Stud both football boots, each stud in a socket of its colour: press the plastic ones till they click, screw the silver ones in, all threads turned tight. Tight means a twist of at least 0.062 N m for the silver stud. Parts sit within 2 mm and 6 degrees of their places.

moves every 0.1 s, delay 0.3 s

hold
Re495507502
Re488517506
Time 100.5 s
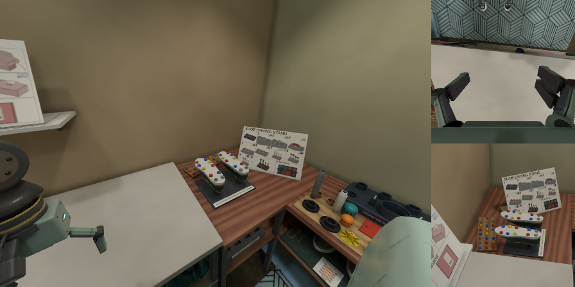C525 R426586288500600500420500440120e420547200 E463525

Re485522509
Re488518508
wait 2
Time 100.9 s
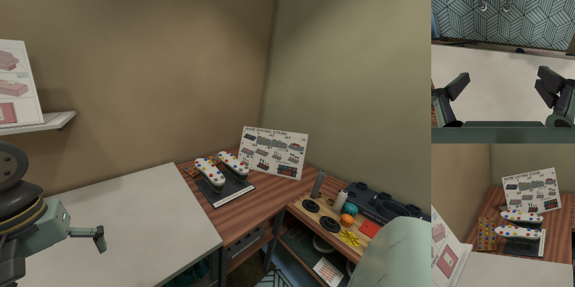C525 R426585288500600500420500440120e417550201 E463525

hold
B502497497
B507492493
B511486489
B516480485
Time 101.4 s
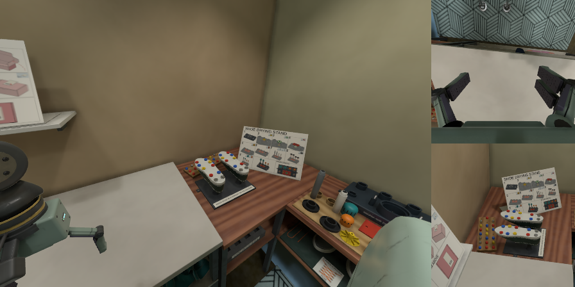C525 R426585288500600500420500440120e414555203 E463525

B519475480
B523470476
B525467473
B528463470
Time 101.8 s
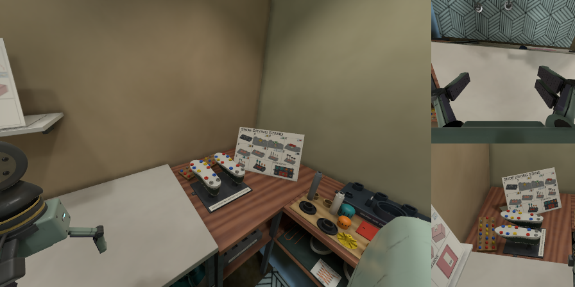C525 R426585288500600500420500440120e415555203 E463525

B531460468
B532458467
B533456465
B534455464
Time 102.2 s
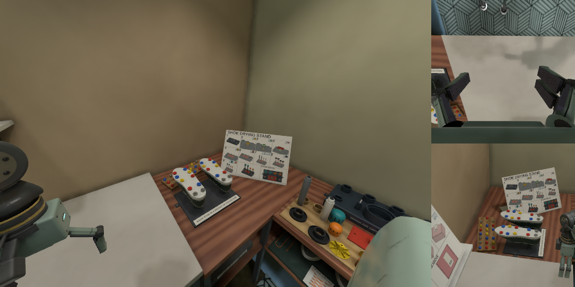C525 R426585288500600500420500440120e415555204 E463525

B534455464
B533456465
B531458467
B529461469
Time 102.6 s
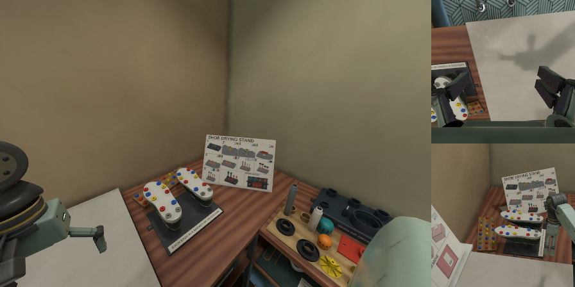C525 R426585288500600500420500440120e414554203 E463525

B528463470
B525467473
B522471476
B519476481
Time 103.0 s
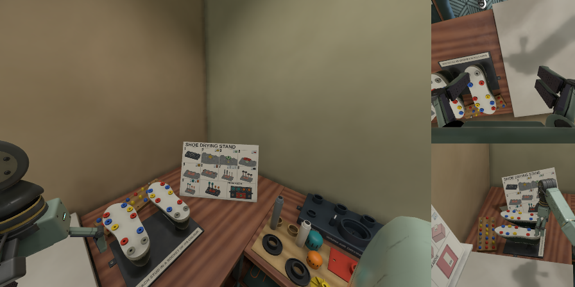C525 R426585288500600500420500440120e414554204 E463525

B515481484
B510487489
B506493494
hold
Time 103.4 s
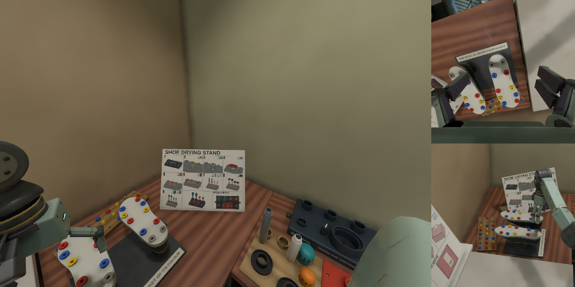C525 R426585288500600500420500440120e414554203 E463525

hold
hold
hold
hold
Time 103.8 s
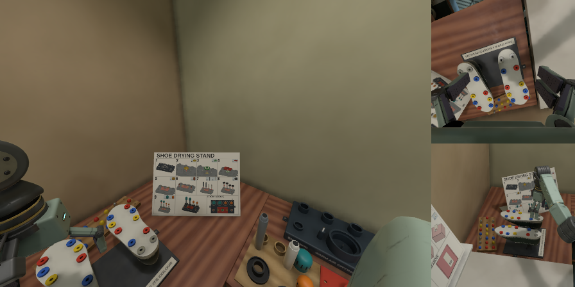C525 R426585288500600500420500440120e414554203 E463525

E504501
E522507
E552517
E587529
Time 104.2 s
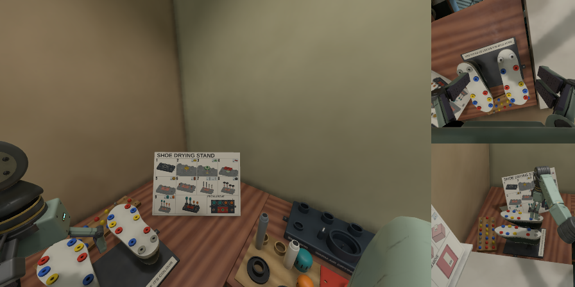C525 R426585288500600500420500440120e414554203 E463525

E616539
E632544
E632544
E617539
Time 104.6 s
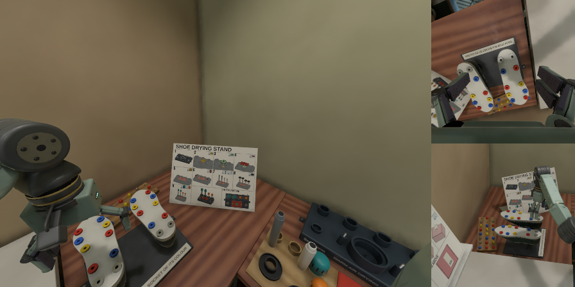C529 R437584300500600500411500455120e412553219 E473528

E587529
E552517
hold
hold
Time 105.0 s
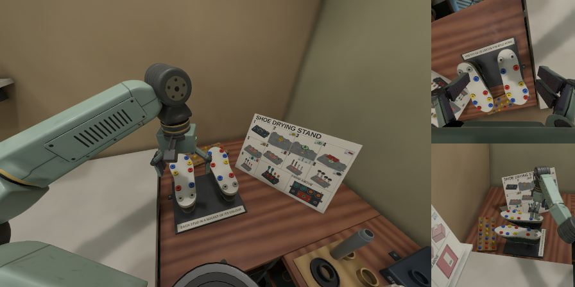C539 R484580324500600500400500508120e420549268 E504539

hold
hold
hold
hold
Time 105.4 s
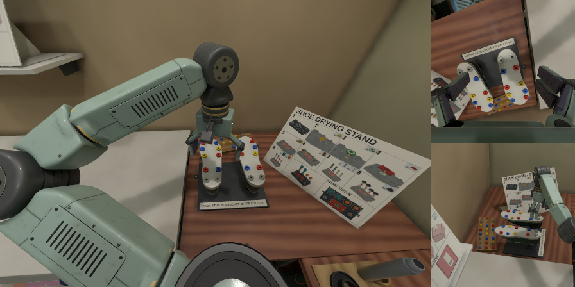C542 R501579326500600500403500525120e428548282 E514542

R505500523500500500460
R510500546500499500460
R513501557500496500460
R513501556500493500460e525491532
R513500556501492500460
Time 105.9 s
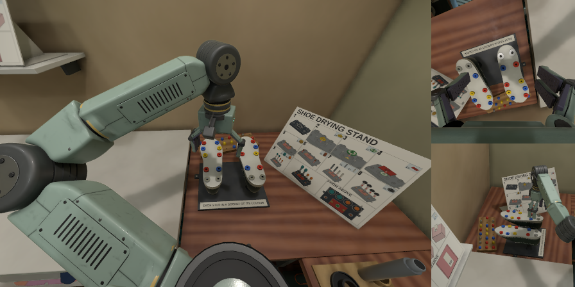C542 R503579332500600500403500525117e429548285 E514542

R513500557501491500460
R513501557501491500460
R512501556501491501460
R512503556502491501460
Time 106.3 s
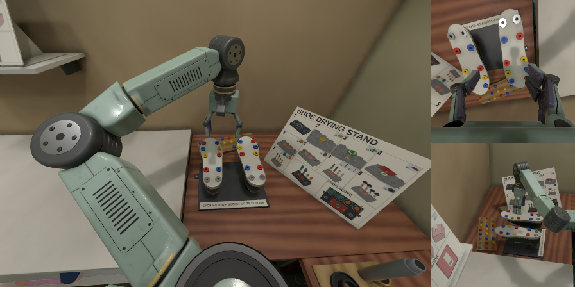C542 R508579356500600499401500516084e440545300 E514542

R513506556502491500500
R513510556502491500500
R512513555501491500500
R512517553501491500500
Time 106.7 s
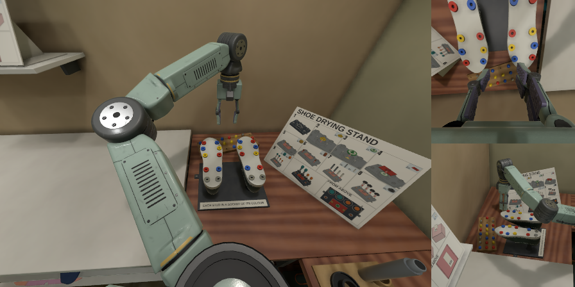C542 R514580379500600499400500503048e455545314 E514542

R512522552502491500500
R511529549502491500500
R510535543501490501500
R506535529501490501500
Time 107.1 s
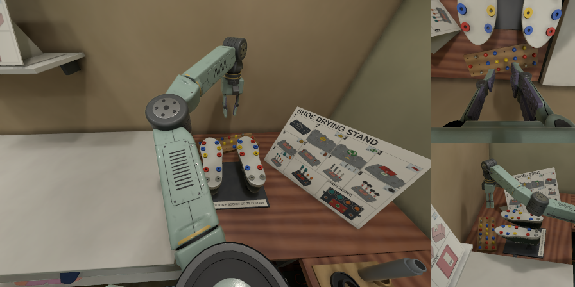C542 R519586402500600498401500490031e474548326 E514542

R504530516502492501500
R500517507502495500500
R500507503
hold
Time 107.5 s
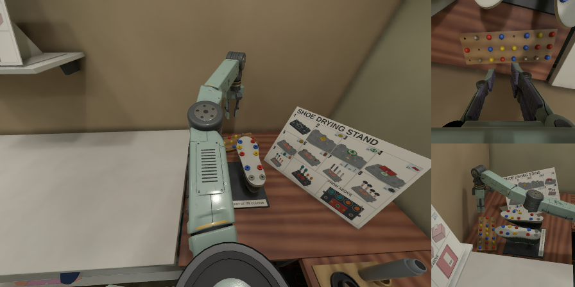C542 R522599417500600499403500476031e494556333 E514542

hold
R500521501500500500497
R500541502
R499553502500500500500
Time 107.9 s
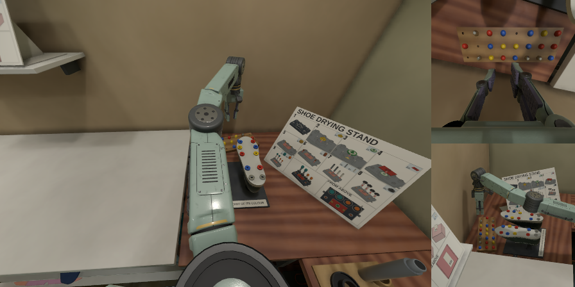C542 R523602418500600500404500473031e494559334 E514542

R499549501501500500500
R500540500502500500500
R500531500
R500517500
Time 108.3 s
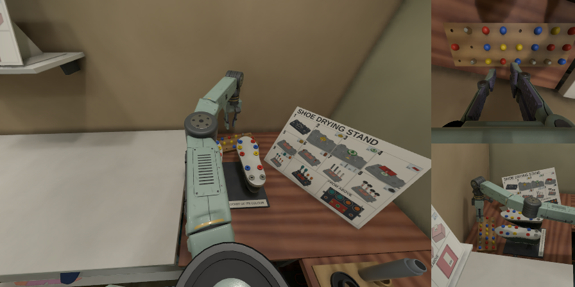C542 R522619419500600500404500473028e491565335 E514542

hold
hold
hold
hold
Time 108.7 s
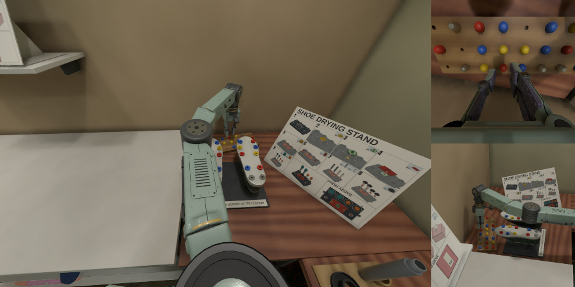C542 R522630419500600501404500473028e487571335 E514542

hold
R500510500
R500520500500499500500
R500520500
R500511500500500500496
hold
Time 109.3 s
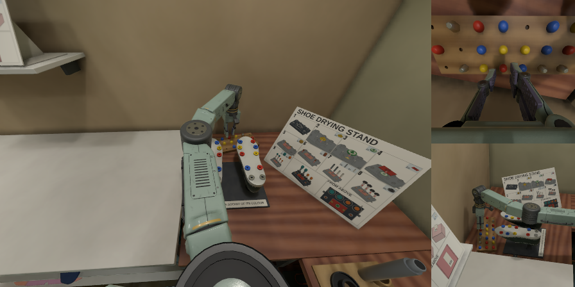C542 R522632419500600502404500473028e487572335 E514542

R500502500500501500480
hold
hold
hold
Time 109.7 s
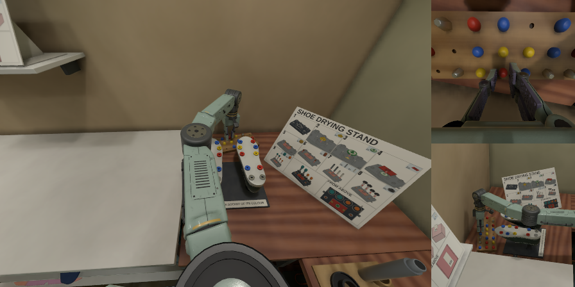C542 R522637419500600501404500473023e486575335 E514542

R501493500
R501484498
R502467492
R504455484
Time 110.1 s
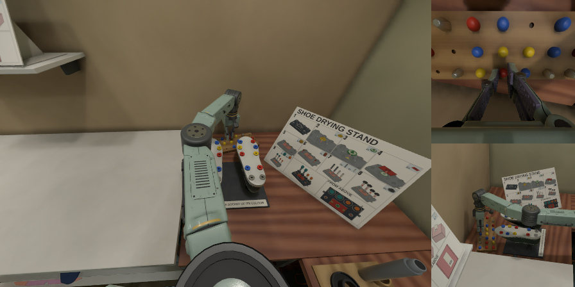C542 R522637419500600501404500473016e486575335 E514542

R508452473
R511458463
R513466456
R514471452
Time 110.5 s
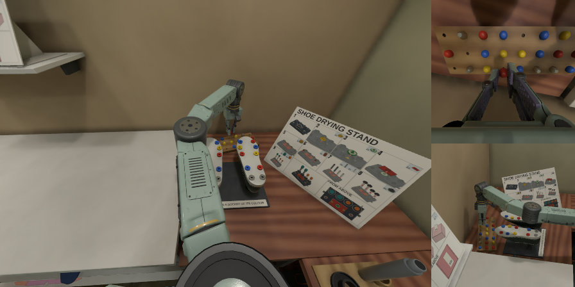C542 R524622414500600502404500473016e483568334 E514542

R514477450
R515480447
R516484446e481484485
R516487446
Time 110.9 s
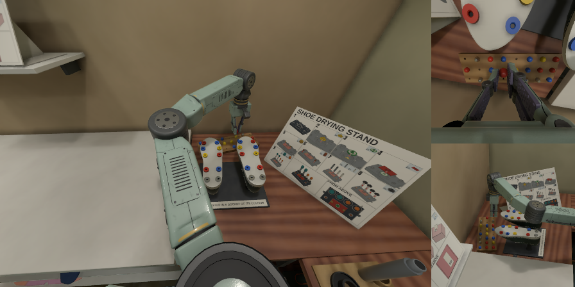C542 R529608395500600503404500473016e471559328 E514542

R517489445
R517491444
R517494444
R516497445
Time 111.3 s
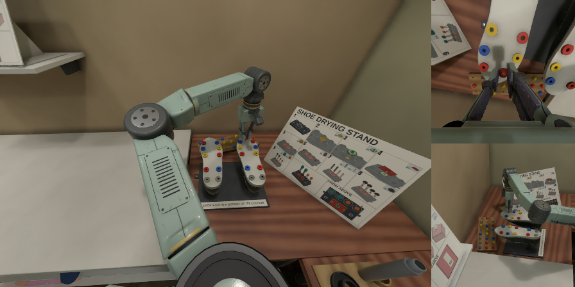C542 R536601373500600503404500473016e462552322 E514542

R515502448
R514506454
R509505473
R504502490499500499500
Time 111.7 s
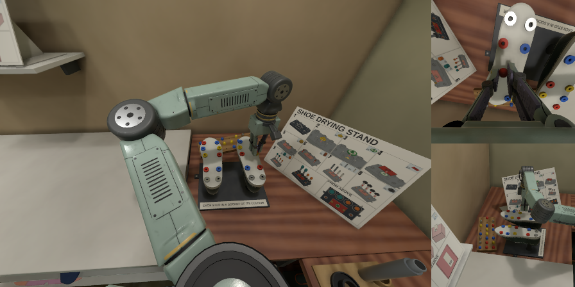C542 R542599349499600503404500473016e458547317 E514542

hold
hold
R500508500
R500516499
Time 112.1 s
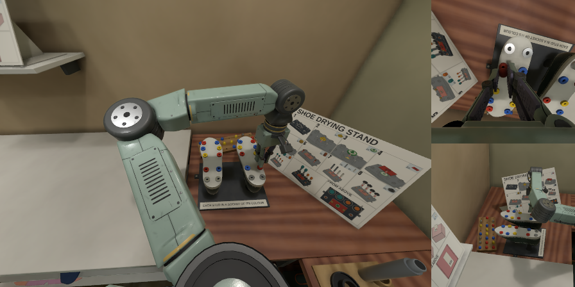C542 R545600339500600502404500473016e458546316 E514542

R500515499
R500510500
R500510500
R500511499
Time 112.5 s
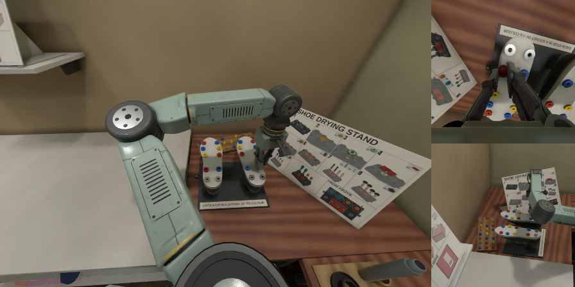C542 R545605339500600501404500473016e457548317 E514542

R500513499
R500517499
R500517499
hold
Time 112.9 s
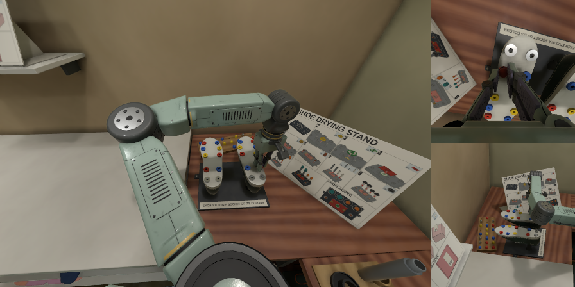C542 R545607340500600503404501473016e457550318 E514542

hold
R500508499
R500501499499500500510
R500500499499500500508
hold
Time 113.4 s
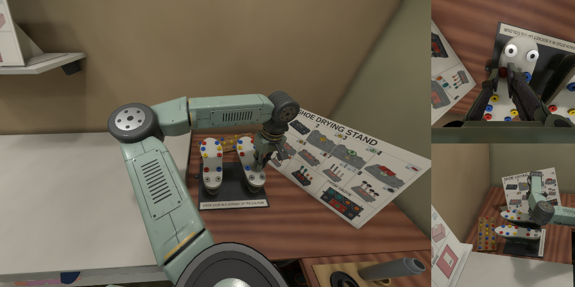C542 R545608340500600503404501473016e457550318 E514542

hold
R500499500
hold
hold
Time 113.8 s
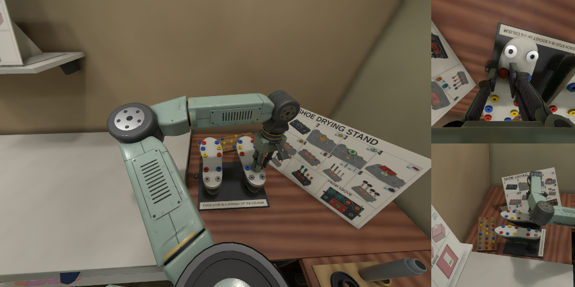C542 R545607339500600502404501473024e457550317 E514542

hold
R500489500500500500503
R499480504
R491484522
R482495542
R476501552e498506501
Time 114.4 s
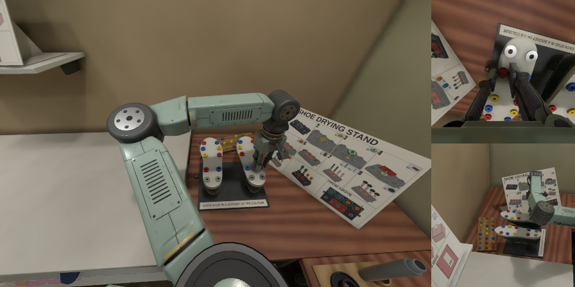C542 R545606339500600502404501473024e457549317 E514542

R475502554
R476502552
R477504554
R477507553
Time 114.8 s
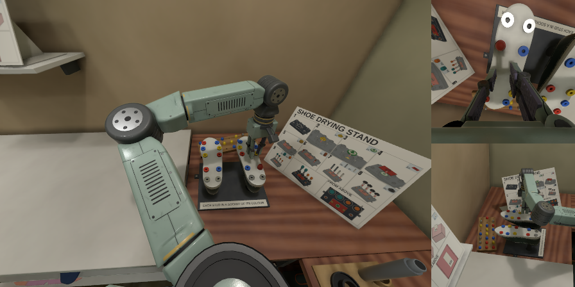C542 R539602354500600501404501473027e456550317 E514542

R477510553500500501500
R477513553
R478516552
R477520551
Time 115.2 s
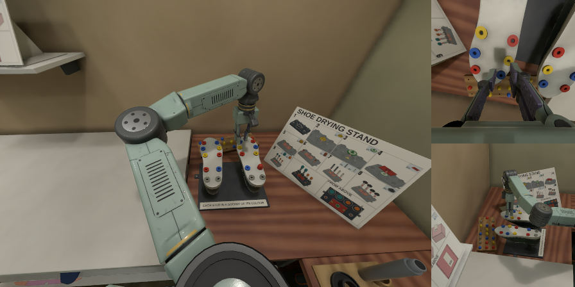C542 R529603376501600501404501473027e459554320 E514542

R479524548501500500500
R481531545
R484537539
R488539528
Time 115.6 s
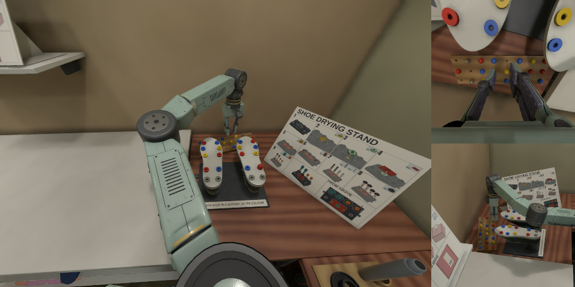C542 R519609398500600500404500473027e466559326 E514542

R493536517
R497522508
R499509503
hold
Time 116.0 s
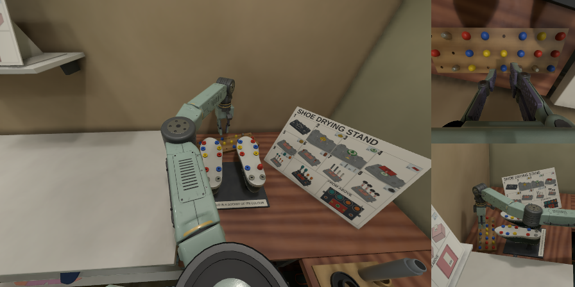C542 R512624414501600499404500473027e476568332 E514542

R501500500
R501502500
R501511500500499500500
R500521500
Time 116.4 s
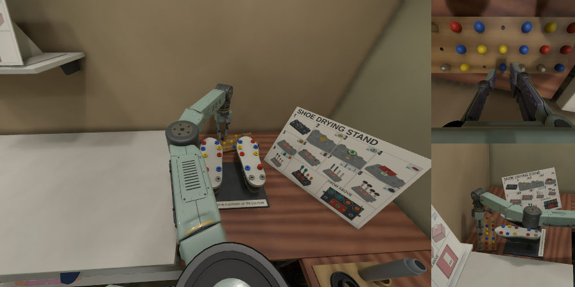C542 R511629416500600500404500473027e477571332 E514542

R500520500
R500511500500500500497
R500504500500501500500
R500502500500501500481
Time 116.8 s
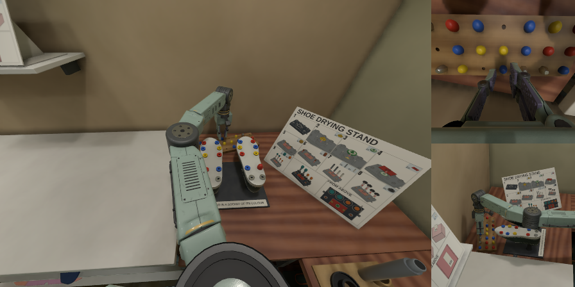C542 R512634416500600500404500472027e477573333 E514542

hold
hold
hold
R500493500
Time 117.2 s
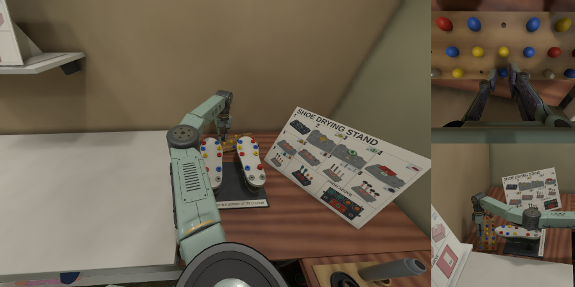C542 R512637416500600500404500473021e477575333 E514542

R500484499
R502467493
R504455484
R507452473
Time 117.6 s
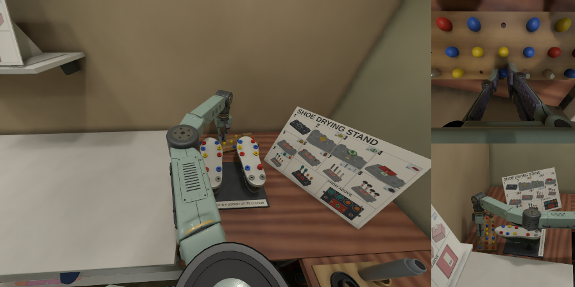C542 R512636416500600500404500473016e477574332 E514542

R510459463
R512466456
R514471452
R515476449
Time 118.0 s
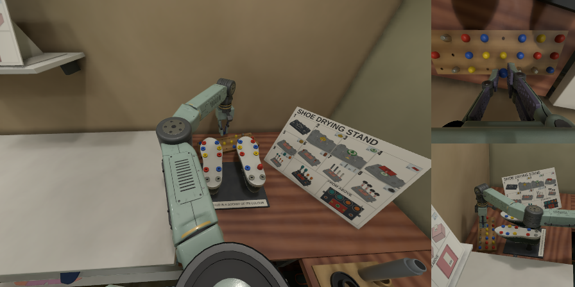C542 R513620410500600501404500473016e471565329 E514542

R515480447
R514484446
R515486444
R516489445
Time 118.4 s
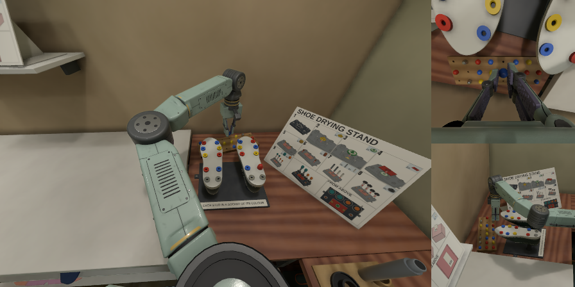C542 R519607390500600501404500473016e460557322 E514542

R516493444
R516495443
R516497444
R514502453
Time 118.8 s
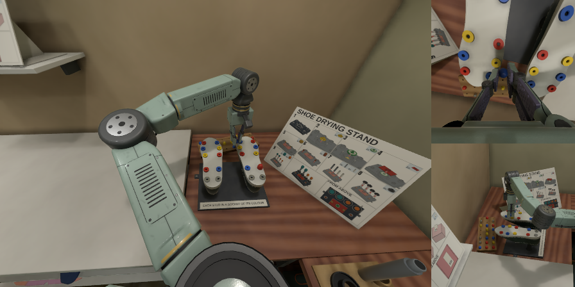C542 R525601367500600501404500473016e452552315 E514542

R511506462e497495495
R506505478
R502502493
hold
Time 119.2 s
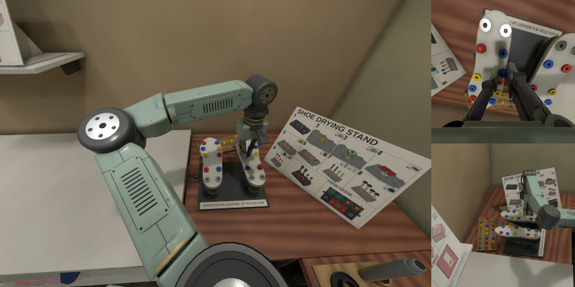C542 R531600345500600501404500473016e448548310 E514542

hold
R501507500
R501513501
R500514501
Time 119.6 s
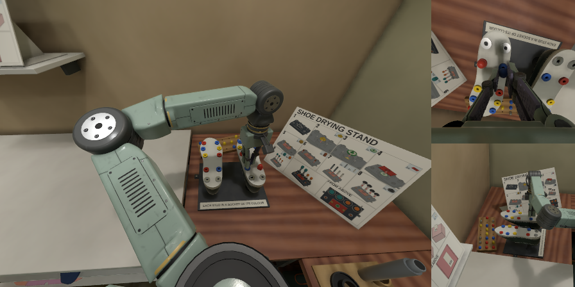C542 R533601339500600500404500473016e448548309 E514542

R500510501
R500510500
R500510500
R500512500
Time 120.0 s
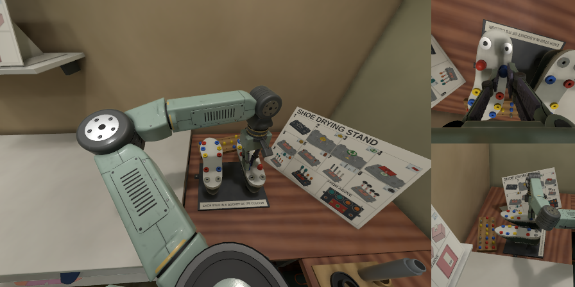C542 R533605339500600500404500473016e447550310 E514542

R500516500
R500516500
hold
hold
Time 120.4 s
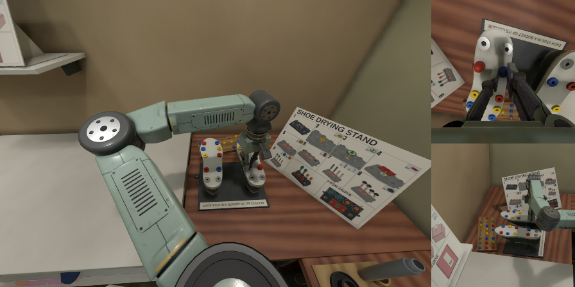C542 R533608340500600501404500473016e447551311 E514542

R500507501
R500501501499499500510
R500500500499499500508
R500500500500500500500
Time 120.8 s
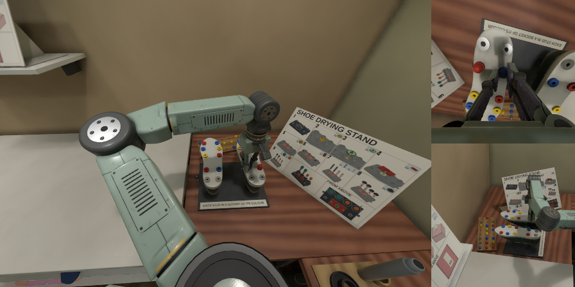C542 R533608340500600501404500473016e447551311 E514542

hold
hold
hold
R500489500500500500503
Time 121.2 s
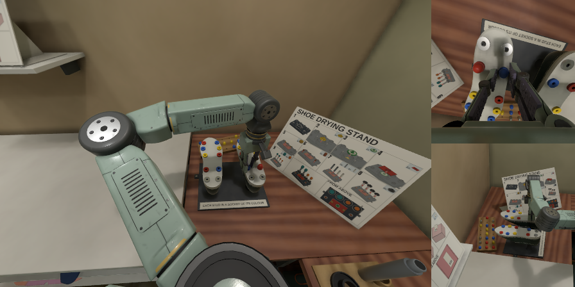C542 R533608339500600500404500473024e447551310 E514542

R500479504
R498483524
R495495545
R493501557
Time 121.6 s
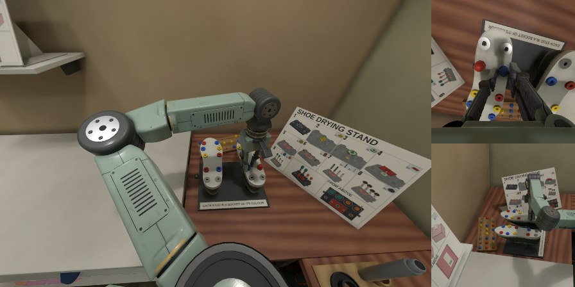C542 R533605339500600500404500473026e447550310 E514542

R494502558
R494504559
R493507558
R493512557
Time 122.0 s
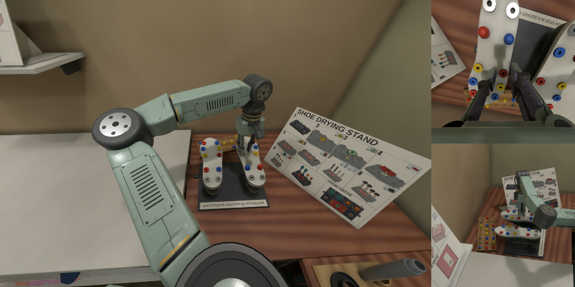C542 R531602358500600499404500473027e451551314 E514542

R494516556
R495521554
R494526552
R495533547
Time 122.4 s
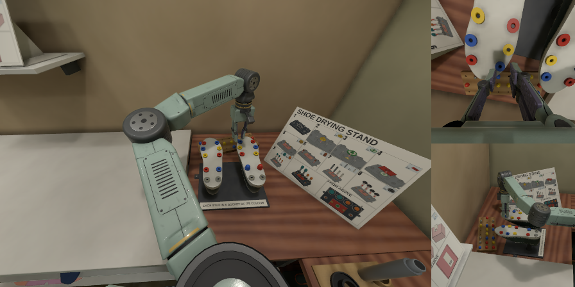C542 R528605382500600498404500473027e460555322 E514542

R496539541
R497542529
R498538517
R499524507
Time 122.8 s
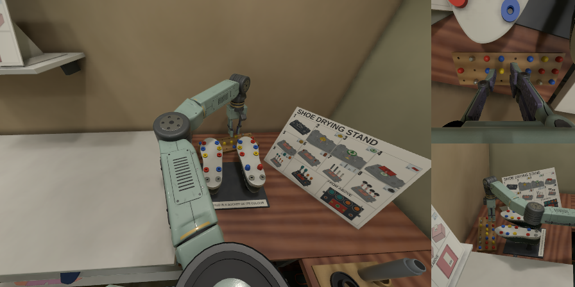C542 R526617403500600498404500473027e472562329 E514542

hold
hold
hold
hold
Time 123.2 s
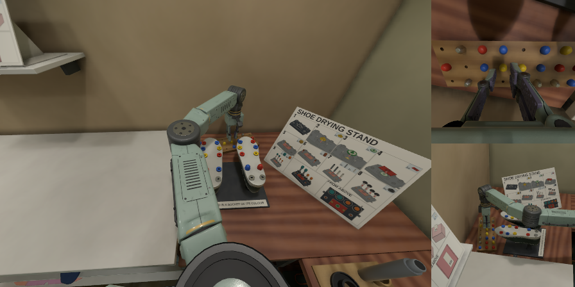C542 R525630409500600499404500473027e478570333 E514542

R500511500
R500520500
R500520500
R500512500500500500497
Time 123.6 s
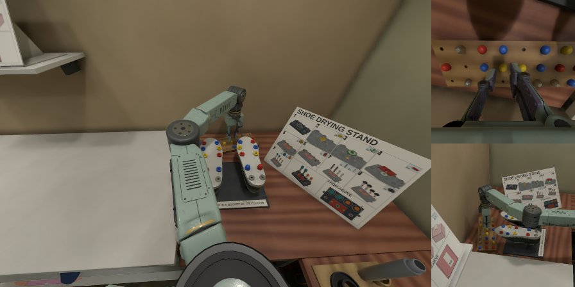C542 R525630409500600500404500473027e478570332 E514542

R500505500
R500502500500500500481
hold
hold
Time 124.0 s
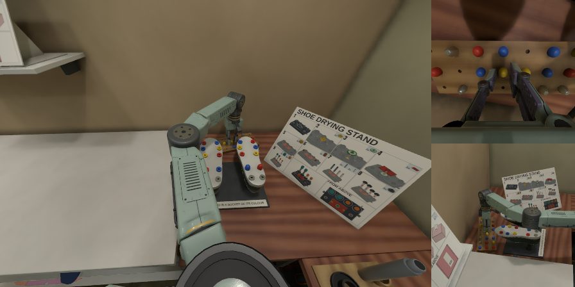C542 R525637409500600500404500473025e477574333 E514542

hold
R500493500
R501484499
R503466495
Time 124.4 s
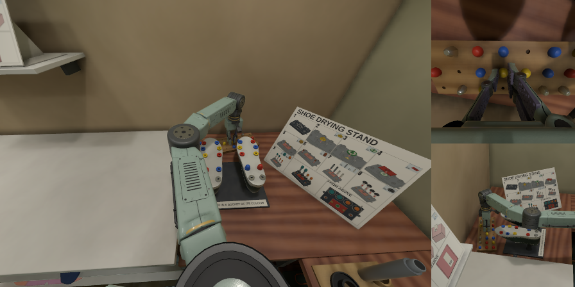C542 R525637409500600500404500473017e477574333 E514542

R505452488
R508448478
R511455470
R515461463
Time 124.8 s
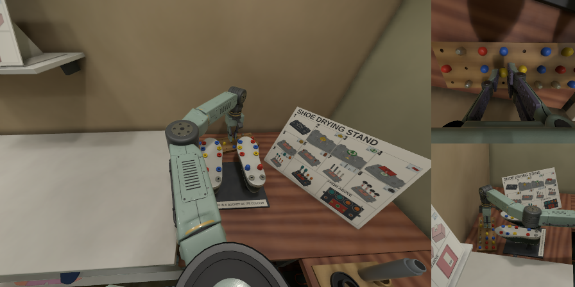C542 R526627408500600500404500473016e477570332 E514542

R518467458
R520473453
R521479450
R520485449
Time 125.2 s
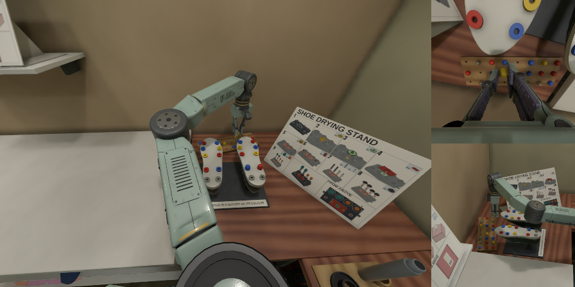C542 R531609394500600501404500473016e471559328 E514542

R521491448
R520499452e494490493
R518504457
R510505475
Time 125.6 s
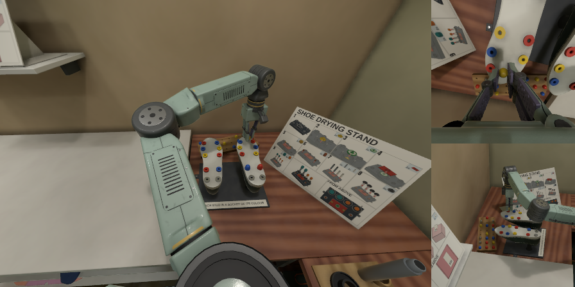C542 R539600373500600501404500473016e466552324 E514542

hold
hold
hold
R501507499
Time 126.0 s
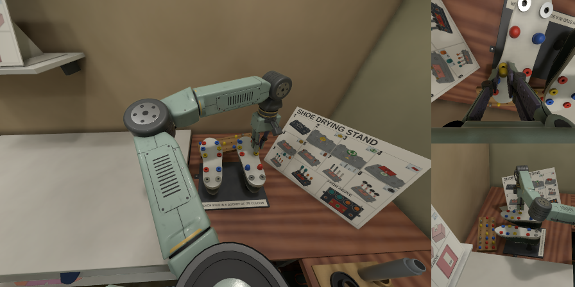C542 R545601359500600500404500473016e464549321 E514542

R500514499
R500514500
R499511500
R500510500
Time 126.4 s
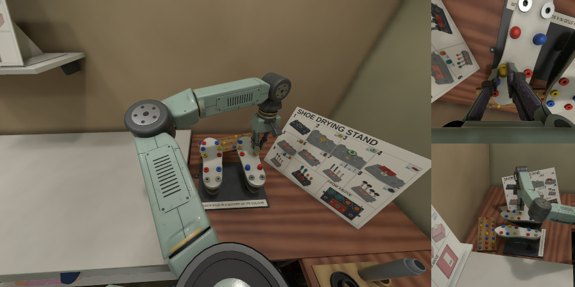C542 R545603359500600500404500473016e464550322 E514542

R500511500
R501514500
R501518499
hold
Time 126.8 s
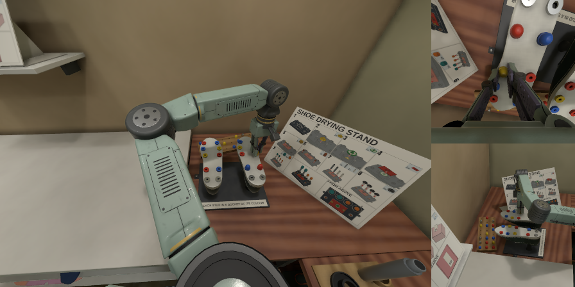C542 R545607359500600500404500473016e463552322 E514542

R500517500
R500517500
hold
R500516500
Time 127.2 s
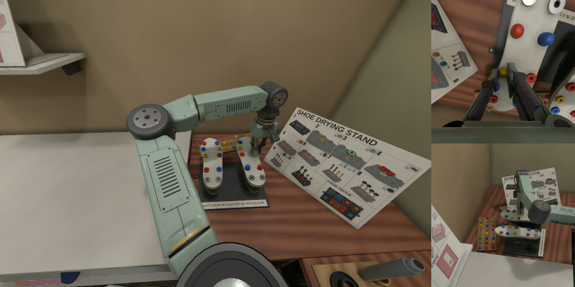C542 R546608359500600500404500473016e463553323 E514542

R500509500
R500502500500500500510
R501500500500500500507
hold
R500499500
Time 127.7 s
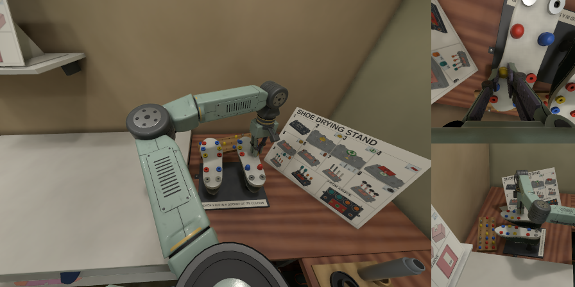C542 R545608359500600500404500473016e463553323 E514542

hold
hold
hold
R500489500500500500504
R499480504
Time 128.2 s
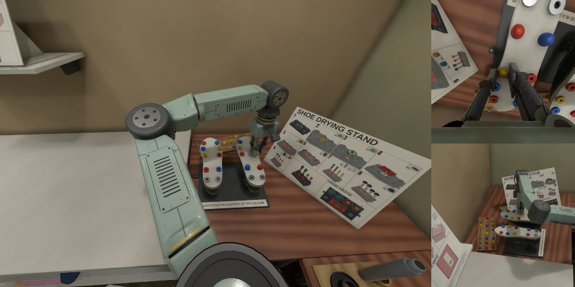C542 R545608359500600500404500473023e463552322 E514542

R496483523
R493494544499500500500
R492501556
R492501557499500500500
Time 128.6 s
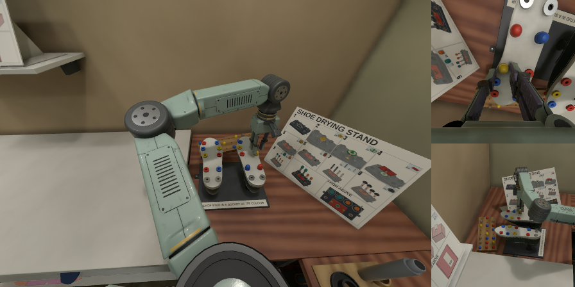C542 R545602360500600500404500473027e463550322 E514542

R491500556
R492503554
R493519547500500501500
R495536534
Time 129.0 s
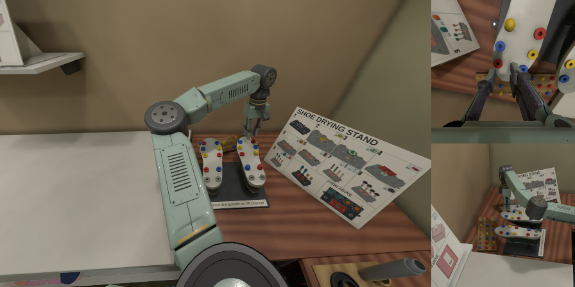C542 R542602383500600498404500473027e471553326 E514542

R497548521
R498553512501500500500
R500547505
R500537502500500500500
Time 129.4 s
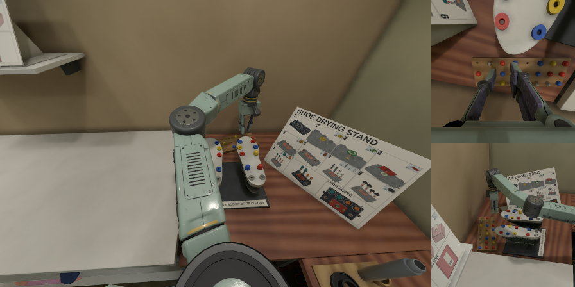C542 R539611401500600497404499473027e483559332 E514542

R500519501
hold
hold
hold
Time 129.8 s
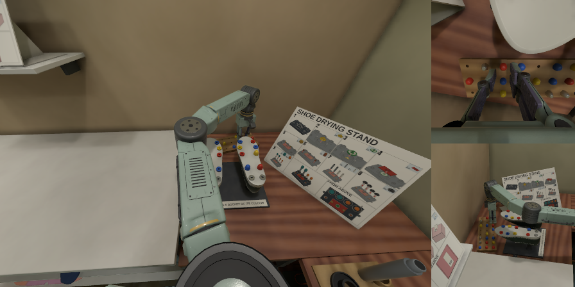C542 R539629403500600496404499473027e483568334 E514542

hold
R500511499
R500520498
R500520499
R500512500500500500496
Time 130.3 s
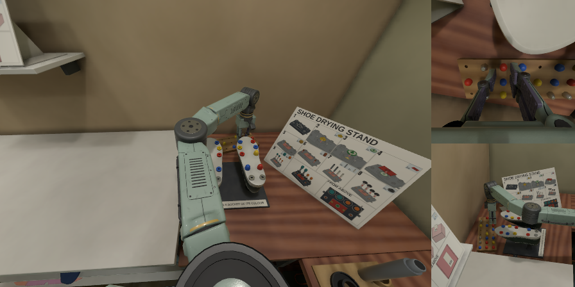C542 R539630403500600497404499473027e483569334 E514542

R500505500500501500500
R500501500500501500481
R500500500
hold
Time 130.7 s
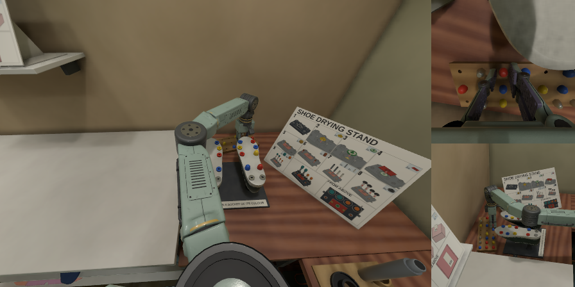C542 R539637402500600497404499473024e482573334 E514542

hold
R500493500
R500484500
R500466498
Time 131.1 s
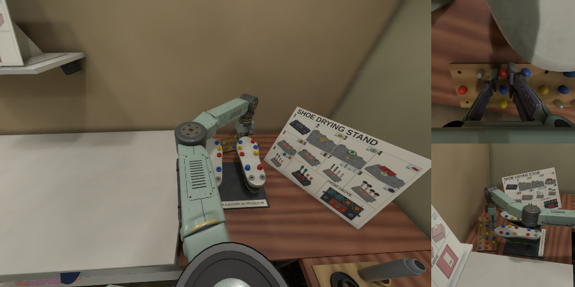C542 R539637402500600497404499473017e482573334 E514542

R499451496
R498442492
R497444487
R496448479
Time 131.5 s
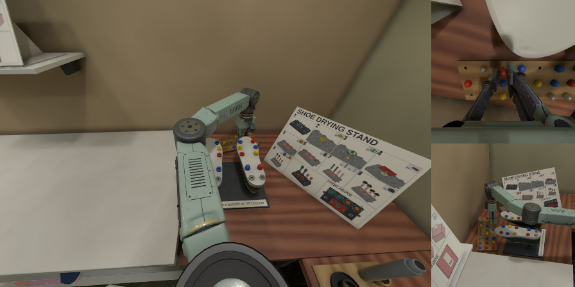C542 R539627402500600497404499473016e482569334 E514542

R494455470
R492473457
R490489447
R489499443
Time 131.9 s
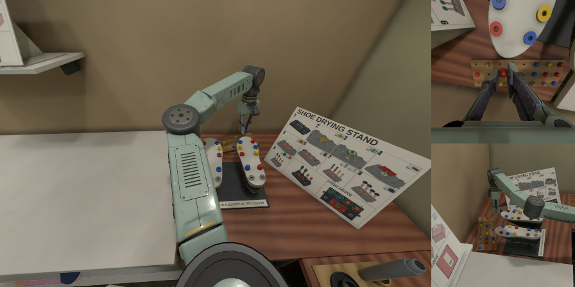C542 R537604395500600497404499473016e479557331 E514542

R489501443
R490504449
R492507456
R495506473
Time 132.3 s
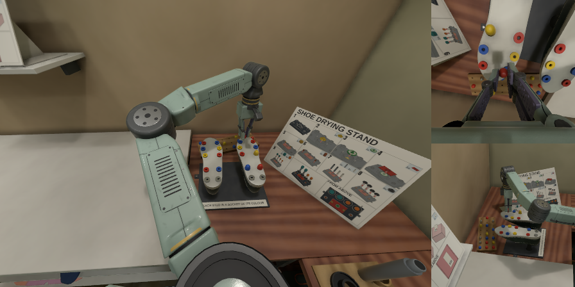C542 R533599373499600498404499473016e464552322 E514542

R498503489e495498495
hold
hold
R500508500
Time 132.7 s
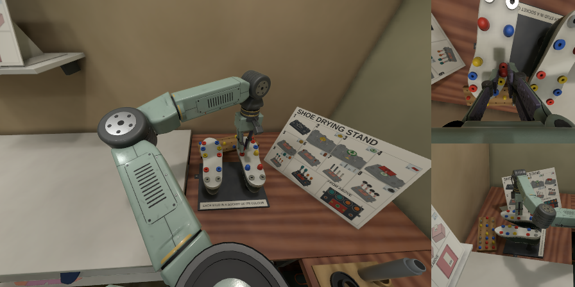C542 R530601358500600497404499473016e453551315 E514542

R500515500500500499500
R500515500
R500511500
R500509500
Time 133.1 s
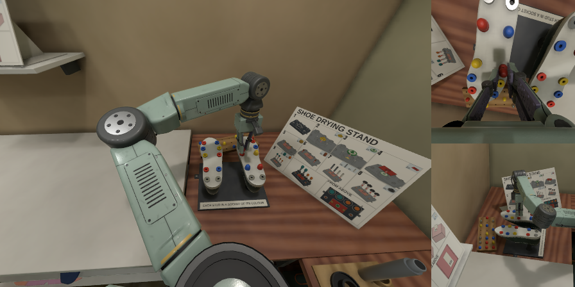C542 R530603358500600497404499473016e453551315 E514542

R500511500
R500514500
R500518500
R500518499
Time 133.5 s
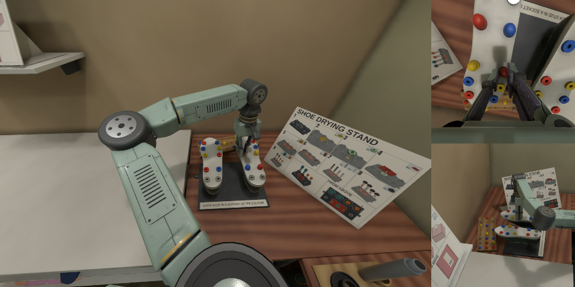C542 R530607358500600497404500473016e452553315 E514542

hold
hold
R500508500
R500502500498500500510
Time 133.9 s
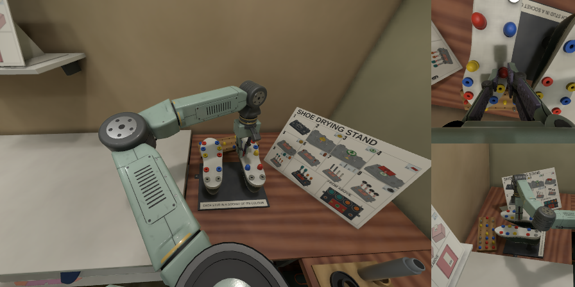C542 R530608359501600498404500473016e452554316 E514542

R500500500499500500507
hold
hold
hold
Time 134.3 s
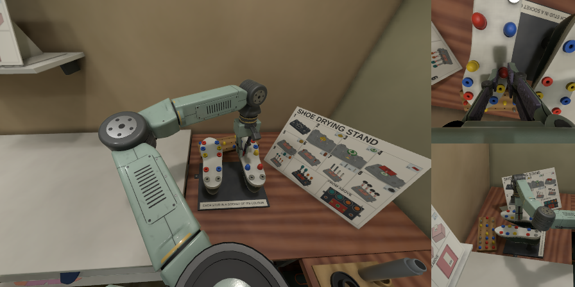C542 R530607358500600496404499473019e452554315 E514542

hold
R500488500500500500504
R500479503
R503483523
R505497544
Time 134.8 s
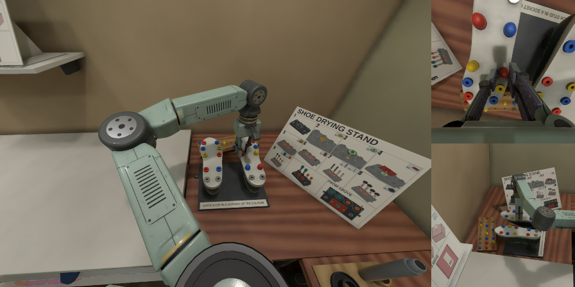C542 R530607358500600497404500473023e452554315 E514542

R506506556501500500500
R506509557
R506512555
R506517553502500501500
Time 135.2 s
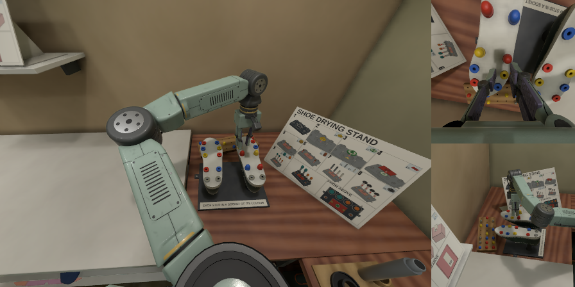C542 R531602367501600496404500473027e457552319 E514542

R505524553
R505529549502500500500
R504535543
R504541537502500500500
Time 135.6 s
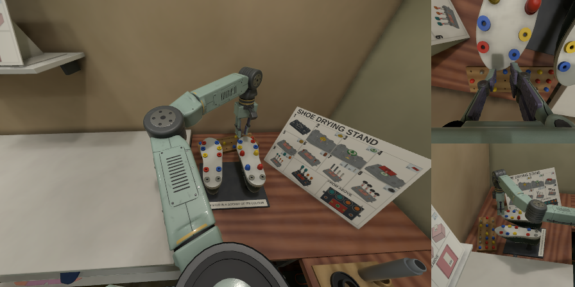C542 R534607391500600497404500473027e472557328 E514542

R503539524503500501500
R502533513
R500518505502500500500
R500507502
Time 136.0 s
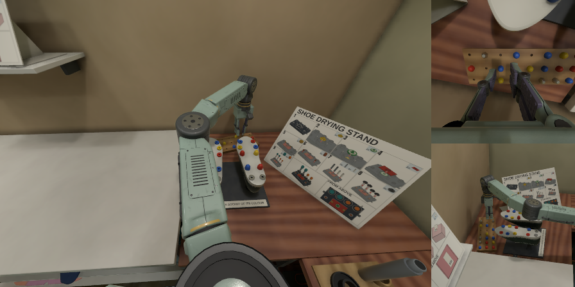C542 R536620409501600498404500473027e487566334 E514542

hold
hold
R499512500
R499521500
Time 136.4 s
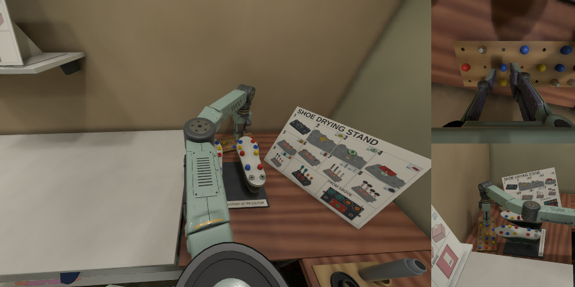C542 R536629412500600500404500473027e489570335 E514542

R500521500
R500512500500500500496
hold
R500501500500500500481
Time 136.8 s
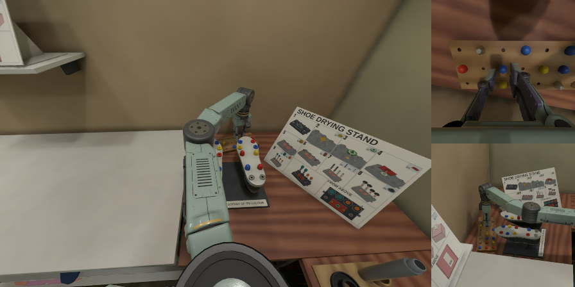C542 R536634412500600500404500473027e488572335 E514542

hold
hold
hold
R500494500
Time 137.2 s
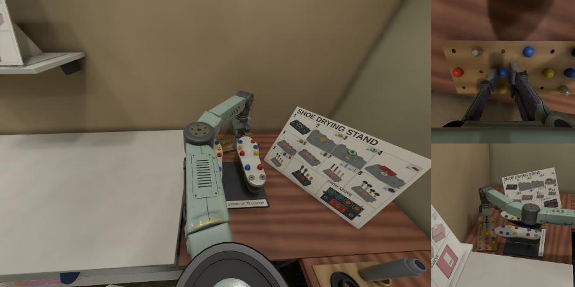C542 R536637412500600500404500473020e488574335 E514542

R500484499
R501468496
R503454491
R505450483
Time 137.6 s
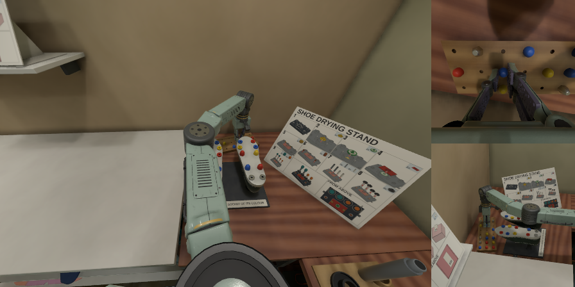C542 R536636412500600500404500473016e488574335 E514542

R506454475
R508459467
R510464461
R511471457
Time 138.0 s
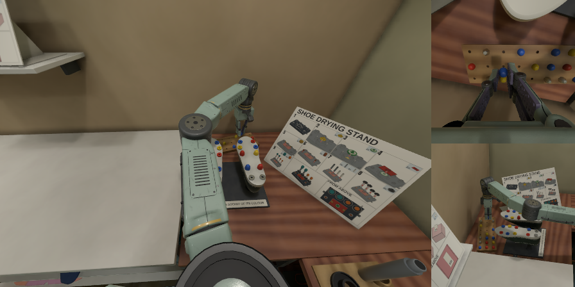C542 R537619409500600500404500473016e486565334 E514542

R512478453
R513485450
R513491450
R511498458
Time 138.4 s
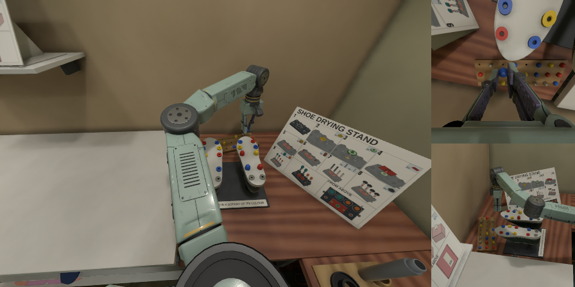C542 R541604393500600501404500473016e477555330 E514542

R508504470
R505505484
R502503495
hold
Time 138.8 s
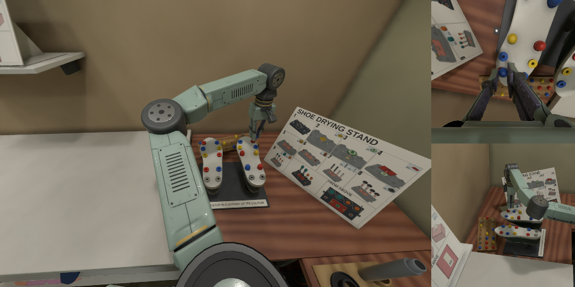C542 R546599373500600501404500473016e470551325 E514542

hold
R500507501
R500514502
R500515501
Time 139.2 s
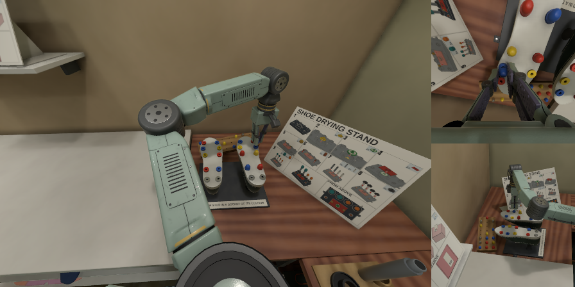C542 R547601369500600500404500473016e469551325 E514542

R500511500
R500510500
R500512500e498502500
R500515500
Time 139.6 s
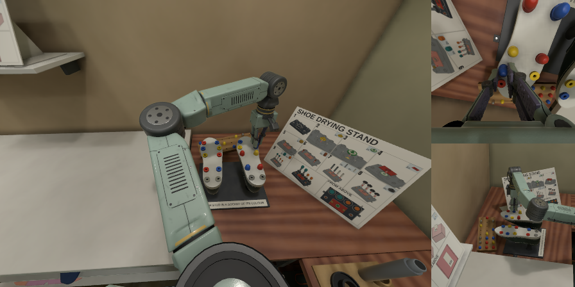C542 R547605369500600500404500473016e469553325 E514542

R500520500
R500520500
R500519501
hold
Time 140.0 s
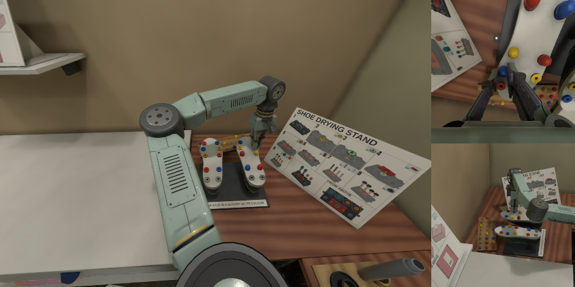C542 R547607370501600501404501473016e469554326 E514542

hold
R500509501
R500502501500500500510
R500500501500500500507
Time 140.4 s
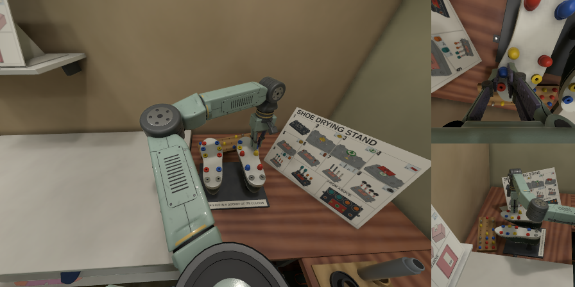C542 R547608370500600500404500473016e469554326 E514542

hold
hold
hold
hold
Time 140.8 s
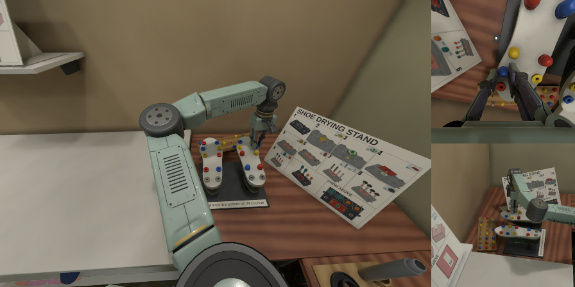C542 R547608369500600500404500473023e468554325 E514542

R500489500500500500504
R499479504
R494483522
R489496543501500500500
R485506553
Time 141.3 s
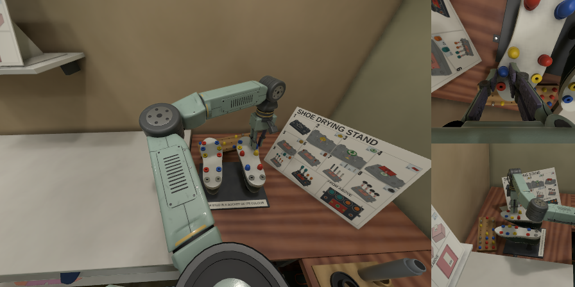C542 R547606369500600500404500473024e468553325 E514542

R485509554502500500500
R485513553
R486518552502500500500
R487523550502500500500
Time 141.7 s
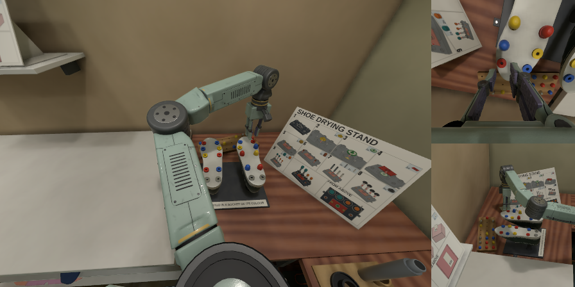C542 R543603384500600500404500473027e473554327 E514542

R487529548503500500500
R488536542
R490541536503500500500
R494538523
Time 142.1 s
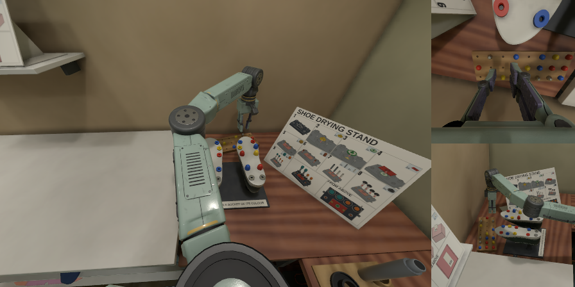C542 R537609406501600501404501473027e484560333 E514542

R497533513
R499519505502500500500
hold
hold
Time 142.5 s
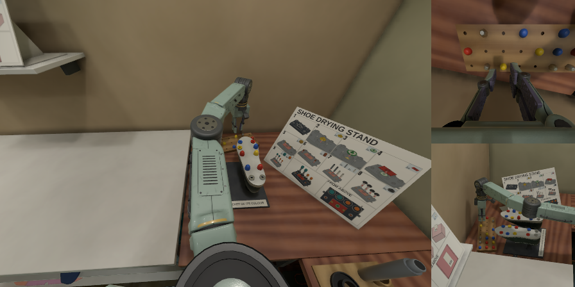C542 R533625420501600504404502473027e495569336 E514542

hold
R500512501500499500500
R500522501
R500521501
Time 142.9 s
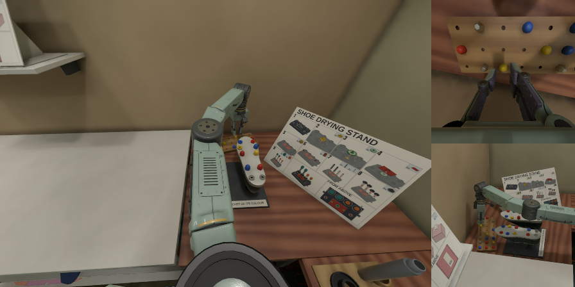C542 R533629421501600505404502473027e495571336 E514542

R500511501501500500496
R500505500
R500502500500501500480
hold
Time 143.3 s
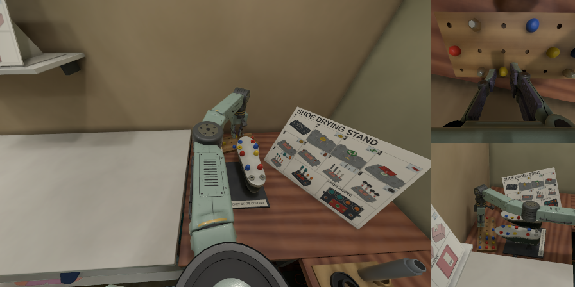C542 R533636422501600505404502473027e495574336 E514542

R501500500500500500500
hold
hold
hold
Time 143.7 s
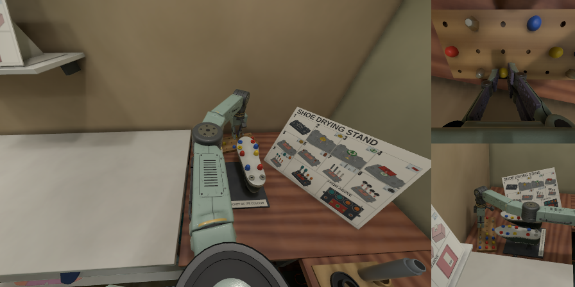C542 R533637422501600506404502473017e494575337 E514542

R500493500
R500484499
R499467494
R499453487
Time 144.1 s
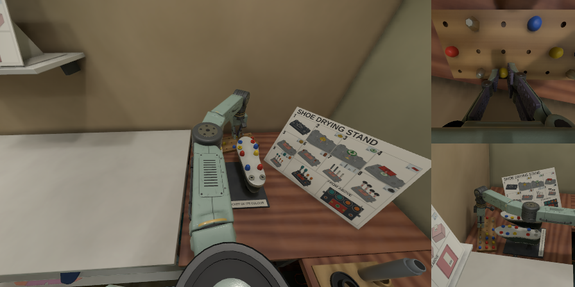C542 R533637422501600506404502473017e494575337 E514542

R498447477
R498453468
R497461460
R496466453
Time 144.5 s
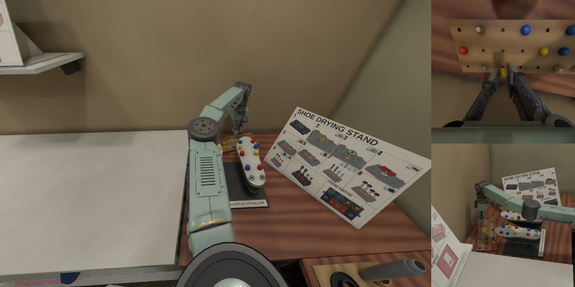C542 R533624419501600506404502473016e491568335 E514542

R495473449
R496479447
R496485445
R496490444
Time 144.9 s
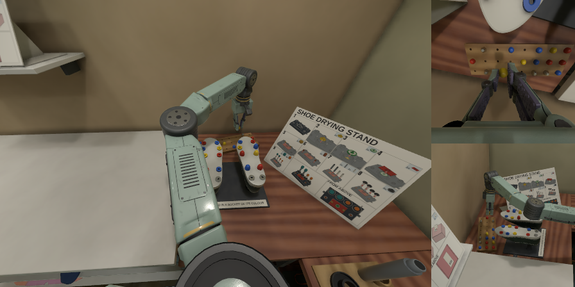C542 R532607403501600507404503473016e475557329 E514542

R496499447
R497505456
R498505474
R500503490
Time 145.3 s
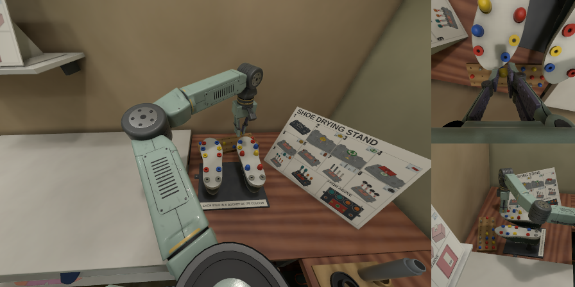C542 R530600380501600507404503473016e460551320 E514542

R500501499
hold
R500501500
R501507500
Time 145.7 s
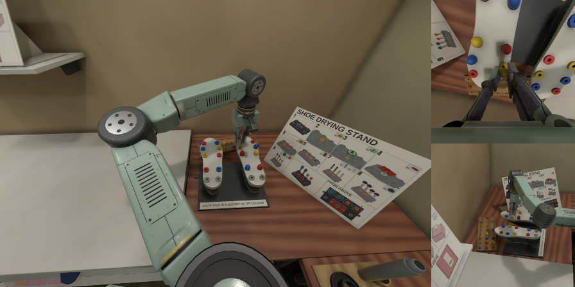C542 R529601368501600506404502473016e453551315 E514542

R501513500
R501513500
R500511500
R500511500
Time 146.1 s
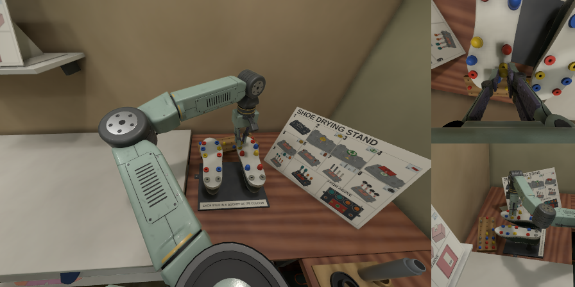C542 R529602368501600506404502473016e453551315 E514542

R500512500
R501514500
R501518499499500500500
R501519499
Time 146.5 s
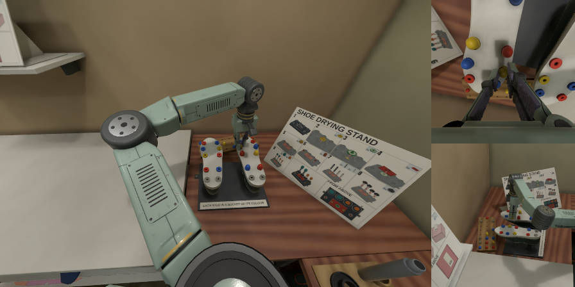C542 R529607368501600506404502473016e453554316 E514542

hold
R500518500
hold
R500517500
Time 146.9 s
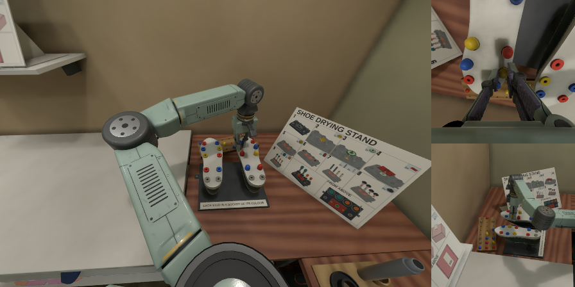C542 R529608369500600506404502473016e453554317 E514542

R501509500
R501502500499500499510
R500500500499500499508
R500500500
hold
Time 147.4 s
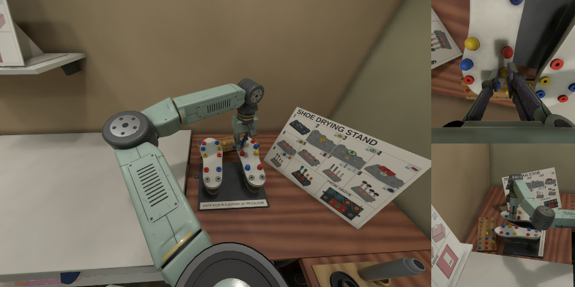C542 R529608368500600506404502473016e453554316 E514542

hold
hold
R500489500500500500503
R502479503
R510478517
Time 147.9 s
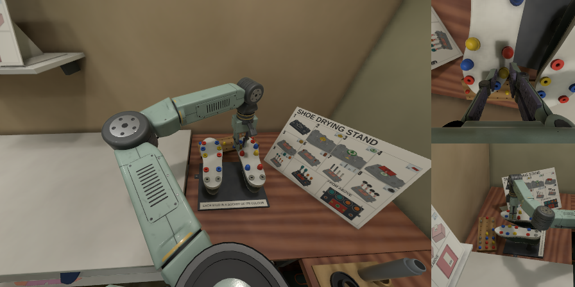C542 R529608368501600505404502473024e453554316 E514542

R519486534
R524494543
R526499546500500501500
R526505545500500501500
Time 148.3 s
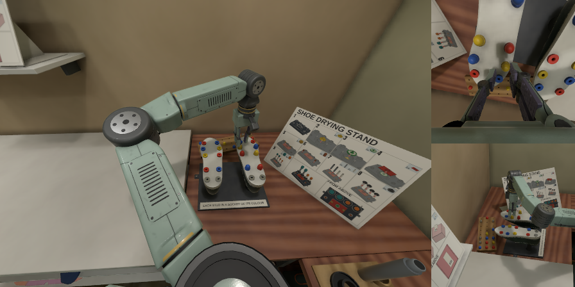C542 R531601371501600505404503473027e456551318 E514542

R526510546500500500500
R525516545
R524521542
R523528540501500500500
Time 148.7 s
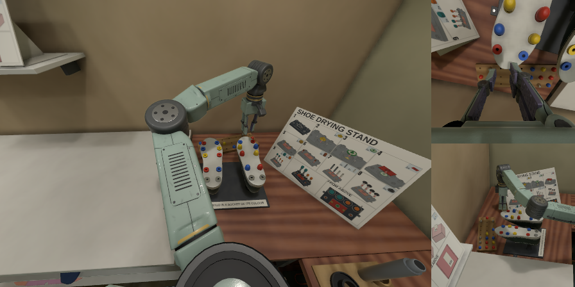C542 R541600389501600503404501473027e475553328 E514542

R521534537500500500500
R517541530
R513544523
R508540515501500501500
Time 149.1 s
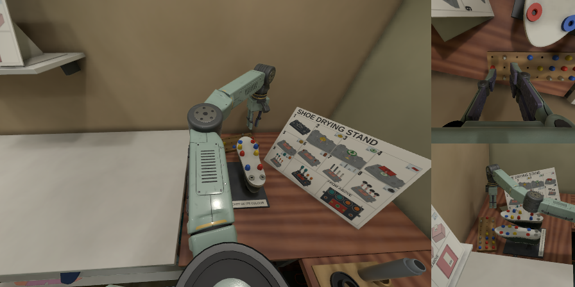C542 R551608408501600502404502473027e497559335 E514542

R504533508
R501519504
R500507502
hold
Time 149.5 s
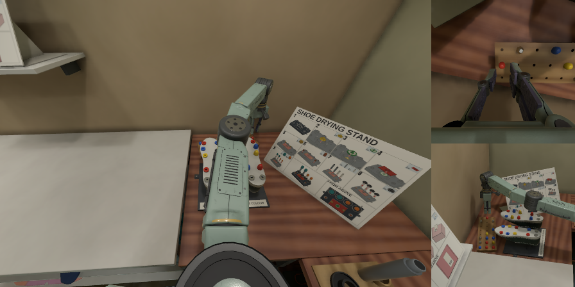C542 R557625417501600501404501473027e516570336 E514542

hold
R500511500
R500521500
R501521500
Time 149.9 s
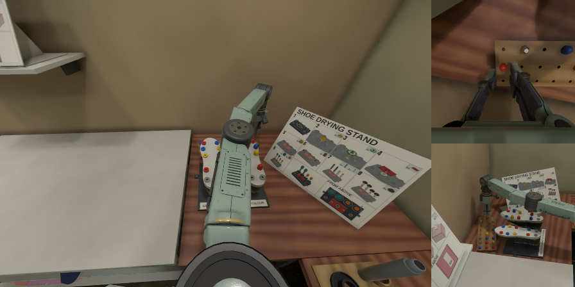C542 R558630418500600502404501473027e517572336 E514542

R501512500500499500497
R500505500500500500500
R500501501500501500481
hold
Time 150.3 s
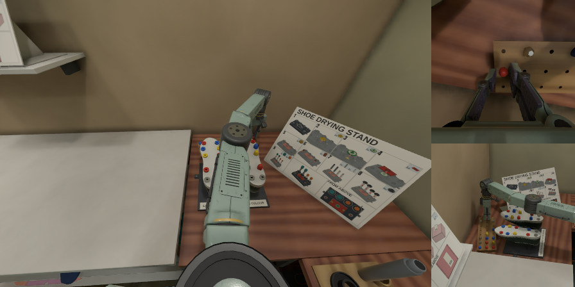C542 R558637418500600502404501473027e516575336 E514542

hold
hold
hold
R499500500
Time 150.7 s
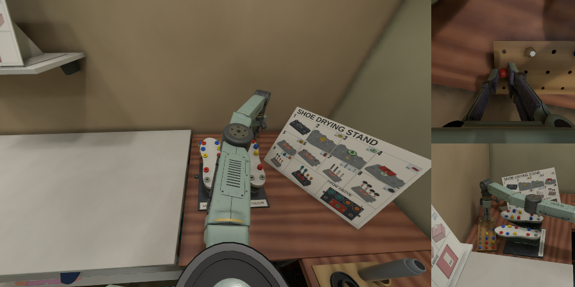C542 R558637418500600502404501473017e517576336 E514542

hold
R499500500
hold
hold
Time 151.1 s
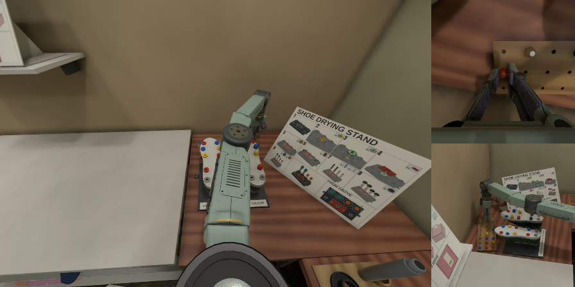C542 R558637418500600502404501473016e517576336 E514542

R500493500
R500483499
R499466496
R497452490
R494447481
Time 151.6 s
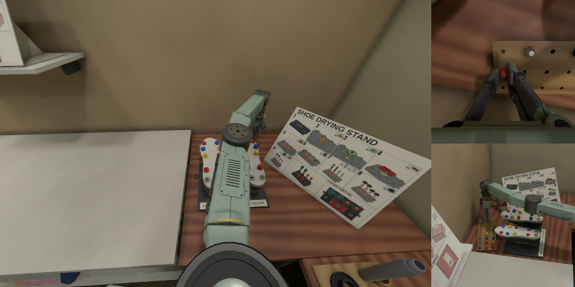C542 R557636418500600502404501473016e517576336 E514542

R492450473
R489457465
R488462458
R486471452
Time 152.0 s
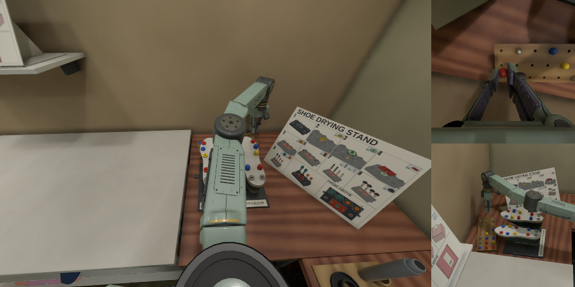C542 R556619414500600503404501473016e509566336 E514542

R485480449
R484492447
R485501451
R492504470e478496490
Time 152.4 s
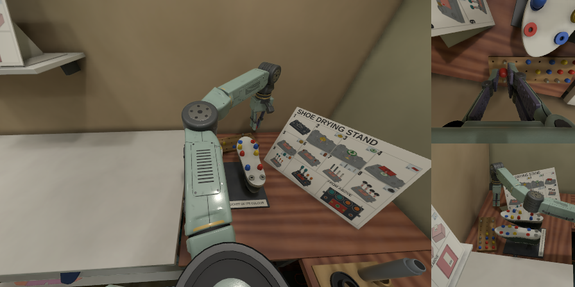C542 R551602398500600503404501473016e488555332 E514542

R497502488
hold
hold
hold
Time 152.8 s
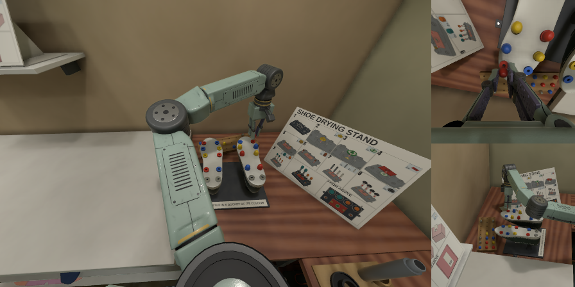C542 R546601379500600503404501473016e472552326 E514542

hold
R500508500
R500514500
R500515500
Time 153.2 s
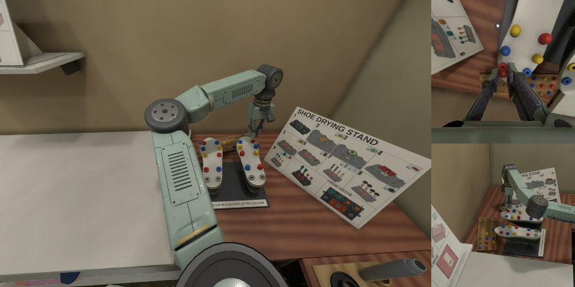C542 R546601378500600502404501473016e472551326 E514542

R500511500
R500510500500500499500
R500512500
R500514500
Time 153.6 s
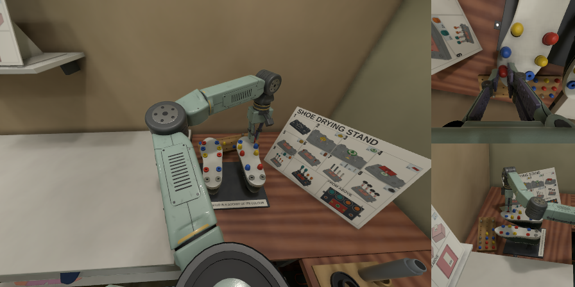C542 R546606378500600502404501473016e471553327 E514542

R500519500
R500519499
hold
R500518500
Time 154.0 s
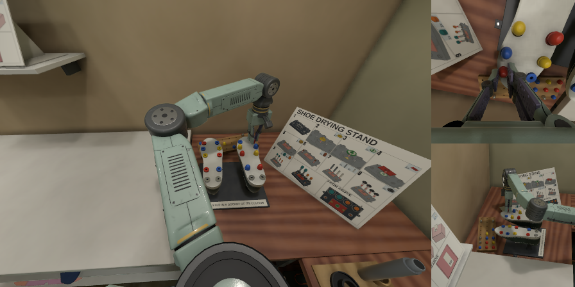C542 R546607379501600503404502473016e471555327 E514542

hold
R500517500
R500509500
R500502500499499501510
R500500500499499500507
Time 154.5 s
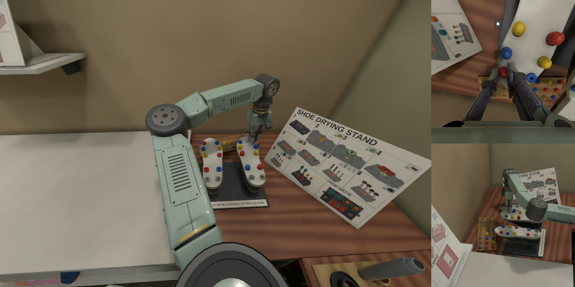C542 R546608379501600503404502473016e471555328 E514542

hold
R499499500500500500500
R500499500
hold
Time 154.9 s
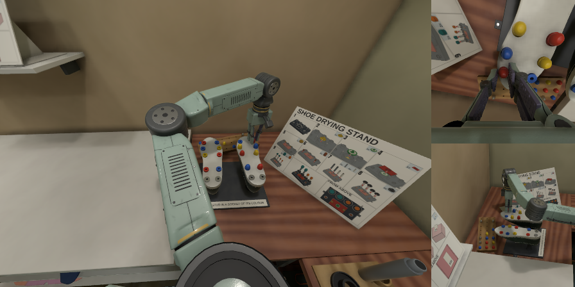C542 R546607379501600502404501473023e471554327 E514542

hold
hold
R500489500500500500504
R497479501
R482478510
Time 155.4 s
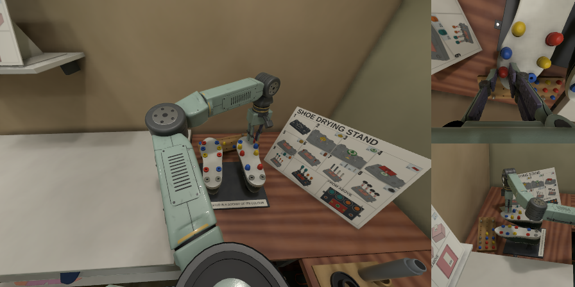C542 R546607379501600502404501473023e471554327 E514542

R465487520499499500500
R455498526499498500500
R453507527500498500500
R455514526500498500500
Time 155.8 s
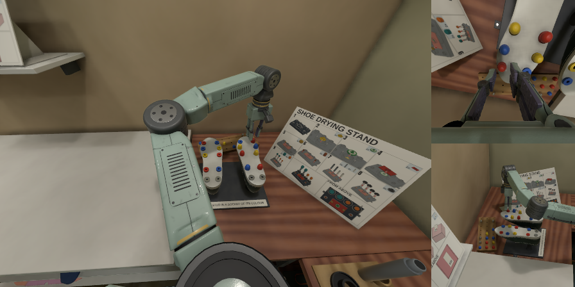C542 R543601380501600502404501473027e470552326 E514542

R455520526500498501500
R459527524500498501500
R462533522500498500500
R468540518500498500500
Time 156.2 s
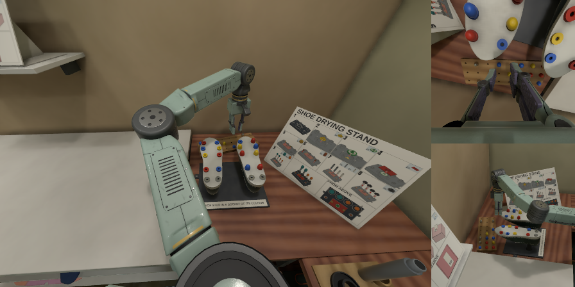C542 R524602391501600501405501470027e464555324 E514542

R475544514500498501500
R485540509500498501500
R494531504500498500500
R498518501
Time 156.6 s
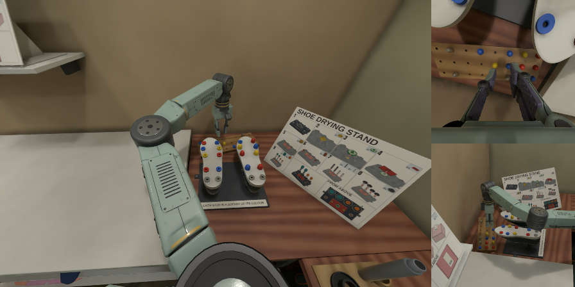C542 R508616401501600500406501467027e461562324 E514542

hold
R500500500
hold
R500502500
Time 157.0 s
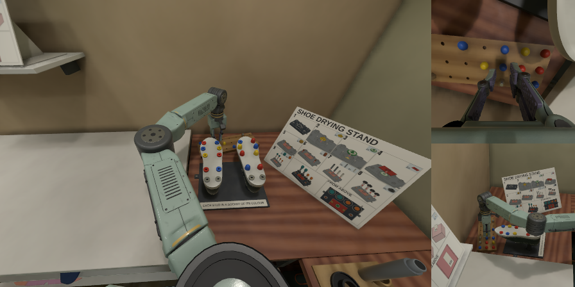C542 R503629403501600499406500465027e460569324 E514542

R500511500500499500500
R500520500
R501519500
R501512500501500500496
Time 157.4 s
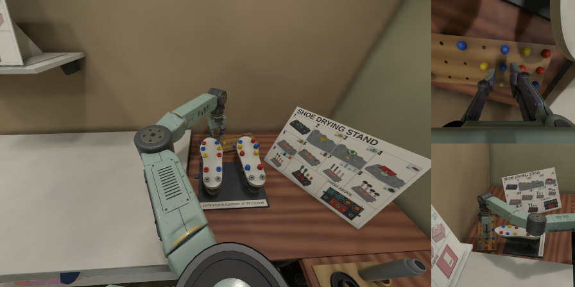C542 R503630403500600500406500465027e459569324 E514542

hold
R499501500500501500481
hold
R500500500500500500500
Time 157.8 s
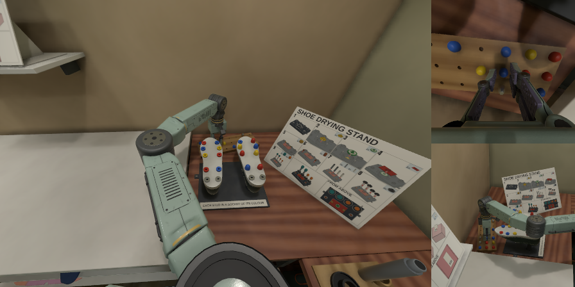C542 R504637403500600500407500464025e459573324 E514542

hold
hold
R500494500
R501484500
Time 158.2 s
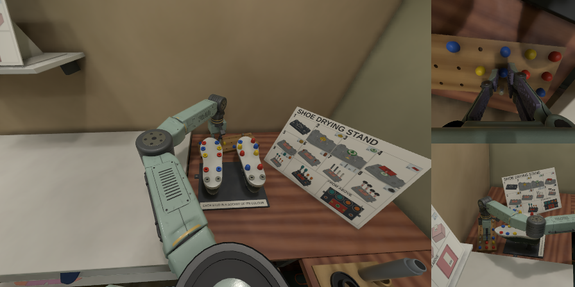C542 R503637403500600500406500465017e459573324 E514542

R503466497500502500500
R507452493500504500500
R513445488500505500500
R519449482499505500500
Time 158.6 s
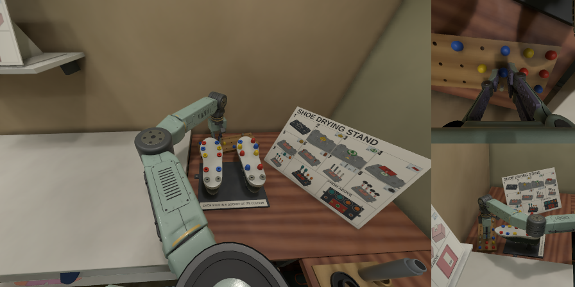C542 R504632403500600500406500465016e459571324 E514542

R526456476499504500500
R531462471499504500500
R535471467499505500500
R537481466500505500500
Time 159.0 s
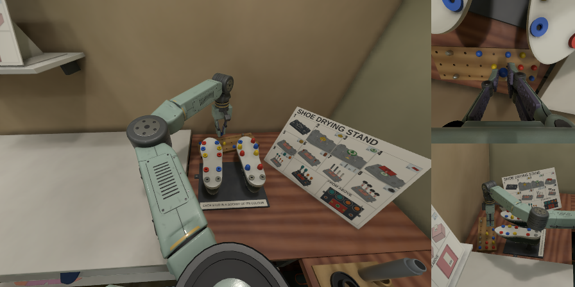C542 R510611397500600500404500471016e459561323 E514542

R534493469500505500500
R527502475499504500500
R517504485
R506502495499501499500
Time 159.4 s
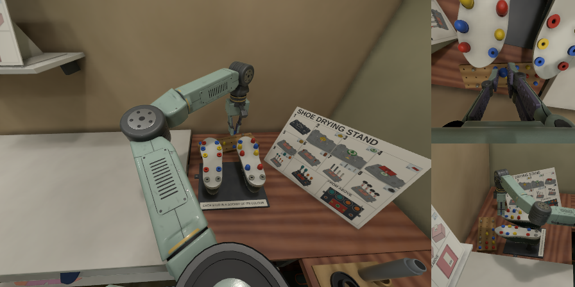C542 R525600383500600501402500478016e460553321 E514542

hold
hold
R501508500
R500514500
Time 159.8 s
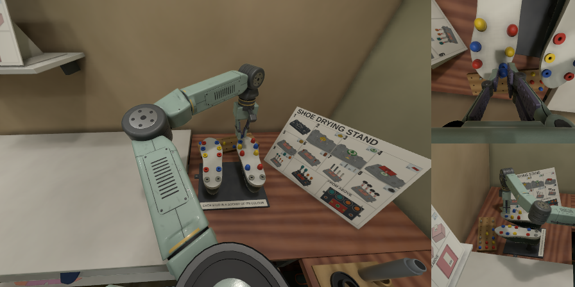C542 R530601378500600500402500481016e461552321 E514542

R500515501
R500511501
R500510500
R500511500
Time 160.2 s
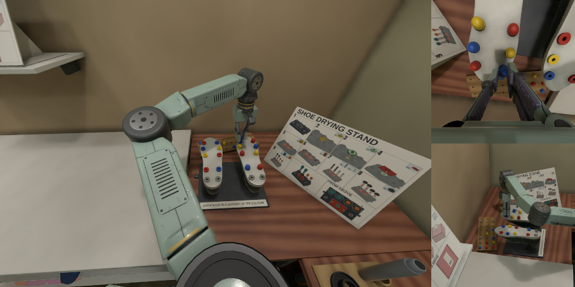C542 R530604378500600500402500481016e461554321 E514542

R500515500
R500519500
R500520500
hold
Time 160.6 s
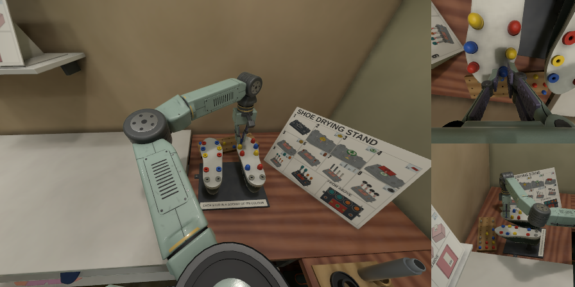C542 R531607379501600501402501481016e460556322 E514542

hold
R499509501
R499502501499500500510
R499500501500500500508
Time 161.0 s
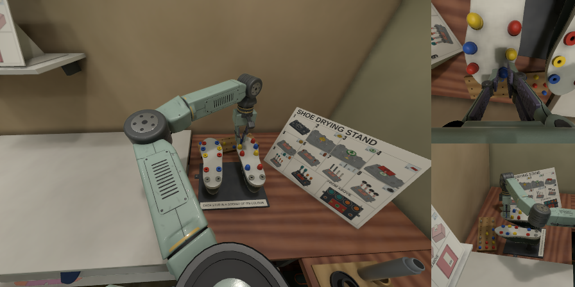C542 R531608379500600501402501481016e460556323 E514542

hold
R500500500
hold
hold
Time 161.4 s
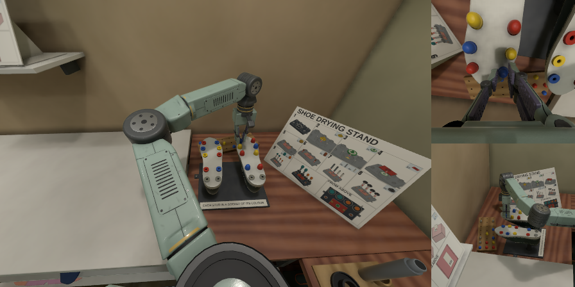C542 R530607378500600500402500481023e460556322 E514542

R500489500500500500503
R499479501500496500500
R490483506500478500500
R480496512500458500500
R475502515499446500500e495490493
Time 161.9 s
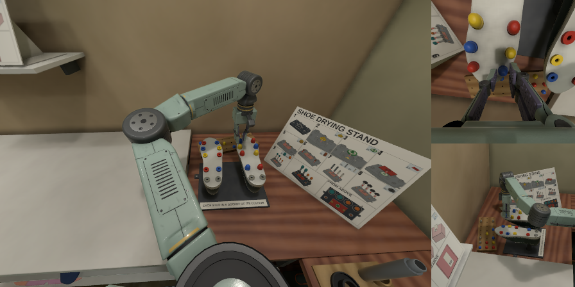C542 R530605378500600500402501481025e460555321 E514542

R475502515500445500500
R476504515500445500500
R476507514500446500500
R475508515500444500500
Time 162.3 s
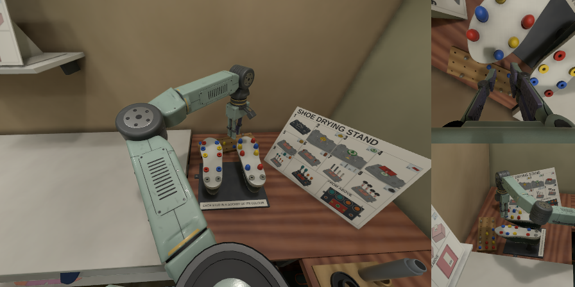C542 R522602383500600500431500428027e459551319 E514542

R476509514500444500500
R477511513500445501500
R479513513500446501500
R479515513501445500500
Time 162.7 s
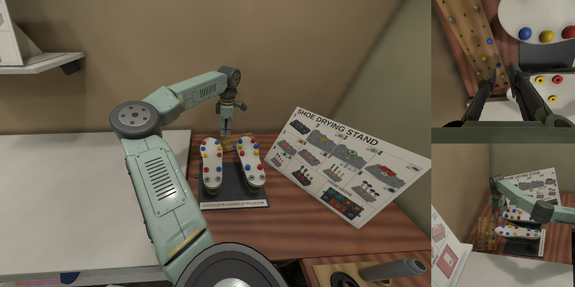C542 R512605389500600500505500400027e458548317 E514542

R479517513501445500500
R475528515500445500500
R474539516500445500500
R480543512500444500500
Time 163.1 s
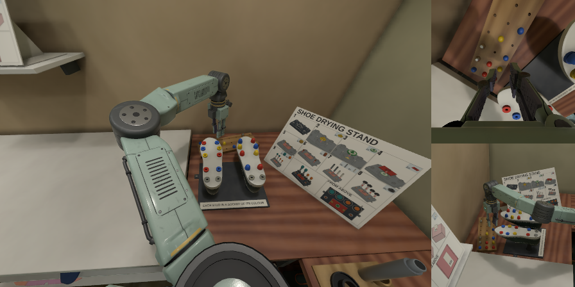C542 R503611395500600500575500434027e457548317 E514542

R491534506501450500500
R497520502501468501500
Re502497500
R500501500500498500500
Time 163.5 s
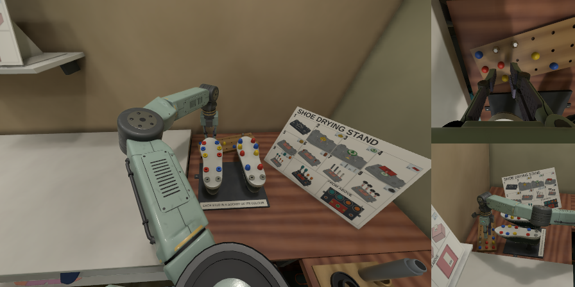C542 R494626400500600499600500508027e457553319 E514542

hold
R500502499
R499511498500500500500
R498520497
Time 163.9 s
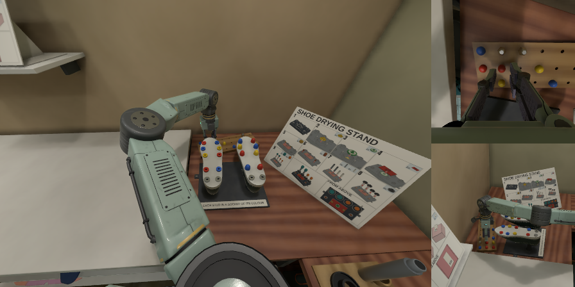C542 R493630401500600500596500527027e457553319 E514542

R498519498
R500511499500500500497
R500505500
R500502500500501500480
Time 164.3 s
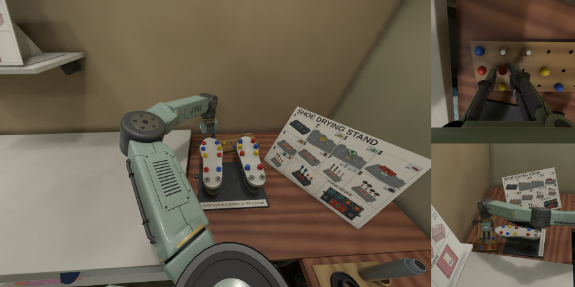C542 R493635400500600500596500528027e457555319 E514542

hold
R500499500500500500500
hold
R500500500
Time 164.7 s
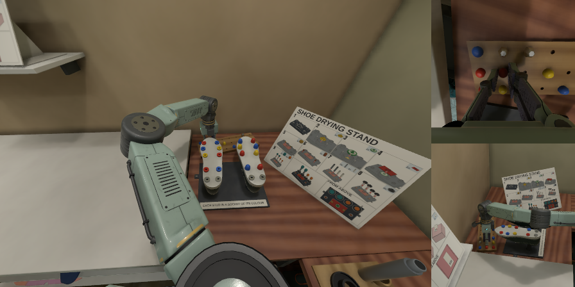C542 R493637400500600500596500527018e456557319 E514542

hold
hold
R500493500
R500484500
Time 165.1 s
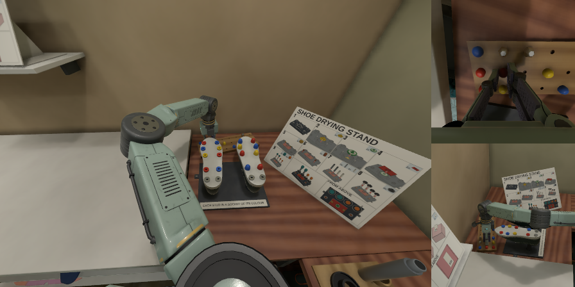C542 R493637400500600500596500527016e456557319 E514542

R500467498
R500453495
R500447490e494482488
R501448485e489490487
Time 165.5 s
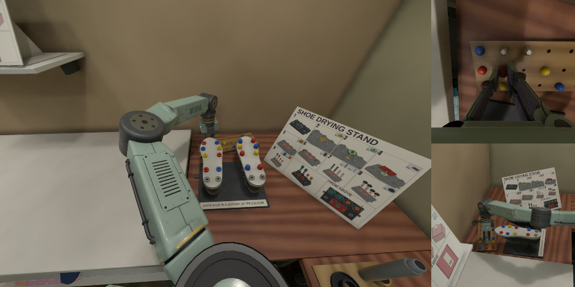C542 R493632400500600500596500527016e456555319 E514542

R500453477e483498486
R499457470e480496481
R499471460e477493475
R500483452e472500472
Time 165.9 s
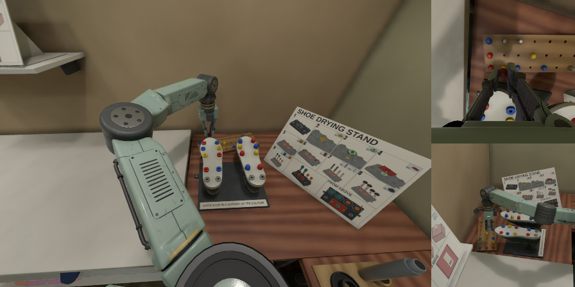C542 R493610395500600500596500527016e454548314 E514542

R500493447e470504469
R499498445
R499501444
R500501445
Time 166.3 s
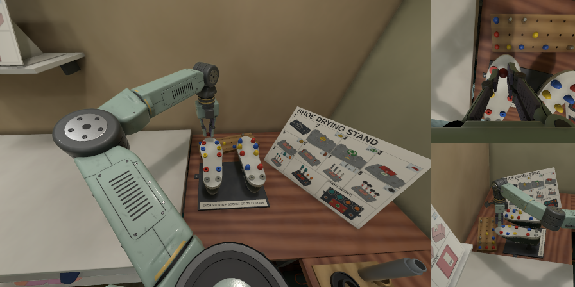C542 R493599377500600501596500527016e443546304 E514542

R500501445
R500502447
R500504456
R500507469
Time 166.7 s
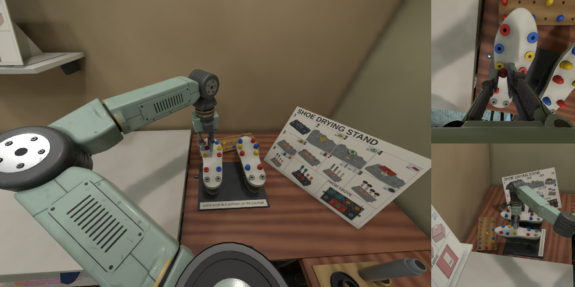C542 R492599354499600501596500527016e433545289 E514542

R500506484
R500502494
R501500499
hold
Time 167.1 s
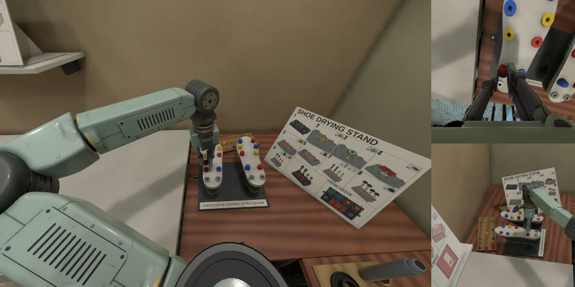C542 R492601337500600500596500527016e427544276 E514542

hold
hold
R500507500
R500514500
R500515500
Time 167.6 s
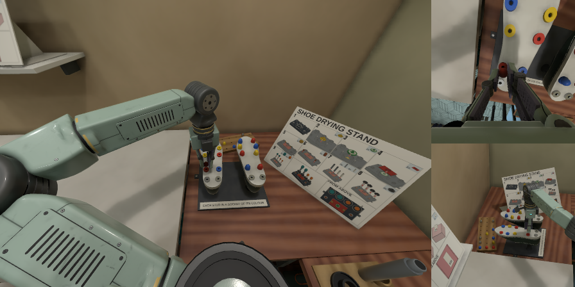C542 R492601337500600500596500527016e427544275 E514542

R499510500
R500509500
R500510500
R500511500
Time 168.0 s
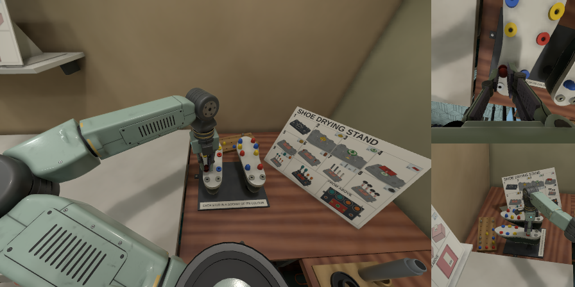C542 R492605337500600500596500527016e426546275 E514542

R500514500
R500515500
hold
hold
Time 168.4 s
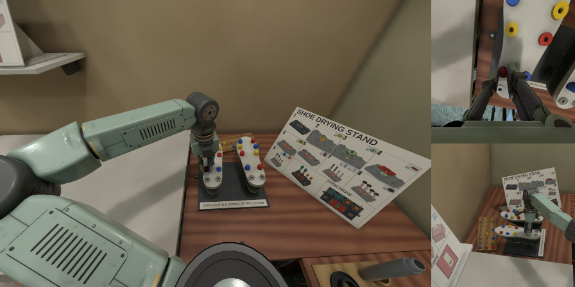C542 R492607337500600501596500527016e426547276 E514542

R501507500
R501501500499500500510
R501500500500500500508
hold
hold
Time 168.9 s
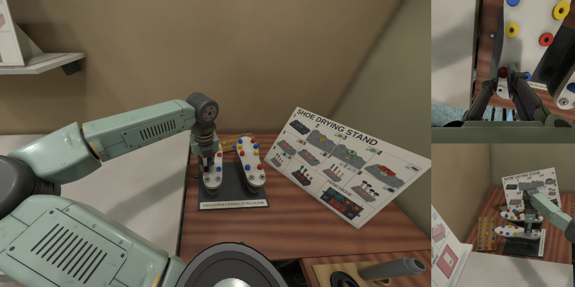C542 R492608337500600500596500527016e426547276 E514542

hold
hold
R500488500500500500503
R501478503e502497503
R510478518e506509525
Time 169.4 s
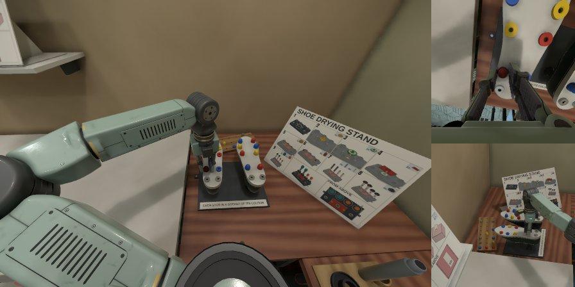C542 R492607337500600500596500527024e426547276 E514542

R520486535e515509543
R527495546499500500500
R529498549
R528500549
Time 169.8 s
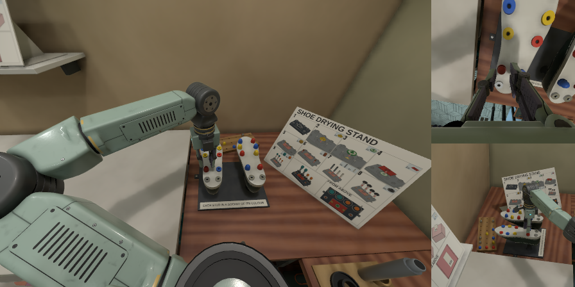C542 R494601340500600501596500527027e427548280 E514542

R528500549
R528501550
R528503550
R527510547
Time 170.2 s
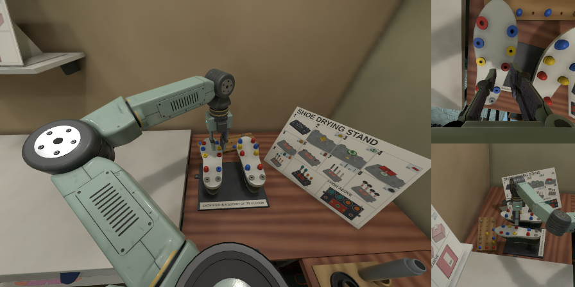C542 R505599360500600499596501527027e439547300 E514542

R526518545
R524528542
R520536536
R516545529
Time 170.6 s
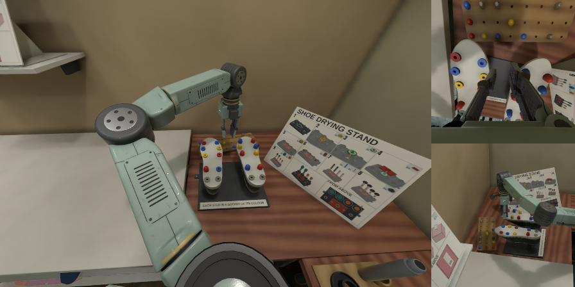C542 R517600380500600499596500527027e455549316 E514542

R511549522
R507545513
R503535506
R500519502
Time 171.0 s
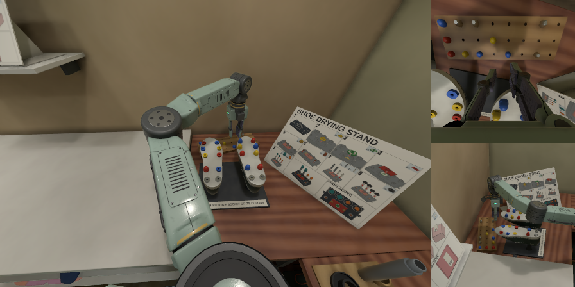C542 R526615395500600499596501527027e469558327 E514542

hold
hold
hold
R500511500
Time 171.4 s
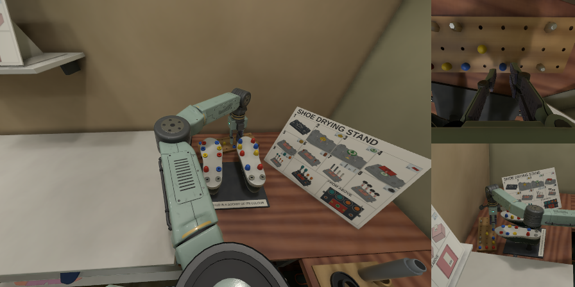C542 R528629399500600499596500527027e471565329 E514542

R499521500
R499520500500499500500
R500512500500499500497
R500505500
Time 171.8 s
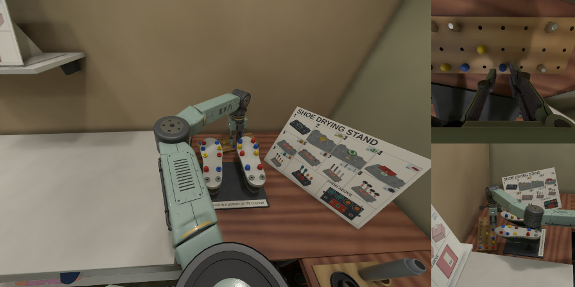C542 R528631399500600500596500527027e471566329 E514542

R500502500500501500482
hold
hold
hold
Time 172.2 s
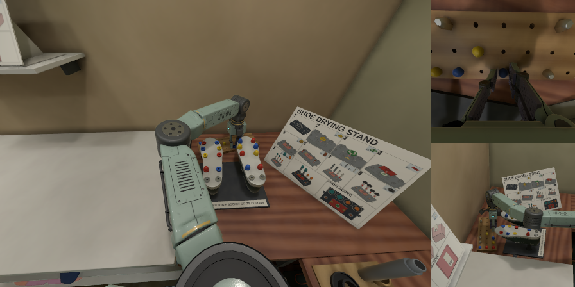C542 R528637399500600500596500528024e471569330 E514542

R500493500
R500484499
R499466498
R498452495
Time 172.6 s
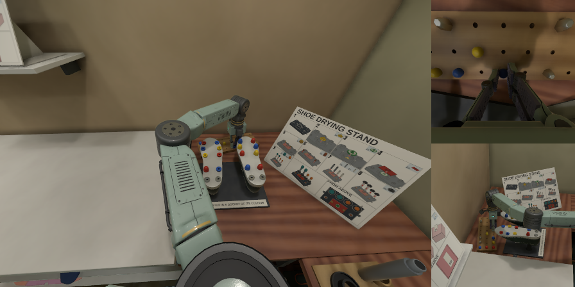C542 R528637399500600500596500527016e471569330 E514542

R496445490
R495447484
R492452477
R488458469e478480481
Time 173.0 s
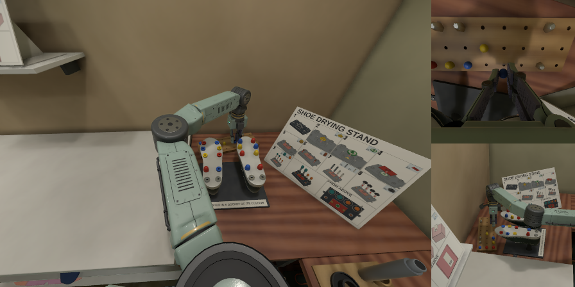C542 R527624398500600500596500527016e470562328 E514542

R484471460
R482485453
R481494449
R480499446
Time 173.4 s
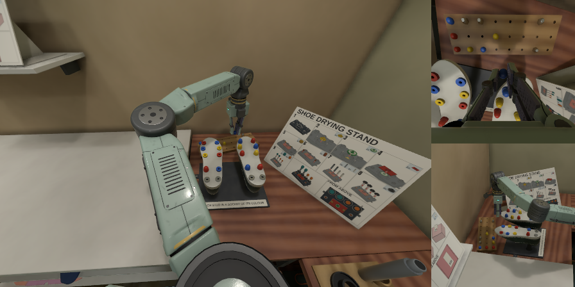C542 R524603389500600501596500527016e463551322 E514542

R480501446
R480501447
R480501447
R481501449
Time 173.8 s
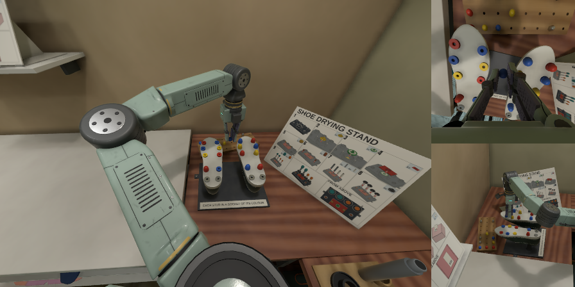C542 R516599368500600501596500527016e448546309 E514542

R484504457
R489507470499500499500
R495506485
hold
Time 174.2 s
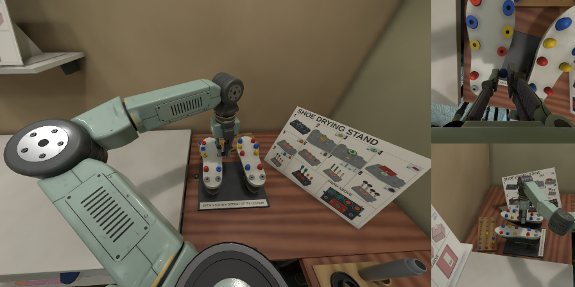C542 R507599345500600501596500527016e435545292 E514542

hold
hold
hold
R499507500e498506502
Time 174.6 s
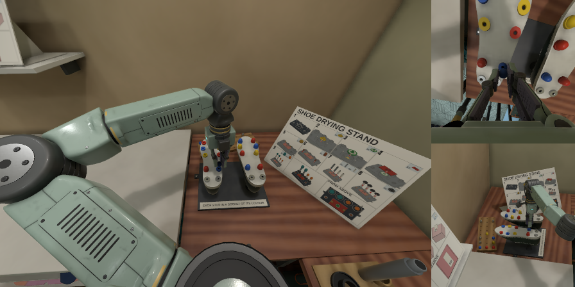C542 R505600337500600500596500527016e430546286 E514542

R499514500
R500514500
R500510500
R500509500
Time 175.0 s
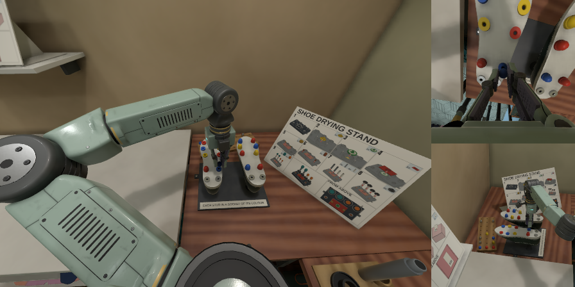C542 R504602338500600500596500527016e430547286 E514542

R500510500
R501511499
R501514499
R501515499
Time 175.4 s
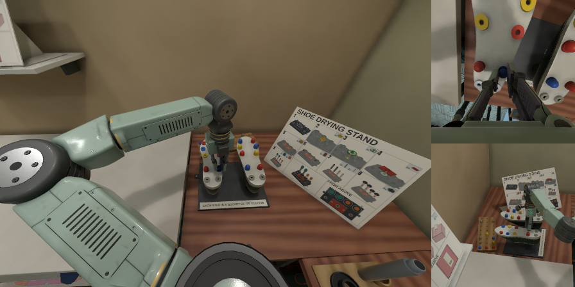C542 R504607338500600500596500527016e429550287 E514542

hold
hold
hold
R501507499
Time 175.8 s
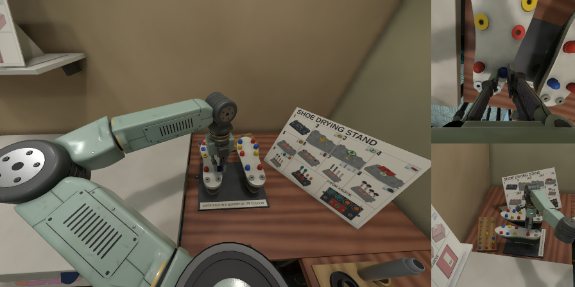C542 R504608338500600501596500527016e430550287 E514542

R501501499499500500510
R501500499499500500508
hold
hold
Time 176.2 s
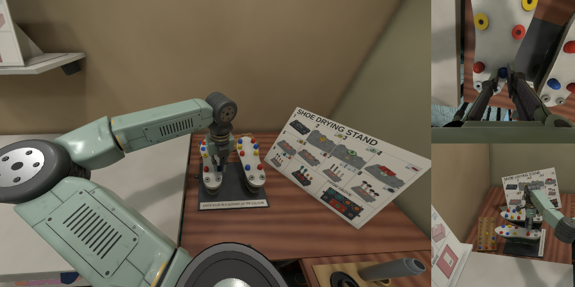C542 R504608338500600501596500527016e430550287 E514542

hold
hold
R500488500500500500503
R500478504
R503479523
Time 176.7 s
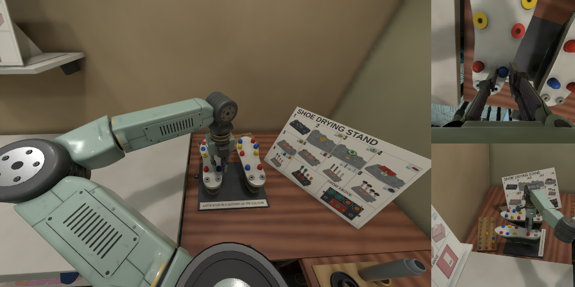C542 R505608337500600500596500527024e430550287 E514542

R506486543
R508495554
R508502557
R508507557
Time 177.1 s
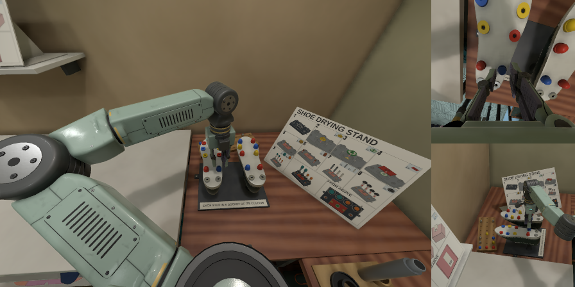C542 R505601341500600500596500527027e432547289 E514542

R508511556
R508514556
R508518556
R508523554
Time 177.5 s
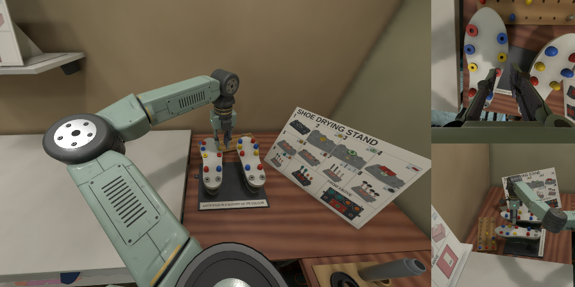C542 R508601365500600499596500527027e442547304 E514542

R507528551
R506535546
R506540540
R504542528
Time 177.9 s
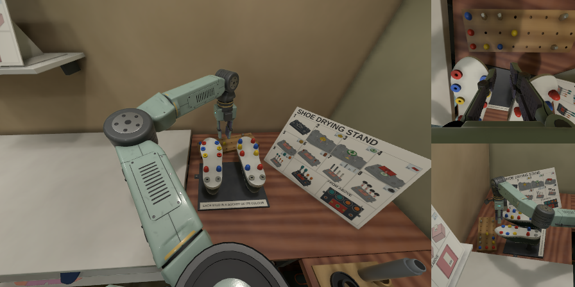C542 R512608388500600499596500527027e455553318 E514542

R502539516
R501525508
hold
R500501500
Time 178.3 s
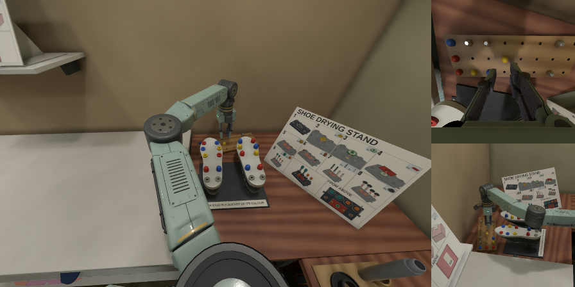C542 R514623404500600499596500527027e467563327 E514542

hold
hold
hold
R499511500
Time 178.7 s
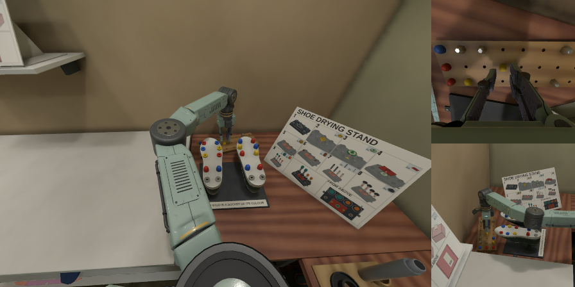C542 R514630406500600500596500527027e468567328 E514542

R499521500
R500520500
R501511500500500500497
R500505499
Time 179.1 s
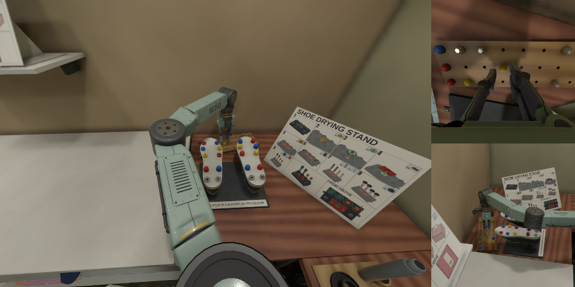C542 R514631406500600500596500527027e468567329 E514542

R499502500500501500482
hold
R500499500500499500500
hold
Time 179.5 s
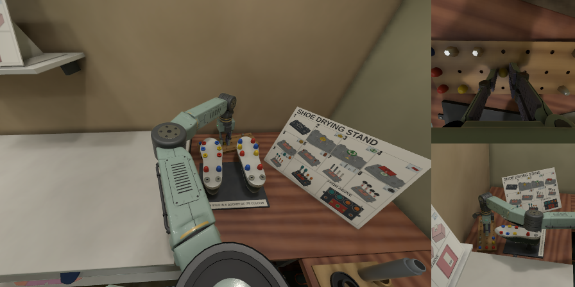C542 R514637406500600500596500527024e468570329 E514542

hold
hold
R500494500
R500484499
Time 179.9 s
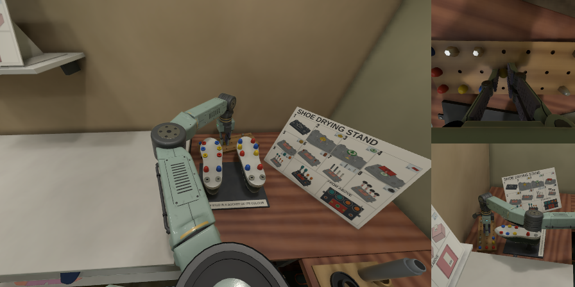C542 R514637406500600500596500528016e468570329 E514542

R497467495
R494453489e489478490
R490449479e481477485
R486452470
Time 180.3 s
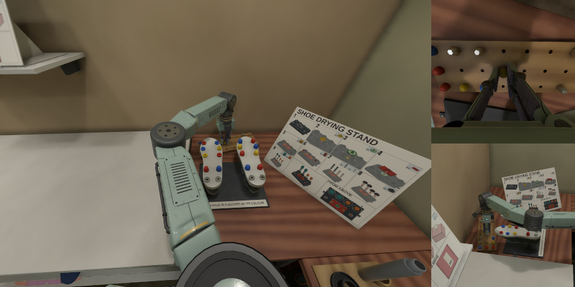C542 R514634406500600500596500528016e468569328 E514542

R483461463
R480467459
R478474454
R477479450
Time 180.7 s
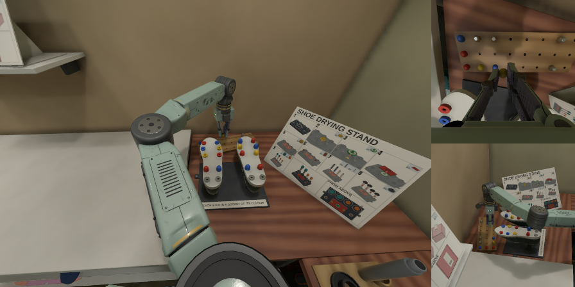C542 R510614397500600501596500528016e460558322 E514542

R476485450
R475490449
R476498450
R480504457
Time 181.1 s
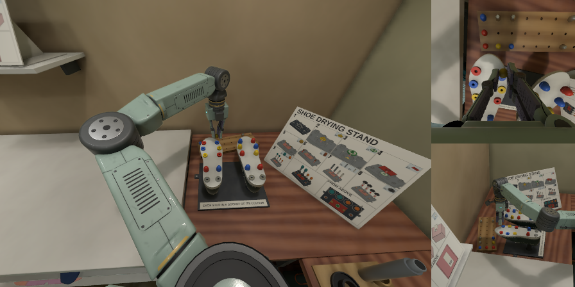C542 R501602379500600501596500528016e445550308 E514542

R488505473
R495502489
hold
hold
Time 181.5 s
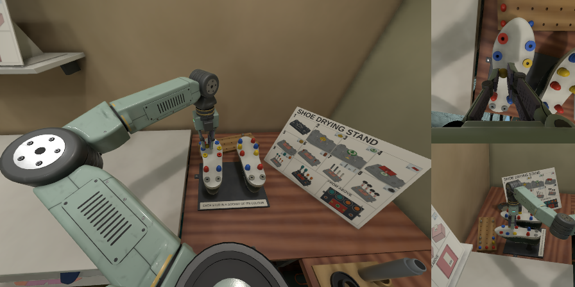C542 R491600359500600501596500528016e432548291 E514542

R500508500
R500514500
R500514500
R500511500
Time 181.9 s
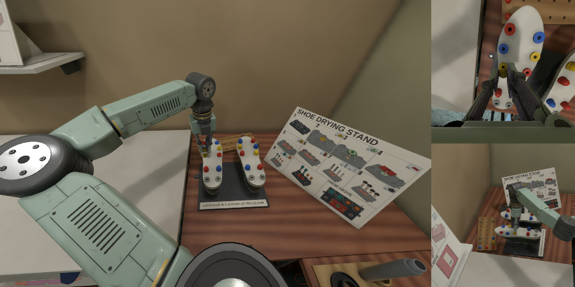C542 R490601356500600500596500528016e431548288 E514542

R500510500
R500511500
R500512499
R500517500
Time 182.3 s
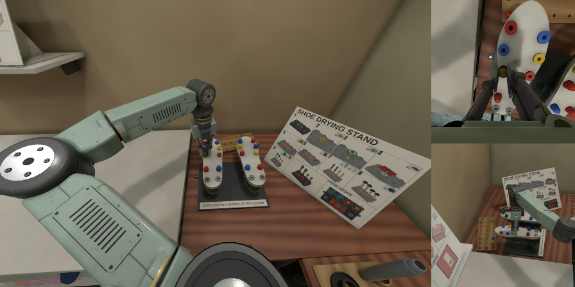C542 R490606356500600500596500528016e430551289 E514542

R500517499
hold
hold
R500508499
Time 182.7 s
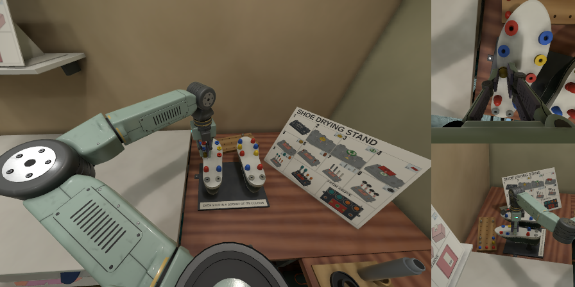C542 R490607357500600501596500528016e430552289 E514542

R500501499499501500510
R500500499499501500508
hold
hold
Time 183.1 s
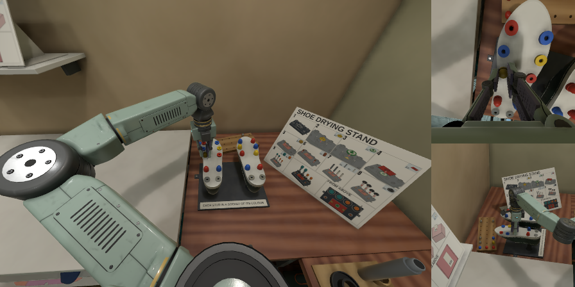C542 R490608356500600501596500528016e430552289 E514542

hold
hold
R500488500500500500503
R499479504
R496483522
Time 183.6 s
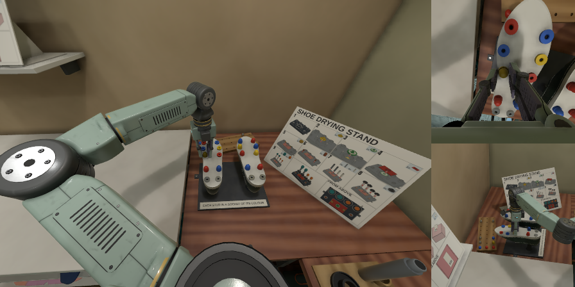C542 R490607356500600500596500527024e430551288 E514542

R492495542
R489501554
R489501555
R489500554
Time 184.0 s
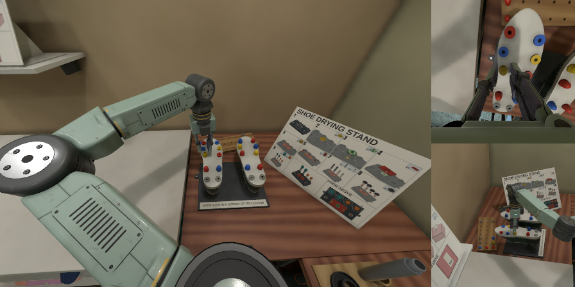C542 R489602360500600500596500527027e432549290 E514542

R490504552
R492520542
R494537529
R495550518
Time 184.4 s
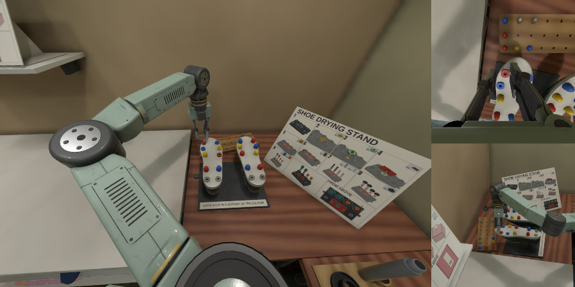C542 R485601382500600499596500527027e441551304 E514542

R497552510
R499546505
R500533502
R500517500
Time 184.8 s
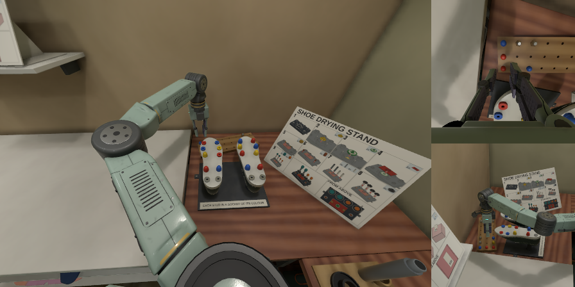C542 R482614395500600499596500527027e447559313 E514542

R500506500
hold
hold
R500511500500499500500
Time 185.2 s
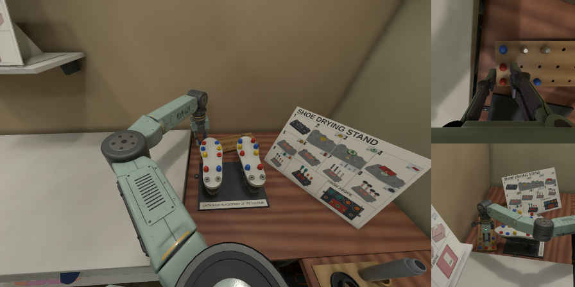C542 R482629397500600500596500527027e446566314 E514542

R500521500
R500520500
R500512500500500500497
hold
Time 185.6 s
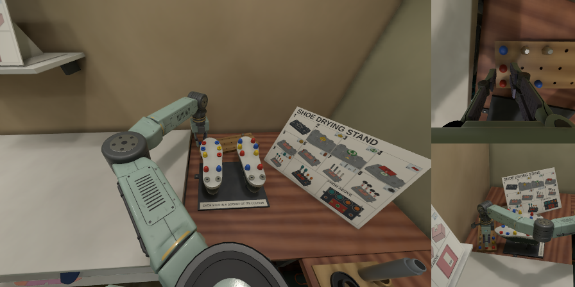C542 R482632397500600500596500528027e446567314 E514542

R500501500500501500482
hold
R500500500
hold
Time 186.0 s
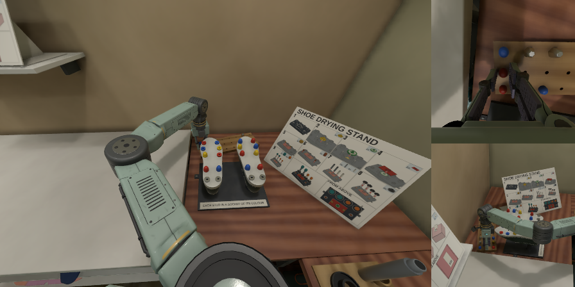C542 R482637397500600500596500528023e446570314 E514542

hold
R500493500
R500484500
R501466498e500487498
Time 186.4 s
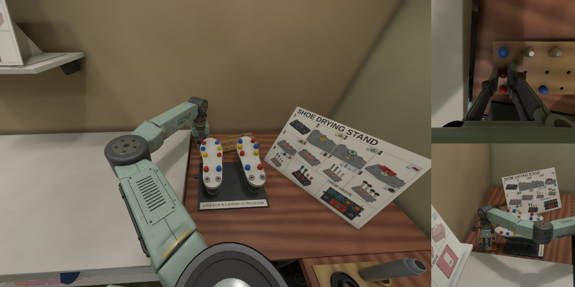C542 R482637397500600500596500527016e446570314 E514542

R502451496
R504442493500499500500
R507444489
R511450481
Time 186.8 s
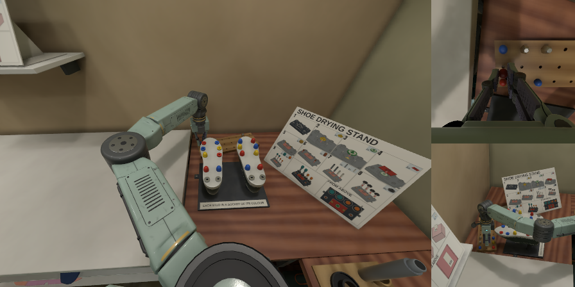C542 R482627396500600500596500527016e446567314 E514542

R516456473
R522472462
R527490455
R529499450
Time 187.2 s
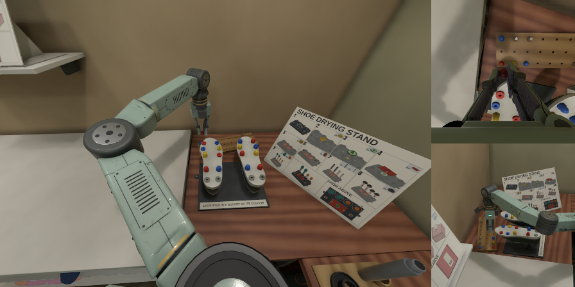C542 R486604390500600501596500528016e446555310 E514542

R529501450
R529504451
R526506457
R516505474
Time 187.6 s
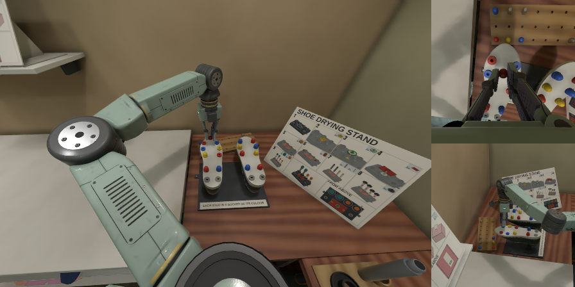C542 R497599371499600501596500528016e441549302 E514542

hold
R501501499
R500501500
R500502500
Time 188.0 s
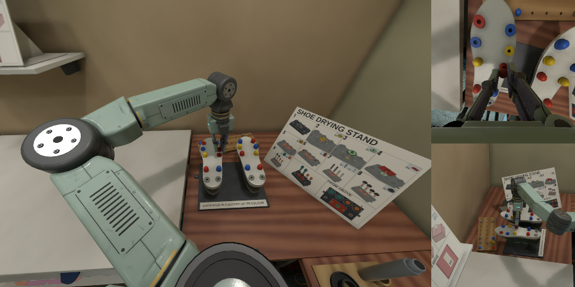C542 R505601357499600501596501528016e437547297 E514542

R500508501
R500514501
R500514500
R500510500
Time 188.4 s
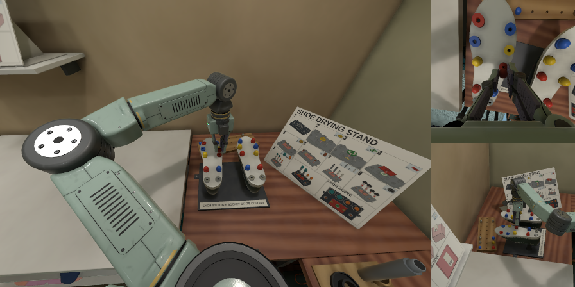C542 R505601357500600500596500528016e437547297 E514542

R500509500
R500511500
R500513499
R500518499
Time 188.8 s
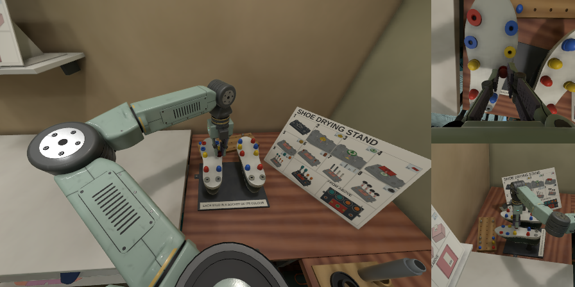C542 R505606357500600500596500528016e437549298 E514542

R500518499
hold
hold
R500508499
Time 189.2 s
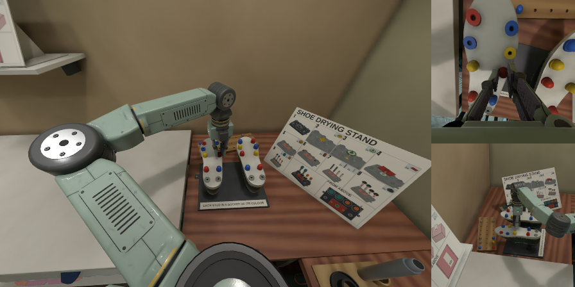C542 R505608357500600501596500528016e437550299 E514542

R500502499499501499510
R500500499499501499508
hold
hold
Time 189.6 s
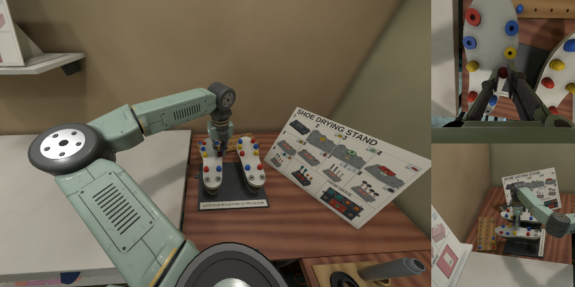C542 R505608357500600501596500528016e437550298 E514542

hold
hold
R500489500500500500503
R499480504
R489483521
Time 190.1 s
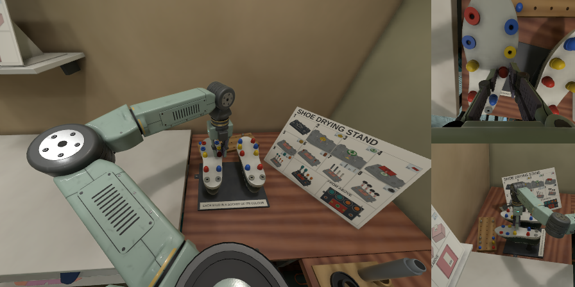C542 R505608357501600500596499527024e436550298 E514542

R479494541
R473501551
R473502551
R473504550
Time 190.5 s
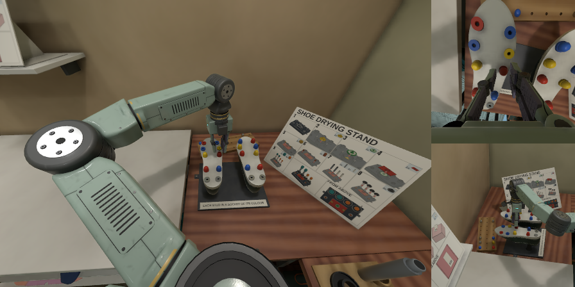C542 R503602360501600500596499527027e437548298 E514542

R474510550
R475519549501500501500
R477527544
R479537539
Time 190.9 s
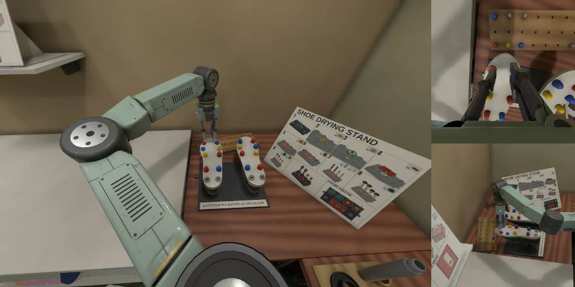C542 R492602382501600499596499527027e443552306 E514542

R483544532
R489547522
R494544513
R498526505
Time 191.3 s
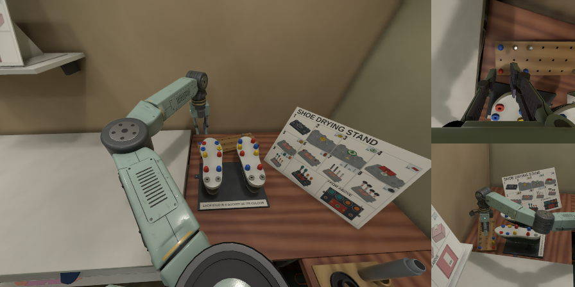C542 R482613400501600499596499527027e451559316 E514542

R499509501
hold
hold
R500512500
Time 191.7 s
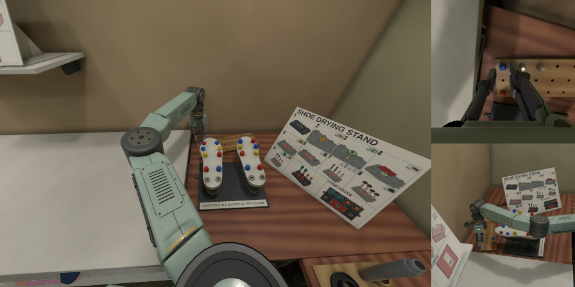C542 R479630406501600499596500527027e453568320 E514542

R500521500500499500500
R500520500
R500512500500500500497
hold
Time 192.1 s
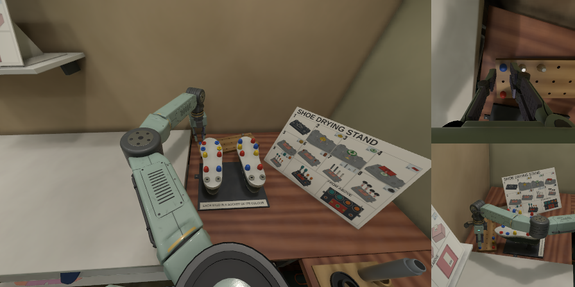C542 R479631407500600500596500527027e453569320 E514542

R500502500500501500480
hold
hold
hold
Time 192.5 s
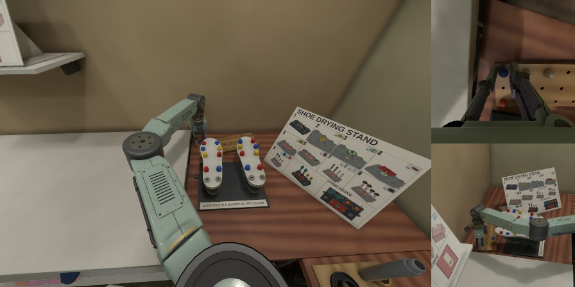C542 R479637407500600500596500528024e453572320 E514542

R500493500
R500483499
R501466496
R502452490
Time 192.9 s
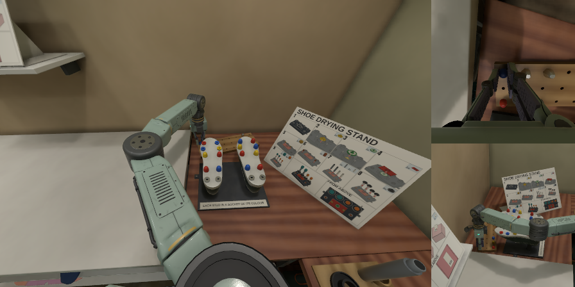C542 R479637407500600500596500527016e453572320 E514542

R504446481e490475487
R506450472
R507457464
R509464458
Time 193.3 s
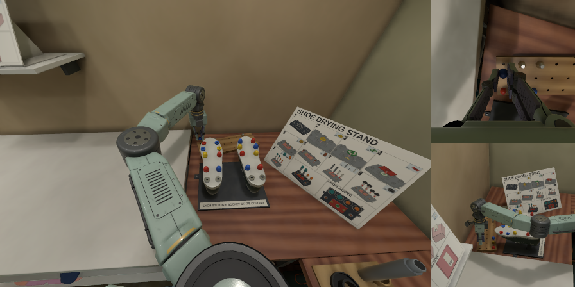C542 R479624405500600501596500527016e452565318 E514542

R510472452
R510480448
R510492447
R510501451
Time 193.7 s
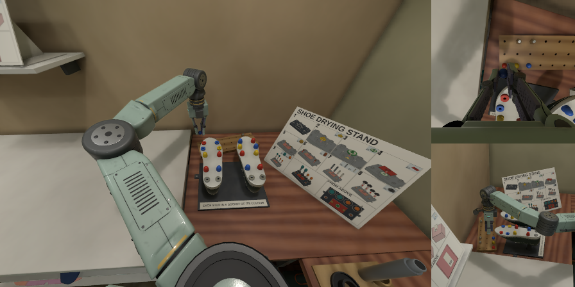C542 R482605390500600501596500527016e444555309 E514542

R507504470
R503502488
hold
hold
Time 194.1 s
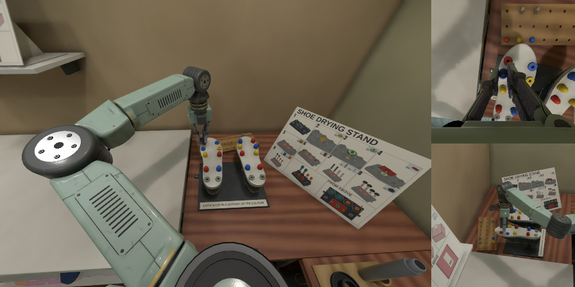C542 R486600369500600501596500527016e435550295 E514542

R500508501
R501515500
R501515500
R500510500
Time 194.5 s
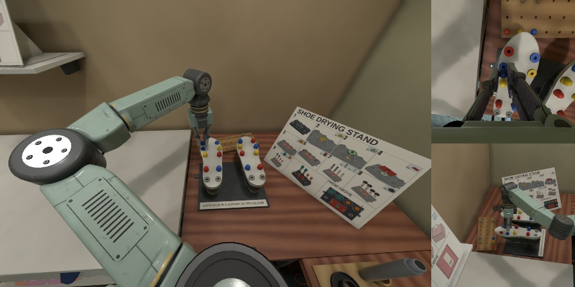C542 R487601366500600500596500527016e434550294 E514542

R500510500
R500512500
R500514500
R500519500
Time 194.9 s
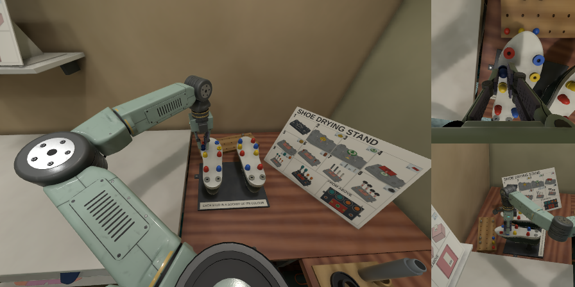C542 R487606366500600500596500527016e433552294 E514542

R501519499
hold
hold
R501509500
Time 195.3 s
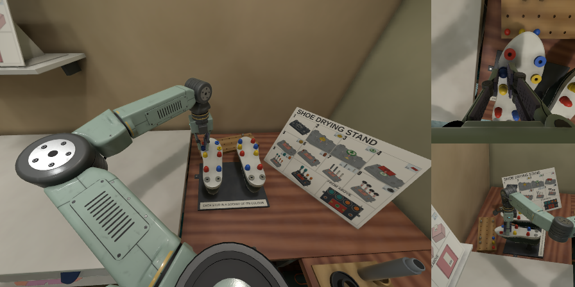C542 R487608367500600501596500527016e433553295 E514542

R501502500498500500510
R501500499499500500508
hold
hold
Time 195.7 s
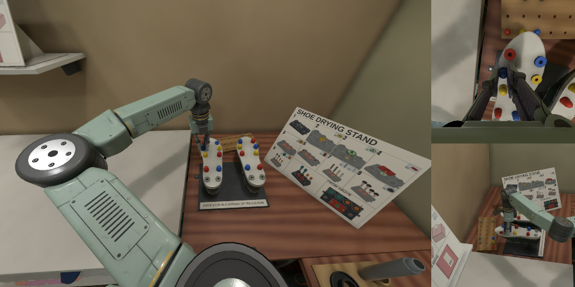C542 R487608367500600501596500527016e433553295 E514542

hold
hold
R500489500500500500503
R500479504
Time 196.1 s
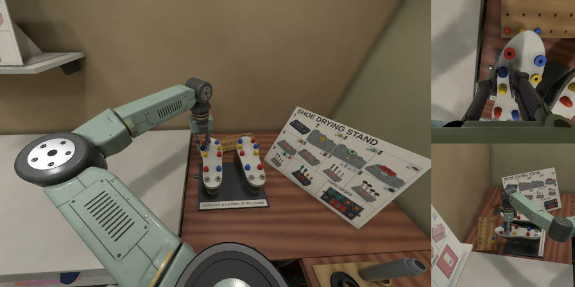C542 R487607366500600500596500527024e433552294 E514542

R503483524497500499500
R507494545494500499500
R510502556493501499500
R510504556494501499500
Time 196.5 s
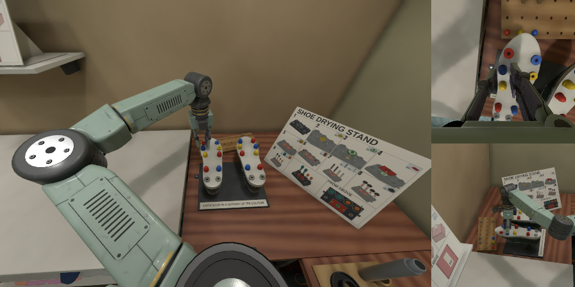C542 R487602368500600500596500527027e434550294 E514542

R510516547494501499500
R509532534495501499500
R508547517495501499500
R507553501495501499500
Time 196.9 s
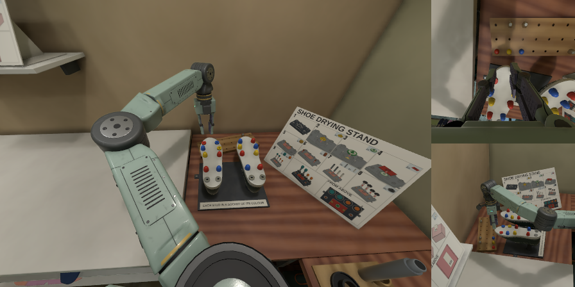C542 R491602390502599489596500526027e449553313 E514542

R505550492494501499500
R503538490494500499500
R502521494
R501507498
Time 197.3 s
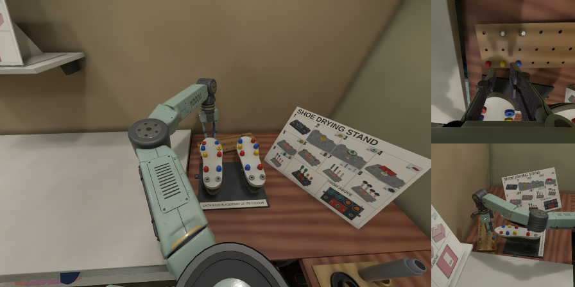C542 R494621395504598480597501525027e459563323 E514542

hold
hold
R500511497
R501521495
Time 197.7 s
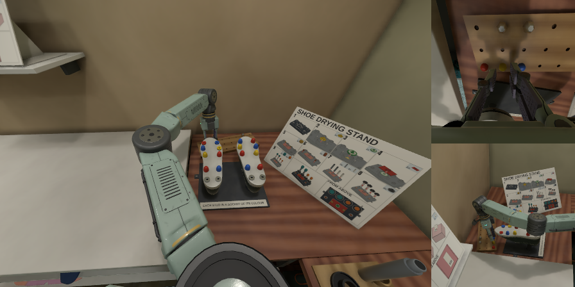C542 R495629393505597476597501525027e458568324 E514542

R501520495
R501511497500500500497
R500504499
R499502500500501500482
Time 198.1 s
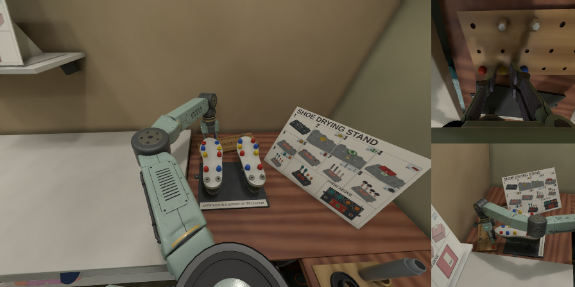C542 R495635391505597476597501525027e457570323 E514542

hold
hold
hold
hold
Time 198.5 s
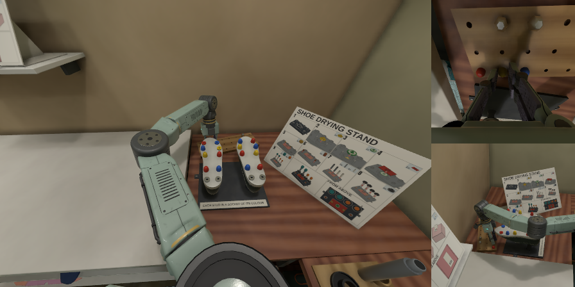C542 R495636391505597477597501524018e456572323 E514542

R500495500
R500485501
R500467506
R499451511
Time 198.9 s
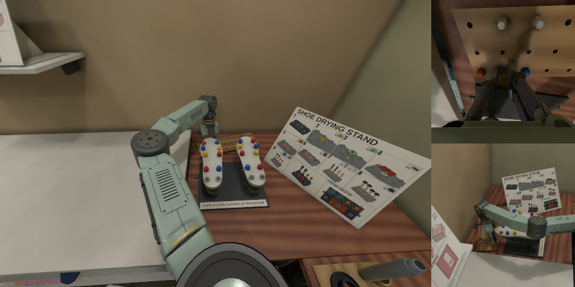C542 R495636391505597476597501524016e456572323 E514542

R500443511
R502443505
R506448492
R511454478
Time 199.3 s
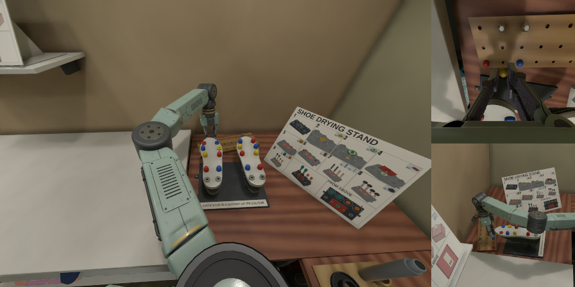C542 R495620394505597477597501524016e459566324 E514542

R514473462
R517491452e470493478
R518501448
R516504454
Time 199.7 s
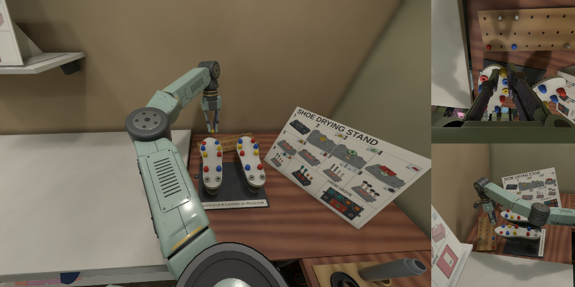C542 R498600389504597477597501524016e461555322 E514542

R510504470
hold
R501501499
hold
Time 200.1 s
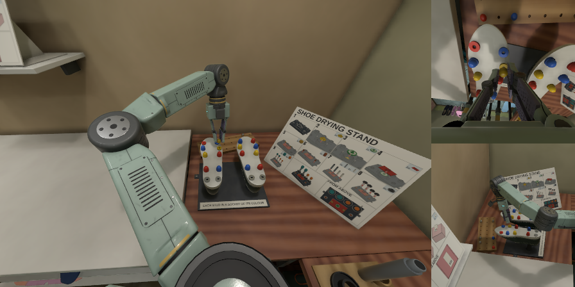C542 R505600369504597477597502524016e449552312 E514542

hold
hold
R500508500
R500514500
R500514500
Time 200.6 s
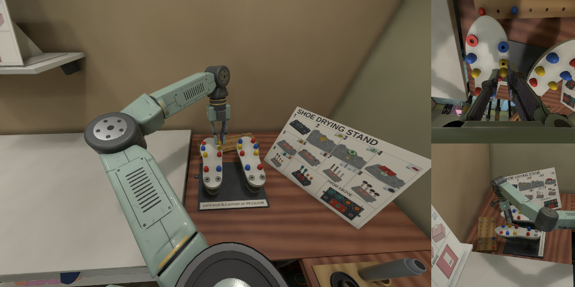C542 R505600368504597476597501524016e448552311 E514542

R500511500
R500510500
R500511500
R500514500
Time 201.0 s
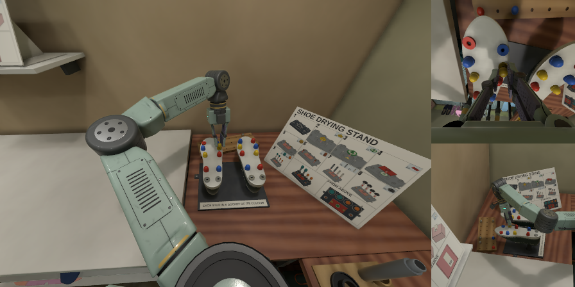C542 R505604368504597476597501524016e447554312 E514542

R501518499
R501519499
hold
hold
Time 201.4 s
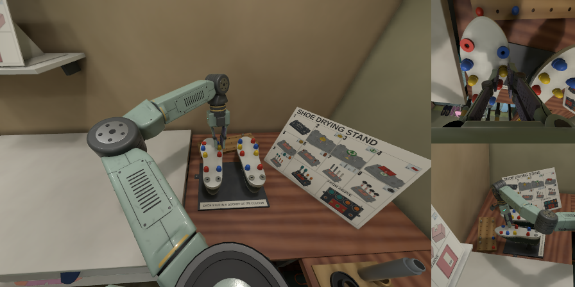C542 R505607369505597477597501524016e447555312 E514542

R500508500
R500502500499499501507
R501500499
hold
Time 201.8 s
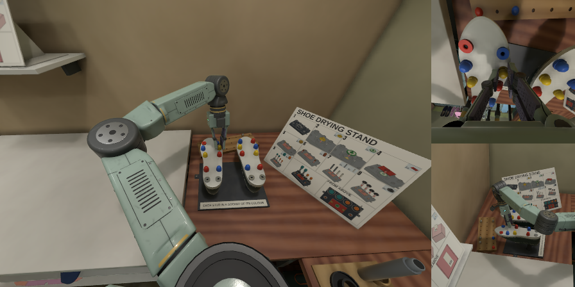C542 R505608369505597477597501524016e447556312 E514542

R500499500
hold
hold
hold
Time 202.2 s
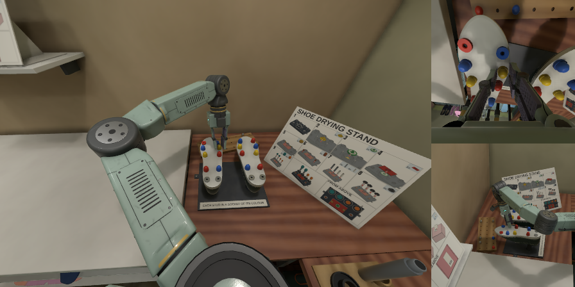C542 R506607368504597476597502525024e447555312 E514542

R500489500500500500504
R499480501500499500500
R492484508500493500500
R483495515500486500500
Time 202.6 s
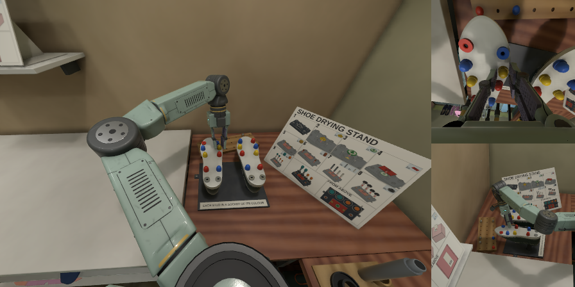C542 R505607368504597476597502525024e447555312 E514542

R479500520500482501500
R479500520501482501500
R479500520501482501500
R478501520501482501500
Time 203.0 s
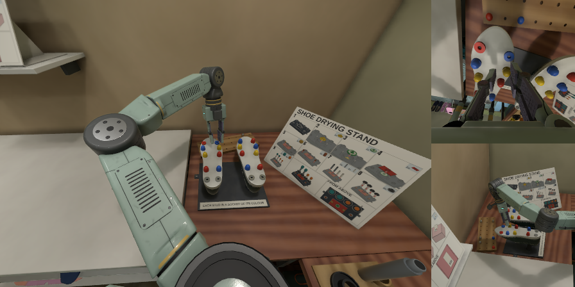C542 R501602372507597477593502538028e447553311 E514542

R480501519501482501500
R479502520501481501500
R476513523501481501500
R474527524500483501500
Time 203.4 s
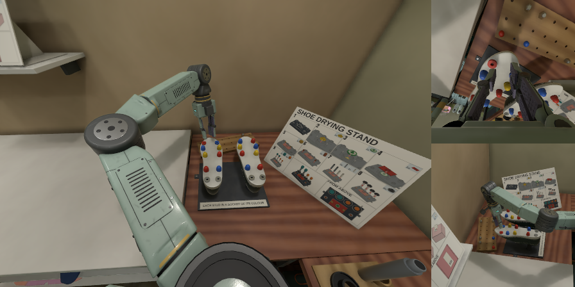C542 R492602381512597480579503561028e447553311 E514542

R484542515500490501500
R495551504
R503551496
R506542494
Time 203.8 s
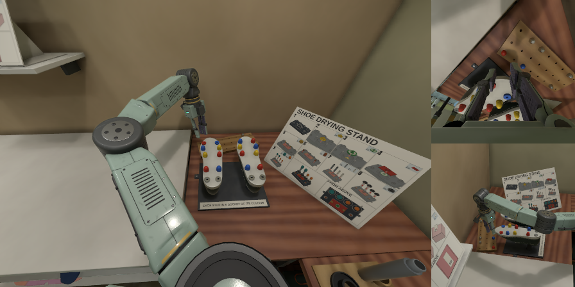C542 R482609390515598484561504579028e448556313 E514542

R505524496
hold
hold
hold
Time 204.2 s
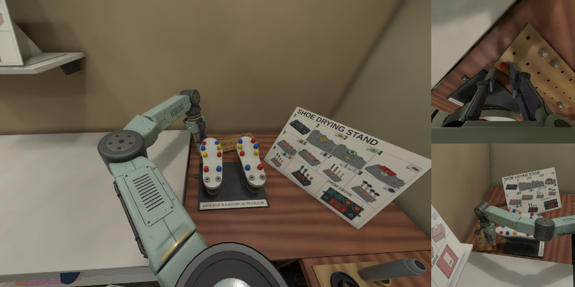C542 R483629389515598484560504580028e445565313 E514542

R501511498500499500500
R503520496
R503520496
R502511498500500500496
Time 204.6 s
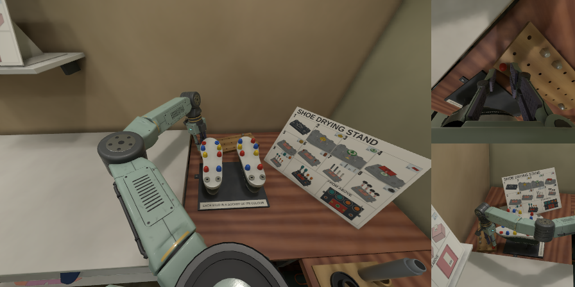C542 R483629389515598485560503580028e445566313 E514542

R500505499
R500502500500501500481
hold
hold
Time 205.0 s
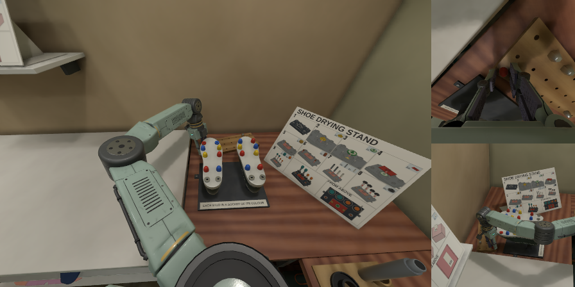C542 R484636388515598485560503580025e444569312 E514542

hold
R500494500
R500485500
R496467504
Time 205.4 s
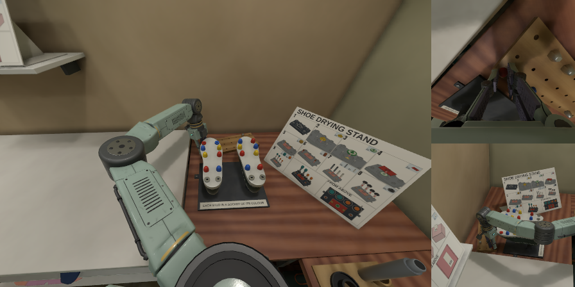C542 R484636388515598485560503580017e444569312 E514542

R492451507
R492443506
R494443502
R500448491
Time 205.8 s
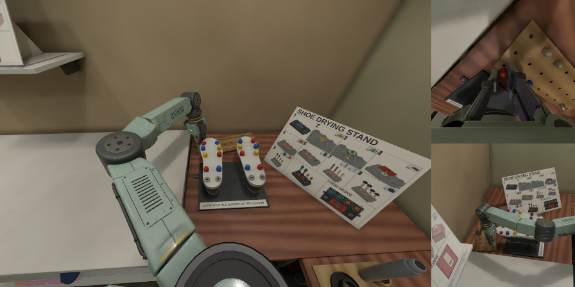C542 R483627389515598485560503580016e444566312 E514542

R507455480
R514475470
R517495467
R512503478
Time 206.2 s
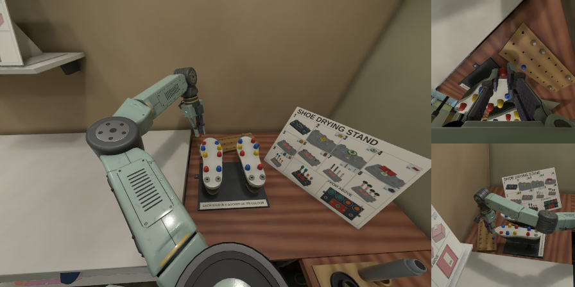C542 R482603387515598485560503580016e447555311 E514542

R505502491
hold
hold
R500501500
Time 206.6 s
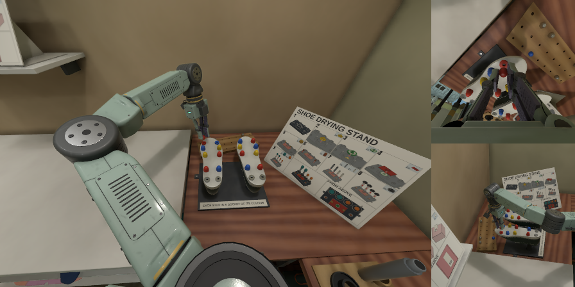C542 R487600376514598485560503580016e441549304 E514542

hold
R500501500
R501501500
hold
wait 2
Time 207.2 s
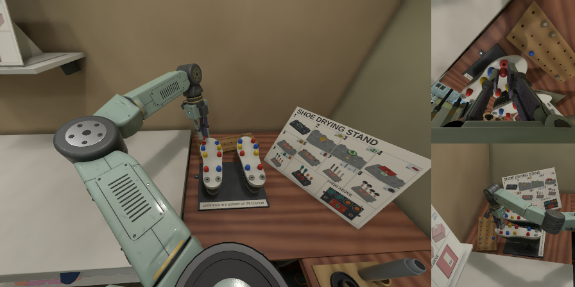C542 R487600376515598485560504580016e441550304 E514542

R500507500
R500514500
R499514500e496510500
R499511500
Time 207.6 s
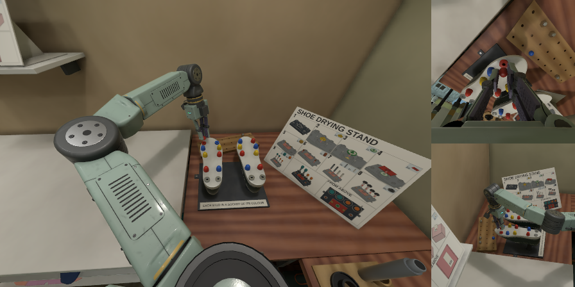C542 R487600376515598485560504580016e441550304 E514542

R500510500
R500512500
R500515500
R500520500
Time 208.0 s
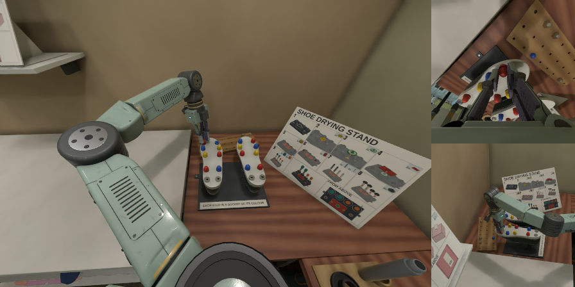C542 R487606376515598485560504580016e440553304 E514542

R501520499
hold
hold
hold
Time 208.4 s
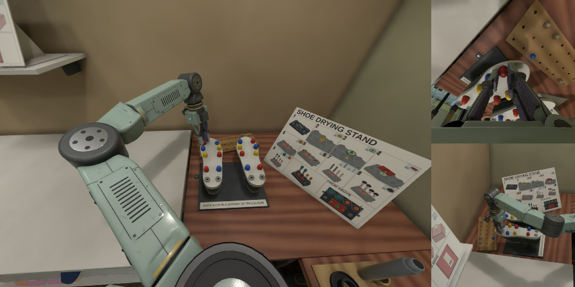C542 R487607377515598485560503580017e440554305 E514542

R500508499
R500502499499499500510
R500500499499499500507
hold
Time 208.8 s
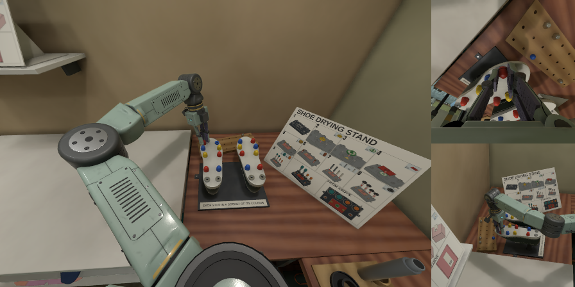C542 R487608377515598486560502580016e440554304 E514542

hold
hold
hold
hold
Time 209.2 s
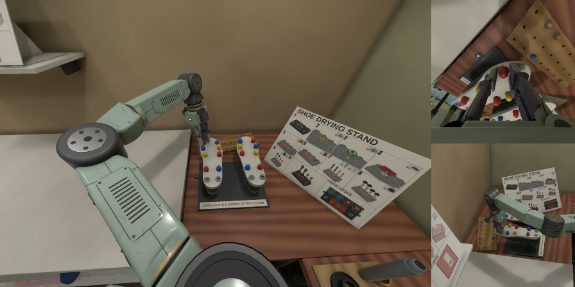C542 R487607376515598485560503580023e440554304 E514542

R500489500500500500504
R502480502500503501500
R509483508503518502500
R517494515505534503500
R521501519506541503500
R522502519507543503500
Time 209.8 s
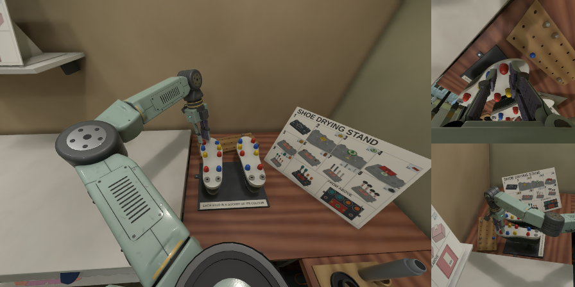C542 R487603376514598485561503579027e441552304 E514542

R520507517508543502500
R517512515508542500500
R516516515507543499500
R516519514507540498500
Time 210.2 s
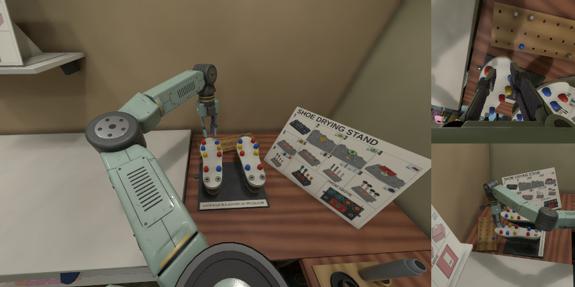C542 R495602383503599488593502535027e449552312 E514542

R515532513505526499500
R512546511502510499500
R507550507
R504544503
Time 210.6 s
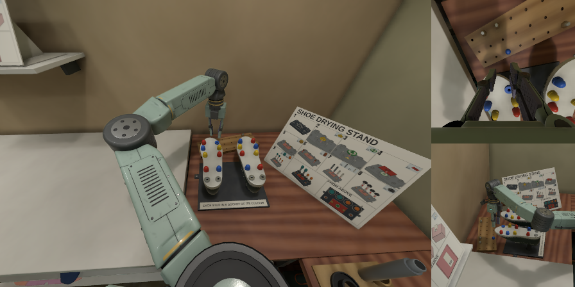C542 R502608390500600498597500476027e452557316 E514542

R502526500
hold
R500500500
hold
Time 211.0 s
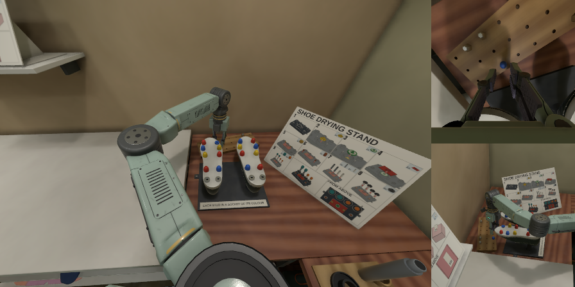C542 R506627393500600500594500467027e453567320 E514542

R500502500
R499511500
R499520499
R499519499
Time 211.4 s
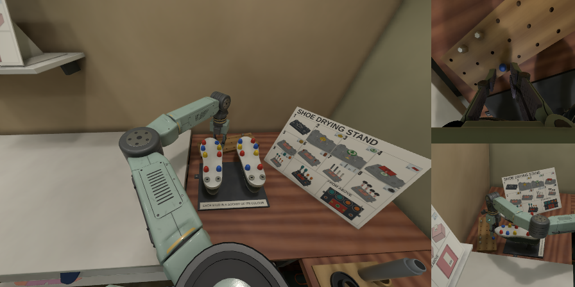C542 R506630393500600500595500467027e453568320 E514542

R500512500500500501496
hold
R500502500500501500481
hold
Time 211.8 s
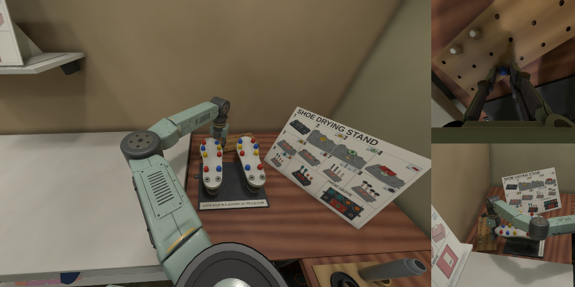C542 R506636393500600500595500467027e452571320 E514542

R500500500500500500500
hold
hold
hold
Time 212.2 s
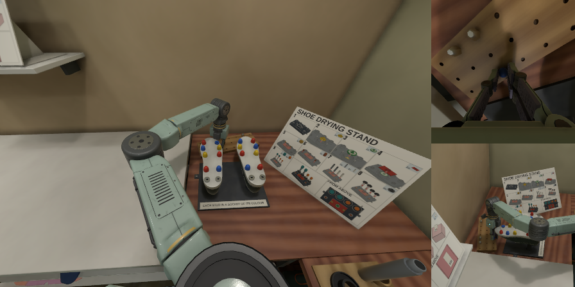C542 R506637393500600500594500467017e453571320 E514542

R500493500
R500484500
R499466499
R499450497500499500500
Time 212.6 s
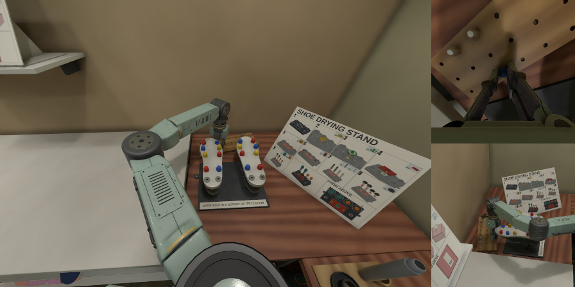C542 R506637393500600500594500467016e453571320 E514542

R499442492500495500500
R498443487500491500500
R496449480499489500500
R494455473499488500500
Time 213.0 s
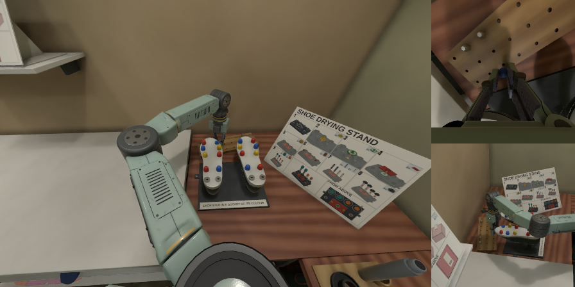C542 R506624392500600500595500467016e453564319 E514542

R494476469499488500500e484488481
R495496471499488500500
R497505482
hold
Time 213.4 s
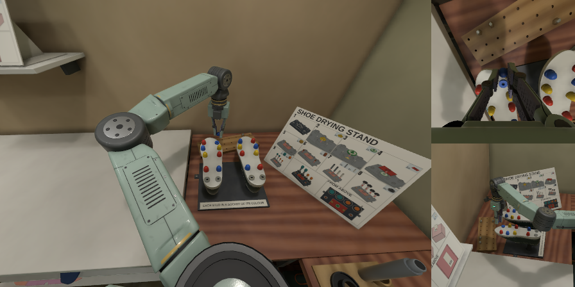C542 R504602384500600501598500482016e450552313 E514542

hold
hold
hold
R500508500
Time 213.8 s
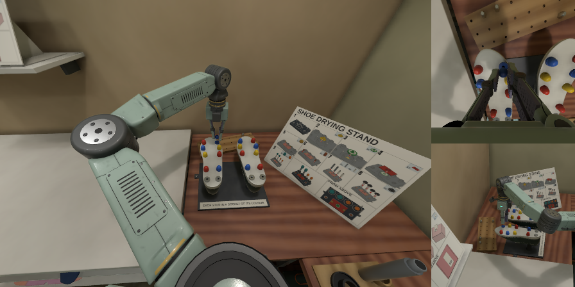C542 R503601376500600500600500492016e445551308 E514542

R500515500501499500500
R500515500
R500510500
R500510500
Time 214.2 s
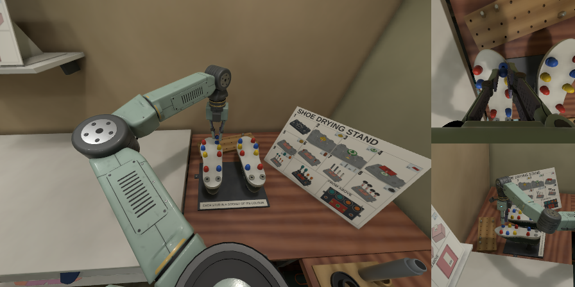C542 R503602376500600500600500492016e445552308 E514542

R500512500
R500515500
R500519501
R500520501
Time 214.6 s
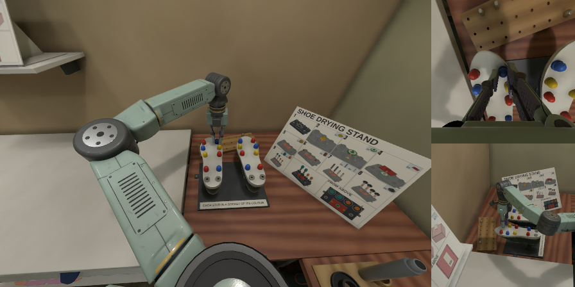C542 R503607376500600501600500493016e444554308 E514542

hold
hold
R500510501
R500502501498500500510
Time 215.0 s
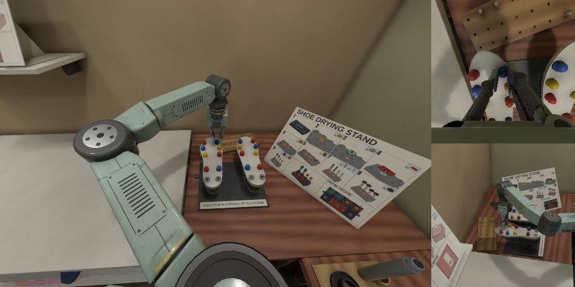C542 R503608377500600502600501493016e444555309 E514542

R500501500498500500507
R500500500
R500500500
hold
hold
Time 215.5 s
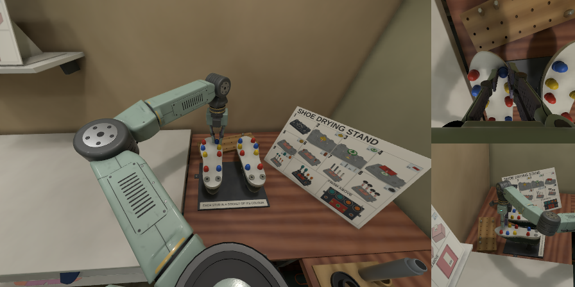C542 R503607376500600500600500493022e444554308 E514542

R500489500500500500504
R500480502500499500500
R499484511500493500500
R498496521500487500500
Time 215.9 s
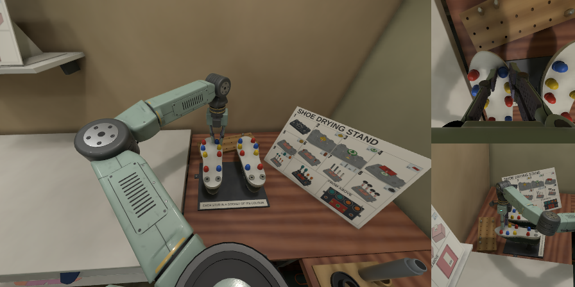C542 R503607376500600500600500493023e444554308 E514542

R498502526500484500500
R499503527501483500500
R498509535501483500500
R497517544500483500500
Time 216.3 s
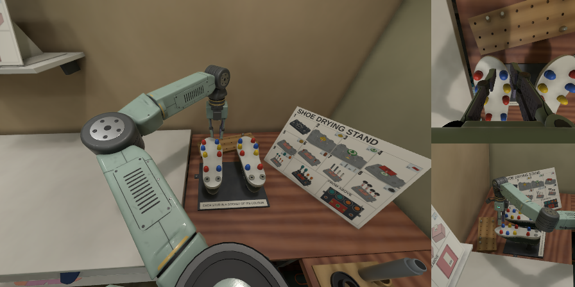C542 R502602382500600500600500506027e447551310 E514542

R497526546500483500500
R498532542501483500500
R498538534501483501500
R498543527501483501500
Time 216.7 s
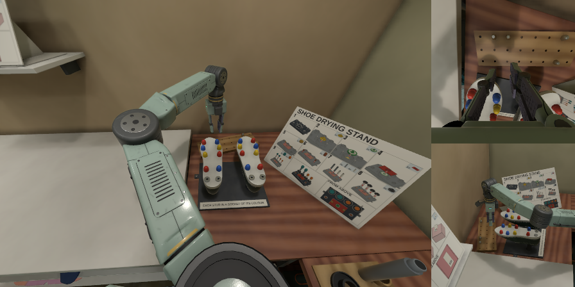C542 R502607398500600499595500531027e456554318 E514542

R499540517501483500500
R499532508501484500500
R500517502501490500500
hold
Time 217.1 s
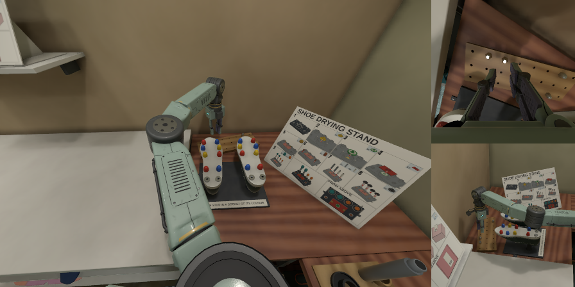C542 R501623411500600499584501554027e467563327 E514542

hold
R499500501
hold
R500500500
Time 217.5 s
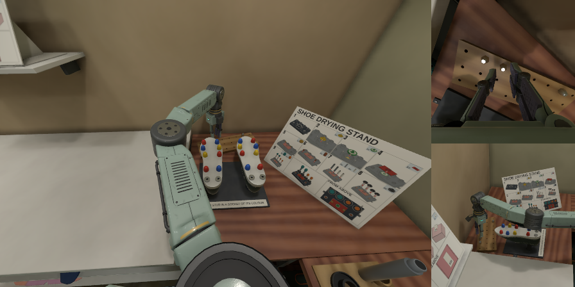C542 R501629413500600499577500563027e468567329 E514542

R500502500
R500511500
R500520501
R500519501
R500512500501499500496
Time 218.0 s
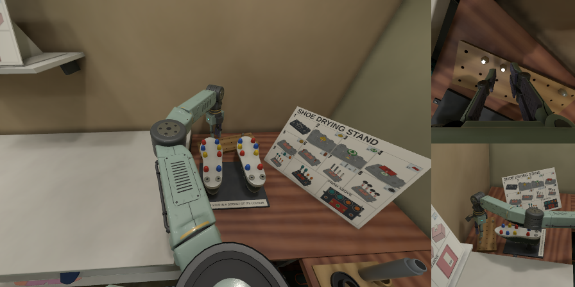C542 R501630413500600500577500563027e468567329 E514542

R500505500501500500500
R499501500500501500480
R500500500
hold
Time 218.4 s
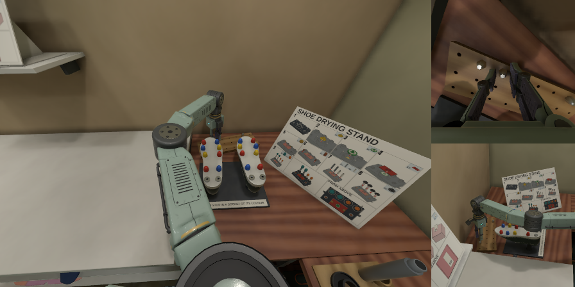C542 R501637413500600500577500564027e468571329 E514542

hold
hold
hold
hold
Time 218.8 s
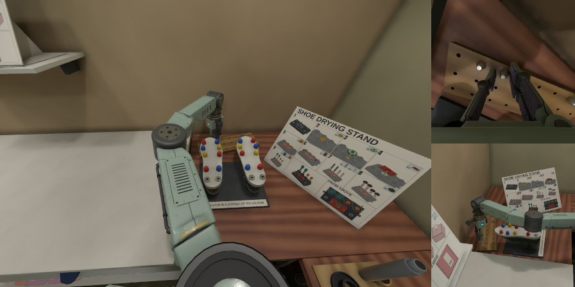C542 R501637413500600500578500563027e468571329 E514542

hold
hold
R500493500
R501484499500499500500
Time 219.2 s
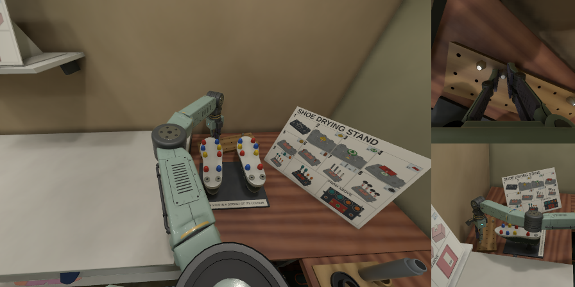C542 R501637413500600500578500563015e468571329 E514542

R503468494500497500500
R507457487500496500500
R511454477500495500500
R516459469499494500500
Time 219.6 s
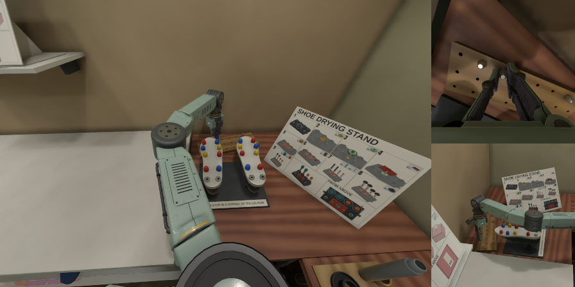C542 R501634413500600500577500563015e468569328 E514542

R519465463499494500500
R521471461499495500500
R523475457499495500500
R524478455499494500500
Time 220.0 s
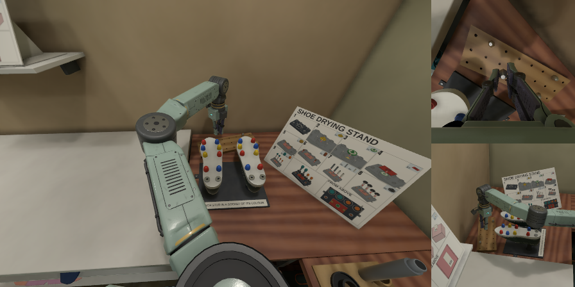C542 R505616404500600501572499569015e462558324 E514542

R524481454499494499500e488486486
R524484454499495499500e490490489
R525487453498495500500e491500493
R525490453499494500500e494501495
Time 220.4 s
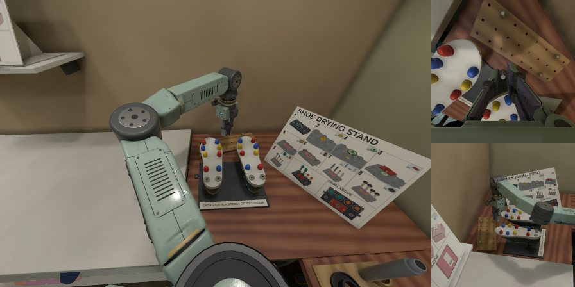C542 R515604386499600501567500574015e456549317 E514542

R526492453499494499500
R526493452499494499500
R526494451499495500500e500502502
R526497451499495500500e503506506
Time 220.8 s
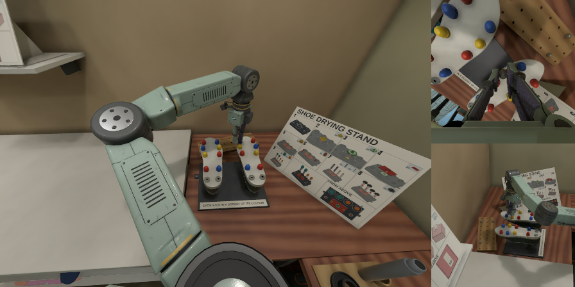C542 R525599366499600501561500580015e452547313 E514542

R527499452499495499500
R526500453499494499500
R521504461499494500500
R516507471499495500500e507503507
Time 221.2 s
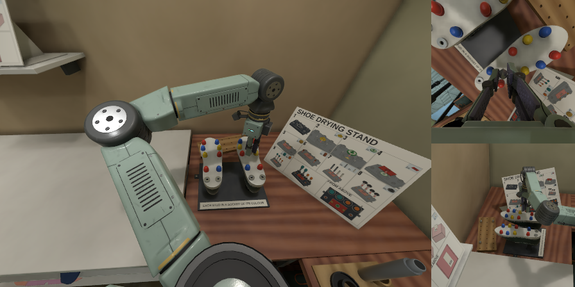C542 R535596346499600501554499584015e452546312 E514542

R509506485499497499500e504509508
hold
hold
R500500500
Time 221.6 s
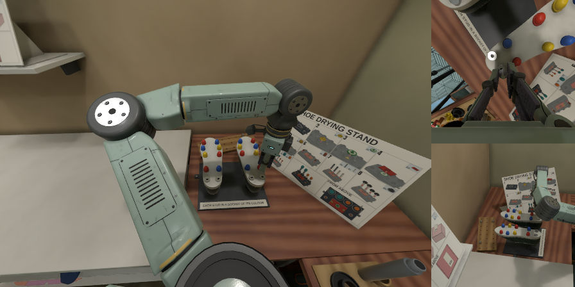C542 R544598329499600501547500588015e456542313 E514542

hold
hold
hold
R501499500
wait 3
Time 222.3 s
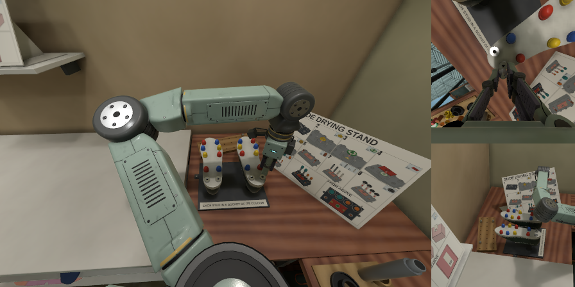C542 R545598328500600500546500589015e456544314 E514542

R500511501500499500500
R499521501500498500500
R499520501500498500500
R500512500
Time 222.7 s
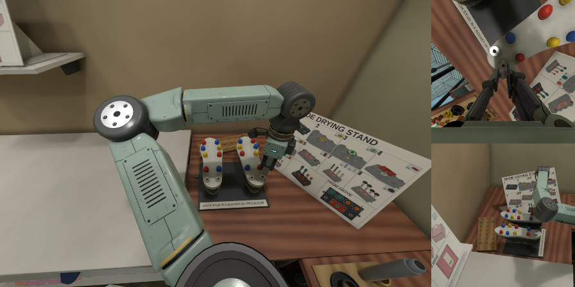C542 R545599328500600501546500589015e456544314 E514542

R500507500
R500506500
hold
hold
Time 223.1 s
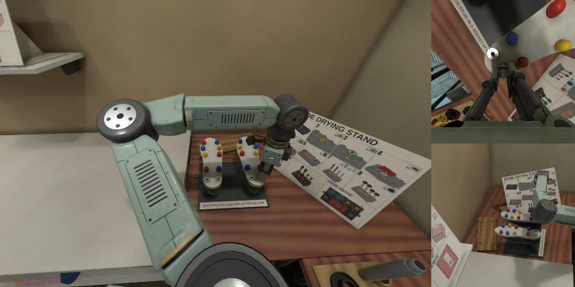C542 R545606328500600500544500590015e455546315 E514542

R501502500499523500500
R501502499500546500500e500524510
R500502499500556500500
R500502499500558500500
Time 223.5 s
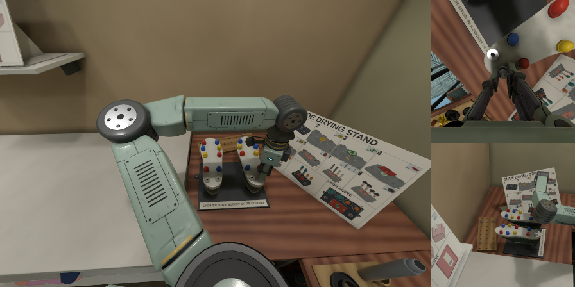C542 R545607328500600500547500588015e455547315 E514542

R500502499499558500500
R500502499499558500500
R500502499500558500500e501507502
R500502499500557500500e500501500
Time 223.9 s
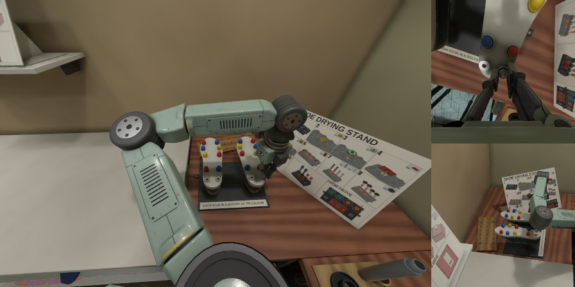C542 R545606328500600501596500527015e455556319 E514542

R500502499500557500500e498497498
R499502499500557501500
R499501499500557501500e500500500
R499501499499559501500e500502501
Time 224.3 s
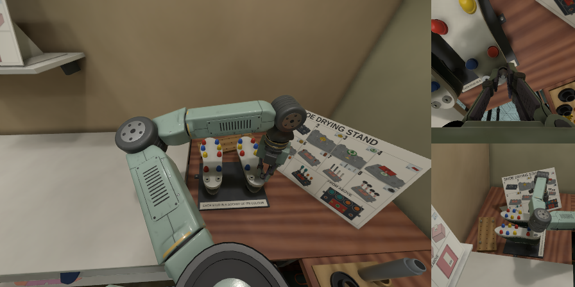C542 R545606328501600501584500446015e456560320 E514542

R499501500499559501500e500499500
R499501500500558501500e499500500
R499501500500558500500e500498499
R499500500500558500500e500498499
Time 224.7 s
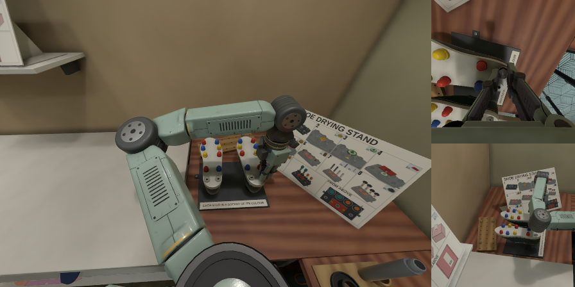C542 R545606328501600500518500402015e455560320 E514542

R499500500500558500500e501503501
R499500500500558501500e502500501
R500500501500556500500e501499500
R500499501500557500500e500496499
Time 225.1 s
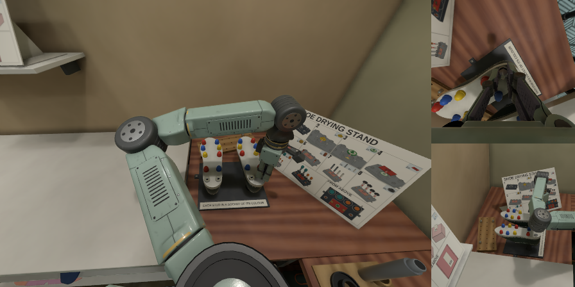C542 R545606328501600500438500422015e455560320 E514542

R500499501500558500500e501501501
R500499501501557500500e500496499
R500499501501556500500e501501501
R500498501501554500500e500496499
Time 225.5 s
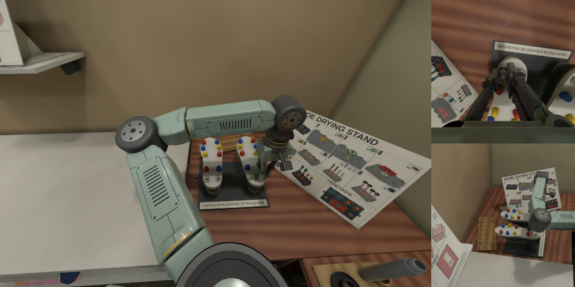C542 R545606328500600499400500494015e456560320 E514542

R501498501500547500500e500495499
R501498500500536500500
R501498500501520500500
hold
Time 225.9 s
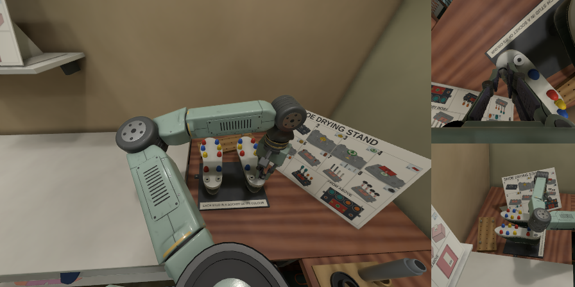C542 R545607328500600499426500567015e456560320 E514542

hold
R500500500500500500500
hold
hold
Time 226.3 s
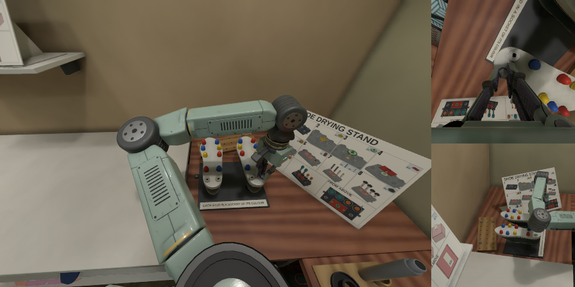C542 R545606328499600500445500584015e456560320 E514542

hold
R500499500500499500510
R500498500500495499509
R500499500500477499500
R500500500500457500500
R500501500500446501500
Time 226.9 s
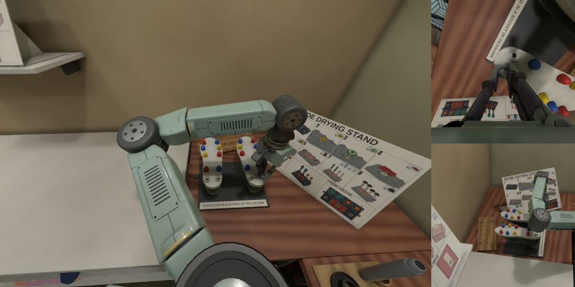C542 R545606328499600500444500583019e456560320 E514542

R500501500500444500500
R500500500500443500500
R499500500500442500500e499488494
R500499500500443500500e499492496
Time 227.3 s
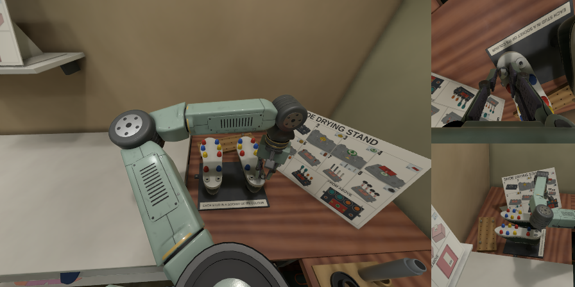C542 R545606328500600500406500535024e455554318 E514542

R500500500500444499500e499501499
R500500500500443500500e499497498
R500500500500443500500e500500500
R500499500500443500500e500502501
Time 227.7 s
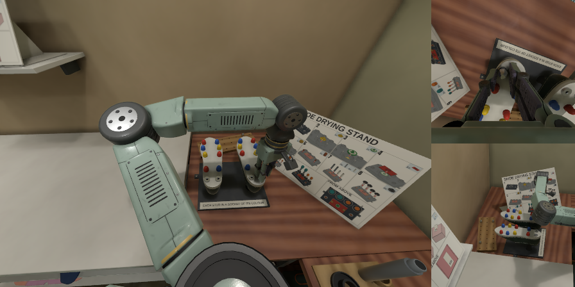C542 R545606328500600500412500453024e455548315 E514542

R500500500500443500500e499504502
R500500500500443500500e500498499
R500500500500442500500e500500500
R500500500500443500500e500498499
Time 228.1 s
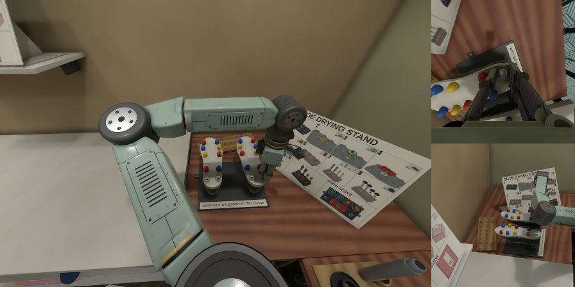C542 R544606328500600500475500403024e455548315 E514542

R500500500500442500500e500500500
R500500499500443500500e500503501
R500500499500443500500e501501501
R500500500500443500500e501501501
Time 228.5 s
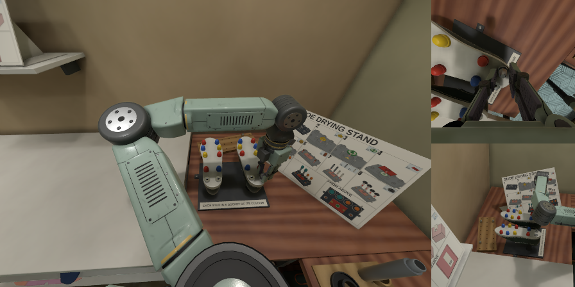C542 R545606328500600500555500417024e455548315 E514542

R500500500500443500500e501497499
R500500500500443500500e501500500
R500500500500443500500e501499500
R501500500500443500500e501500501
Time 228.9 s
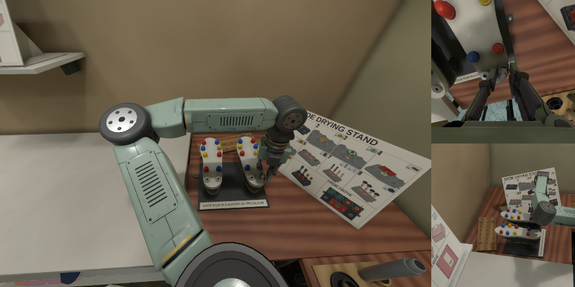C542 R544606328500600500599500485024e455549316 E514542

R500500500500445500500e501498500
R500500501500454500500
R500500501500465500483
R500500500500481500500
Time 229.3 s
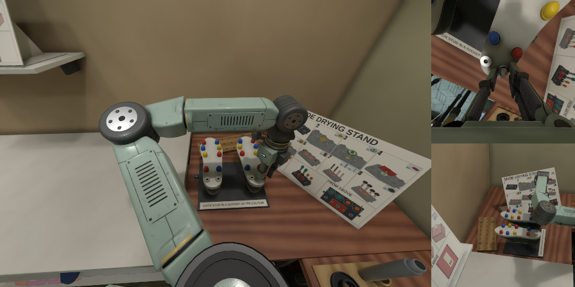C542 R545606328500600500578500563024e455548315 E514542

R500500499500493500500
hold
hold
hold
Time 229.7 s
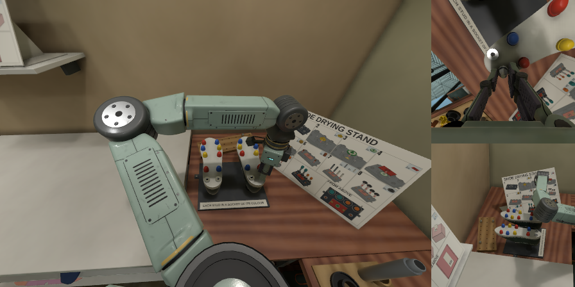C542 R545606328500600500544500590018e456544314 E514542

hold
R500500499499524500500
R500500499499547500500e498524510
R500500499499557500500
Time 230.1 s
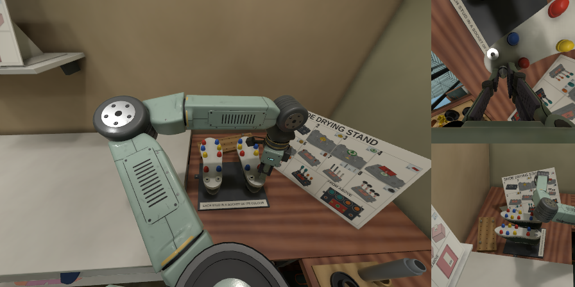C542 R545606328500600501544500590015e456544314 E514542

R500500499500558500500
R500500499500557500500
R499500499500557500500e502526509
R499500499499558500500e501515505
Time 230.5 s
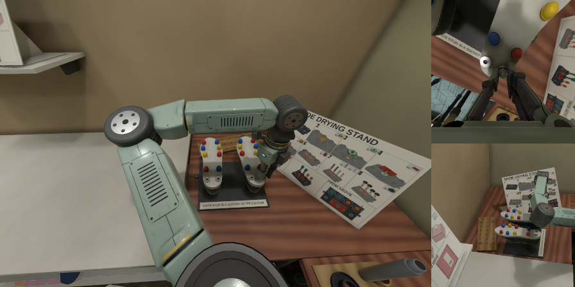C542 R545606328500600500589500546015e455551317 E514542

R499500499499558500500e499505501
R500500499500558500500e499498499
R500500500500558500500e500500500
R499500500500558500500e500505501
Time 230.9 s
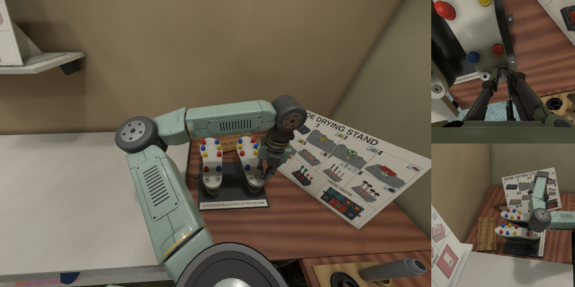C542 R545606328500600500594500465015e456560320 E514542

R499500500500557500500e501501500
R500500500500557500500e500500500
R500500500500558500500e500496499
R500500500500556500500
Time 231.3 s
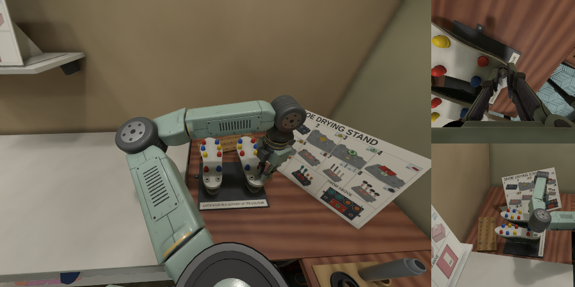C542 R544606328501600500537500407015e455560320 E514542

R500500500500558500500e500497499
R500500500500558500500
R500500500500557500500e500499500
R500500500500558500500e500499500
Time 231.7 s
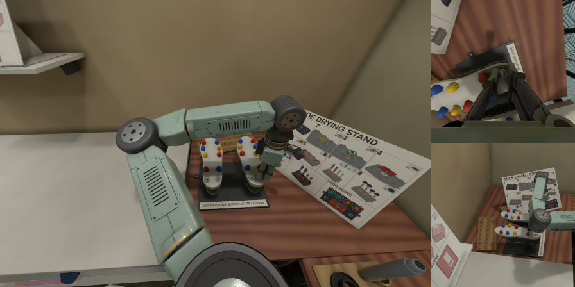C542 R544606328501600500456500410015e455561320 E514542

R500500500501557500500e500496499
R500500500500557500500e500499500
R500501500500556500500e501503501
R500501499500557500500e501500500
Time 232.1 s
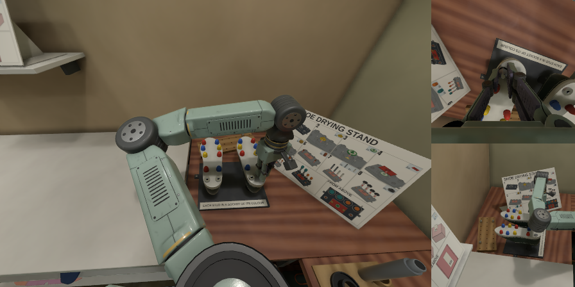C542 R545606328500600500404500474015e456560320 E514542

R500501499500555500500
R500501499500546500500
R500500499500534500510
R500500499500519500508
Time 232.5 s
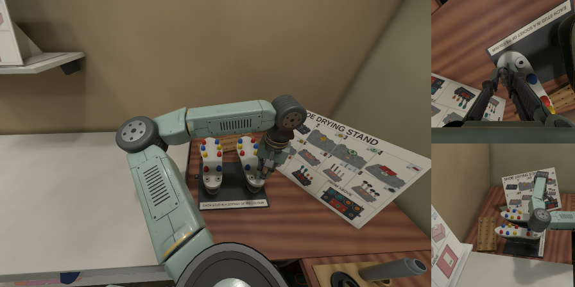C542 R545606328500600500416500554015e456560320 E514542

hold
R500500501500501500500
hold
R500500500
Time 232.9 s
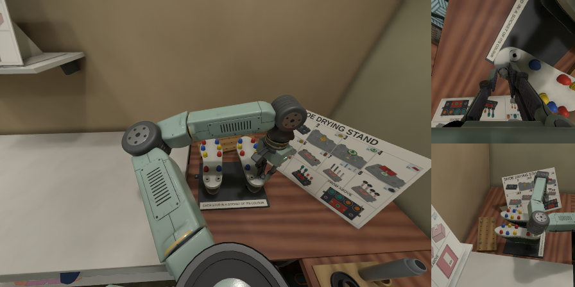C542 R545606328500600500445500583023e457564322 E514542

hold
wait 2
R500500500500477500500e498488496
R500501500500454500500
R500500500500444500500
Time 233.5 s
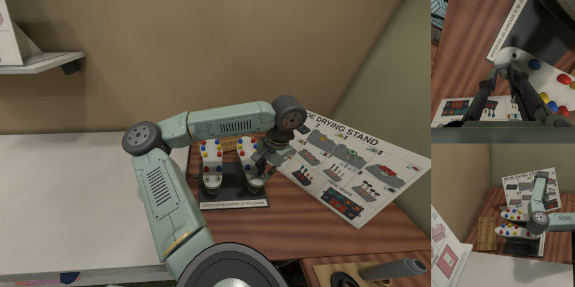C542 R545606328500600500445500583023e457564322 E514542

R500500500500442500500
R500500501500443500500
R500500500500443500500
R499499500500443500500
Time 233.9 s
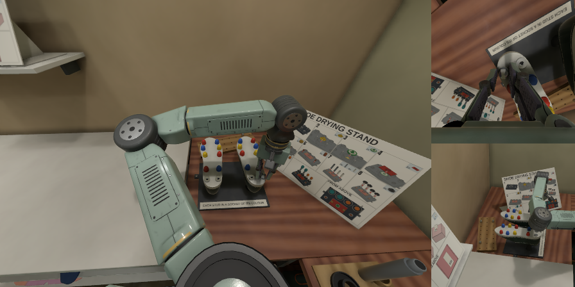C542 R545607328500600500406500534023e456558320 E514542

R499499500500443499500e498492495
R500500500500443499500e497497497
R500501500500443500500e500500500
R500500500500442500500e501504502
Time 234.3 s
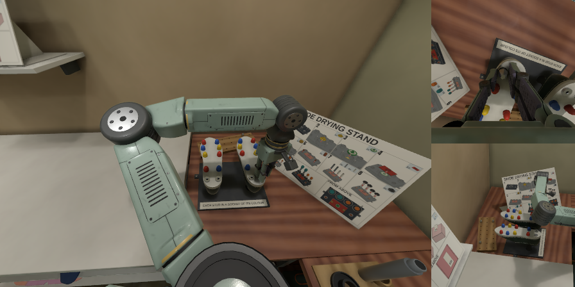C542 R544606328500600500412500453023e455549316 E514542

R500500500500444500500e500502501
R500500500500442500500e500500500
R500500499500442500500e500498499
R500500499500442500500e500501500
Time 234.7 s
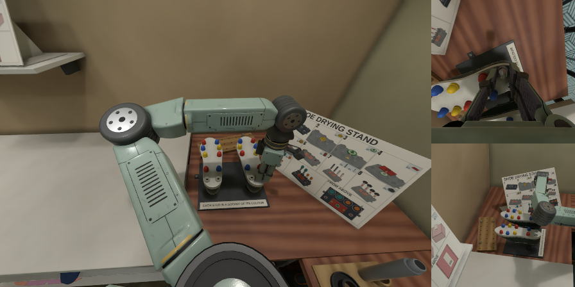C542 R545607328500600500475500403023e455549316 E514542

R500500500500443500500e500498499
R500500500500444500500e500500500
R500500500500443500500e500498500
R500500500500442500500e500504502
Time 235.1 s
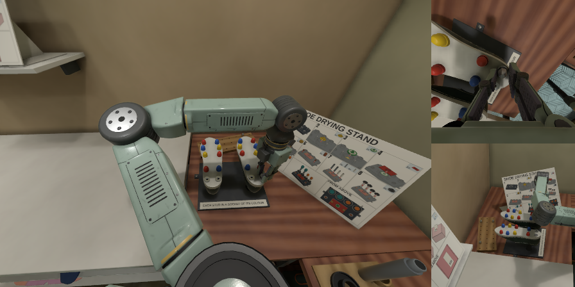C542 R544606328500600500555500417023e455548315 E514542

R500500500500443500500e501499500
R501500500500443500500e501501501
R500499500500443500500e501496499
R500500500500443500500e500502501
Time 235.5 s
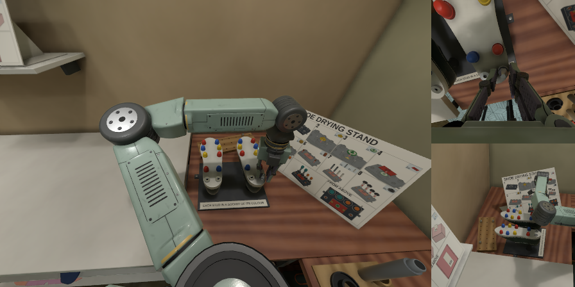C542 R544607328500600500599500486023e455548316 E514542

R500500500500445500500e500497499
R501500500500454500500
R500500500500466500484
R500500500500481500500
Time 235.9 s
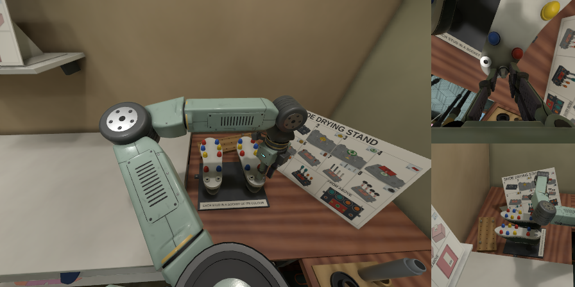C542 R545607328500600500577500563023e455548316 E514542

hold
R500500500
hold
hold
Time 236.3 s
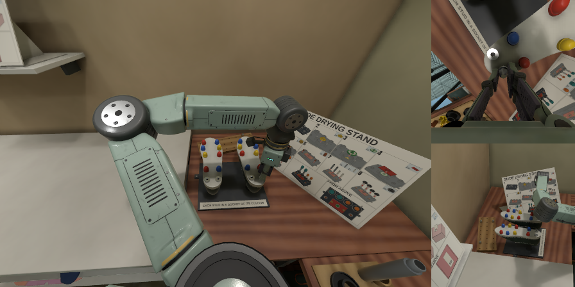C542 R545607328500600500544500590016e456544314 E514542

R500500500500523500500
R500500500500546500500e498524510
R500500500500556500500
R500500500500557500500
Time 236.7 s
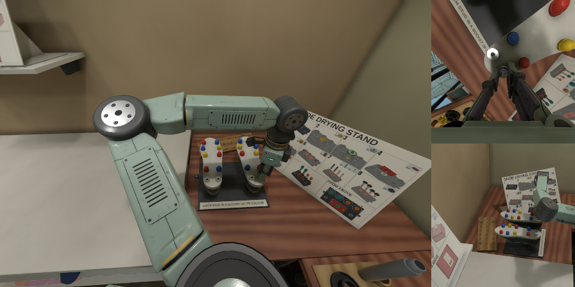C542 R545607328500600500547500588015e456544314 E514542

R500500500500556500500
R500500500499557500500
R500500500499558500500e501514505
R500500500500556500500e500506502
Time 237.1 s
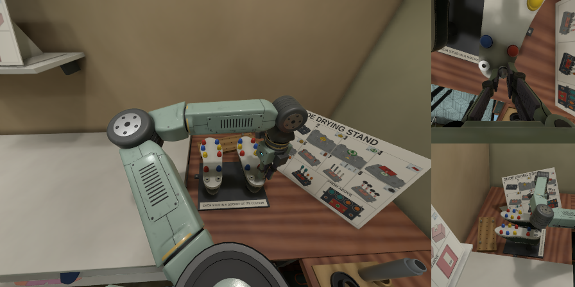C542 R545607328500600501596500527015e455553318 E514542

R500500500500558500500e500506502
R500500500500558500500e499501500
R500500500500558500500
R500500499500557500500e499498499
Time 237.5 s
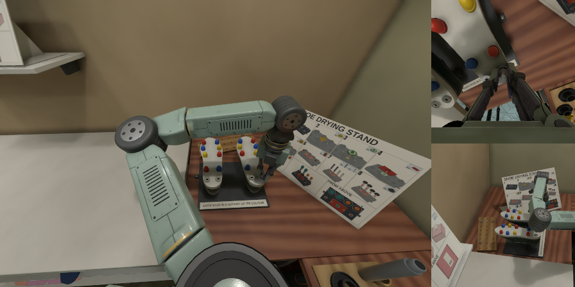C542 R544607328500600500585500447015e456559320 E514542

R500500499500557500500e500501500
R500500499500556500500e499499499
R500500500499557500500e500500500
R500500499499557500500e500496499
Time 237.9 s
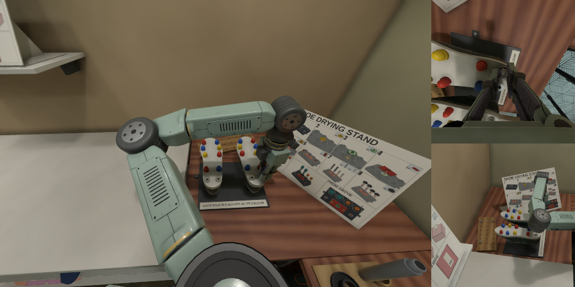C542 R544607328500600501517501401015e456561320 E514542

R500500499500558500500e500500500
R500500499500557500500e501503501
R500500499500557500500e501500500
R500500499500558500500
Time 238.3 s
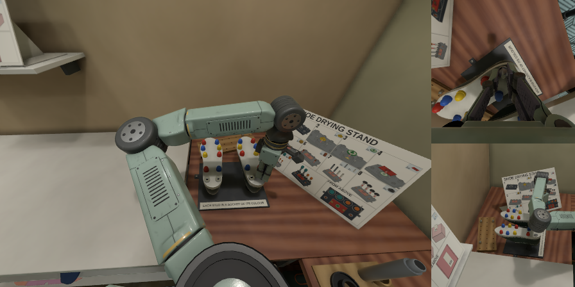C542 R544607328500600500437500422015e455560320 E514542

R500500499500558501500e501497500
R500500499500558501500e501497500
R500500499500556500500e500494498
R500500499500556501500e501500501
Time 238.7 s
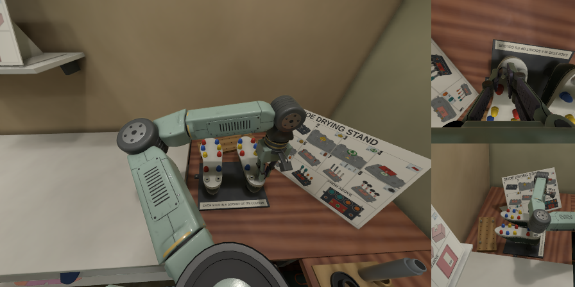C542 R545607328501600500400501494015e456561320 E514542

R500500499500547501500
R500500499500535500510
R500500499500519500509
R500500500500507500500
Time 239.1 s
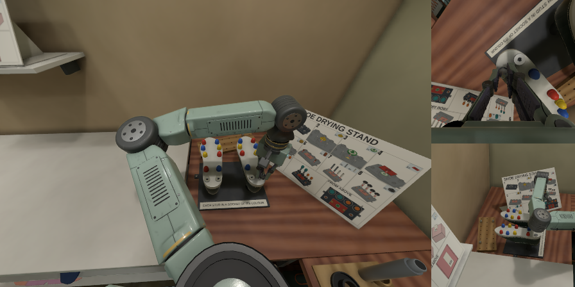C542 R545607328500600500426500568015e456560320 E514542

hold
hold
hold
R500500500500477500500
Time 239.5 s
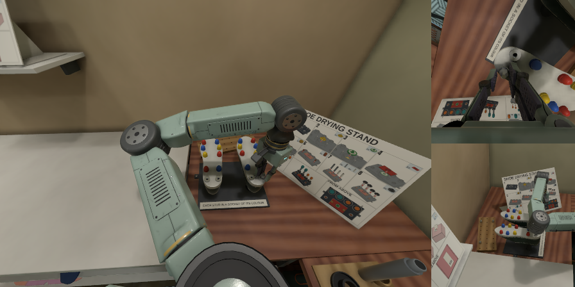C542 R545607328500600500445500584024e456563321 E514542

R500500500500454500500
R499500500500443500500e497475491
R499500500500443500500
R500500500500443500500
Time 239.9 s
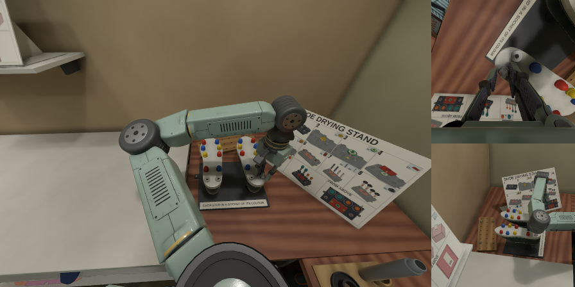C542 R545607328500600500428500570024e456562321 E514542

R500500500499442500500
R500499501500443499500e499486493
R500499500500443499500e499493496
R500500499500443500500e499499499
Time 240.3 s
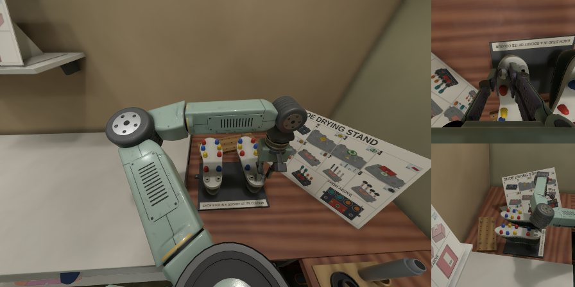C542 R545607328500600500400500494024e455552317 E514542

R499500500500442500500e500499499
R500500500500442500500e500505502
R500500500500444500500e500499500
R500501500500442500500e500502501
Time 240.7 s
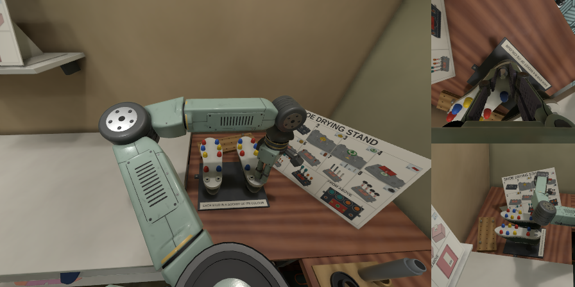C542 R545607328500600500438500421024e455548315 E514542

R500500500500443500500e500498499
R500500500500442500500e500502501
R500500500500443500500e500496498
R500500499500444500500e500500500
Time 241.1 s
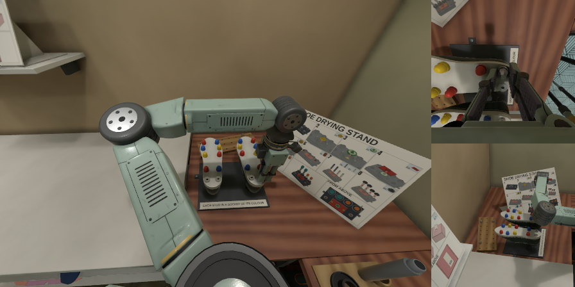C542 R544607328500600500517500401024e455548316 E514542

R500500499500442500500e500500500
R501500500500442500500e500503502
R500500501500443500500e501499500
R500500500500443500500e500501501
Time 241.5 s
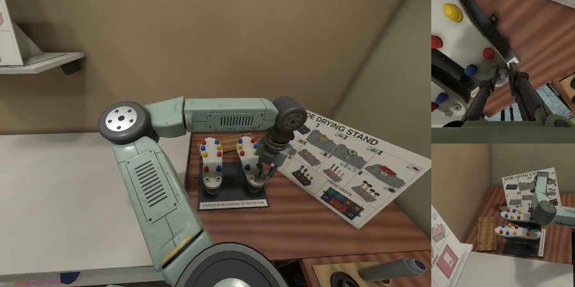C542 R544607328500600500585500447024e455548315 E514542

R500500500500444500500e500498499
R500500500500443500500e501500500
R500500500500445500500
R501500500500454500500e500498500
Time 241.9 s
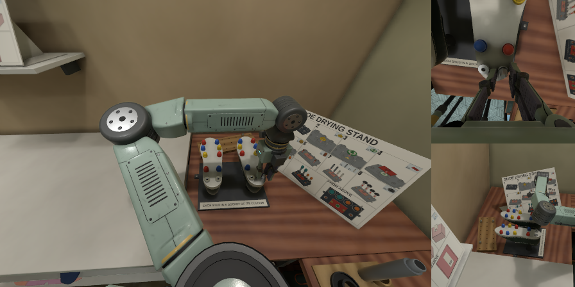C542 R545607328500600500596500527024e455548316 E514542

R500500500500465500484e500506503
R500500500500481500500
R500500500500493500500
hold
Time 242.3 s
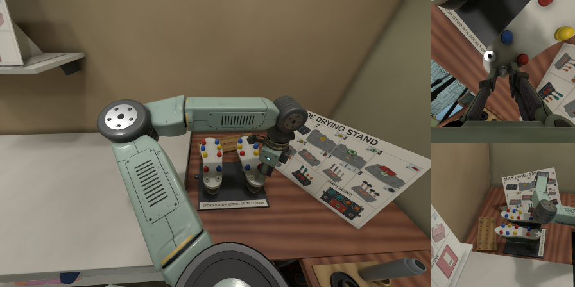C542 R545607328500600500554500584024e455547315 E514542

hold
hold
hold
R500500500500523500500
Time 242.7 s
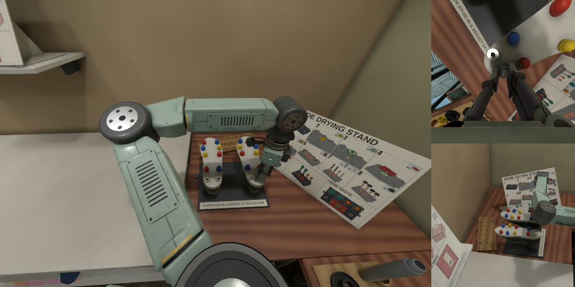C542 R545607328500600500544500590015e455548315 E514542

R500500500500546500500e500522509
R500500500500556500500
R500500500500557500500
R500500500500557500500
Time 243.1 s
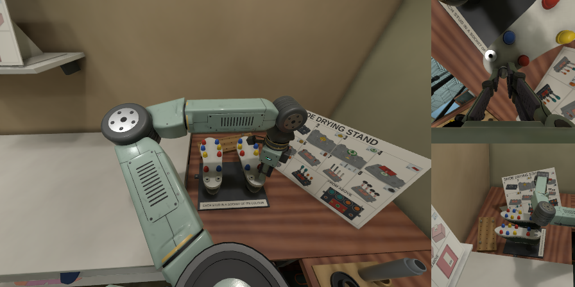C542 R545607328500600500563500578015e455549316 E514542

R500500500500558500500e501509503
R500500500500558500500
R500500499500556500500e500501500
R500500499500557500500e501500500
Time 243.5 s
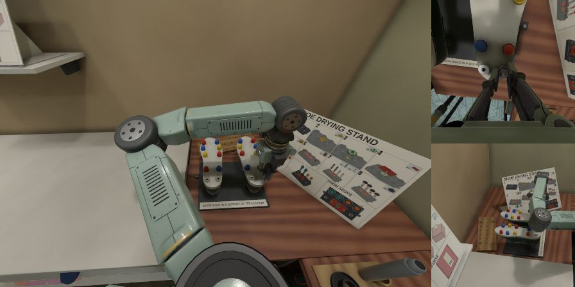C542 R544607328500600500600500505015e456559320 E514542

R500500499500558500500e500501500
R500500499499558500500e500500500
R500500499499557500500e500500500
R500500499500557500500e499495498
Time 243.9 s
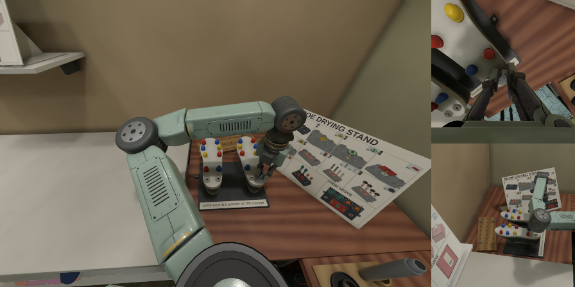C542 R544607328500600501571500430015e455560320 E514542

R500500499500558500500
R500500499500558500500e501499500
R500500499500557500500e501500500
R500500499500557500500e501499500
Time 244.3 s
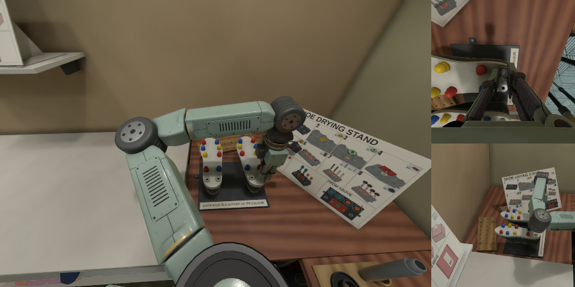C542 R544607328501600500495500400015e455560320 E514542

R500500499500558501500e501500501
R500500499500556501500e501502502
R500500499500556500500e500500500
R500500499500558500500e500500500
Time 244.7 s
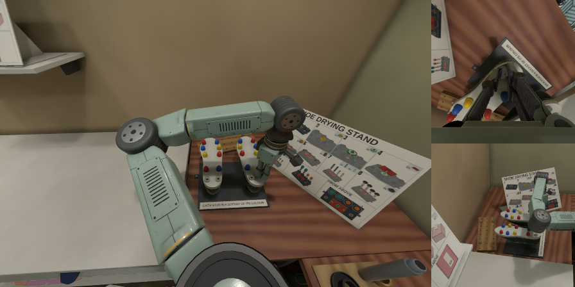C542 R545607328501600500422500437015e455561320 E514542

R500500499500557500500e500494498
R500500499500557500500
R500500499500554501500e501497500
R500500500500547501500e501496500
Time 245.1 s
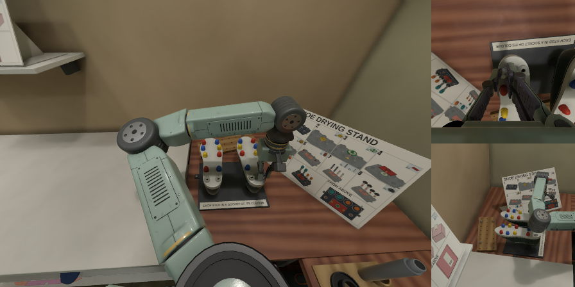C542 R545607328500600500401500515015e456561320 E514542

R500500500500534500510
R500500500500519500509
R500500500500507500500
hold
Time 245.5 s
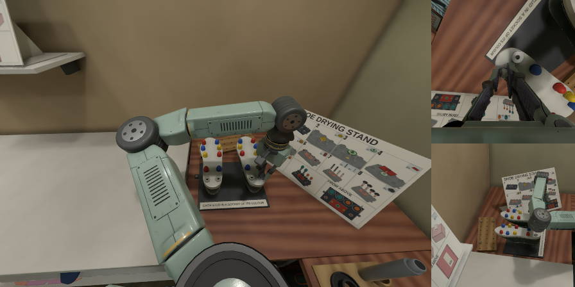C542 R545607328500600500436500577015e456560320 E514542

hold
hold
R500500500500477500500
R500499500500454500500
R499499500500443500500e497475490
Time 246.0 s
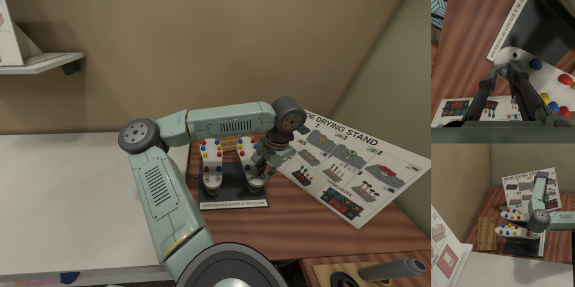C542 R545607328500600500445500584024e456562321 E514542

R499500500500444500500
R500500500500443500500
R500500501500442500500e499486494
R500499500500442500500e499493497
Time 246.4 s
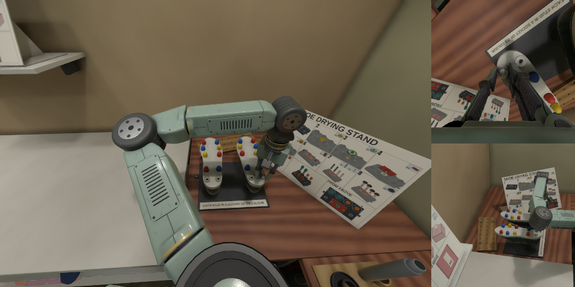C542 R545607328500600500410500544024e455555318 E514542

R500500500500442500500e499500500
R500500500500443500500e499499499
R500500500500443500500e499501500
R499500500500443500500e499499499
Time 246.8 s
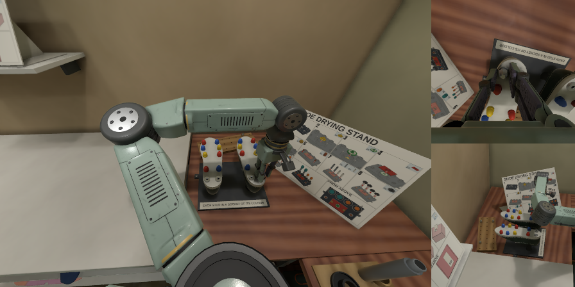C542 R545607328500600500407500463024e455549316 E514542

R500500500500442500500e498499499
R500500500500442500500e499498499
R500500500500444500500e499505502
R500500499500443500500e499499499
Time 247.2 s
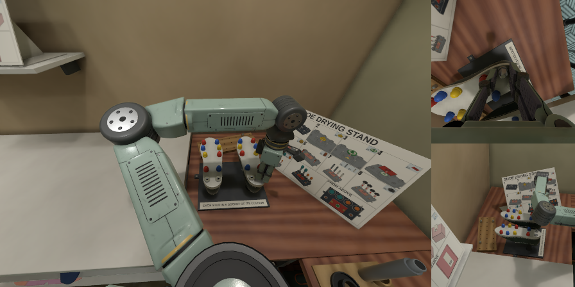C542 R545607328500600500465500406024e455548316 E514542

R500500499500443500500e500501500
R500500500500443500500e500496498
R501500500500443500500e500502501
R500500500500444500500e501497499
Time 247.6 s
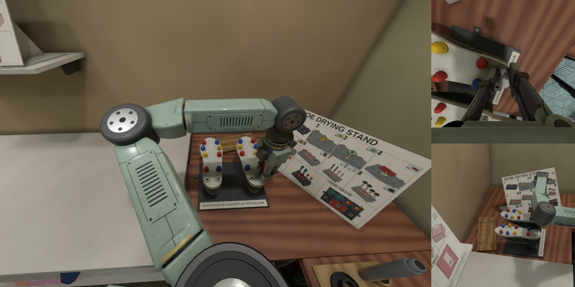C542 R545607328500600500547500412024e455548315 E514542

R500500500500442500500e501502501
R500500500500443500500e501501501
R501500500500443500500e501504503
R500500500500442500500e501498500
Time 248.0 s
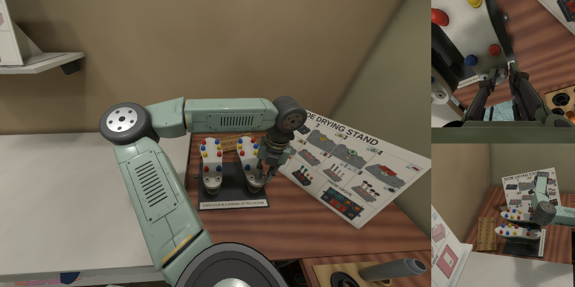C542 R545607328500600500597500475024e455548315 E514542

R500500500500444500500e501502501
R500500500500453500500
R500500500500465500483e501493497
R500500500500480500500
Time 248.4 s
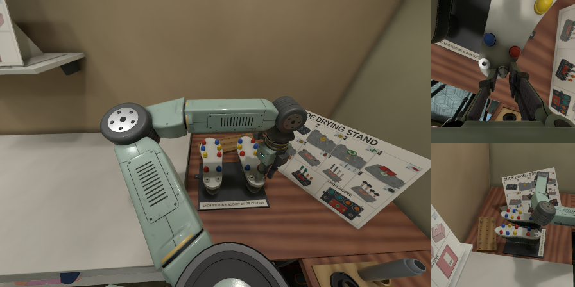C542 R545607328500600500584500555024e455549316 E514542

hold
hold
hold
R500500500500523500500
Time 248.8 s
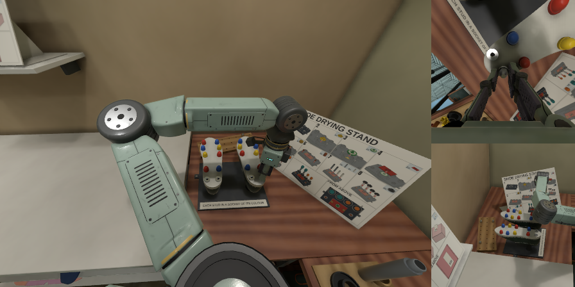C542 R545607328500600500545500589017e455546315 E514542

R500500500500546500500
R500500500500556500500
R500500500500558500500e500526510
R500500500500557500500
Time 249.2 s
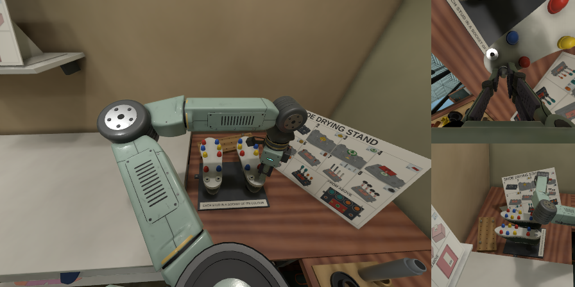C542 R545607328500600500555500583015e455548315 E514542

R500500500500557500500
R500500500500557500500e501508503
R501500500500555500500
R500500500500488500500e499501500
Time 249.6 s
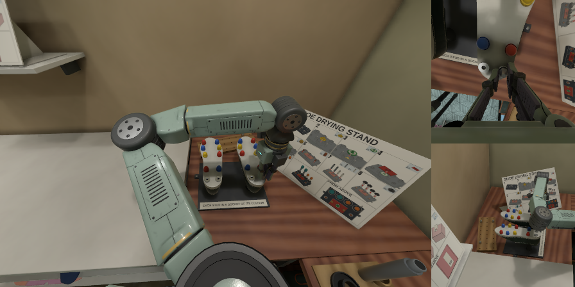C542 R544607328500600500599500516015e455558319 E514542

hold
hold
hold
hold
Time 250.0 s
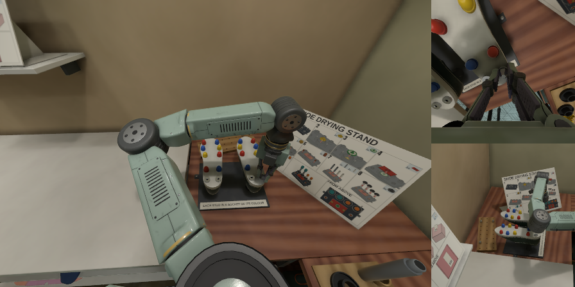C542 R544607328500600501594500466015e456561320 E514542

R500500499500523500500e500498499
R500500499500543500500e499498499
R500500499500538500500
R500500499500521500500
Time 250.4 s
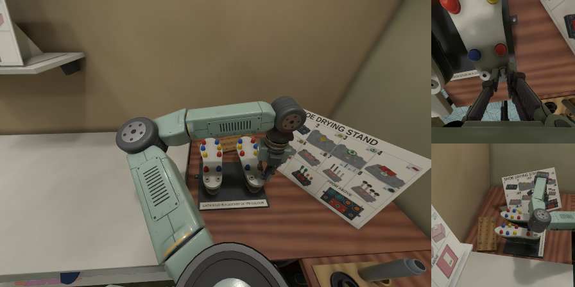C542 R544607328500600501599500485015e456560320 E514542

hold
R500500498499503500500
hold
hold
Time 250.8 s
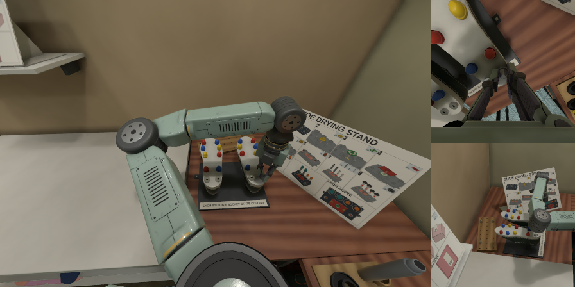C542 R544607328500600501581500442015e455561320 E514542

R500500500500500500500
hold
hold
hold
R500500499500500500510
R499500499500501500509
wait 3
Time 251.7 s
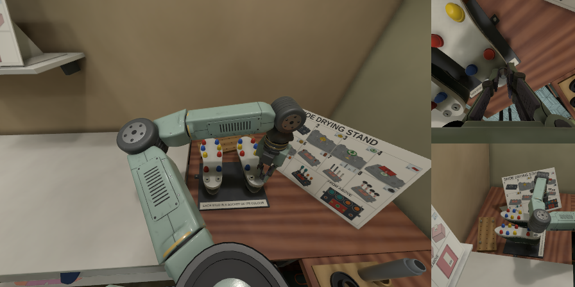C542 R545607328500600501580500440015e456561320 E514542

hold
R500500499
hold
hold
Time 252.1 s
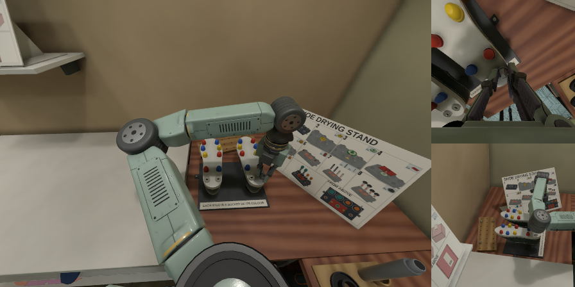C542 R544607328500600501579500439021e455561320 E514542

hold
R500489500500500500503
R500478502500499500500e500478494
R500466513500495500500e502464490
R501463526499490500500
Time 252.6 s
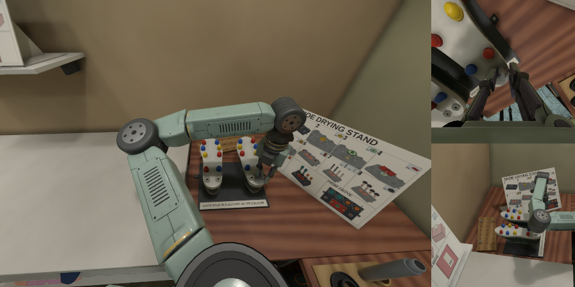C542 R544607328500600501579500439024e455561320 E514542

R503474541499487500500
R504491552500486500500
R503500558500486501500
R503501558500487500500
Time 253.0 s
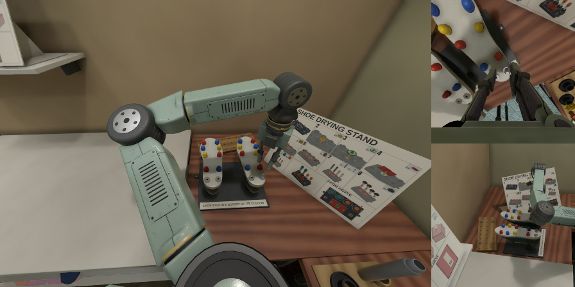C542 R545593335501600500585500447027e457550318 E514542

R504501558501487500500
R504501559501486500500
R504503559501486500500
R503507559501487500500
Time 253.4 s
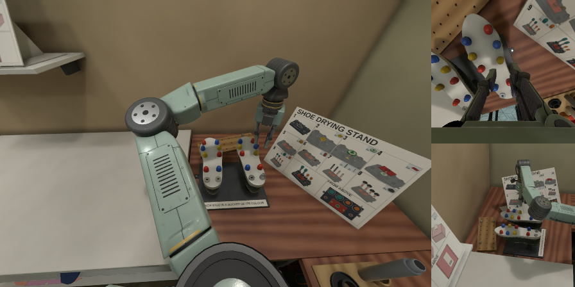C542 R546592359500600499594499465027e465549322 E514542

R503517554502487501500
R503527551502486501500
R503539543501486500500
R502547535501487500500
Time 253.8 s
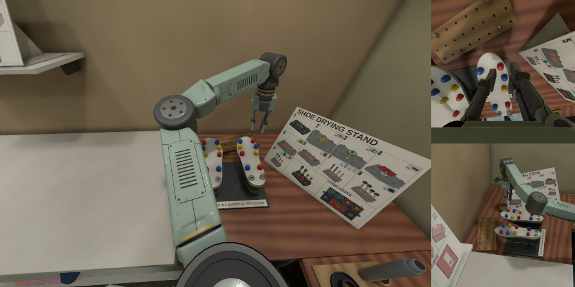C542 R548593384500600499599499484027e477550328 E514542

R502553526501487500500
R502556520501486500500
R501551512501487500500
R500542505501488501500
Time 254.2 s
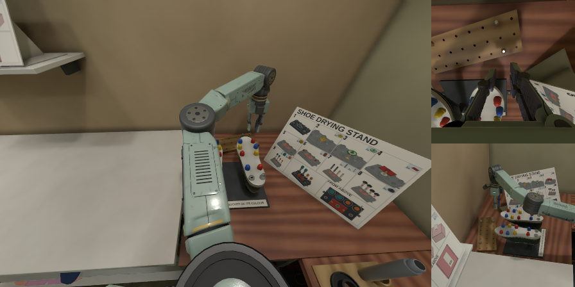C542 R549610401500600499600500504027e489558333 E514542

R500525501501492500500
hold
hold
hold
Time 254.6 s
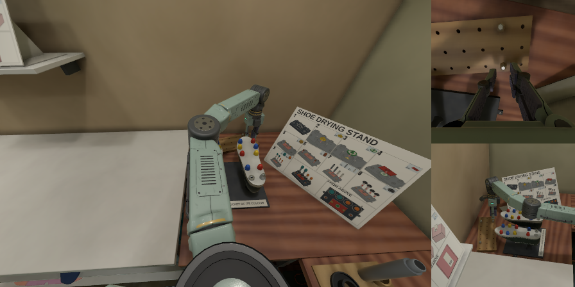C542 R549629405500600499598500522027e492568336 E514542

R500512500
R500521499
R500521499500499500500
R500511500500499500497
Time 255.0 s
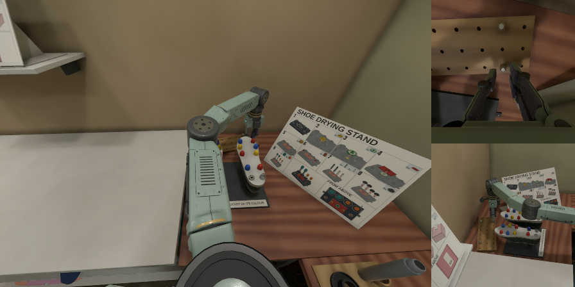C542 R550630405500600500597500523027e491569336 E514542

R500505500500500500500
R500502500500501500481
hold
hold
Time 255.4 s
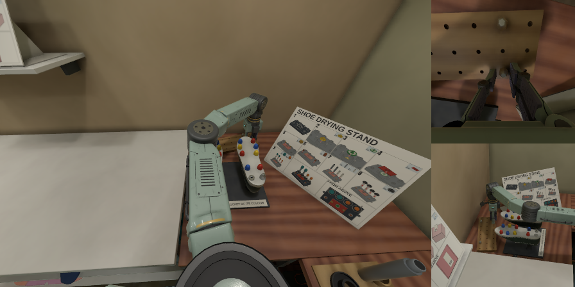C542 R549637405500600500597500524025e491572336 E514542

hold
R500493500
R500484500500499500500
R499467498500494500500
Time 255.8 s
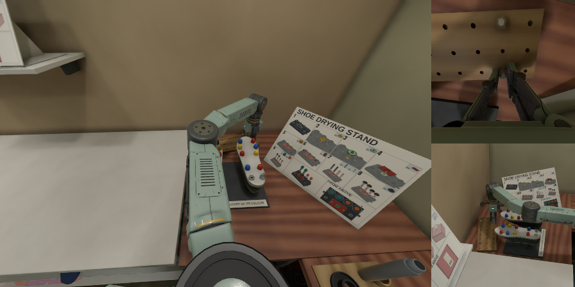C542 R549637405500600500597500523015e491572336 E514542

R499452494500489500500
R498445488500487500500
R497447481499486500500
R495453474499486500500e482478491
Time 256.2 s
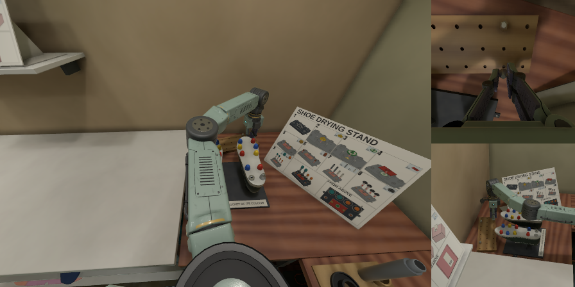C542 R549627404500600500596500529015e491569335 E514542

R494459467499487500500e477479489
R492469458499486500500
R491479451499486500500
R489491447499486500500
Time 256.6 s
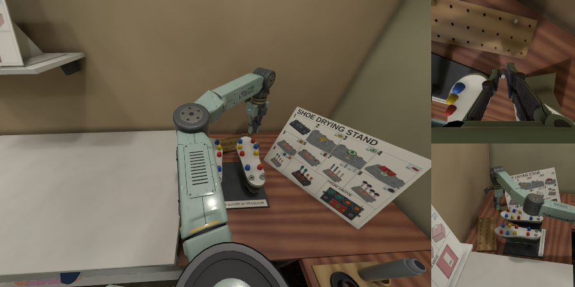C542 R548606395500600501588499547015e485557332 E514542

R489497445498486500500
R490500445498486500500
R490501444499486500500
R490501443499486500500e472494479
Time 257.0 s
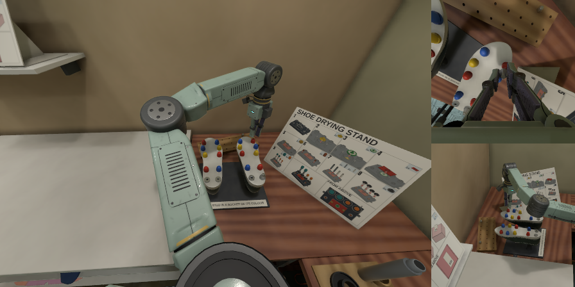C542 R543598375500600501577499564015e471549325 E514542

R489501444498487500500e474507485
R490501445498487500500e475508485
R490501448499486500500e479499482
R492500454499486500500
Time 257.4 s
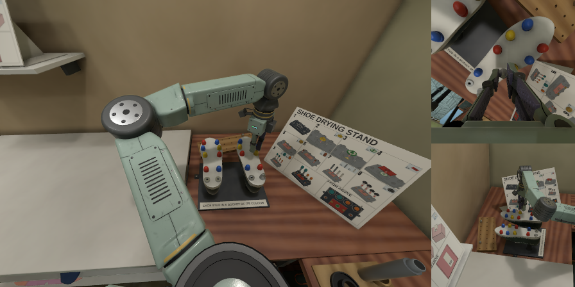C542 R539598351500600501562499578015e458545316 E514542

R494500465499487500500
R497501481498492499500
R499501493
R500500499499499500500
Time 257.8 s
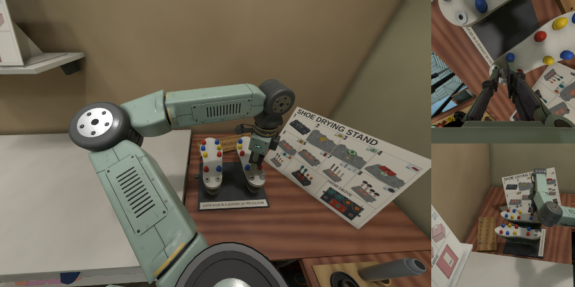C542 R535598331500600501545499589015e449544308 E514542

hold
hold
R500511501500498500500
R499521502500495500500
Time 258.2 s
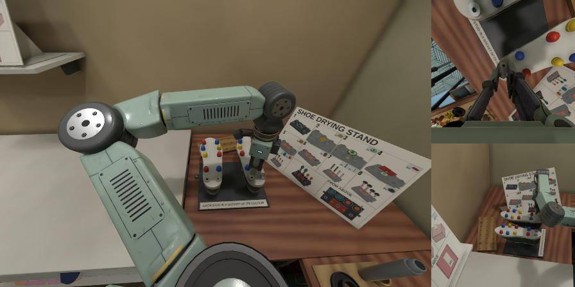C542 R535598327500600500541500591015e447543306 E514542

R500520501
R500512500
R500507500
R500505500
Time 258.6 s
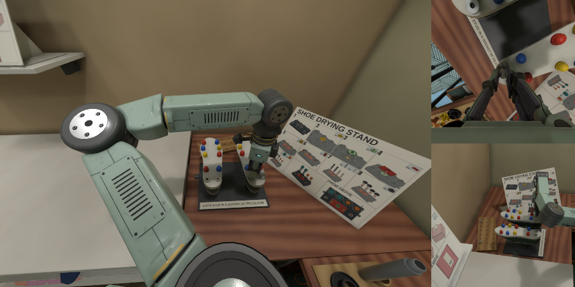C542 R534604328500600499536501593015e447544306 E514542

R500503500
hold
hold
R500502500500523500500
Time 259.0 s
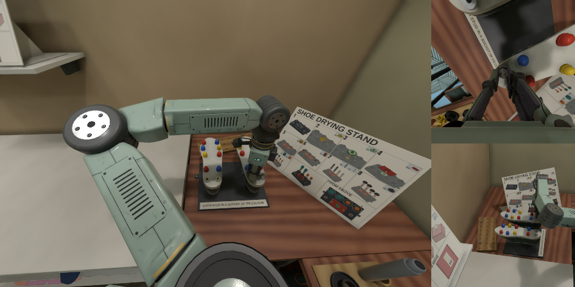C542 R535606328500600500536500593015e447545307 E514542

R500502500500546500500e496524510
R500502500500557500500
R500503500500558500500
R500503500500557499500
R500503500500558499500
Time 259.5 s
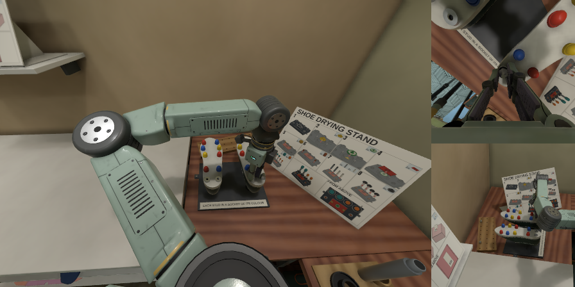C542 R534607328500600500572500570015e446550309 E514542

R500503500500558500500e501511504
R500502500500558500500e500504501
R500502500500558500500e499499499
R500502500500558500500e500501500
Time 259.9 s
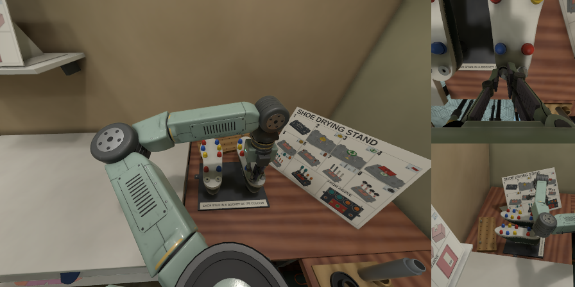C542 R534607328500600500600500494015e446560313 E514542

R500502500500558500500e500498499
R500501500500559500500
R500501499500558500500e500501500
R500501499500557500500e500501500
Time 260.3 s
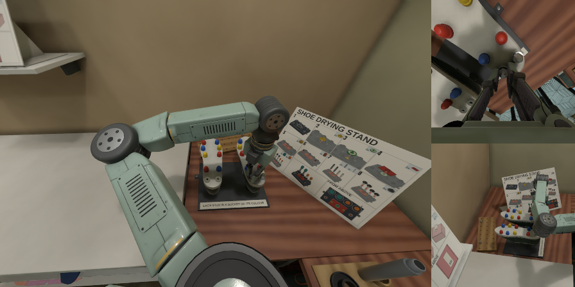C542 R534607328500600500563500422015e446560313 E514542

R500501499500559500500e500495498
R500500499500559501500e500501501
R500500499500559501500e501497500
R500500499499557500500e501502501
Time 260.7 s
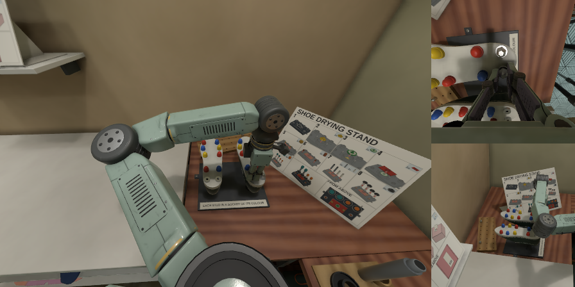C542 R534607328500600501485501401015e446560313 E514542

R500500499499557500500e500500500
R500500499500557500500e501502501
R500499499500558500500e501498500
R500499499500557501500e501500501
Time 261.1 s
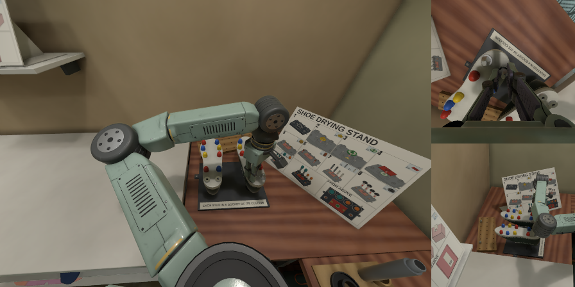C542 R534607328500600500416500446015e446560313 E514542

R500499499500557501500e501497500
R500499499500554500500e502498500
R500498499500546500500
R500498499500534500500
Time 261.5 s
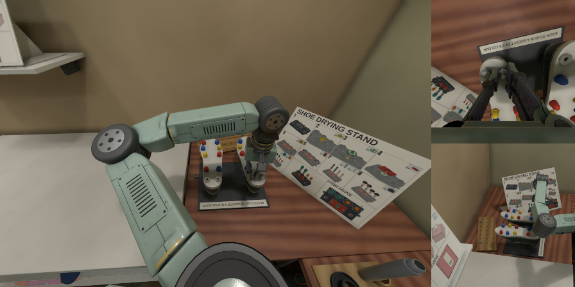C542 R534607328500600500404500527015e446560313 E514542

R500498499500519500500
hold
hold
R500500500500500500500
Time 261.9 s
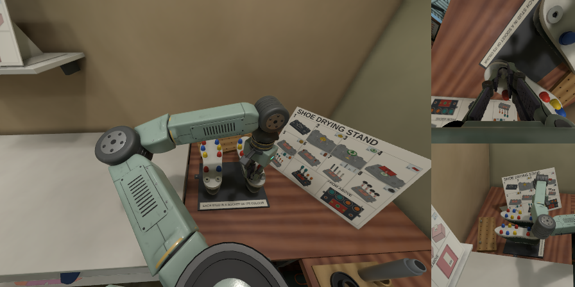C542 R535607328501600500436500577015e447562313 E514542

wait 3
R500499499500499500510
R500498499500495500509
R500499499500477500500
R500500500500456500500
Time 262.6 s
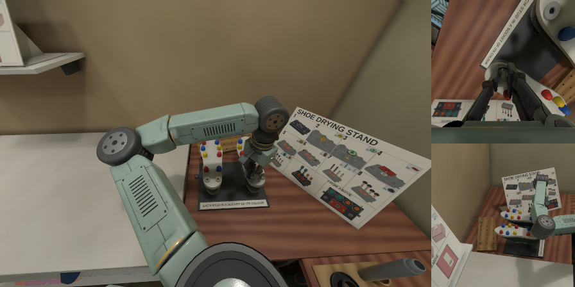C542 R535607328501600500438500578015e447563314 E514542

R500501501500445500500
R500500501500444500500
R499500500500444500500e500473489
R499500500500443500500
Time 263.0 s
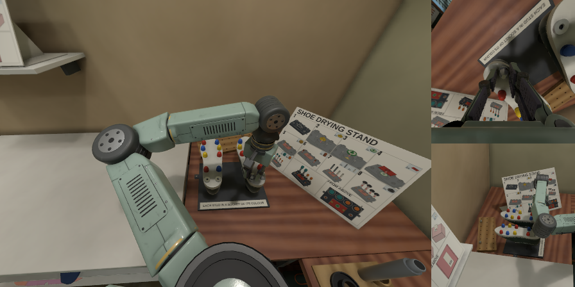C542 R535606328500600500416500554024e446559313 E514542

R500500500500443500500e499487494
R500500500500443499500e500498498
R500500500500444499500e499505501
R499500500500444500500e500499499
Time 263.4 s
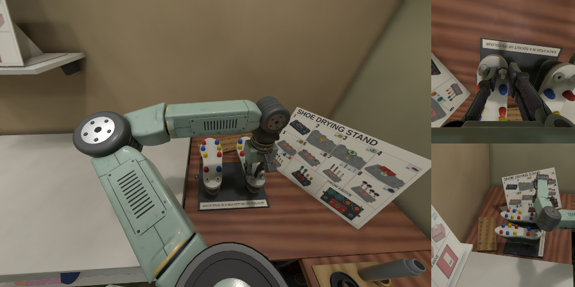C542 R534607328499600501403500474024e446549308 E514542

R500500500500444500500e500499500
R500500499500442500500e500502501
R500500499500443500500e500500500
R500500500500443500500e500500500
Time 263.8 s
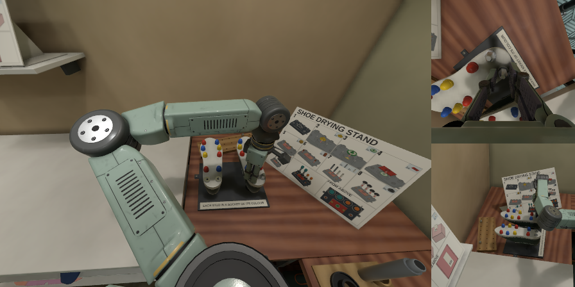C542 R534607328500600500454500411024e446548308 E514542

R500500500500443500500e500498499
R500500500500443500500e499503501
R500500500500443500500e500498499
R500500500500443500500e500500500
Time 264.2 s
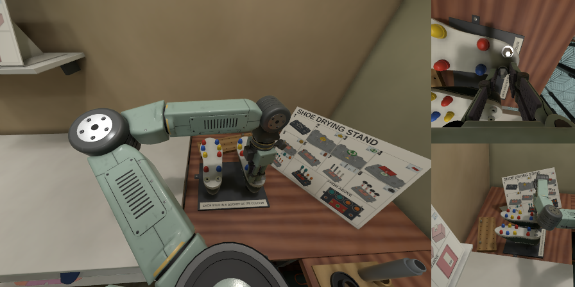C542 R534607328500600500535500406024e446548308 E514542

R501500500500442500500e500499500
R501500500500443500500e499502501
R500500500500443500500e499504501
R500500500500443500500e499501500
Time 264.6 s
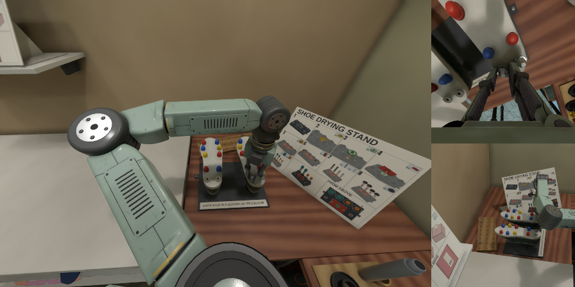C542 R534606328500600500593500464024e446548308 E514542

R500500500500442500500e500499500
R500500500500444500500e500497499
R500500500500453500500
R501500501500466500484
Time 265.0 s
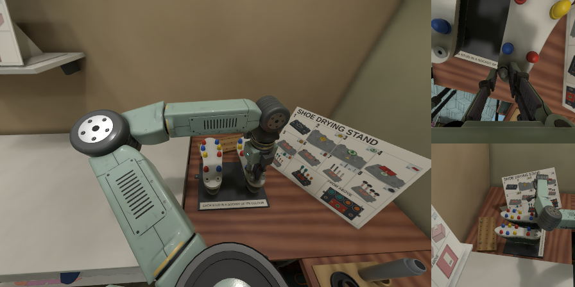C542 R535606327500600500590500545024e446548308 E514542

R501500500500481500500
R500500500500493500500
hold
hold
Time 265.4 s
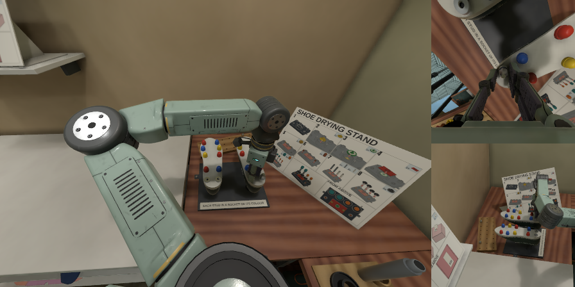C542 R535607328500600500542500591024e447545307 E514542

hold
hold
R500500500500523500500e498514506
R499500499500546500500
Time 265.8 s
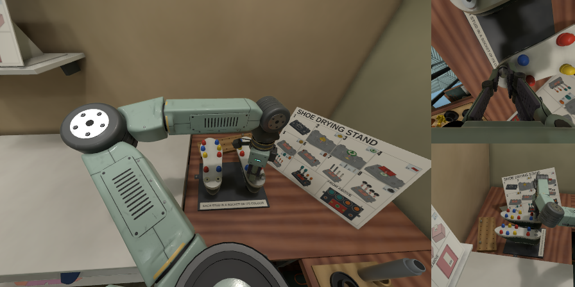C542 R535607328500600500536500593015e447544306 E514542

R499500499500556500500
R500500500500557500500e501527512
R500500500500558500500
R500500500500557500500
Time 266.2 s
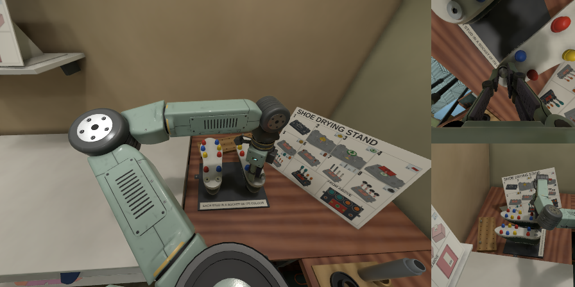C542 R535607327500600500564500577015e446549308 E514542

R500500500500556500500e500509503
R500500500500557500500e500506502
R500500500500557500500e499498499
R500500500500557500500e500500500
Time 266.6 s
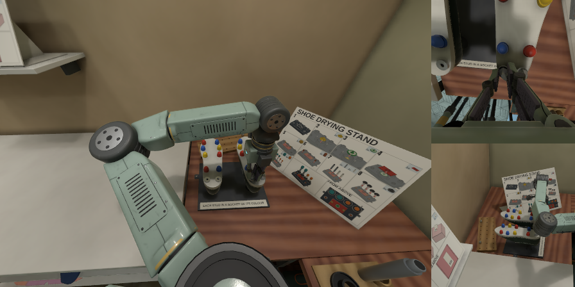C542 R534607327500600500600500504015e447559313 E514542

R501500500500558500500e498496498
R501500500500558500500e501501501
R501500500500557500500e500497499
R501500500499558500500e500502501
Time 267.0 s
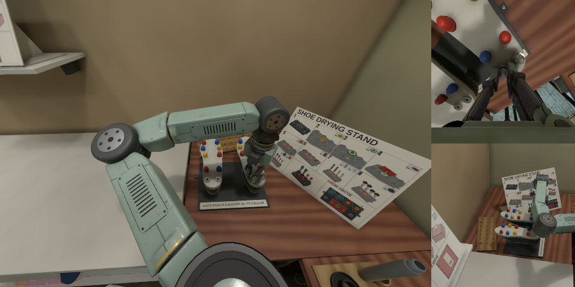C542 R534607328500600500571500429015e446560313 E514542

R501500499499557500500e500501501
R501500499500557500500e500502501
R501500499500558500500e499498499
R501500499499556500500e500500500
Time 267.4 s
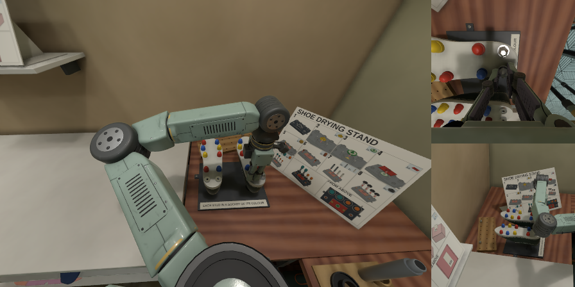C542 R534607328500600500494500400015e446560313 E514542

R501500499499557500500e501498500
R501500498499557500500e501500501
R501500498500557500500e501504502
R501500498500557500500e502501501
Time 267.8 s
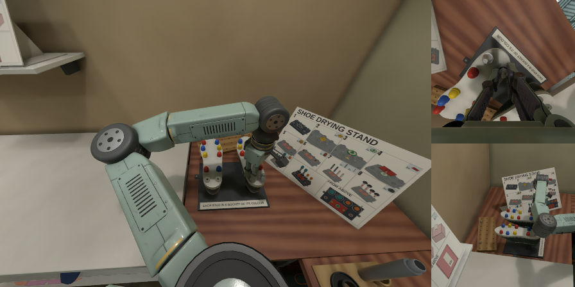C542 R534607328500600501422500437015e446560313 E514542

R501500498499558501500e500500501
R500500498499555501500e500495499
R500500498500547500500
R500500498500534500510
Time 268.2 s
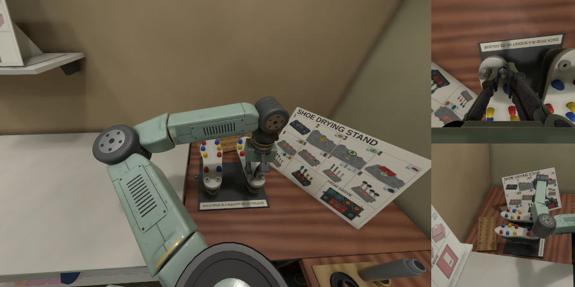C542 R535607328500600501401500517015e446561313 E514542

R500500498500520501509
hold
hold
hold
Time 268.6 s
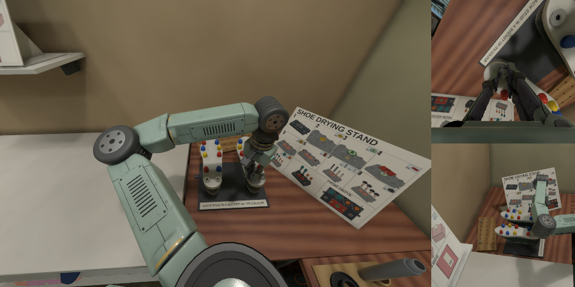C542 R535607328501600501433500574015e446562313 E514542

hold
R500500501500477500500
R500500501500454500500e497479492
R499500501500444500500
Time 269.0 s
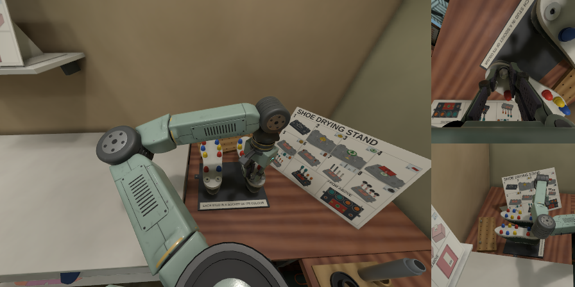C542 R535607327500600500438500578024e447563314 E514542

R499500500500443499500
R500500500500443499500
R500500500500442500500
R500499500500442500500e501488495
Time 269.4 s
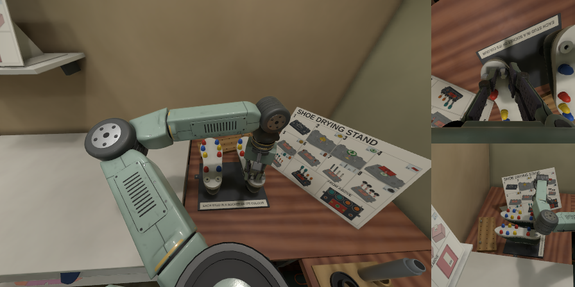C542 R535607328499600500404499526024e446556312 E514542

R499500500500443500500e499502500
R500500500500443499500e499502500
R500500500500444500500e500500500
R500500499500443500500e500498499
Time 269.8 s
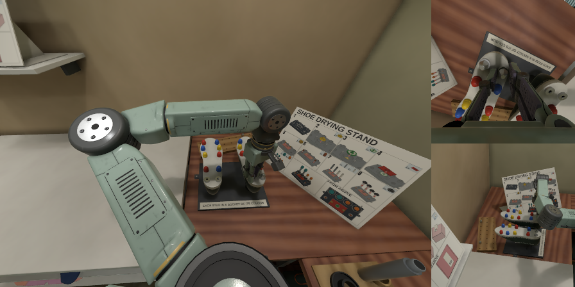C542 R534607328500600500417500445024e446547308 E514542

R500500499500442500500e499503501
R499500500500443500500e500498499
R500500500500443500500e500500500
R500500500500443500500e500500500
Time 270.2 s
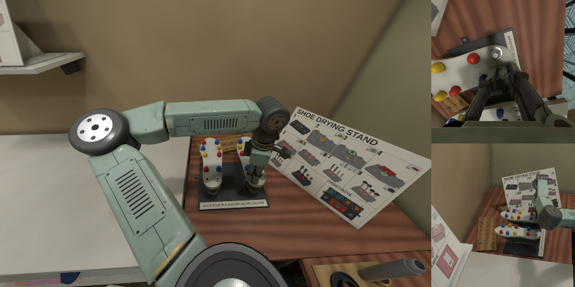C542 R534607328500600500484500401024e446548308 E514542

R500500500500442500500e500503501
R500500500500443500500e500498499
R501500499500443500500e500499500
R501500500500444500500e500502501
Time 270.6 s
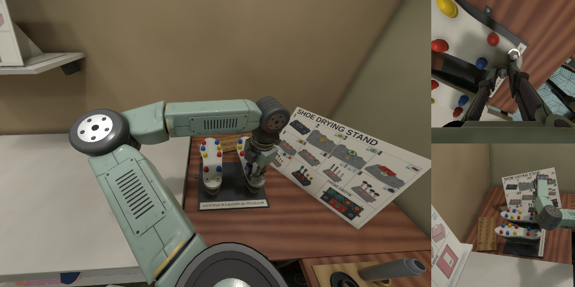C542 R534607328500600500563500422024e446548308 E514542

R500500500500443500500e500501500
R500500500500444500500e500500500
R500500500500443500500e500497499
R500500500500442500500e500503501
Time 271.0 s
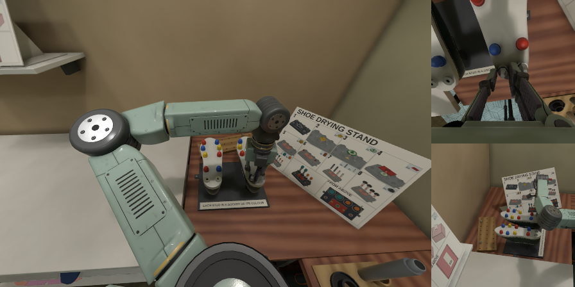C542 R535607327500600500600500494024e446548308 E514542

R500500500500445500500e500498499
R501500500500453500500
R501500501500465500484
R500500500500481500500
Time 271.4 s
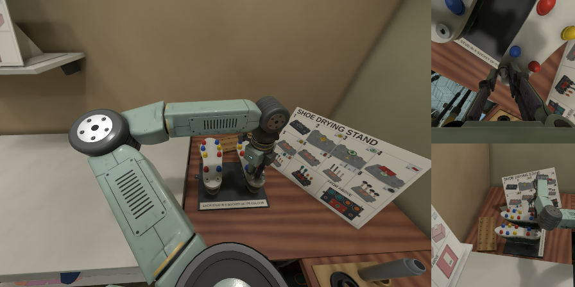C542 R535607327500600500572500570024e446548308 E514542

R500500500500493500500
hold
R500500500
hold
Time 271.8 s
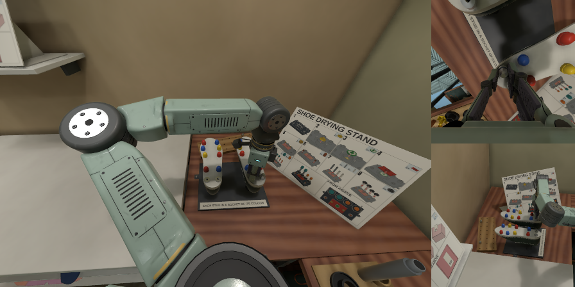C542 R535607328500600500536500593016e447544306 E514542

hold
hold
hold
R500500500500524500500
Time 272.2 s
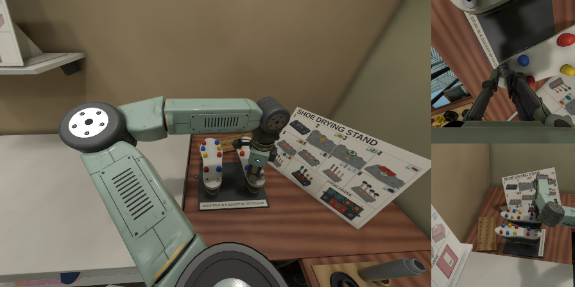C542 R535607328500600500536500593015e447543306 E514542

R500500500500547500500e496524510
R500500500500556500500
R500500500500556500500
R500500500500557500500e500527511
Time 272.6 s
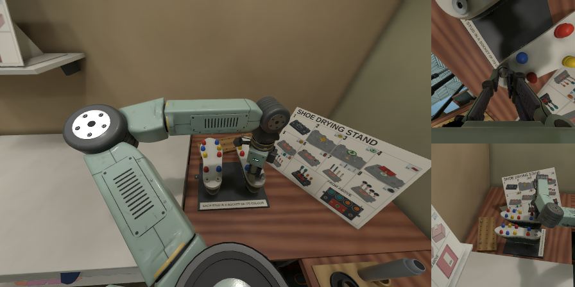C542 R535607328500600500556500583015e447545307 E514542

R500500500500556499500
R500500500500558499500e501515505
R500500500500557500500e500505502
R501500500500556500500e500499500
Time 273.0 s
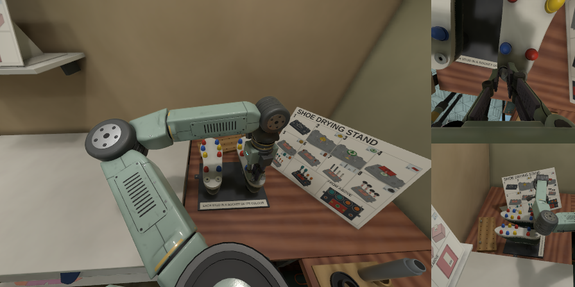C542 R534607327500600500599500515015e446556312 E514542

R501500500500557500500e500500500
R501500500500557500500e499498499
R501500500500558500500e500499500
R501500499500558500500e500505502
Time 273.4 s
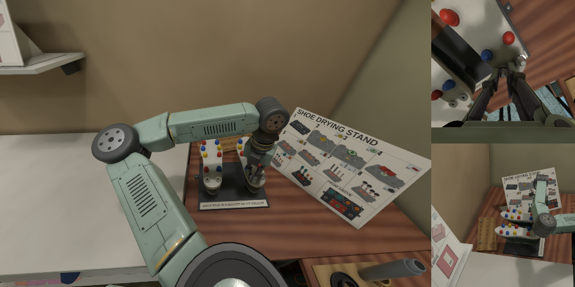C542 R534607328499600500578500437015e447560313 E514542

R501500499499557500500e500501501
R501500499499558500500e500499500
R501500499500556500500e500497499
R501500499499558500500e499501500
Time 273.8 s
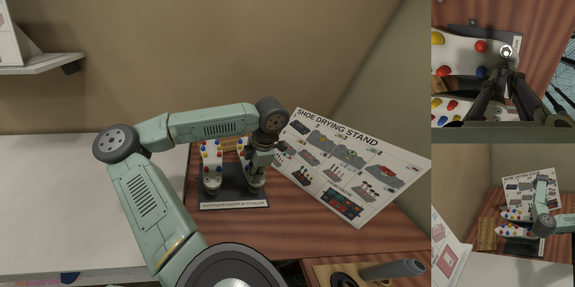C542 R534607328499600501504501400015e447561313 E514542

R501500499499558500500e499498499
R501500498499558500500
R501500498499558500500e499500500
R501500498499558500500e499500500
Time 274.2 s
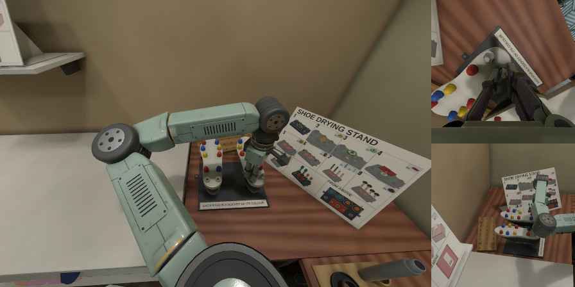C542 R534607328500600501429500429015e447560313 E514542

R501500498500557500500e499495498
R500500498500558500500e501503501
R500500498500555500500e501500500
R500500498499546501500e501496500
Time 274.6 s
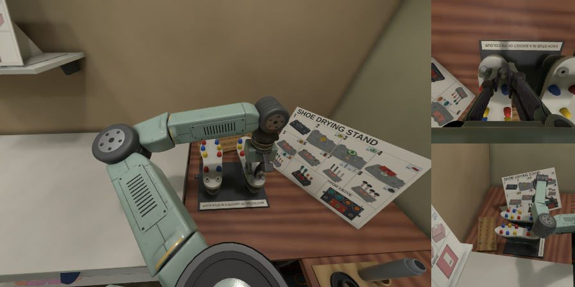C542 R535607328500600501400500506015e446561313 E514542

R500500498500534501510
R500500499500520500509
R500500500
hold
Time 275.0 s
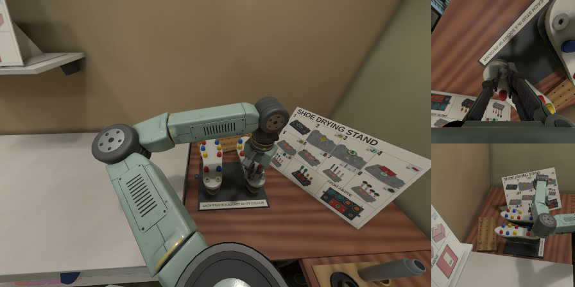C542 R535607328500600500429500570015e446560313 E514542

hold
hold
R500500500500477501500
R500500500500454500500e500477492
R499499500500444500500
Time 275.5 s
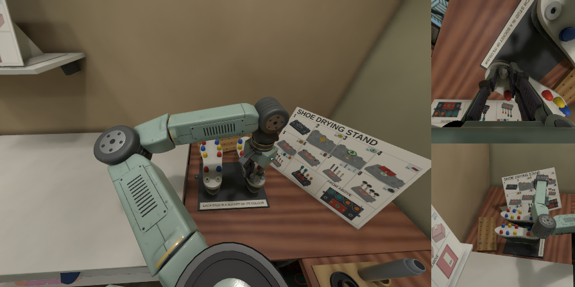C542 R535607328501600500438500578024e446562313 E514542

R499499500500443500500
R500500501500442500500
R500500500500443499500e500490495
R500500500500444499500e499494496
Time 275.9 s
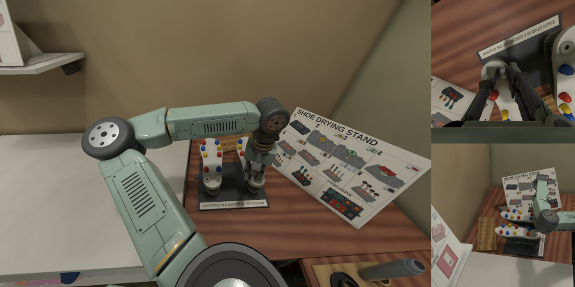C542 R535607328500600500403500526024e446554311 E514542

R499500500500443500500e499500499
R500500500500442500500e500500500
R500500500500443500500e500502501
R499500500500442500500e500498499
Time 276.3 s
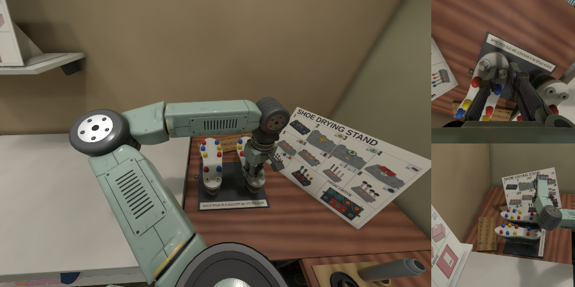C542 R535607328500600500416500446024e446548308 E514542

R500500499500443500500e499501500
R500500499500443500500e499503501
R500500500500444500500e500500500
R500500500500443500500e500500500
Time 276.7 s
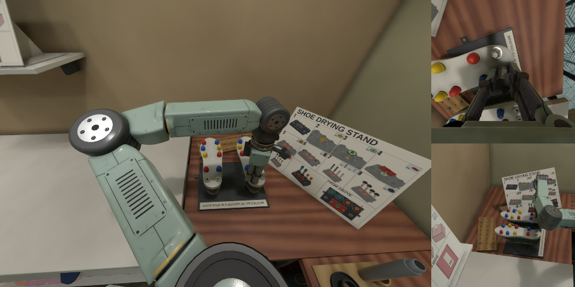C542 R534607328500600500485500401024e446548308 E514542

R500500500500443500500e500498499
R500500500500444500500e500503501
R500500500500442500500e500498499
R501500500500443500500e500501501
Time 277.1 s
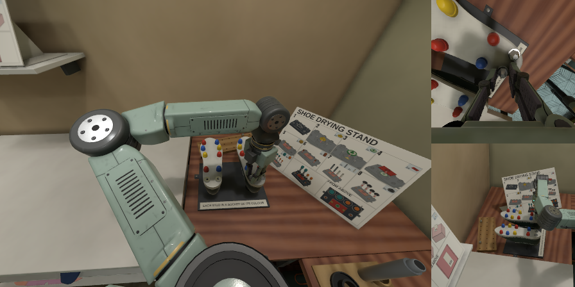C542 R534607327500600500562500422024e446548308 E514542

R500500500500443500500e500500500
R501500500500443500500e501503502
R500500500500444500500e500498499
R500500500500442500500e500499499
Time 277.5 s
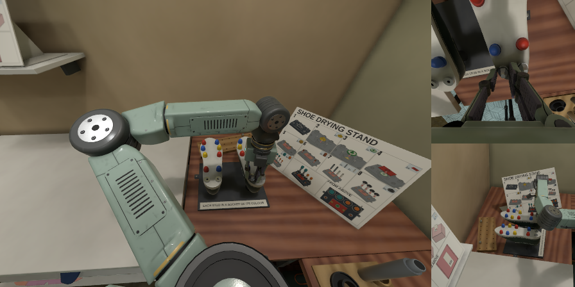C542 R534607327500600500600500495024e446548308 E514542

R500500500500444500500
R501500500500454500500e500497499
R501499500500466500484e500505503
R500500500500481500500
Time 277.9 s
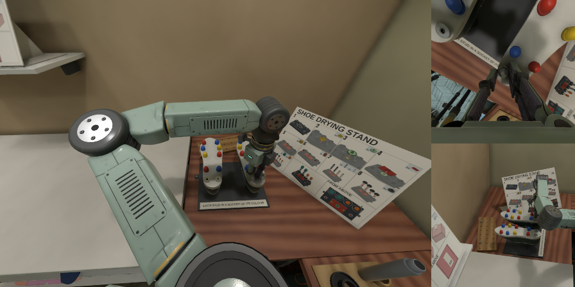C542 R535607327500600500571500570024e446548308 E514542

hold
hold
R500500500500500500500
hold
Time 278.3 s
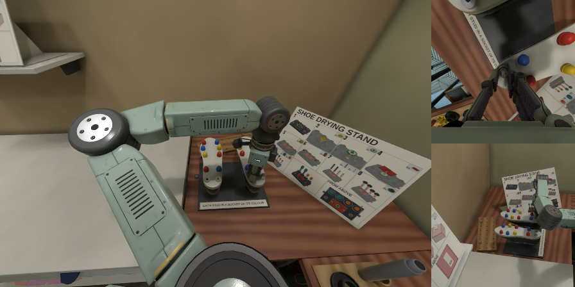C542 R535607327500600500536500593016e446548308 E514542

hold
R500500500500523500500
R500500500500546500500e499523510
R500500500500557500500
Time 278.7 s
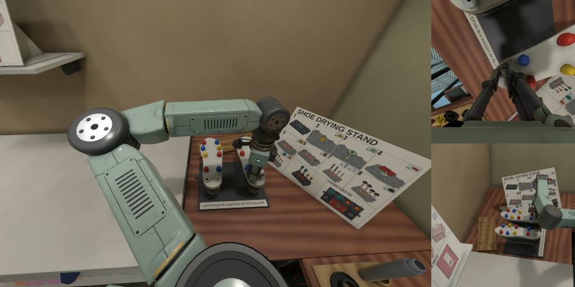C542 R535607327500600500536500593015e446547308 E514542

R500500500500557500500
R500500500500557500500
R500500500500557500500e500511504
R500500500500557500500e500506502
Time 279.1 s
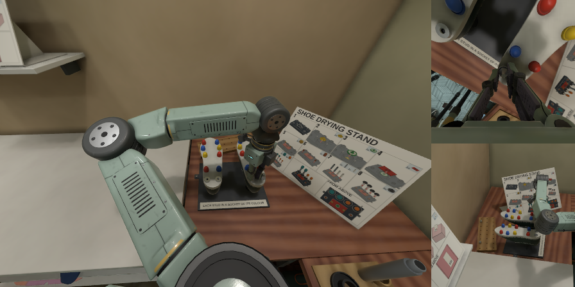C542 R535607327500600500585500553015e446555311 E514542

R501500500500558500500e499497499
R501500500500558500500e500502501
R501500500500557500500e500496499
R501500500500556500500
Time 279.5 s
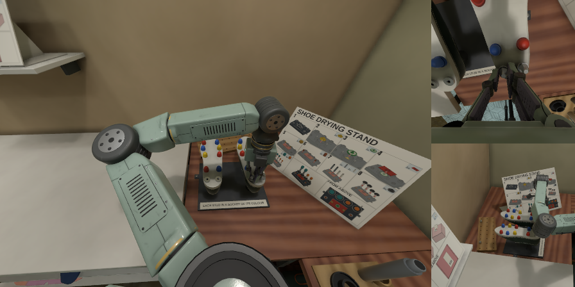C542 R534607327500600500596500473015e446560313 E514542

R501500499500557500500e500500500
R501500499500557500500e500500500
R502500499500557500500e501497500
R502500499499558500500e501499501
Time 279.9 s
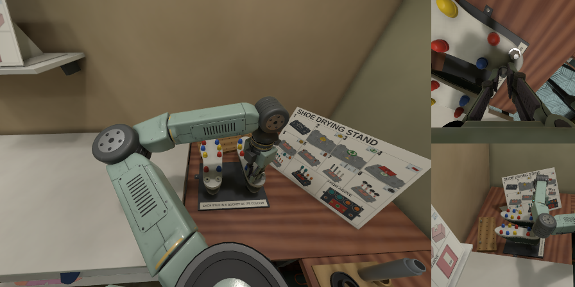C542 R534607328500600500545500411015e446561313 E514542

R501500499499558500500e500496499
R501500498499557500500e500500500
R501500498500557500500e500506502
R501500498499558500500e500501501
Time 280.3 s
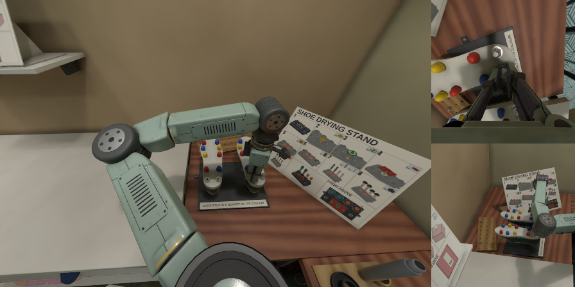C542 R534607328499600500463500407015e447560313 E514542

R501500498499557500500e500499500
R501500498499557500500e500497499
R501500498499558500500
R500501498500558500500e501500500
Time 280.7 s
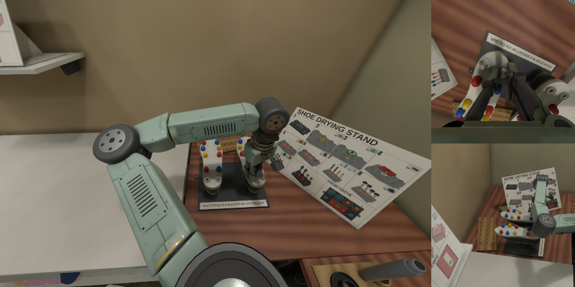C542 R534607328500600501407500464015e447561313 E514542

R500501498500555500500e499499499
R500500498500547500500
R500500498499534501510
R500500498499520501508
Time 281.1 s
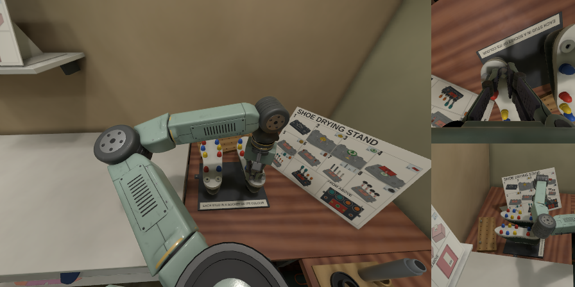C542 R535607328500600501411500546015e447561313 E514542

hold
hold
hold
hold
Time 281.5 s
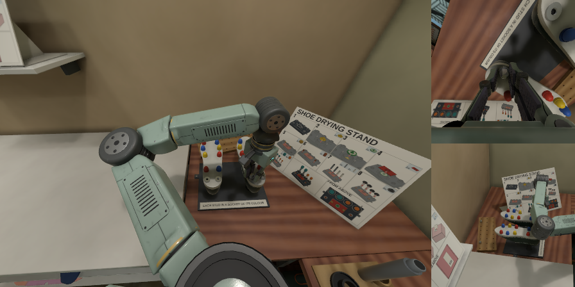C542 R535607327500600500438500578023e447564315 E514542

R500500501500477500500
R499500501500453500500
R499500500501443500500
R500500500501444500500
R500500500500443500500e499473489
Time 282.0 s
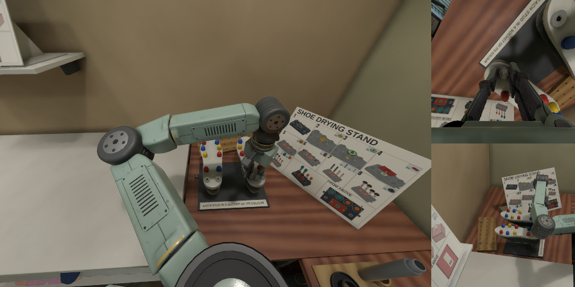C542 R535607328500600500422500562023e447563314 E514542

R500500500500443499500
R499500500500442499500e499485492
R500500500500443500500e501494498
R500500500500443500500e500500500
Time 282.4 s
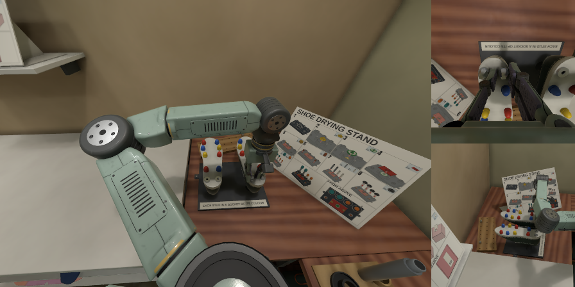C542 R535607328499600500401499485023e446553310 E514542

R500500500500446500484e500500500
R499500500500465500500
R500500500500487500500
hold
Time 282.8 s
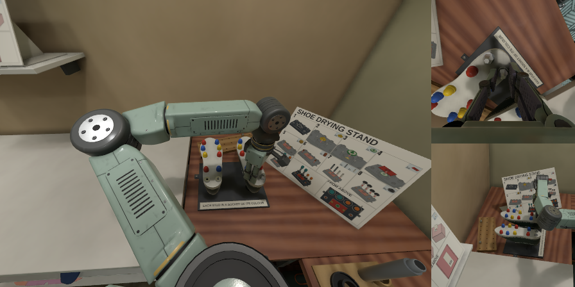C542 R535607328500600500445500416023e446548308 E514542

hold
hold
hold
R499500499500524500500
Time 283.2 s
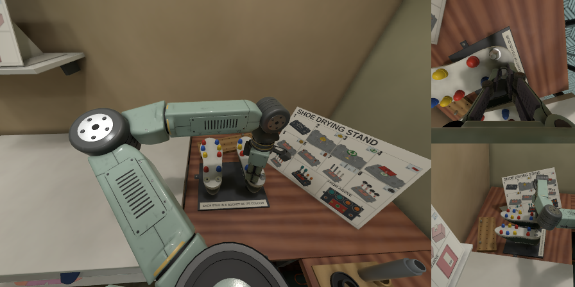C542 R535607328500600500464500407015e446548308 E514542

R499500499500547500500
R500500499499557500500
R500500499499557500500
R500500499500550500500
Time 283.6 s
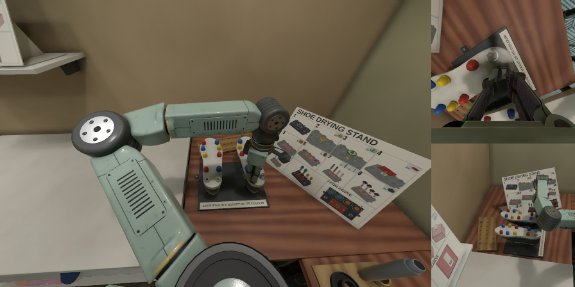C542 R534607328500600501445501417015e446549309 E514542

R499500499500539500500
R499500499500526500500
R499500500500516501500
R500500500500508501500
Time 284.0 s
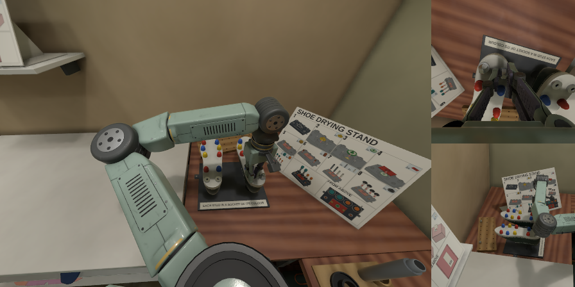C542 R535607328500600500403500477015e446560313 E514542

hold
R499500500500501500500
hold
hold
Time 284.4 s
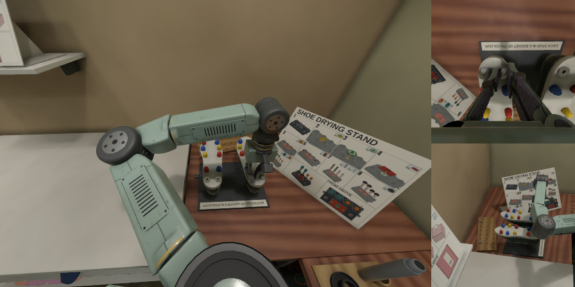C542 R535607328500600500400500497015e447563314 E514542

R499500500500500500510
R499500500500501500509
hold
hold
hold
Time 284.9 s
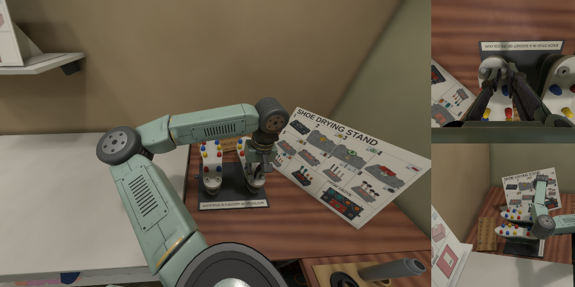C542 R534607328500600500400500497018e447563314 E514542

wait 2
R500489499500500500503e499484495
R501480503500498500500e501470492
R502480523500488500500e506472496
R504486544499478499500
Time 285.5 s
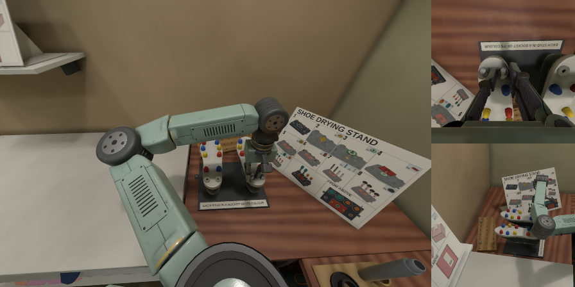C542 R534607328500600500400500498024e447563314 E514542

R505493555499473498500
R506497558500472499500
R506500557501472499500
R506502559501472499500
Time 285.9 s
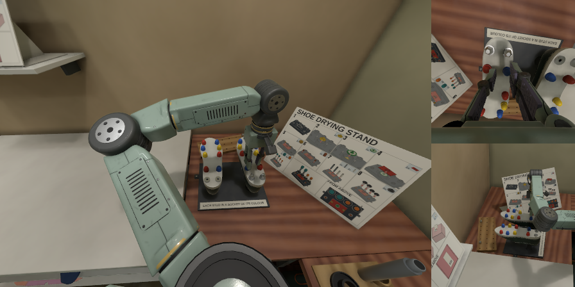C542 R536600340501600499403501477027e449553313 E514542

R505504560501472499500
R505506558502472499500e525508518
R505508558502471499500e526511518
R505511557502472499500
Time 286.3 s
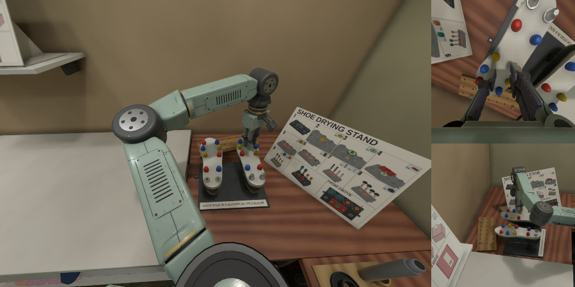C542 R538600364503600499420501440027e458551319 E514542

R506514556502472499500
R506517555502472499500
R505522555502472499500
R505526553503472499500
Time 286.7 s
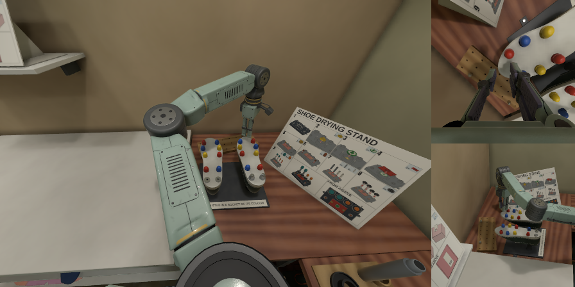C542 R540603389504600501451503413027e470555326 E514542

R505532549503472500500
R505537544503472500500
R503543534503472500500
R502543522503474500500
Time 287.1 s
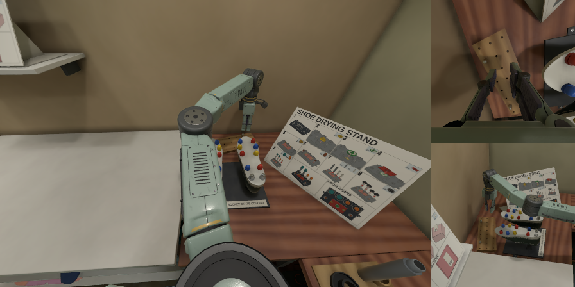C542 R543612411504600504489505401027e487560333 E514542

R501528511502483500500
R501511504
hold
hold
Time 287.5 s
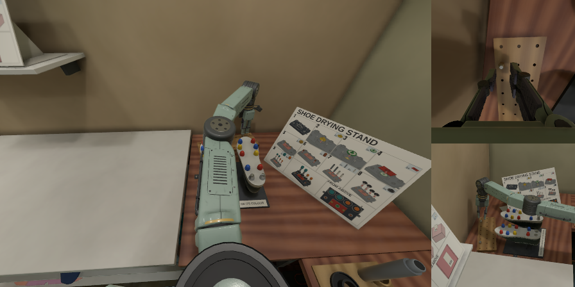C542 R544629423502600508527507404027e503570337 E514542

hold
hold
R500501500
hold
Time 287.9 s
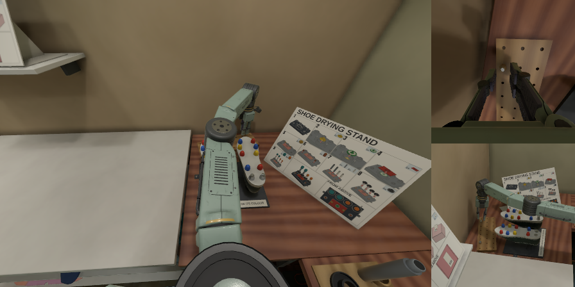C542 R544630424502600509529508405027e504571337 E514542

hold
hold
R501511501
R501521502
R501520502
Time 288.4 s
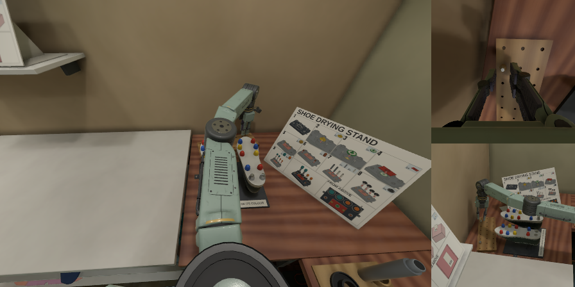C542 R544630424502600509529508405027e504571337 E514542

R501511501500500500497
R500504500
R500502500500500500480
hold
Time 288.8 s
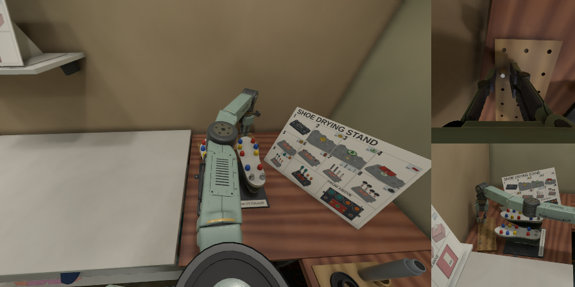C542 R544637424502600508529507405027e505575337 E514542

hold
hold
R499494500
R499484499500498500500
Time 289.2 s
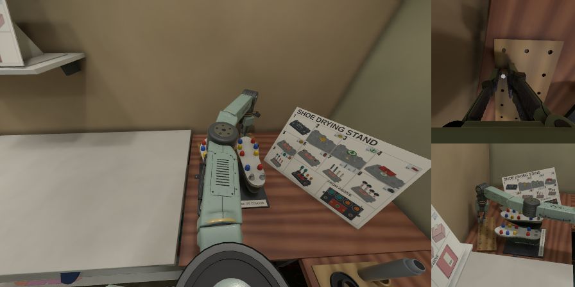C542 R544637425502600508529507405016e506575337 E514542

R497467493500485500500
R494454485500472500500
R489451474500465500500
R486456465500463499500
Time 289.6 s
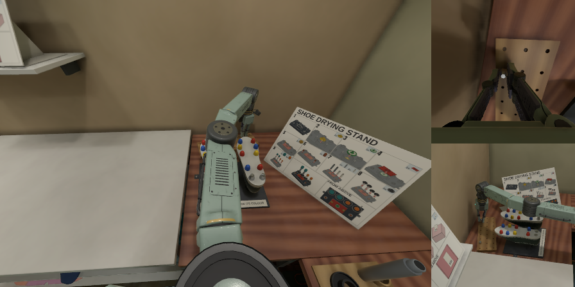C542 R544633424501600508532507406015e505574337 E514542

R483465459499464500500
R481469454498463500500
R480474451498463500500
R479478450499464499500
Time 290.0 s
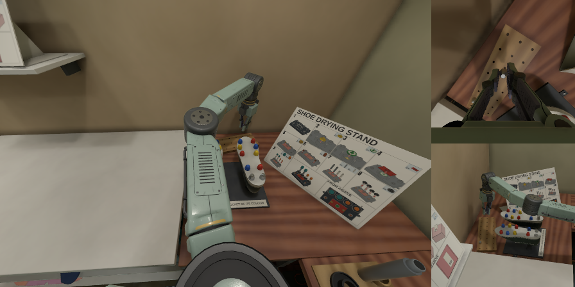C542 R539614412497599510574508433015e491561334 E514542

R479482449499464499500
R479485447498464500500e465484475
R479487447498464500500e466492476
R478489446498463500500e466492474
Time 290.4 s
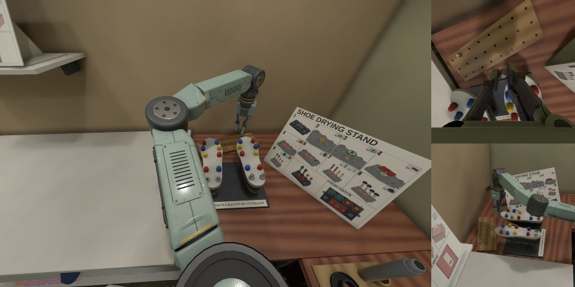C542 R530603392494600507598508480015e472550326 E514542

R478491447499464500500e466498475
R479494446499463500500e467498472
R478497445499463500500e468495467
R479497446498464499500e469501468
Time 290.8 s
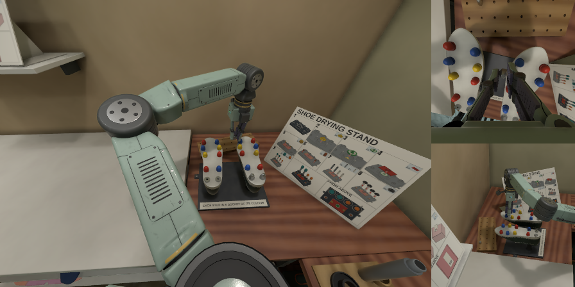C542 R521598369491600502594507532015e457544314 E514542

R479498445498463499500e469502465
R479501447498463500500e473496461
R480504451499464500500e475500462
R483506457499466500500e477509468
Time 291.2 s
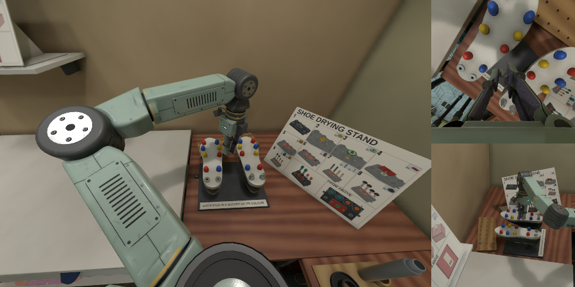C542 R512596346492600498565506576015e443543301 E514542

R490505475499478499500
R497502491
R501500500499499500500
hold
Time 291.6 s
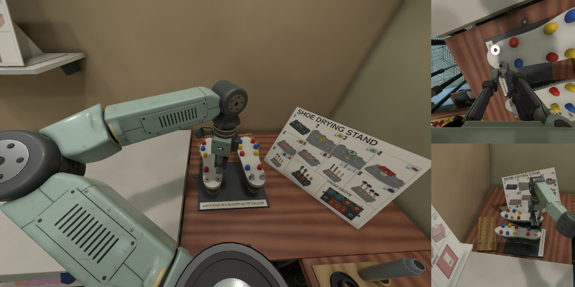C542 R504598327494600494521507598015e432544285 E514542

R500502501500499500500
R499511501500494500500
R499519501500489500500
R499518501500491500500
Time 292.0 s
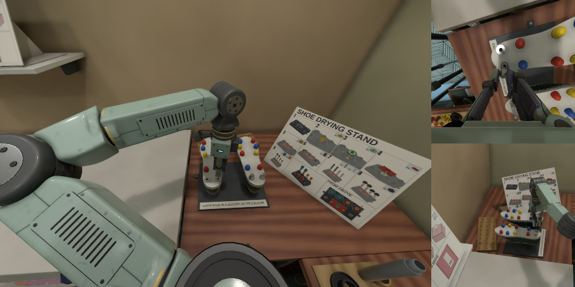C542 R504598326494600493518508598015e431544284 E514542

R500512500
R500507500
R500506500
hold
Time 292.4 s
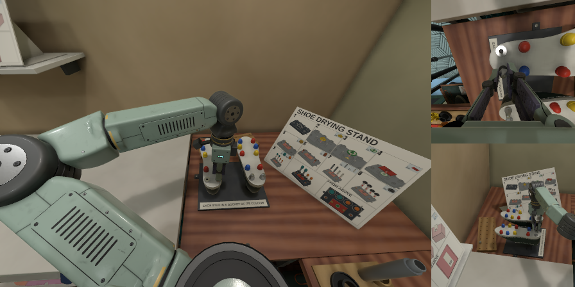C542 R504605327495600492507508599015e430545284 E514542

hold
R500502501500508500500
R501502501500515500500
R501502501500519500500
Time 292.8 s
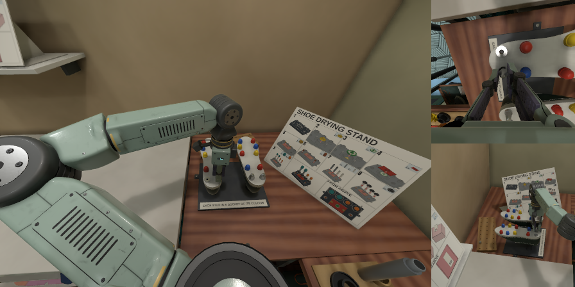C542 R504606327495600493507508599015e430545284 E514542

R501502500500520499500e499512506
R501502500500520499500
R501502500500519500500
R501502501500519500500
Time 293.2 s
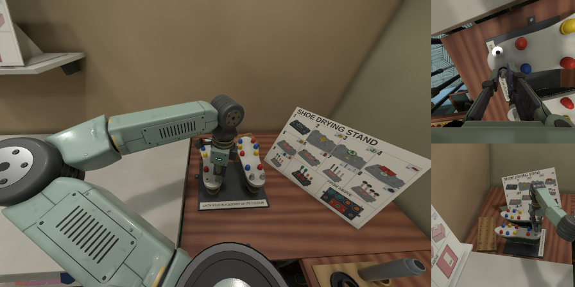C542 R504606327493600494527508596015e430547285 E514542

R501501501500520500500
R501500500500520499500
R501499500500520499500
R501498500500519500500
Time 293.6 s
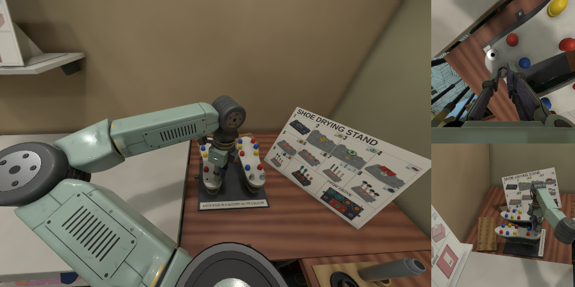C542 R504606326492600496552508585015e429551287 E514542

R501498500500518500500e499511505
R501498500500512500500
hold
hold
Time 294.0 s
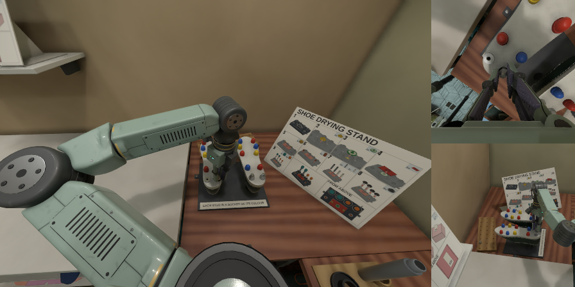C542 R504606326491600498574507567015e428554287 E514542

R501499501
R501500501499500500510
R501500501500500500508
hold
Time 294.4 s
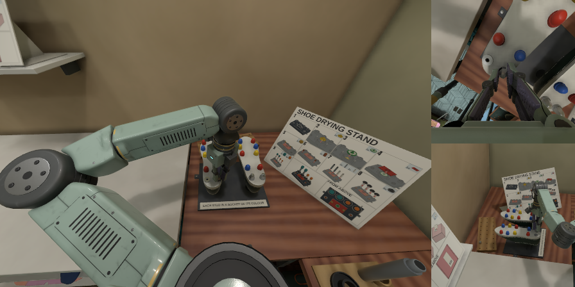C542 R504606326491600499578507562015e428556288 E514542

hold
R500500499500500499500
R499500500500501495500
R499499500501501492500
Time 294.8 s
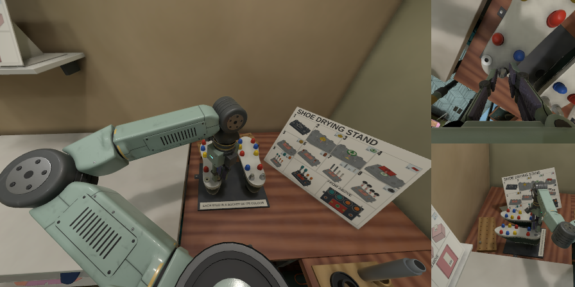C542 R504606326491600499578507562023e428556288 E514542

R499499500501500494500
hold
R500500500500500499500
hold
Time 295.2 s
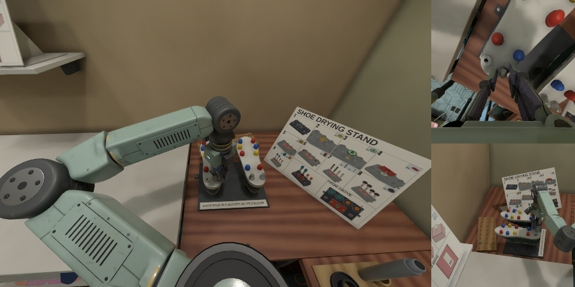C542 R504606326499600500579501561023e426559286 E514542

R500500500500496500500
R500500500500477500500
R500499500500456500500
R500499500500448500500
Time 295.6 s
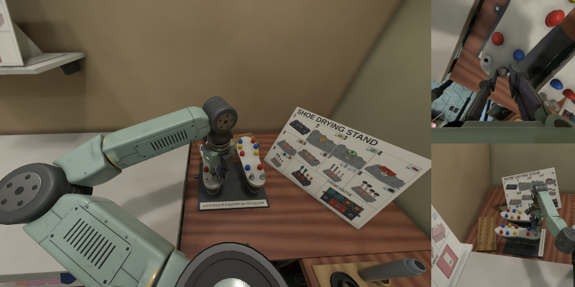C542 R504606326500600500579500562023e425561284 E514542

R500499500500453500484
R500500500500470500500
R500500500500488500500
hold
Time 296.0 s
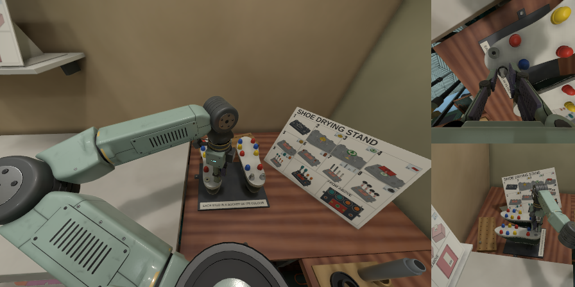C542 R504606326500600500531500595023e426553281 E514542

R500500501
R500500501500500500500
hold
hold
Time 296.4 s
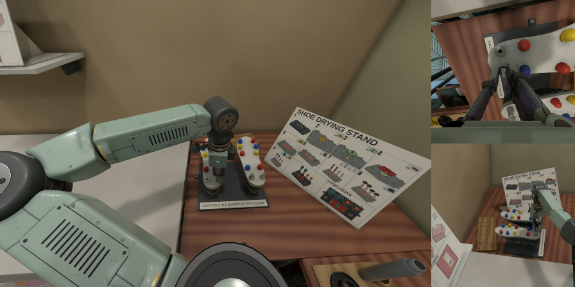C542 R504606326500600500512500599016e427549279 E514542

hold
R500500501500524500500e497516507
R500500501500547499500
R500500501500557499500
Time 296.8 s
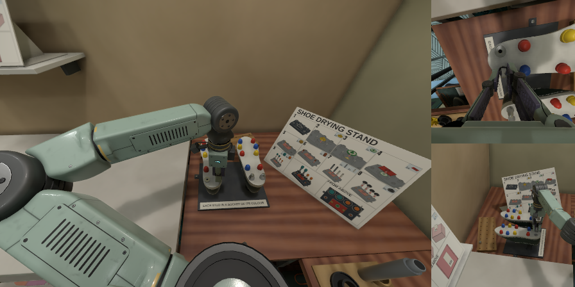C542 R504606326500600500512500599015e427548280 E514542

R500500501501557499500
R500500501501558500500e499511504
R501500501501559500500e500504502
R501500501500559500500e500500501
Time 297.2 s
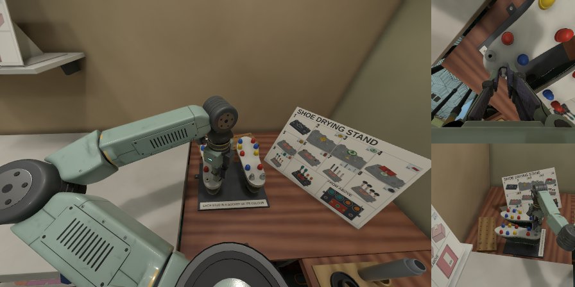C542 R503606326500600499568501574015e425557283 E514542

R501500500500558499500e501497499
R501500500500559499500e499501499
R501500500500559499500e500501500
R501500500500559500500e500501501
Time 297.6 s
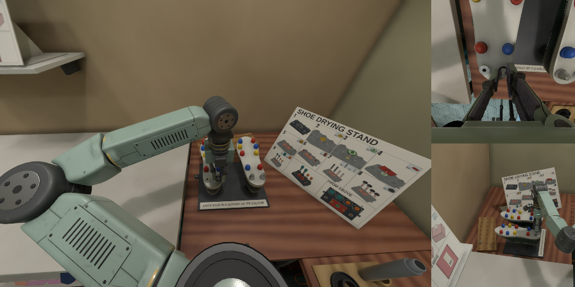C542 R503606326499600500600501499015e425560284 E514542

R501500500500559500500e500497499
R500500500500557499500e500503500
R500500500500557500500e500499499
R500500500500558500500e500505502
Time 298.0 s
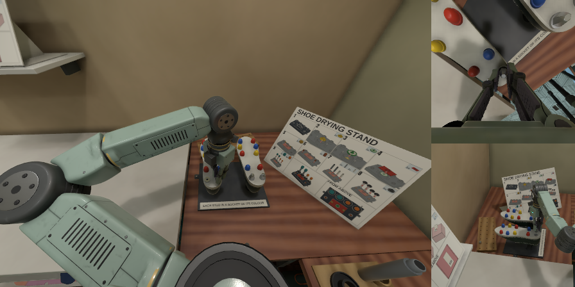C542 R503606326499600500565501424015e425559284 E514542

R500500500499557500500e500501501
R500500500499556500500e500499500
R500500500500557500500e501496499
R500500500500557500500e500501501
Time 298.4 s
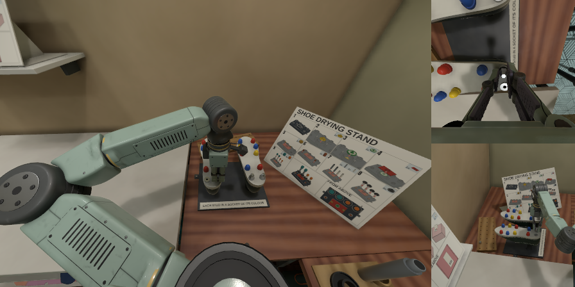C542 R503606327500600500487500401015e425560284 E514542

R500500500500557500500e500501501
R500500500500557500500e501502502
R500500500500556500500e500500500
R500500500500557500500e500502501
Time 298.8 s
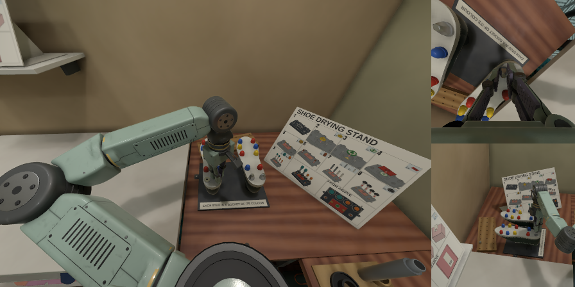C542 R504606327500600500418500443015e425560284 E514542

R499500500501556500500e500500499
R499500501501546500500e501502501
R500500501500534500510
R500500501500520500509
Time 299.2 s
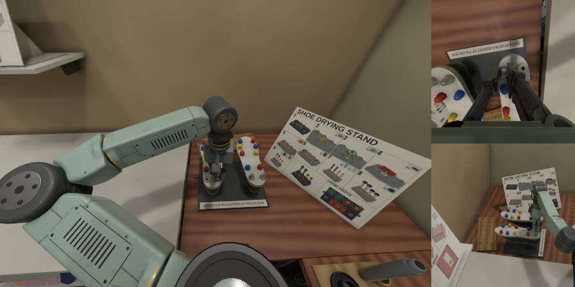C542 R504606326500600500403500523015e425560284 E514542

hold
hold
hold
hold
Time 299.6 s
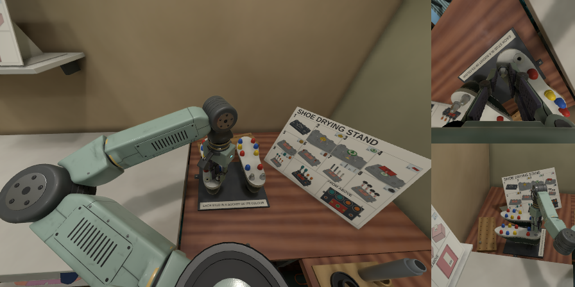C542 R504606327501600500421501561024e425563285 E514542

R500500500500477500500
R499500500500454500500
R499500500500443501500e502471488
R500500499500443500500
R500500500500442500500
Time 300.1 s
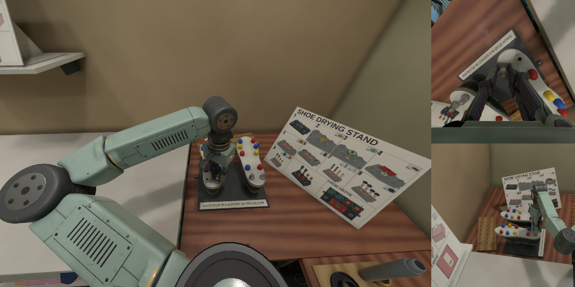C542 R504606327500600500414500551024e425561285 E514542

R499500500500443500500e503482492
R499500500500443500500e502490495
R500500500500443499500e499501499
R500500500500443500500e499501500
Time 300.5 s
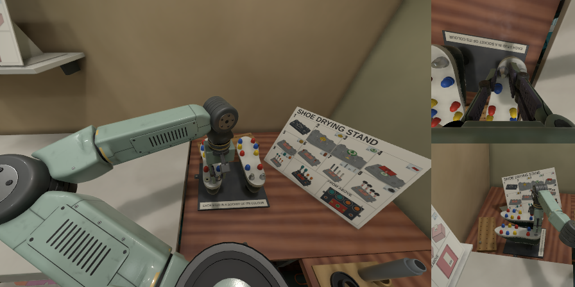C542 R504606326500600500405500470024e426550280 E514542

R500500500500443500500e500500500
R500500499500443500500e499502500
R500499499500442500500e500499499
R500500500500442500500e500502501
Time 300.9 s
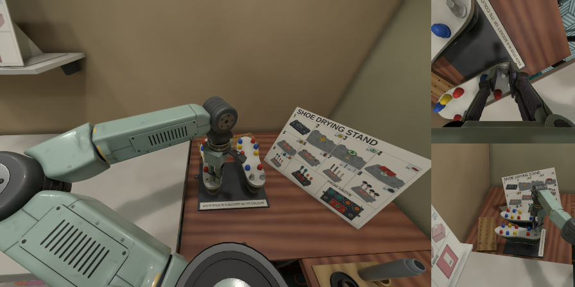C542 R503606327500600500458500409024e427548279 E514542

R500500500500443500500e500501500
R500500500500443500500e500501501
R500500500500442500500e501495498
R501500500500442500500e501497499
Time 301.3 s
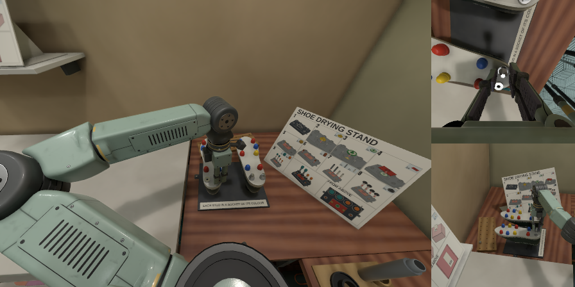C542 R503606326500600500539500408024e427548279 E514542

R500500500500442500500e500501500
R500500500500442500500e501499500
R500500500500443500500e500501501
R501500500500443500500e500499500
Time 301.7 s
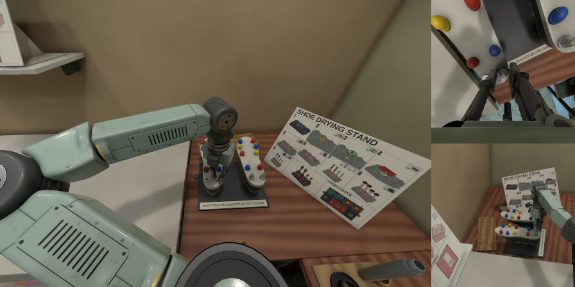C542 R503606326500600500594500467024e427547279 E514542

R501500500500444500500e500500501
R500500500500443500500e500502501
R500500500500445500500e500500500
R500500500500453500500
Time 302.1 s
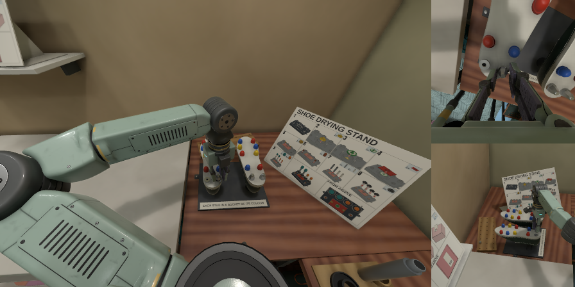C542 R504606326500600500587500549024e427547279 E514542

R500500500500466500483e502494498
R500500500500481500500
R500500500500493500500
R500500500
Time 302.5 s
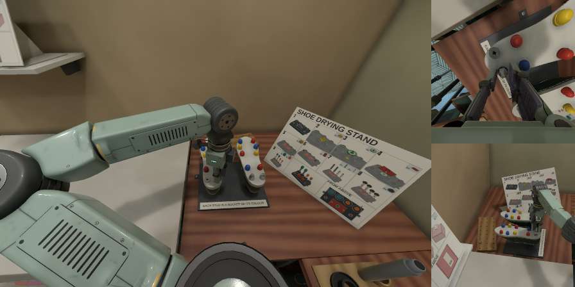C542 R504606326500600500529500596024e427546278 E514542

hold
hold
hold
hold
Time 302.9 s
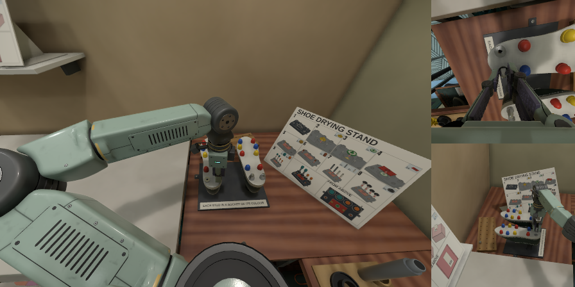C542 R504606326500600500511500599016e427546278 E514542

R500500501500524500500e496515506
R500500501500547500500
R500500501500557499500
R501500501500558499500
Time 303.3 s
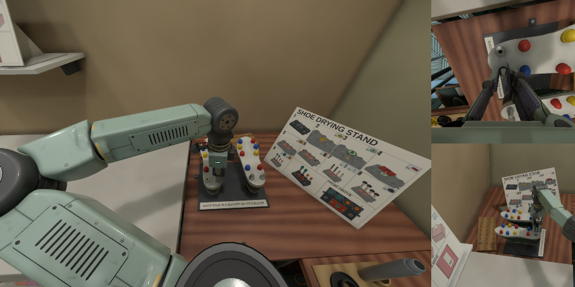C542 R504606326500600500511500599015e427546278 E514542

R501500501500559500500
R501500501501558500500e499514506
R501500501500559499500e498506501
R501500501500559499500e499499498
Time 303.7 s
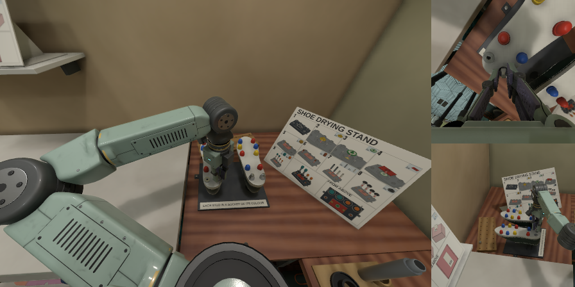C542 R503606326500600499576501565015e425556283 E514542

R501500500500559499500e499503500
R501500500500558499500e499503500
R501500500500558499500e500497498
R501500500500557499500e500499499
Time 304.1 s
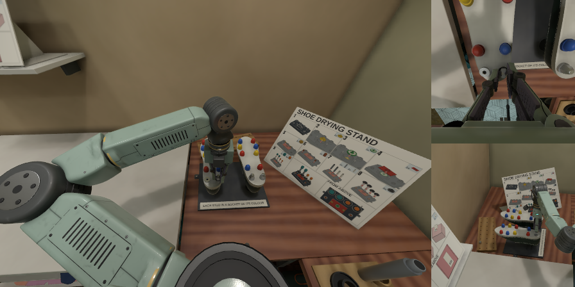C542 R503606326499600499599501488015e425559284 E514542

R501500500500558500500e499501500
R501500500500557500500e500504502
R500500500500557500500e500501500
R500500500499557500500e500502501
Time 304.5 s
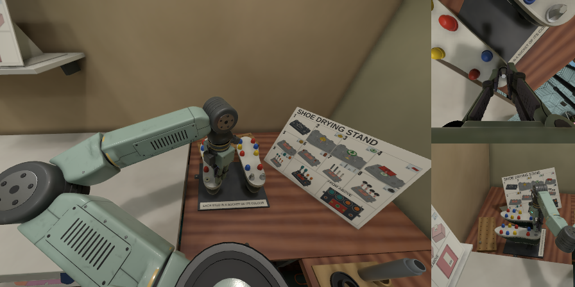C542 R503607327500600500557500418015e425559284 E514542

R500500500500557500500e500501500
R500500500500558500500e500502501
R500500500500558500500e501496499
R500500500500557500500e501501501
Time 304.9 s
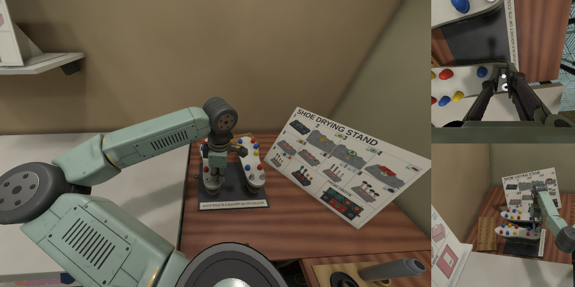C542 R503606327500600500478500402015e425560284 E514542

R500500500500557500500e500498499
R500500500500557500500e500502501
R500500500500557500500e500499500
R500500501500554500500e500504502
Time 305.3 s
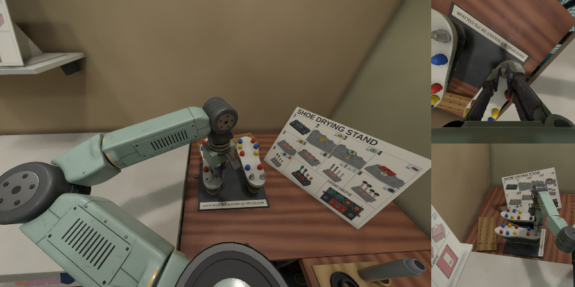C542 R504606327500600500412500452015e425560284 E514542

R500500501500546500500
R500500501501535500510
R500500501501519500509
hold
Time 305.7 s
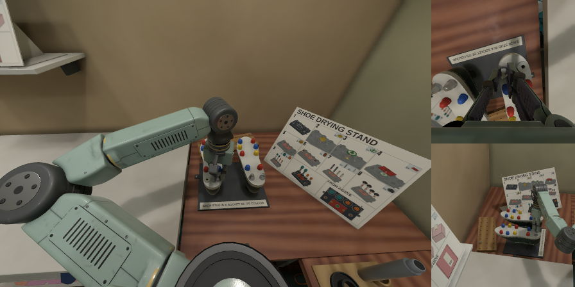C542 R504607326500600500405500531015e425561285 E514542

hold
hold
hold
R500500500500477500500
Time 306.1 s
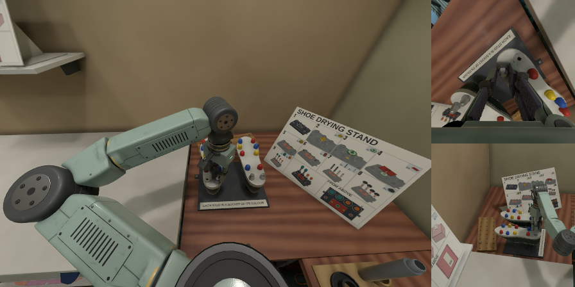C542 R504606327500600500421500561024e425565286 E514542

R499500500500454500500e500478490
R499499500500444500500
R499499500500443500500
R500500500500442500500e504471488
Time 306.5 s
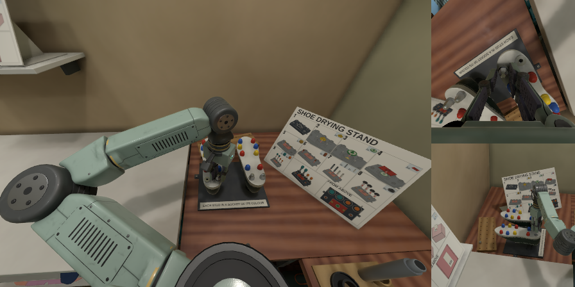C542 R504607327500600500409500542024e425563286 E514542

R500500500500442500500
R500500499500444499500e502487493
R500500500500443499500e500497497
R500500500500443500500e499501500
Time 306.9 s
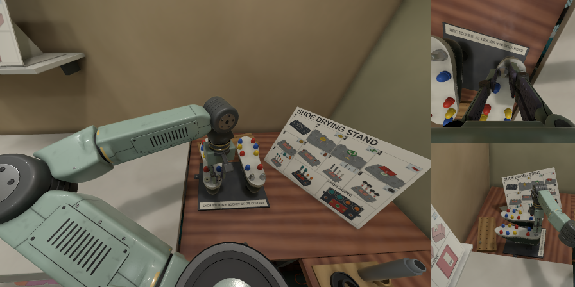C542 R503607327499600500408499461024e426551281 E514542

R500500500500442500500e500502501
R500500500500443500500e500499499
R499500500500444500500e499502500
R500500500500444500500e500501500
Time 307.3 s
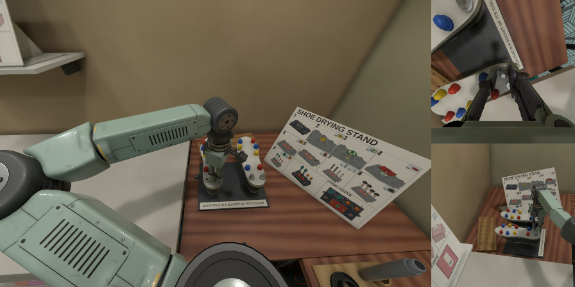C542 R503607326500600500468500405024e427548279 E514542

R500500500500443500500e500501500
R500500499500443500500e499502500
R500499499500442500500e500500500
R500500500500443500500e500502501
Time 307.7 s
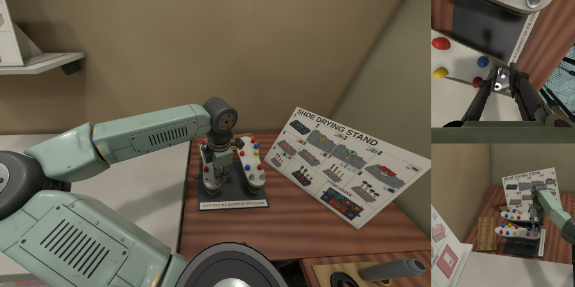C542 R503606326500600500548500412024e427548279 E514542

R500500500500442500500e501496498
R501500500500442500500e501498500
R501500500500443500500e501497500
R501500500500442500500e500500501
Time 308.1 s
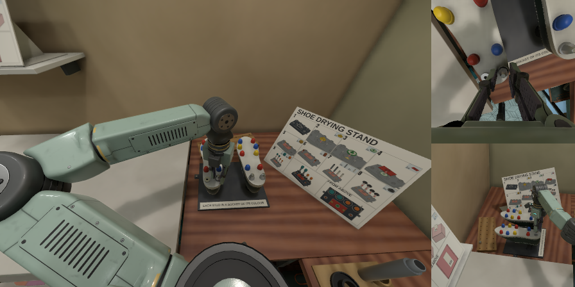C542 R503606326500600500597500477024e426548279 E514542

R500500500500442500500e500501501
R500500500500443500500e500499499
R500500501500446500500e499503501
R500500501500454500500e500501501
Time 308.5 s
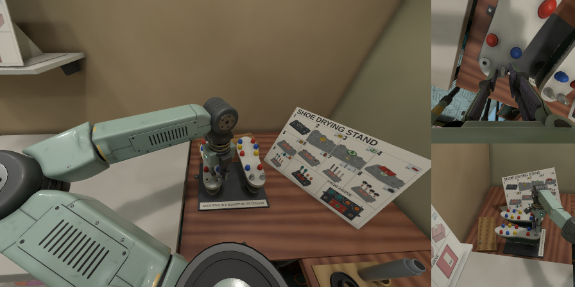C542 R504607326500600500582500558024e427547279 E514542

R500500500500466500483
R500500500500481500500
hold
hold
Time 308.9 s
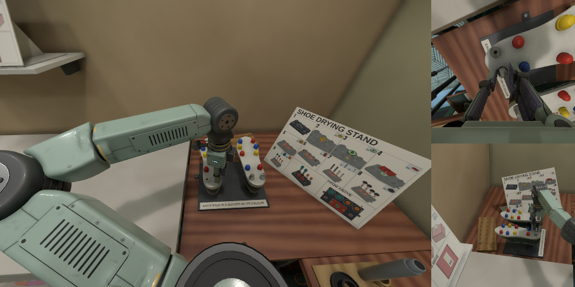C542 R504606326500600500523500597024e427548279 E514542

R500500501500500500500
hold
hold
hold
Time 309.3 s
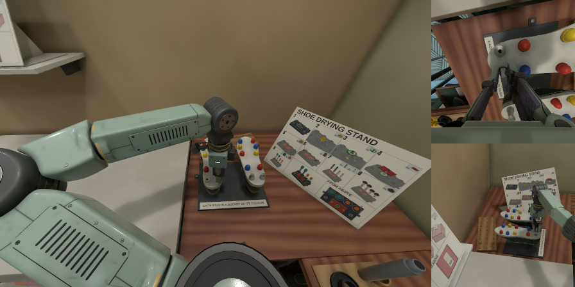C542 R504606326500600500512500599016e427546278 E514542

hold
R500500501501524500500
R500500501501547500500
R501500501500558500500e494530513
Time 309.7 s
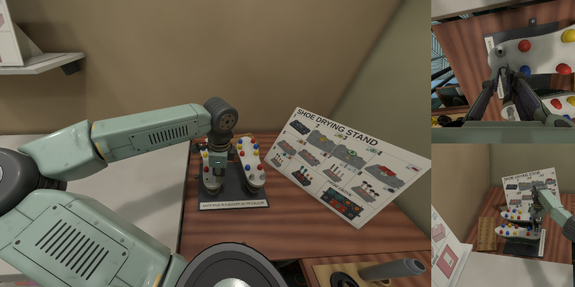C542 R504607326500600500511500599015e427546278 E514542

R501500501500559499500
R501500501500558499500
R501500501500559499500e499512505
R501500501500558499500
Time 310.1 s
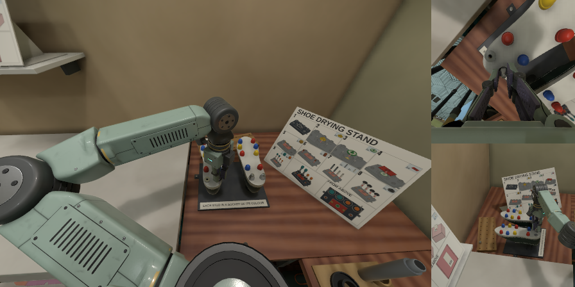C542 R503606326499600500568501574015e426553281 E514542

R501500500500558499500e500501500
R501500500500558499500e500499499
R501500500501558499500e500498498
R501500500500558499500e500503501
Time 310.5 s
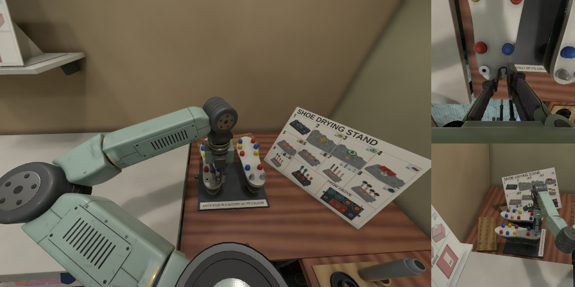C542 R503606326500600499600500498015e425560284 E514542

R501500500500557500500e500501501
R501500500500557500500e500504502
R501500500500558500500e499501500
R501500500500559500500e500504502
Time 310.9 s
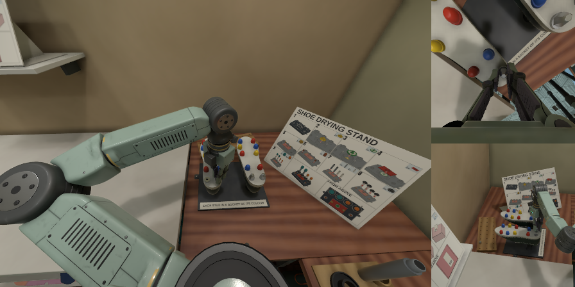C542 R503607326500600500566500425015e425559284 E514542

R500500500500557500500e500501500
R500500500499557500500e500495498
R500500500500557500500e500498499
R500500500500556500500e500500500
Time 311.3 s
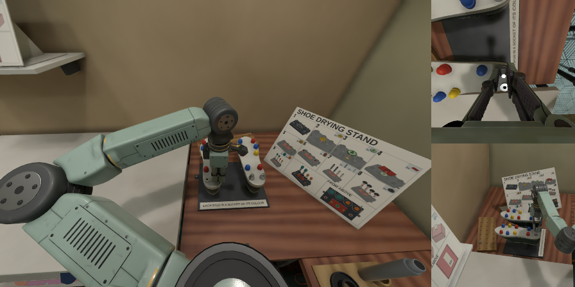C542 R503607327500600500487500401015e425560284 E514542

R500500500500558500500e501503502
R500500500500558500500e500500500
R500500500500556500500e500502501
R500500500500557500500e501500501
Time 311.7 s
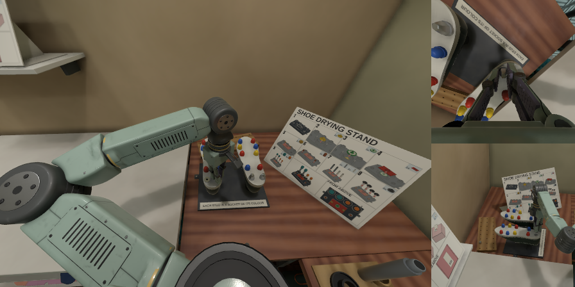C542 R504607327500600500418500443015e425560284 E514542

R500500501500556500500e500501501
R500500501500546500500
R500500501501534500510
R500500501501519500509
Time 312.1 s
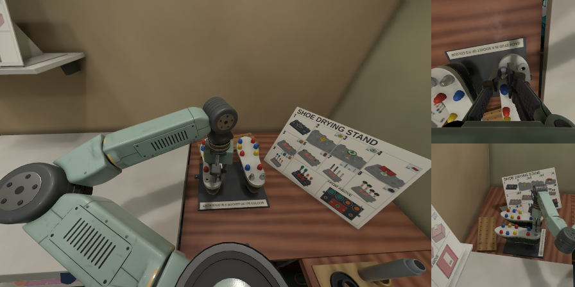C542 R504607326500600500403500523015e425561284 E514542

hold
hold
hold
hold
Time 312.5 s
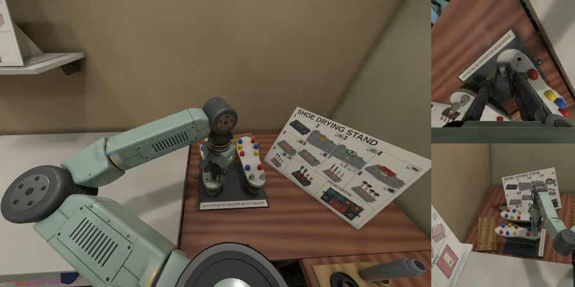C542 R504607327500600500421500561024e425564286 E514542

R500500500500477500500
R499500500500453500500e501477490
R499500500500444500500
R500500500500443500500
R500500500500443500500e504471488
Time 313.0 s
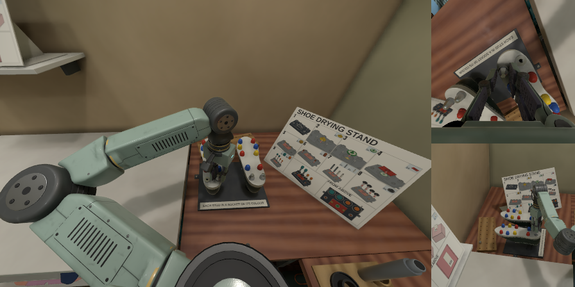C542 R504607327500600500409500542024e425563285 E514542

R499500500500442500500e503475488
R500499499500444499500e501491494
R500500500500442499500e499501499
R500500500500444500500e500500500
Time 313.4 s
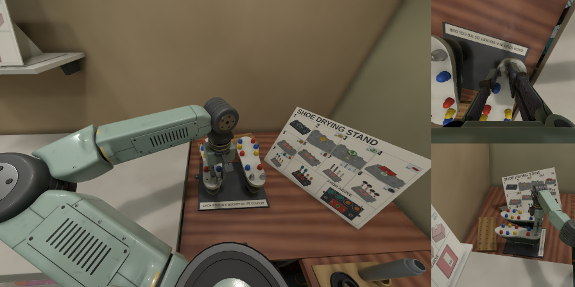C542 R503607327499600500408499461024e426551280 E514542

R500500500500444500500e499503501
R500500500500444500500e500497498
R499500500500444500500e500499499
R499500500500442500500e500497498
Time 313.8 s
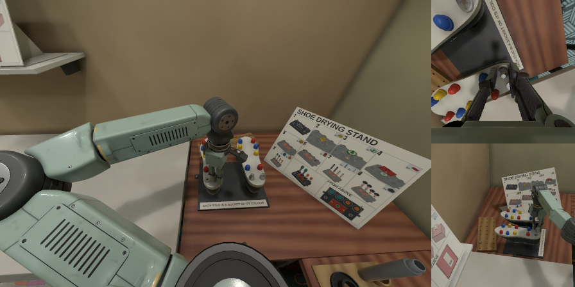C542 R504607326500600500468500405024e427548279 E514542

R500500500500442500500e500500500
R501500499500442500500e500501501
R501500499500443500500e500500500
R500500500500444500500e500502501
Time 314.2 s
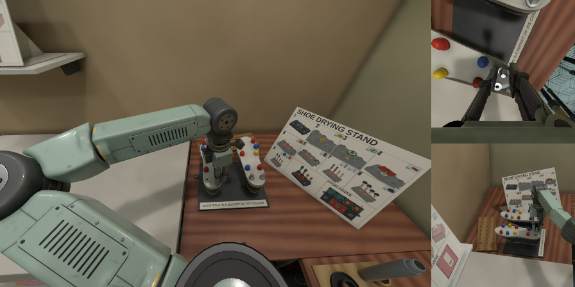C542 R503607326500600500548500412024e427548279 E514542

R500500500500443500500e500500500
R500500500500443500500e500500500
R500500500500443500500e500502501
R500500500500442500500e500500500
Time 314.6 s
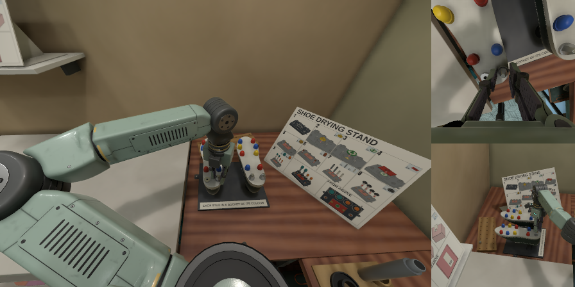C542 R504607326500600500597500477024e427548279 E514542

R500500500500443500500e500502501
R500500500500444500500e500500500
R501500501500444500500e500502502
R500500501500453500500
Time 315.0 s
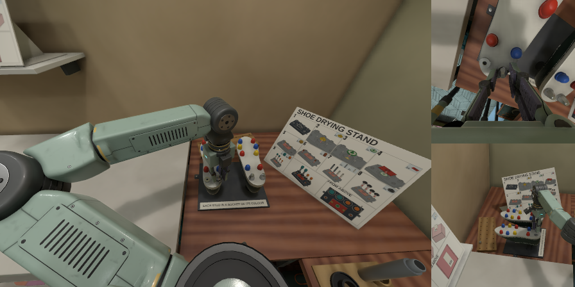C542 R504607326500600500582500557024e427548279 E514542

R500500500500465500483
R500500499500480500500
hold
hold
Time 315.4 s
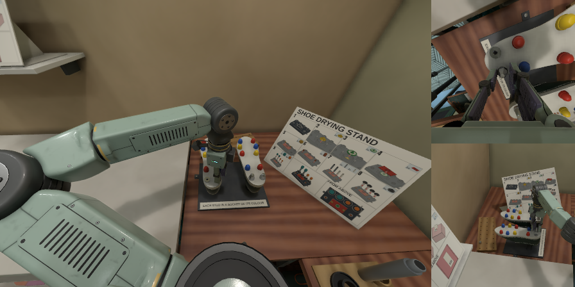C542 R504607327500600500524500597024e427547279 E514542

R500500501
hold
hold
hold
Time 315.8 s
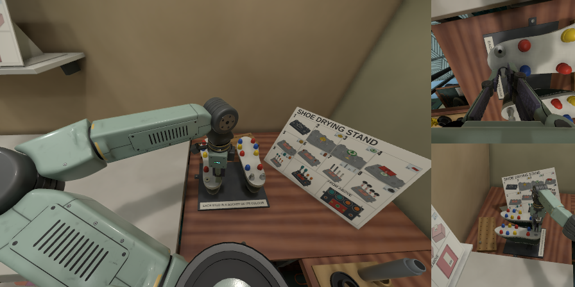C542 R504607326500600500512500599016e427545278 E514542

hold
R501500501500523500500e496515507
R501500501500546500500
R501500501500558499500
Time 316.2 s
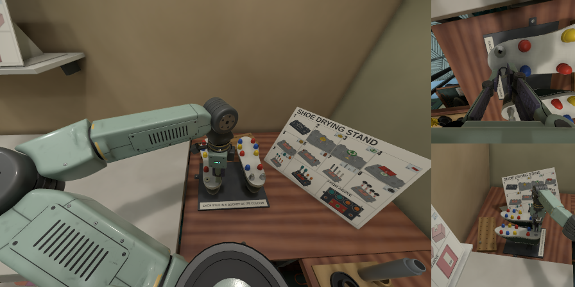C542 R504607326500600500512500599015e427545278 E514542

R501500501500558499500
R501500501500558499500
R501500501500558499500e498518507
R501500501500558499500e498510503
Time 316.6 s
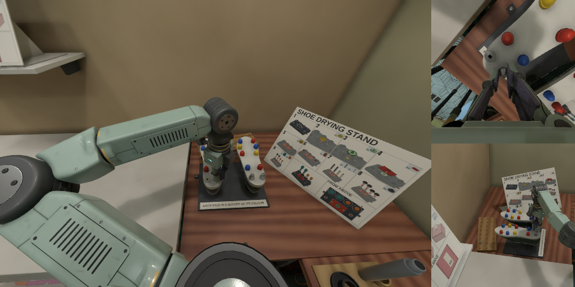C542 R503607326500600499568501573015e426553281 E514542

R501500500501558499500e500500499
R501500500501558499500e500503500
R501500500500558499500e500500499
R501500500500559500500e500505502
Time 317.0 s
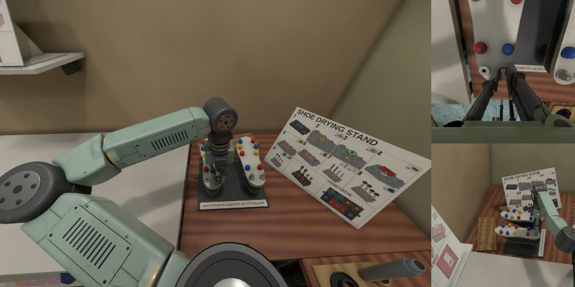C542 R503607326499600499600500498015e425560284 E514542

R501500500500558500500e500500500
R501500500499558500500e500504503
R501500500499558500500e499499500
R501500500500557500500e499499499
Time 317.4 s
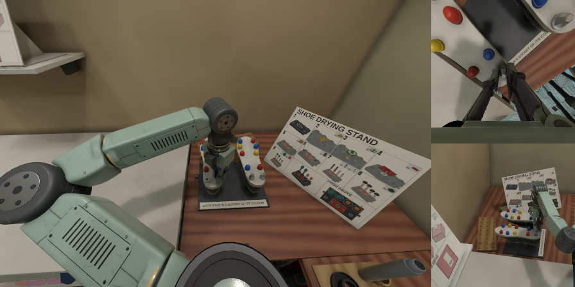C542 R503607326499600500566501425015e425560284 E514542

R500500500500557500500e500497498
R500500500499557500500e500502501
R500500500499557500500e500499500
R500500500500557500500e500502501
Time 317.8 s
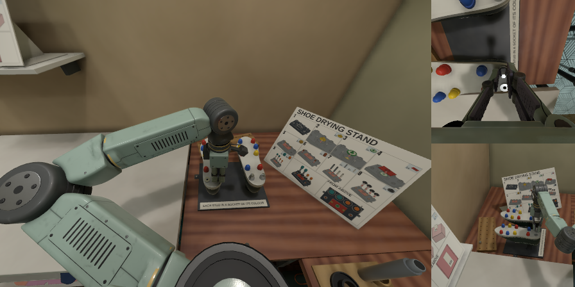C542 R503607327500600501488501401015e425560284 E514542

R500500500500558500500e500500500
R500500500500558500500e500503501
R500500500500558500500e500498499
R500500501500558500500e501502502
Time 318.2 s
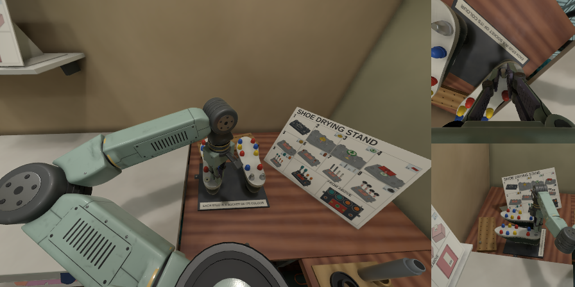C542 R504607327500600500418500442015e425561284 E514542

R500500501500555500500e500499500
R500500501500547500500
R500500501501535500510
R500500501501519500509e500505502
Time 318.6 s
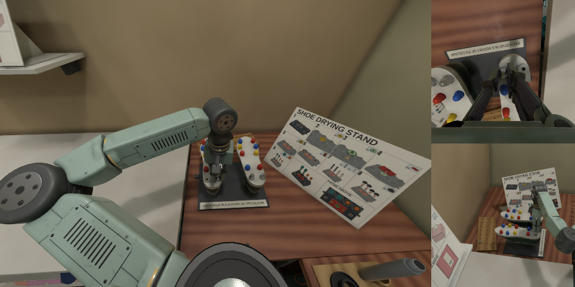C542 R504607326500600500403500522015e425561285 E514542

hold
hold
hold
hold
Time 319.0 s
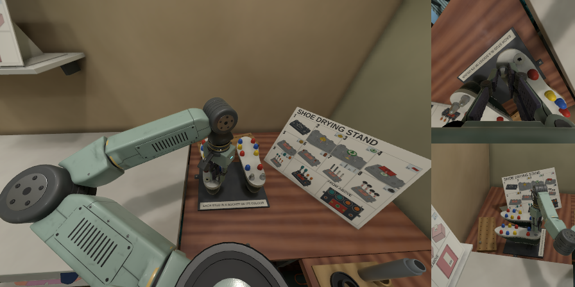C542 R504607327500600500420500561022e425563285 E514542

R500500500500477500500
R500500500500454500500
R499499500500443500500
R499499500500444500500e503472488
R500500500500454500500
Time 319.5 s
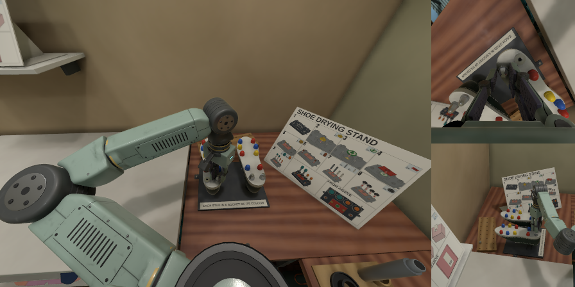C542 R504607327500600500414500551024e425562285 E514542

R500500500500466500483
R500500500500481499500
hold
hold
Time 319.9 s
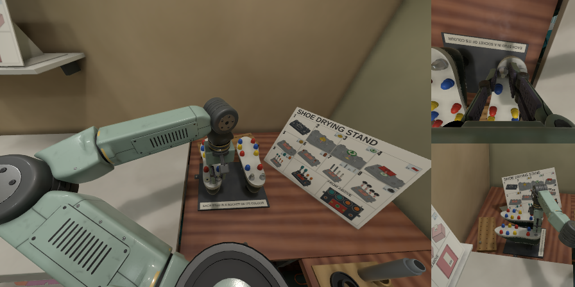C542 R503607327499600500403499477024e426551281 E514542

hold
hold
hold
hold
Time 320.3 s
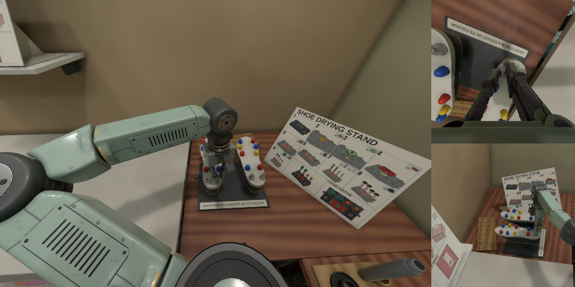C542 R504607327500600500408500461016e426549279 E514542

R500500500500518501500
R500500500500534501500
R500500500500531500500
R500500501500519500500
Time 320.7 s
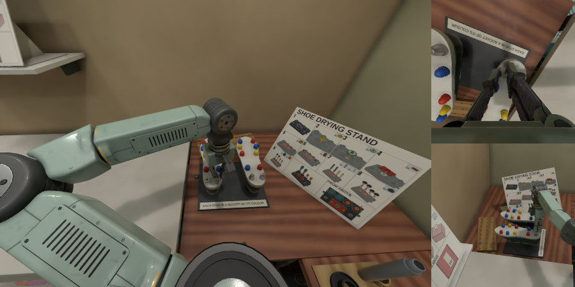C542 R504607327500600500408500461015e426549279 E514542

R500500501500508500500
hold
hold
R500500501501501500510
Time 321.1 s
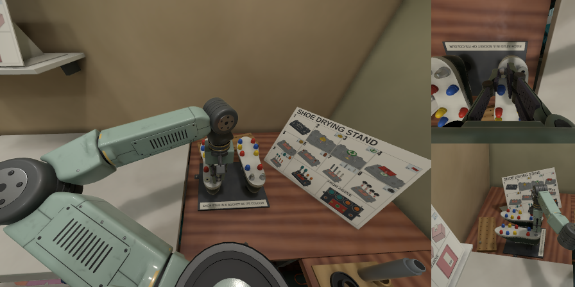C542 R504607326500600500400500498015e425555282 E514542

R500500501501501500509
hold
hold
hold
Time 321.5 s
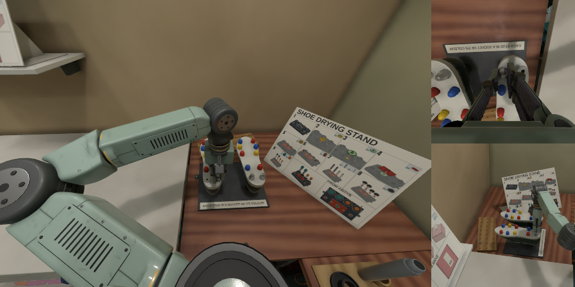C542 R504607326500600500400500501016e425555282 E514542

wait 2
R500490500500500500503
R499482504500498500500e504488499
R496486523500485500500
R493496542499472500500
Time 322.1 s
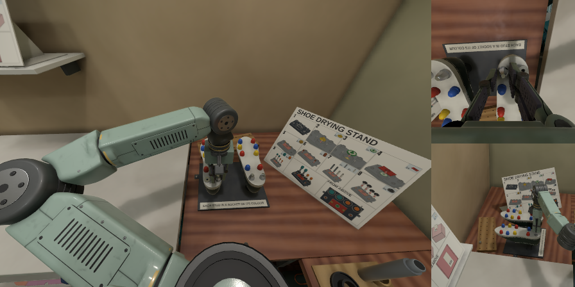C542 R504607327500600500400500501024e425555282 E514542

R491500553499466500500
R491500554500464500500
R491500554501464500500
R491500555501464501500e517499526
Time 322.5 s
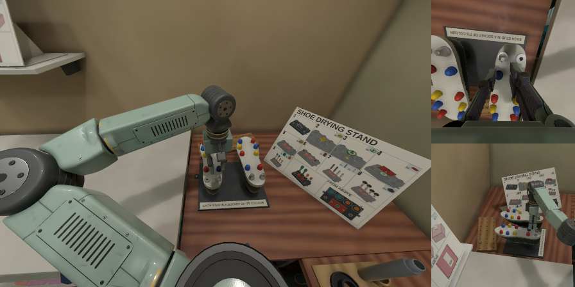C542 R502602336500600500402500480027e428550285 E514542

R491501555501464501500e517507529
R491501555501464500500e519507529
R491501555501464500500
R491502555501463501500
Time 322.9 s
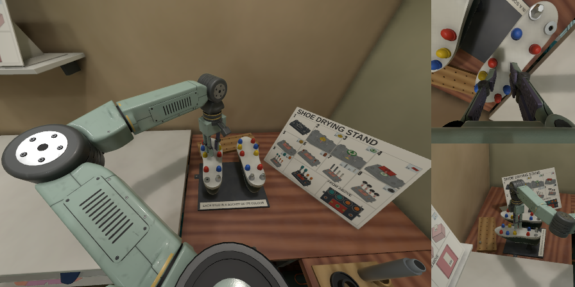C542 R498602359500600499425499434027e435547295 E514542

R491508553501464501500
R491515552502463501500
R492524548502464501500
R493532543501464500500
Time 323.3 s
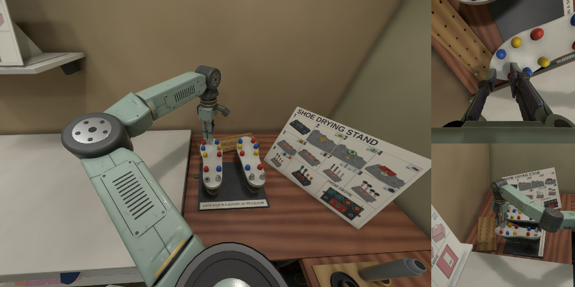C542 R495602382500600498468499405027e445549307 E514542

R494542535501463500500
R496548527501463501500
R498543516501464501500
R499533508501466501500
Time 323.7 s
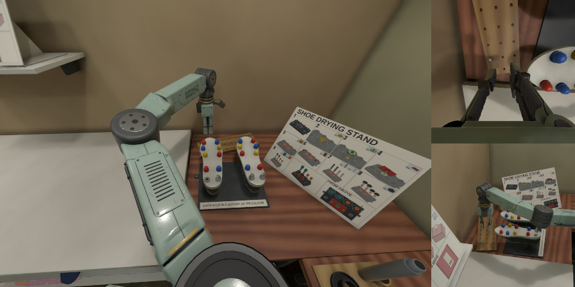C542 R491611402500600499520499402027e456555319 E514542

R499519503501478500500
hold
R500501499
hold
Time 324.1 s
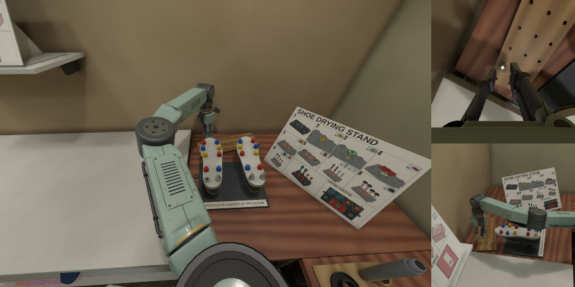C542 R490628410500600499567499426027e461563324 E514542

R500502500
R501511500
R501521499500499500500
R501520499
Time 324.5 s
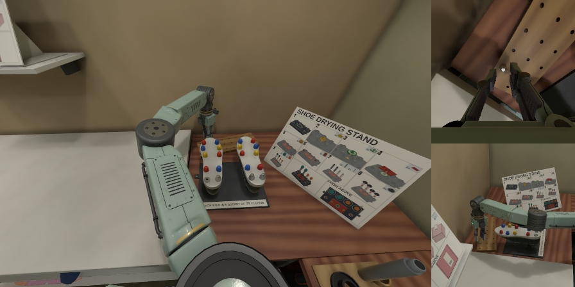C542 R490630410500600500572500430027e461564324 E514542

R500511500500500500497
R500505500
R500502500500501500482
R500500500
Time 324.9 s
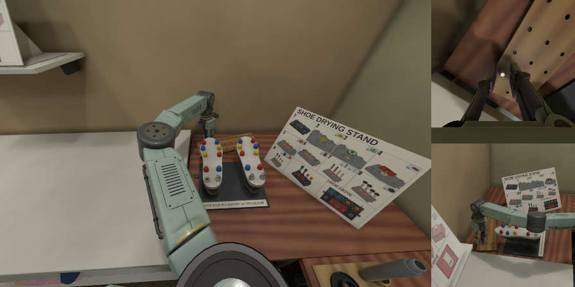C542 R490636409500600500572500431027e461567324 E514542

hold
hold
hold
hold
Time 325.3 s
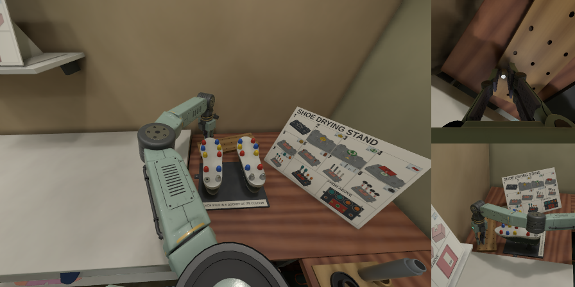C542 R490637410500600500572500430016e461568325 E514542

hold
hold
R500499500
hold
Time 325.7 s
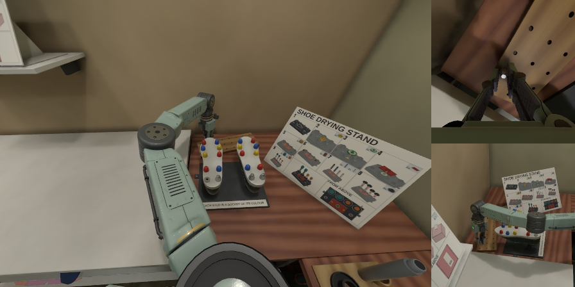C542 R490637410500600500572500430015e461568325 E514542

hold
hold
R500494500
R500484499500497500500
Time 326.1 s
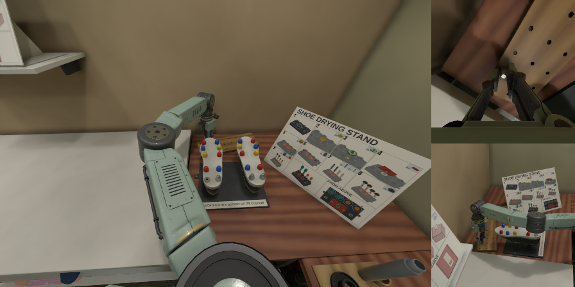C542 R490637410500600500572500430015e461567325 E514542

R500466495500485500500
R500452490500471500500
R501447481500464500500
R502451472500463500500
R501458464499464500500e480471475
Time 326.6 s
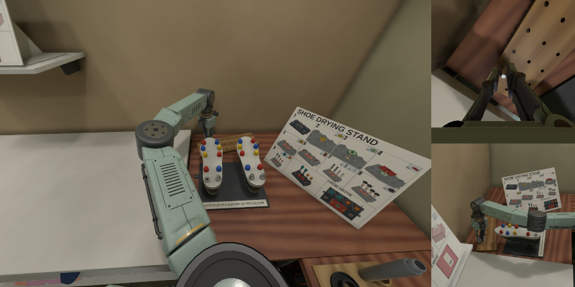C542 R490630409500600500577500437015e460564324 E514542

R501463458499463500500e476479472
R502470453499463500500e473488471
R503476449499463499500e472495471
R503482447499463499500e473496469
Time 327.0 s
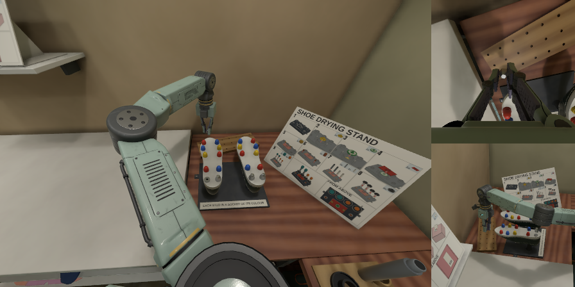C542 R491609398500600501599500485015e453549315 E514542

R502487445498463499500e474498468
R502492443498463499500e475499466
R502498443498463499500e476504467
R503500442499463500500e478505467
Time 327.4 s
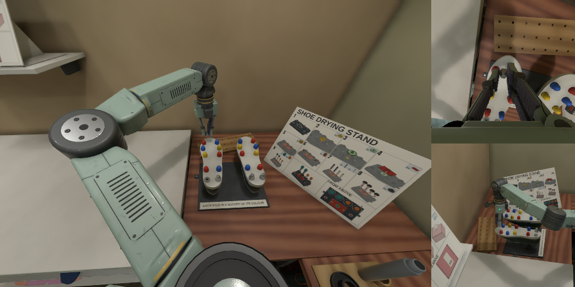C542 R492598377500600501592500538015e442545301 E514542

R503500443499463500500
R503500443499463499500e484497462
R503501444499463499500e485502464
R502504454499463499500e490498467
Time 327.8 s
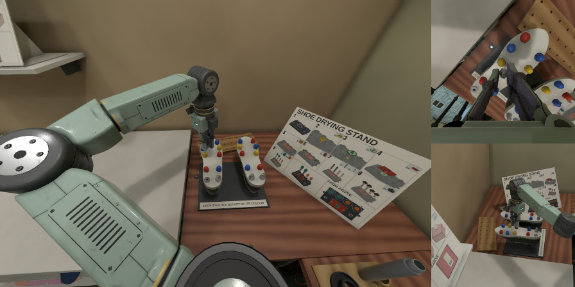C542 R492596353500600501559499581015e431546287 E514542

R501507468498466499500e494497476
R501505483498478499500e496501489
R501502494
R500500500500499500500
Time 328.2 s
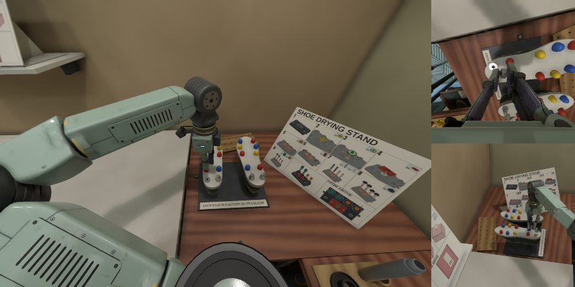C542 R493597330499600501509499600015e426544271 E514542

hold
R500502500
R500511500
R500520499500501500500
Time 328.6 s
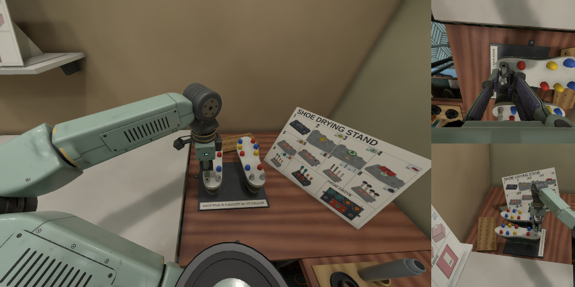C542 R493598326500600500490500599015e425544268 E514542

R500518499
R500512500
R500508500
R500506500
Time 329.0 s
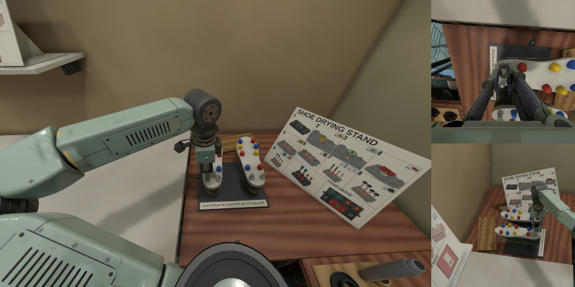C542 R493602326500600500490500600015e424545268 E514542

hold
hold
hold
R500501500
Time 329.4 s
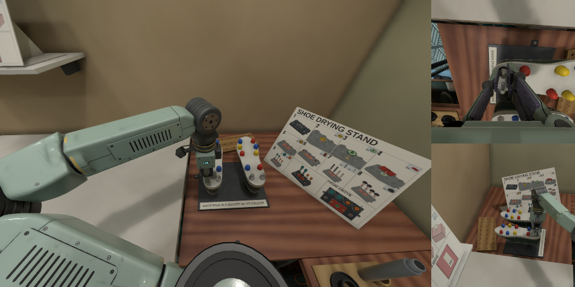C542 R493607326500600500491500600015e423547268 E514542

R500502500
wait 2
R500502500500523500500
R500502500500546500500e494526510
R500502500500558500500
R500502500500558500500
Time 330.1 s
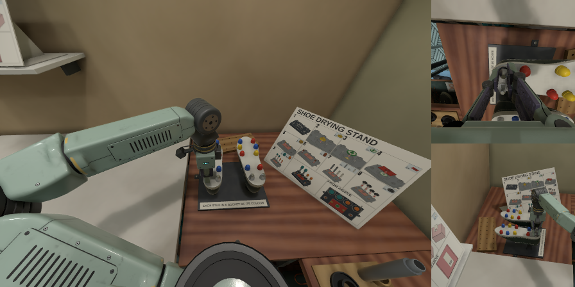C542 R493607326500600500493500600015e423547269 E514542

R500502500500557500500
R500502500500558500500e499511504
R500502500500559500500e500505502
R500502500500558500500e500499499
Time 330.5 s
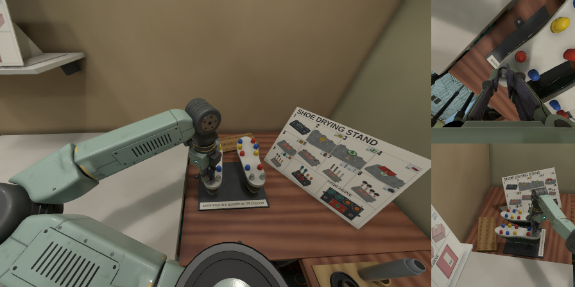C542 R493607326500600500568500574015e421557273 E514542

R500502500500557500500e500503501
R501502500500558500500e500500500
R501501500500558500500e500502501
R500501499500558500500e501499500
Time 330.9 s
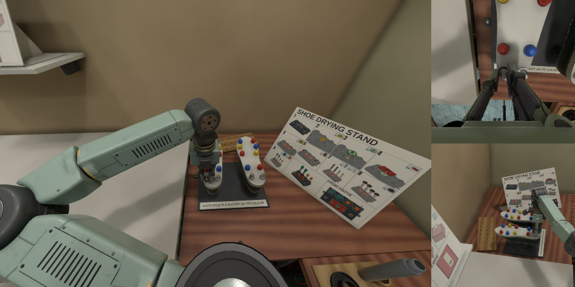C542 R493607326500600500600500499015e421560274 E514542

R500501499500559500500e501497499
R500501499500557500500e500499499
R500500499500558500500e501500501
R500500499500557501500e501500502
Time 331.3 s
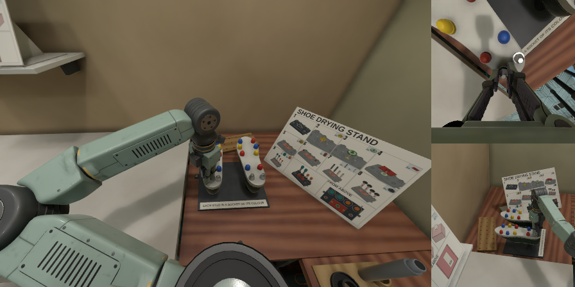C542 R493607326500600500566500425015e421561273 E514542

R500500499500558501500e501498501
R500500499500559500500e500503501
R500499499500559500500e500500500
R500499499500558500500e500500500
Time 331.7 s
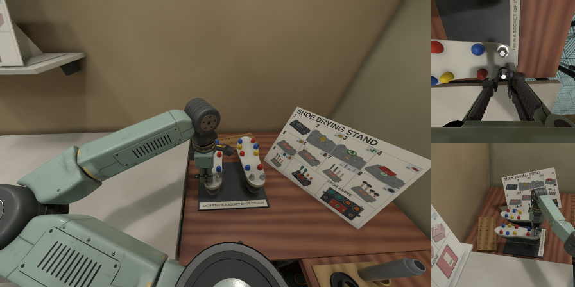C542 R493607326500600500490500401015e421560273 E514542

R500499499500557501500e501494499
R500499499500558501500e500500501
R499499499500558500500e501499500
R499498499500557500500e501503502
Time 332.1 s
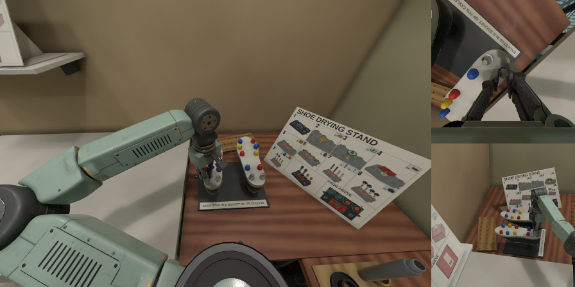C542 R493607326501600500419500442015e421561274 E514542

R499498499500548501500
R499498500500538501500
R499498500500521500500
hold
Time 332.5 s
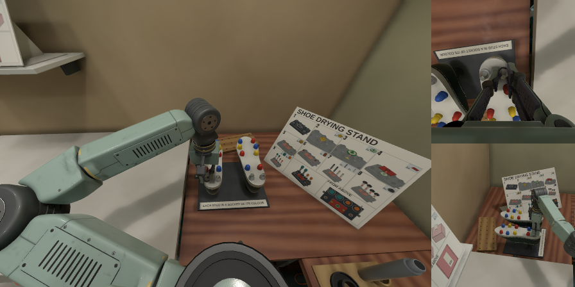C542 R493607326500600500402500519015e421561274 E514542

hold
hold
R500500500500500500500
hold
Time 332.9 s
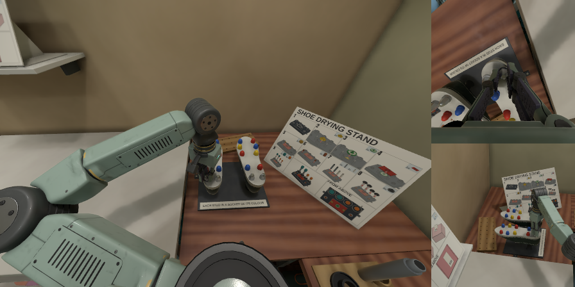C542 R494607326500600500410500544015e421565276 E514542

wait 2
R499499500500499500510
R499498500500495500509e501492497
R499499500500477500500e503470488
R500500500500456500500e505461485
R500500500500446500500e504473489
R500500500500444500500
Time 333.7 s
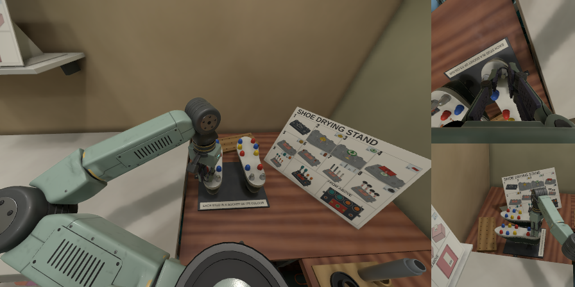C542 R493606326500600500409500541022e421564275 E514542

R499501500500443500500
R500500500500443500500e503485493
R500500500500444499500e499501498
R500500500500443499500e499503499
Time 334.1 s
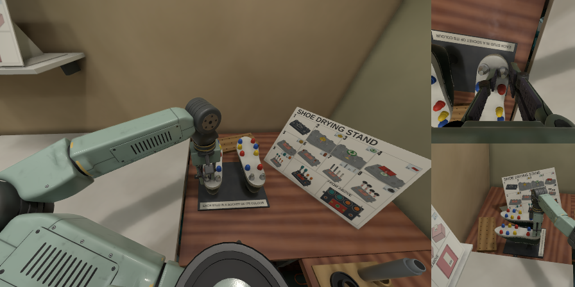C542 R493607326500600500404500471024e422551270 E514542

R499500500500443500500e499501499
R500500499500443500500e500502501
R500500499500443500500e500500500
R500500500500444500500e499502500
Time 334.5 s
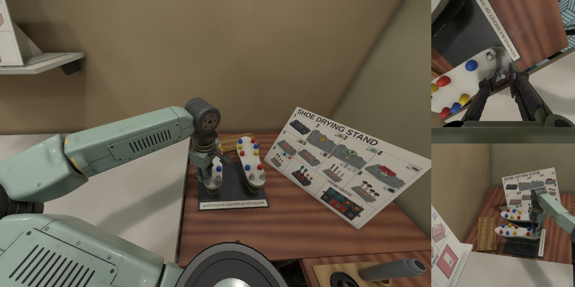C542 R493607326500600500458500409024e423548269 E514542

R500500500500443500500e500500500
R500500500500444500500e500502501
R500500500500443500500e501496498
R500500500500443500500e501497499
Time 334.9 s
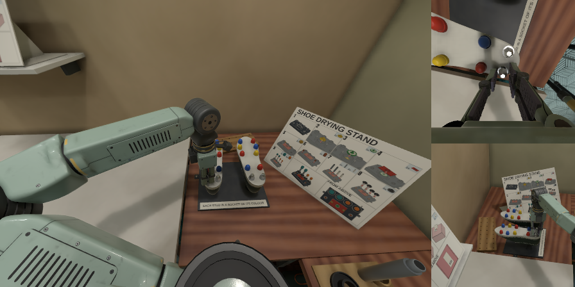C542 R493607326500600500539500408024e423548269 E514542

R500500500500442500500e500500500
R501500500500443500500e501499501
R501500500500443500500e500502502
R500500500500442500500e500500500
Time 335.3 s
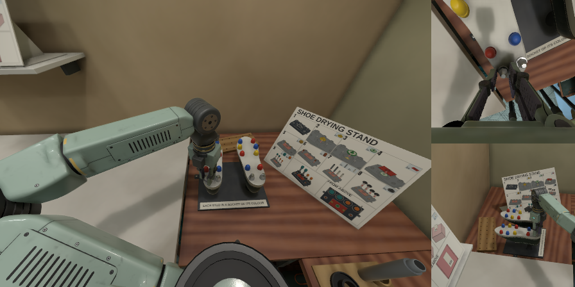C542 R493607326500600500594500467024e423548268 E514542

R500500500500443500500e500500500
R500500500500443500500e500501501
R500500500500442500500e500499500
R500500500500445500500e499504502
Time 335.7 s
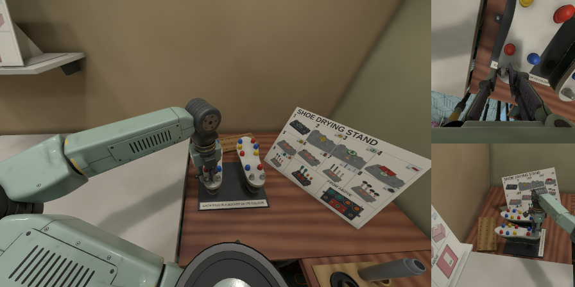C542 R493607326500600500588500548024e423548269 E514542

R500500500500455500500e500501501
R500500500500466500483
R500500500500480500500
R500500500500493500500
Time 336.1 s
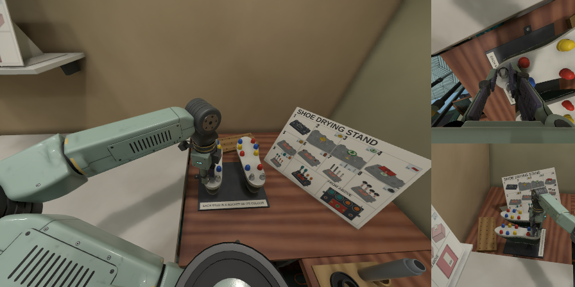C542 R493607326500600500524500597024e423548269 E514542

hold
hold
R500500500500523500500
R500500500500546500500
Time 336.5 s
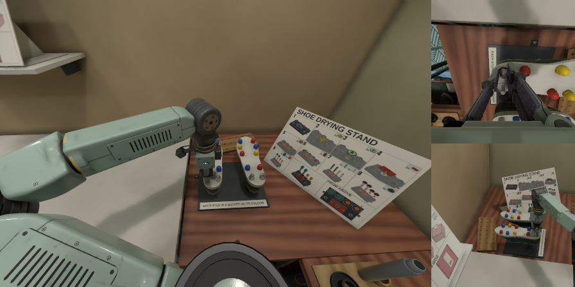C542 R493607326500600500492500600016e424546268 E514542

R500500500500557500500e493531512
R500500500500557500500
R500500500500557500500
R500500500500558500500e498512504
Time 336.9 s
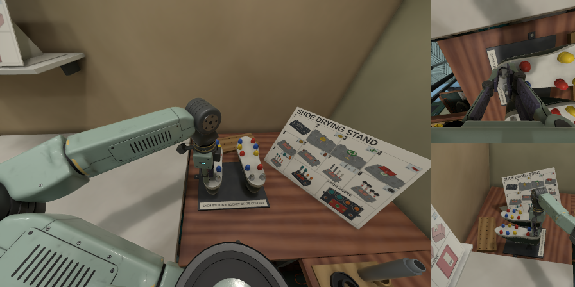C542 R493607326500600500525500597015e423550270 E514542

R500500499500557500500e499506501
R500500499500556500500e500499499
R500500499499557500500e500499500
R500500499499557500500e500497499
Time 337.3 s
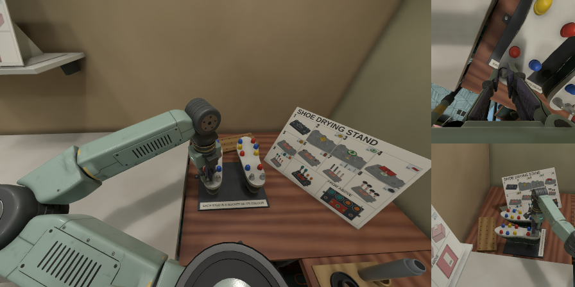C542 R493607326500600500589500547015e421560273 E514542

R500500499500558500500e500501500
R500500499500556500500e500499499
R500500499500558500500e500503501
R500500499500558500500e501499500
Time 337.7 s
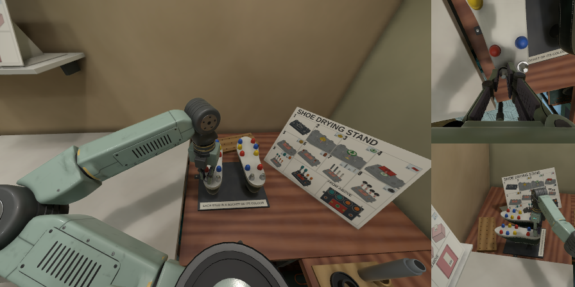C542 R493607326500600500594500465015e421560273 E514542

R500500499500557501500e500501501
R500500499500556501500e500498500
R499500499500558500500e501495498
R499500499500558500500e501497499
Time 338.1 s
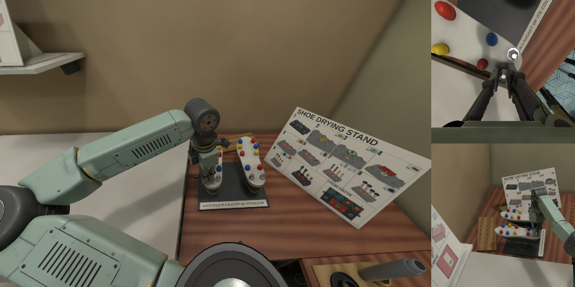C542 R493607326501600500537500407015e421561273 E514542

R499500499500557501500e500499500
R499500499500557501500e500501501
R499500499500557501500e500499500
R499500499500557501500e500501501
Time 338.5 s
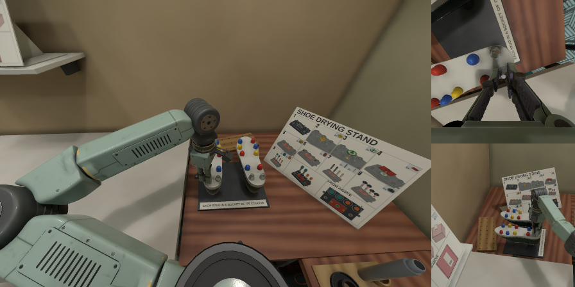C542 R493607326501600500457500410015e421560273 E514542

R499500499500558501500e500499500
R499500499500556501500e500500500
R499500499500546500500
R499500500500534500510
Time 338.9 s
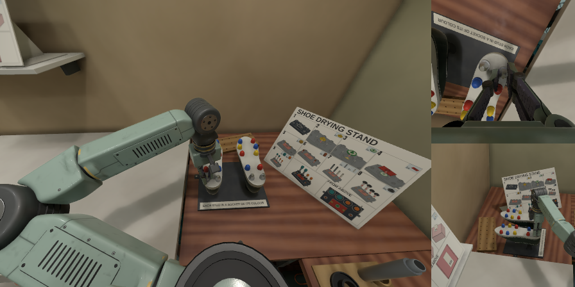C542 R493607326500600500404500471015e421561274 E514542

R499500500500519501509
hold
R500500499500501500500
hold
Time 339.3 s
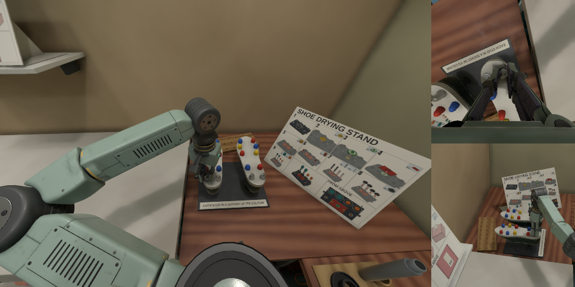C542 R493607326500600500407500538015e421564275 E514542

R500500500
hold
hold
hold
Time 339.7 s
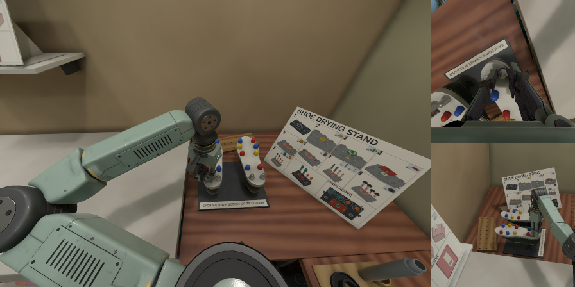C542 R493607326500600500410500543024e421564275 E514542

R500500500500477500500e500487494
R500500500500454500500
R500500500500444500500
R500500500500444500500e504473489
R500500500500443500500
R499500500500442500500
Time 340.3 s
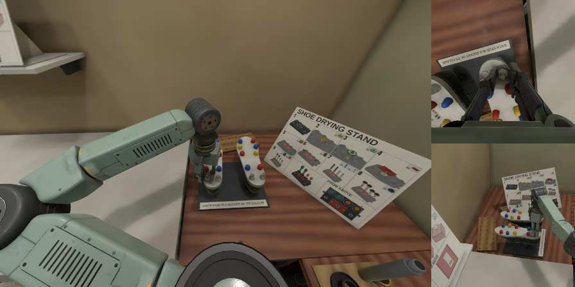C542 R493607326500600500401500512024e421560274 E514542

R500500500500443500500e501490494
R499500500500444500500e499503500
R500500500500444500500e499501499
R500500500500443500500e500498498
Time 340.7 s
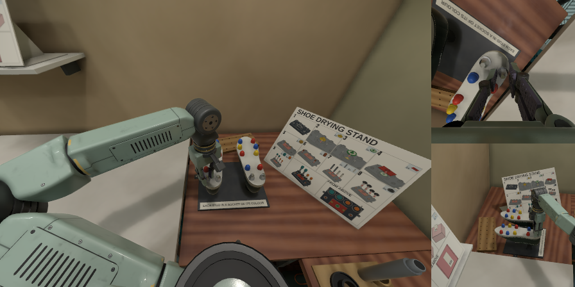C542 R493607326500600500425499434024e423548269 E514542

R500500499501443500500e501496497
R500500500501443500500e499502499
R500500500500444500500e500500500
R500500500500444500500e500501501
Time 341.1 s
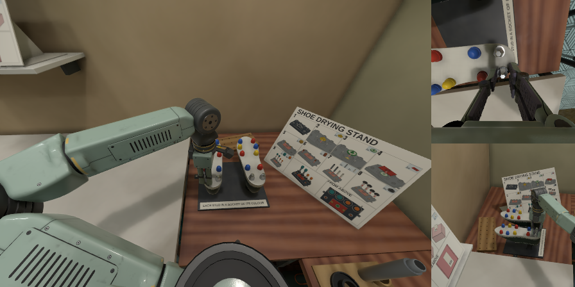C542 R493607326500600500498500400024e423548269 E514542

R500500500500442500500e499502501
R501500500500443500500e500499500
R500500500500442500500e500502501
R500500500500443500500e499501499
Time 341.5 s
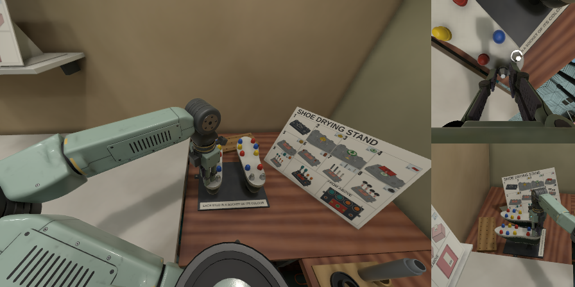C542 R493607326500600500573500431024e423548268 E514542

R500500500500444500500e499501500
R500500500500443500500e499502501
R501500500500443500500e500499500
R500500500500444500500e501497499
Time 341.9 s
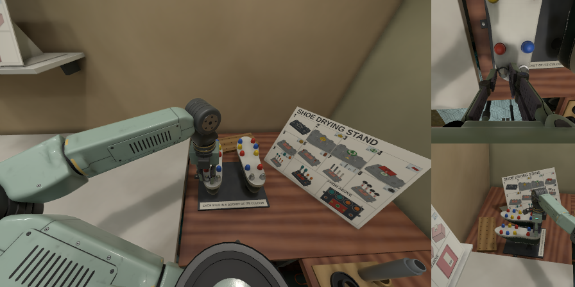C542 R493607326500600500600500508024e423548269 E514542

R500500500500442500500e501495498
R500500500500445500500e500502501
R500500500500453500500e500501501
R500500501500465500483
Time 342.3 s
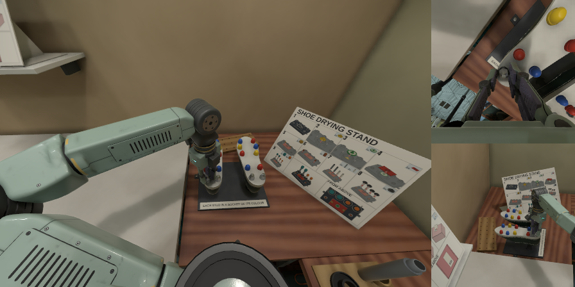C542 R493607326500600500561500579024e423548269 E514542

R500499500500481500500
hold
R500500500500499500500
hold
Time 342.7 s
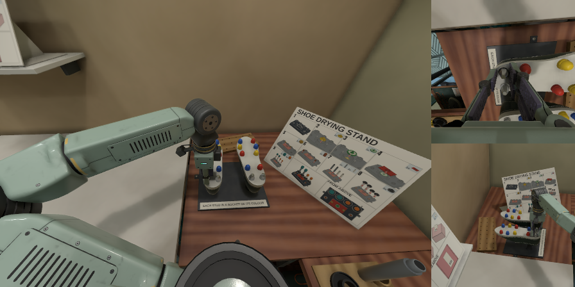C542 R493607326500600500498500600024e424547268 E514542

hold
hold
hold
R500500500500523500500
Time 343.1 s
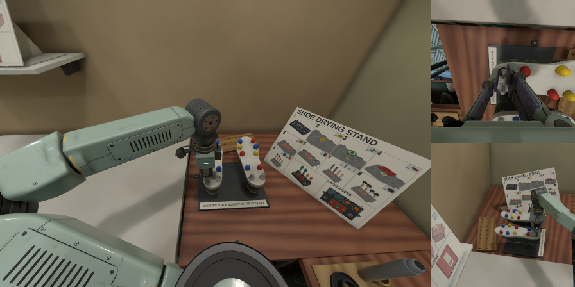C542 R493607326500600500492500600015e424546268 E514542

R500500500500546500500
R500500500500557500500e493531512
R500501500500557500500
R500501499500557500500
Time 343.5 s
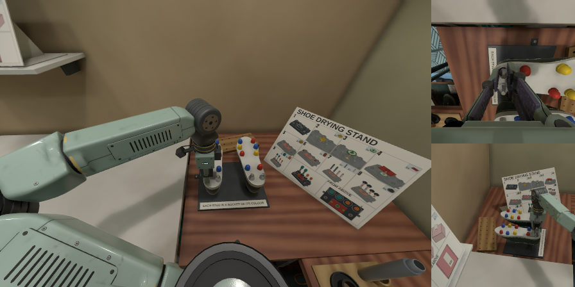C542 R493607326500600500504500600015e423547269 E514542

R500501499500557500500e498515505
R500501499500558500500e499508502
R500501499500557500500e500498498
R500501499499558500500e499502500
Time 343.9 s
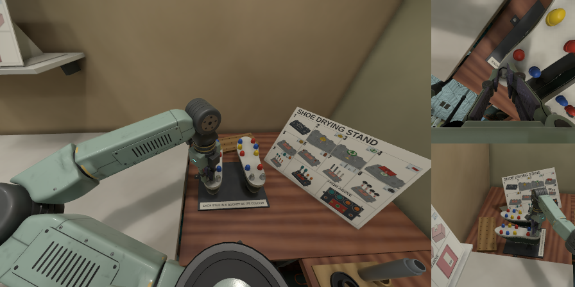C542 R493607326500600500576500565015e421559273 E514542

R500501499499558500500e500497499
R500501499499556500500e500501501
R500501498500558500500e501498499
R500501498500557500500e500503500
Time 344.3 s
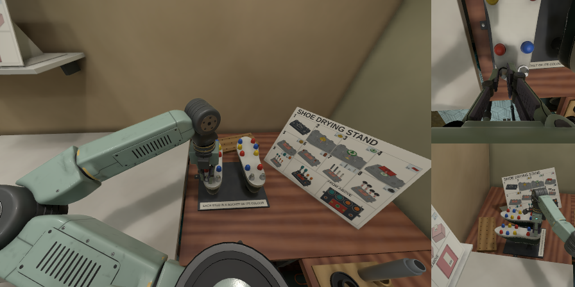C542 R493607326500600501599500486015e421561273 E514542

R500501498499558500500e500498499
R500501498499557501500e500501502
R499501498500556501500e500498499
R499501498499557501500e500498500
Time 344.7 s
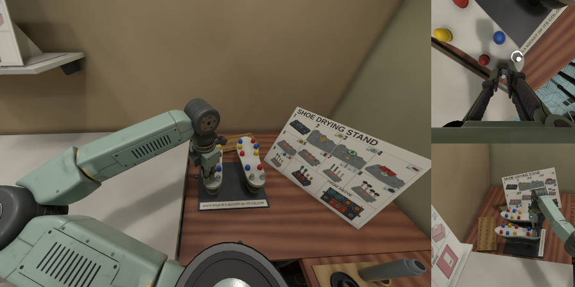C542 R493607326501600501556500417015e421561273 E514542

R499501498499557501500e501496500
R499501499500558501500e500500500
R499501499500557501500e500498499
R499501499500558501500e500502501
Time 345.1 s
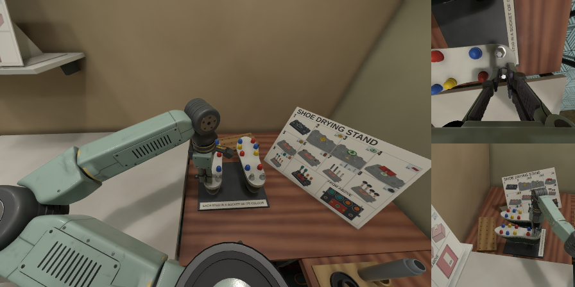C542 R493607326500600500477501403015e421561274 E514542

R499501499500558501500e500498499
R499501499500556501500e500500500
R499501499500555501500e500497499
R499501499500547501500
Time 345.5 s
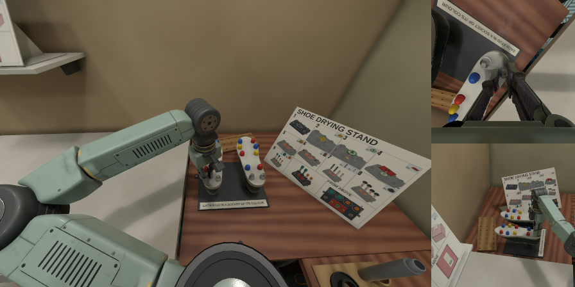C542 R493607326500600500412501453015e421561274 E514542

R499501499500534501510e500506503
R499501500500519501509
hold
R499500500500501500500
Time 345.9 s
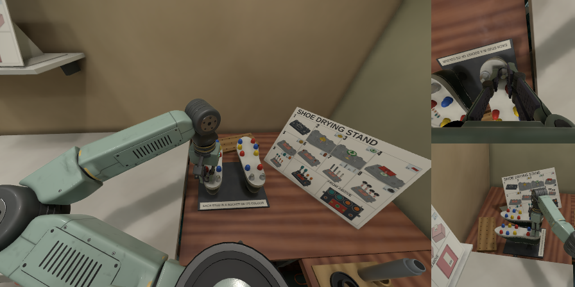C542 R493607326500600500404500527015e421562274 E514542

hold
hold
hold
R501500500500477500500
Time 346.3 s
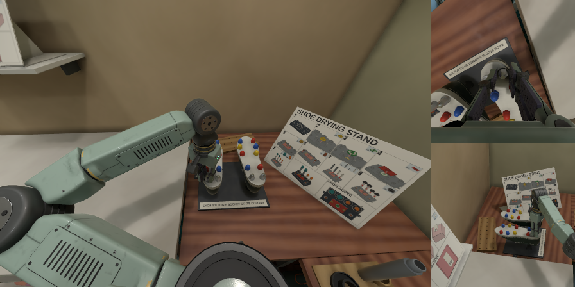C542 R493607326500600500410500544024e421563275 E514542

R501500500500453500500
R500499500500443500500e504471489
R500499500500443500500
R499500500500442500500
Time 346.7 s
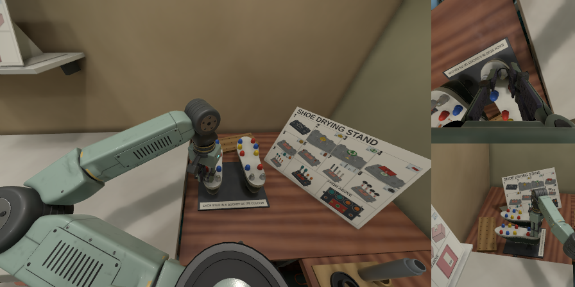C542 R493607326500600500406500533024e421562274 E514542

R499500500500442500500e503484492
R500500499500442499500e502491495
R500500500500442499500e499501499
R500500500500442500500e500497498
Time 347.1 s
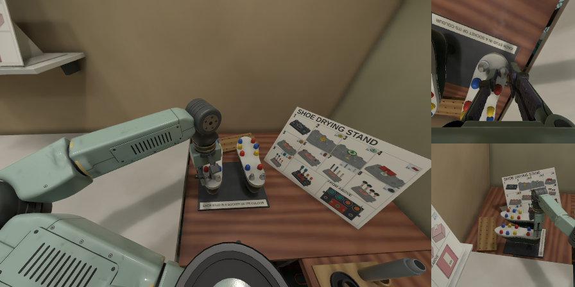C542 R493607326499600500412500453024e423550270 E514542

R500500500500444500500e500500499
R500500499500444500500e500498498
R500500500500443500500e500501501
R500500500500442500500e499503501
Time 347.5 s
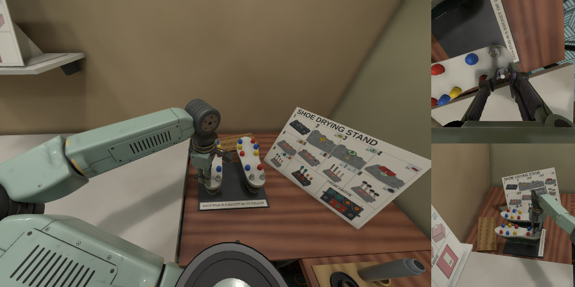C542 R493607326500600500478500403024e423548269 E514542

R500500500500442500500e500500499
R500500500500442500500e500501500
R500500500500443500500e500500500
R501500500500443500500e500500501
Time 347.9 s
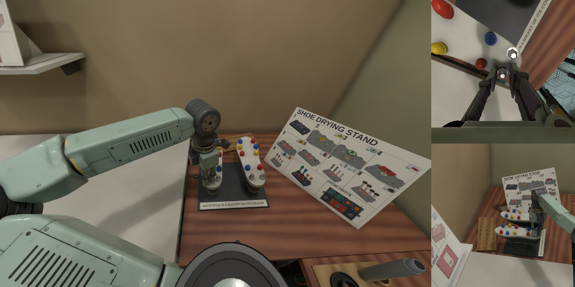C542 R493607326500600500556500417024e423548269 E514542

R500500499500443500500e499502500
R500500500500444500500e500499500
R500500500500443500500e501498500
R500500500500442500500e502496499
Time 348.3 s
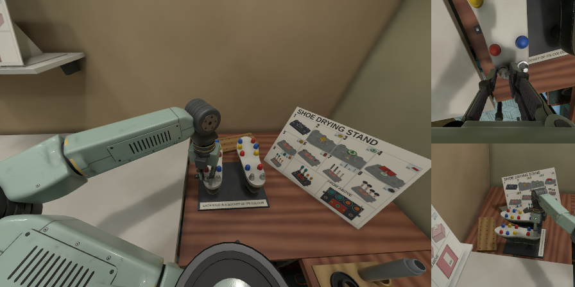C542 R493607326500600500599500488024e423548268 E514542

R501500500500443500500e500501501
R500500500500442500500e501499501
R500500501500445500500e500501501
R500500500500454500500
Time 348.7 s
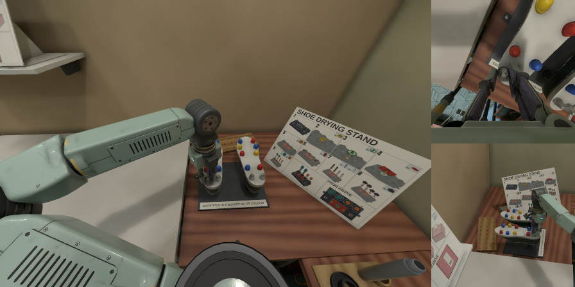C542 R493607325500600500577500564024e423548268 E514542

R500500500500466500483e503491497
R500500500500481500500
hold
R500500500500499500500
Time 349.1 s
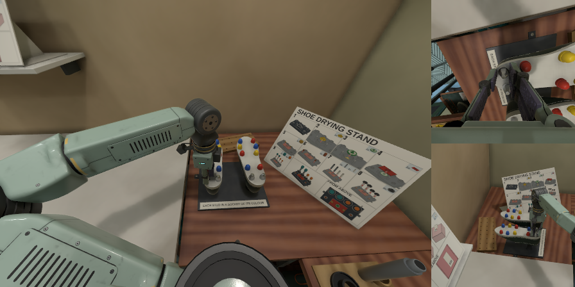C542 R493607326500600500509500600024e424547268 E514542

hold
hold
hold
hold
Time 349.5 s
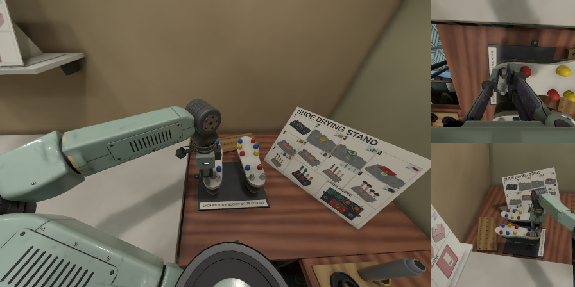C542 R493607326500600500492500600016e424545268 E514542

R500500500500523500500
R500500500500546500500
R500500499500557500500
R500500499500558500500e493531511
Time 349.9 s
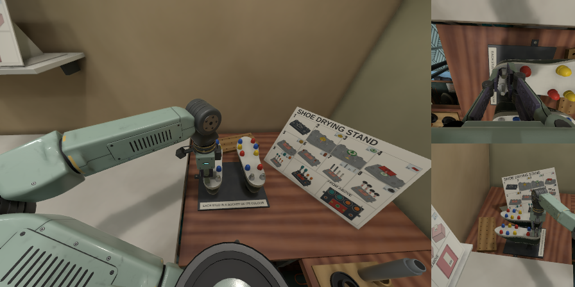C542 R493607326500600500492500600015e424545268 E514542

R500500499500557500500
R500500499500557500500
R500500499500558500500e499509503
R500500499499557500500e500496498
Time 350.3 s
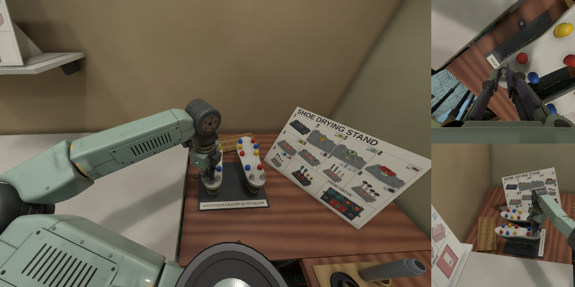C542 R493607326500600500562500579015e421555271 E514542

R500500499499557500500e500497499
R500500498500557500500e501498499
R500500498500557500500e500501500
R500500498499556500500e500500500
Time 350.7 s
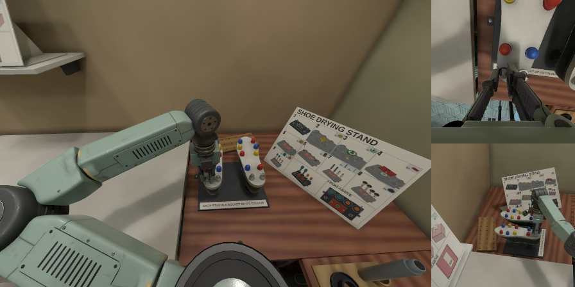C542 R493607326500600500600500507015e421560273 E514542

R500500498499557500500e500502501
R500500498499558501500e500499501
R500500498500557501500e500501501
R500500498500558500500e501497499
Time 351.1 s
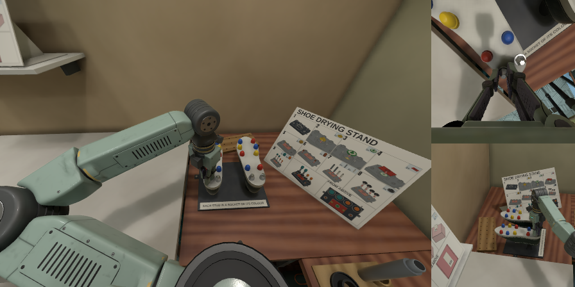C542 R493607326500600501573500431015e421561273 E514542

R500500498499558500500e500500500
R499500498499557501500e500498500
R499500498500558501500e501500501
R499500498500557501500e500496498
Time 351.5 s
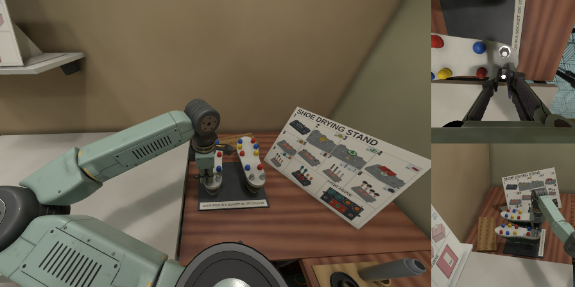C542 R493607326501600501497501400015e421561273 E514542

R499500498499557501500e500500501
R499500498499558501500e500496499
R499500498500556501500e500502501
R499500499500554501500e501495499
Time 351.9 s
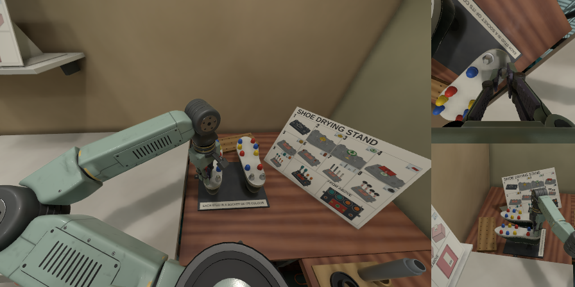C542 R493607326500600501424501435015e421561273 E514542

R499500499499546501500e500496499
R499500499499534501510
R499500499500520501509
hold
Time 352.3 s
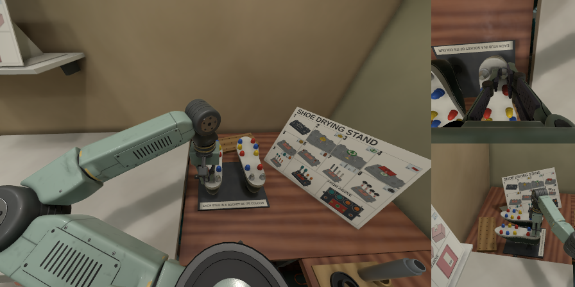C542 R494607326500600500401500513015e421561274 E514542

hold
hold
hold
R500500500499477500500
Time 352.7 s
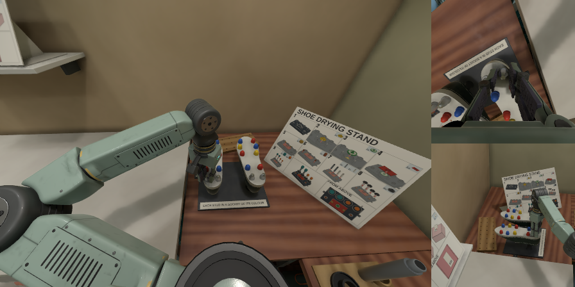C542 R493607326500600501410500544024e421562274 E514542

R500500500500454500500
R500500501500443500500e503473489
R500500500500444499500
R499500500500443500500
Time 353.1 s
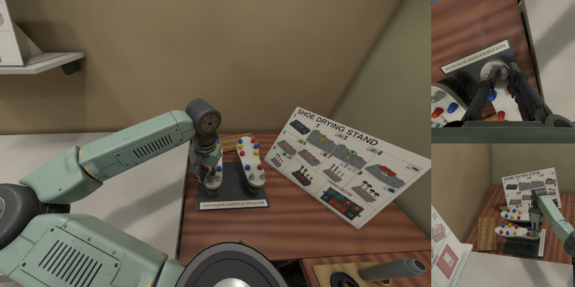C542 R493607326500600500402500522024e421561274 E514542

R499500500500443500500e503487494
R500500500500442500500e500495496
R500500500500443500500e499501499
R500500500500442500500e501496498
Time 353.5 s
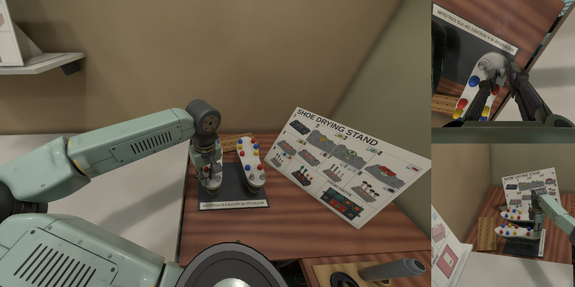C542 R493608326499600500418499443024e423550270 E514542

R500500500501447500483e500500499
R500500500500467500500
R500500500500487500500
hold
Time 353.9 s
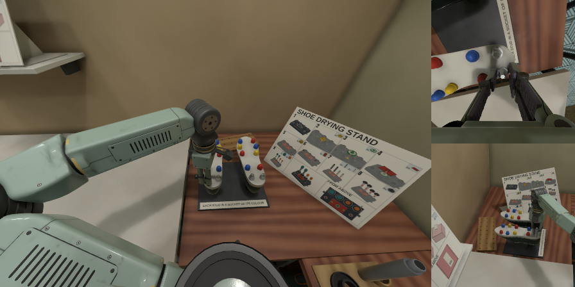C542 R493607326500600500488500401024e423548269 E514542

hold
hold
hold
R500500498499524500500
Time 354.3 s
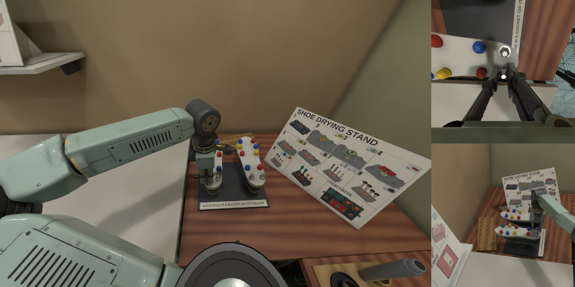C542 R493608326500600500508500400016e423548268 E514542

R500500498499547500500
R500500498499557500500
R500500498500557500500
R500500498500551500500
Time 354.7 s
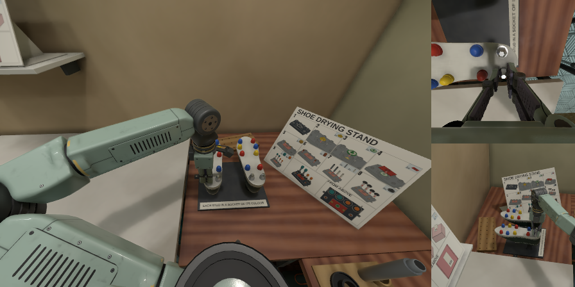C542 R493608326500600500486500401015e423550269 E514542

R499500498499541500500e499508503
R499500498499529501500e501492498
R499500498500518501500
hold
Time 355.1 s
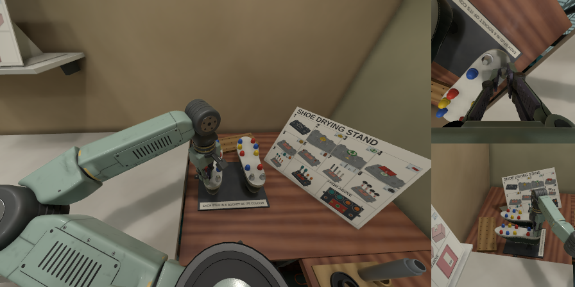C542 R493608326500600501423501437015e421561273 E514542

R499499499499504500500
hold
hold
R500500500500500500500
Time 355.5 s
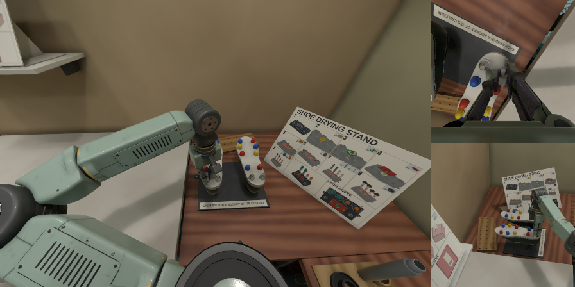C542 R493608326500600501411501454015e421560273 E514542

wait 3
R499500499500501500510
R499500499500502500509
hold
hold
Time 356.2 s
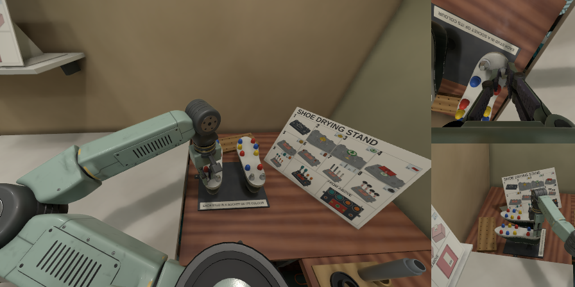C542 R493608326500600500411500454015e421560273 E514542

hold
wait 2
R500487500500500501503
R500473499500500501525
R500461493
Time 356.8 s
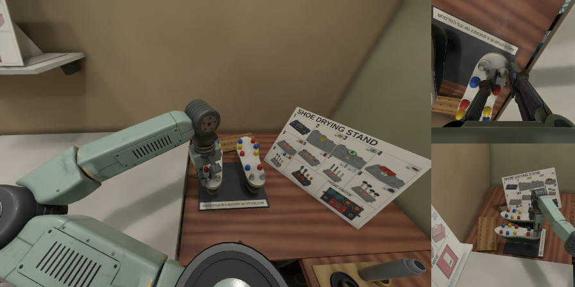C542 R493608326500600500410500456024e421560273 E514542

R500456486
R501459476
R502467470
R501481477e499491485
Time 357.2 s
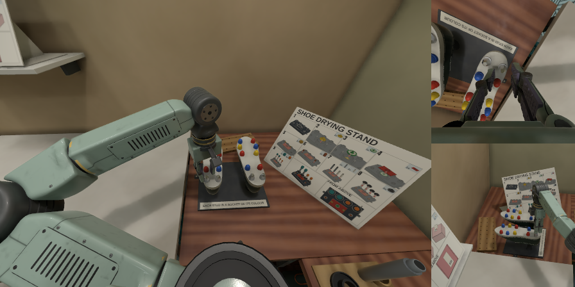C542 R493598325500600500410500456037e422555273 E514542

R500494491e500496494
Re500499499
hold
hold
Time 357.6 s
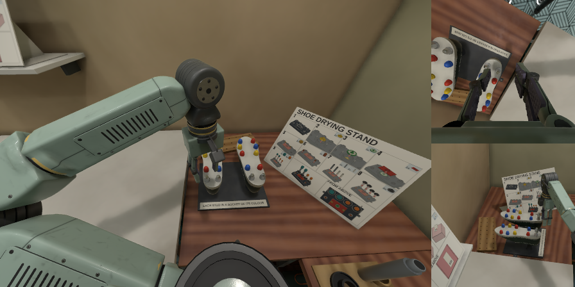C542 R494584315499600501410500456049e422549267 E514542

hold
hold
hold
hold
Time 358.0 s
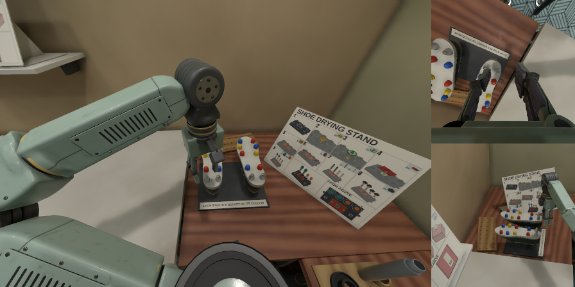C542 R494584315500600500410500456049e422549266 E514542

hold
hold
hold
hold
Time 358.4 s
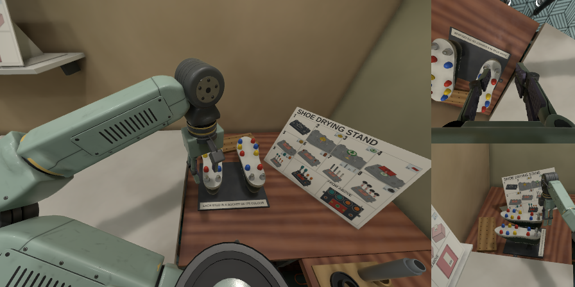C542 R494584315500600500410500456049e422549266 E514542

hold
hold
hold
hold
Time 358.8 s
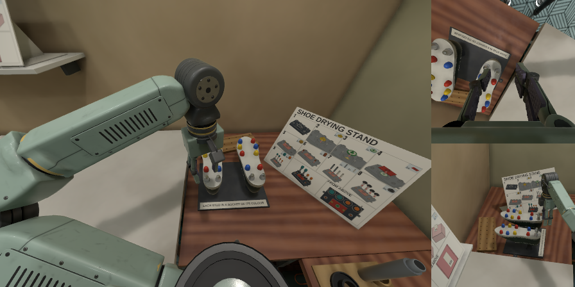C542 R494584315500600500410500456049e422549266 E514542

done
